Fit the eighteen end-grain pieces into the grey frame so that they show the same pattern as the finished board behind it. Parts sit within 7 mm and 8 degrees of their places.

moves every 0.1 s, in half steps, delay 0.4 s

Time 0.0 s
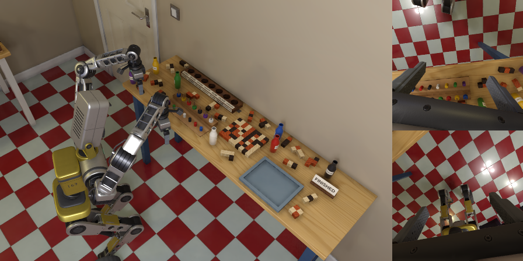C549 R466812511500600500538500407110e432779451 L429810591500600500462500593110e364786596

hold
R500496500 L500496500
R500488500e500488500 L500488500e500488500
R500478500e500476500 L500478500e500476500
R500468500e500466500 L500468500e500466500
R500458500e500462502 L500458500e502460500
R500448500e501458504 L500448500e503456495
R500450500e501458504 L500450500e503456497
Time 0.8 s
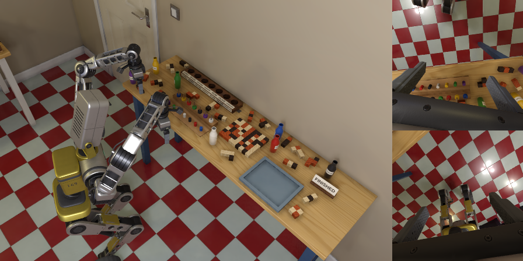C549 R466810511500600500538500407110e432778451 L429808591500600500462500593110e364785596

R500458500e500458500 L500458500e500458500
R500462500e500458498 L500462500e500460502
R500460500e500460500 L500460500e500460500
R500462500e500460500 L500462500e500460500
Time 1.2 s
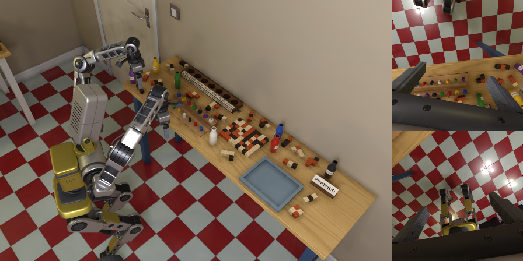C549 R466800511500600500538500407110e432770451 L429798591500600500462500593110e364776596

R500462500e500460500 L500460500e500460500
R500460500e500460500 L500460500e500460500
R500458500e500460500 L500460500e500460500
R500458500e500460500 L500460500e500460500
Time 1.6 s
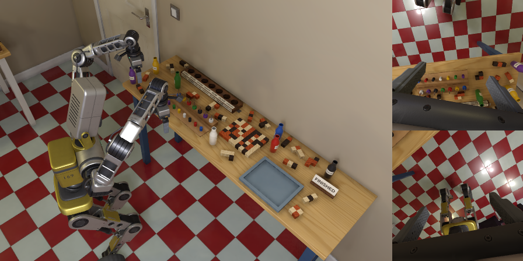C549 R466791511500600500538500407110e432761452 L429789591500600500462500593110e364767596

R500460500e500460500 L500460500e500460500
R500464500e500460498 L500462500e498460500
R500464500e500460498 L500462500e498460500
R500460500e500460500 L500460500e500460500
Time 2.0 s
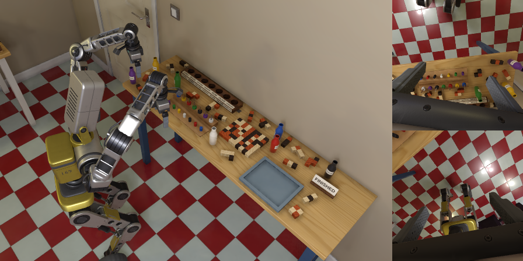C549 R466782511500600500538500407110e432752452 L429780591500600500462500593110e364758596

R500460500e500460500 L500460500e500460500
R500462500e501460498 L500464500e499462502
R500470500e501460496 L500472500e497462505
R500482500e501470496 L500482500e497472505
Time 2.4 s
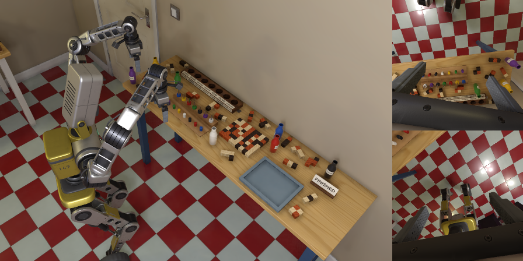C549 R466773511500600500538500407110e432743451 L429771591500600500462500593110e364749596

L500492500
R502498500
hold
hold
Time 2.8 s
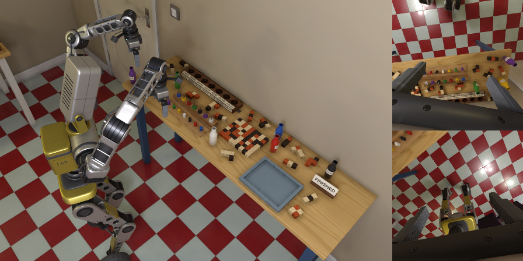C549 R466766511500600500538500407110e432734451 L429764591500600500462500593110e364740596

hold
hold
L497498505500496500500
L493494514501492498500
L488492526501488496500
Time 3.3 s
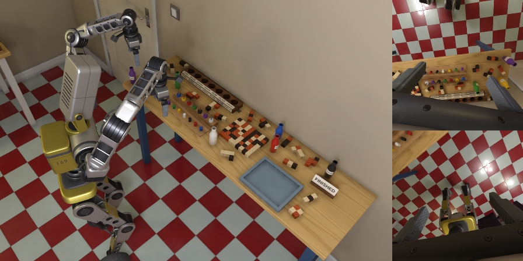C549 R466766511500600500538500407110e432733451 L429764591500600500462500593110e364739596

L481490533500482494500
L475488541500476492500e464500505
L469488551500470490500e455502503
L461490559499466488500e450508506
L455490567499462488500e447512509
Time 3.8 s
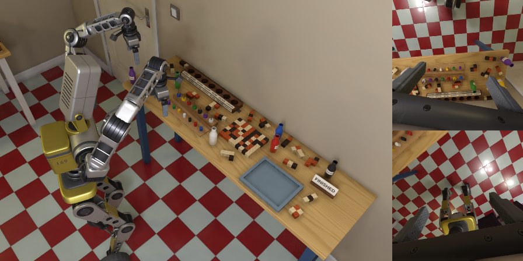C549 R466766511500600500538500407110e432733451 L427763594502600501457500590110e362739597

L447492571497458486500e443516512
L440498575494456485500e439522513
L435506578492454485500e437528511
L429514581490452486500e437532513
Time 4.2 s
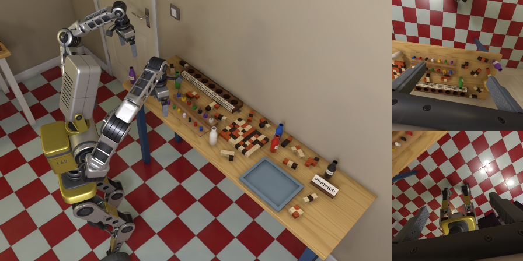C549 R466766511500600500537500407110e432733451 L421760605509600501439505579110e353740598

L426524582488450486500e438540515
L425536580486450487500e440546517
L426548576483452490500e445552518
L429560571482456492500e451558518
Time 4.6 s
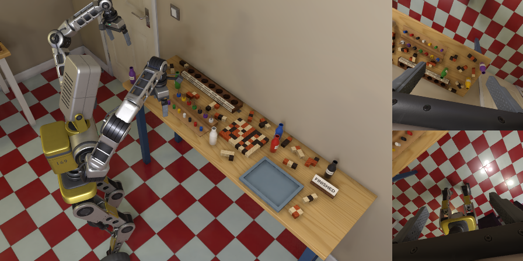C549 R466766511500600500538500407110e432733451 L408760622520598502417516554110e339745601

L434574568480458493500e458564521
L443584561478462495500
L455592552479466499500
R500500500 L469598543478470503500e485568522
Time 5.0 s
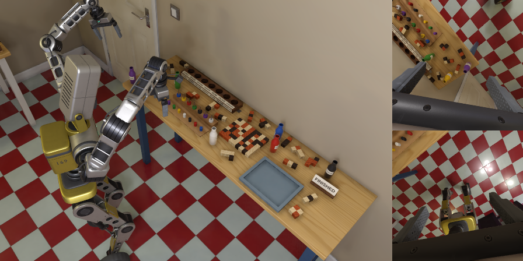C549 R466766511500600500538500407110e432733451 L391768639529596500406529517110e326756605

L483600533479474505500e494572524
L498600525479478505500e504566526
L513596517481482507500e515562527
L525590510484486510500e523554525
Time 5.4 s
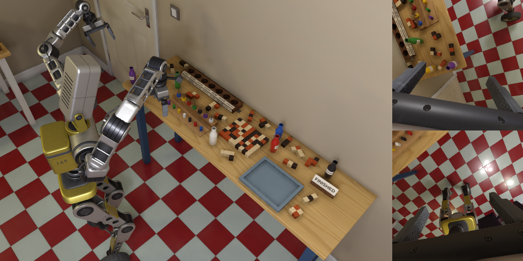C549 R466766511500600500538500407110e432733451 L378786653535594494407533484110e318770610

L536582503486490512500e531550527
L543574500489492513500e535544524
L551562498493494514500e541534525
L552552495498496515500e543524522
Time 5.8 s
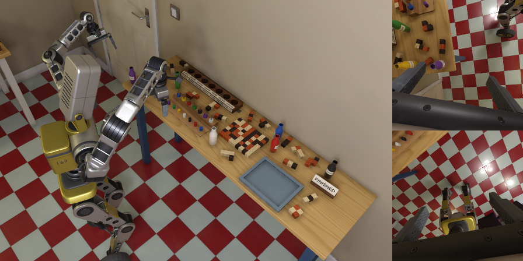C549 R466766511500600500538500407110e432733451 L377808659533593484411526463110e318786615

L554540495501498514500e546518518
L552530495503498514500e546514518
Re500500500 L550520496506498515500e545506514
L547512497510500514500e542500512
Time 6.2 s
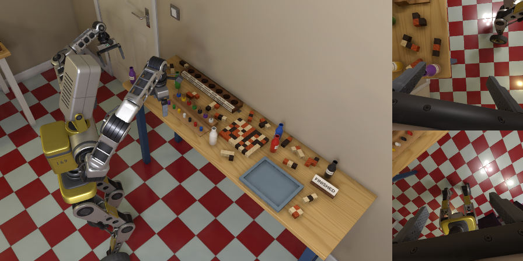C549 R466766511500600500538500407110e432733451 L387824659525594478412513455110e326795621

L547504497514500513500e544494510
Re500498500 L541500498513500511500e537488507
L533498500513498509500e532486504
L529492501513498509500e530486503
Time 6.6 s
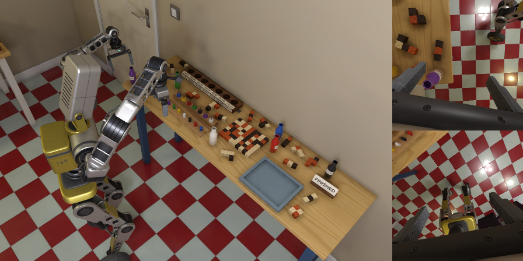C549 R466766511500600500538500407110e432733451 L398832658516597480411505454110e336798624

L523492502510500508500e525486502
L519490503510498506500e523486502
L516490504509498504500e515488501
L511492501507500504500
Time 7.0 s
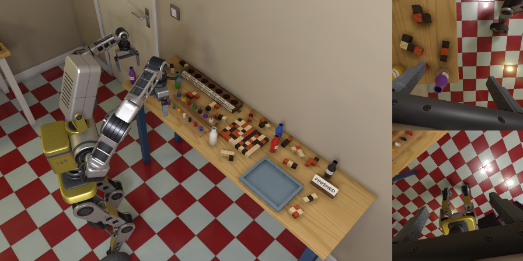C549 R466766511500600500537500407110e432733451 L407832658507599489411501454110e345796626

L507494502505500503500
L504498501
L502500500502500500500
hold
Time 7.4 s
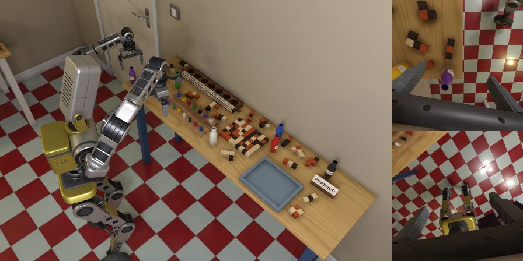C549 R466766511500600500538500407110e432733451 L412830658501600497412500453110e350793627

L500500500
hold
L500502500500500500460
L502522501500498500460
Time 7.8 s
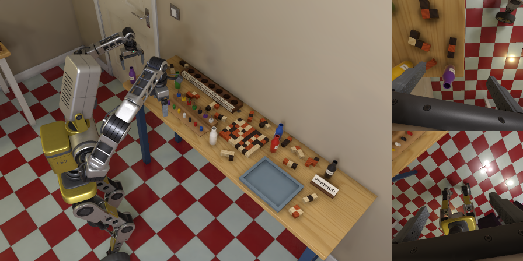C549 R466766511500600500538500407110e432732451 L413829659500600500412500453110e351792627

L507546502500498500460
L509558504500498500468
L507560504
L507560504500498500500
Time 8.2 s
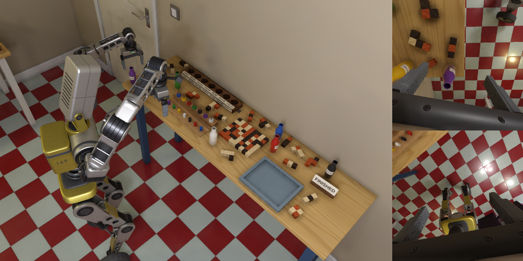C549 R466766511500600500538500407110e432732451 L413830659500600500412500453086e351792627

L509558504
L509558504500498500500
L509560502500498500500
L507560502500498500500
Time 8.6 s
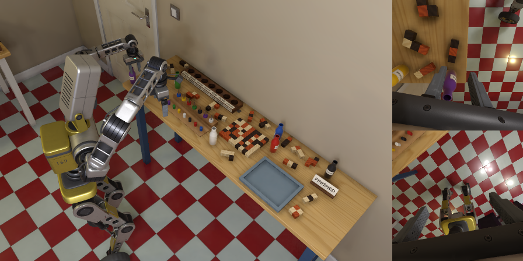C549 R466766511500600500538500407110e432732451 L415842660500600500413500451039e351795627

L507556504500498500500
L507548504500498500500e513504501
L507538502e509500502
L502522501
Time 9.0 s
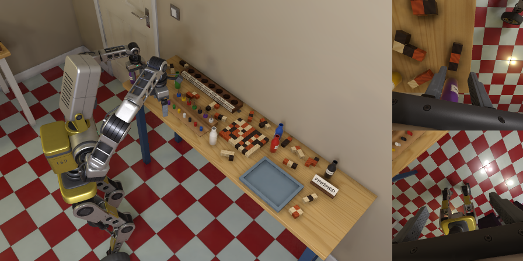C549 R466766511500600500538500407110e432732451 L417856660500600500413500450039e352798627

hold
hold
hold
L500518500
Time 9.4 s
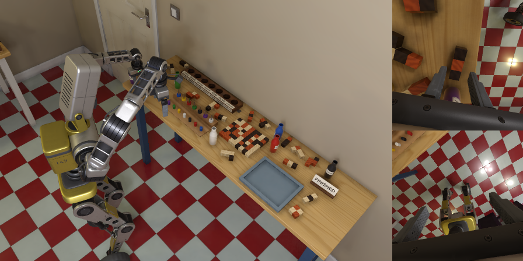C549 R466766511500600500537500407110e432732451 L418866661499600500414499449039e355799627

L502536500
L502540500
L500532500
L500522500
L500512500
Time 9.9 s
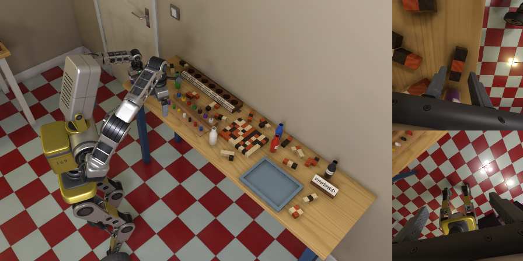C549 R466766511500600500538500407110e432732451 L418867661500600500414500449039e356800627

L500506500
hold
hold
L500500500500500500461
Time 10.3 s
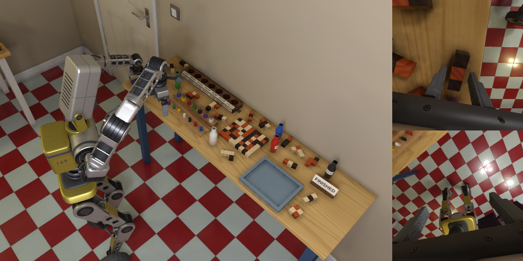C549 R466766511500600500538500407110e432732451 L418874661500600500414500449039e357802627

hold
hold
hold
hold
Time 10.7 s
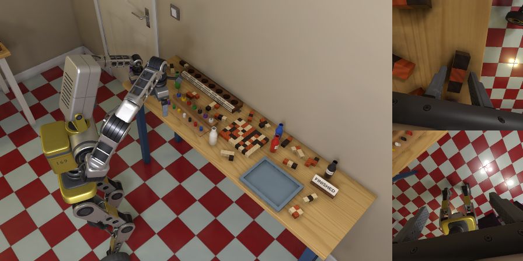C549 R466766511500600500538500407110e432732451 L418875661500600500414500449039e357802627

hold
L500478500
L500456500
L500436500
L500422500
L500412500
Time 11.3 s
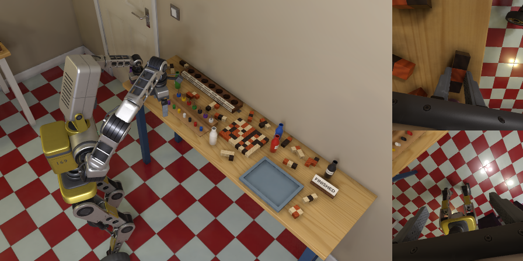C549 R466766511500600500538500407110e432732451 L418875661500600500414500449023e357802627

L498410500
L500416500
L500426500
L500444500
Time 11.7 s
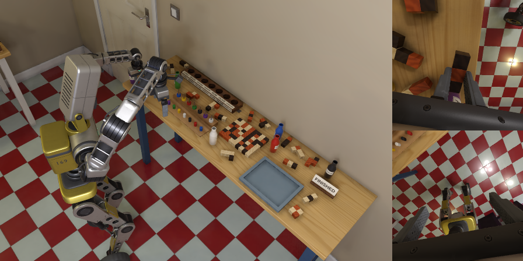C549 R466766511500600500538500407110e432732451 L418862661500600500414500449023e355799627

L500462500
L500482500
L502494500
hold
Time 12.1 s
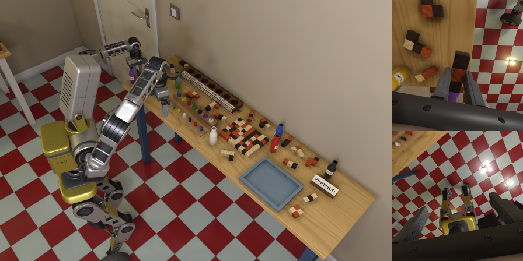C549 R466766511500600500538500407110e432732451 L418844661500600500414500449023e355795627

hold
hold
B502500496
B506500490
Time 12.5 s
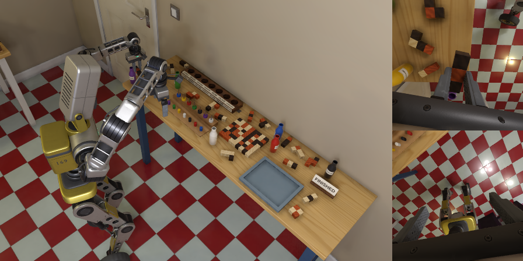C549 R466766511500600500538500407110e432732451 L418838661500600500414500449023e355794627

B511500482
B516500475
B520499468
L502500500 B524499462
R501500498 L504500499 B528499455
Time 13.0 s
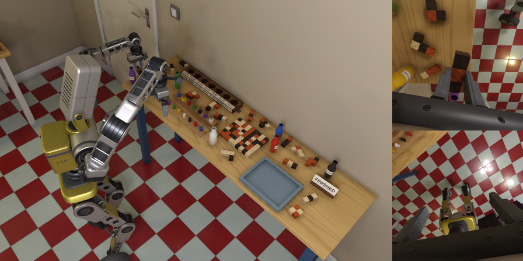C549 R467765510500600500536500407110e433732450 L421838661500600500413500450023e358794628

B532499449
B535498444
B538498439
B541497434
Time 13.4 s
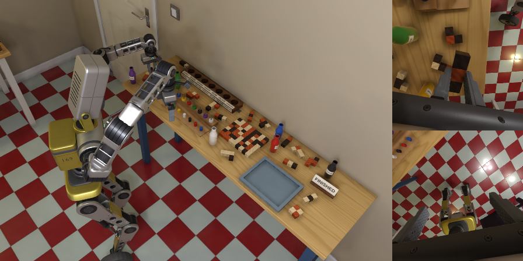C549 R476765503500600500527500404110e436732447 L444838657500600500409500459023e379794631

L501500498 B543497430
R501502498 B546497426
B548497423
B549496421
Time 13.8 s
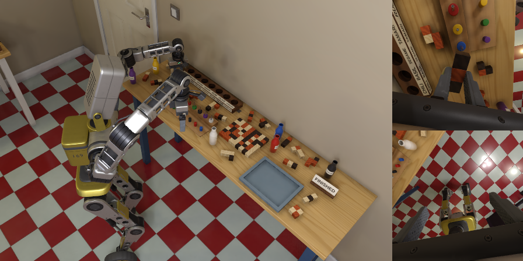C549 R490765489500600500510500401110e441732440 L486838646499600500403499475023e416794631

R500500498 B549496419
L500498498500500498500 B550496418
B551496418
B551496419
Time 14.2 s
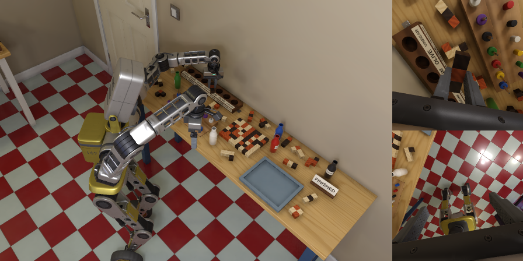C549 R504766466500600500488500401110e446732430 L536839620499600500400499497023e465794621

B550496419
B549497420
B548497423
B546497426
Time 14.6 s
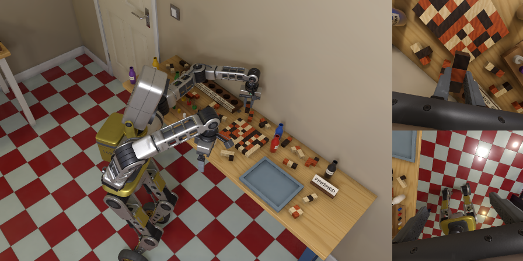C549 R514766438500600500463500407110e448732417 L583838580500600500403500522023e514794599

B544497429
B541497433
B539497437
B536498442
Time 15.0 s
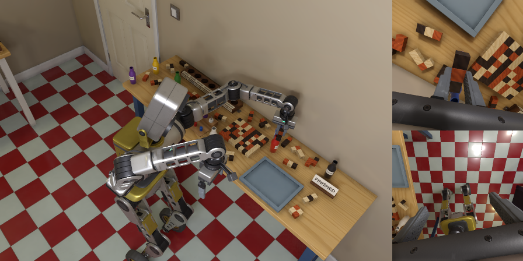C549 R517766409500600500442500419110e448732405 L618839529500600500411500546023e556794565

L500498502 B532499448
R500500502 B528499454
B525499460
L499500502 B521499467
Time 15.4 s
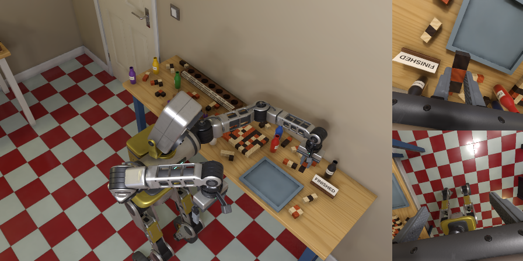C549 R513766385500600500426500433110e445732395 L637839481500600500422500563023e584794529

B516500474
B512500480
R501498504 B507500487
L500500502 B503500495
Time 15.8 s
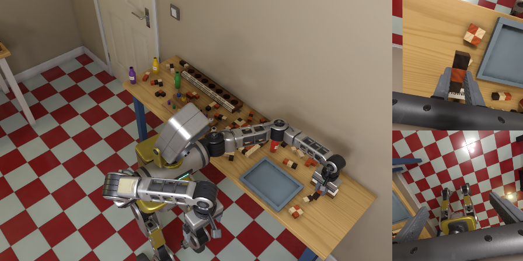C549 R507766369500600500417500444110e442732389 L645838446500600500432500574023e599794500

hold
hold
hold
hold
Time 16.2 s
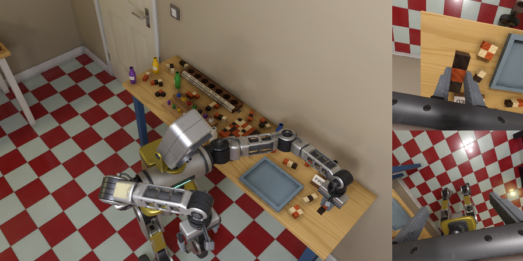C549 R504766362500600500414500450110e440732387 L646839430500600500437500578023e604794488

hold
hold
L492500518
L485500539500498500500
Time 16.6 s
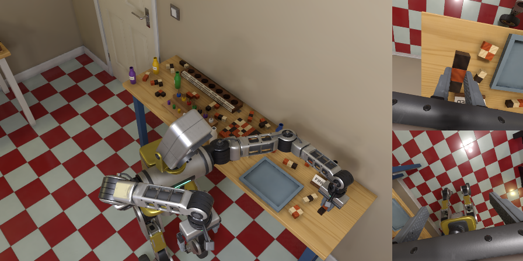C549 R504766362500600500414500450110e440732387 L646839430500600500437500578023e604794488

L476502562
L469504576500498500500
L464512587
L461518592500496502500
L463528592
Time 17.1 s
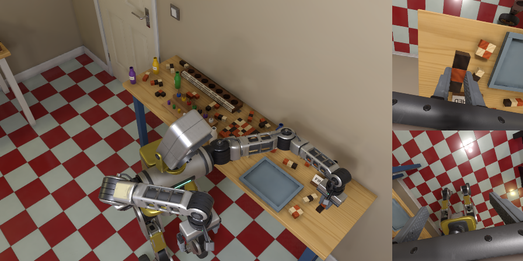C549 R504766362500600500414500450110e440732386 L645839434500600500437500578023e603795493

L464538589500496502500
L465550583e446518571
L471560573500498500500e446520563
L480566552e459514543
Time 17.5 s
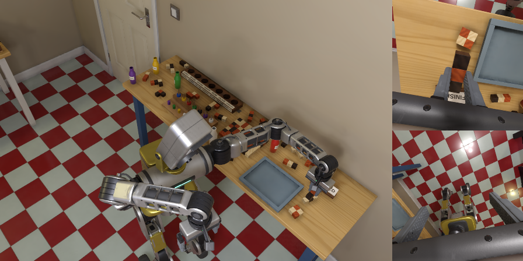C549 R504766362500600500414500450110e440733386 L637841453500600500435501576023e596798511

L487564532
L494554516
L497538505
L500520500
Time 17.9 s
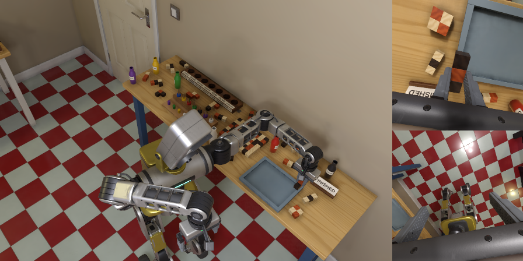C549 R504766362500600500414500450110e440733386 L629852471500600499434501575023e584802527

hold
hold
hold
L500502500
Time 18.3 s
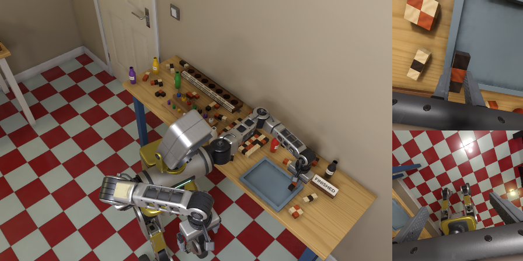C549 R504766362500600500414500450110e440733386 L628864476500600500434500575023e581803531

L500506502500498500500
L500510502
L500512502
L500512500
L500510500
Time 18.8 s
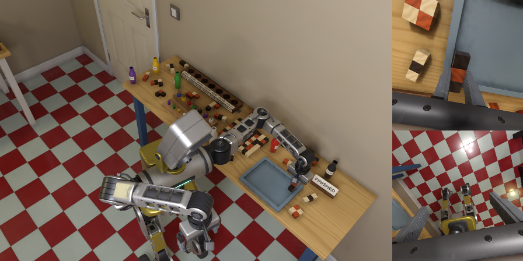C549 R504766362500600500414500450110e440733386 L628865475500600500434500575023e581803530

L500510500
L500510500
L500510500
L500510500
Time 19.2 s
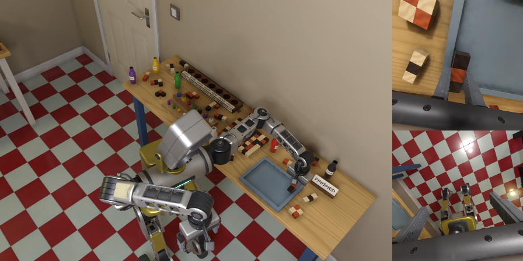C549 R504766362500600500414500450110e440733386 L628867476500600500433500574023e581802530

L500510500
L504506499
L508504498
L506506499
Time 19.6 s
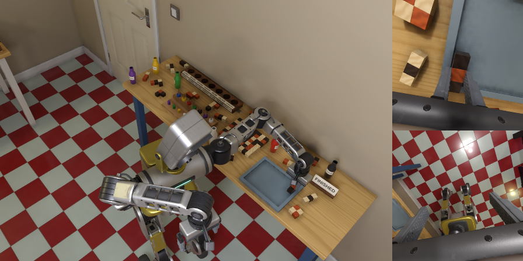C549 R504766362500600500414500450110e440733386 L628870476500600500433500574023e582802530

L502508500
L502510500
L500510500
hold
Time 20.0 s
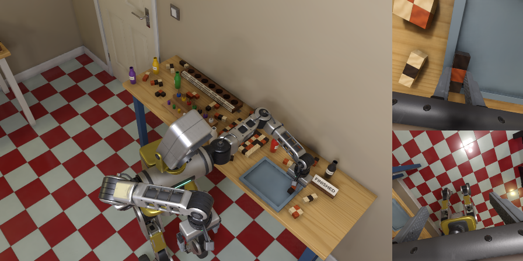C549 R504766362500600500414500450110e440733386 L628871476500600500433500574023e582802529

hold
L500502500500500500510
L500502500500500500508
hold
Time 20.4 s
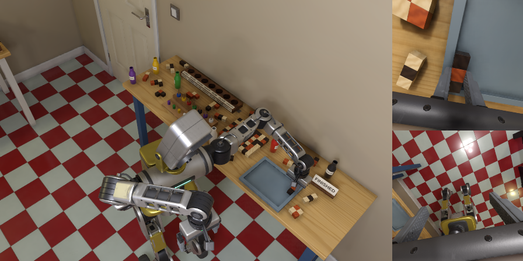C549 R504766362500600500414500450110e440733386 L628873476500600500433500574023e583802529

hold
L500496502
L500478502
L500454500e493506506
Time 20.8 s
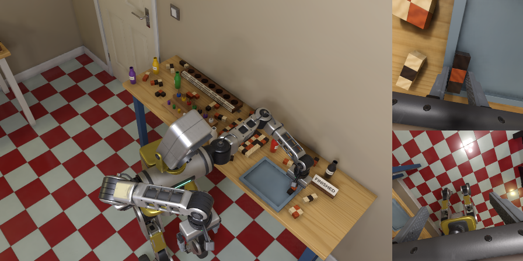C549 R504766362500600500414500450110e440733386 L628873476500600500433500574031e583802529

L500430498e493510506
L500414498500500500533
L500410500
L500416500
L500434500
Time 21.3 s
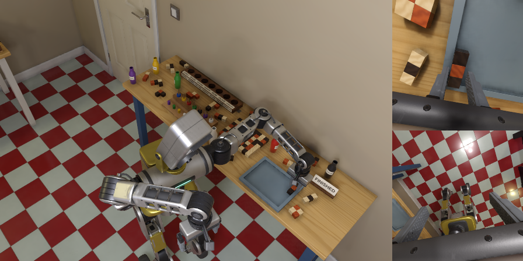C549 R505766362500600500414500450110e440733386 L629868476500600500433500574031e582802530

L500454500
L500476500
L502492500
hold
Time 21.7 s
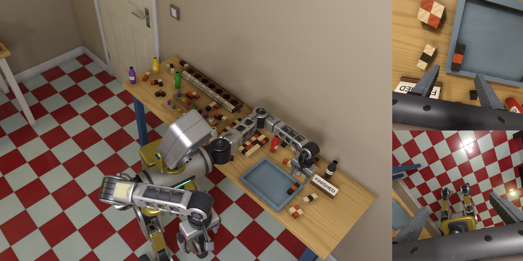C549 R504766362500600500414500450110e440732386 L628849476500600500433500574064e582802530

hold
hold
B497500501
B492500504
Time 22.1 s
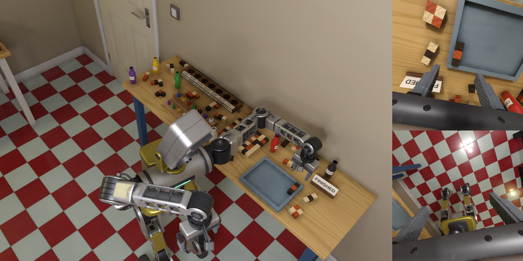C549 R504766362500600500414500450110e440732386 L629842476500600500433500574064e582802529

B485500507
L499500502 B479500509
B473500511
B468499514
B463499517
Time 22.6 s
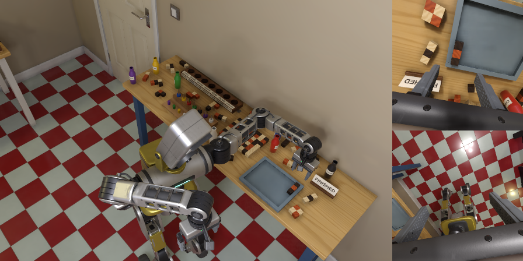C549 R504766363500600500414500449110e440732388 L628842477500600500433500574064e581802531

B457499519
B452499521
L499500502 B448499523
B444499524
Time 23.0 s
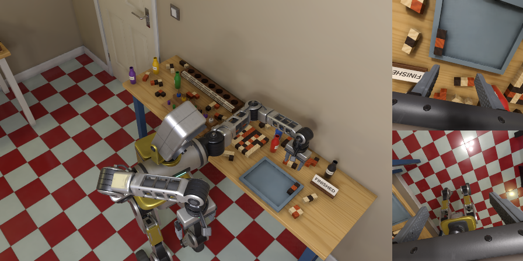C549 R502766374500600500416500446110e436732396 L621843492500600500430500572064e573802544

B440499526
R500500502 B437499528
B434498529
B432498530
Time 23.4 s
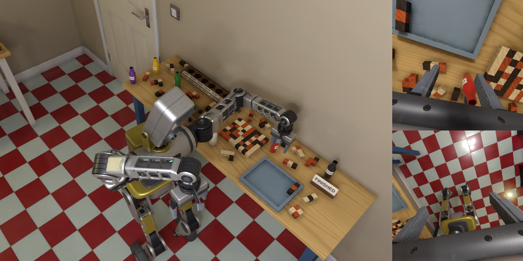C549 R496766393500600500419500441110e429732411 L608843520500600500426500567064e556802568

L498498500 B430498531
B429498531
B428498531
B428498532
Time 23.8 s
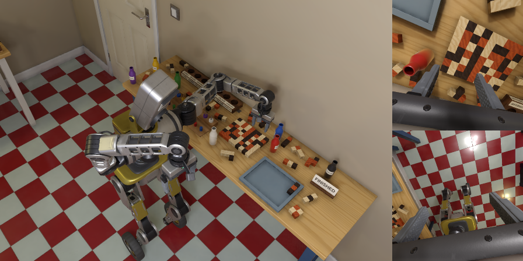C549 R487766419500600500424500434110e419732431 L587843554500600500420500560064e531802598

B428498532
B429498531
B431498530
B433498530
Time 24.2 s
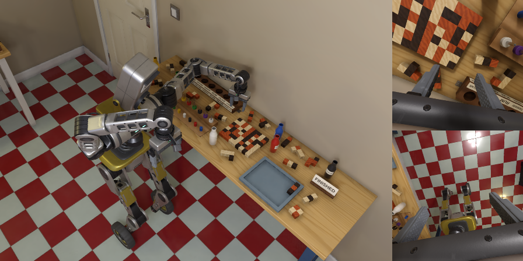C549 R473766447500600500431500428110e405732452 L560842591500600500415500552064e501802629

B435498529
B438498527
B442499525
B446499524
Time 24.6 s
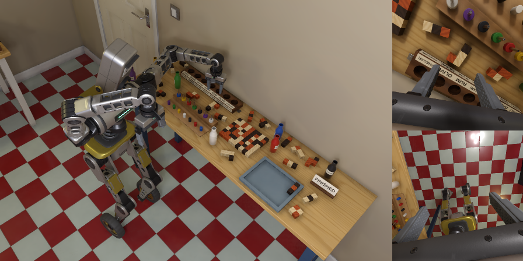C549 R457766473500600500438500421110e388732472 L530842625500600500410500544064e467802657

B450499522
L502500500 B454499520
R500500498 B459499518
L501500498 B464499516
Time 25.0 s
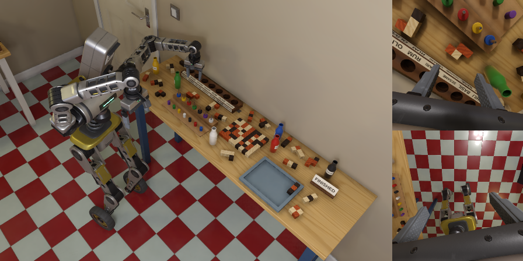C549 R441766495500600500445500416110e373732487 L500842652500600500407500536064e435802679

B470500513
B476500511
B482500508
B488500505
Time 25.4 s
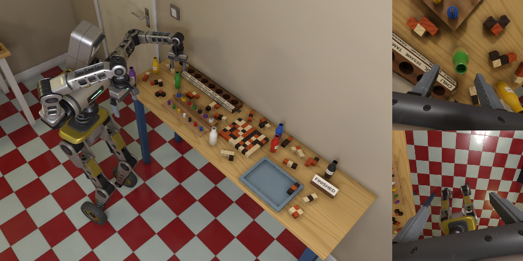C549 R428765510500600500451500413110e360732498 L477842671500600500405500530064e410802694

B494500503
hold
hold
hold
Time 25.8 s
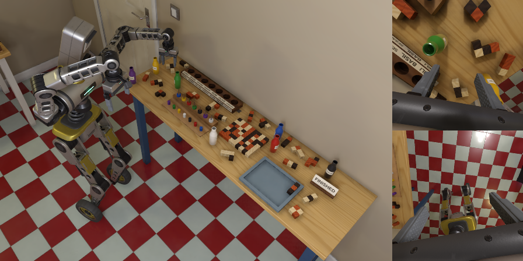C549 R420765518500600500454500411110e353732504 L464842680500600500404500527064e396802701

hold
L499500504
L500500518500494500500
L501500539500486500500
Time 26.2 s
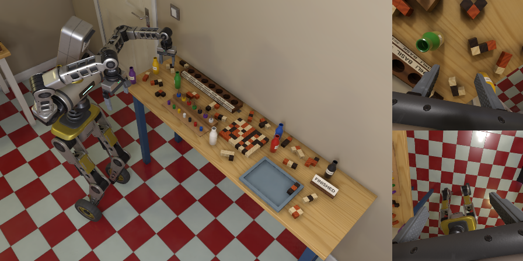C549 R420766519500600500454500411110e352732505 L462842681500600500404500526064e394802702

L501504564500480500500
L500510584500474500500
L499520595500470500500e486506501
L499532597500468500500
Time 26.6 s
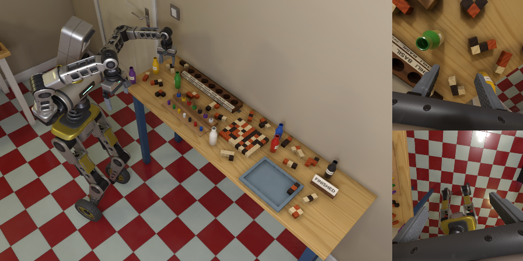C549 R419766519500600500454500411110e352732505 L462842683500600500403500525064e394802702

L502548592502470500500
L500560584502472500500
L501568562502480500500
L501568537500488500500e508506498
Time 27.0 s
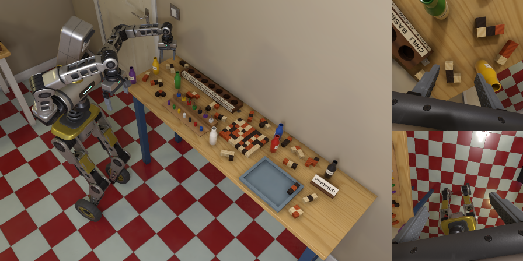C549 R419766519500600500454500411110e352732505 L462845700500600500400500506064e391802702

L502556516500494500500e508508498
L501540506e500508498
L500520500
L500506498
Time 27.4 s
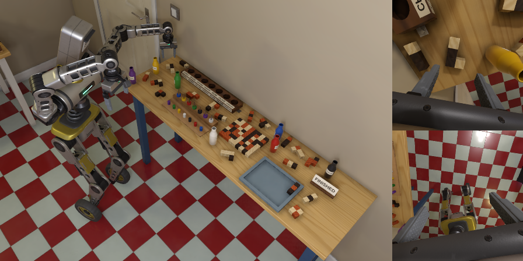C549 R419766519500600500454500411110e352732504 L462857718500600500401500485064e392802702

hold
L500500500
L500502500
L500516500
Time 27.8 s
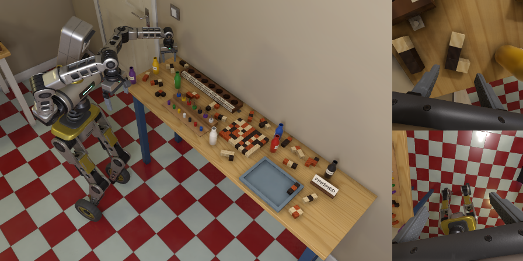C549 R419766519500600500454500411110e352733505 L462866720500600500402500483064e393804702

L501530498500502500500
L502534500
L502528500
L500520500
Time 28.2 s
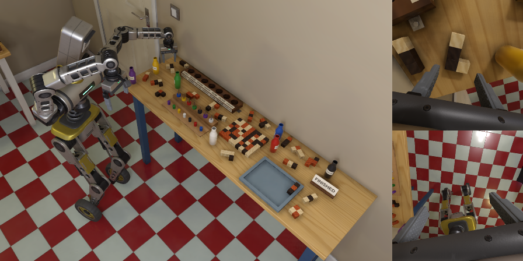C549 R419766519500600500454500411110e352733505 L462867720500600500401500483064e393804702

L500514500
hold
L500502500
L500500500500500500460
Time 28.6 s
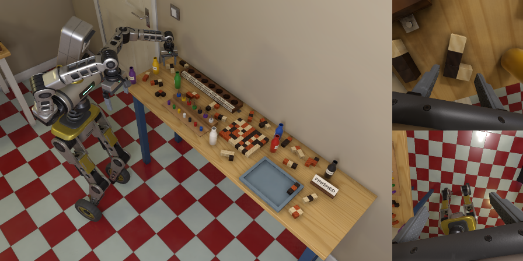C549 R419766519500600500454500411110e352733505 L463874720500600500401500484064e395804702

L500500500500500500460
L500500500500500500460
L500500500500500500490
L500500500500500500490
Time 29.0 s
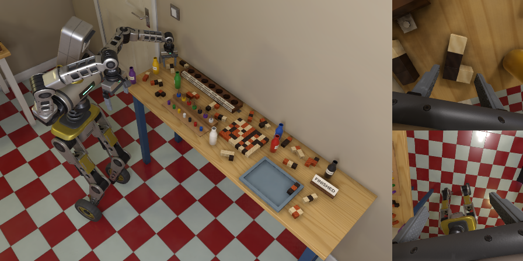C549 R419766519500600500454500411110e352733505 L463875720500600500401500484063e395804701

L500500500500500500490
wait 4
L500474498
L501444496500496500500
L506424484500488500500e488498501
L516414465500476500500e502500500
L527412444500460500500
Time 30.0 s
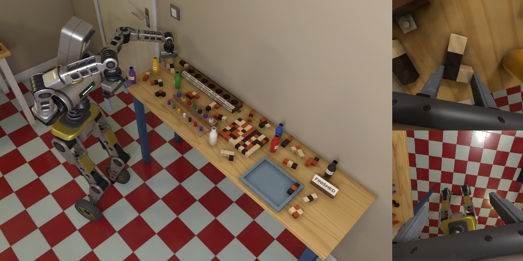C549 R419766519500600500454500411110e352733505 L463875720500600500401500484048e395804701

L535418425500448500500
L540430412500438502500
L544444405500432500500
L547458398500428500500
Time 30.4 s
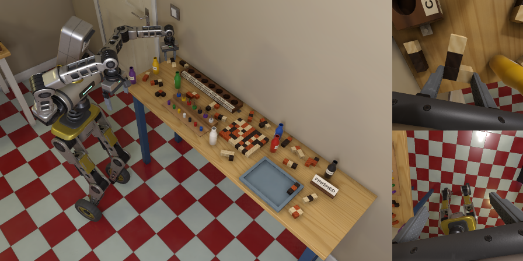C549 R419765519500600500454500411110e352732505 L465857715500600500405500470048e394803702

L548466395498424500500
L550476393498422500500
L551484390500420500500
L551492389500420500500
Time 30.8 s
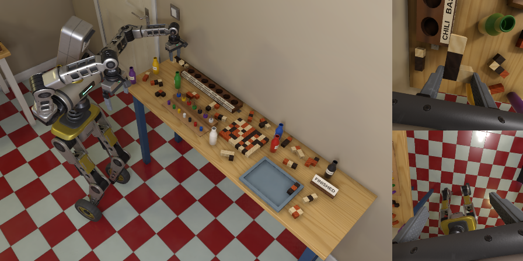C549 R419766519500600500454500411110e352732505 L474843695500600501429501430048e402800700

L551498390500420498500
L551500390500420498500
L551500390500420500500e569482436
L551500390500420500500
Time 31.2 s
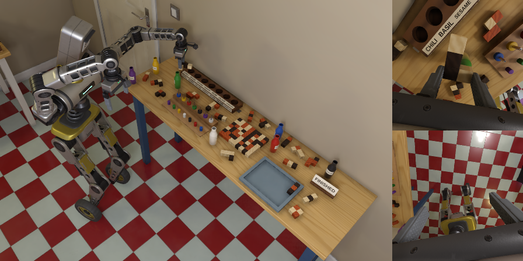C549 R419766519500600500454500411110e352732505 L486838671499600500480500402048e417798693

L553500390500420498500
L551512390500422498500
L547522398500426500500
L538538419500440500500
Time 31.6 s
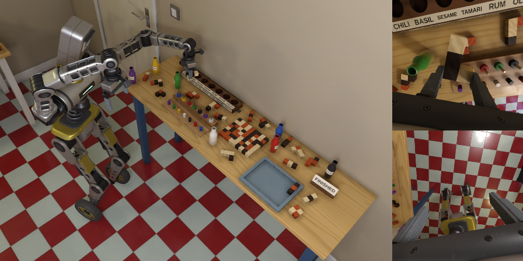C549 R419766519500600500454500411110e352732505 L497838646499600500540501408048e432795681

L525552444500458498500
L514548472500478498500
L506532490500492500500
L501516498
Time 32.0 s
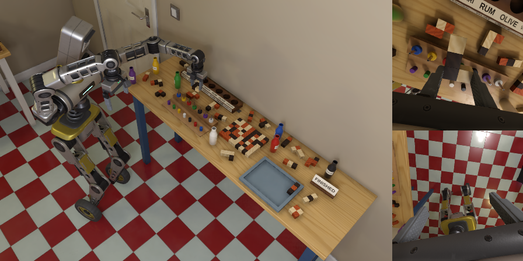C549 R419766519500600500454500411110e352732505 L508841623499600500583501444048e446793663

L500504500
hold
hold
hold
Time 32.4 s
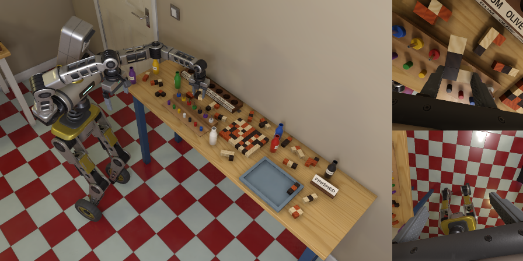C549 R419766519500600500454500411110e352732505 L511850617499600500590501457048e449797655

B501500500
B504500498
B511500496
B519500493
L501502498500498500500 B527500490
B534500487
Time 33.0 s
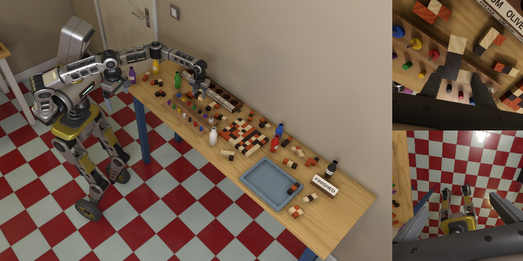C549 R420766519500600500454500411110e352732505 L511850617499600500590501457048e450797655

L502502500500500500500 B540499485
B546499483
B552499480
L501500498 B557499478
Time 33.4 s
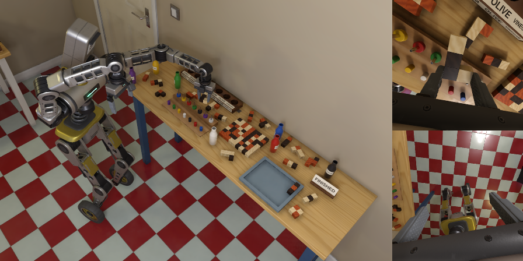C549 R426765513500600500452500412110e357732501 L520850609500600500589500455048e458797649

B561499477
B565499476
B568498475
B569498474
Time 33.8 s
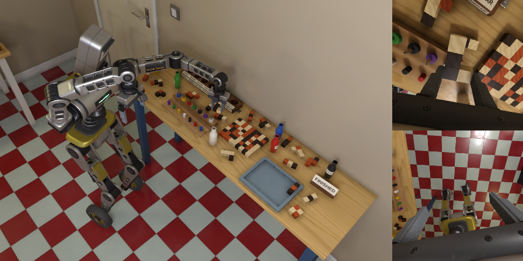C549 R441765498500600500447500415110e370732491 L540850588500600500587500450048e479797634

B569498473
B569498473
B569498474
B568499475
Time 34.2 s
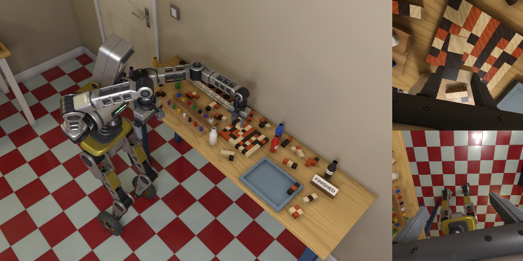C549 R459766476500600500441500419110e388732475 L565851559500600500583500444048e507797609

B565499476
R498500500 B561499477
B557499478
B552499480
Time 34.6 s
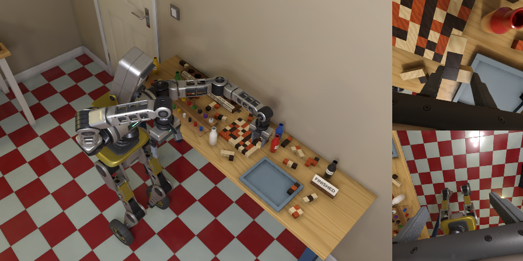C549 R477766452500600500434500424110e406732456 L589850526500600500578500437048e535797580

B546499483
L499498502 B540499485
R499498502 B534499487
B527500490
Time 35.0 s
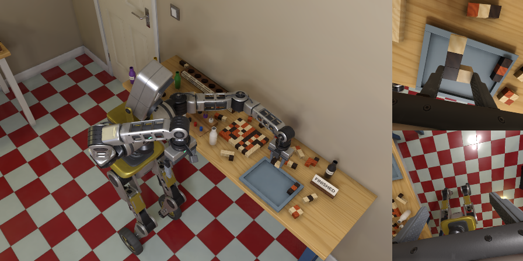C549 R490766430500600500429500429110e420732439 L608851496500600500573500432048e558797553

B519500493
B511500496
hold
hold
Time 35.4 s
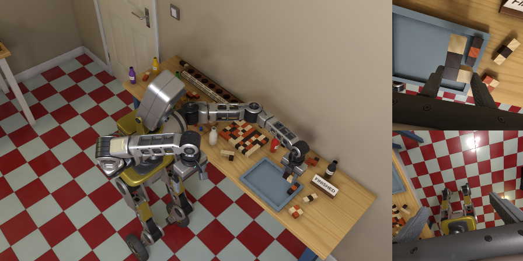C549 R498766415500600500426500432110e429732426 L618850476500600500570500428048e573797534

hold
hold
hold
L493520496
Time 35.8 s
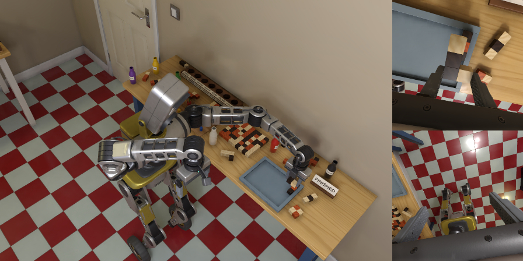C549 R500766411500600500426500433110e432732422 L621850471500600500569500428048e577797528

L486540493500502500500
L485550491
L485548491500502500500
L486540493
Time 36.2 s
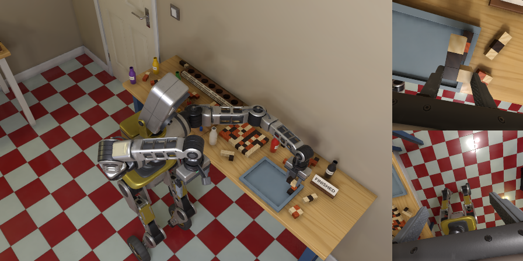C549 R500766412500600500426500433110e432732423 L620851471500600500569500428048e577797529

L488530495500502500500
L495516497
hold
hold
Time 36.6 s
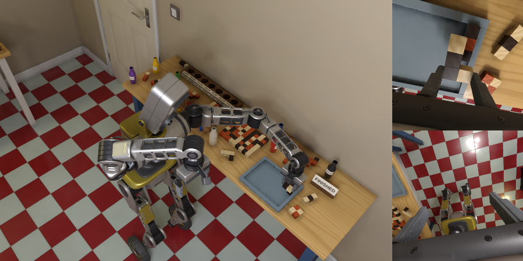C549 R500766412500600500426500433110e432732423 L617861469500600500568500427048e577801529

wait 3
L499504502
L499508502
L500512502
L500512500
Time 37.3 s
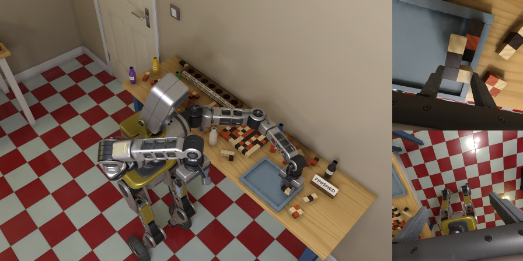C549 R500766412500600500426500433110e432732423 L616864469500600500568500426048e577802529

L500512498
L500512500
L500512500
L500510500
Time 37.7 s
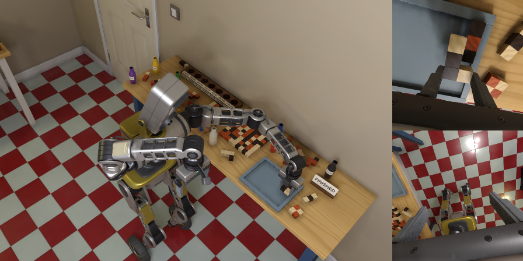C549 R500765412500600500426500433110e432732423 L616866469500600500568500426048e577803529

L500510500
L500510500
L501508498
L503506497
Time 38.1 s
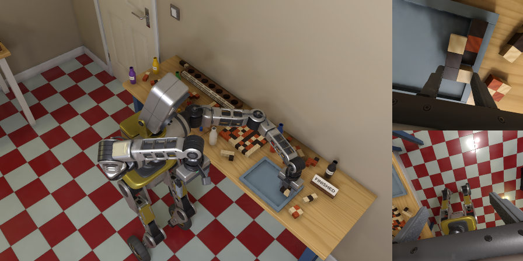C549 R500766412500600500426500433110e432732423 L616869469500600500568500426048e577804529

L503506497
L500510500
L500510500
hold
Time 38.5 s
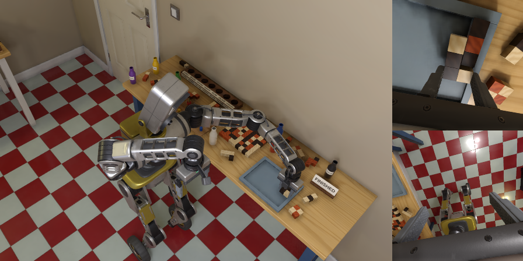C549 R500765412500600500426500433110e432732423 L616871469500600500568500426048e577805528

hold
L500500500500500500510
L500500500500500500508
hold
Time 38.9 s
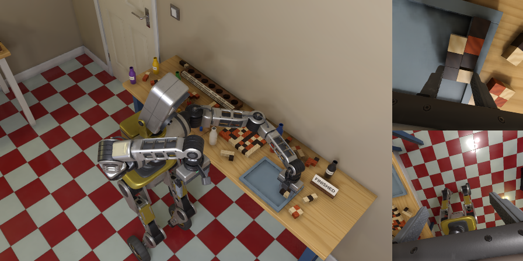C549 R500766412500600500426500433110e432732423 L616873469500600500568500426048e576806527

L500484500
L500462500
L500442500
L500430500500500500519
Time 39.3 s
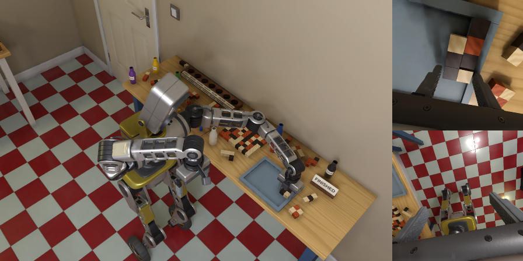C549 R500766412500600500426500433110e432732423 L616873469500600500568500426056e576806527

L500436500
L500452500
L500474500
hold
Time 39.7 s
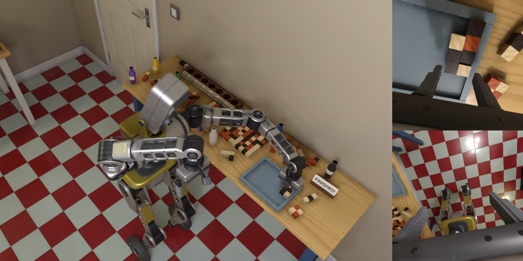C549 R500766412500600500426500433110e432732423 L616865469500600500568500426056e577803528

hold
hold
hold
L500500500 B499500500
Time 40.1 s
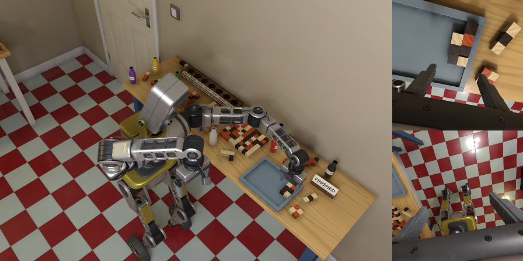C549 R500766412500600500426500433110e432732423 L616854469500600500568500426075e577799529

B494500502
B487500505
B478500508
B470500511
B463499514
B457499517
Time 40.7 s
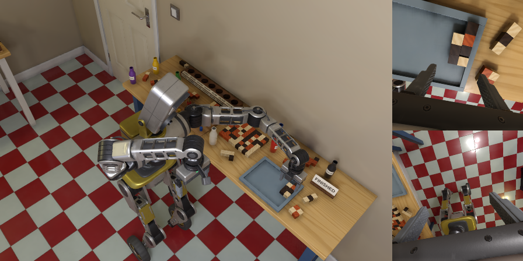C549 R500766412500600500426500433110e432732423 L616855469500600500568500426075e576799530

B451499519
B445499521
B440499522
B436499524
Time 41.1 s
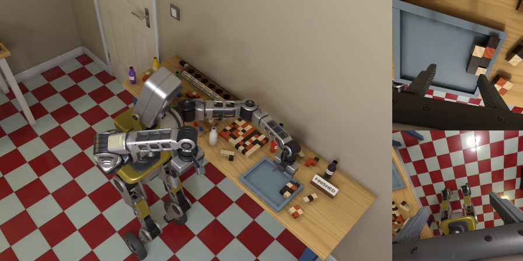C549 R494766423500600500428500431110e426732432 L608854484500600500570500429075e567799543

B434498525
R500500502 B432498526
R500500500 B431498526
B431499526
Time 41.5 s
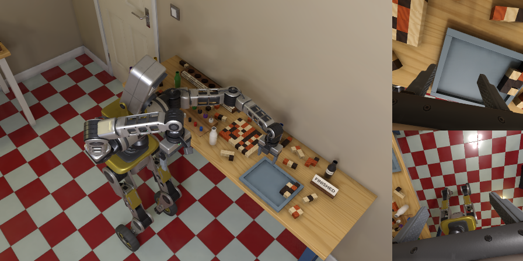C549 R482766443500600500433500426110e414732447 L593854511500600500575500433075e547799567

B432499526
L500500500 B434498526
B436498524
B440499522
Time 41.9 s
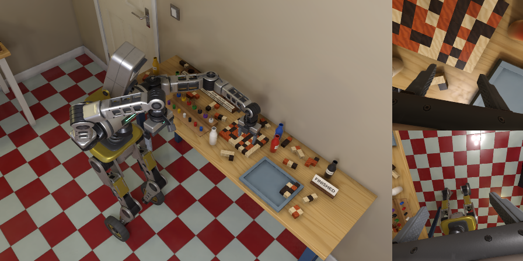C549 R466766467500600500439500421110e397732466 L570854544500600500580500439075e521799596

B445499521
B451499519
B457499517
B463500514
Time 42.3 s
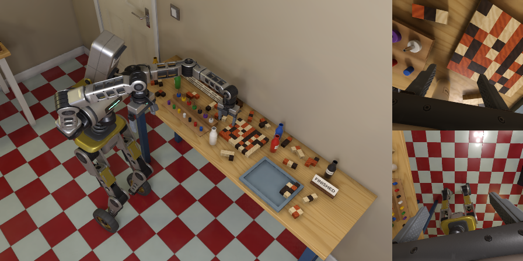C549 R448765490500600500445500416110e379732483 L546854575500600500584500446075e492799623

B471500511
B479500508
L501502498 B486500505
hold
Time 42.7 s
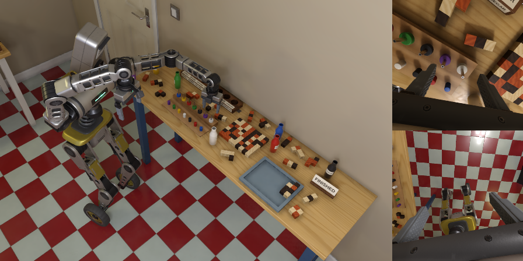C549 R433765506500600500450500413110e365732495 L526854596500600500587500451075e469799641

hold
hold
hold
hold
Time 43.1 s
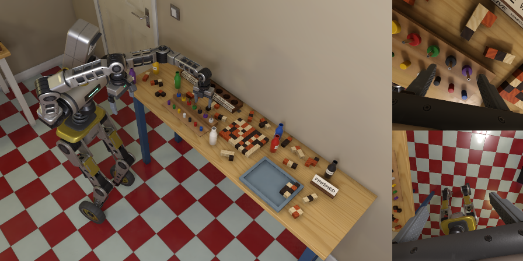C549 R426765513500600500452500412110e358732500 L516854606500600500588500453075e459799649

L492500525500512500500
L486500551500524500500
L479500575500534500500
L473500589500542500500
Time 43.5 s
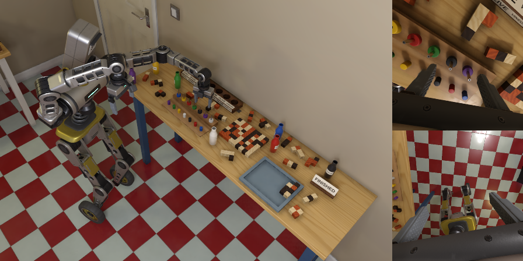C549 R426766513500600500452500412110e358732500 L516854605500600500588500453075e459799649

L469500600500548500500
L467500609500552500500
L466500613500554500500
L466500611500554502500
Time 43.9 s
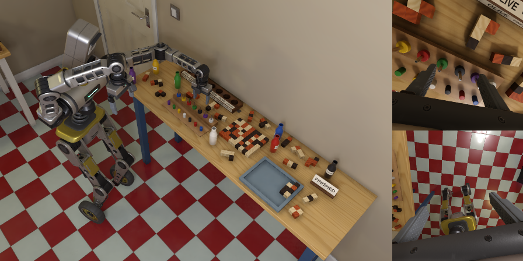C549 R426766513500600500452500412110e358732500 L513854615500600500580500440075e455799658

L468500611500554502500
L468500611500554500500
L466500611500554500500
L466500611500554500500
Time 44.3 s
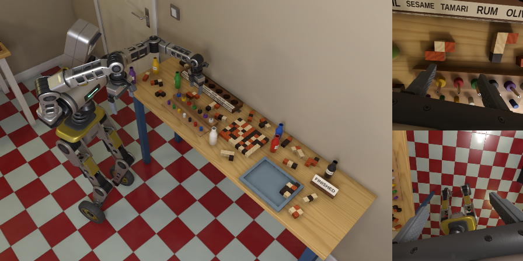C549 R426766513500600500452500412110e358732500 L506854639501600500551500414075e443799675

L468500611500554500500
L468500611500554500500
L468500611502554500500
L468500611502554500500e466502519
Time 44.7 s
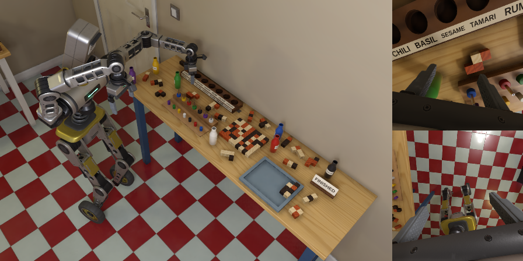C549 R426766513500600500452500412110e358732500 L498854664500600500512500401075e430799686

L468500611500554500500e472504513
L468502611500554500500e480502509
L468516605502552500500e489500507
L472528594502546500500e499502502
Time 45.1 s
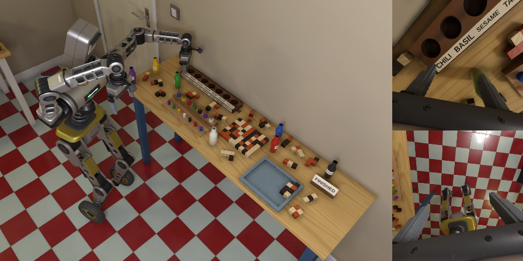C549 R426766513500600500452500412110e358732500 L491854688500600500472500404075e419798692

L481536564502532501500e504502501
L492542533502518500500e508502498
L497540511500508500500e506502499
L499532502e506502499
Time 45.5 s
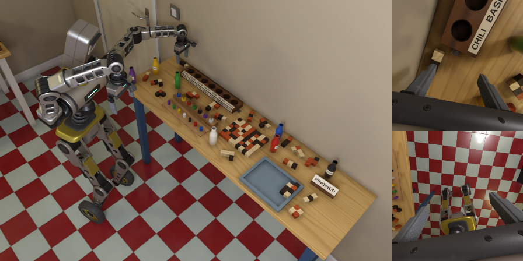C549 R426765513500600500452500412110e358733500 L484856713500600500437500423075e414799694

L502516500e504502499
hold
L500500498
hold
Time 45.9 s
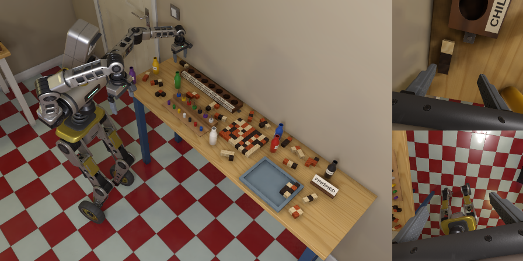C549 R426766513500600500452500412110e358733500 L481864722500600500425500434075e415799693

L502504501
L511516503
L518530506
L514532505
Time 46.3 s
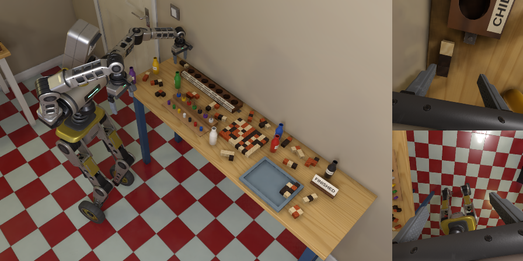C549 R426765513500600500452500412110e358733500 L481866722500600500425500434075e416799693

L504526501
L500518500
L500512502
L500506500
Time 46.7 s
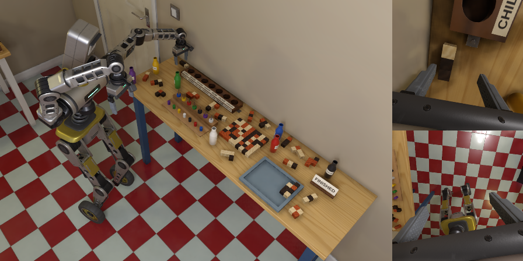C549 R426766513500600500452500412110e358733500 L483870723500600500425500434075e420800691

hold
L500500500
hold
L500500500500500500460
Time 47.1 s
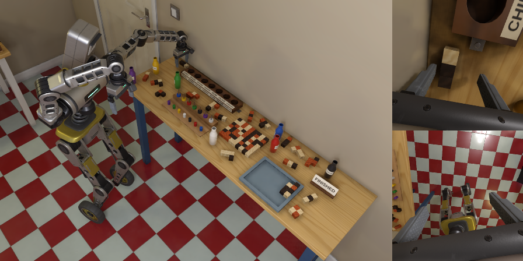C549 R426765513500600500452500412110e358733500 L483874723500600500425500434075e422800690

L500500500500500500460
L500498500500500500460
hold
hold
hold
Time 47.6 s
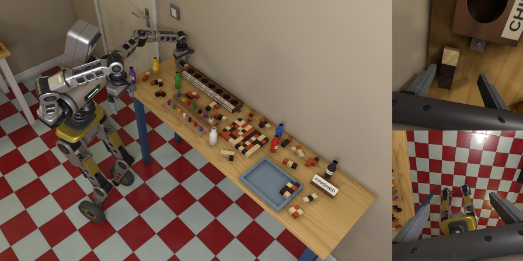C549 R426766513500600500452500412110e358733500 L483875723500600500425500434075e422800690

L500500500500500500460
L500500500500500500465
hold
hold
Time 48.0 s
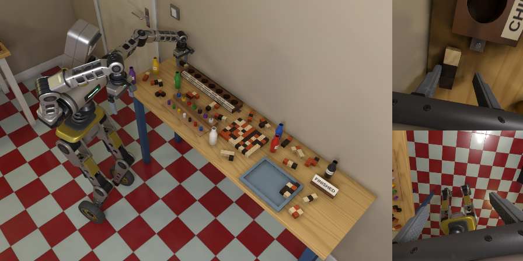C549 R426766513500600500452500412110e358733500 L483874723500600500425500434042e422800690

hold
hold
L500474500
L500444498
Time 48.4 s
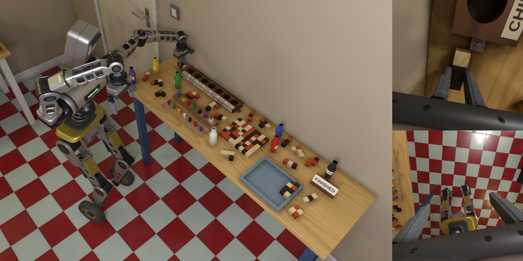C549 R426766513500600500452500412110e358733500 L483874723500600500425500434023e422800690

L502424491
L509414477500498500500
L520414448500494500500
L532422420500490500500
L540436402500488500500
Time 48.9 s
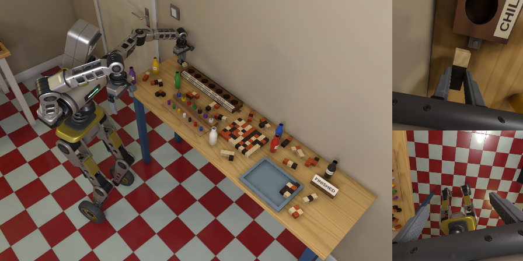C549 R426766513500600500452500412110e358733500 L483866722500600500425500434023e420800691

L541450391500486502500
L542462387499486502500
L544472386498486500500
L545478384500486500500
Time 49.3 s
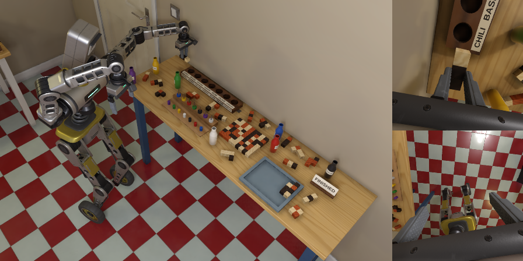C549 R426765513500600500452500412110e358733500 L489848709501600500429501430023e418798692

L545484384500484500500e552494462
Re497494497 L545490384500484500500e554488460
L545494382498486499500
L545496382500486498500
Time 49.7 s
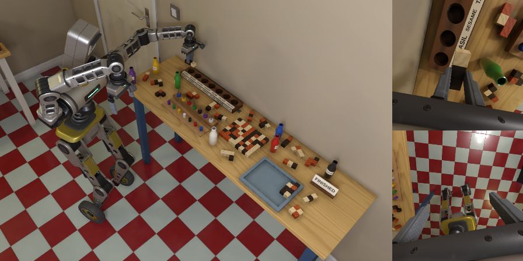C549 R426766513500600500452500412110e358733500 L498840684500600500437500423023e426798688

L544500386500486500500
L540500397500486500500
L535500409500488500500
L526500432500492498500
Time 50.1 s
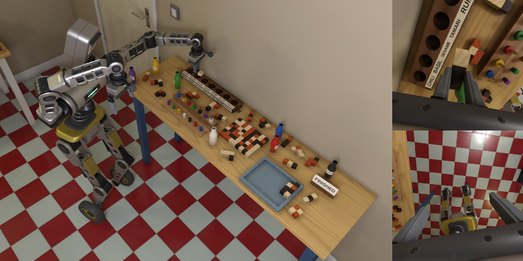C549 R426765513500600500452500412110e358732500 L509838658500600500446500416023e439797679

L518500454500494498500
L507500480
hold
L500500500
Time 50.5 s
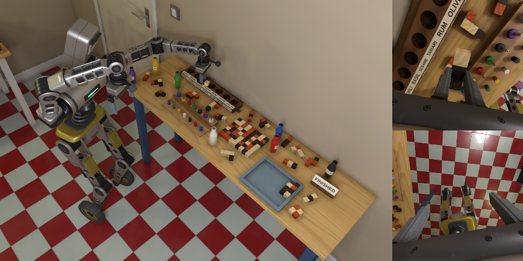C549 R426766513500600500452500412110e358732500 L517838636500600501454500411023e451796665

hold
hold
hold
B502500499
B508500497
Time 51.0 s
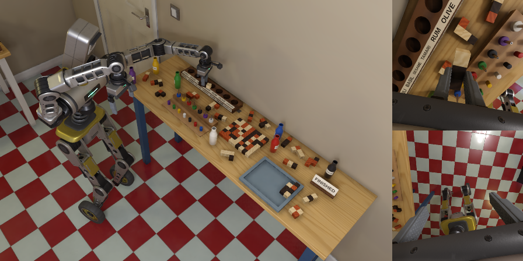C549 R426765513500600500452500412110e358732500 L519838632500600500456501410023e453796661

B516500494
B525500490
B533500487
B540499484
B546499481
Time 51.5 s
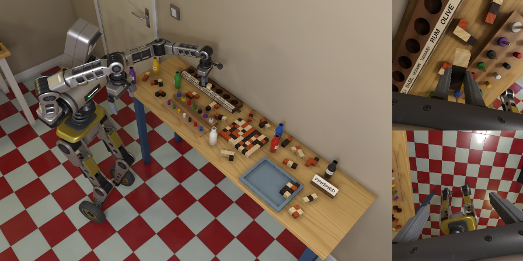C549 R426765512500600500452500412110e359732499 L520838631501600500456501410023e455796660

B552499479
B557499477
B561498475
L501500498 B564498473
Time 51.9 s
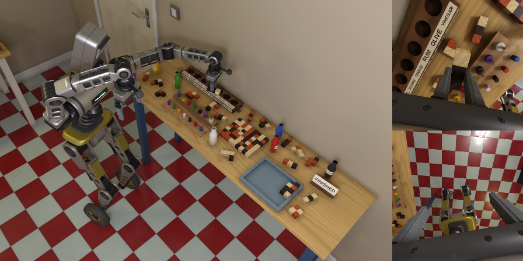C549 R436765503500600500449500414110e368732492 L534838618501600500452501412023e470796649

B567498472
B569499472
B569499472
B568498472
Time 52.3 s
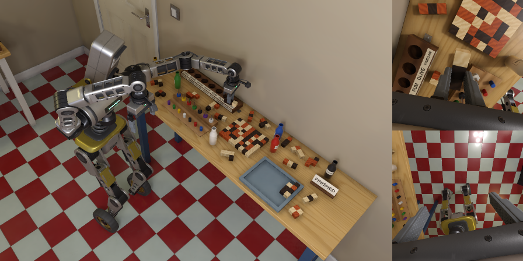C549 R452765484500600500443500418110e383732479 L557838592500600500446501416023e496796628

R498500499 B567498473
B564498474
B560498475
B556499477
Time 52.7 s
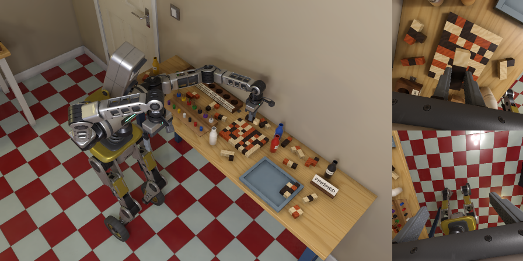C549 R469766460500600500436500423110e400732461 L584838559500600500439501421023e525796599

B551499479
B545499482
L499500502 B538500485
B530500487
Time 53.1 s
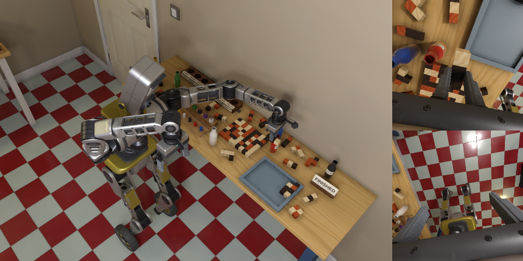C549 R483766436500600500430500429110e414732443 L606838525500600501433501426023e551796570

R499498504 L499498504498500500500 B523500490
L499498502 B515500494
hold
hold
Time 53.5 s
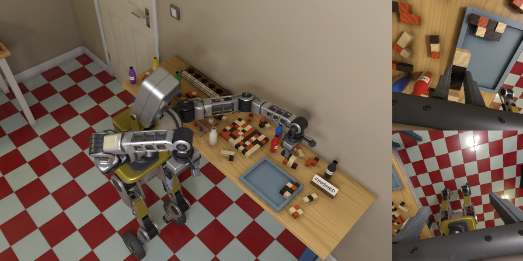C549 R492766418500600500426500433110e424732429 L620838500500600501429501430023e567796548

hold
R500500500
hold
hold
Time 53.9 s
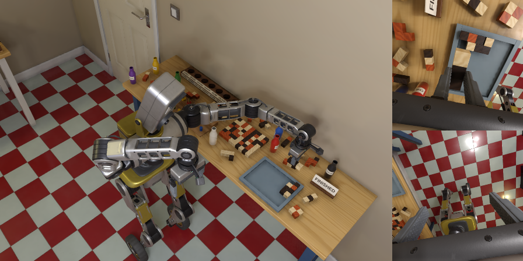C549 R496766412500600500424500434110e427732424 L624839491500600500427500432023e573796541

hold
L500526498
L499554494
L499566494
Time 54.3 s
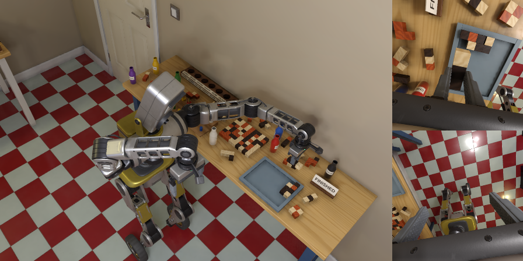C549 R495766412500600500425500434110e427732424 L624838492500600500427500431023e573796541

L497564497500502500500
L497562497
L499560494
L499552494
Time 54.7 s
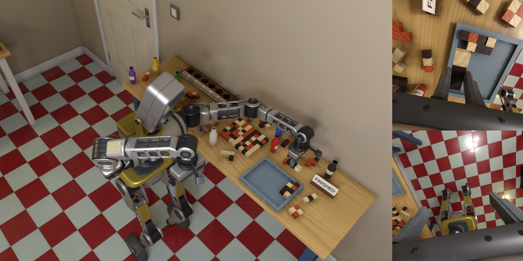C549 R495765413500600500425500434110e427732424 L624844491500600500427500431023e573798541

L499540496
L500520498
hold
L500500500
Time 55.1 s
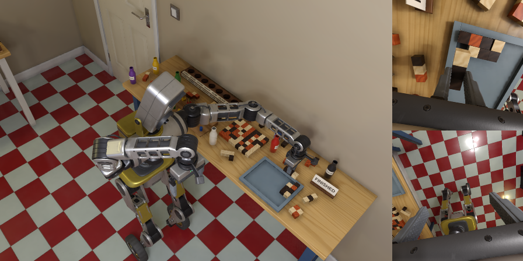C549 R495765413500600500425500434110e427732424 L623858490500600500427500432023e573803541

hold
hold
L498504500500502500500
L498508500
L499510502
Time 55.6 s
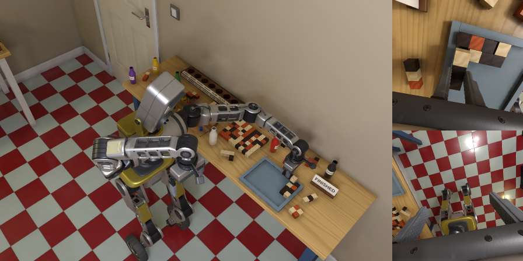C549 R495765413500600500425500434110e427732424 L623864490500600500427500432023e573804541

L500512502
L500512500
L500512500
L500510498
L500508498
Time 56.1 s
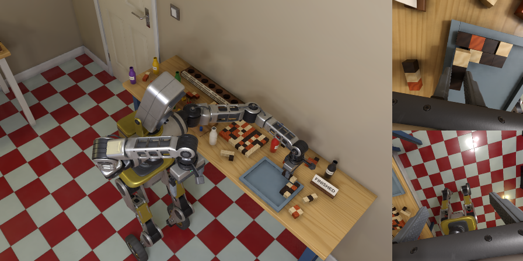C549 R495765413500600500425500434110e427732424 L623865490500600500426500433023e573805541

L498510499
L498512500
L502510500
L506508499
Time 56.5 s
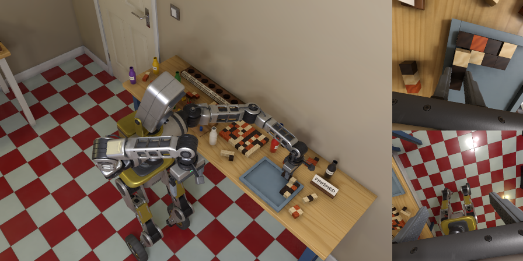C549 R495765413500600500425500434110e427732424 L623868490500600500426500433023e572806541

L508506498
L504508501
L500508500
hold
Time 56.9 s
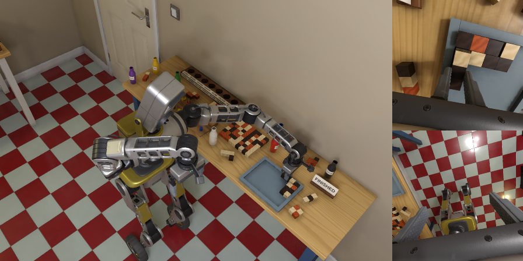C549 R495765413500600500425500434110e427732424 L623870490500600500426500433023e572807541

L500502500
hold
hold
L500500500500500500510
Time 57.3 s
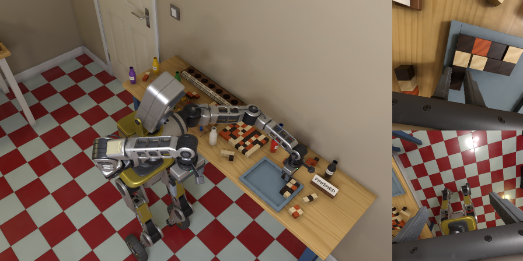C549 R495765413500600500425500434110e427732424 L624872490500600500426500433023e573807540

L500500500500500500508
hold
hold
L500496500
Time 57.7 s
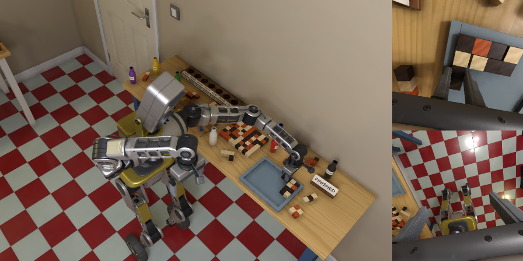C549 R495765413500600500425500434110e427732424 L624872490500600500426500433023e573807539

L500476500
L499450502500498500500
L494428518500490500500
L487416538500480500508
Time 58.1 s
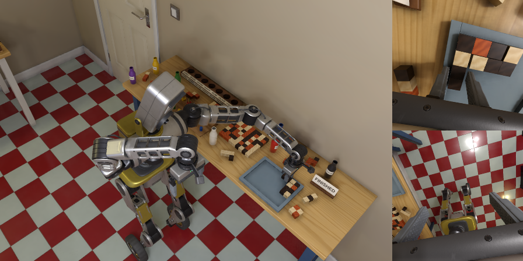C549 R495765413500600500425500434110e427732424 L624872490500600500426500433031e573807539

L479418563498466500500
L470430586498452500500
L465450601500444498500
L463468608499440496500
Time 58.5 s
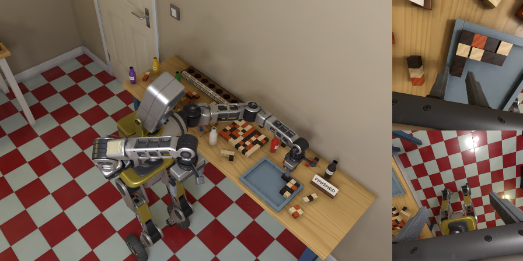C549 R495766412500600500424500434110e427732424 L623860492500600500430500429031e572804542

L462482612499438494500
L460494615498436492500
L461500617498436490500
L461500617500436490500e419496580
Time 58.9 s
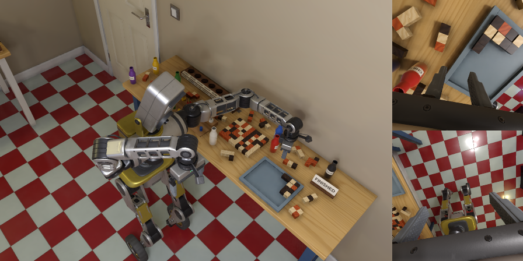C549 R495765413500600500425500434110e427732424 L616846512503600499460500408039e567799561

L461500617502436491500e418502568
L463500616502436493500e421500555
L461502617503436497500e423496546
L459502617502436500500e427496537
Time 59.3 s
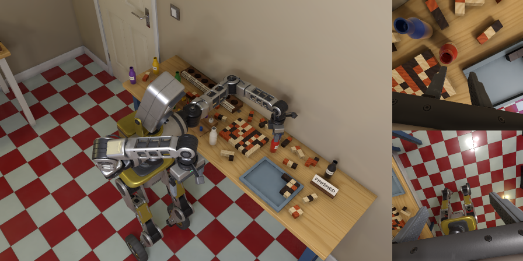C549 R495765413500600500424500434110e427732424 L607844537510599500508500400039e551797583

L459510617502438500500e429494530
L459522615502438500500e430500526
L461538609500440500500e439506519
L465552599500446500500e452508514
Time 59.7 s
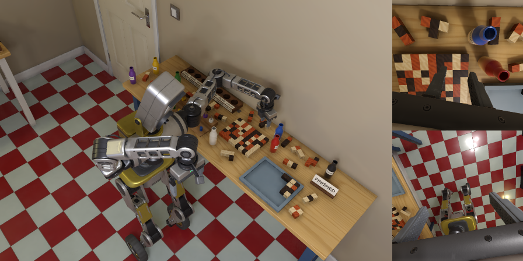C549 R495765413500600500425500434110e427732424 L599845563513599508554500416039e533796596

L471564575500460502500
L481568548500474500500
L491558523502486500500
L498542507
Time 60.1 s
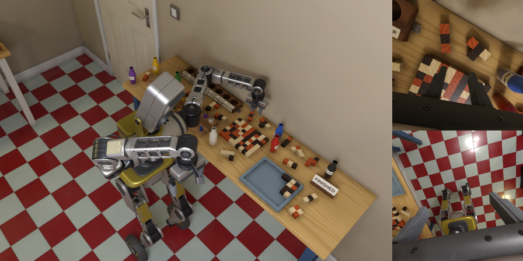C549 R495765413500600500425500434110e427732424 L590851588508599513586499450039e517797602

L500522500
hold
L500500500
hold
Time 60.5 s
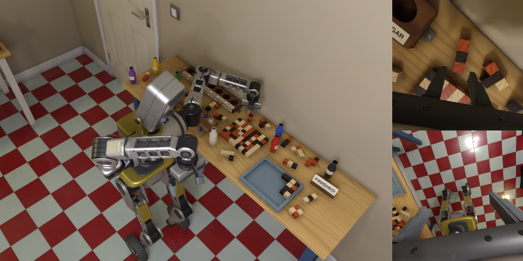C549 R495766413500600500424500434110e427731424 L586864597505599514594500466039e513798603

L502500500498500500500
L501508496492498502500
L501516489485496506500
L501520489481496507500e510520498
L503520489483496506500e512520497
L500520494489498505500e510512498
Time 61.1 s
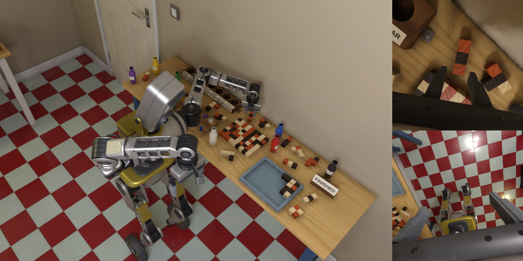C549 R495765413500600500425500434110e427731424 L586866597505599514594500466039e513799602

L499522496e506506499
L500520498e502508500
Re498496499 L500514500
hold
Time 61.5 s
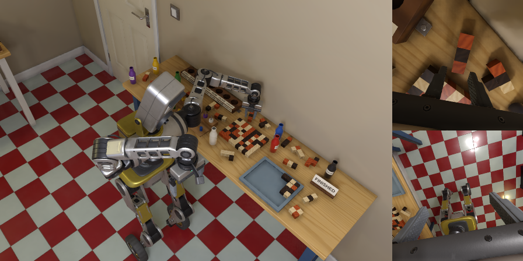C549 R495766413500600500424500434110e427732424 L586870595501600502595500469039e516802602

L500502502
hold
hold
L500500500500500500461
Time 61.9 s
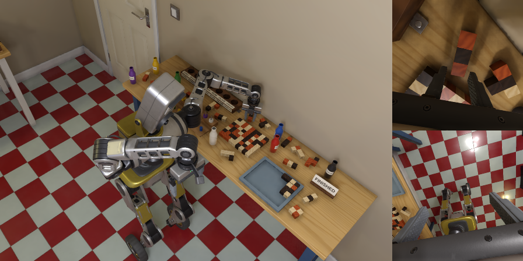C549 R495765413500600500425500434110e428733424 L586874594500600500595500469039e516803602

hold
hold
hold
hold
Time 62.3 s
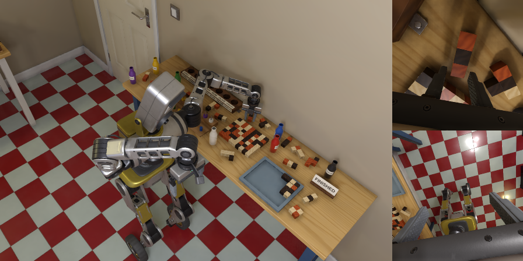C549 R495765412500600500424500434110e427732424 L586875595500600500595500469039e517803602

hold
L500474498e494500501
L501448496500502500500e490494502
L505428480500512500500e496486501
Re500500500 L509420461500524500500
L516422438500536500500
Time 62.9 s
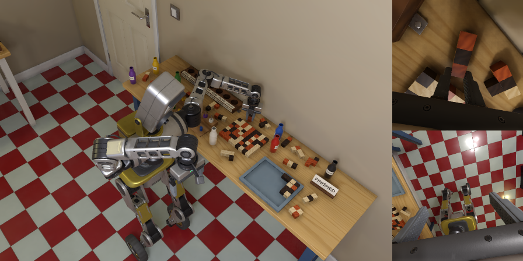C549 R495765413500600500425500434110e427732424 L586874595500600500595500469023e517803602

L519428419500548500500
L520438406500556500500
L521448400500560500500
L524458395500562500500
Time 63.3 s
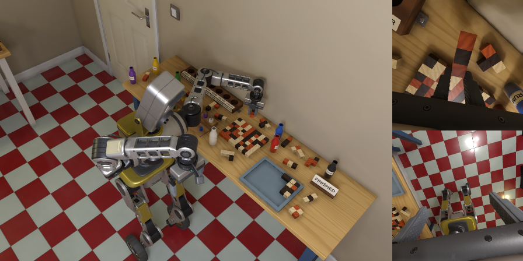C549 R495766412500600500424500434110e427732424 L588858589500600500590500457023e516801602

L525466393500564500500e568500469
L524474391498566500500e573506461
L526478390498566500500
L526484388500566500500
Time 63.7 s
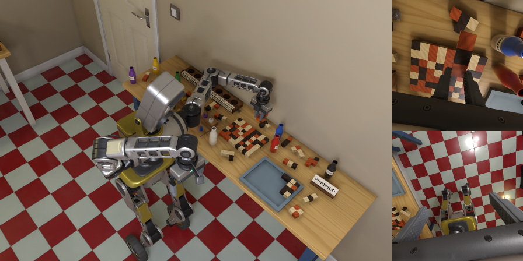C549 R495765413500600500425500434110e427732424 L593845568501600500563500423023e526798599

L525490387500566500500
L526494388500568500500
L524502391500568500500
L524516391500566498500
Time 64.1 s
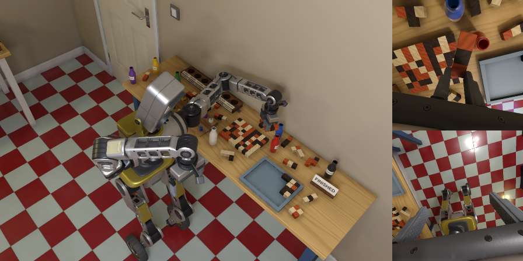C549 R495765413500600500425500434110e427732424 L598839543500600500518500402023e542798590

L525532393498562499500
L522552404498558500500
L519568417500550500500
L514578441500536498500
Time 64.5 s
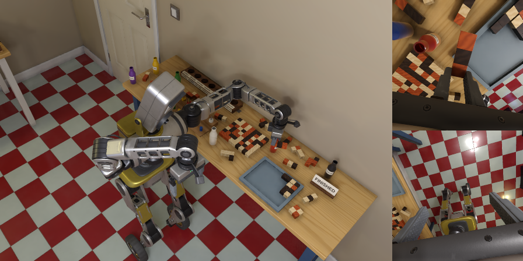C549 R495765413500600500425500434110e427732424 L604839519500600500466500406023e558797575

L510578465500522498500e512510472
L505562486500510498500
L501542496
L500524502
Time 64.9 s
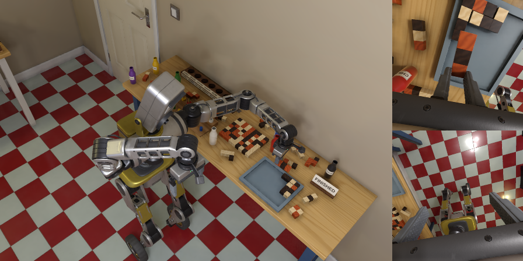C549 R495765412500600500425500434110e427732424 L608851498499600500431500427023e568800559

L500508502
hold
hold
hold
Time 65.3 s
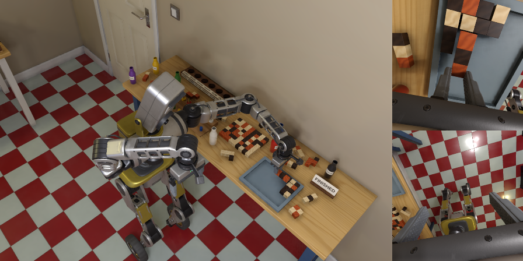C549 R495765413500600500425500434110e427732424 L609864495500600500426500433023e569802555

hold
L500504500
L500508500
L500512500
L500512500
L500512500
L500512500
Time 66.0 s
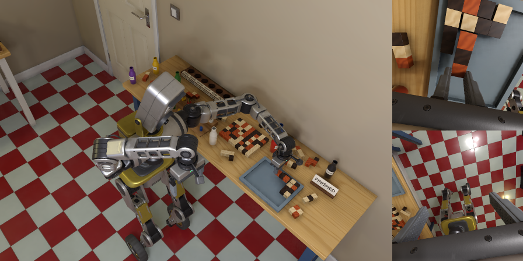C549 R495765413500600500425500434110e427732424 L609864495500600500426500432023e569803555

L500512500
L500510500
L498510500
L500510500
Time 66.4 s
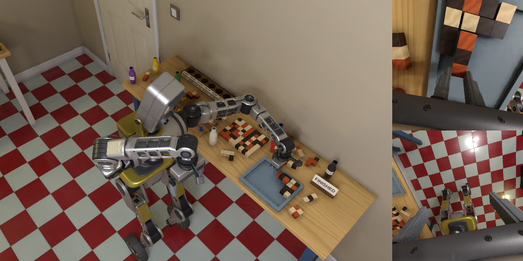C549 R495765413500600500425500434110e427732424 L609867495500600500426500432023e569803555

L503510497
L503510495
L501510498
L500508502
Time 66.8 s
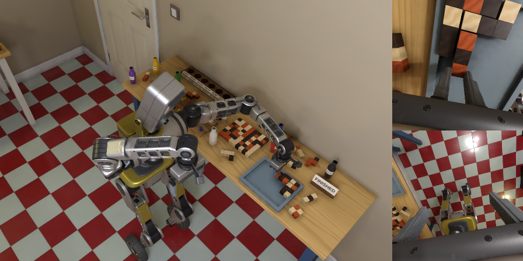C549 R495765413500600500425500434110e427732424 L609869495500600500426500432023e569804554

hold
hold
L500500500498500500510
L500500500498500500508
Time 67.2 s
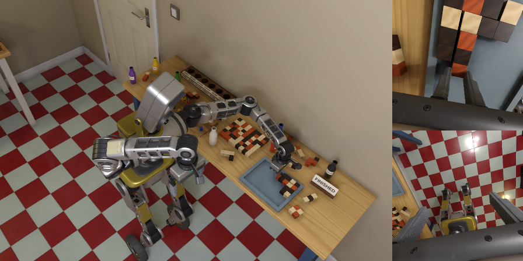C549 R495765412500600500425500434110e427732424 L610871495500600500426500432023e569805553

L500500500500500500500
L500482500
L500458500
L499436513500506500500
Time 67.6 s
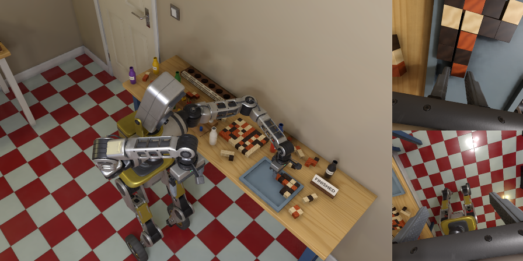C549 R495765412500600500425500434110e427732424 L610872495500600500426500432033e569805554

L497422530500518500508
L495422555500532500500
L494428578500544500500
L494440594500554502500
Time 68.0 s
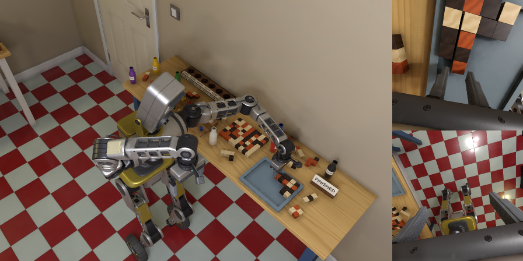C549 R495765412500600500425500434110e427732424 L610868495500600500426500432031e569804554

L492454603500560502500
L492468607500564500500
L492478609502566500500
L492488611502566500500
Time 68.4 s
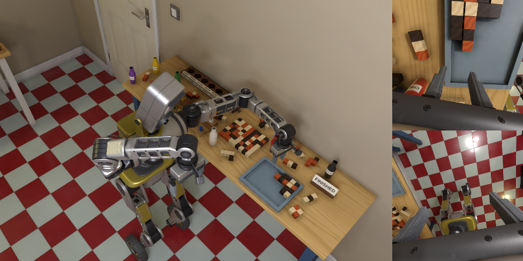C549 R495766412500600500425500434110e427732424 L609851506501600499413500451039e565800564

L491496613500566502500
L491504613500566502500
L493512613500566500500e447504544
L492522611500566500500
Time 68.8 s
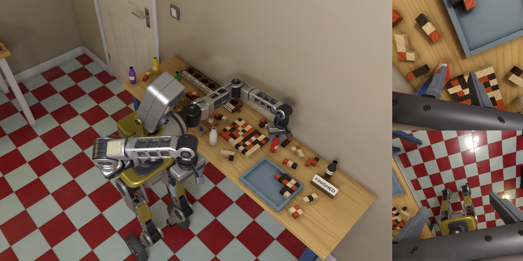C549 R495765413500600500425500434110e427732424 L607843530500600500400500496039e555798579

L493530607500564500500
L492542603502562500500
L493556597502558500500
L494564576502546500500
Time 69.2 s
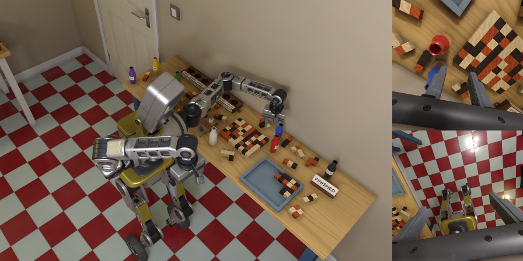C549 R495765413500600500425500434110e427732424 L605844555500600500410500544039e542797590

L497566548500530500500e489512507
L500556525500516500500
L500542508
L500524500
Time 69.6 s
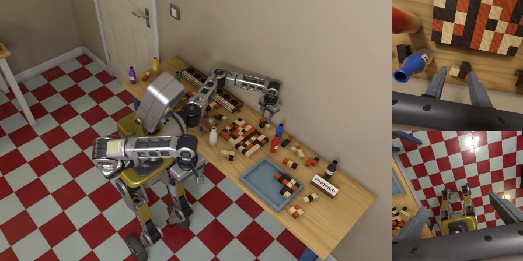C549 R495765412500600500424500434110e427732424 L603853578500600500440500580039e534796595

L500508500
hold
hold
L500516500
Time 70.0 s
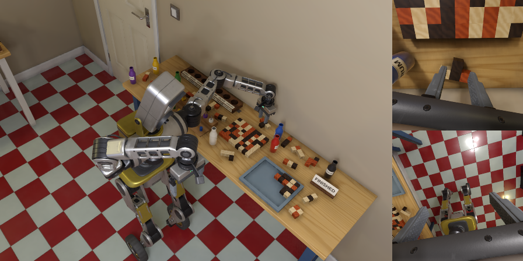C549 R495765413500600500425500434110e427732424 L603865585500600500452500588039e533798596

L500532502
L502534501
L502530500
L500522498
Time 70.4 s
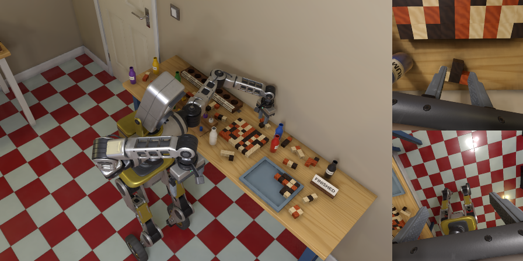C549 R495765413500600500425500434110e427732424 L603867585500600500452500588039e533798596

L500514500
L500506500
hold
hold
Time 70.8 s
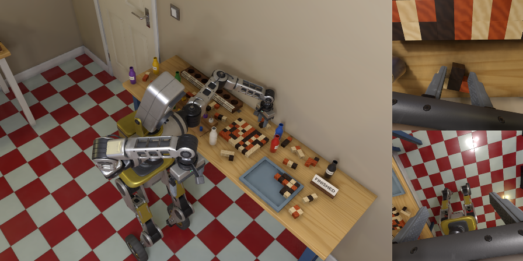C549 R495765413500600500425500434110e427732424 L603874585500600500452500588039e535799595

L500500500500500500461
hold
hold
hold
hold
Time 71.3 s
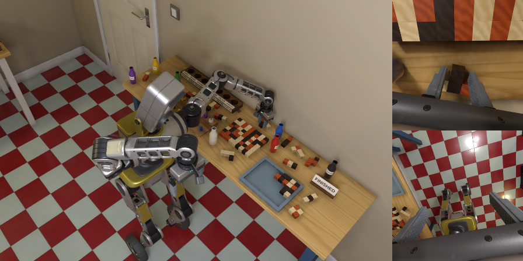C549 R495765413500600500425500434110e427732424 L603875585500600500452500588039e535799595

hold
L500472500
L500442498e485498508
L498420490e486498510
L501404477500498500500
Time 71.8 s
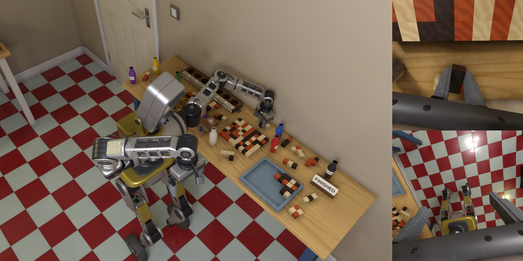C549 R495765413500600500425500434110e427732424 L603875585500600500452500588023e535799595

L501396461
L500398442500496500500
L501412419500494500500e529498485
L503428403500494502500
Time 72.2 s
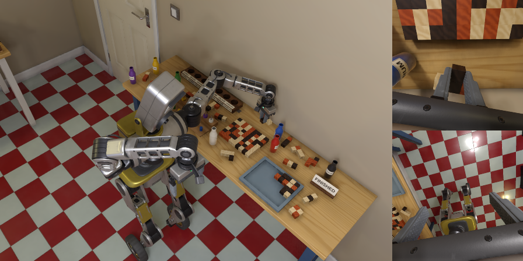C549 R495765413500600500425500434110e427732424 L603861583500600500452500588023e533798596

L503452388500494502500
L501476380500492500500
L500492376500492500500
L502502376498492500500
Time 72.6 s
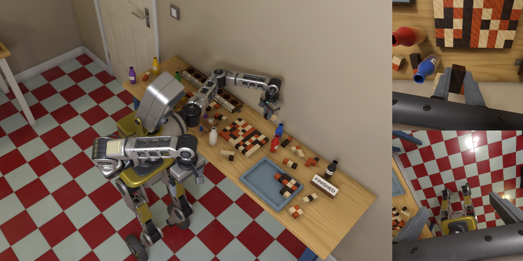C549 R495765413500600500424500434110e427732424 L603840569500600500449500586023e535796595

L502512376498492500500
L502516376498492500500
L502520376500492500500
L501524378500492498500
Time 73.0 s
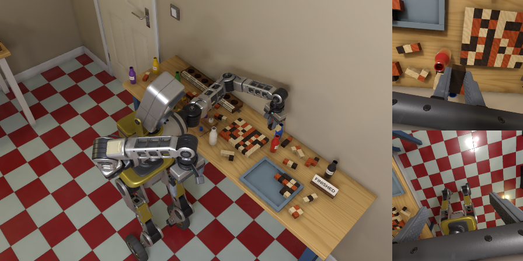C549 R495765413500600500425500434110e427732424 L604835542500600501444499583023e547796587

L501532380500492498500
L502538384498492500500e544510419
L501550388498492500500
L502560399500494498500
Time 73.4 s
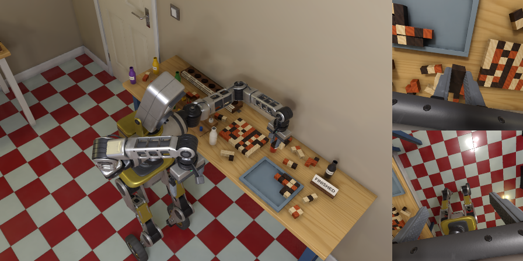C549 R495765413500600500425500434110e427732424 L604839515499600501439499579023e560798573

L500570424500496498500
L501568452
L501556479500498500500
L500540494
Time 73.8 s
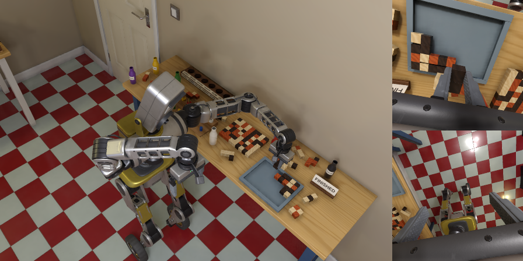C549 R495765412500600500425500434110e427732424 L604849490499600500434499575023e569801555

L500520500
hold
L500500502
hold
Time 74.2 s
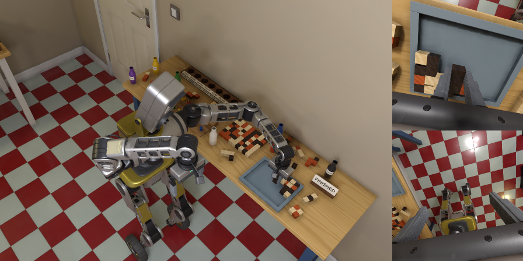C549 R495765413500600500425500434110e427732424 L605863480500600501433499574023e572805544

hold
L500504502
L500508500
L500512500
L500512500
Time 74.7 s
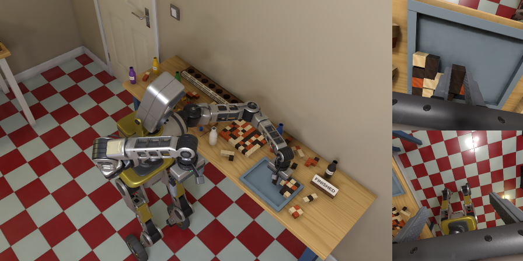C549 R495765413500600500425500434110e427732424 L605864480500600500433500574023e572806544

L500512500
L500510500
L500510500
L500510500
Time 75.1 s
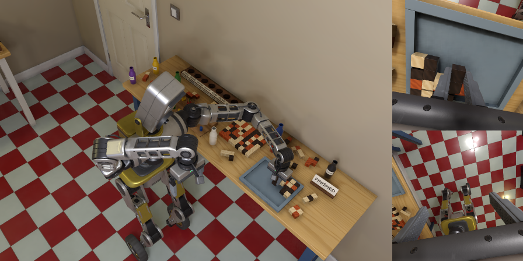C549 R495765412500600500425500434110e427732424 L605866480500600501432499574023e572807544

L500512500
L500512500
L502508500
L502504501
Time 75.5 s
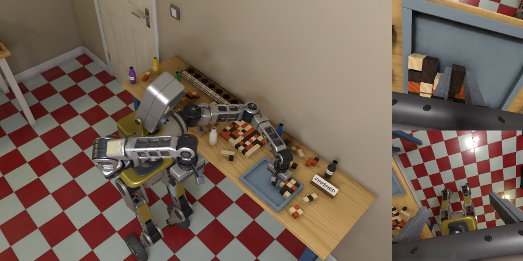C549 R495765413500600500425500434110e427732424 L605869480500600500433499574023e572807544

L502506501
L500510502
L500510500
hold
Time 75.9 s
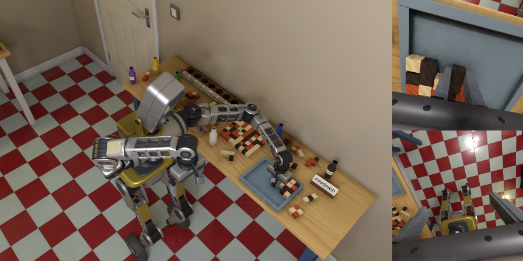C549 R495765413500600500425500434110e427732424 L605871480500600500433500574023e572808544

hold
L500500500498500500510
L500500500498500500508
hold
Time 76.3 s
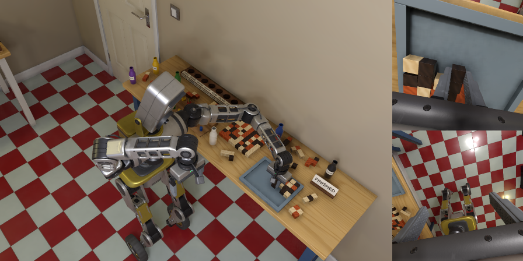C549 R495765413500600500425500434110e427732424 L605873481500600501433499574023e572809544

L500490500
L500474500
L500464500
L500468500
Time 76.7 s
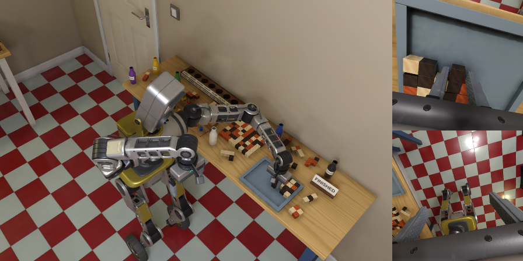C549 R495765413500600500425500434110e427732424 L605873481500600500433500574031e572809544

L500480500
hold
L500498500
hold
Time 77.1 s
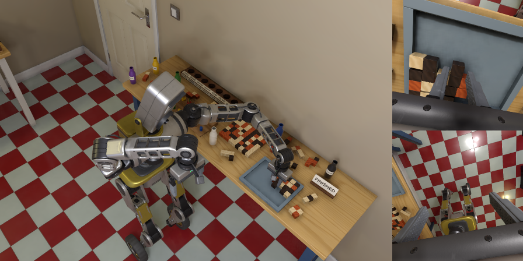C549 R495765413500600500425500434110e427732424 L605867481500600500433500574031e572807544

hold
B496500501
B488500504
B476500508
B465500512
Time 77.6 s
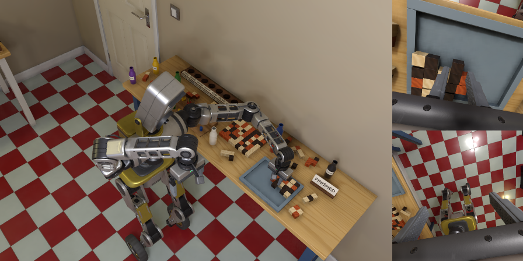C549 R495765413500600500425500434110e427732424 L605865481500600500433500574031e572807545

B455499516
B447499519
B441499521
L499498504 B437499522
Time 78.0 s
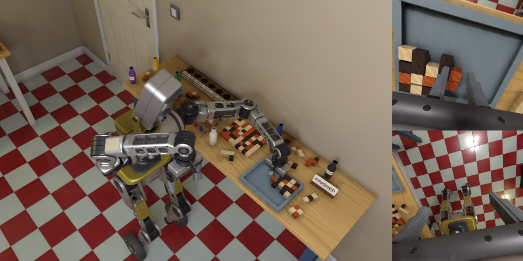C549 R492766418500600500426500433110e425732428 L601866489499600500431500573031e568807550

B436498522
R500500500 B437498522
B440499521
B445499520
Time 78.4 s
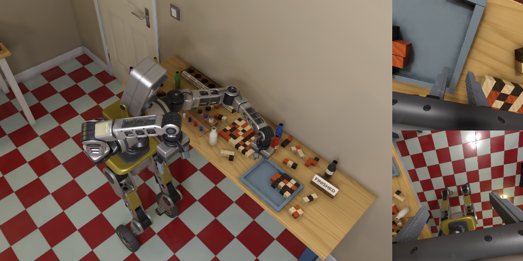C549 R481766439500600500430500429110e414732443 L585865516500600500427500568031e550807573

B452499517
L501502496 B461500514
B471500510
B483500506
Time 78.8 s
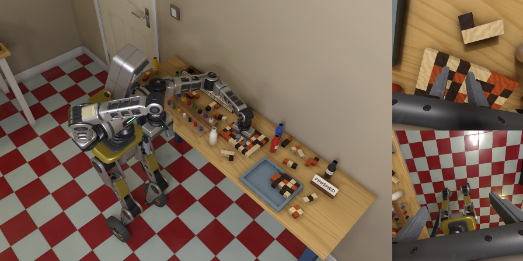C549 R466765462500600500435500424110e399732462 L565865545500600499423500563031e525807601

hold
hold
hold
hold
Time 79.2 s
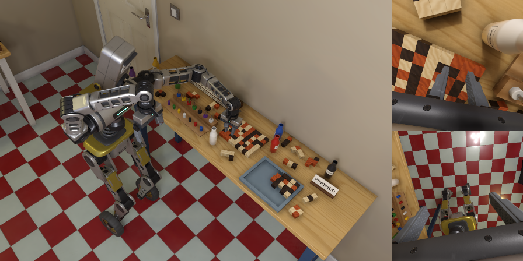C549 R457765475500600500438500422110e389732473 L552865561500600499420500560031e509807617

hold
hold
hold
L499480504500500500508
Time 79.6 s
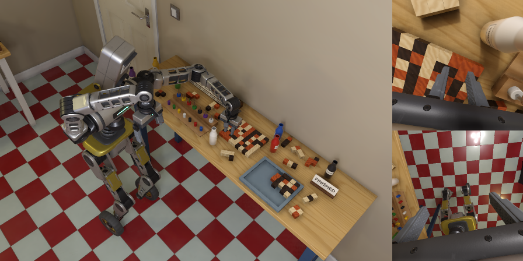C549 R457766474500600500438500422110e388732474 L552866561500600500420500560031e508807618

L495460514
L486446536500502500500
L478444561500504500500
L470456588500506500500
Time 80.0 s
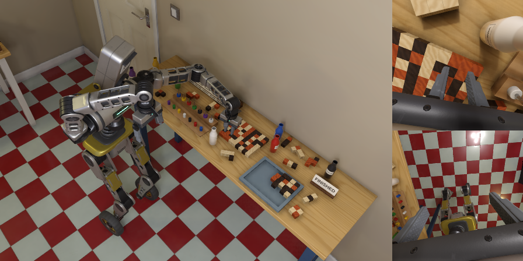C549 R457766474500600500438500422110e388732474 L552865562500600500420500560034e508807618

L464474604500506500500
L459490611500506502500
L459498611500506502500
L461502611500506500500
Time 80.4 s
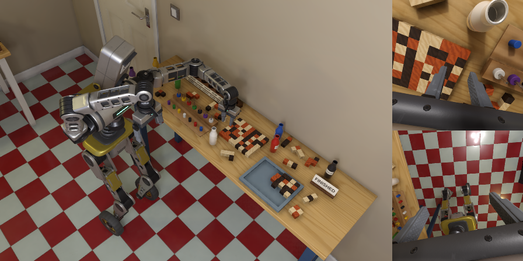C549 R457766474500600500438500422110e388732474 L549853572500600499421501562039e504803626

L461506611500506500500
L463522608500508502500
L464538597500506502500e432486540
L474548570500504500500
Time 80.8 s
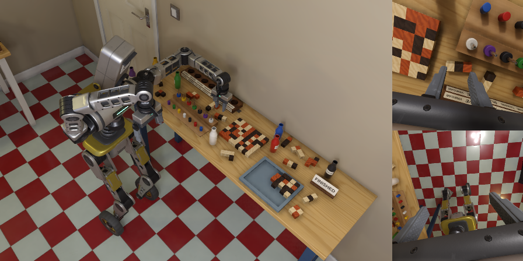C549 R457766475500600500438500422110e388732474 L540851596500600499425501566039e490799645

L487552538
L494546518
L500536506502500501500
L500520500
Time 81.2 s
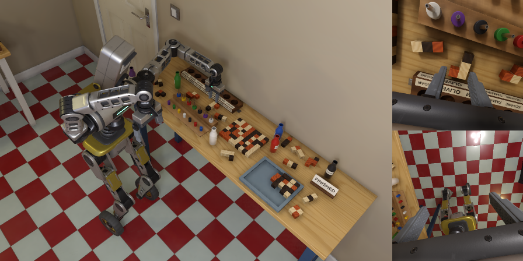C549 R457765475500600500438500422110e388732474 L532857619500600499428500569039e473794656

hold
hold
L500500500
L500502500
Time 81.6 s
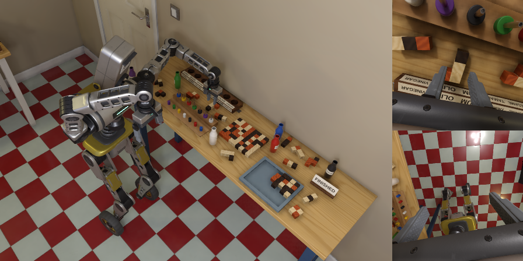C549 R457766475500600500438500422110e388732474 L531866622499600500428500570039e470793657

L499516504500504500500
L498528507500506500500
L498530507500504500500
L499526502500502498500
L500520500
L500512500
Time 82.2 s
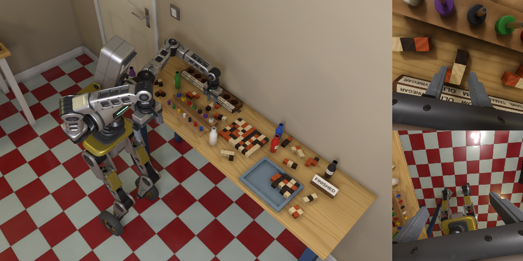C549 R457765474500600500438500422110e388732474 L530868622499600500429500571039e471793657

L500506500
hold
hold
L500500500500500500461
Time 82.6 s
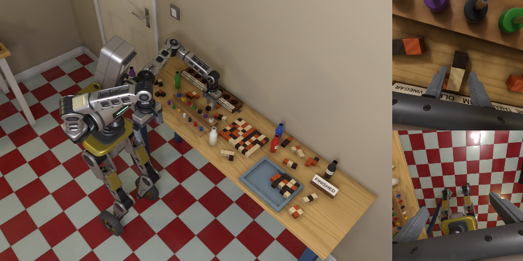C549 R457765475500600500438500422110e388732474 L530874623500600500431500572039e472793657

hold
hold
hold
hold
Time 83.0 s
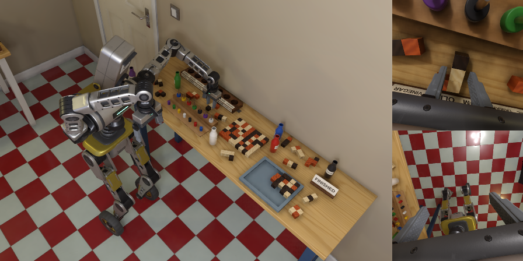C549 R457766474500600500438500422110e388732474 L530875623500600500431500572039e472793657

hold
L500474500
L500446500
L500430498500498500500
L498424492500494502500e489502505
L492430475500482500500e493508504
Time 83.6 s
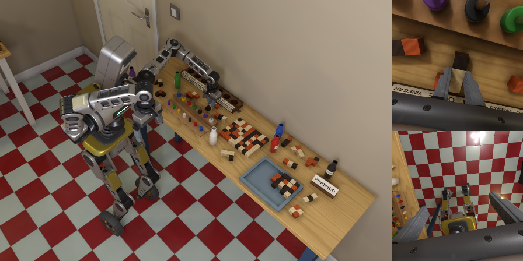C549 R457766475500600500438500422110e388732474 L530874623500600500431500572023e472793657

L486440458500468500500
L487458456500466500500
L489474464500472502500
L493488481500484500500
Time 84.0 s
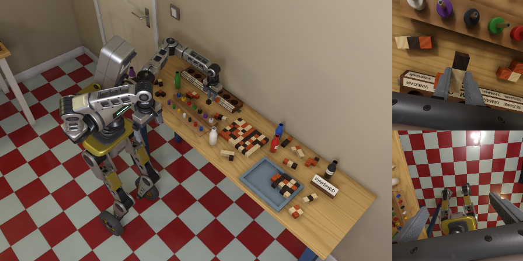C549 R457766475500600500438500422110e388732474 L530858622500600500428500569023e469792658

hold
L500500500498500500500
hold
hold
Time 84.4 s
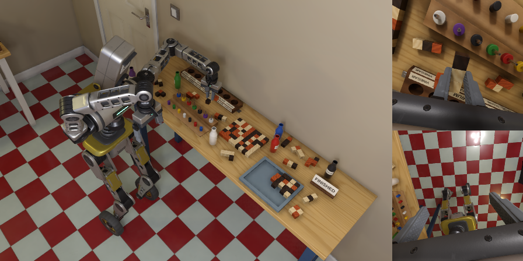C549 R457766474500600500438500422110e388732474 L527850613500600500414500551023e470793658

hold
hold
B503500499
B509500496
B519500492
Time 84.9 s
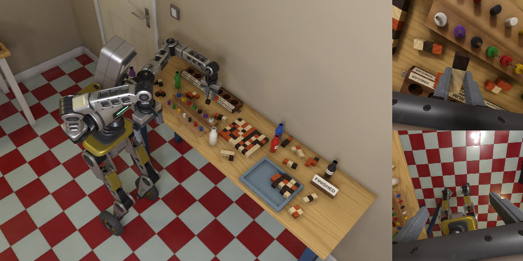C549 R457766475500600500438500422110e388732474 L527850613500600499414500551023e470793658

B529500488
B538499485
B546499482
B553499478
L501500498 B558499476
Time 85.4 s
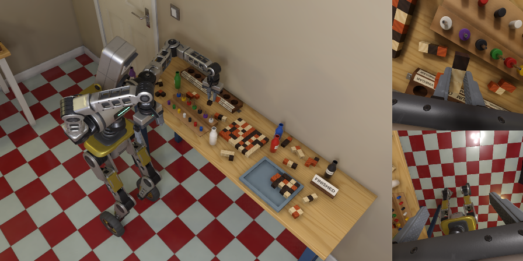C549 R458765472500600500437500422110e390732471 L531850609500600499415501552023e474793654

B562499474
R500500498 B565498473
B567498472
B567498472
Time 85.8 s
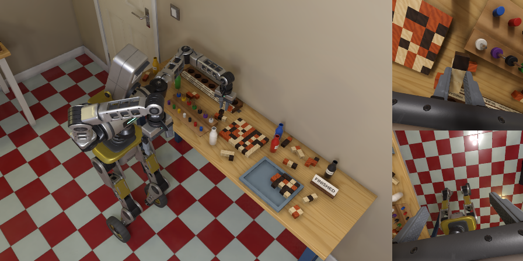C549 R469765455500600500433500426110e400732459 L549850589500600499418500557023e495793637

B566498473
L500500500 B563499475
B558499476
B552499478
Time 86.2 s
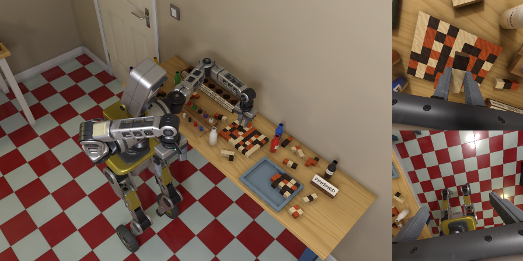C549 R482765431500600500427500432110e414732440 L573850557500600499422500563023e523793610

B545499481
R499500502 L499498502 B537499485
B529500488
B519500492
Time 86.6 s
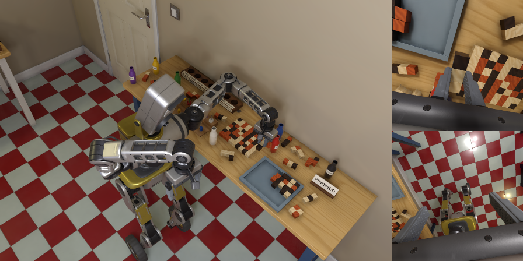C549 R494766405500600500422500438110e426732421 L594850524500600500428500569023e549793581

L499500502 B509500496
hold
hold
hold
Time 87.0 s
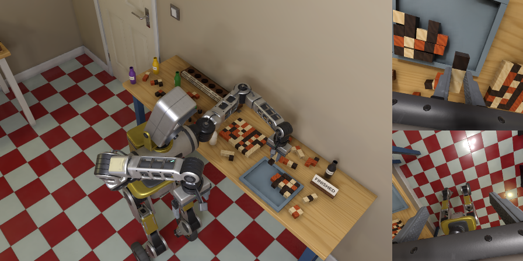C549 R499766390500600500419500442110e433732408 L605850503500600500431500573023e563793562

hold
hold
hold
L500520498
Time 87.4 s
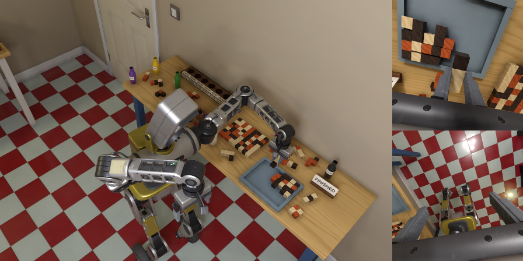C549 R500765388500600500418500443110e433732406 L606850501500600499432500573023e565793560

L499542494
L499548494500502500500
L499546494
L499540496
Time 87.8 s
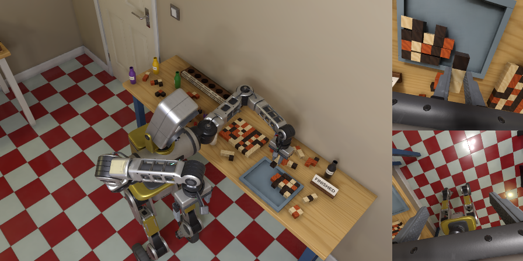C549 R500766388500600500418500443110e433732407 L606850501500600499432500573023e565793560

L499530496
L500516498
hold
hold
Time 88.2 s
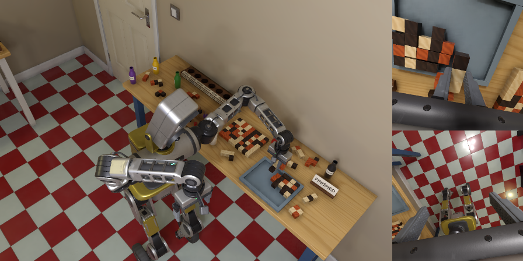C549 R500766388500600500418500443110e433732406 L606860499500600500433500574023e566793558

hold
L500504500
L500508500
L498510500
L498512500
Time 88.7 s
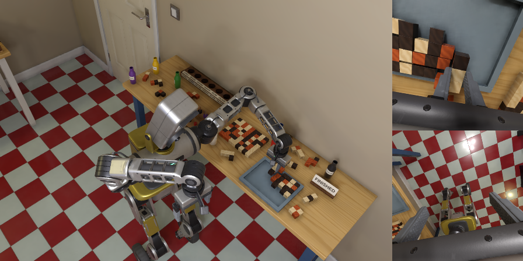C549 R500766388500600500418500443110e433732406 L606864499500600499432500574023e567793558

L500512500
L500510500
L500510498
L498510499
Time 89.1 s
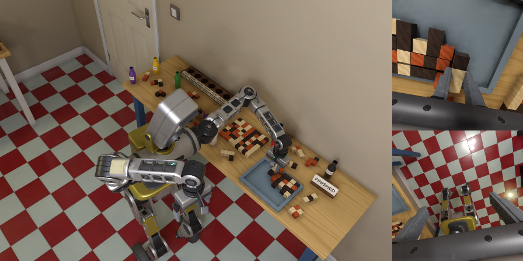C549 R500766388500600500418500443110e433732406 L606866499500600499432500574023e567793557

L498510499
L500510500
L504510501
L506508500
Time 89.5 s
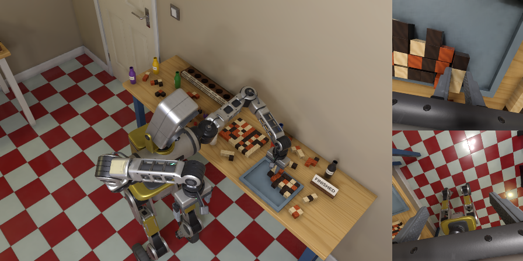C549 R500766388500600500418500443110e433732406 L606868499500600499432500574023e568793557

L506504500
hold
hold
L500500500501502498510
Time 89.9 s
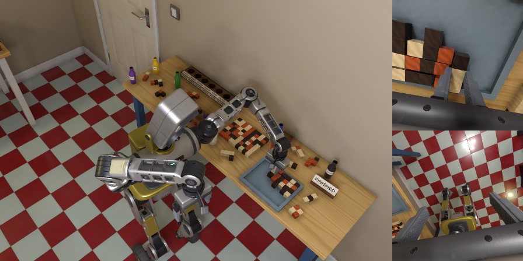C549 R500766388500600500418500443110e433732406 L606871499500600499432500574023e568793556

L500500500500502500508
L502500500500500500500
hold
L500500500
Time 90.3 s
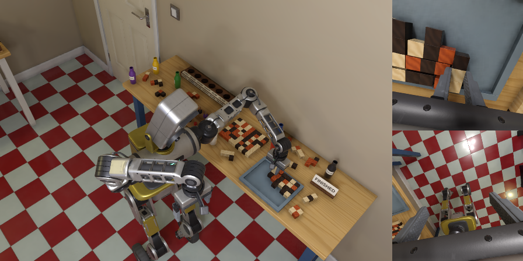C549 R500766388500600500418500443110e433732406 L607871499500600499433500574023e568793556

L498488500
L498468500
L500448500
L500436500500500500528e492504508
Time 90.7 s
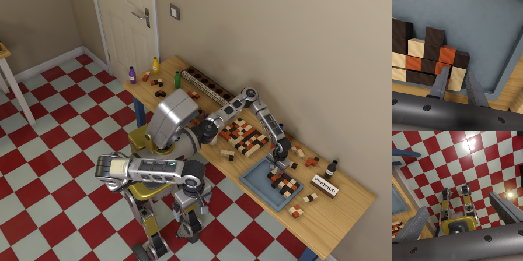C549 R500766388500600500418500443110e433732406 L607871499500600500433500574031e569794556

L500442500
L500458500
L500476500
L500490500
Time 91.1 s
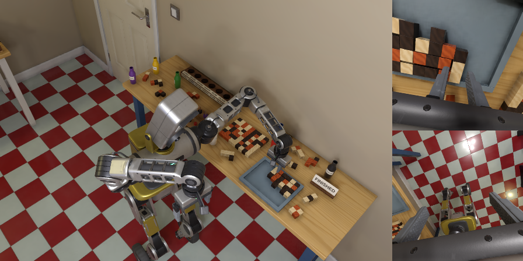C549 R500766388500600500418500443110e433732406 L607862499500600500433500574036e567793557

hold
hold
B499500500
B494500502
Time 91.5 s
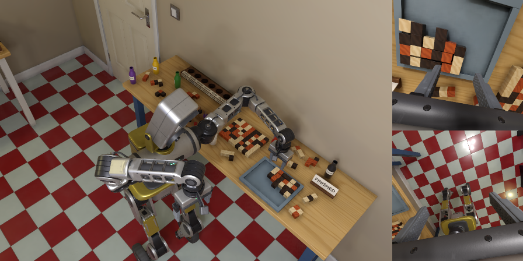C549 R500766388500600500418500443110e433732406 L607854499500600500433500574059e566793558

B485500506
B475500510
B466500514
B458499518
B450499520
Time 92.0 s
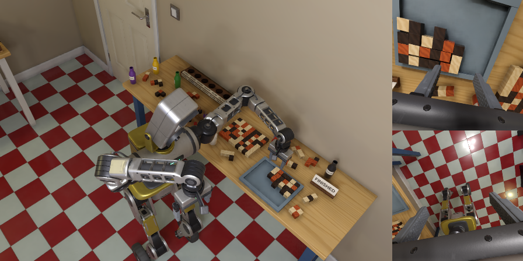C549 R500766389500600500418500442110e433732407 L606854501500600500433500574059e565793559

B444499522
B439499525
R500500502 L499500502 B436498527
B434498527
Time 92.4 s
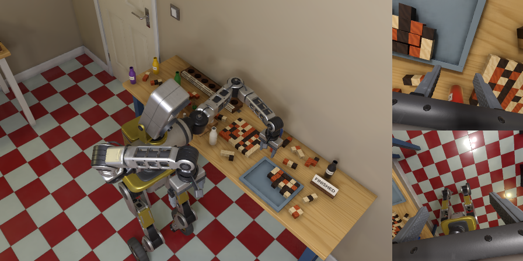C549 R494766404500600500421500438110e428732417 L595854520500600500429500571059e554793575

B433498527
B433498527
B436498527
B440499525
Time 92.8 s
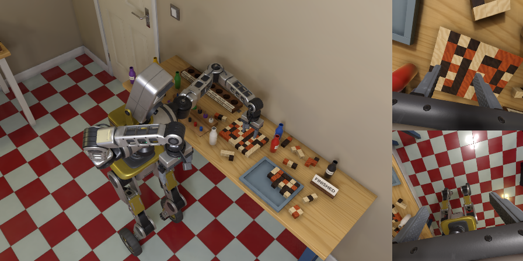C549 R484766429500600500426500432110e417732436 L575854553500600500424500565059e530793603

B445499523
B451499520
B458499517
L501500498 B466500514
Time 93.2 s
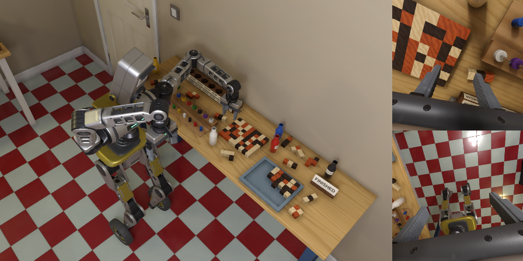C549 R470766454500600500432500427110e403732456 L551854585500600500419500558059e502793631

R501500498 B475500510
B485500506
B494500503
hold
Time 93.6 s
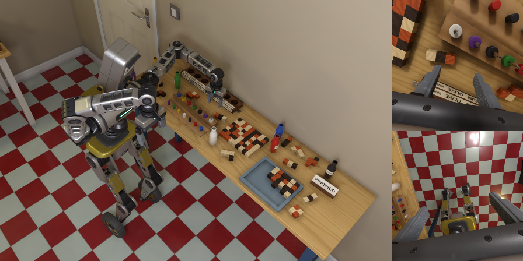C549 R459765471500600500437500423110e391732470 L532854607500600500415501553059e479793651

hold
hold
hold
L486500520500480500500
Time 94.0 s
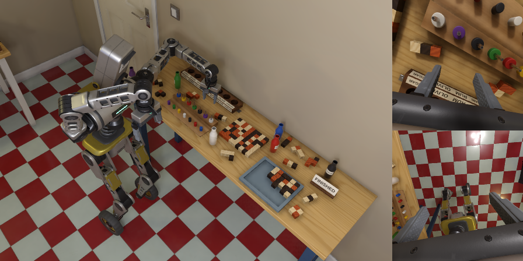C549 R456765476500600500438500422110e387732474 L527854612500600500415500552059e471793658

L473500540500458500500
L457500560500440500500
L448500573500424500500e421484524
L442500582500412500500e405484524
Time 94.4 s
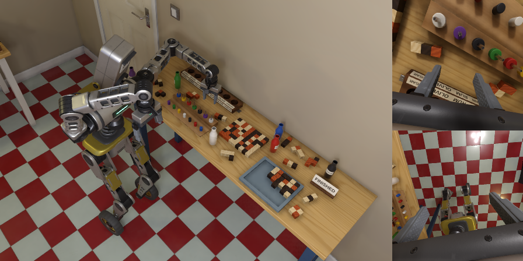C549 R456765475500600500438500422110e387732474 L527854613500600500414500550059e471793658

L439502587500408500500e403482516
L438512590500406500500e407482507
L440526583500412500500e418490502
L457536558500438502500
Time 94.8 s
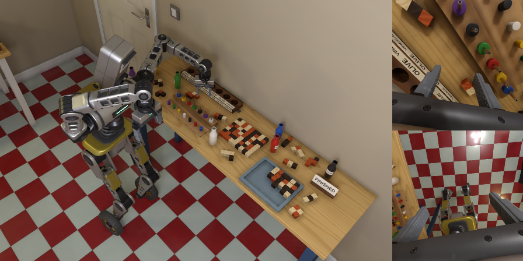C549 R456765475500600500438500422110e387732474 L517854627500600500400500502059e457790662

L477542532500466500500
L493540514500486500500
L499532504
L500518500
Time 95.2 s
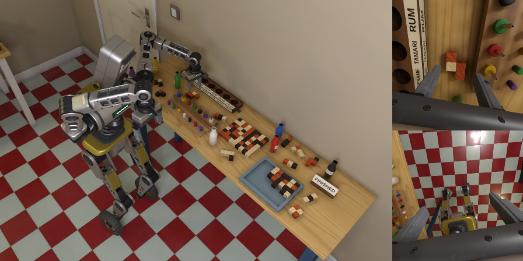C549 R456765475500600500438500422110e387732474 L503858645501600500421500439059e437787664

L500506500
hold
hold
hold
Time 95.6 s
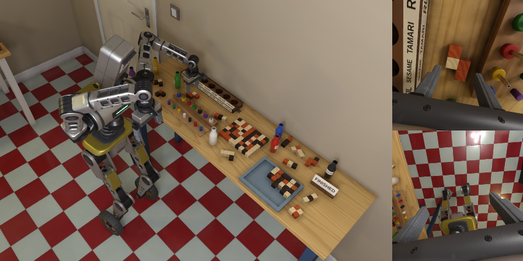C549 R456766475500600500438500422110e387732474 L502866648500600500427500431059e435787664

hold
L501500498
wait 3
L500514500
L500530500
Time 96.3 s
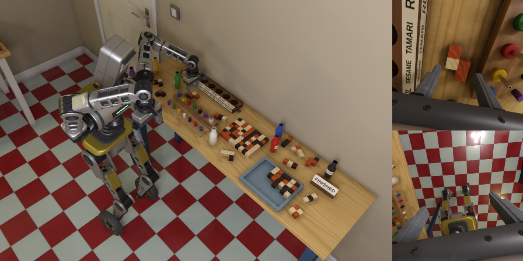C549 R456765475500600500438500422110e387732474 L502866648500600500427500432059e436787665

L502532500e511514501
L500526500
L500518500
L500512500
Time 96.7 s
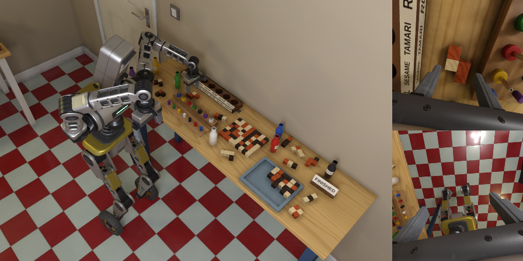C549 R456765475500600500438500422110e387732474 L502869648500600500427500432059e436787665

L500506500
L500502500
hold
L500500500500500500460
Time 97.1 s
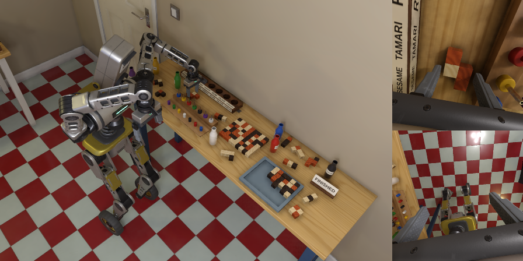C549 R456765475500600500438500422110e387732474 L502874648500600500427500432059e438789665

L500500500500500500460
L500500500500500500460
L500500500500500500490
L500500500500500500490
L500500500500500500490
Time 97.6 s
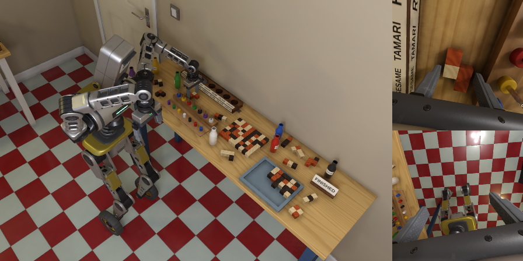C549 R456765475500600500438500422110e387732474 L502874648500600500427500432059e438790665

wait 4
L500474500
L503444495500498500500
L508424484500488502500e491486498
L517414467500478502500e506490499
L532414445500462500500e531492499
L545426423500448500500e559494498
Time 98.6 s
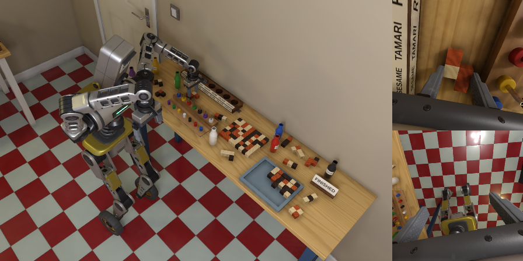C549 R456765476500600500438500422110e387732474 L502872648501600500427500432048e438789665

L554450408500438500500e583502494
L559472399500432500500
L560490394500430500500
L560498392498428500500
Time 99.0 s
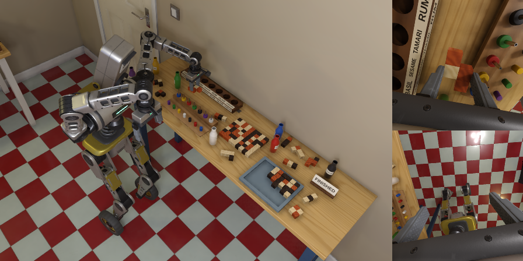C549 R456765476500600500438500422110e387732474 L506854641500600500440500420048e439786664

L560500392498426499500
L562500394500426498500
L562502394500426500500
L560508394500428500500
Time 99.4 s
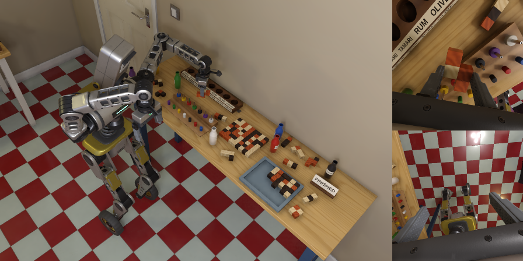C549 R456765475500600500438500422110e387732474 L519847619500600501485501401048e461787661

L559522397500430500500
L556538402500434498500
L544552421500446498500e549530432
L530560445500462498500e531518451
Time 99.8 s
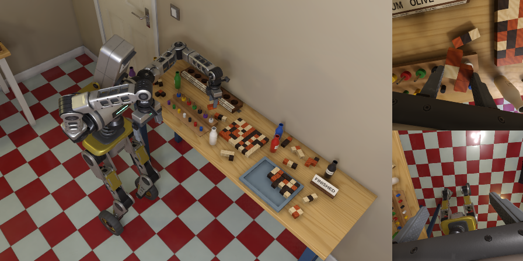C549 R456765475500600500438500422110e387732474 L532847595499600500540500408048e485796649

L518550471500478498500e516516471
L507534488e505512488
L501518498500498500500
hold
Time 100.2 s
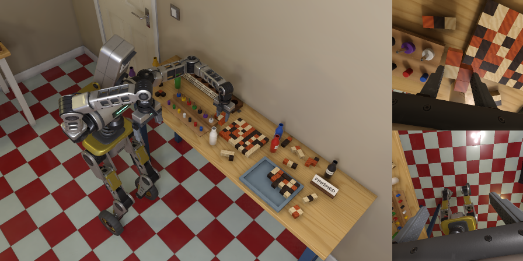C549 R456766475500600500438500422110e387732474 L544855575499600500578501437048e500805632

hold
hold
hold
B503500499
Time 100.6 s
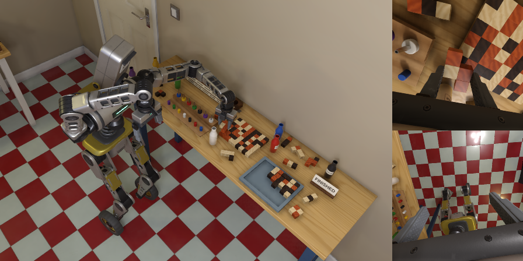C549 R456766475500600500438500422110e387732474 L546863571500600500584500446048e503807628

B510500496
B520500492
B531500488
B541499485
B548499481
B555499478
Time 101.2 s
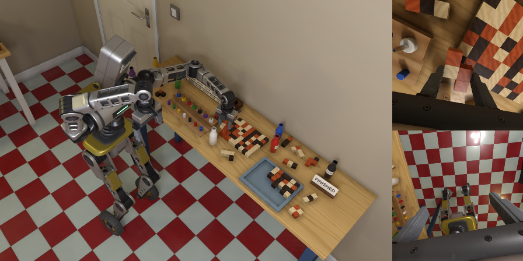C549 R457765474500600500437500422110e388732473 L547862569500600500584500445048e504807626

R500500498 B560499477
B564499476
B566498474
B566498474
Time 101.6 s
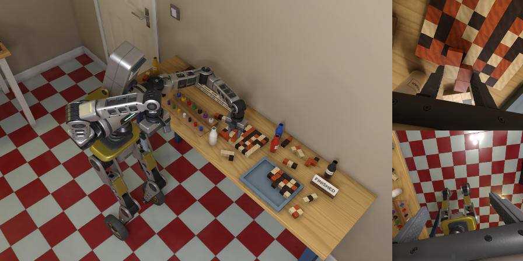C549 R466765461500600500434500425110e397732463 L561863551500600500581500441048e520807610

L500500498 B564498475
B560499476
B555499478
B549499481
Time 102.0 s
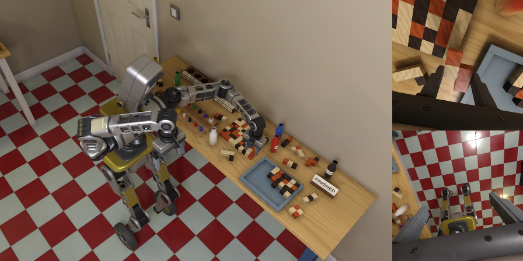C549 R480765437500600500428500430110e412732445 L582863520500600500576500435048e546807582

B542499484
L499498502 B533500487
B523500491
B512500495
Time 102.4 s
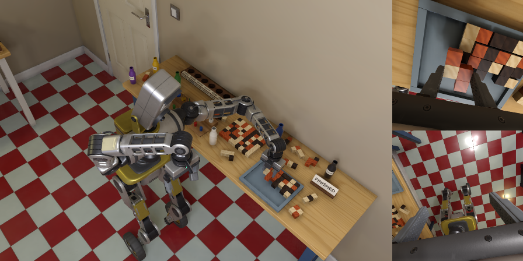C549 R492766413500600500423500436110e424732426 L599863489499600500571501430048e568807553

hold
hold
hold
hold
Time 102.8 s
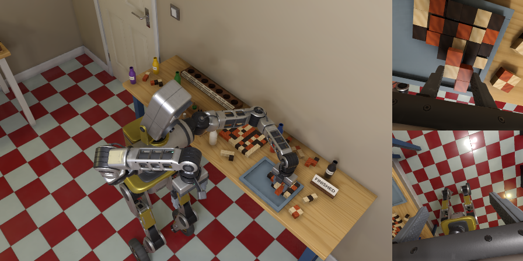C549 R498766399500600500421500439110e430732415 L608863470499600500568501427048e579807537

hold
hold
hold
L493504496
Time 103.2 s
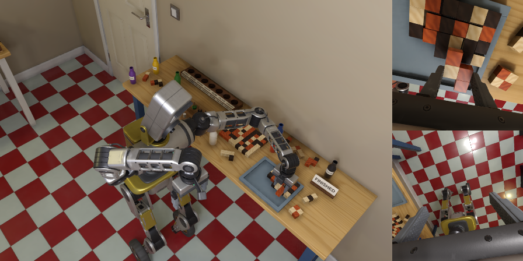C549 R498765399500600500421500439110e431732415 L608863470500600500568500427048e580807536

L486506493500502500500
L488504495
L496502499
hold
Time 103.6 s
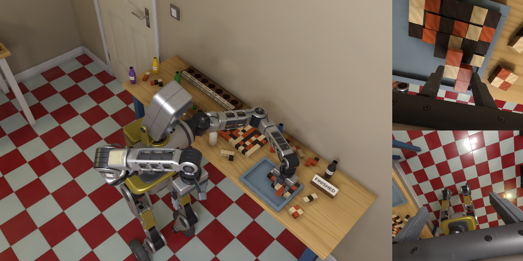C549 R498765399500600500421500439110e431732415 L608863470500600500568500427048e580807536

hold
hold
hold
hold
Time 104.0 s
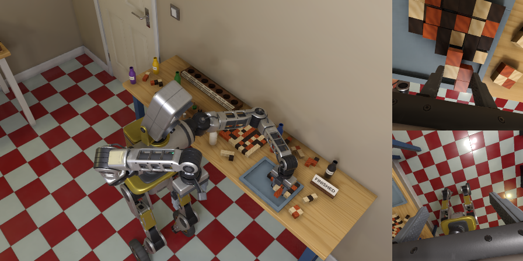C549 R498765399500600500421500439110e431732415 L606864469500600500567500426048e580808536

L500500502
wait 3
L498502500
L498506500
L500510500
L502512500
L500512500
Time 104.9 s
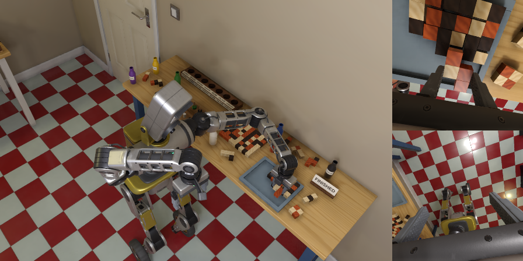C549 R498765399500600500421500439110e431732415 L606864469500600500568500426048e580808536

L500512500
L500510500
L500510500
L500512500
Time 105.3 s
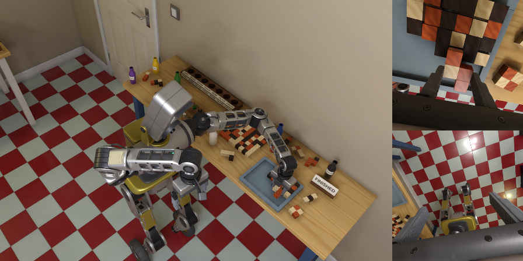C549 R498765399500600500421500439110e431732415 L606866469500600500568501426048e580808536

L500512500
L502510501
L505506505
L506504507
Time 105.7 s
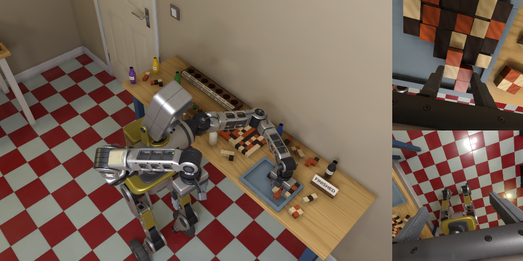C549 R498765399500600500421500439110e431732415 L606868469500600500568500426048e580809536

L506504507
L503508503
L500508502
L498506500
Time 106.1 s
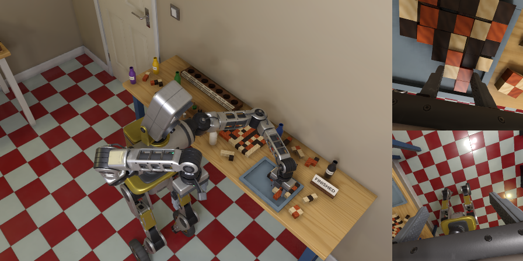C549 R498765399500600500421500439110e431732415 L607870470500600500568500426048e580809536

hold
hold
L500502500500500500510
L500502500500500500508
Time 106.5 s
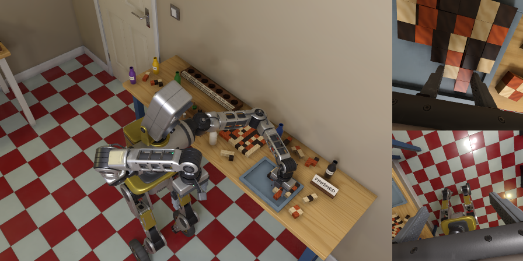C549 R498765399500600500421500439110e431732415 L607872470500600500567500426048e579810536

hold
hold
L500486500
L500462500
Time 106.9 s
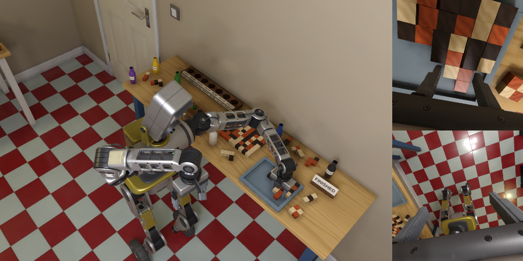C549 R498765399500600500421500439110e431732415 L607872470500600500567500426058e579810536

L506444490500502500500
L517434477500506500500
L534440454500512500508
L553456429500518500500
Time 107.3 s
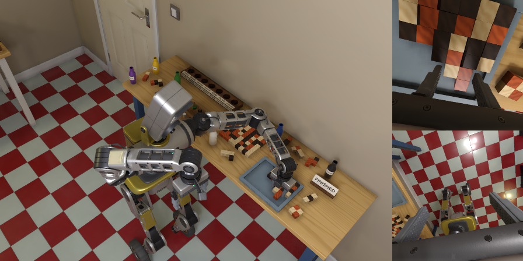C549 R498765399500600500421500439110e431732415 L607870470500600500567500426056e579809536

L561484415500522500500
L562514410500524500500
L550532428500518498500
L531538457500510498500
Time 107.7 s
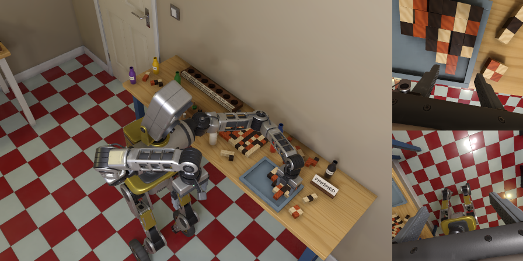C549 R498765399500600500421500439110e431732415 L613857463500600500562500422064e581808530

L517538484500506498500
L507536494
L501526498
L500514500
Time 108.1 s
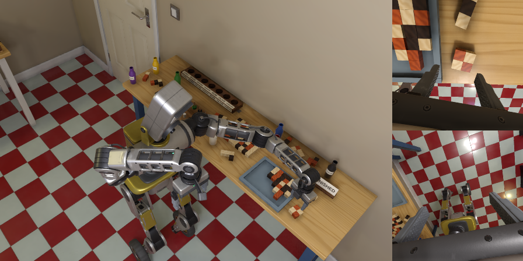C549 R498765399500600500421500439110e431732415 L624860446499600500550501414064e582809506

hold
hold
hold
L500514502
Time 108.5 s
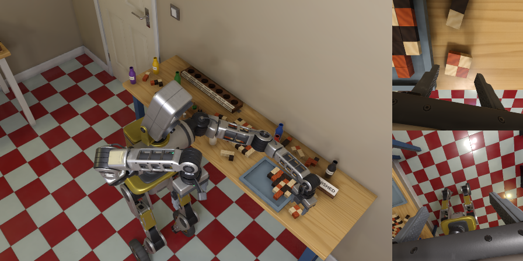C549 R498765399500600500421500439110e431732415 L626866445499600500549500413064e581811501

L500530502500498500500
L500534500
L500530500
L500522500
L500514500
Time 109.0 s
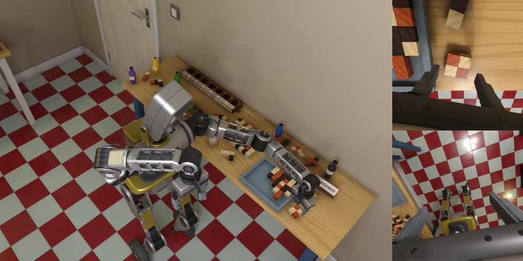C549 R498765399500600500421500439110e431732415 L626868445500600500549500413064e581812501

L500508498
hold
L500500500
L500498502500500500460
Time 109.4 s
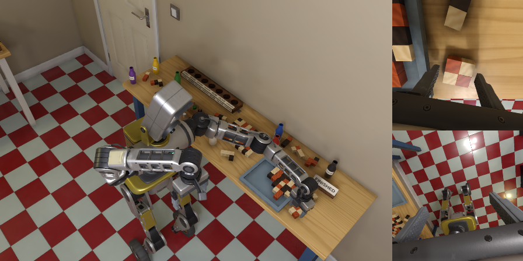C549 R498765399500600500421500439110e431732415 L626874445500600500550500413064e580814501

L500498500500500500460
L500498500500500500460
L500500500500500500490
L500500500500500500490
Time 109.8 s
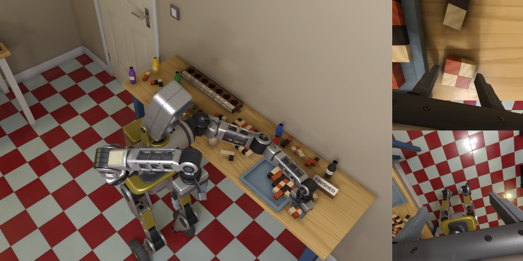C549 R498765399500600500421500439110e431732415 L626875445500600500549500413064e580815500

L500500500500500500490
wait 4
L500478500
L497456505500504500500
L490442519500512500500
L482440537500524500500
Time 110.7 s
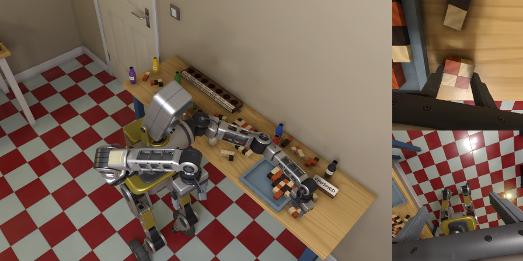C549 R498765399500600500421500439110e431732415 L626875445500600500549500413048e580815501

L472442561500540500500
L461450582500554500500
L453460594500560502500
L452470598500564502500
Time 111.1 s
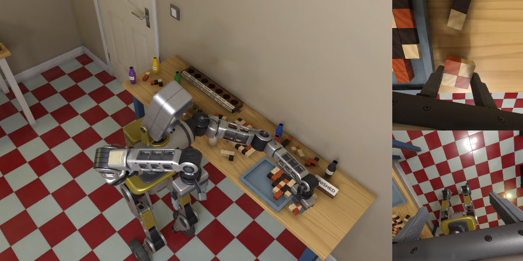C549 R498765399500600500421500439110e431732415 L625867447500600500546500411048e581812504

L453480600500566502500
L451488601502566501500
L451496601502566501500
L451506601500566502500
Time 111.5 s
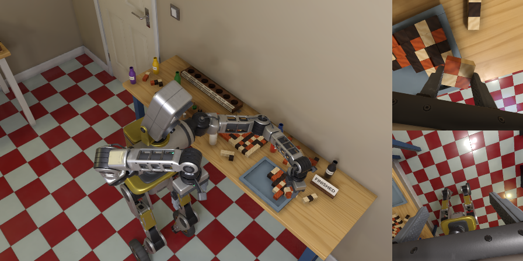C549 R498765399500600500421500439110e431732415 L617856463501600500510500401048e582807526

L454522596500564502500
L459534584500556502500
L472536554500536502500
L488532526500518500500e484496518
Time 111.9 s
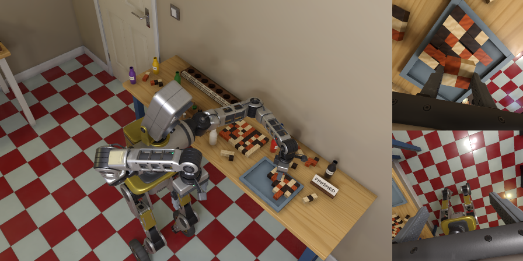C549 R498765399500600500421500439110e431732415 L606853485501600500461501408048e575801550

L498530509
L500526502
L500516500
hold
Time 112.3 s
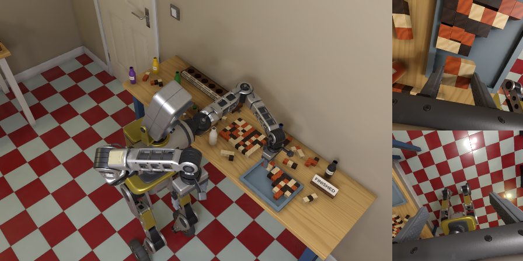C549 R498765399500600500421500439110e431732415 L597859503500600500428500430048e564793565

hold
L500500500
L500504500
L500510502
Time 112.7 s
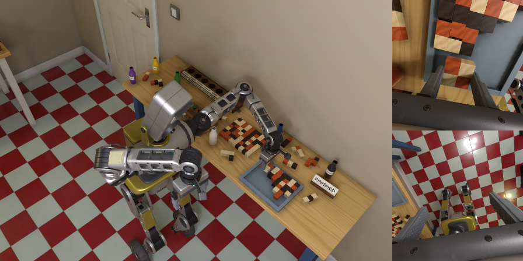C549 R498765399500600500421500439110e431732415 L597864504500600500426500432048e563794566

L500512502
L500510500
L500510500
L500512500
L500512500
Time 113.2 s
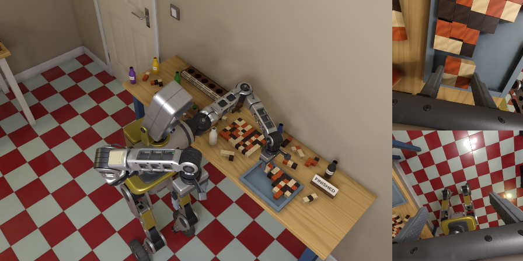C549 R498765399500600500421500439110e431732415 L597866504500600500426500432048e563794566

L500510500
L500510498
L500510498
L501508498
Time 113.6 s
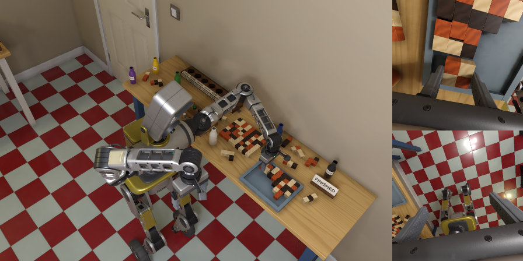C549 R498765399500600500421500439110e431732415 L597868504500600500426500432048e564794565

L503506497
L504508499
L502510500
L500508500
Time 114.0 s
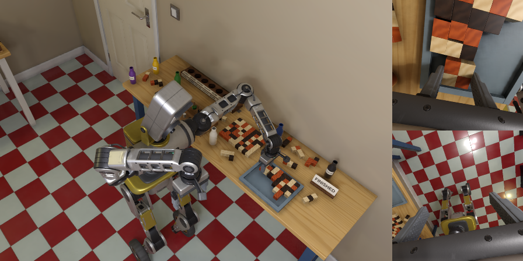C549 R498765399500600500421500439110e431732415 L597870504500600500426500432048e564794565

hold
L500500500
hold
hold
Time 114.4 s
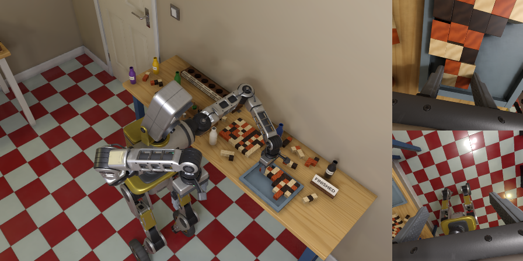C549 R498765399500600500421500439110e431732415 L598872503500600500426500432048e565795564

L500500500500500500510
L500500500500500500508
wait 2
L500488500
L500466500
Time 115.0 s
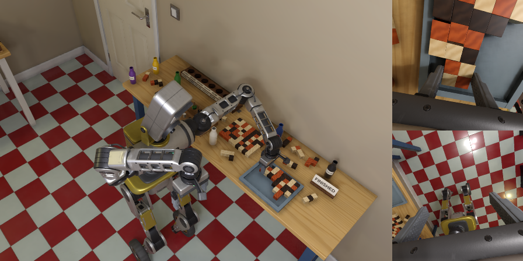C549 R498765399500600500421500439110e431732415 L598873504500600500426500432058e565795564

L500446500
L500432500
L500436500500500502483
L500450500
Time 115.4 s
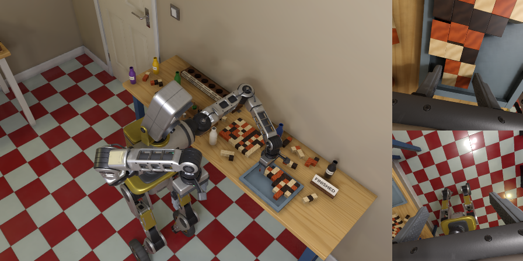C549 R498765399500600500421500439110e431732415 L598872504500600500426500432056e565795564

L500470500500500500500
L500488500
hold
hold
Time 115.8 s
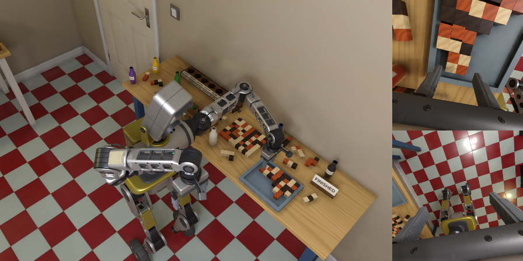C549 R498765399500600500421500439110e431732415 L598858503500600500426500432054e563793566

hold
hold
hold
B498500501
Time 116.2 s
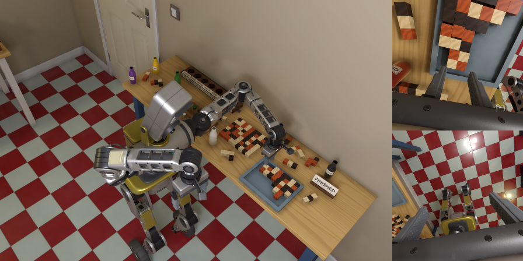C549 R498765399500600500421500439110e431732415 L598854504500600500426500432039e563793566

B492500503
B484500507
B475500510
B467500514
B460499517
B454499520
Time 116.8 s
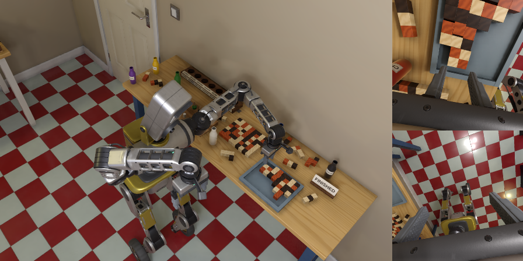C549 R497766401500600500421500439110e430732416 L596854506500600500427500432039e562793568

B448499522
L499500502 B443499524
B439498526
B435498528
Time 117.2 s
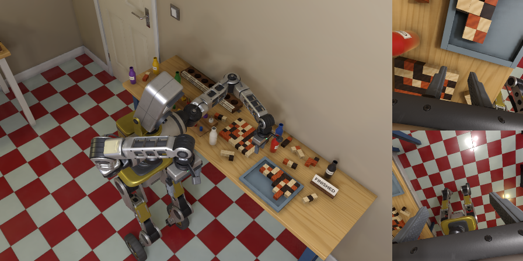C549 R492766415500600500424500435110e425732425 L586854525500600500430500429039e550793583

R500500500 B433498529
B432498529
B431498529
B431498529
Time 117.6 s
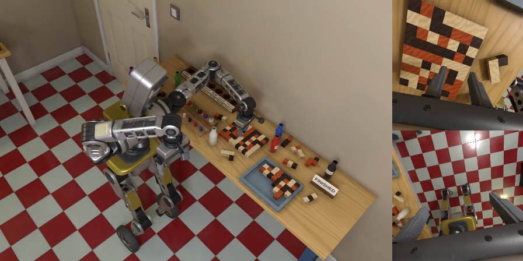C549 R481765438500600500429500429110e414732442 L566854554500600500436500423039e527793609

B433499529
B436499528
B440498526
B444498524
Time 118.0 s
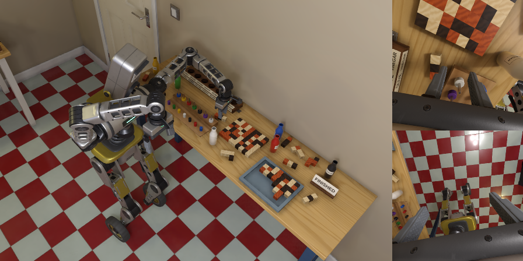C549 R466766463500600500436500423110e399732462 L540854587500600500443500418039e496793637

B449499521
B455500519
L502500500 B462500516
L501500498 B469499513
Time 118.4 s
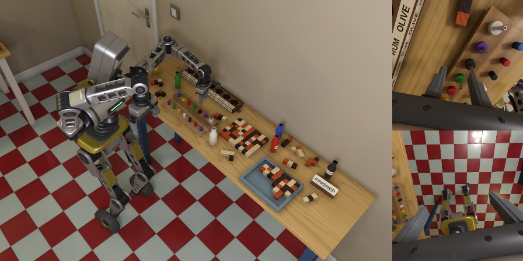C549 R450765486500600500443500418110e383732479 L514854616500600500450500413039e465793662

B477499510
L501500498 B486500507
B494500503
hold
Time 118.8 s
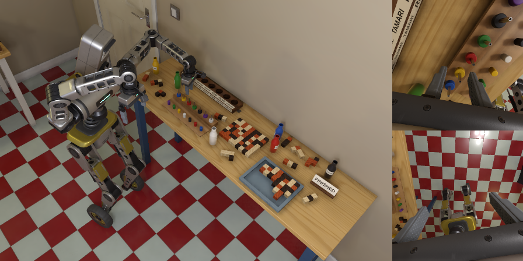C549 R438765500500600500447500415110e371732490 L495854633500600500455500411039e442793678

hold
R498500499
hold
hold
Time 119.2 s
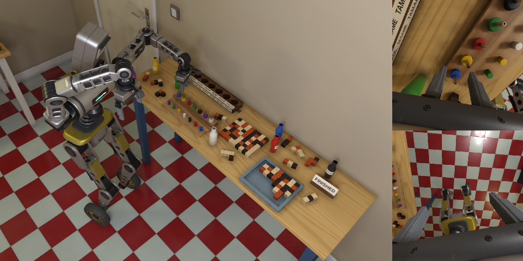C549 R435765504500600500449500414110e367732494 L489854638500600500456500410039e434793684

hold
L481500507500504500500
L460500514500510500500
L442500523500516500500
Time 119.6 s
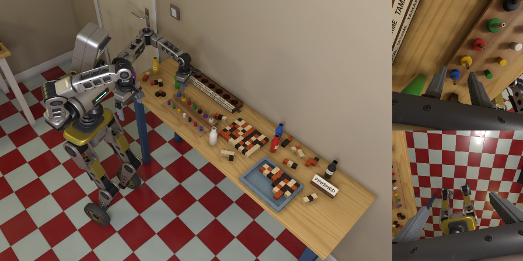C549 R435765504500600500449500414110e367732494 L489854638500600500456500410039e434793683

L429500528500520500500
L417504531500524500500
L412508534500524500500e406470513
L417522533500522500500
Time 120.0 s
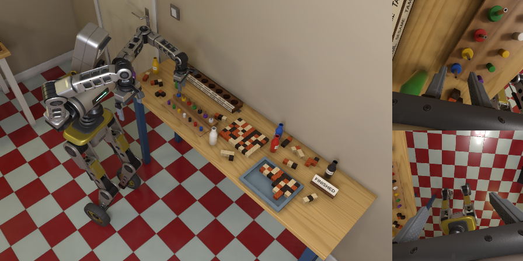C549 R435765504500600500449500414110e367732494 L484854640500600500452500412039e430791685

L430536526498520500500
L456536515500512502500
L479532507500506502500
L493530504
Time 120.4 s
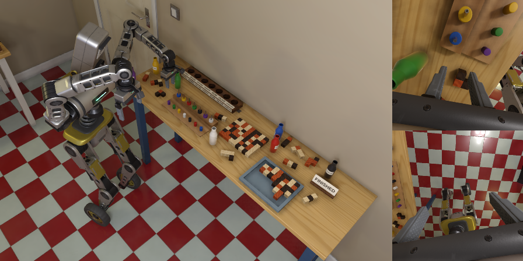C549 R435765504500600500449500414110e367732494 L465856647501600500437501422039e412784689

L499526502
L500516500
hold
hold
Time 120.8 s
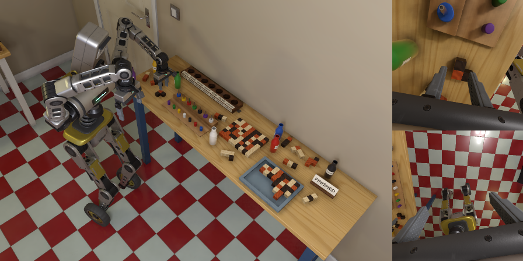C549 R435765504500600500449500414110e367732494 L457864650500600500431500428039e403780688

hold
hold
L502500500
hold
L502500500
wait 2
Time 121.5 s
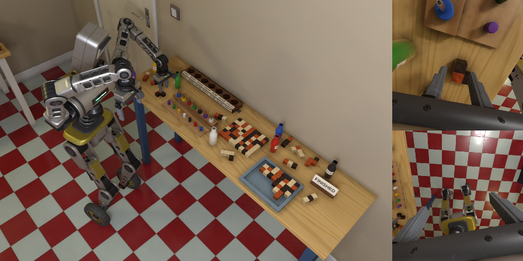C549 R435765504500600500449500414110e367732494 L457866650500600500431500428039e404781688

hold
L495516495
L490532492500502500500
L492532494e513510501
L497526497
L500518500
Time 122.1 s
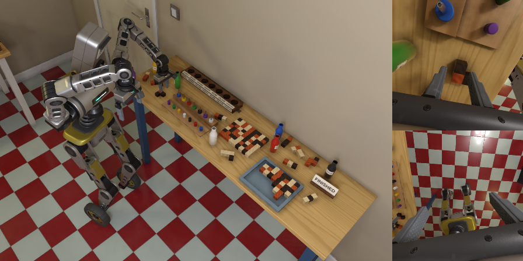C549 R435765504500600500449500414110e367732494 L457866650500600500431500428039e405781688

L500512502
L502506500
hold
hold
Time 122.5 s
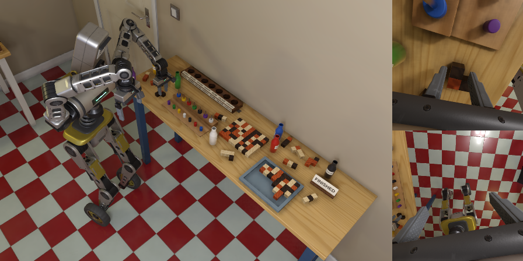C549 R435765504500600500449500414110e367732494 L456873649500600500430500428039e407782689

L500500500500500500461
hold
hold
hold
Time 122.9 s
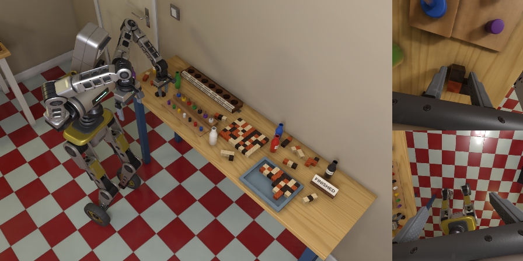C549 R435765504500600500449500414110e367732494 L456875649500600500430500428039e408783689

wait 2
L500476500
L502448500500494500500
L509428496500472500500
L520420491500448500500e484502502
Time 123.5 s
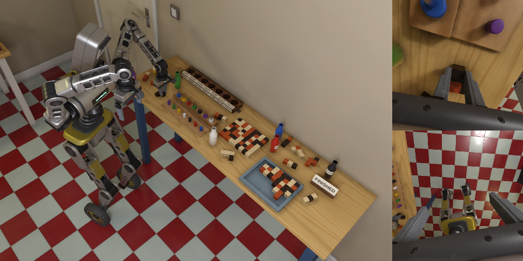C549 R435765504500600500449500414110e367732494 L456875649500600500430500428023e409783689

L530428488500428500500e506506500
L534444487500414500500e523508501
L535458485500410500500e533508500
L538468487500408500500e537508499
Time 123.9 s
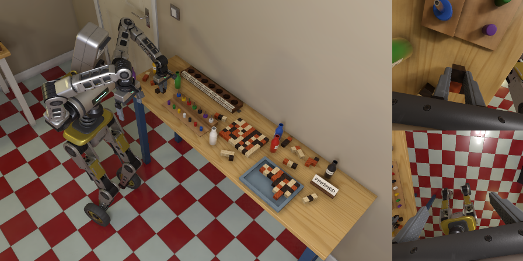C549 R435765504500600500449500414110e367732494 L457865648500600500437500422023e404781688

L536476487500408500500e538508497
L535482485500408500500e538508497
L535486485500408500500e542508494
L536492487500410500500e540510494
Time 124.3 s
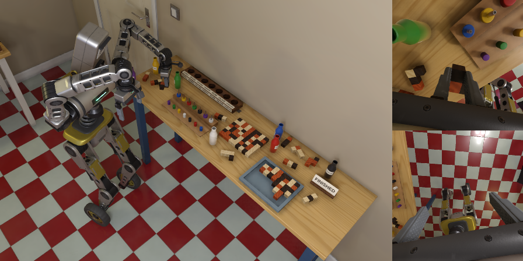C549 R435765504500600500449500414110e367732494 L464851645500600500493500400023e408782689

L532496488500420500500
L528498489500432500500
L519500493500452500500
L509500496500472498500
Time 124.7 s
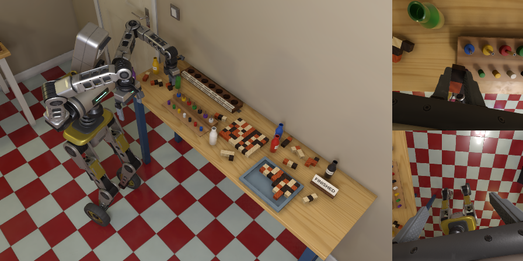C549 R435765504500600500449500414110e367732494 L472847642500600500559500419023e416784688

L504500499500486498500
L502500500500496500500
hold
hold
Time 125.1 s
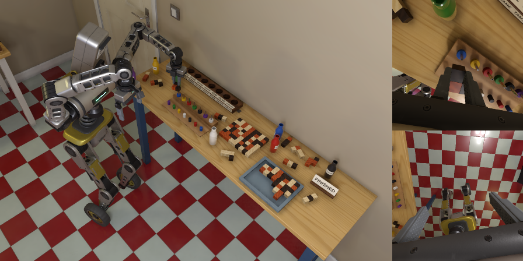C549 R435765504500600500449500414110e367732494 L478846640499600500591501458023e423786687

hold
B504500498
B511500496
B518500493
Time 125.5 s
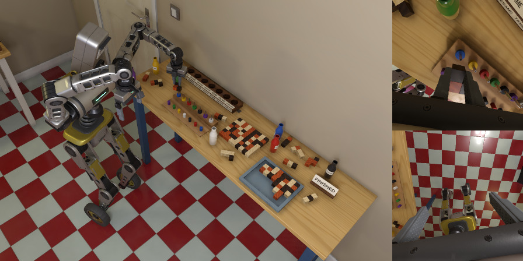C549 R435765504500600500449500414110e367732494 L478846640500600500593500464023e423786686

B525500489
B532500486
B538499484
B544499481
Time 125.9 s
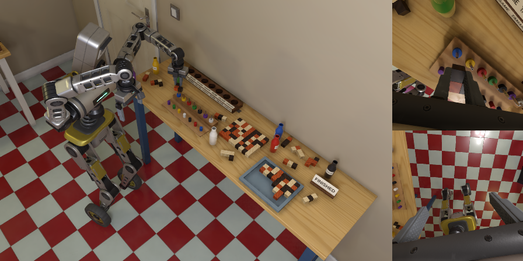C549 R436765502500600500448500415110e368732493 L481846637500600500593500463023e426786685

B550499478
B555499477
B559499475
B563498473
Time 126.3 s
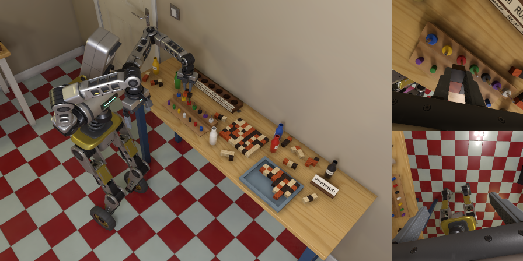C549 R446765491500600500444500417110e376732485 L497846624500600500591500459023e442786675

R500500498 L500500498 B566498472
B568498471
B569498470
B570498470
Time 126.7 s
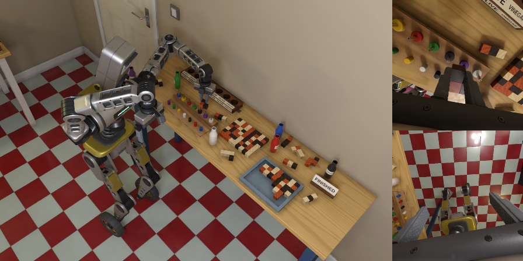C549 R460765471500600500438500421110e390732472 L521846600500600500588500452023e469786656

B571498470
B570498470
B568498470
B566498471
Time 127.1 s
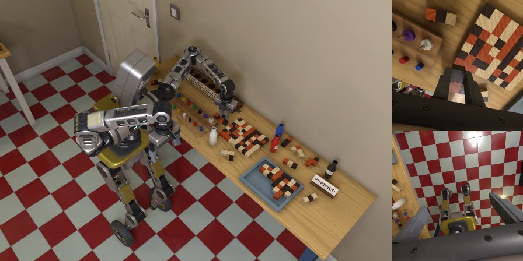C549 R476765446500600500431500427110e405732453 L548847569500600500583500444023e501786630

B563499473
B560499475
B555499477
B550499478
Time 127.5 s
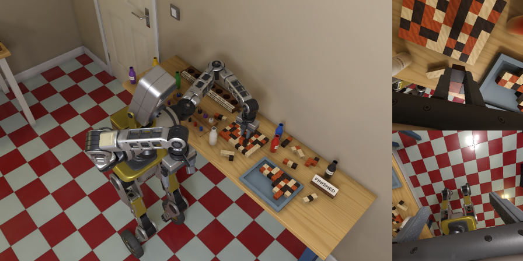C549 R489765419500600500425500434110e420732433 L573847535500600500578500437023e531786600

B545499481
B539499483
R500500502 L500500502 B532499486
B526500489
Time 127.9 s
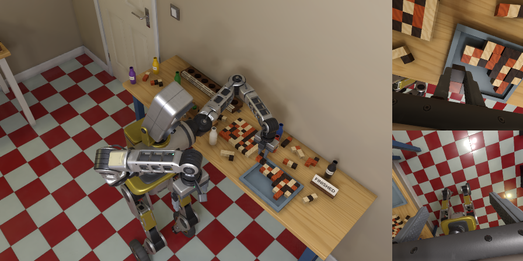C549 R499766395500600500420500440110e431732414 L591847505500600500573500431023e555786572

B519500492
B511500495
B504500498
hold
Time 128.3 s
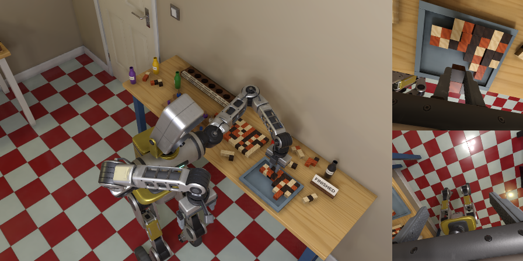C549 R504766380500600500417500444110e437732401 L601847485500600500569500428023e570786552

hold
hold
hold
hold
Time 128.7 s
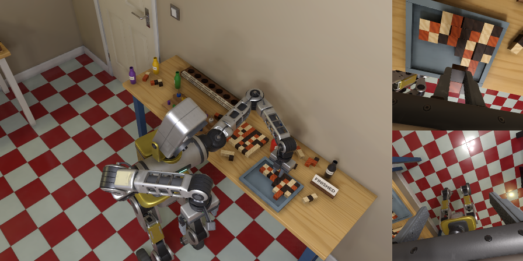C549 R505765376500600500416500445110e439732397 L603847480500600500568500427023e574786545

hold
L497526497
L494552493
L492560492500502500500
L492556494
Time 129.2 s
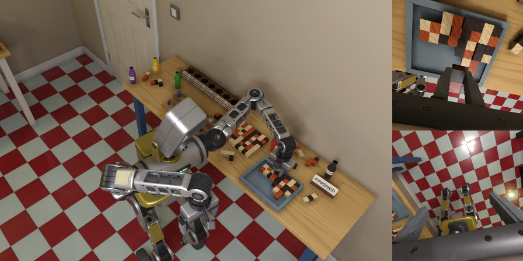C549 R505765376500600500416500445110e439732397 L603847480500600500568500427023e574786546

L493548496
L495538495
L497520497
L500506500
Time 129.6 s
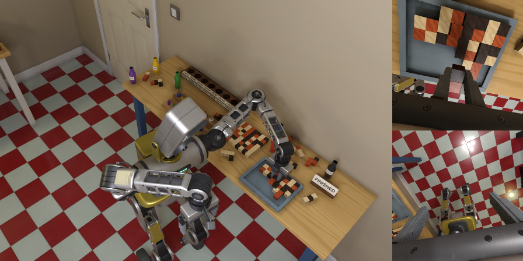C549 R505765376500600500416500445110e439732397 L602855479500600500568500427023e576786544

hold
hold
hold
L500500500
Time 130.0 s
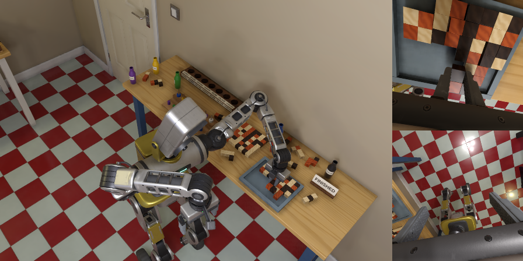C549 R505765376500600500416500445110e439732397 L601864478500600500568500426023e578787542

L500504500
L500508500
L500510500
L500512502
L500512500
L500512500
L500512500
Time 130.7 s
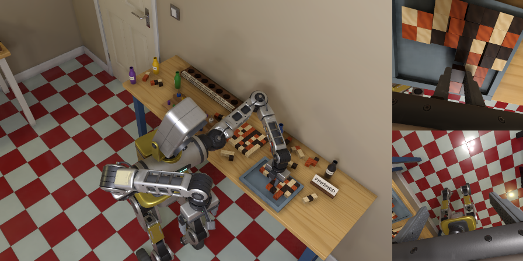C549 R505765376500600500416500445110e439732397 L601865478500600500568500426023e578787542

L500510500
L500510500
L500510500
L504510501
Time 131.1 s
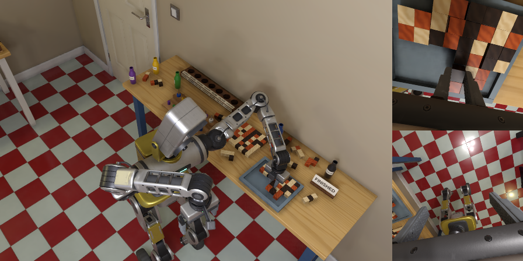C549 R505765376500600500416500445110e439732397 L601867478500600500568500426023e578788542

L509508502
hold
L502502501
hold
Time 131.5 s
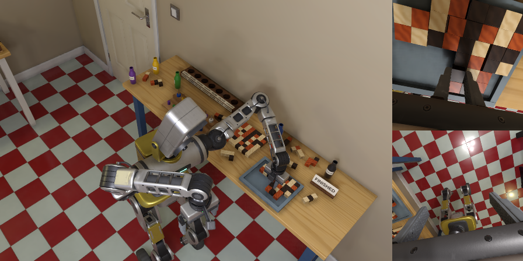C549 R505765376500600500416500445110e439732397 L601870478500600500568500426023e579788541

hold
L502500501500500500510
L502500501500500500508
L500500500
L500484500
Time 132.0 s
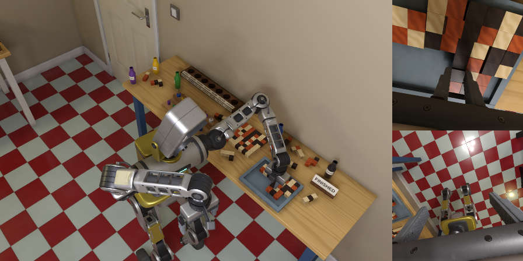C549 R505765376500600500416500445110e439732397 L602871478500600500568500426023e579788541

L500460500
L507444511500498500500
L518438524500496500540e475486523
L539446550500492500540e469488526
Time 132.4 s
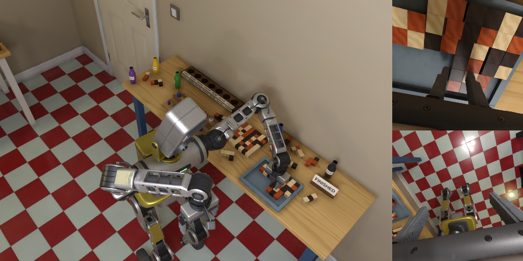C549 R505765376500600500416500445110e439732397 L602871478500600500568500426031e579788541

L560464576500486500540
L572482591500482500500
L577494596500482500500
L577508596502484500500
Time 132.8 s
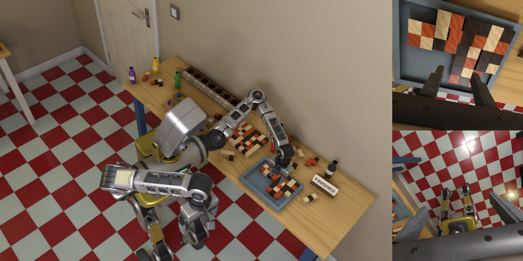C549 R505765376500600500416500445110e439732397 L605858482500600500569500428064e575786544

L573524593502484500500e504510499
L557534570500488500500
L535538541500494500500
L515538517502496500500
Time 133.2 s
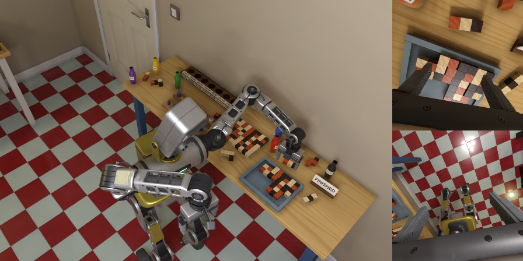C549 R505765376500600500416500445110e439732397 L621855502500600500578500438089e569782549

L503536505
L500526500
L500510500500500498500
hold
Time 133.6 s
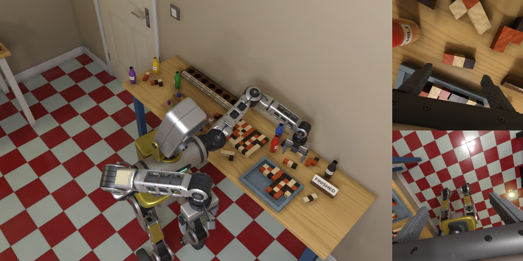C549 R505765376500600500416500445110e439732397 L632862516499600500583500444089e571785548

hold
L500502500
L502516500
L501530498500502500500
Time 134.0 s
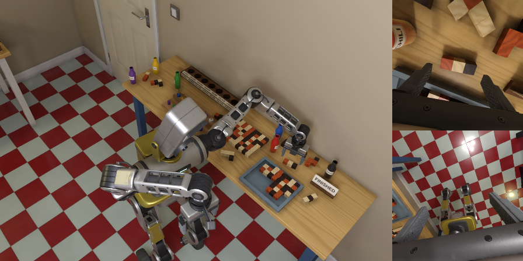C549 R505765376500600500416500445110e439732397 L632866516500600500583500444089e572785547

L501532498
L500528500
L500520500
L500512500
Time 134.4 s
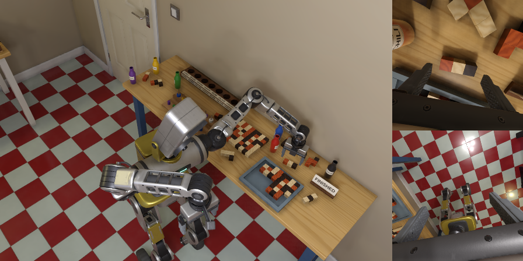C549 R505765376500600500416500445110e439732397 L632869516500600500583500444089e573786547

L500506500
hold
hold
L500500500500500500460
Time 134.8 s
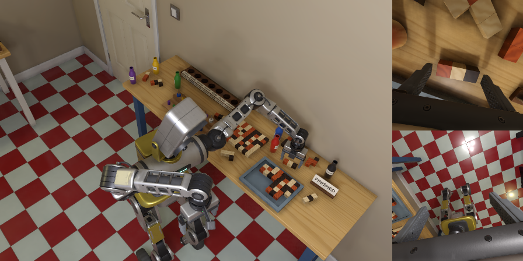C549 R505765376500600500416500445110e439732397 L632874516500600500582500443089e574787545

L500500500500500500460
L500500500500500500460
L502500500500500500490
L502500500500500500490
L500500500500500500490
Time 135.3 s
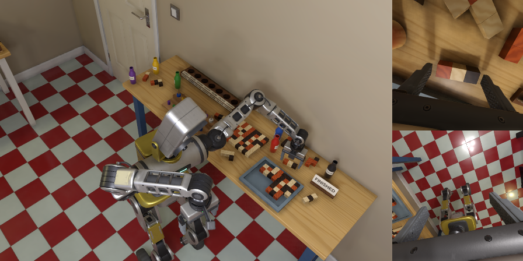C549 R505765376500600500416500445110e439732397 L632875516500600500582500443089e575787545

hold
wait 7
L498474500500502500500
L496450501500510500500
L487440499500536500500e478490518
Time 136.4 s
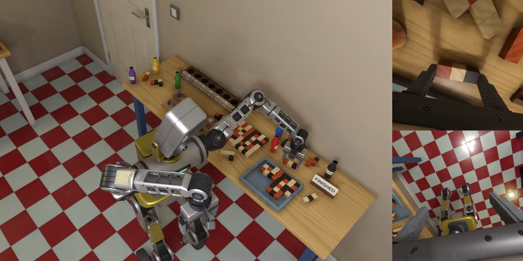C549 R505765376500600500416500445110e439732397 L632875516500600500582500443073e575787545

L479440497500564500500e472492521
L475450498500582500500
L473464498500588502500
L472472497500592502500
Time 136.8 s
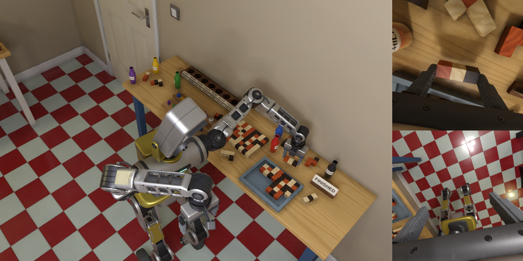C549 R505765376500600500416500445110e439732397 L631868516500600500578500438073e573785547

L472478497500592500500e477498516
L471482499500592500500e477500516
L471486499500592500500e479500514
L472488497500592500500
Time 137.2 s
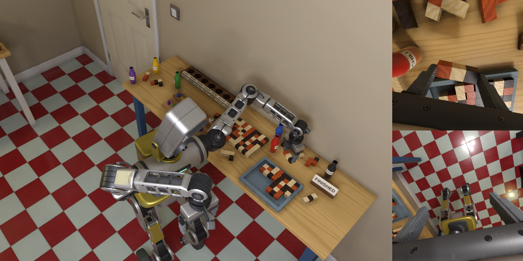C549 R505765376500600500416500445110e439732397 L626858515500600500527500404073e567783551

L472490497500592500500
L472492497500592500500
L473496498500592502500e482504511
L472498497500592502500e484508510
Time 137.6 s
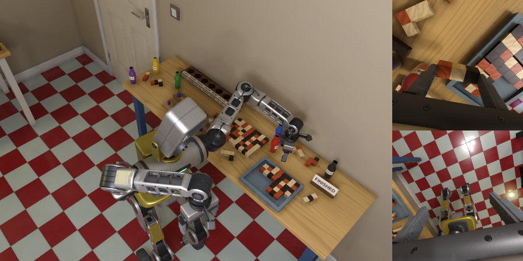C549 R505765376500600500416500445110e439732397 L619854515500600500458500409073e562782554

L472498497500592500500e480504511
L470502497500592500500e478502512
L473506498500592502500e482506511
L473514498500592502500
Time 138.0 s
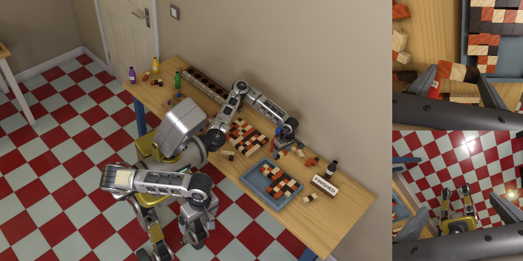C549 R505765376500600500416500445110e439732397 L613852514500600500409500458073e558782556

L472520497498590500500
L477530498498578500500
L483538498500562500500
L489538499500536500500
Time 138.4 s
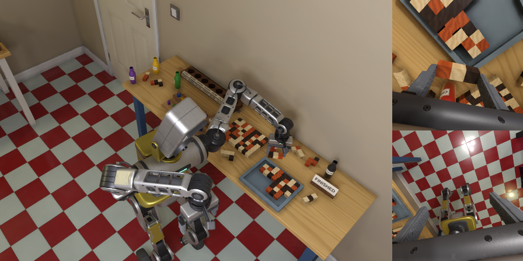C549 R505765376500600500416500445110e439732397 L607853513500600500404500527073e553783558

L496534499500512500500e504508501
L498520500e502508501
hold
hold
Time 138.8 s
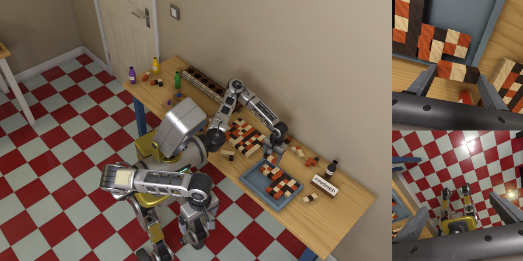C549 R505765376500600500416500445110e439732397 L602860513500600500431500572073e552784559

L500500500
L502504500
L502510501
L502512501
L500510500
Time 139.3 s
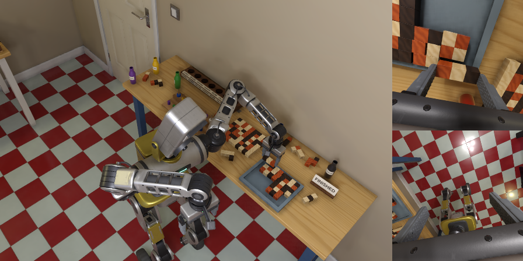C549 R505765376500600500416500445110e439732397 L602864513500600500432500574073e552785559

L500510500
L500510500
L501510498
L502508493
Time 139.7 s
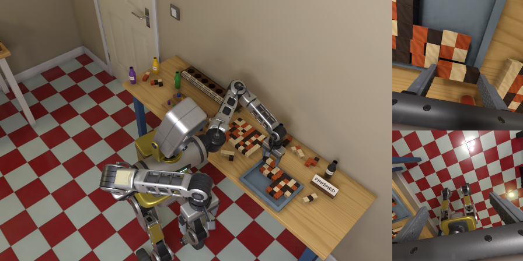C549 R505765376500600500416500445110e439732397 L603866513500600500432500574073e553785559

L502508491
L501508496
L502510500
L503510503
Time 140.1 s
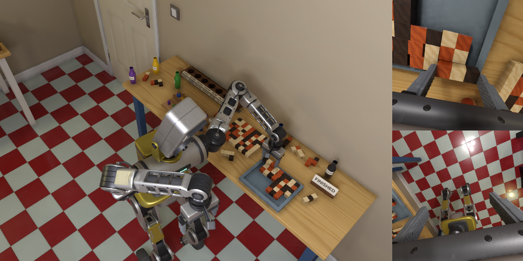C549 R505765376500600500416500445110e439732397 L603868513500600500432500573073e554785559

L501508506
L501504504
hold
hold
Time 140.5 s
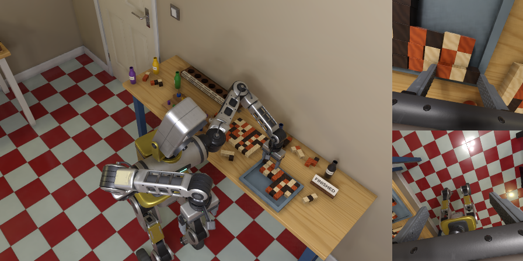C549 R505765376500600500416500445110e439732397 L603870512500600500432500573073e556786558

L500500502502500500510
L500500502502500500508
hold
hold
L500494500
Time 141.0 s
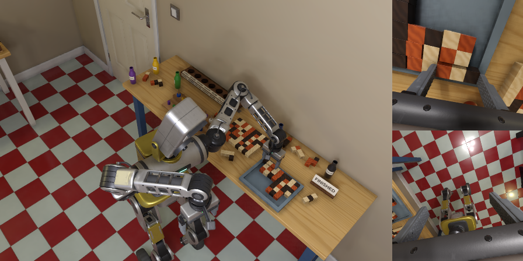C549 R505765376500600500416500445110e439732397 L603871512500600500432500573073e556786558

L500470500
L504446501498496500500e480496509
L523428511500484500500e487498505
L547426523500470500460e503498497
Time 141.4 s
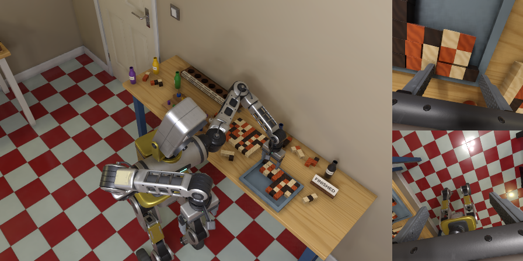C549 R505765376500600500416500445110e439732397 L603871513500600500432500573081e556786558

L575446537500450500460e526500487
L598468548500434500476e546506478
L610488553500426500500e559512471
L612502555500426500500e567518463
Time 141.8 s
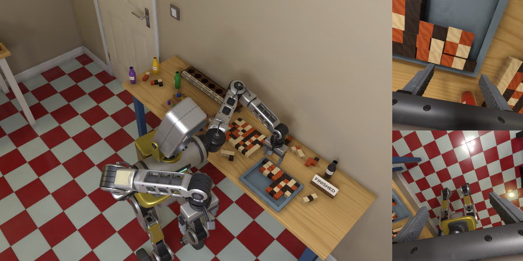C549 R505765376500600500416500445110e439732397 L606860514501600500428500570081e553785559

L610516553500426500500e569526456
L601532549502432500500
L573548536501452498500
L542556520501472498500
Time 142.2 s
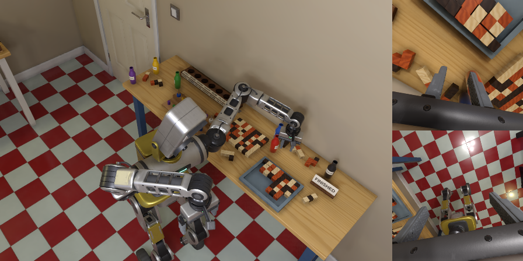C549 R505765376500600500416500445110e439732397 L626852524500600500405500530039e562786555

L519550510
L507538502
L500520500
hold
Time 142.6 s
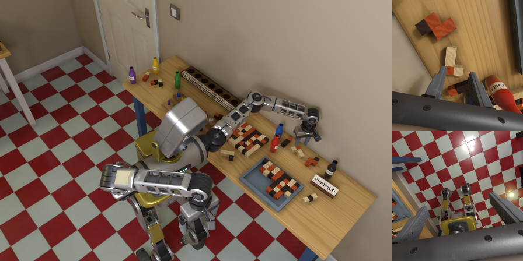C549 R505765376500600500416500445110e439732397 L646858533499600499401499483039e576792545

hold
L500500502500498500500
hold
hold
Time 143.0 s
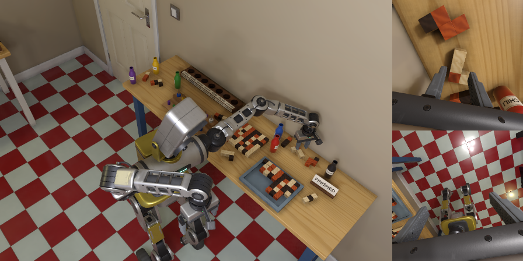C549 R505765376500600500416500445110e439732397 L649866535500600500402500478039e579794542

L502516500
L502530500
L502532500
L500526500
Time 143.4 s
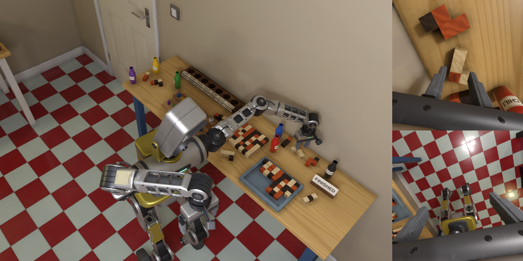C549 R505765376500600500416500445110e439732397 L648866535500600500403500477039e579794542

L500518500
L500512500
L500508500
hold
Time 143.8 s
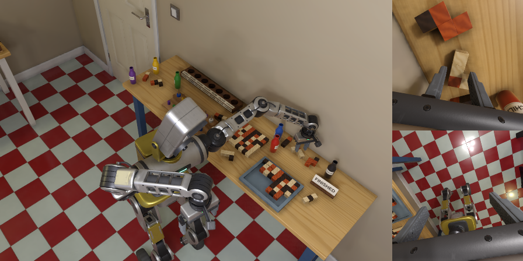C549 R505765376500600500416500445110e439732397 L649871535500600500403500477039e580795540

hold
L500500500500500500461
hold
hold
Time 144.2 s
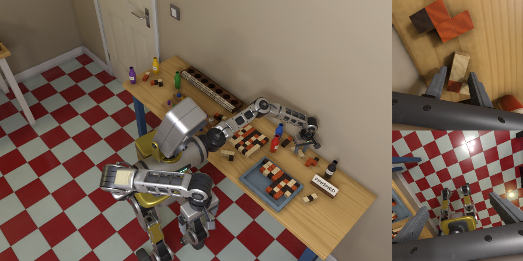C549 R505765376500600500416500445110e439732397 L649875535500600500403500477039e581795540

hold
hold
hold
L500474498
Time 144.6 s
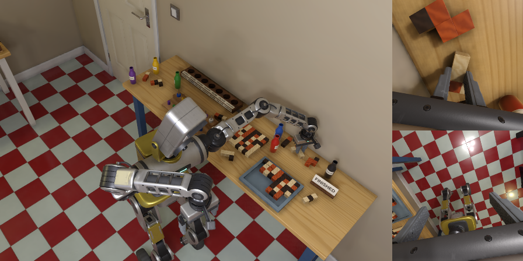C549 R505765376500600500416500445110e439732397 L649875535500600500403500477023e581795540

L495450495500502500500
L479434482500510500500
L462430464500522500500
L443436444500532500500e458478537
L426446428500542500500e457482535
L418462417500546500500e464484528
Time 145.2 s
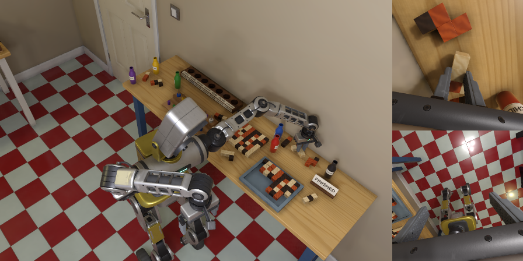C549 R505765376500600500416500445110e439732397 L648869534500600500403500478023e580794541

L415476414499548502500e472488519
L412490411499550502500e481494513
L410498411500552502500e489496507
L412500411499552502500
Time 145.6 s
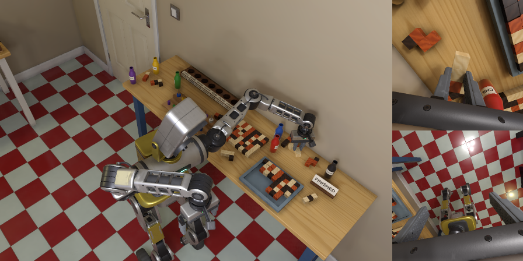C549 R505765376500600500416500445110e439732397 L637855523501600500400501501023e570789549

L412502412499550502500
L415512414499548502500
L423526422500544502500e531516482
L447536445499530502500
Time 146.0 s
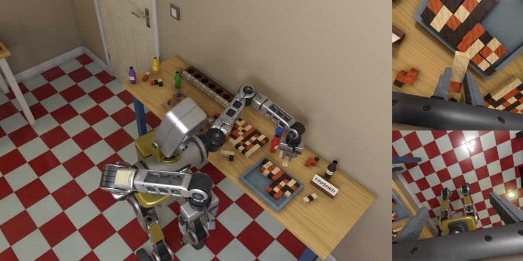C549 R505765376500600500416500445110e439732397 L618852504501600501408501538023e565786553

L470542470498516500500
L487542489
L497534497500502500500
L502518500
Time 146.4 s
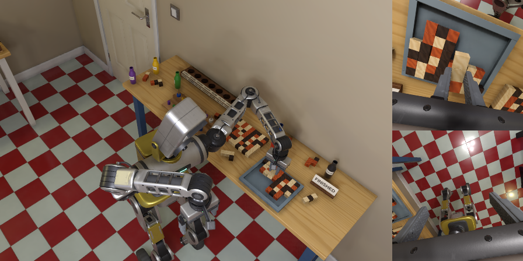C549 R505765376500600500416500445110e439732397 L599854485501600501427500569023e570788550

L500506500
hold
hold
hold
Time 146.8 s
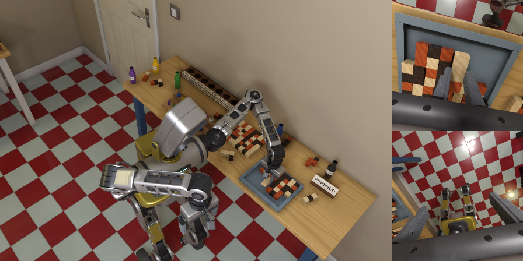C549 R505765376500600500416500445110e439732397 L596863481500600500433500574023e573789547

L500504500
L500508500
L500510502
L500512502
L500512500
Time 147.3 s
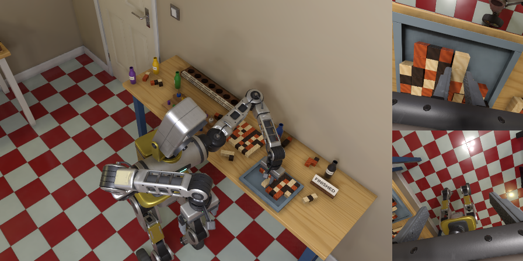C549 R505765376500600500416500445110e439732397 L595864481500600500433500574023e573789547

L500510498
L500510500
L500512500
L500512500
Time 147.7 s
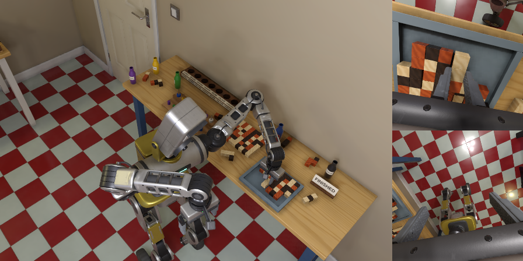C549 R505765376500600500416500445110e439732397 L596866482500600500433500574023e574789547

L500510500
L504508501
L509506502
L509504502
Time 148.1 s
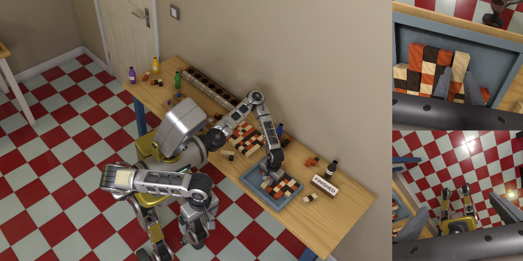C549 R505765376500600500416500445110e439732397 L595869482500600500433500574023e574789546

L506502500
hold
hold
L500500502500500500510
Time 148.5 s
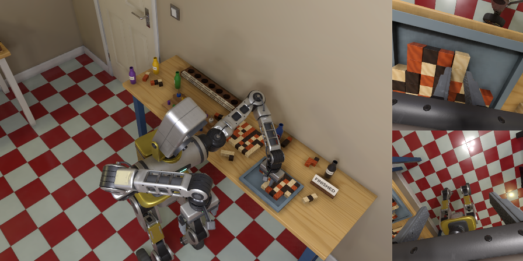C549 R505765376500600500416500445110e439732397 L597871482500600500433500574023e575789545

L500500502500500500508
hold
L500486500
L500464500
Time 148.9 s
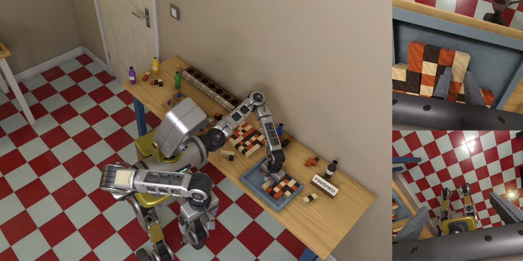C549 R505765376500600500416500445110e439732397 L597871482500600500433500574023e575790545

L509448496500494500500
L522444490500484500540
L549450480500466500540
L577458469500446500540
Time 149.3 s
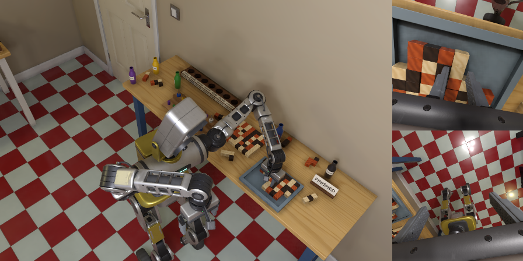C549 R505765376500600500416500445110e439732397 L597870482500600500432500574031e575789546

L598474461500432500528
L603490460500426500500
L605500458500426500500
L607502457500426500500
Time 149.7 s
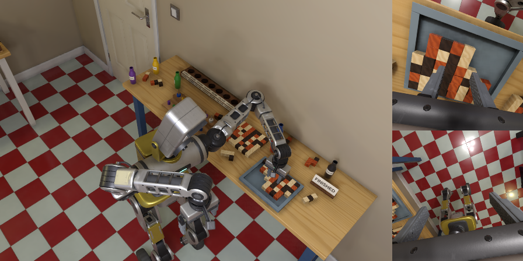C549 R505765376500600500416500445110e439732397 L603858480500600500423500564061e575790545

L603514460501426498500
L598530461501430498500
L573538472500448498500
L542538486500472498500e513508462
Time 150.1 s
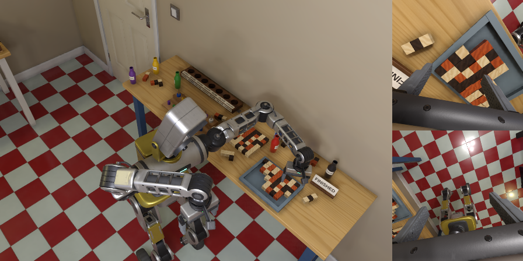C549 R505765376500600500416500445110e439732397 L625854471499600500401499515089e587797532

L517534496501488496500e503502487
L506530499
L502524500
hold
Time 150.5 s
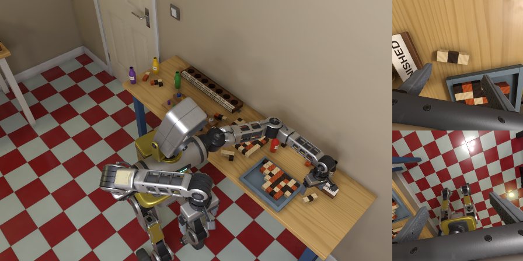C549 R505765376500600500416500445110e439732397 L645860463498600500406498466089e595804515

L500502500
hold
hold
L500510502
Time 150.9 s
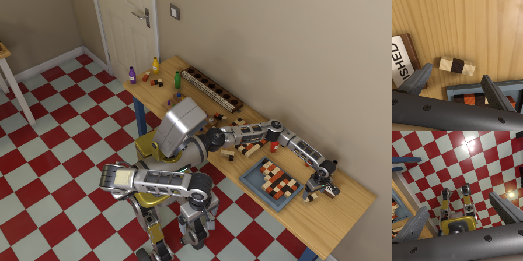C549 R505765376500600500416500445110e439732397 L647866462500600500408500460089e595805512

L499526502
L499532502
L498528500
L498522500
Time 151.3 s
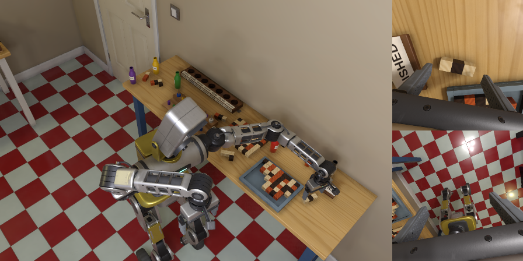C549 R505765376500600500416500445110e439732397 L647866462500600500408500461089e595805512

L500516500
L500510500
L500504500
hold
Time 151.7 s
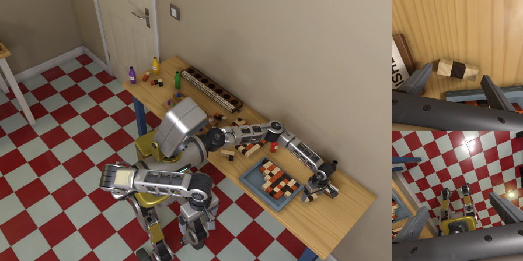C549 R505765376500600500416500445110e439732397 L647872463500600500408500461089e595807512

L500500500500500500460
L500500500500500500460
L500498500500500500460
L500498500500500500490
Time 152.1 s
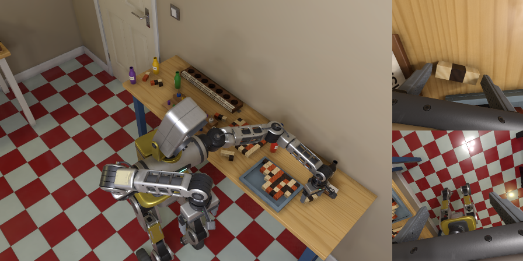C549 R505765376500600500416500445110e439732397 L647875463500600500408500461089e595807512

L500500500500500500490
L500500500500500500490
hold
hold
hold
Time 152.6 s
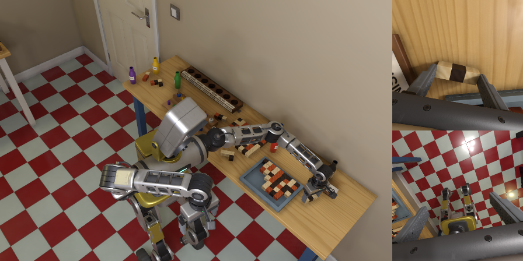C549 R505765376500600500416500445110e439732397 L647875463500600500408500461073e595807512

hold
L500478500
L496454501500504500500
L478438503500514500500
L456434505500528500500
L428436508500546502500
L406446511500560502500
L394460512500568502500
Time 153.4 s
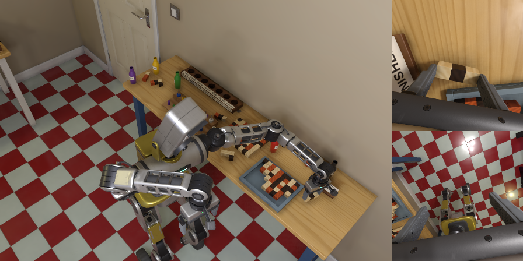C549 R505765376500600500416500445110e439732397 L646868463500600500407500463073e595806513

L387472511500570502500
L385486512500572502500
L385498512500574502500
L389516511500572502500e476490535
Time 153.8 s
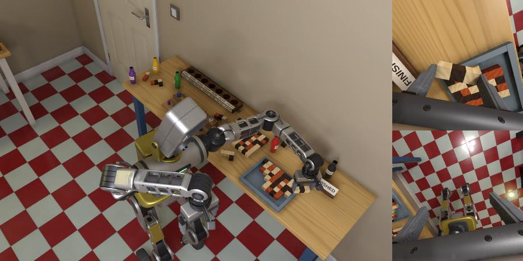C549 R505765376500600500416500445110e439732397 L629855465501600500400501500073e591800524

L402532510500564502500
L434538506500542502500
L466538504500520502500
L488534501499508502500
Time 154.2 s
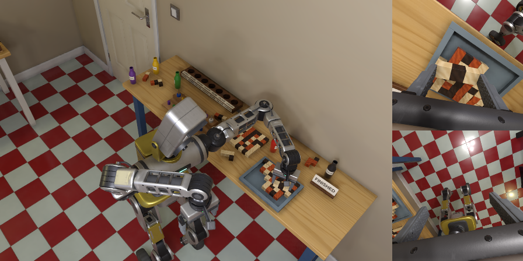C549 R505765376500600500416500445110e439732397 L604853467501600500415501553073e584795535

L498528500
L502518500500500500500
hold
hold
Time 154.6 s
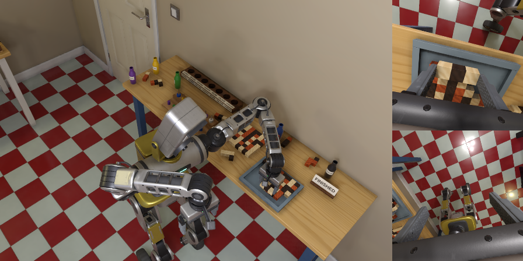C549 R505765376500600500416500445110e439732397 L592861468500600500432500574073e582794539

hold
L500502500
L500506500
L498510500
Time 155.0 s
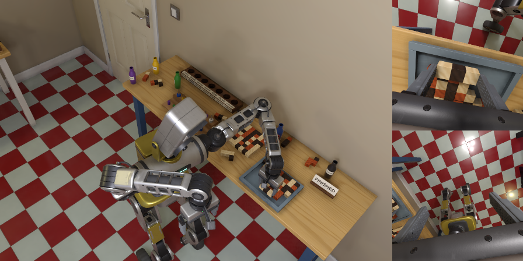C549 R505765376500600500416500445110e439732397 L592864468500600500433500574073e582794538

L498512500
L500512500
L502510500
L502510500
L503510503
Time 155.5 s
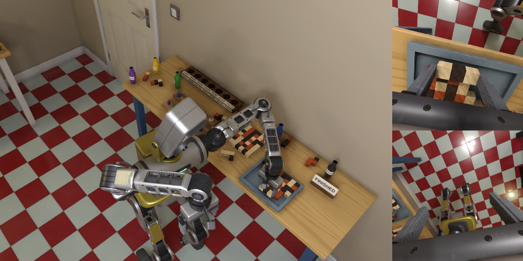C549 R505765376500600500416500445110e439732397 L592865468500600500432500574073e582794538

L503510505
L503510503
L500510500
L500510500
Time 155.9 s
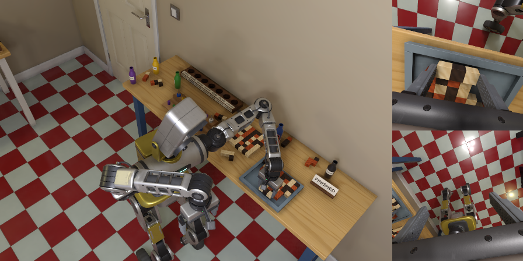C549 R505765376500600500416500445110e439732397 L592868468500600500432500574073e583794538

L500508500
L500508500
L500510500
hold
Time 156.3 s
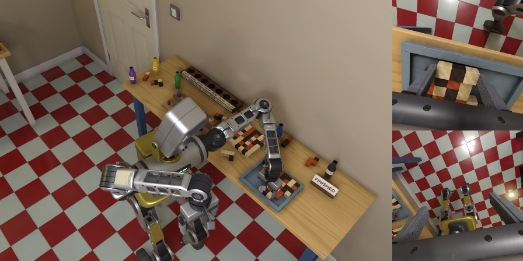C549 R505765376500600500416500445110e439732397 L592870469500600500432500574073e583794537

L500502500
hold
hold
L500500500500500500510
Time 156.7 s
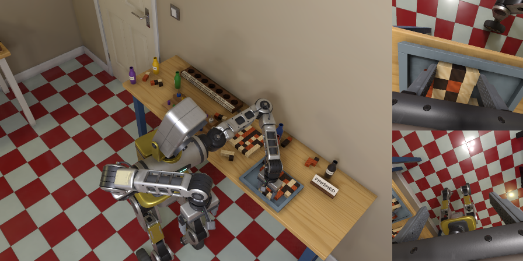C549 R505765376500600500416500445110e439732397 L592872469500600500432500574073e583795537

L500500500500500500508
hold
hold
L500486500
L500462500
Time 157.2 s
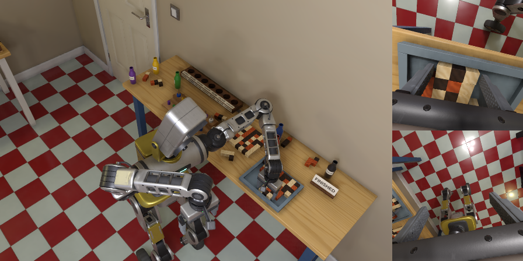C549 R505765376500600500416500445110e439732397 L592872469500600500432500574083e583795537

L510442506
L525430517500498500500
L547438534500496500483
L573460552500496500500
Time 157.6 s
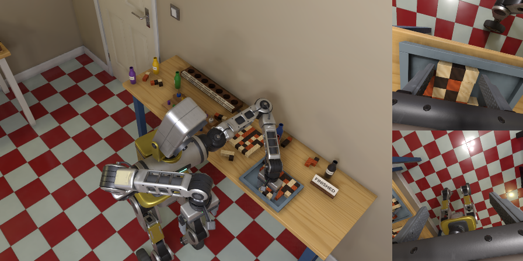C549 R505765376500600500416500445110e439732397 L592870469500600500432500574081e583794537

L590480562500494500500e479496522
L597492567500494500500
L598500571500494500500
L598502571502492500500
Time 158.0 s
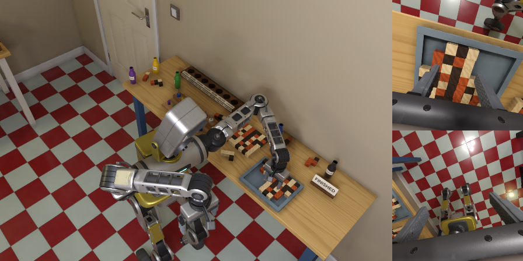C549 R505765376500600500416500445110e439732397 L600856474500600500431500572064e579791542

L600500570501494498500
L599500568501494498500
L600502570502494500500
L600502570500494500500
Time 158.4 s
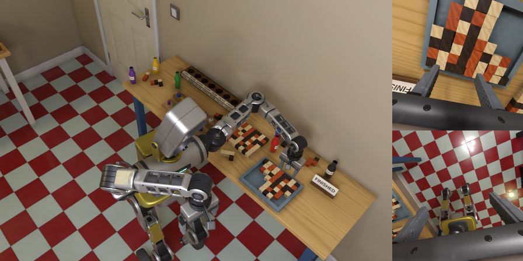C549 R505765376500600500416500445110e439732397 L621855490499600499428500569064e576790545

L594508563500494498500
L584518557501494498500
L572528548
L549536533502496500500
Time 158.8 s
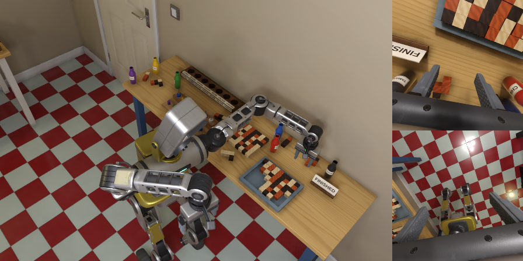C549 R505765376500600500416500445110e439732397 L643855505499600500424500565064e580792541

L527540516
L512538505
L504532501
L500518500
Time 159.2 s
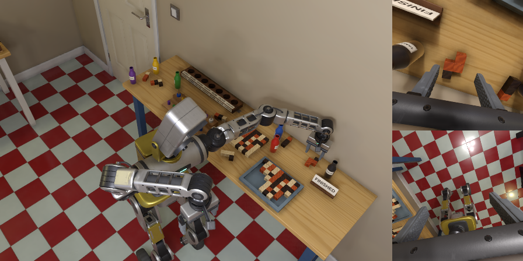C549 R505765376500600500416500445110e439732397 L660859517499600499422500562064e588798530

hold
hold
hold
L504516501500502500500
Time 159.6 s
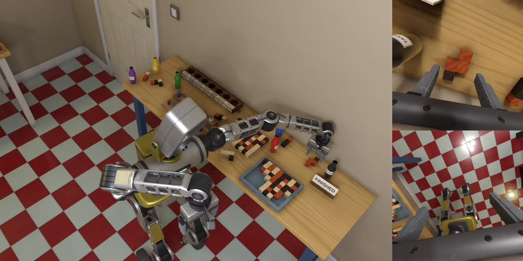C549 R505765376500600500416500445110e439732397 L662866519500600500421500562064e591801525

L504532501
L502534501500502500500
L500526502
L500518500
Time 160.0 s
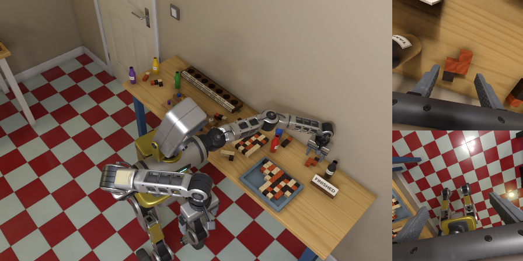C549 R505765376500600500416500445110e439732397 L662867519500600500421500562064e591801525

L500512500
L500506500
hold
hold
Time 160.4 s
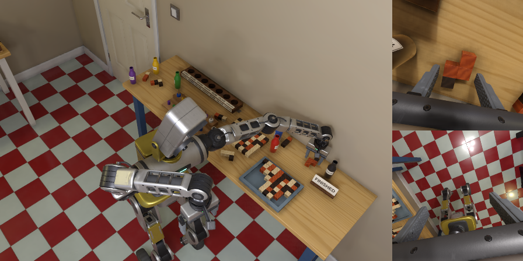C549 R505765376500600500416500445110e439732397 L662873519500600500422500563064e592804523

L500500500500500500460
L500500500500500500460
L500500500500500500460
L500500500500500500490
L500500500500500500490
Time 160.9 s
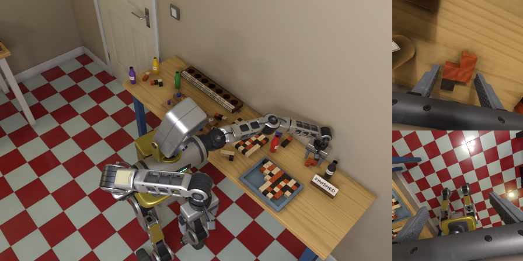C549 R505765376500600500416500445110e439732397 L662875519500600500422500563064e592805522

L500500500500500500490
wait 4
L498476500
L493450498500496500500
L475434492500484500500
L450430481500472500500
L428436475500460500500e451456576
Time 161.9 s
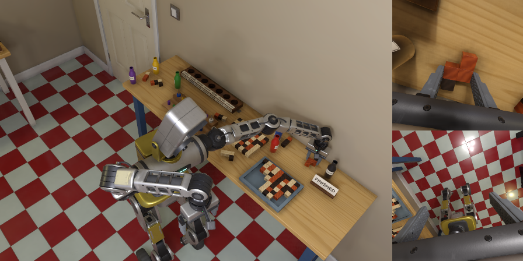C549 R505765376500600500416500445110e439732397 L662875519500600500422500563048e592805522

L412450468500452500500e442464572
L398464463498444500500
L387474460499436502500
L382486457499432502500
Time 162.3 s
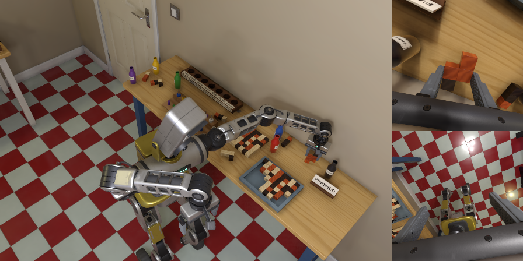C549 R505765376500600500416500445110e439732397 L657862517500600500415500553048e587797532

L380494456499432502500e448476538
L380498456499432502500e454482530
L380502458499432502500e457482525
L383510459499434502500e465482517
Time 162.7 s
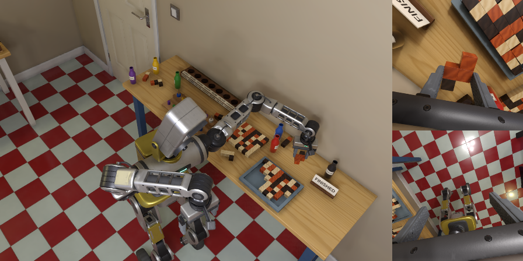C549 R505765376500600500416500445110e439732397 L635853509501600501401501514048e574789546

L389520459499438502500e478488510
L416532469499452502500
L450540481498472500500
L477542491500488500500
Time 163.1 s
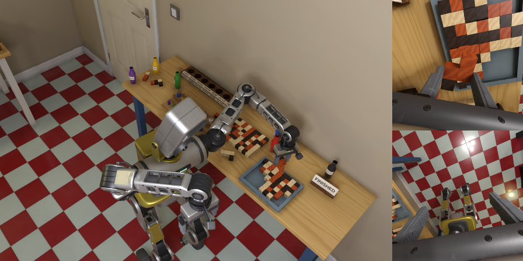C549 R505765376500600500416500445110e439732397 L609852500501600500407501464048e563783554

L493538496500496502500
L500526500
hold
L500500500
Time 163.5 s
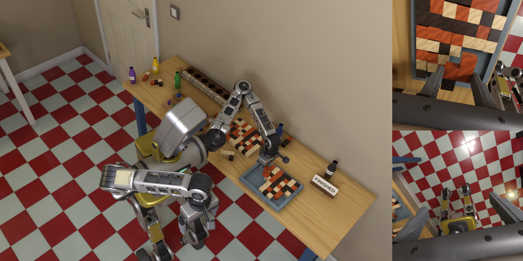C549 R505765376500600500416500445110e439732397 L591858493500600500425500434048e560781555

hold
hold
L500504500
L500508500
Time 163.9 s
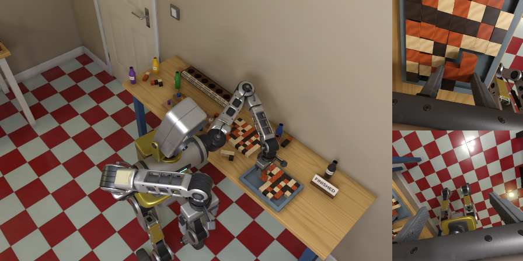C549 R505765376500600500416500445110e439732397 L590864493499600500426500433048e562782553

L502510501
L502510500
L500512500
L500512500
L500510500500500498500
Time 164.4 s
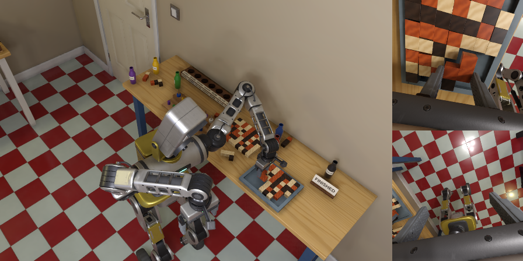C549 R505765376500600500416500445110e439732397 L590865493500600500426500433048e563782553

L500510500
L498512500
L500512500
L504508501
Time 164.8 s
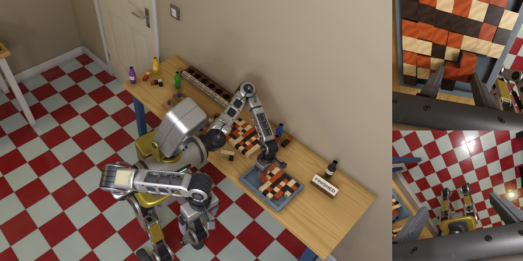C549 R505765376500600500416500445110e439732397 L590867493500600500426500433048e564782553

L509506502
L509504504
L507502502
hold
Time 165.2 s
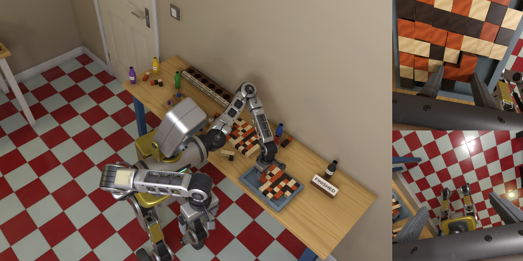C549 R505765376500600500416500445110e439732397 L590870493500600500426500433048e565782552

hold
hold
L502502500500500500510
L502502500500500500508
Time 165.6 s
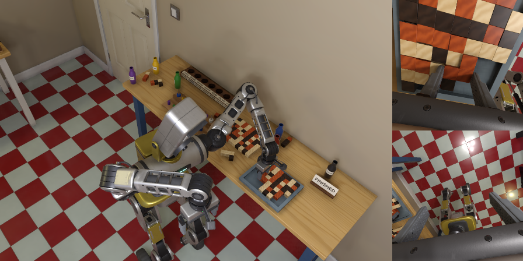C549 R505765376500600500416500445110e439732397 L592871493500600500426500433048e565783552

L500500500
hold
L500488500
L500464500
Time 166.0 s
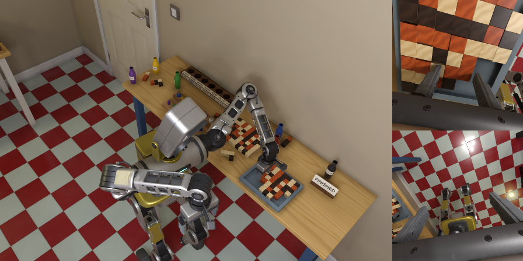C549 R505765376500600500416500445110e439732397 L592871493500600500426500433058e565783552

L500440500e475496514
L498424500e469496518
L500424500500500500483e476496512
L500440500e483496508
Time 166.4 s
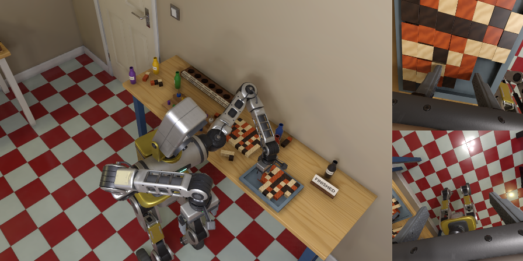C549 R505765376500600500416500445110e439732397 L592869493500600500426500433056e565782552

L500462500e491498504
hold
hold
hold
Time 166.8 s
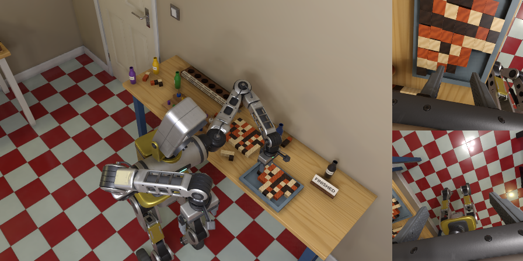C549 R505765376500600500416500445110e439732397 L592853493500600500426500433039e559781555

L500500500
hold
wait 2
B497500501
B491500504
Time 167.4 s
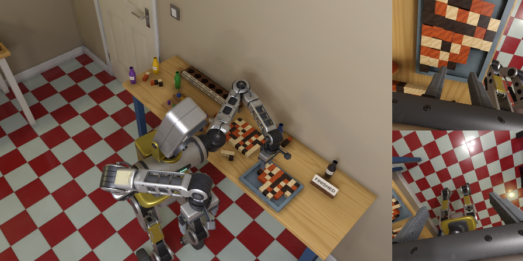C549 R505765376500600500416500445110e439732397 L592850493500600500426500433039e558781556

B485500507
B478500509
B472500512
B466499515
B461499517
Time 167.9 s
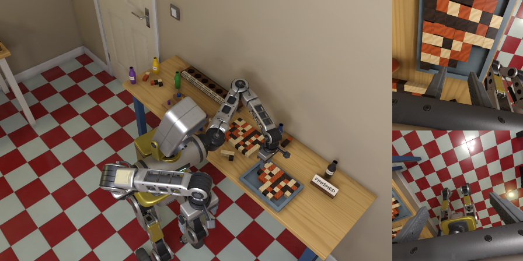C549 R504766378500600500417500444110e438732398 L590850496500600500427500432039e557781557

B456499519
B451499522
R500500502 L500500502 B446499524
B442499525
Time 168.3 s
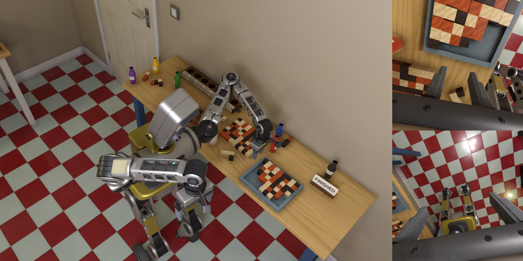C549 R500766391500600500419500441110e434732407 L582850512500600500429500429039e547781570

B438499527
B435498528
B433498529
B431498530
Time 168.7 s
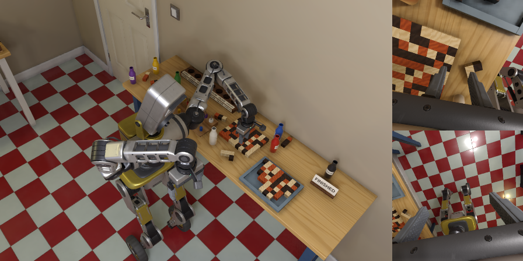C549 R493766412500600500423500436110e426732422 L566850538500600500434500425039e528781593

B430498531
B429498532
B428498532
B428498531
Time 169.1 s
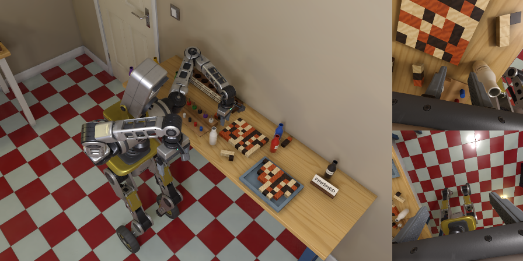C549 R481766437500600500429500429110e414732442 L542850570500600500441500419039e500781620

B430498530
B431498530
B433498529
B436498528
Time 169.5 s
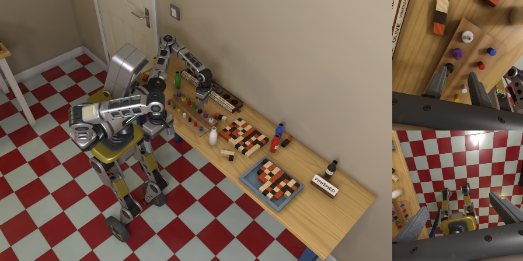C549 R466766464500600500437500423110e399732462 L514850602500600500450500414039e467781648

B439498527
B443499525
B447499523
B452499521
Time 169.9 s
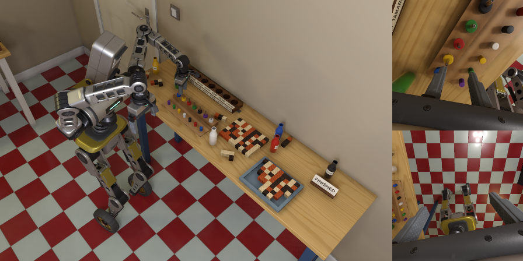C549 R448765489500600500444500417110e382732480 L483850630500600500458500409039e432781672

B457499520
B462500517
R501500498 L501500498 B467500514
B473500511
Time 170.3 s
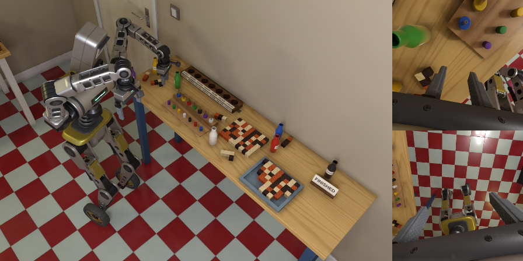C549 R432765507500600500450500413110e366732494 L457850651500600500465500406039e402781689

B480499509
B486500506
B492500504
hold
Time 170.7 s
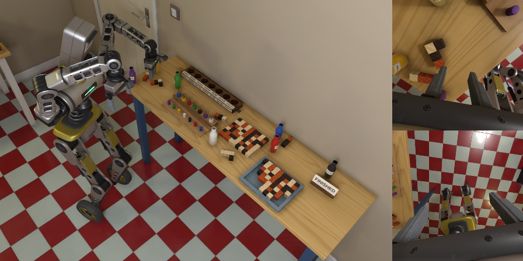C549 R421765518500600500455500411110e355732503 L439850663500600500469500405039e380781699

hold
hold
hold
hold
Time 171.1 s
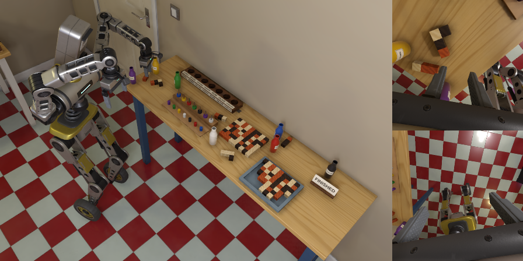C549 R418765522500600500456500410110e351732506 L433850667500600500471500404039e372781703

L496500509500484500500
L494500518500466500500
L491500529500448500500
L489500538500434500500
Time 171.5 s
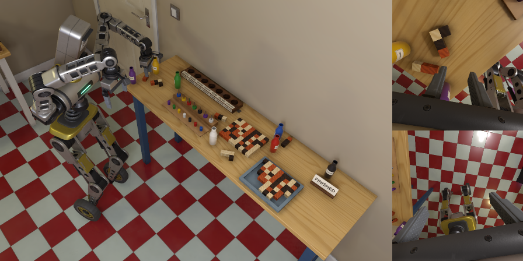C549 R418765522500600500456500410110e351732506 L433850666500600500471500404039e372781703

L486500543500426500500e467488492
L484500545500420500500e467492492
L486502545500418500500e471490493
L486508545500418500500e475488492
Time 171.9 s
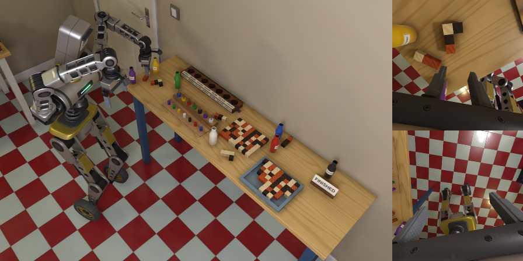C549 R418765522500600500456500410110e351732506 L431850671500600500501500400039e369779702

L485522547500418500500e482490492
L484534545500420500500e488494495
L487548538500432500500
L490560527500450500500
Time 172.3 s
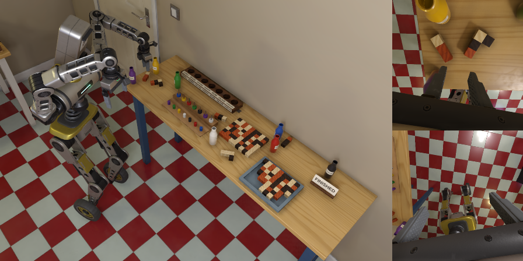C549 R418765522500600500456500410110e351732506 L428850681500600500558500419039e362777700

L495554514502474501500
L499540504502492501500
L500522500
L500506500
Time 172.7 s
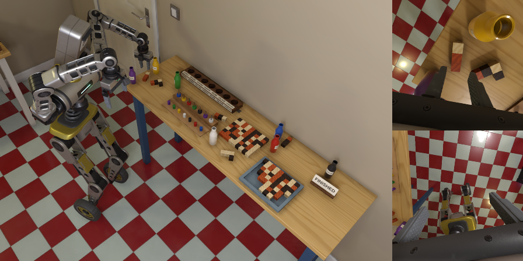C549 R418765522500600500456500410110e351732506 L425859690501600500592499462039e359775699

hold
hold
hold
hold
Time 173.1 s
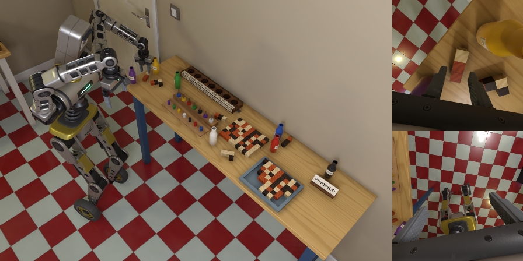C549 R418765522500600500456500410110e351732506 L425867691500600501595500469039e362776701

hold
L502500500
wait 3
L500516498e503512503
L501530498498498499500
L502534500
L500530502
L500522500
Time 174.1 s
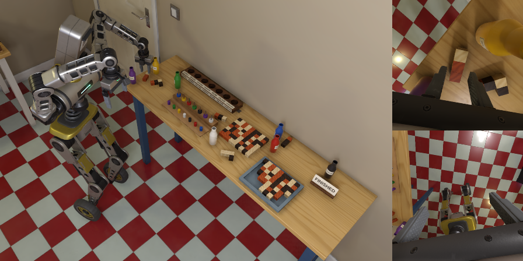C549 R418765522500600500456500410110e351732506 L425866691500600501595500468039e363776701

L500514500
hold
hold
L500500500500500500461
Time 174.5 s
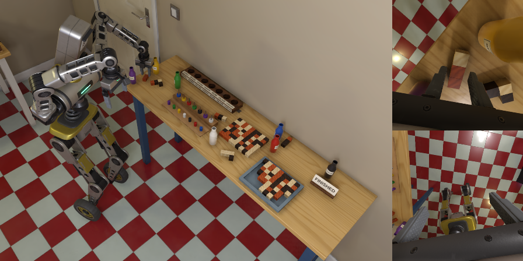C549 R418765522500600500456500410110e351732506 L425873691501600499595499469039e365779702

hold
hold
hold
hold
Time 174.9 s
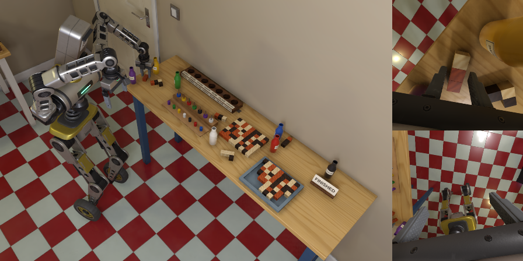C549 R418765522500600500456500410110e351732506 L425875691501600500595499469039e366779702

hold
L500478498
L501454496500504500500
L510440481500516500500
L519434460500530500500e497492497
L532434437500550502500e517502504
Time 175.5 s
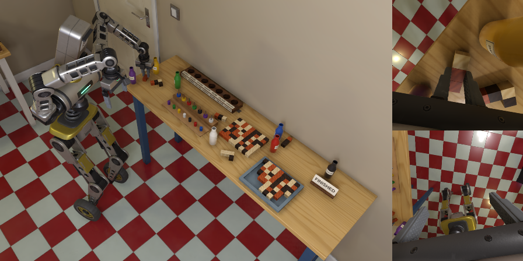C549 R418765522500600500456500410110e351732506 L425875691501600500595499469023e366779702

L540438420500564500500e539512509
L545446408500572500500e559520512
L549454406500574500500
L548460404500576500500
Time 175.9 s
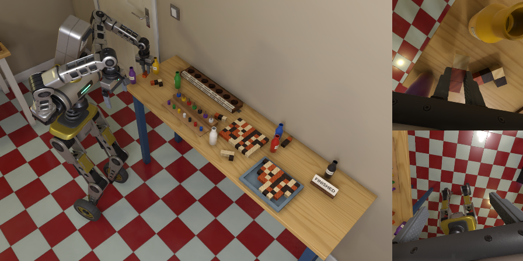C549 R418765522500600500456500410110e351732506 L427863687501600500591499458023e363777701

L548462402498576500500
L550466401498578500500
L548468404500576500500
L544472411500570500500
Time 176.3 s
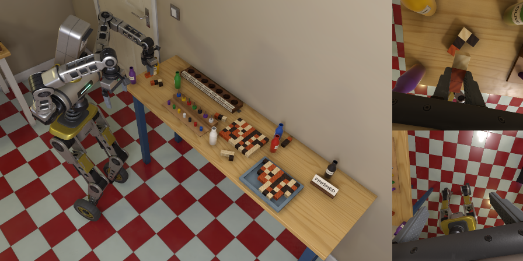C549 R418765522500600500456500410110e351732506 L437850667500600500557500418023e376780703

L538478422500560500500
L529484441500546498500
L521490460500532498500
L511494479498516500500
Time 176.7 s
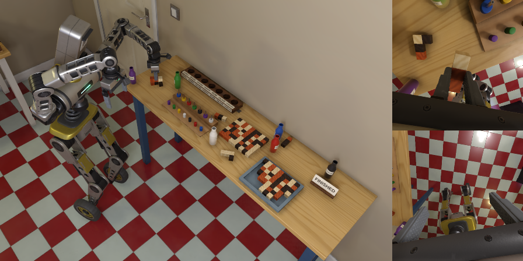C549 R418765522500600500456500410110e351732506 L448842646500600500501500400023e401791700

hold
hold
hold
hold
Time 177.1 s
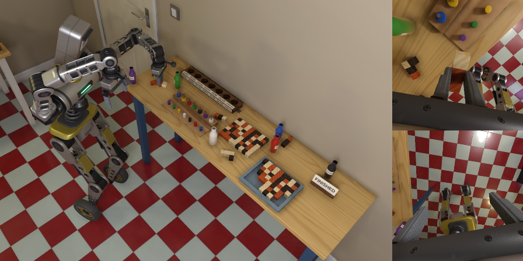C549 R418765522500600500456500410110e351732506 L454838632500600500465500406023e418800692

hold
hold
L498502500
hold
L500500500
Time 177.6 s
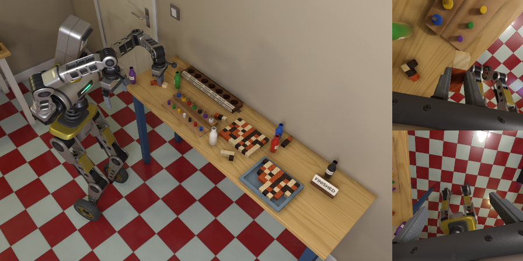C549 R418765522500600500456500410110e351732506 L455838632500600499463499407023e419801692

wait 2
B504500498
B510500496
B518500493
B525500490
B532500487
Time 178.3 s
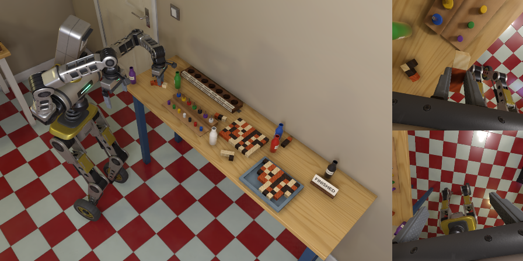C549 R418765522500600500456500410110e351732506 L455838632500600500463499407023e418801692

B538499485
B543499483
B549499480
B554499478
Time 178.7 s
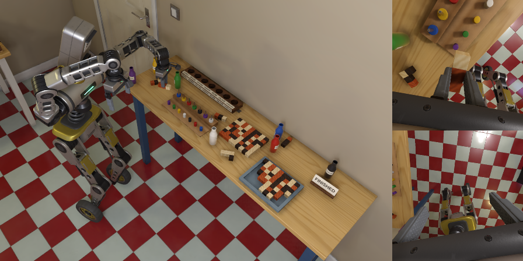C549 R423765517500600500455500411110e356732502 L462838626500600499461499408023e427801687

B558499477
L501500498 B562499475
R500500498 B565498473
B567498472
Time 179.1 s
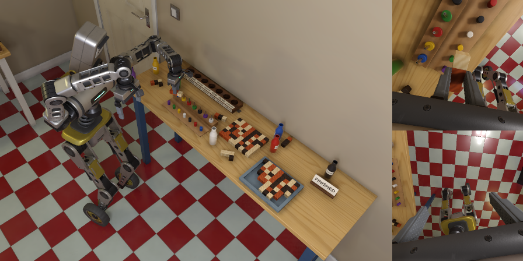C549 R436765504500600500450500413110e368732493 L481838611500600499456499410023e449801674

B569498472
B570498472
B571498472
B570498472
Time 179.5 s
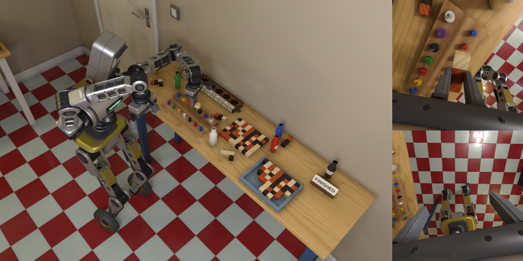C549 R453765484500600500443500418110e385732478 L506838587500600499449499414023e480801652

B569498472
B567499472
B564499474
B561499476
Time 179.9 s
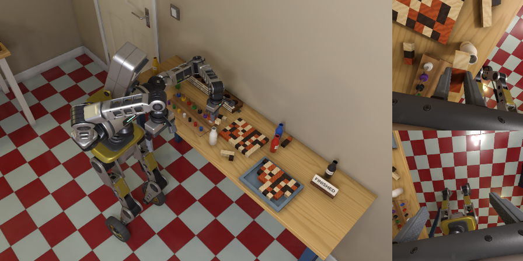C549 R471765459500600500436500423110e402732460 L533838558499600500442499418023e512801625

B557498477
B552499478
B547499481
B542499483
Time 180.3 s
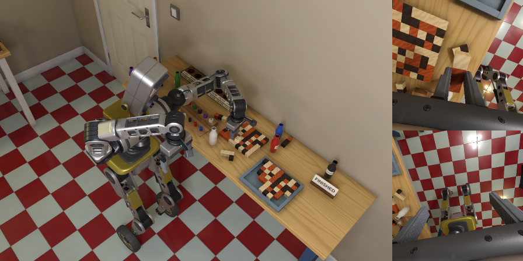C549 R487765435500600500430500429110e418732441 L557838527499600500435499424023e541801596

L499500502 B536499485
B529500488
B522500491
B516500494
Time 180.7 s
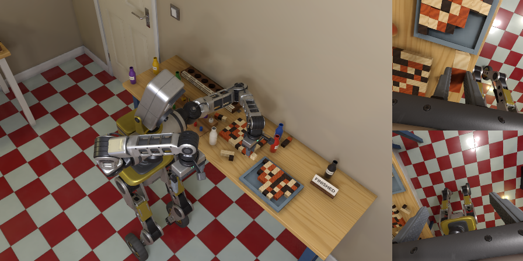C549 R497765414500600500425500433110e429732425 L573838502499600500430499428023e562801571

B509500497
hold
hold
L494526500
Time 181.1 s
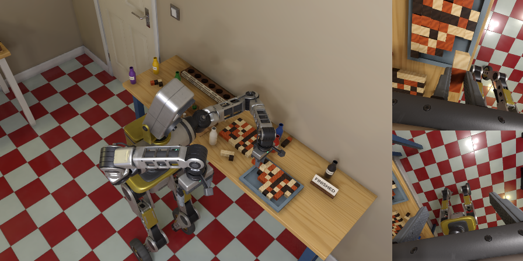C549 R503766402500600500423500436110e435732416 L582839487499600500428499431023e574801557

L491556496
L491566496500502500500
L489564497
L487564497
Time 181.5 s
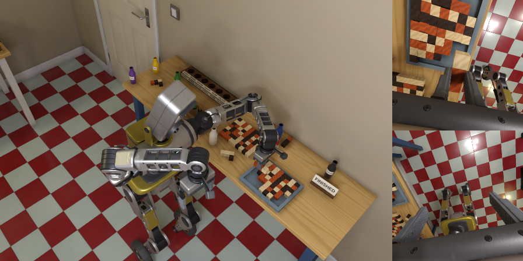C549 R503765400500600500423500437110e436732414 L583838485499600500427499431023e575801555

L488562495500502500500
L491552496
L491538498
L496520499
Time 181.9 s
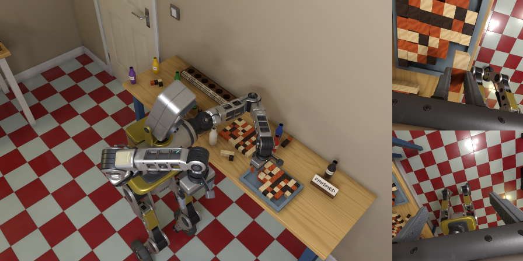C549 R503765400500600500423500437110e436732414 L581852484499600500427499432023e574802556

hold
L500500500
hold
hold
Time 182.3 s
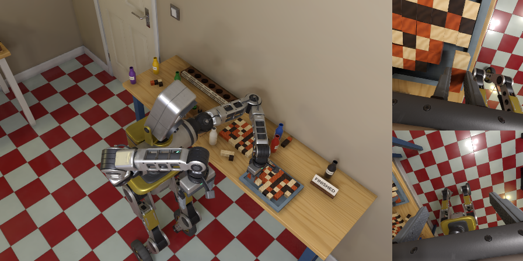C549 R503765400500600500423500437110e436732414 L578863483499600500426499433023e575804555

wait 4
L502502500
L502506500
L500510500
L500512500
L500512500
L500510500
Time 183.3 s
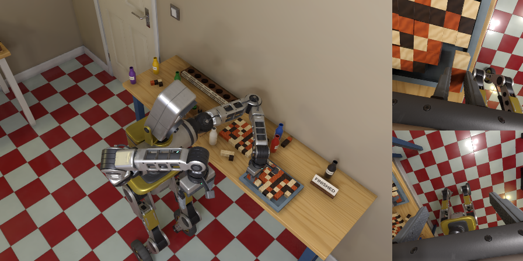C549 R503765400500600500423500437110e436732414 L579864483499600500426500433023e575804555

L502510500
L504510499
L503510497
L501510498
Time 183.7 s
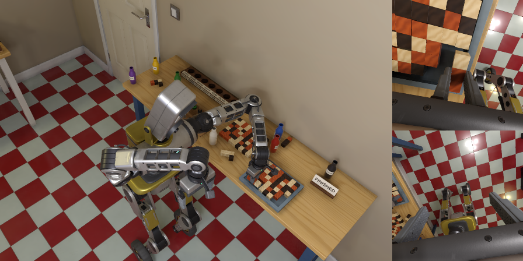C549 R503765400500600500423500437110e436732414 L579867483499600500426499433023e575805555

L500510500
L500508500
L500506498
L500508498
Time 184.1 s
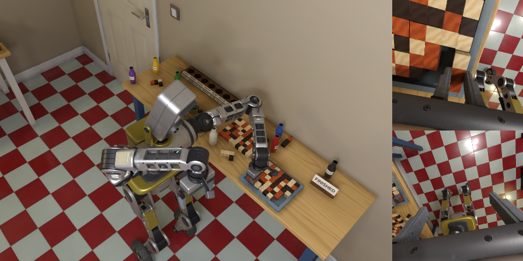C549 R503765400500600500423500437110e436732414 L579869483499600500426500433023e575805554

L500510500
L498508500
hold
L500500500
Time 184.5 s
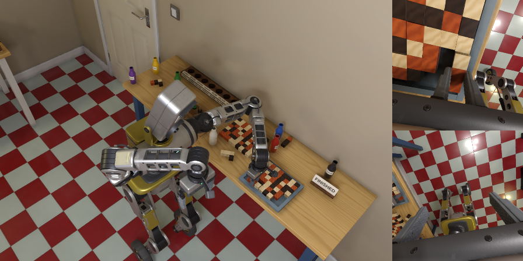C549 R503765400500600500423500437110e436732414 L579871483499600500426499433023e575806554

hold
hold
L500500500500500500510
L500500500500500500508
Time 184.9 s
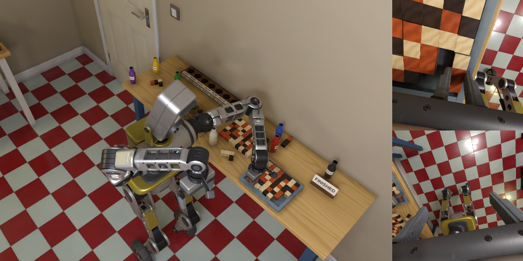C549 R503765400500600500423500437110e436732414 L579872483499600500426500433023e575806554

hold
hold
L500486500
L500460500
L506434509500488500500
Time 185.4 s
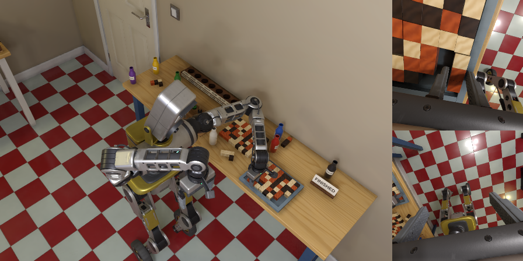C549 R503765400500600500423500437110e436732414 L579872483499600500426500433031e575806554

L518416524500468500500
L533412543500446500540
L548418560500422500540
L557432572500408500540
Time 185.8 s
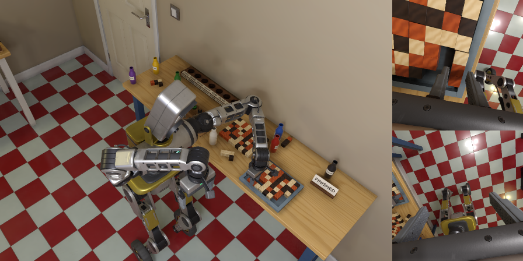C549 R503765400500600500423500437110e436732414 L579866483499600500427499432031e575805554

L560446576500404500514
L560458576500402500500e465470533
L560468576502400501500e470480528
L559474578502402501500e473482523
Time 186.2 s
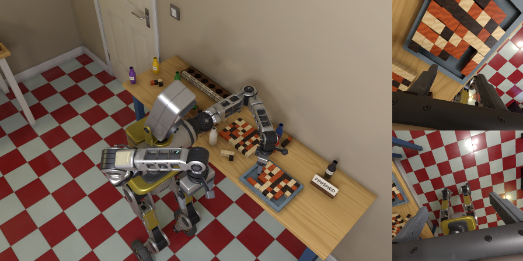C549 R503765400500600500423500437110e436732414 L588848494500600499467499406082e570796562

L559480578500402500500e479484515
L560486576500402498500
L560490576502402500500
L560496576502402500500
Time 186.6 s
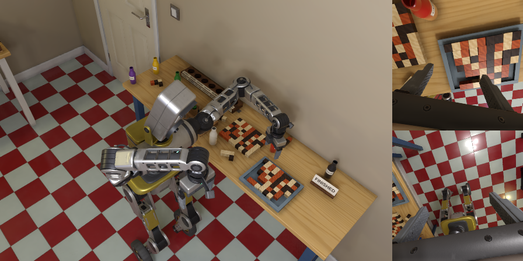C549 R503765400500600500423500437110e436732414 L601839511500600500541500409085e562789570

L560500576502402500500
L560512576500402500500
L560526576500402500500
L557550572502406500500e519518487
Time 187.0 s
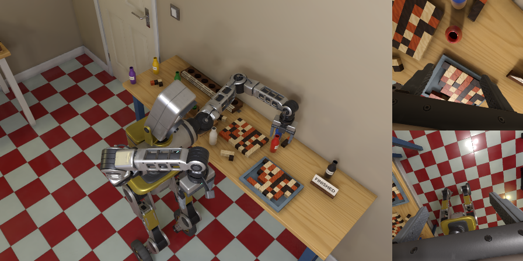C549 R503765400500600500423500437110e436732414 L614836528500600499592500462085e558786573

L552576568502414500500e523524484
L539590550501436498500e523522484
L521594526501466498500e517520487
L506584507500488500500
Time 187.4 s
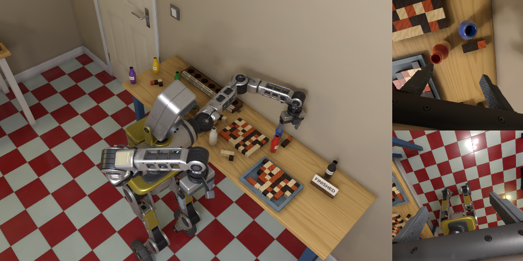C549 R503765400500600500423500437110e436732414 L627840545500600499593500536085e559786572

L500562502
L500538500
hold
L500502498
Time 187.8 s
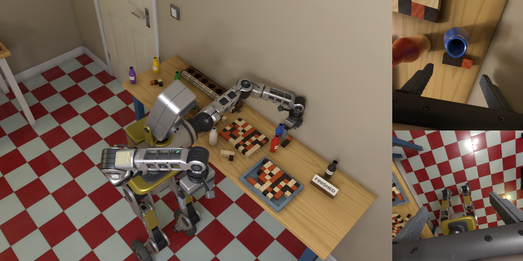C549 R503765400500600500423500437110e436732414 L634859554500600500572500569085e564791569

hold
hold
L501516498
L503532495
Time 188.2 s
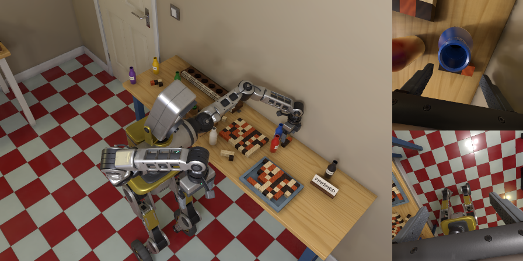C549 R503765400500600500423500437110e436732414 L634866554500600500572500570085e566792567

L503534495
L500526500
L500518500
L500514500
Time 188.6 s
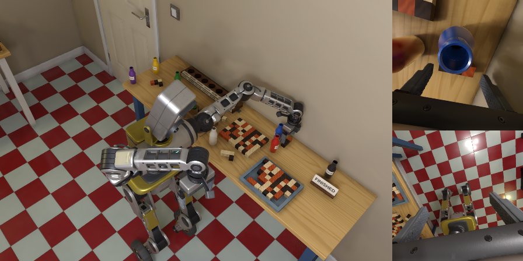C549 R503765400500600500423500437110e436732414 L634869554500600500572500569085e566793567

hold
hold
L500500500500500500460
L500500500500500500460
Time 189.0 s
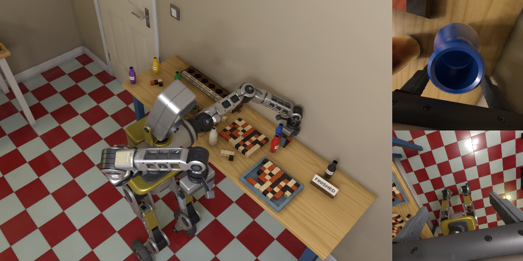C549 R503765400500600500423500437110e436732414 L634874553500600500572500569085e567795566

L500500500500500500460
L500500500500500500490
L500500500500500500490
L500500500500500500490
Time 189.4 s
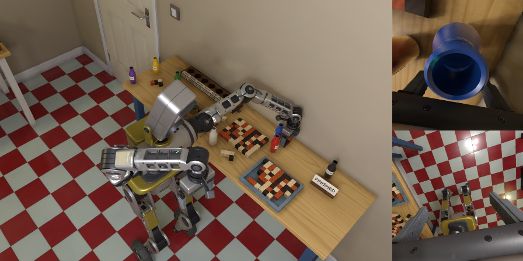C549 R503765400500600500423500437110e436732414 L634875553500600500572500569073e568795565

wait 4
L500472500
L500442500
L497416497500508500500
L491402490500520500500
L483392480500542500500
L475390467500566500500
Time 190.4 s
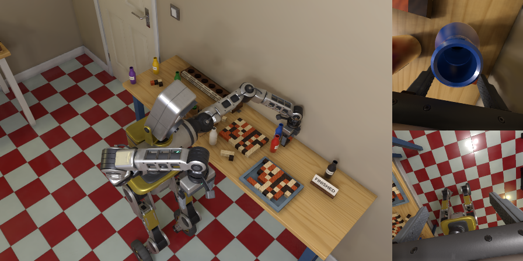C549 R503765400500600500423500437110e436732414 L634870553500600500572500569073e567794566

L469406458500584500500e486488512
L464428455500594500500e486496512
L464450453500598500500
L464464453500598502500
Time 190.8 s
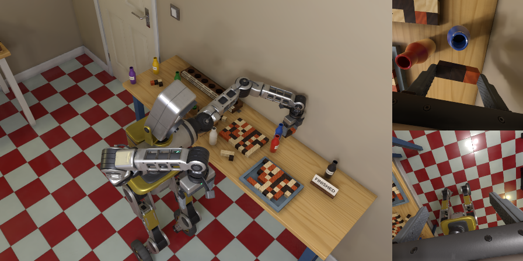C549 R503765400500600500423500437110e436732414 L632848550501600500586499550073e563789570

L463480451500598502500
L463492451500598500500
L464498453498598500500
L464500453499598502500e504512499
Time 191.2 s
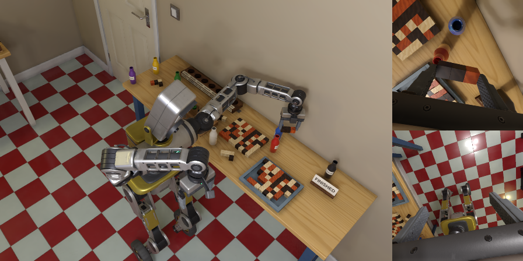C549 R503765400500600500423500437110e436732414 L624834540501600500598499481073e560787572

L465504451500598500500
L465506451500598500500
L464508453500598500500
L462510454500598500500
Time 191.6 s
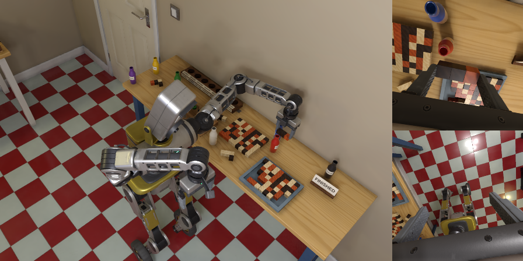C549 R503765400500600500423500437110e436732414 L616831530500600500559500419073e559786573

L464512453499598502500
L463512451499598502500
L464516453500598500500
L464518453500598500500
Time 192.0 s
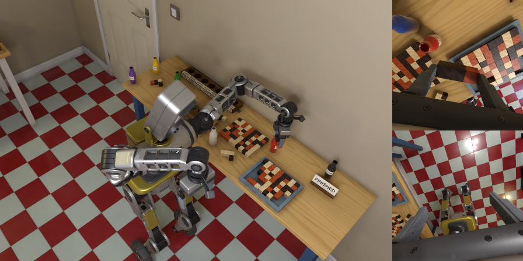C549 R503765400500600500423500437110e436732414 L608833519501600500487500401073e560788572

L464522453500598500500
L466524453500598500500
L466530453500598500500
L463534451498598500500
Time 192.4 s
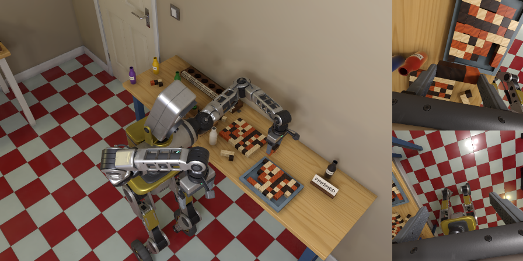C549 R503765400500600500423500437110e436732414 L600836508500600500423500436073e562790570

L464544453498598500500
L464554455500594500500
L470566462500580500500
L476572471500562500500
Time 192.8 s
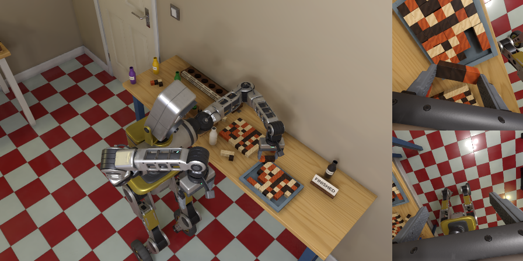C549 R503765400500600500423500437110e436732414 L592842498500600500400500507073e567793566

L487562483500536500500
L496546493
L500524500500502500500
hold
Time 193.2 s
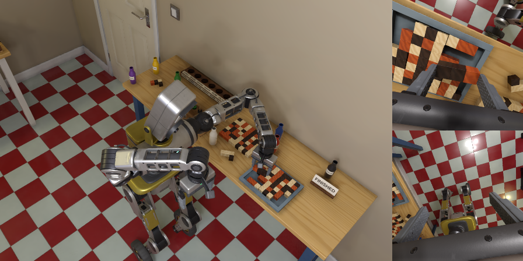C549 R503765400500600500423500437110e436732414 L585855489500600500425500566073e572799560

L500500500
L500500500
hold
L500504500
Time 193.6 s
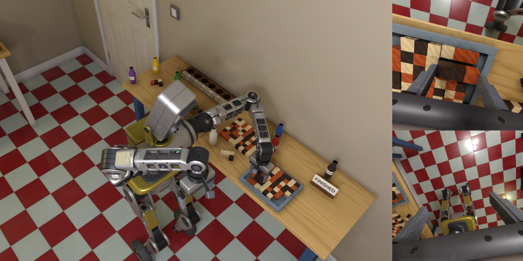C549 R503765400500600500423500437110e436732414 L584864487500600500433500574073e573802558

L500508500
L500512500
L502512500
L500510500
L500510500
L500512500
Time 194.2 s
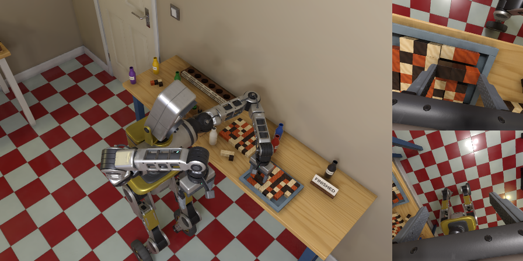C549 R503765400500600500423500437110e436732414 L584865487500600500433500574073e573802558

L500512500
L500510500
L500510500
L501510496
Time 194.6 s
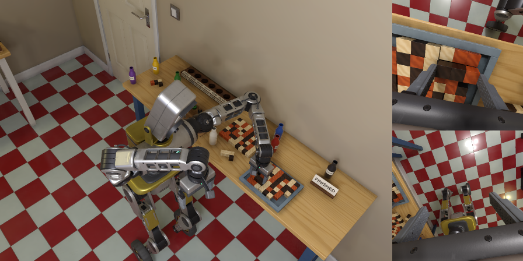C549 R503765400500600500423500437110e436732414 L584867487500600501433500574073e573802558

L502508493
L501504496
hold
hold
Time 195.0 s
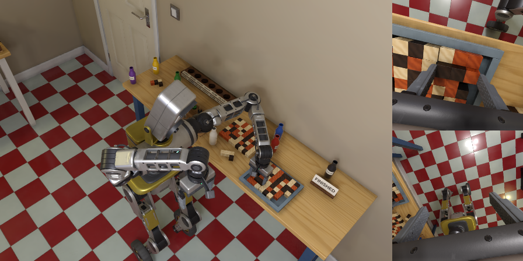C549 R503765400500600500423500437110e436732414 L584870487500600500433500574073e573803557

L500500500500500500510
L500500500500500500508
hold
hold
L500490500
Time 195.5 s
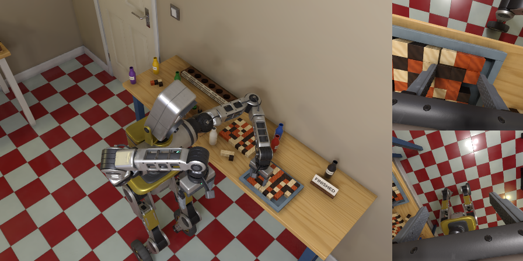C549 R503765400500600500423500437110e436732414 L584871486500600501433500574073e574804556

L500470500
L500446500
L500424500
L500416500500500500508
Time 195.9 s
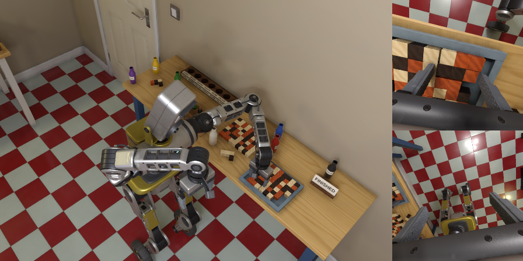C549 R503765400500600500423500437110e436732414 L584871486500600501433500574081e574804556

L500418500
L500430500
L500448500
L500468500
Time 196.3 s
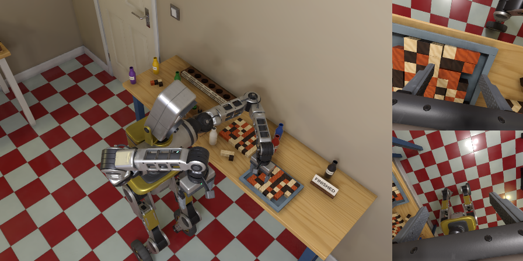C549 R503765400500600500423500437110e436732414 L584860486500600500433500574081e573802557

L500486500
hold
hold
hold
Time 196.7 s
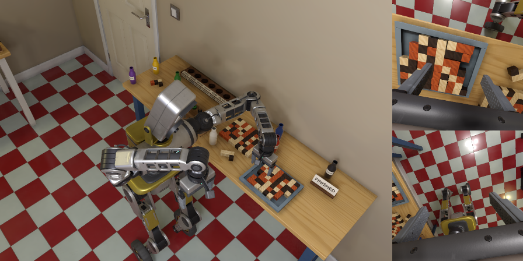C549 R503765400500600500423500437110e436732414 L584844486500600500433500574089e574801557

B498500501
B492500503
B484500506
B477500509
B471500512
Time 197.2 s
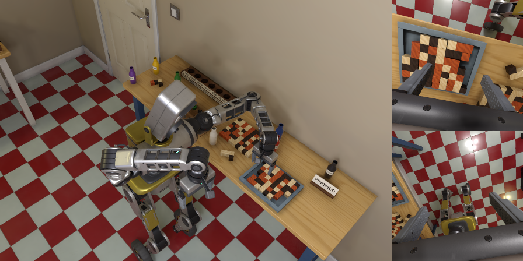C549 R503765400500600500423500437110e436732414 L584842486500600500433500574089e574801556

B465499515
B459499517
B454499519
B449499521
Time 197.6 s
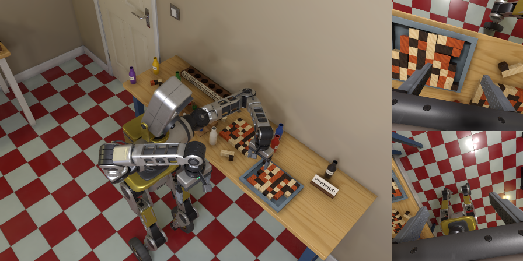C549 R500765407500600500424500435110e433732418 L579842495500600500431500572089e569801563

L500500502 B444499523
B440499524
B437499526
B434498527
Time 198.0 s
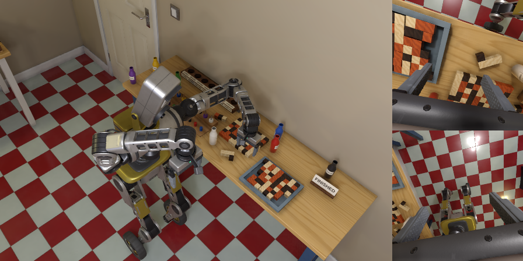C549 R493765424500600500428500431110e425732430 L566842516500600500427500568089e554801582

B432498528
B430498528
B429498529
B429498529
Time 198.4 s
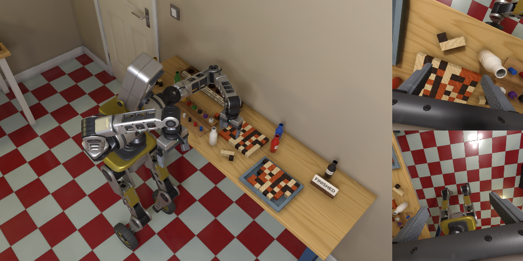C549 R480765447500600500433500426110e413732448 L546842544500600500422500563089e529801609

R500500500 B429498529
B430498529
B432498528
B434498527
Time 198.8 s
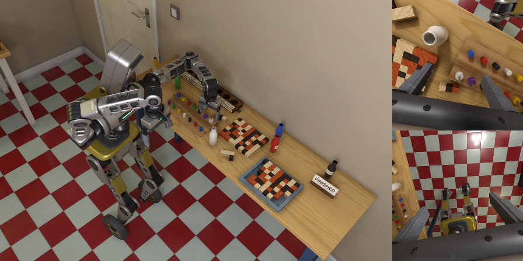C549 R463765472500600500440500420110e396732467 L520842575500600500417500555089e498801637

B436499526
B440499525
B444499523
B449499521
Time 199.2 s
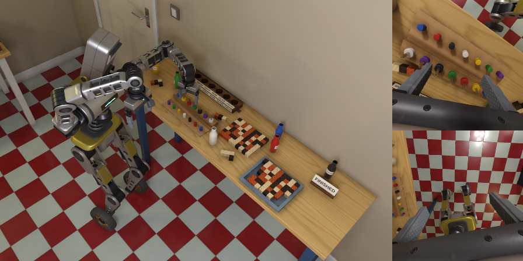C549 R444765495500600500447500415110e378732484 L492842603500600500412500548089e464801663

B453499519
B458499517
B464499515
L501500498 B471500512
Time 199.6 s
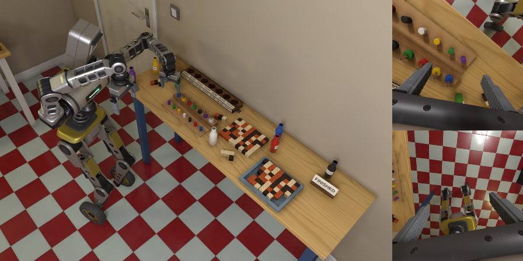C549 R426765514500600500454500411110e361732498 L466842625500600500409500541089e433801683

B477500510
B484500507
B490500504
hold
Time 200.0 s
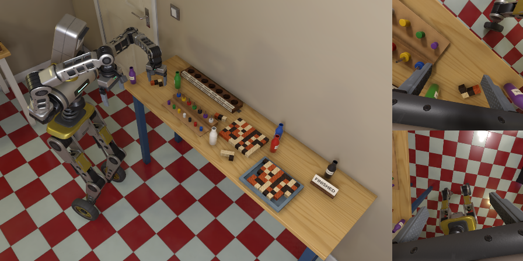C549 R413765526500600500458500409110e348732507 L448842638500600500407500537089e410801696

hold
L501502504500498500500
L501506520500490500500
L500512541500478500500
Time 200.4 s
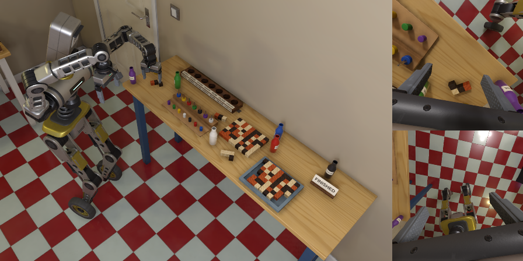C549 R409765530500600500460500408110e343732511 L441842643500600500406500535089e401801701

L501520562500468500500
L502528576500462500500
L503534586500456500500
L504540590500454500500
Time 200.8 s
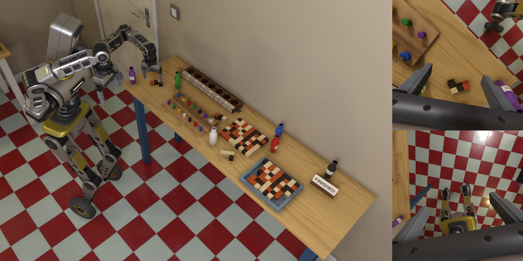C549 R409765529500600500460500408110e343732511 L442843646500600500405500530089e399800702

L503548586500456500500
L503554578500460500500
L501552553500472500500
L501544529500486500500
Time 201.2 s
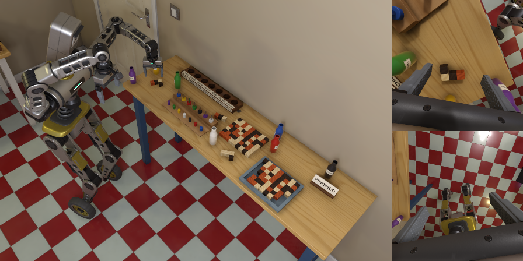C549 R409765529500600500460500408110e343732511 L442850663500600500400500499089e387790707

L501538512502494500500
L500530502
L500516498
hold
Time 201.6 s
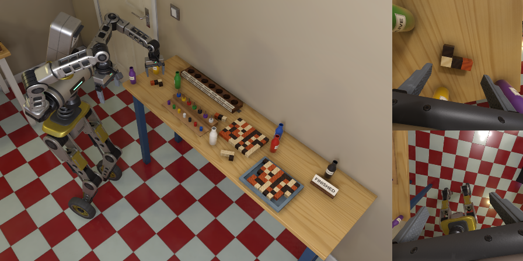C549 R409765529500600500460500408110e343732511 L442861677499600500404499474089e381785708

hold
L500500500
hold
hold
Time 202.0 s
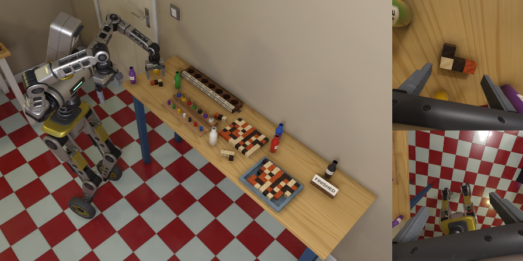C549 R409765529500600500460500408110e343732511 L443866678500600501404500472089e382785707

L498500500
hold
L498500500
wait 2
L500518500
L500532500
L500532500
L500526502
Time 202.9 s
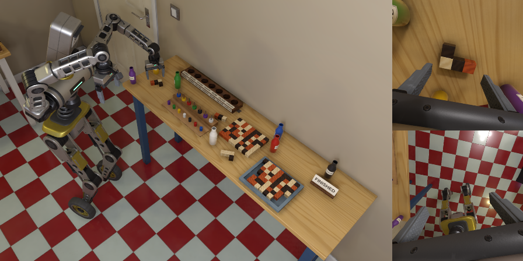C549 R409765529500600500460500408110e343732511 L442866678500600501404500472089e382785707

L500520500
L500512500
L500506500
hold
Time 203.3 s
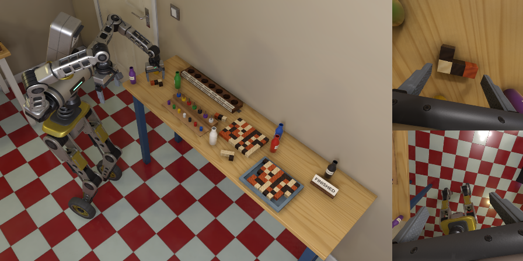C549 R409765529500600500460500408110e343732511 L442872678500600501404500472089e384786707

hold
L500500500500500500460
L500500500500500500460
L500500500500500500460
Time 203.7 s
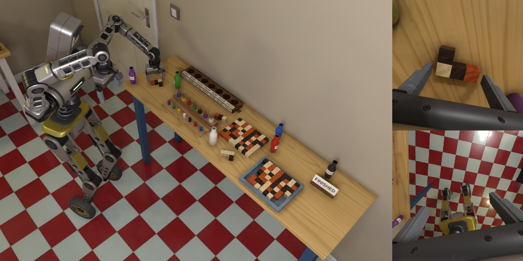C549 R409765529500600500460500408110e343732511 L442875678500600501404500472089e385787707

L500500500500500500490
L500500500500500500490
L500500500500500500490
hold
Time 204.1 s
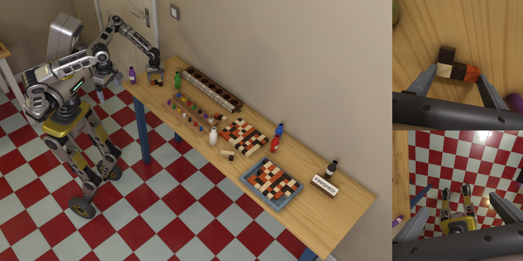C549 R409765529500600500460500408110e343732511 L442875678500600501404500472073e385787707

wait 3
L502478500
L503456495
L511442479498494500500e491504504
L521440460500486500500
L536440438500480500500
L546444419500474500500
L552450409500470500500
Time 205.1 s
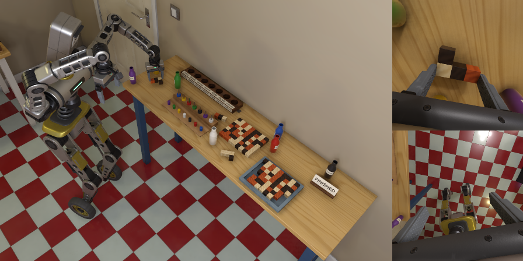C549 R409765529500600500460500408110e343732511 L443869677500600501404500472073e383786707

L555456404500470500500
L556462402500470500500
L556466400500470500500
L556468400500468500500
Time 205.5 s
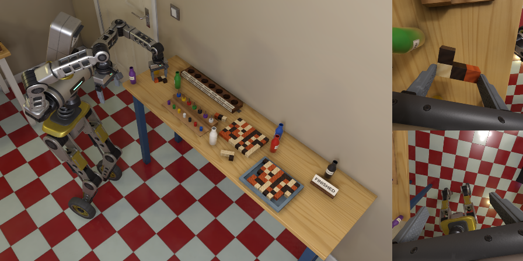C549 R409765529500600500460500408110e343732511 L451855662500600500410500456073e391794705

L554470400500468498500e579518410
L553472398500470498500e571482412
L554474400500470500500e563462412
L550476409500472500500e549468416
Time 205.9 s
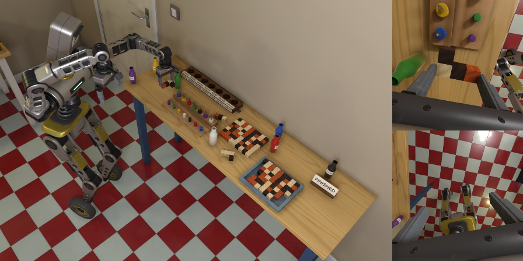C549 R409765529500600500460500408110e343732511 L463847641499600500423499436073e411808692

L544482421500476498500e537466425
L533488442500482498500
L521490462500488498500
L512496481500494498500
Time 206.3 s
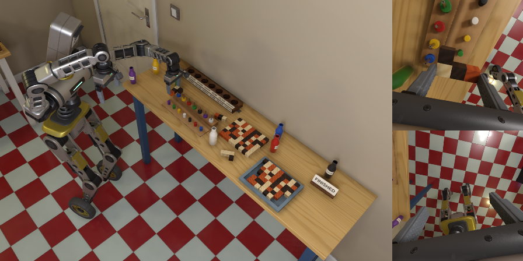C549 R409765529500600500460500408110e343732511 L475841619499600500440499420073e428807672

hold
hold
hold
B501500499
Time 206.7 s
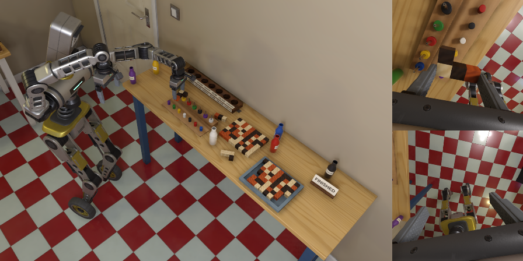C549 R409765529500600500460500408110e343732511 L482838607500600500451500413073e434802658

B507500497
B517500494
B526500491
B534500488
B542499484
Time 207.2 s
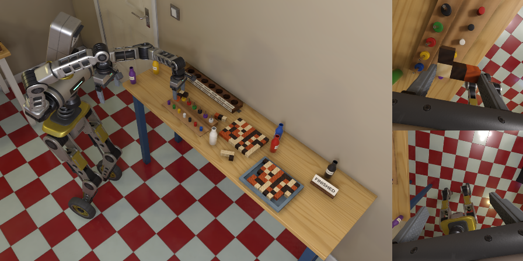C549 R409765529500600500460500408110e343732511 L482838607500600500451500413073e434801658

L500500498 B549499482
B554499480
B559499478
B563498476
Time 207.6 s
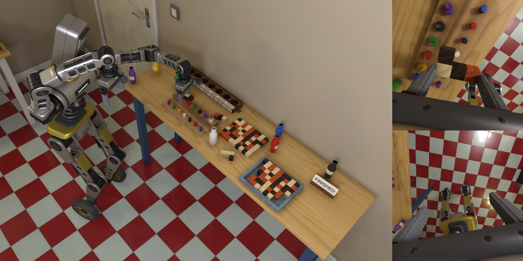C549 R417765523500600500458500409110e350732506 L492838599500600500448500414073e445802651

L501500498 B566498475
B568499475
B569499475
R500500500 B568498475
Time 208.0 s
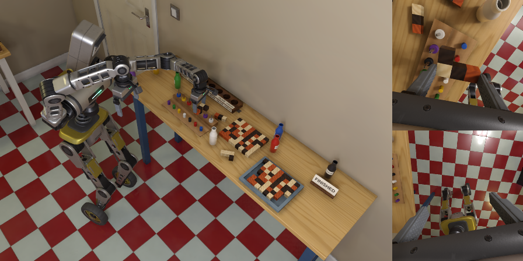C549 R434765508500600500452500412110e366732495 L513838579500600500443500418073e470802633

B566498475
B563498476
B559499477
B555499479
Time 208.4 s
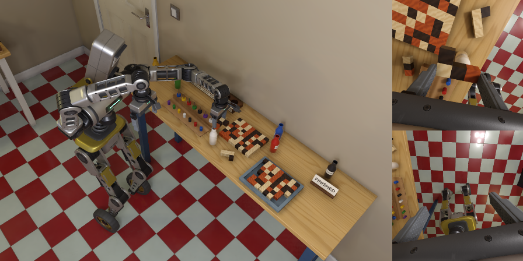C549 R454765487500600500445500416110e386732479 L539838551500600500437500422073e500801609

B549499482
L499498502 B542499485
L499498502 B534500487
B527500490
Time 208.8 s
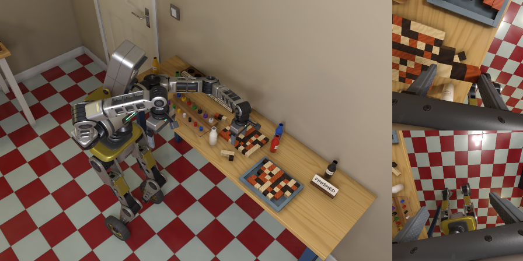C549 R472765465500600500439500421110e403732463 L561838523500600500431500427073e526801584

B518500493
B509500496
hold
hold
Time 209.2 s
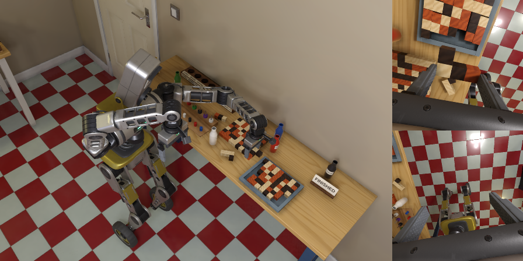C549 R483766450500600500435500424110e414732451 L575838503500600500428500431073e543801566

hold
hold
hold
hold
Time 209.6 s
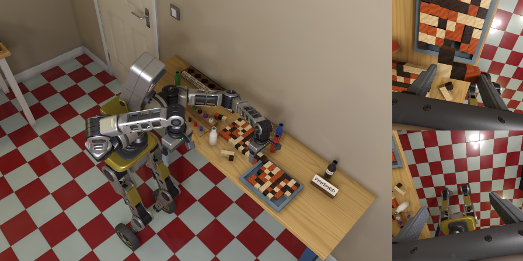C549 R485765446500600500434500425110e416732448 L578838498500600500427500432073e548801561

L497528503
L495556503
L495566505
L495564505
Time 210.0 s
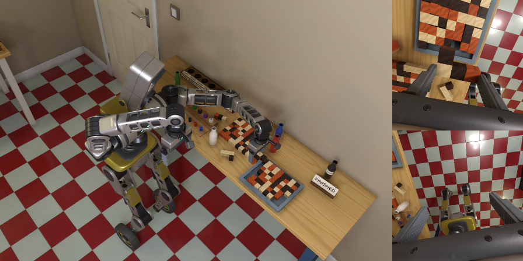C549 R485765446500600500434500425110e416732448 L578838498500600500427500432073e548801561

L493564504
L493562504
L495552503
L497540503
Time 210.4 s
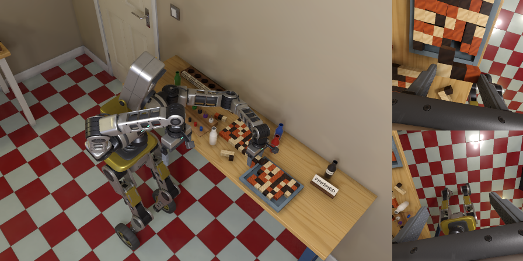C549 R485765446500600500434500425110e416732448 L577848499500600500427500432073e547806563

L499522502
hold
hold
hold
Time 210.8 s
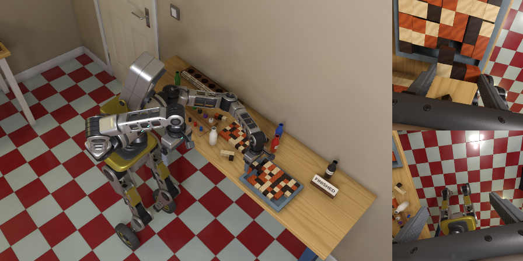C549 R485765446500600500434500425110e416732448 L576861500500600500427500432073e546811565

hold
hold
L500498498
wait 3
L500502498
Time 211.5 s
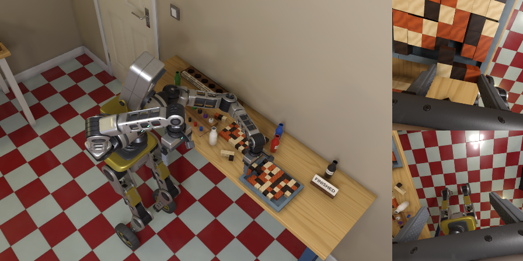C549 R485765446500600500434500425110e416732448 L576864500500600500427500432073e546812566

L499502494
L498504490
L496504491500502500500
L496504491
L496506493
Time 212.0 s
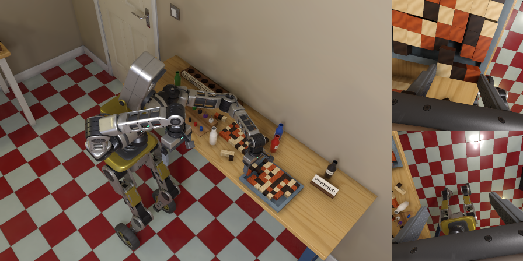C549 R485765446500600500434500425110e416732448 L576864499500600500427500432073e546812565

L499506496
L500508498
L500510500
L500510500
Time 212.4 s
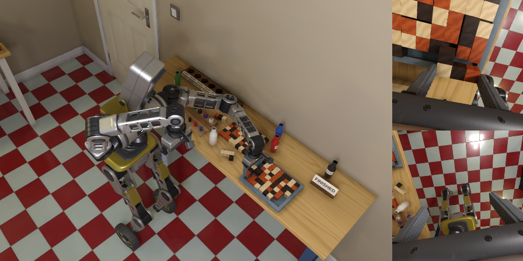C549 R485765446500600500434500425110e416732448 L575865497500600500426500433073e546813564

L502510500
L503508497
L505508495
L505508495
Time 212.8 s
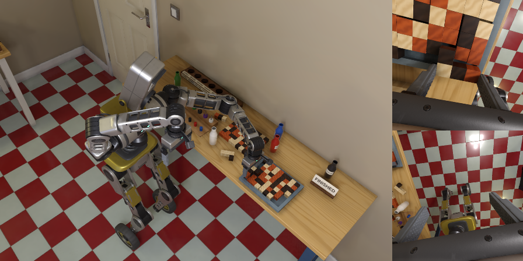C549 R485765446500600500434500425110e416732448 L575867497500600500426500432073e546813563

L501510498
L500510500
L498508500
L498508500
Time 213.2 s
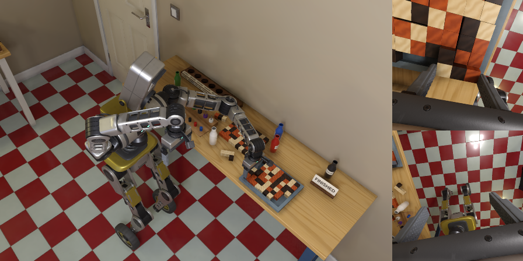C549 R485765446500600500434500425110e416732448 L576869496500600500426500432073e546814562

L498510500
L500508500
hold
hold
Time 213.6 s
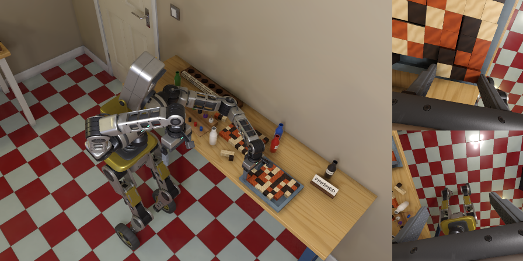C549 R485765446500600500434500425110e416732448 L576871496500600500426500432073e546815562

L500500500500500500510
L500500500500500500508
L500498500
L500478500
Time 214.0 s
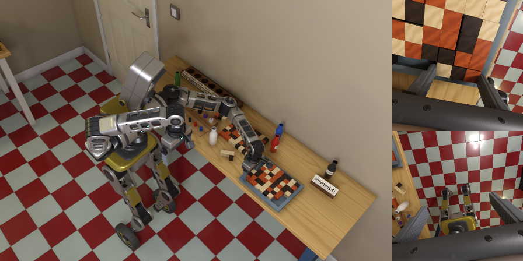C549 R485765446500600500434500425110e416732448 L575872496500600500426500432073e546816562

L499454502
L494438518
L487436540500498500460
L478440571500494500460
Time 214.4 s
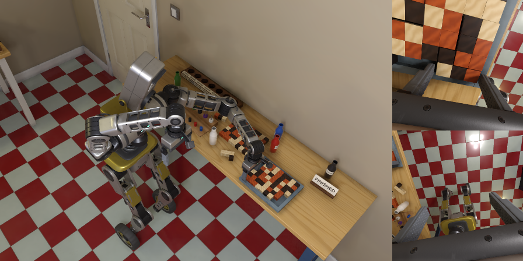C549 R485765446500600500434500425110e416732448 L575872496500600500426500433081e546816562

L470446596500492502488
L467456609500492502500
L465466616500492500500
L463478618500490502500
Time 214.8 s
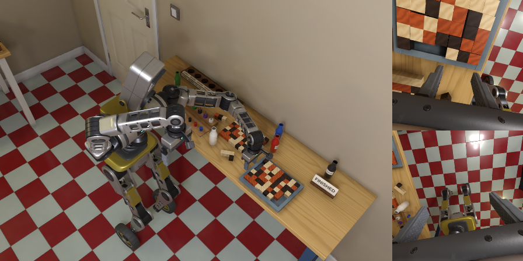C549 R485765446500600500434500425110e416732448 L573858502501600500427500432041e546811567

L463486618500490502500
L464492620500490502500
L464496620500492502500
L463498618500492502500
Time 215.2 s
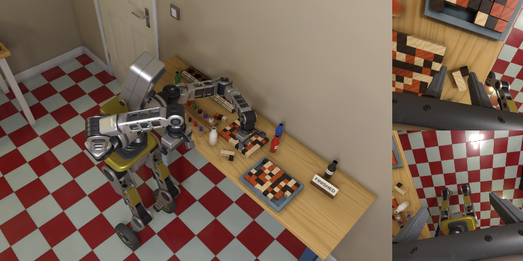C549 R485765446500600500434500425110e416732448 L566849527501600499432500427039e542806590

L463500618502490500500
L464500620502490500500e392456570
L464500620500492502500e387466559
L463502618500492502500e389472544
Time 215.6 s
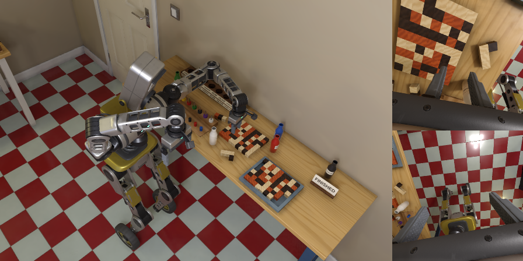C549 R485765446500600500434500425110e416732448 L558848553500600499437500422039e527798614

L463510616500490500500e390474531
L469526600500492500500e410482520
L477544580500494500500
L487558547
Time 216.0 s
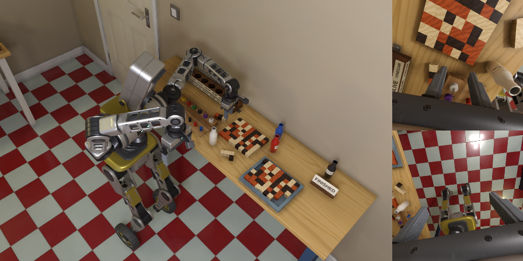C549 R485765446500600500434500425110e416732448 L550848579500600500442500418039e503789630

L496562517
L501554504
L500544500
L500526500
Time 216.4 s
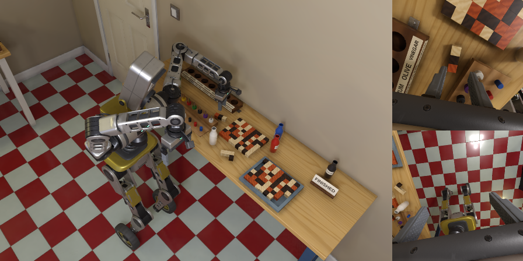C549 R485765446500600500434500425110e416732448 L543855599500600499447500415039e483785635

L500508500
hold
hold
L502516500500498500500e506512500
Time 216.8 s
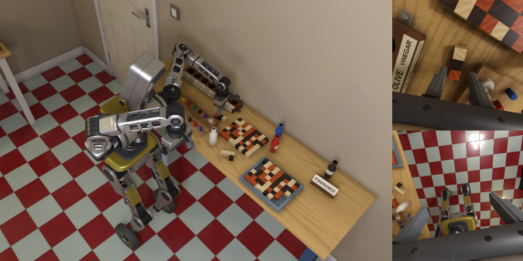C549 R485765446500600500434500425110e416732448 L543866600500600499447500415039e485785635

L504530499
L504532499500498500500
L500526502
L500518500
L500512500
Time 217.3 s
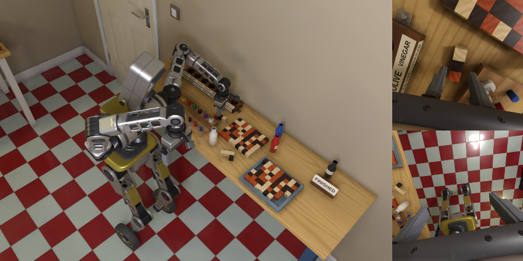C549 R485765446500600500434500425110e416732448 L543868600500600500447500415039e486786635

L500508500
hold
hold
L500500500500500500461
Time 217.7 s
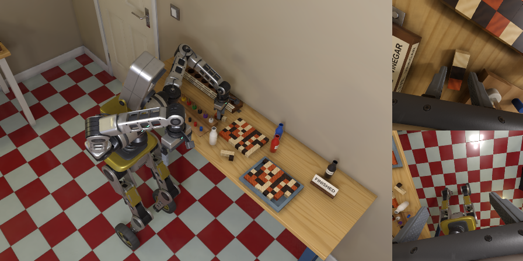C549 R485765446500600500434500425110e416732448 L544874600500600500448500415039e488787635

hold
L500498500
hold
hold
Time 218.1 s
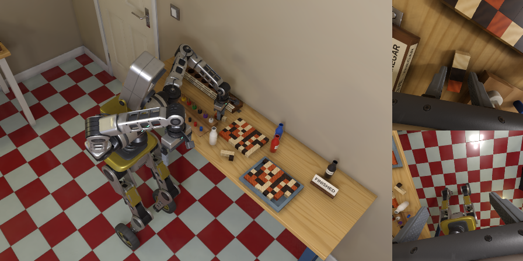C549 R485765446500600500434500425110e416732448 L544875600500600500448500415039e489787634

hold
L500482500
L501466498500498500500
L504464491500494500500
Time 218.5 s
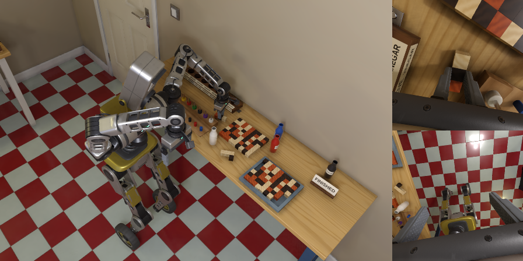C549 R485765446500600500434500425110e416732448 L544874600500600500448500415023e489787634

L511468479500484502500
L528470454500464502500
L541472426500444500500e563522487
L548480412502434500500e579530478
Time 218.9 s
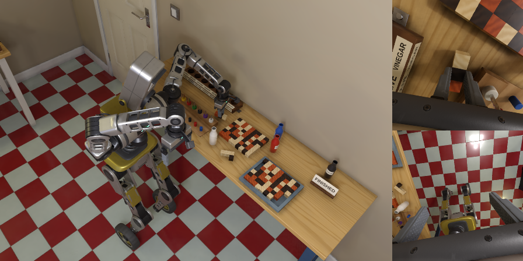C549 R485765446500600500434500425110e416732448 L544870600500600500449500414023e487786635

L551490407500430500500
L551498405500428500500
L551500407500426500500
L551502407500426498500
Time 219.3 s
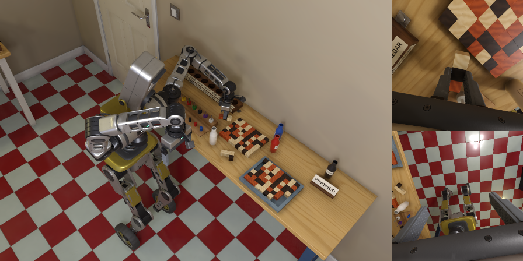C549 R485765446500600500434500425110e416732448 L551863588500600500479500402023e495788633

L551500407500428498500
L547500416500436500500
L540500428500444500500
L528500446500458498500
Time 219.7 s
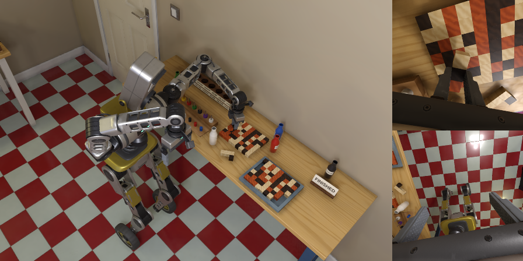C549 R485765446500600500434500425110e416732448 L562863567499600500533500406023e515795624

L520498464500472498500
L510498483500484500500
L503500495
hold
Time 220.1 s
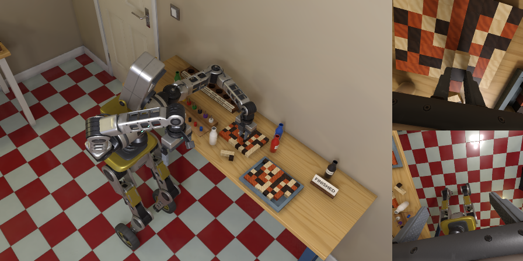C549 R485765446500600500434500425110e416732448 L572863549499600500571501430023e530802610

hold
hold
hold
hold
L500502500
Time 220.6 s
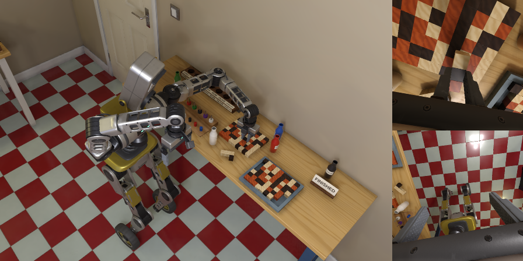C549 R485765446500600500434500425110e417733448 L574863546500600500578500437023e534803606

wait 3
B504500496
B516500483
L500500500 B532499468
L503502495 B542498458
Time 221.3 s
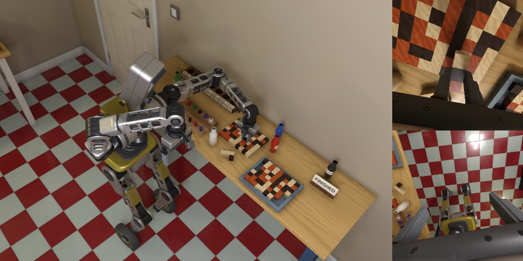C549 R485765446500600500434500425110e417733448 L574863546500600500578500437023e534803606

L502502493 B542498458
R498500499 B533499466
B517500482
R498498507 L500498506
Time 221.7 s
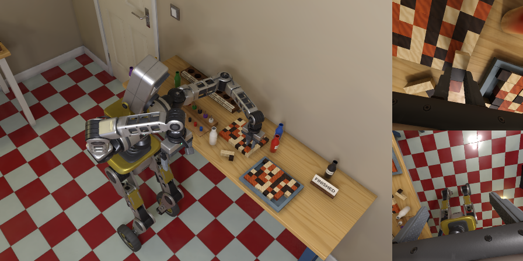C549 R486765436500600500429500429110e417732444 L581863530500600500574500432023e542803596

hold
R499498504
hold
hold
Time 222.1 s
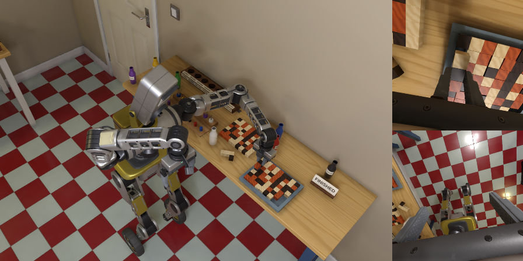C549 R487766422500600500424500435110e419733435 L590863508500600501568501426023e559803573

hold
L500510498
L501520496
L501520498
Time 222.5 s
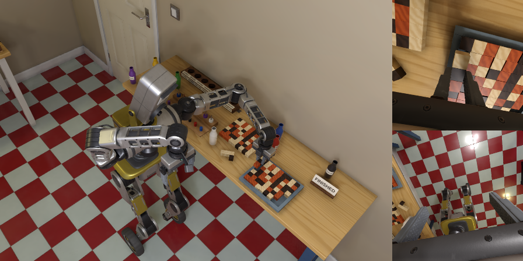C549 R487766423500600500424500435110e419733436 L589863510500600500568500427023e558803575

L502514500
L500508500
hold
hold
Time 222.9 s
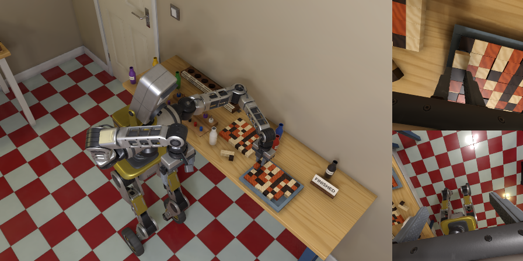C549 R487765423500600500424500435110e419733436 L589866509500600500568501427023e559804574

hold
L502500500
L505504497
L507508496
L505510497
L504510499
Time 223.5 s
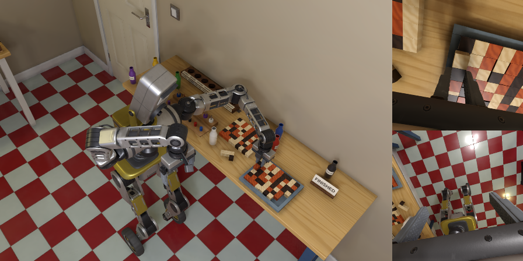C549 R487765424500600500424500435110e419733436 L589867509500600500568500427023e559804574

L502512501
L500512502
L500510502
hold
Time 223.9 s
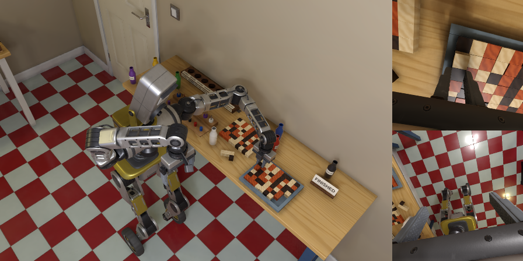C549 R487765423500600500424500435110e419733436 L590869508500600500568500426023e559805573

hold
L500500502500500500510
L500500502500500500508
hold
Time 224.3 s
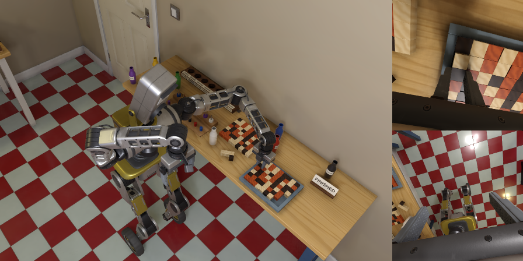C549 R487765423500600500424500435110e419733436 L590871508500600500568500426023e559805572

hold
L500498500
L500480500
L500458500500502500500
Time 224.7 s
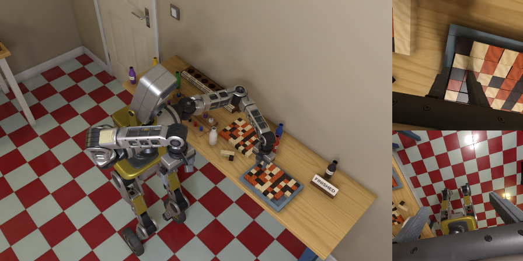C549 R487765424500600500424500435110e419733436 L590871509500600500568500426031e559805573

L489444505500508500500
L474438513500518500533
L449450527500538500500
L426466541500558500500
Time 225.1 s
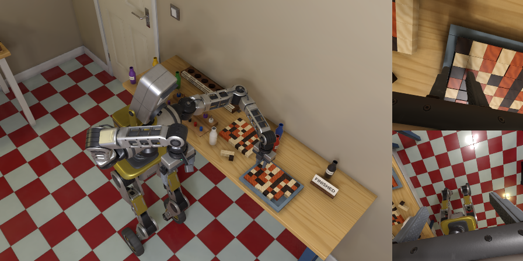C549 R487765424500600500424500435110e419733436 L590868509500600500568500426031e559805573

L410482551500568500500
L402494553500572502500
L403512551500572502500
L411528547500568502500
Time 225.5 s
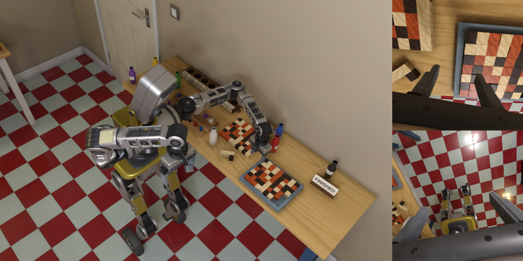C549 R487765423500600500424500435110e419733436 L582856513500600500550500413064e556801578

L436536534500548500500e463486534
L466538519500526500500
L487538507500512502500
L497534503
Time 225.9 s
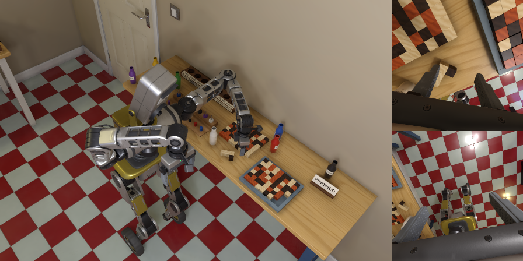C549 R487765424500600500424500435110e419733436 L561857524500600500498500400064e546795592

L500522500
hold
hold
hold
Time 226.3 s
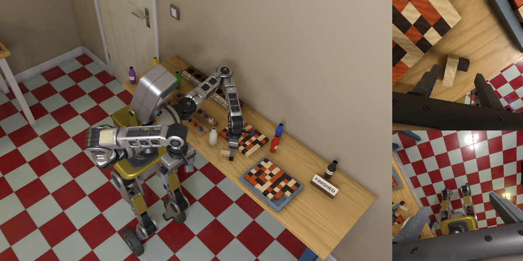C549 R487765424500600500424500435110e419733436 L555865528500600500479500402064e541793597

hold
hold
L500500498
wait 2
L500514500
L502530500
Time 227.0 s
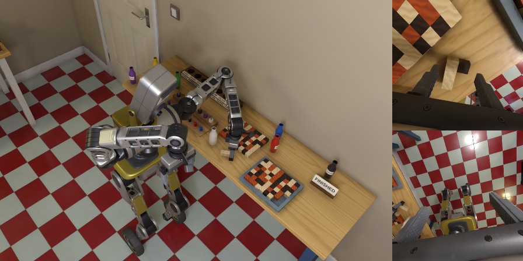C549 R487765424500600500424500435110e419733436 L555867528500600500480500402064e541793596

L502532501
L500526502
L500518500
L500512500
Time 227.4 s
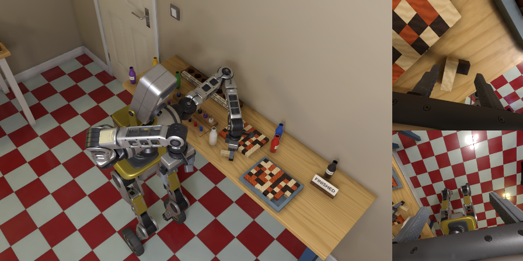C549 R487765424500600500424500435110e419733436 L554869527500600500480500402064e542794596

L500508500
hold
hold
L500500500500500500460
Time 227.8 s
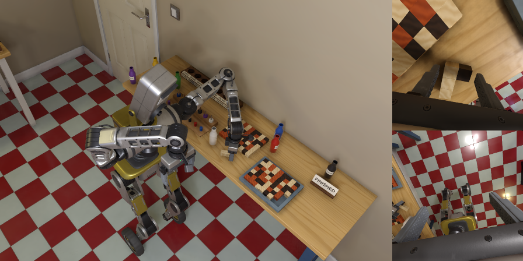C549 R487765424500600500424500435110e419733436 L555874528500600500480500402064e543794594

L500498500500500500460
L500498500500500500460
L500500500500500500490
L500500500500500500490
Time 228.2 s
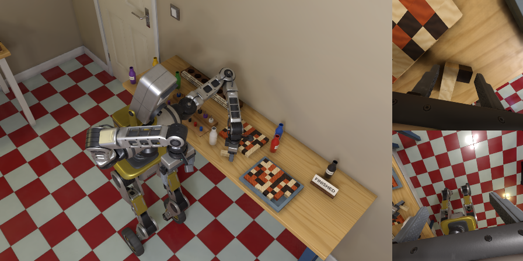C549 R487765424500600500424500435110e419733436 L555875528500600500480500402064e544795594

L500500500500500500490
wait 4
L500476498
L503452495500504500500
L514440480500518500500
L527436460500536500500
L544440436500556500500
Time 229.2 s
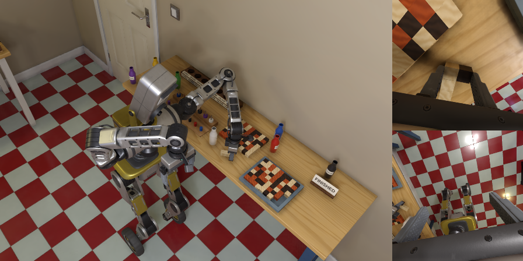C549 R487765424500600500424500435110e419733436 L555875528500600500480500402048e544794594

L557448416500572500500
L563460406500582500500
L564472402500586498500e558528403
L566484401500588498500e549516399
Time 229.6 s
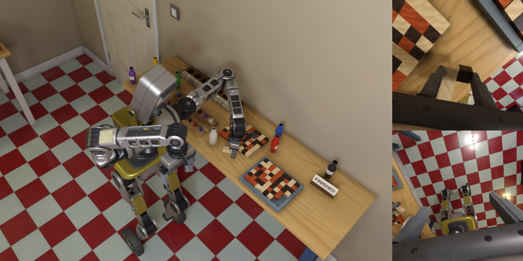C549 R487765424500600500424500435110e419733436 L558862523500600500466500406048e545795593

L568492401500588498500
L568498401500590498500
L570500400500590498500
L570502398500590498500
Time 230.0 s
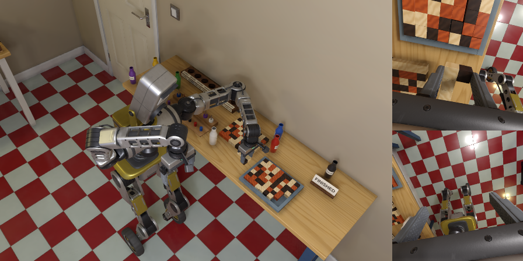C549 R487765424500600500424500435110e419733436 L571853503500600500419500442048e559802574

L568504401500588498500
L562514410498580499500
L557522422498570499500
L545532441499554496500
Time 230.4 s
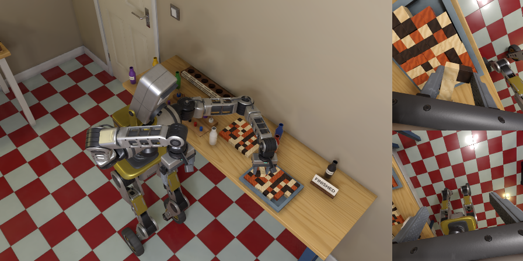C549 R487765424500600500424500435110e419732436 L586852481499600500400499506048e566805550

L528540464499534496500
L515542486499516496500
L507538496
L504524499
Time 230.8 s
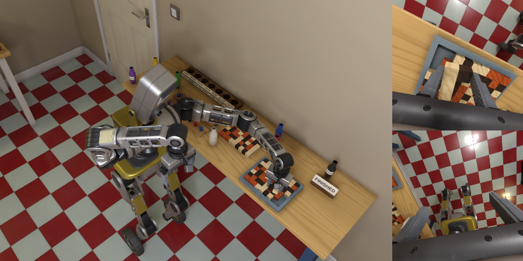C549 R487765424500600500424500435110e419732436 L599854461498600500421499562048e565805524

L502510501500500500500
hold
hold
L500500500
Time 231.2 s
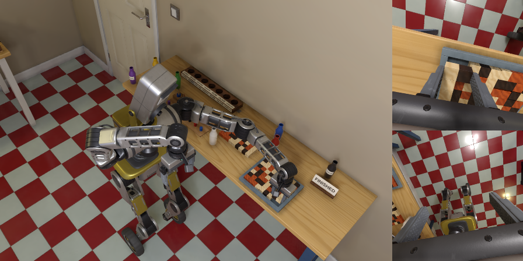C549 R487765424500600500424500435110e419732436 L603862456500600500433500574048e562807516

L500504500
L500508500
L500510500
L500510498
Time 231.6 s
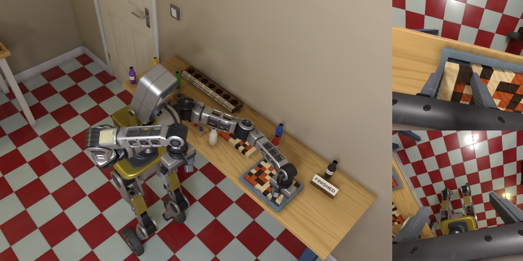C549 R487765424500600500424500435110e419732436 L603864456500600500433500574048e562807516

L500510498
L500510500
L500512502
L501510504
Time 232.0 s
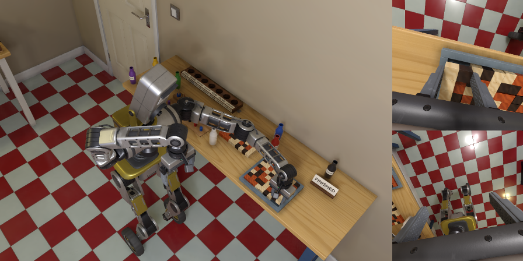C549 R487765424500600500424500435110e419733436 L603865456500600500433500574048e562808515

L502508508
L501508506
L500510502
L502510500
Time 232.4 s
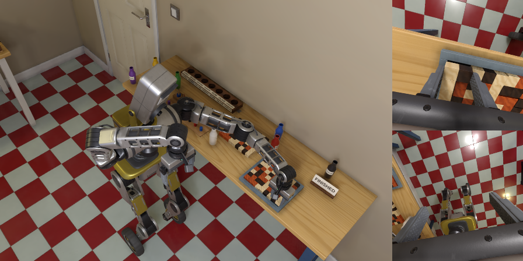C549 R487765424500600500424500435110e419733436 L603868456500600500433500574048e562809515

L503510497
L503506497
hold
hold
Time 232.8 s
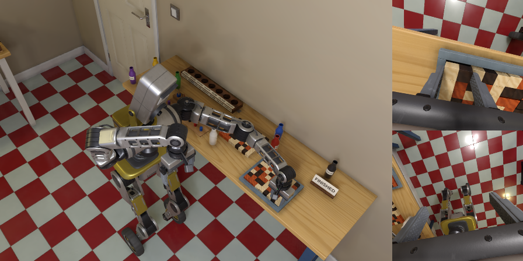C549 R487765424500600500424500435110e419732436 L603870457500600500433500574048e562810516

L500500500500500500500
hold
hold
hold
L502500500500500500510
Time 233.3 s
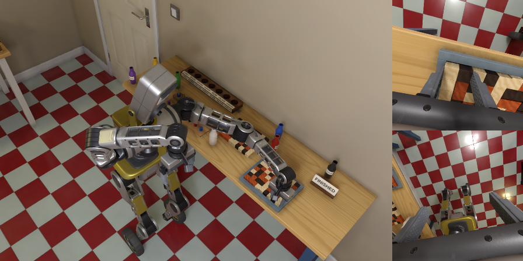C549 R487765424500600500424500435110e419732436 L603871457500600500432500573048e561811515

L502500500500500500508
hold
hold
L498496500
L500476500
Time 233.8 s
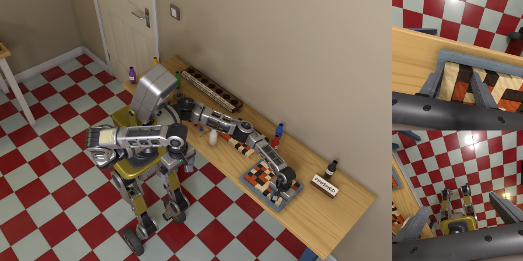C549 R487765424500600500424500435110e419733436 L604871457500600500432500573058e561811515

L500452502
L495432514
L491420531500500500540
L485418555500500500540
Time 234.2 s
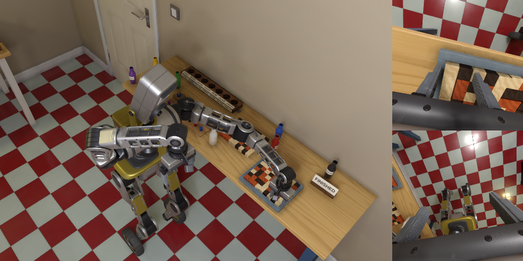C549 R487765424500600500424500435110e419733436 L604870457500600500432500573056e561810515

L480422571500500500533
L479436573
L478450567
L482466554
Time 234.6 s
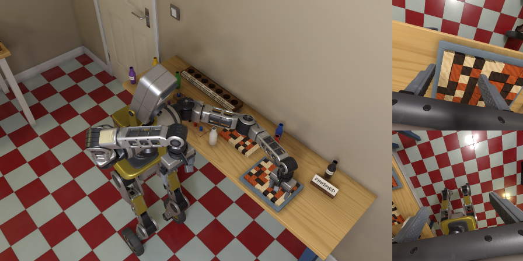C549 R487765423500600500424500435110e419733436 L602854462500600500432500574092e564805521

L489478538
L495490520
hold
hold
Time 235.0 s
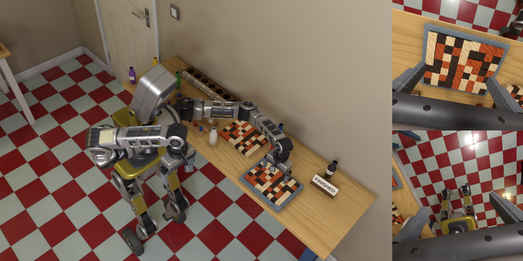C549 R487765424500600500424500435110e419733436 L598841477501600500432501574110e567801539

hold
hold
hold
hold
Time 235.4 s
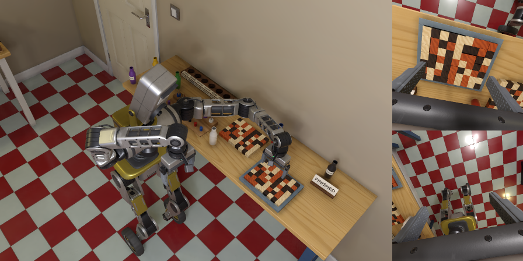C549 R487765424500600500424500435110e419733436 L596839481500600500432500573110e567800544

hold
hold
hold
hold
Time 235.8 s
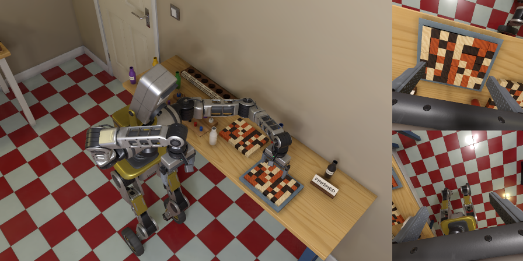C549 R487765424500600500424500435110e419732436 L597839481500600500432500574110e567800544

hold
hold
hold
hold
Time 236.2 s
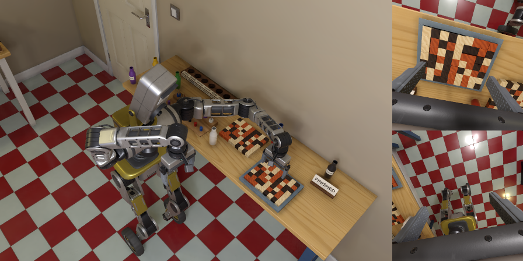C549 R487765424500600500424500435110e419732436 L597839481500600500432500574110e567800544

done
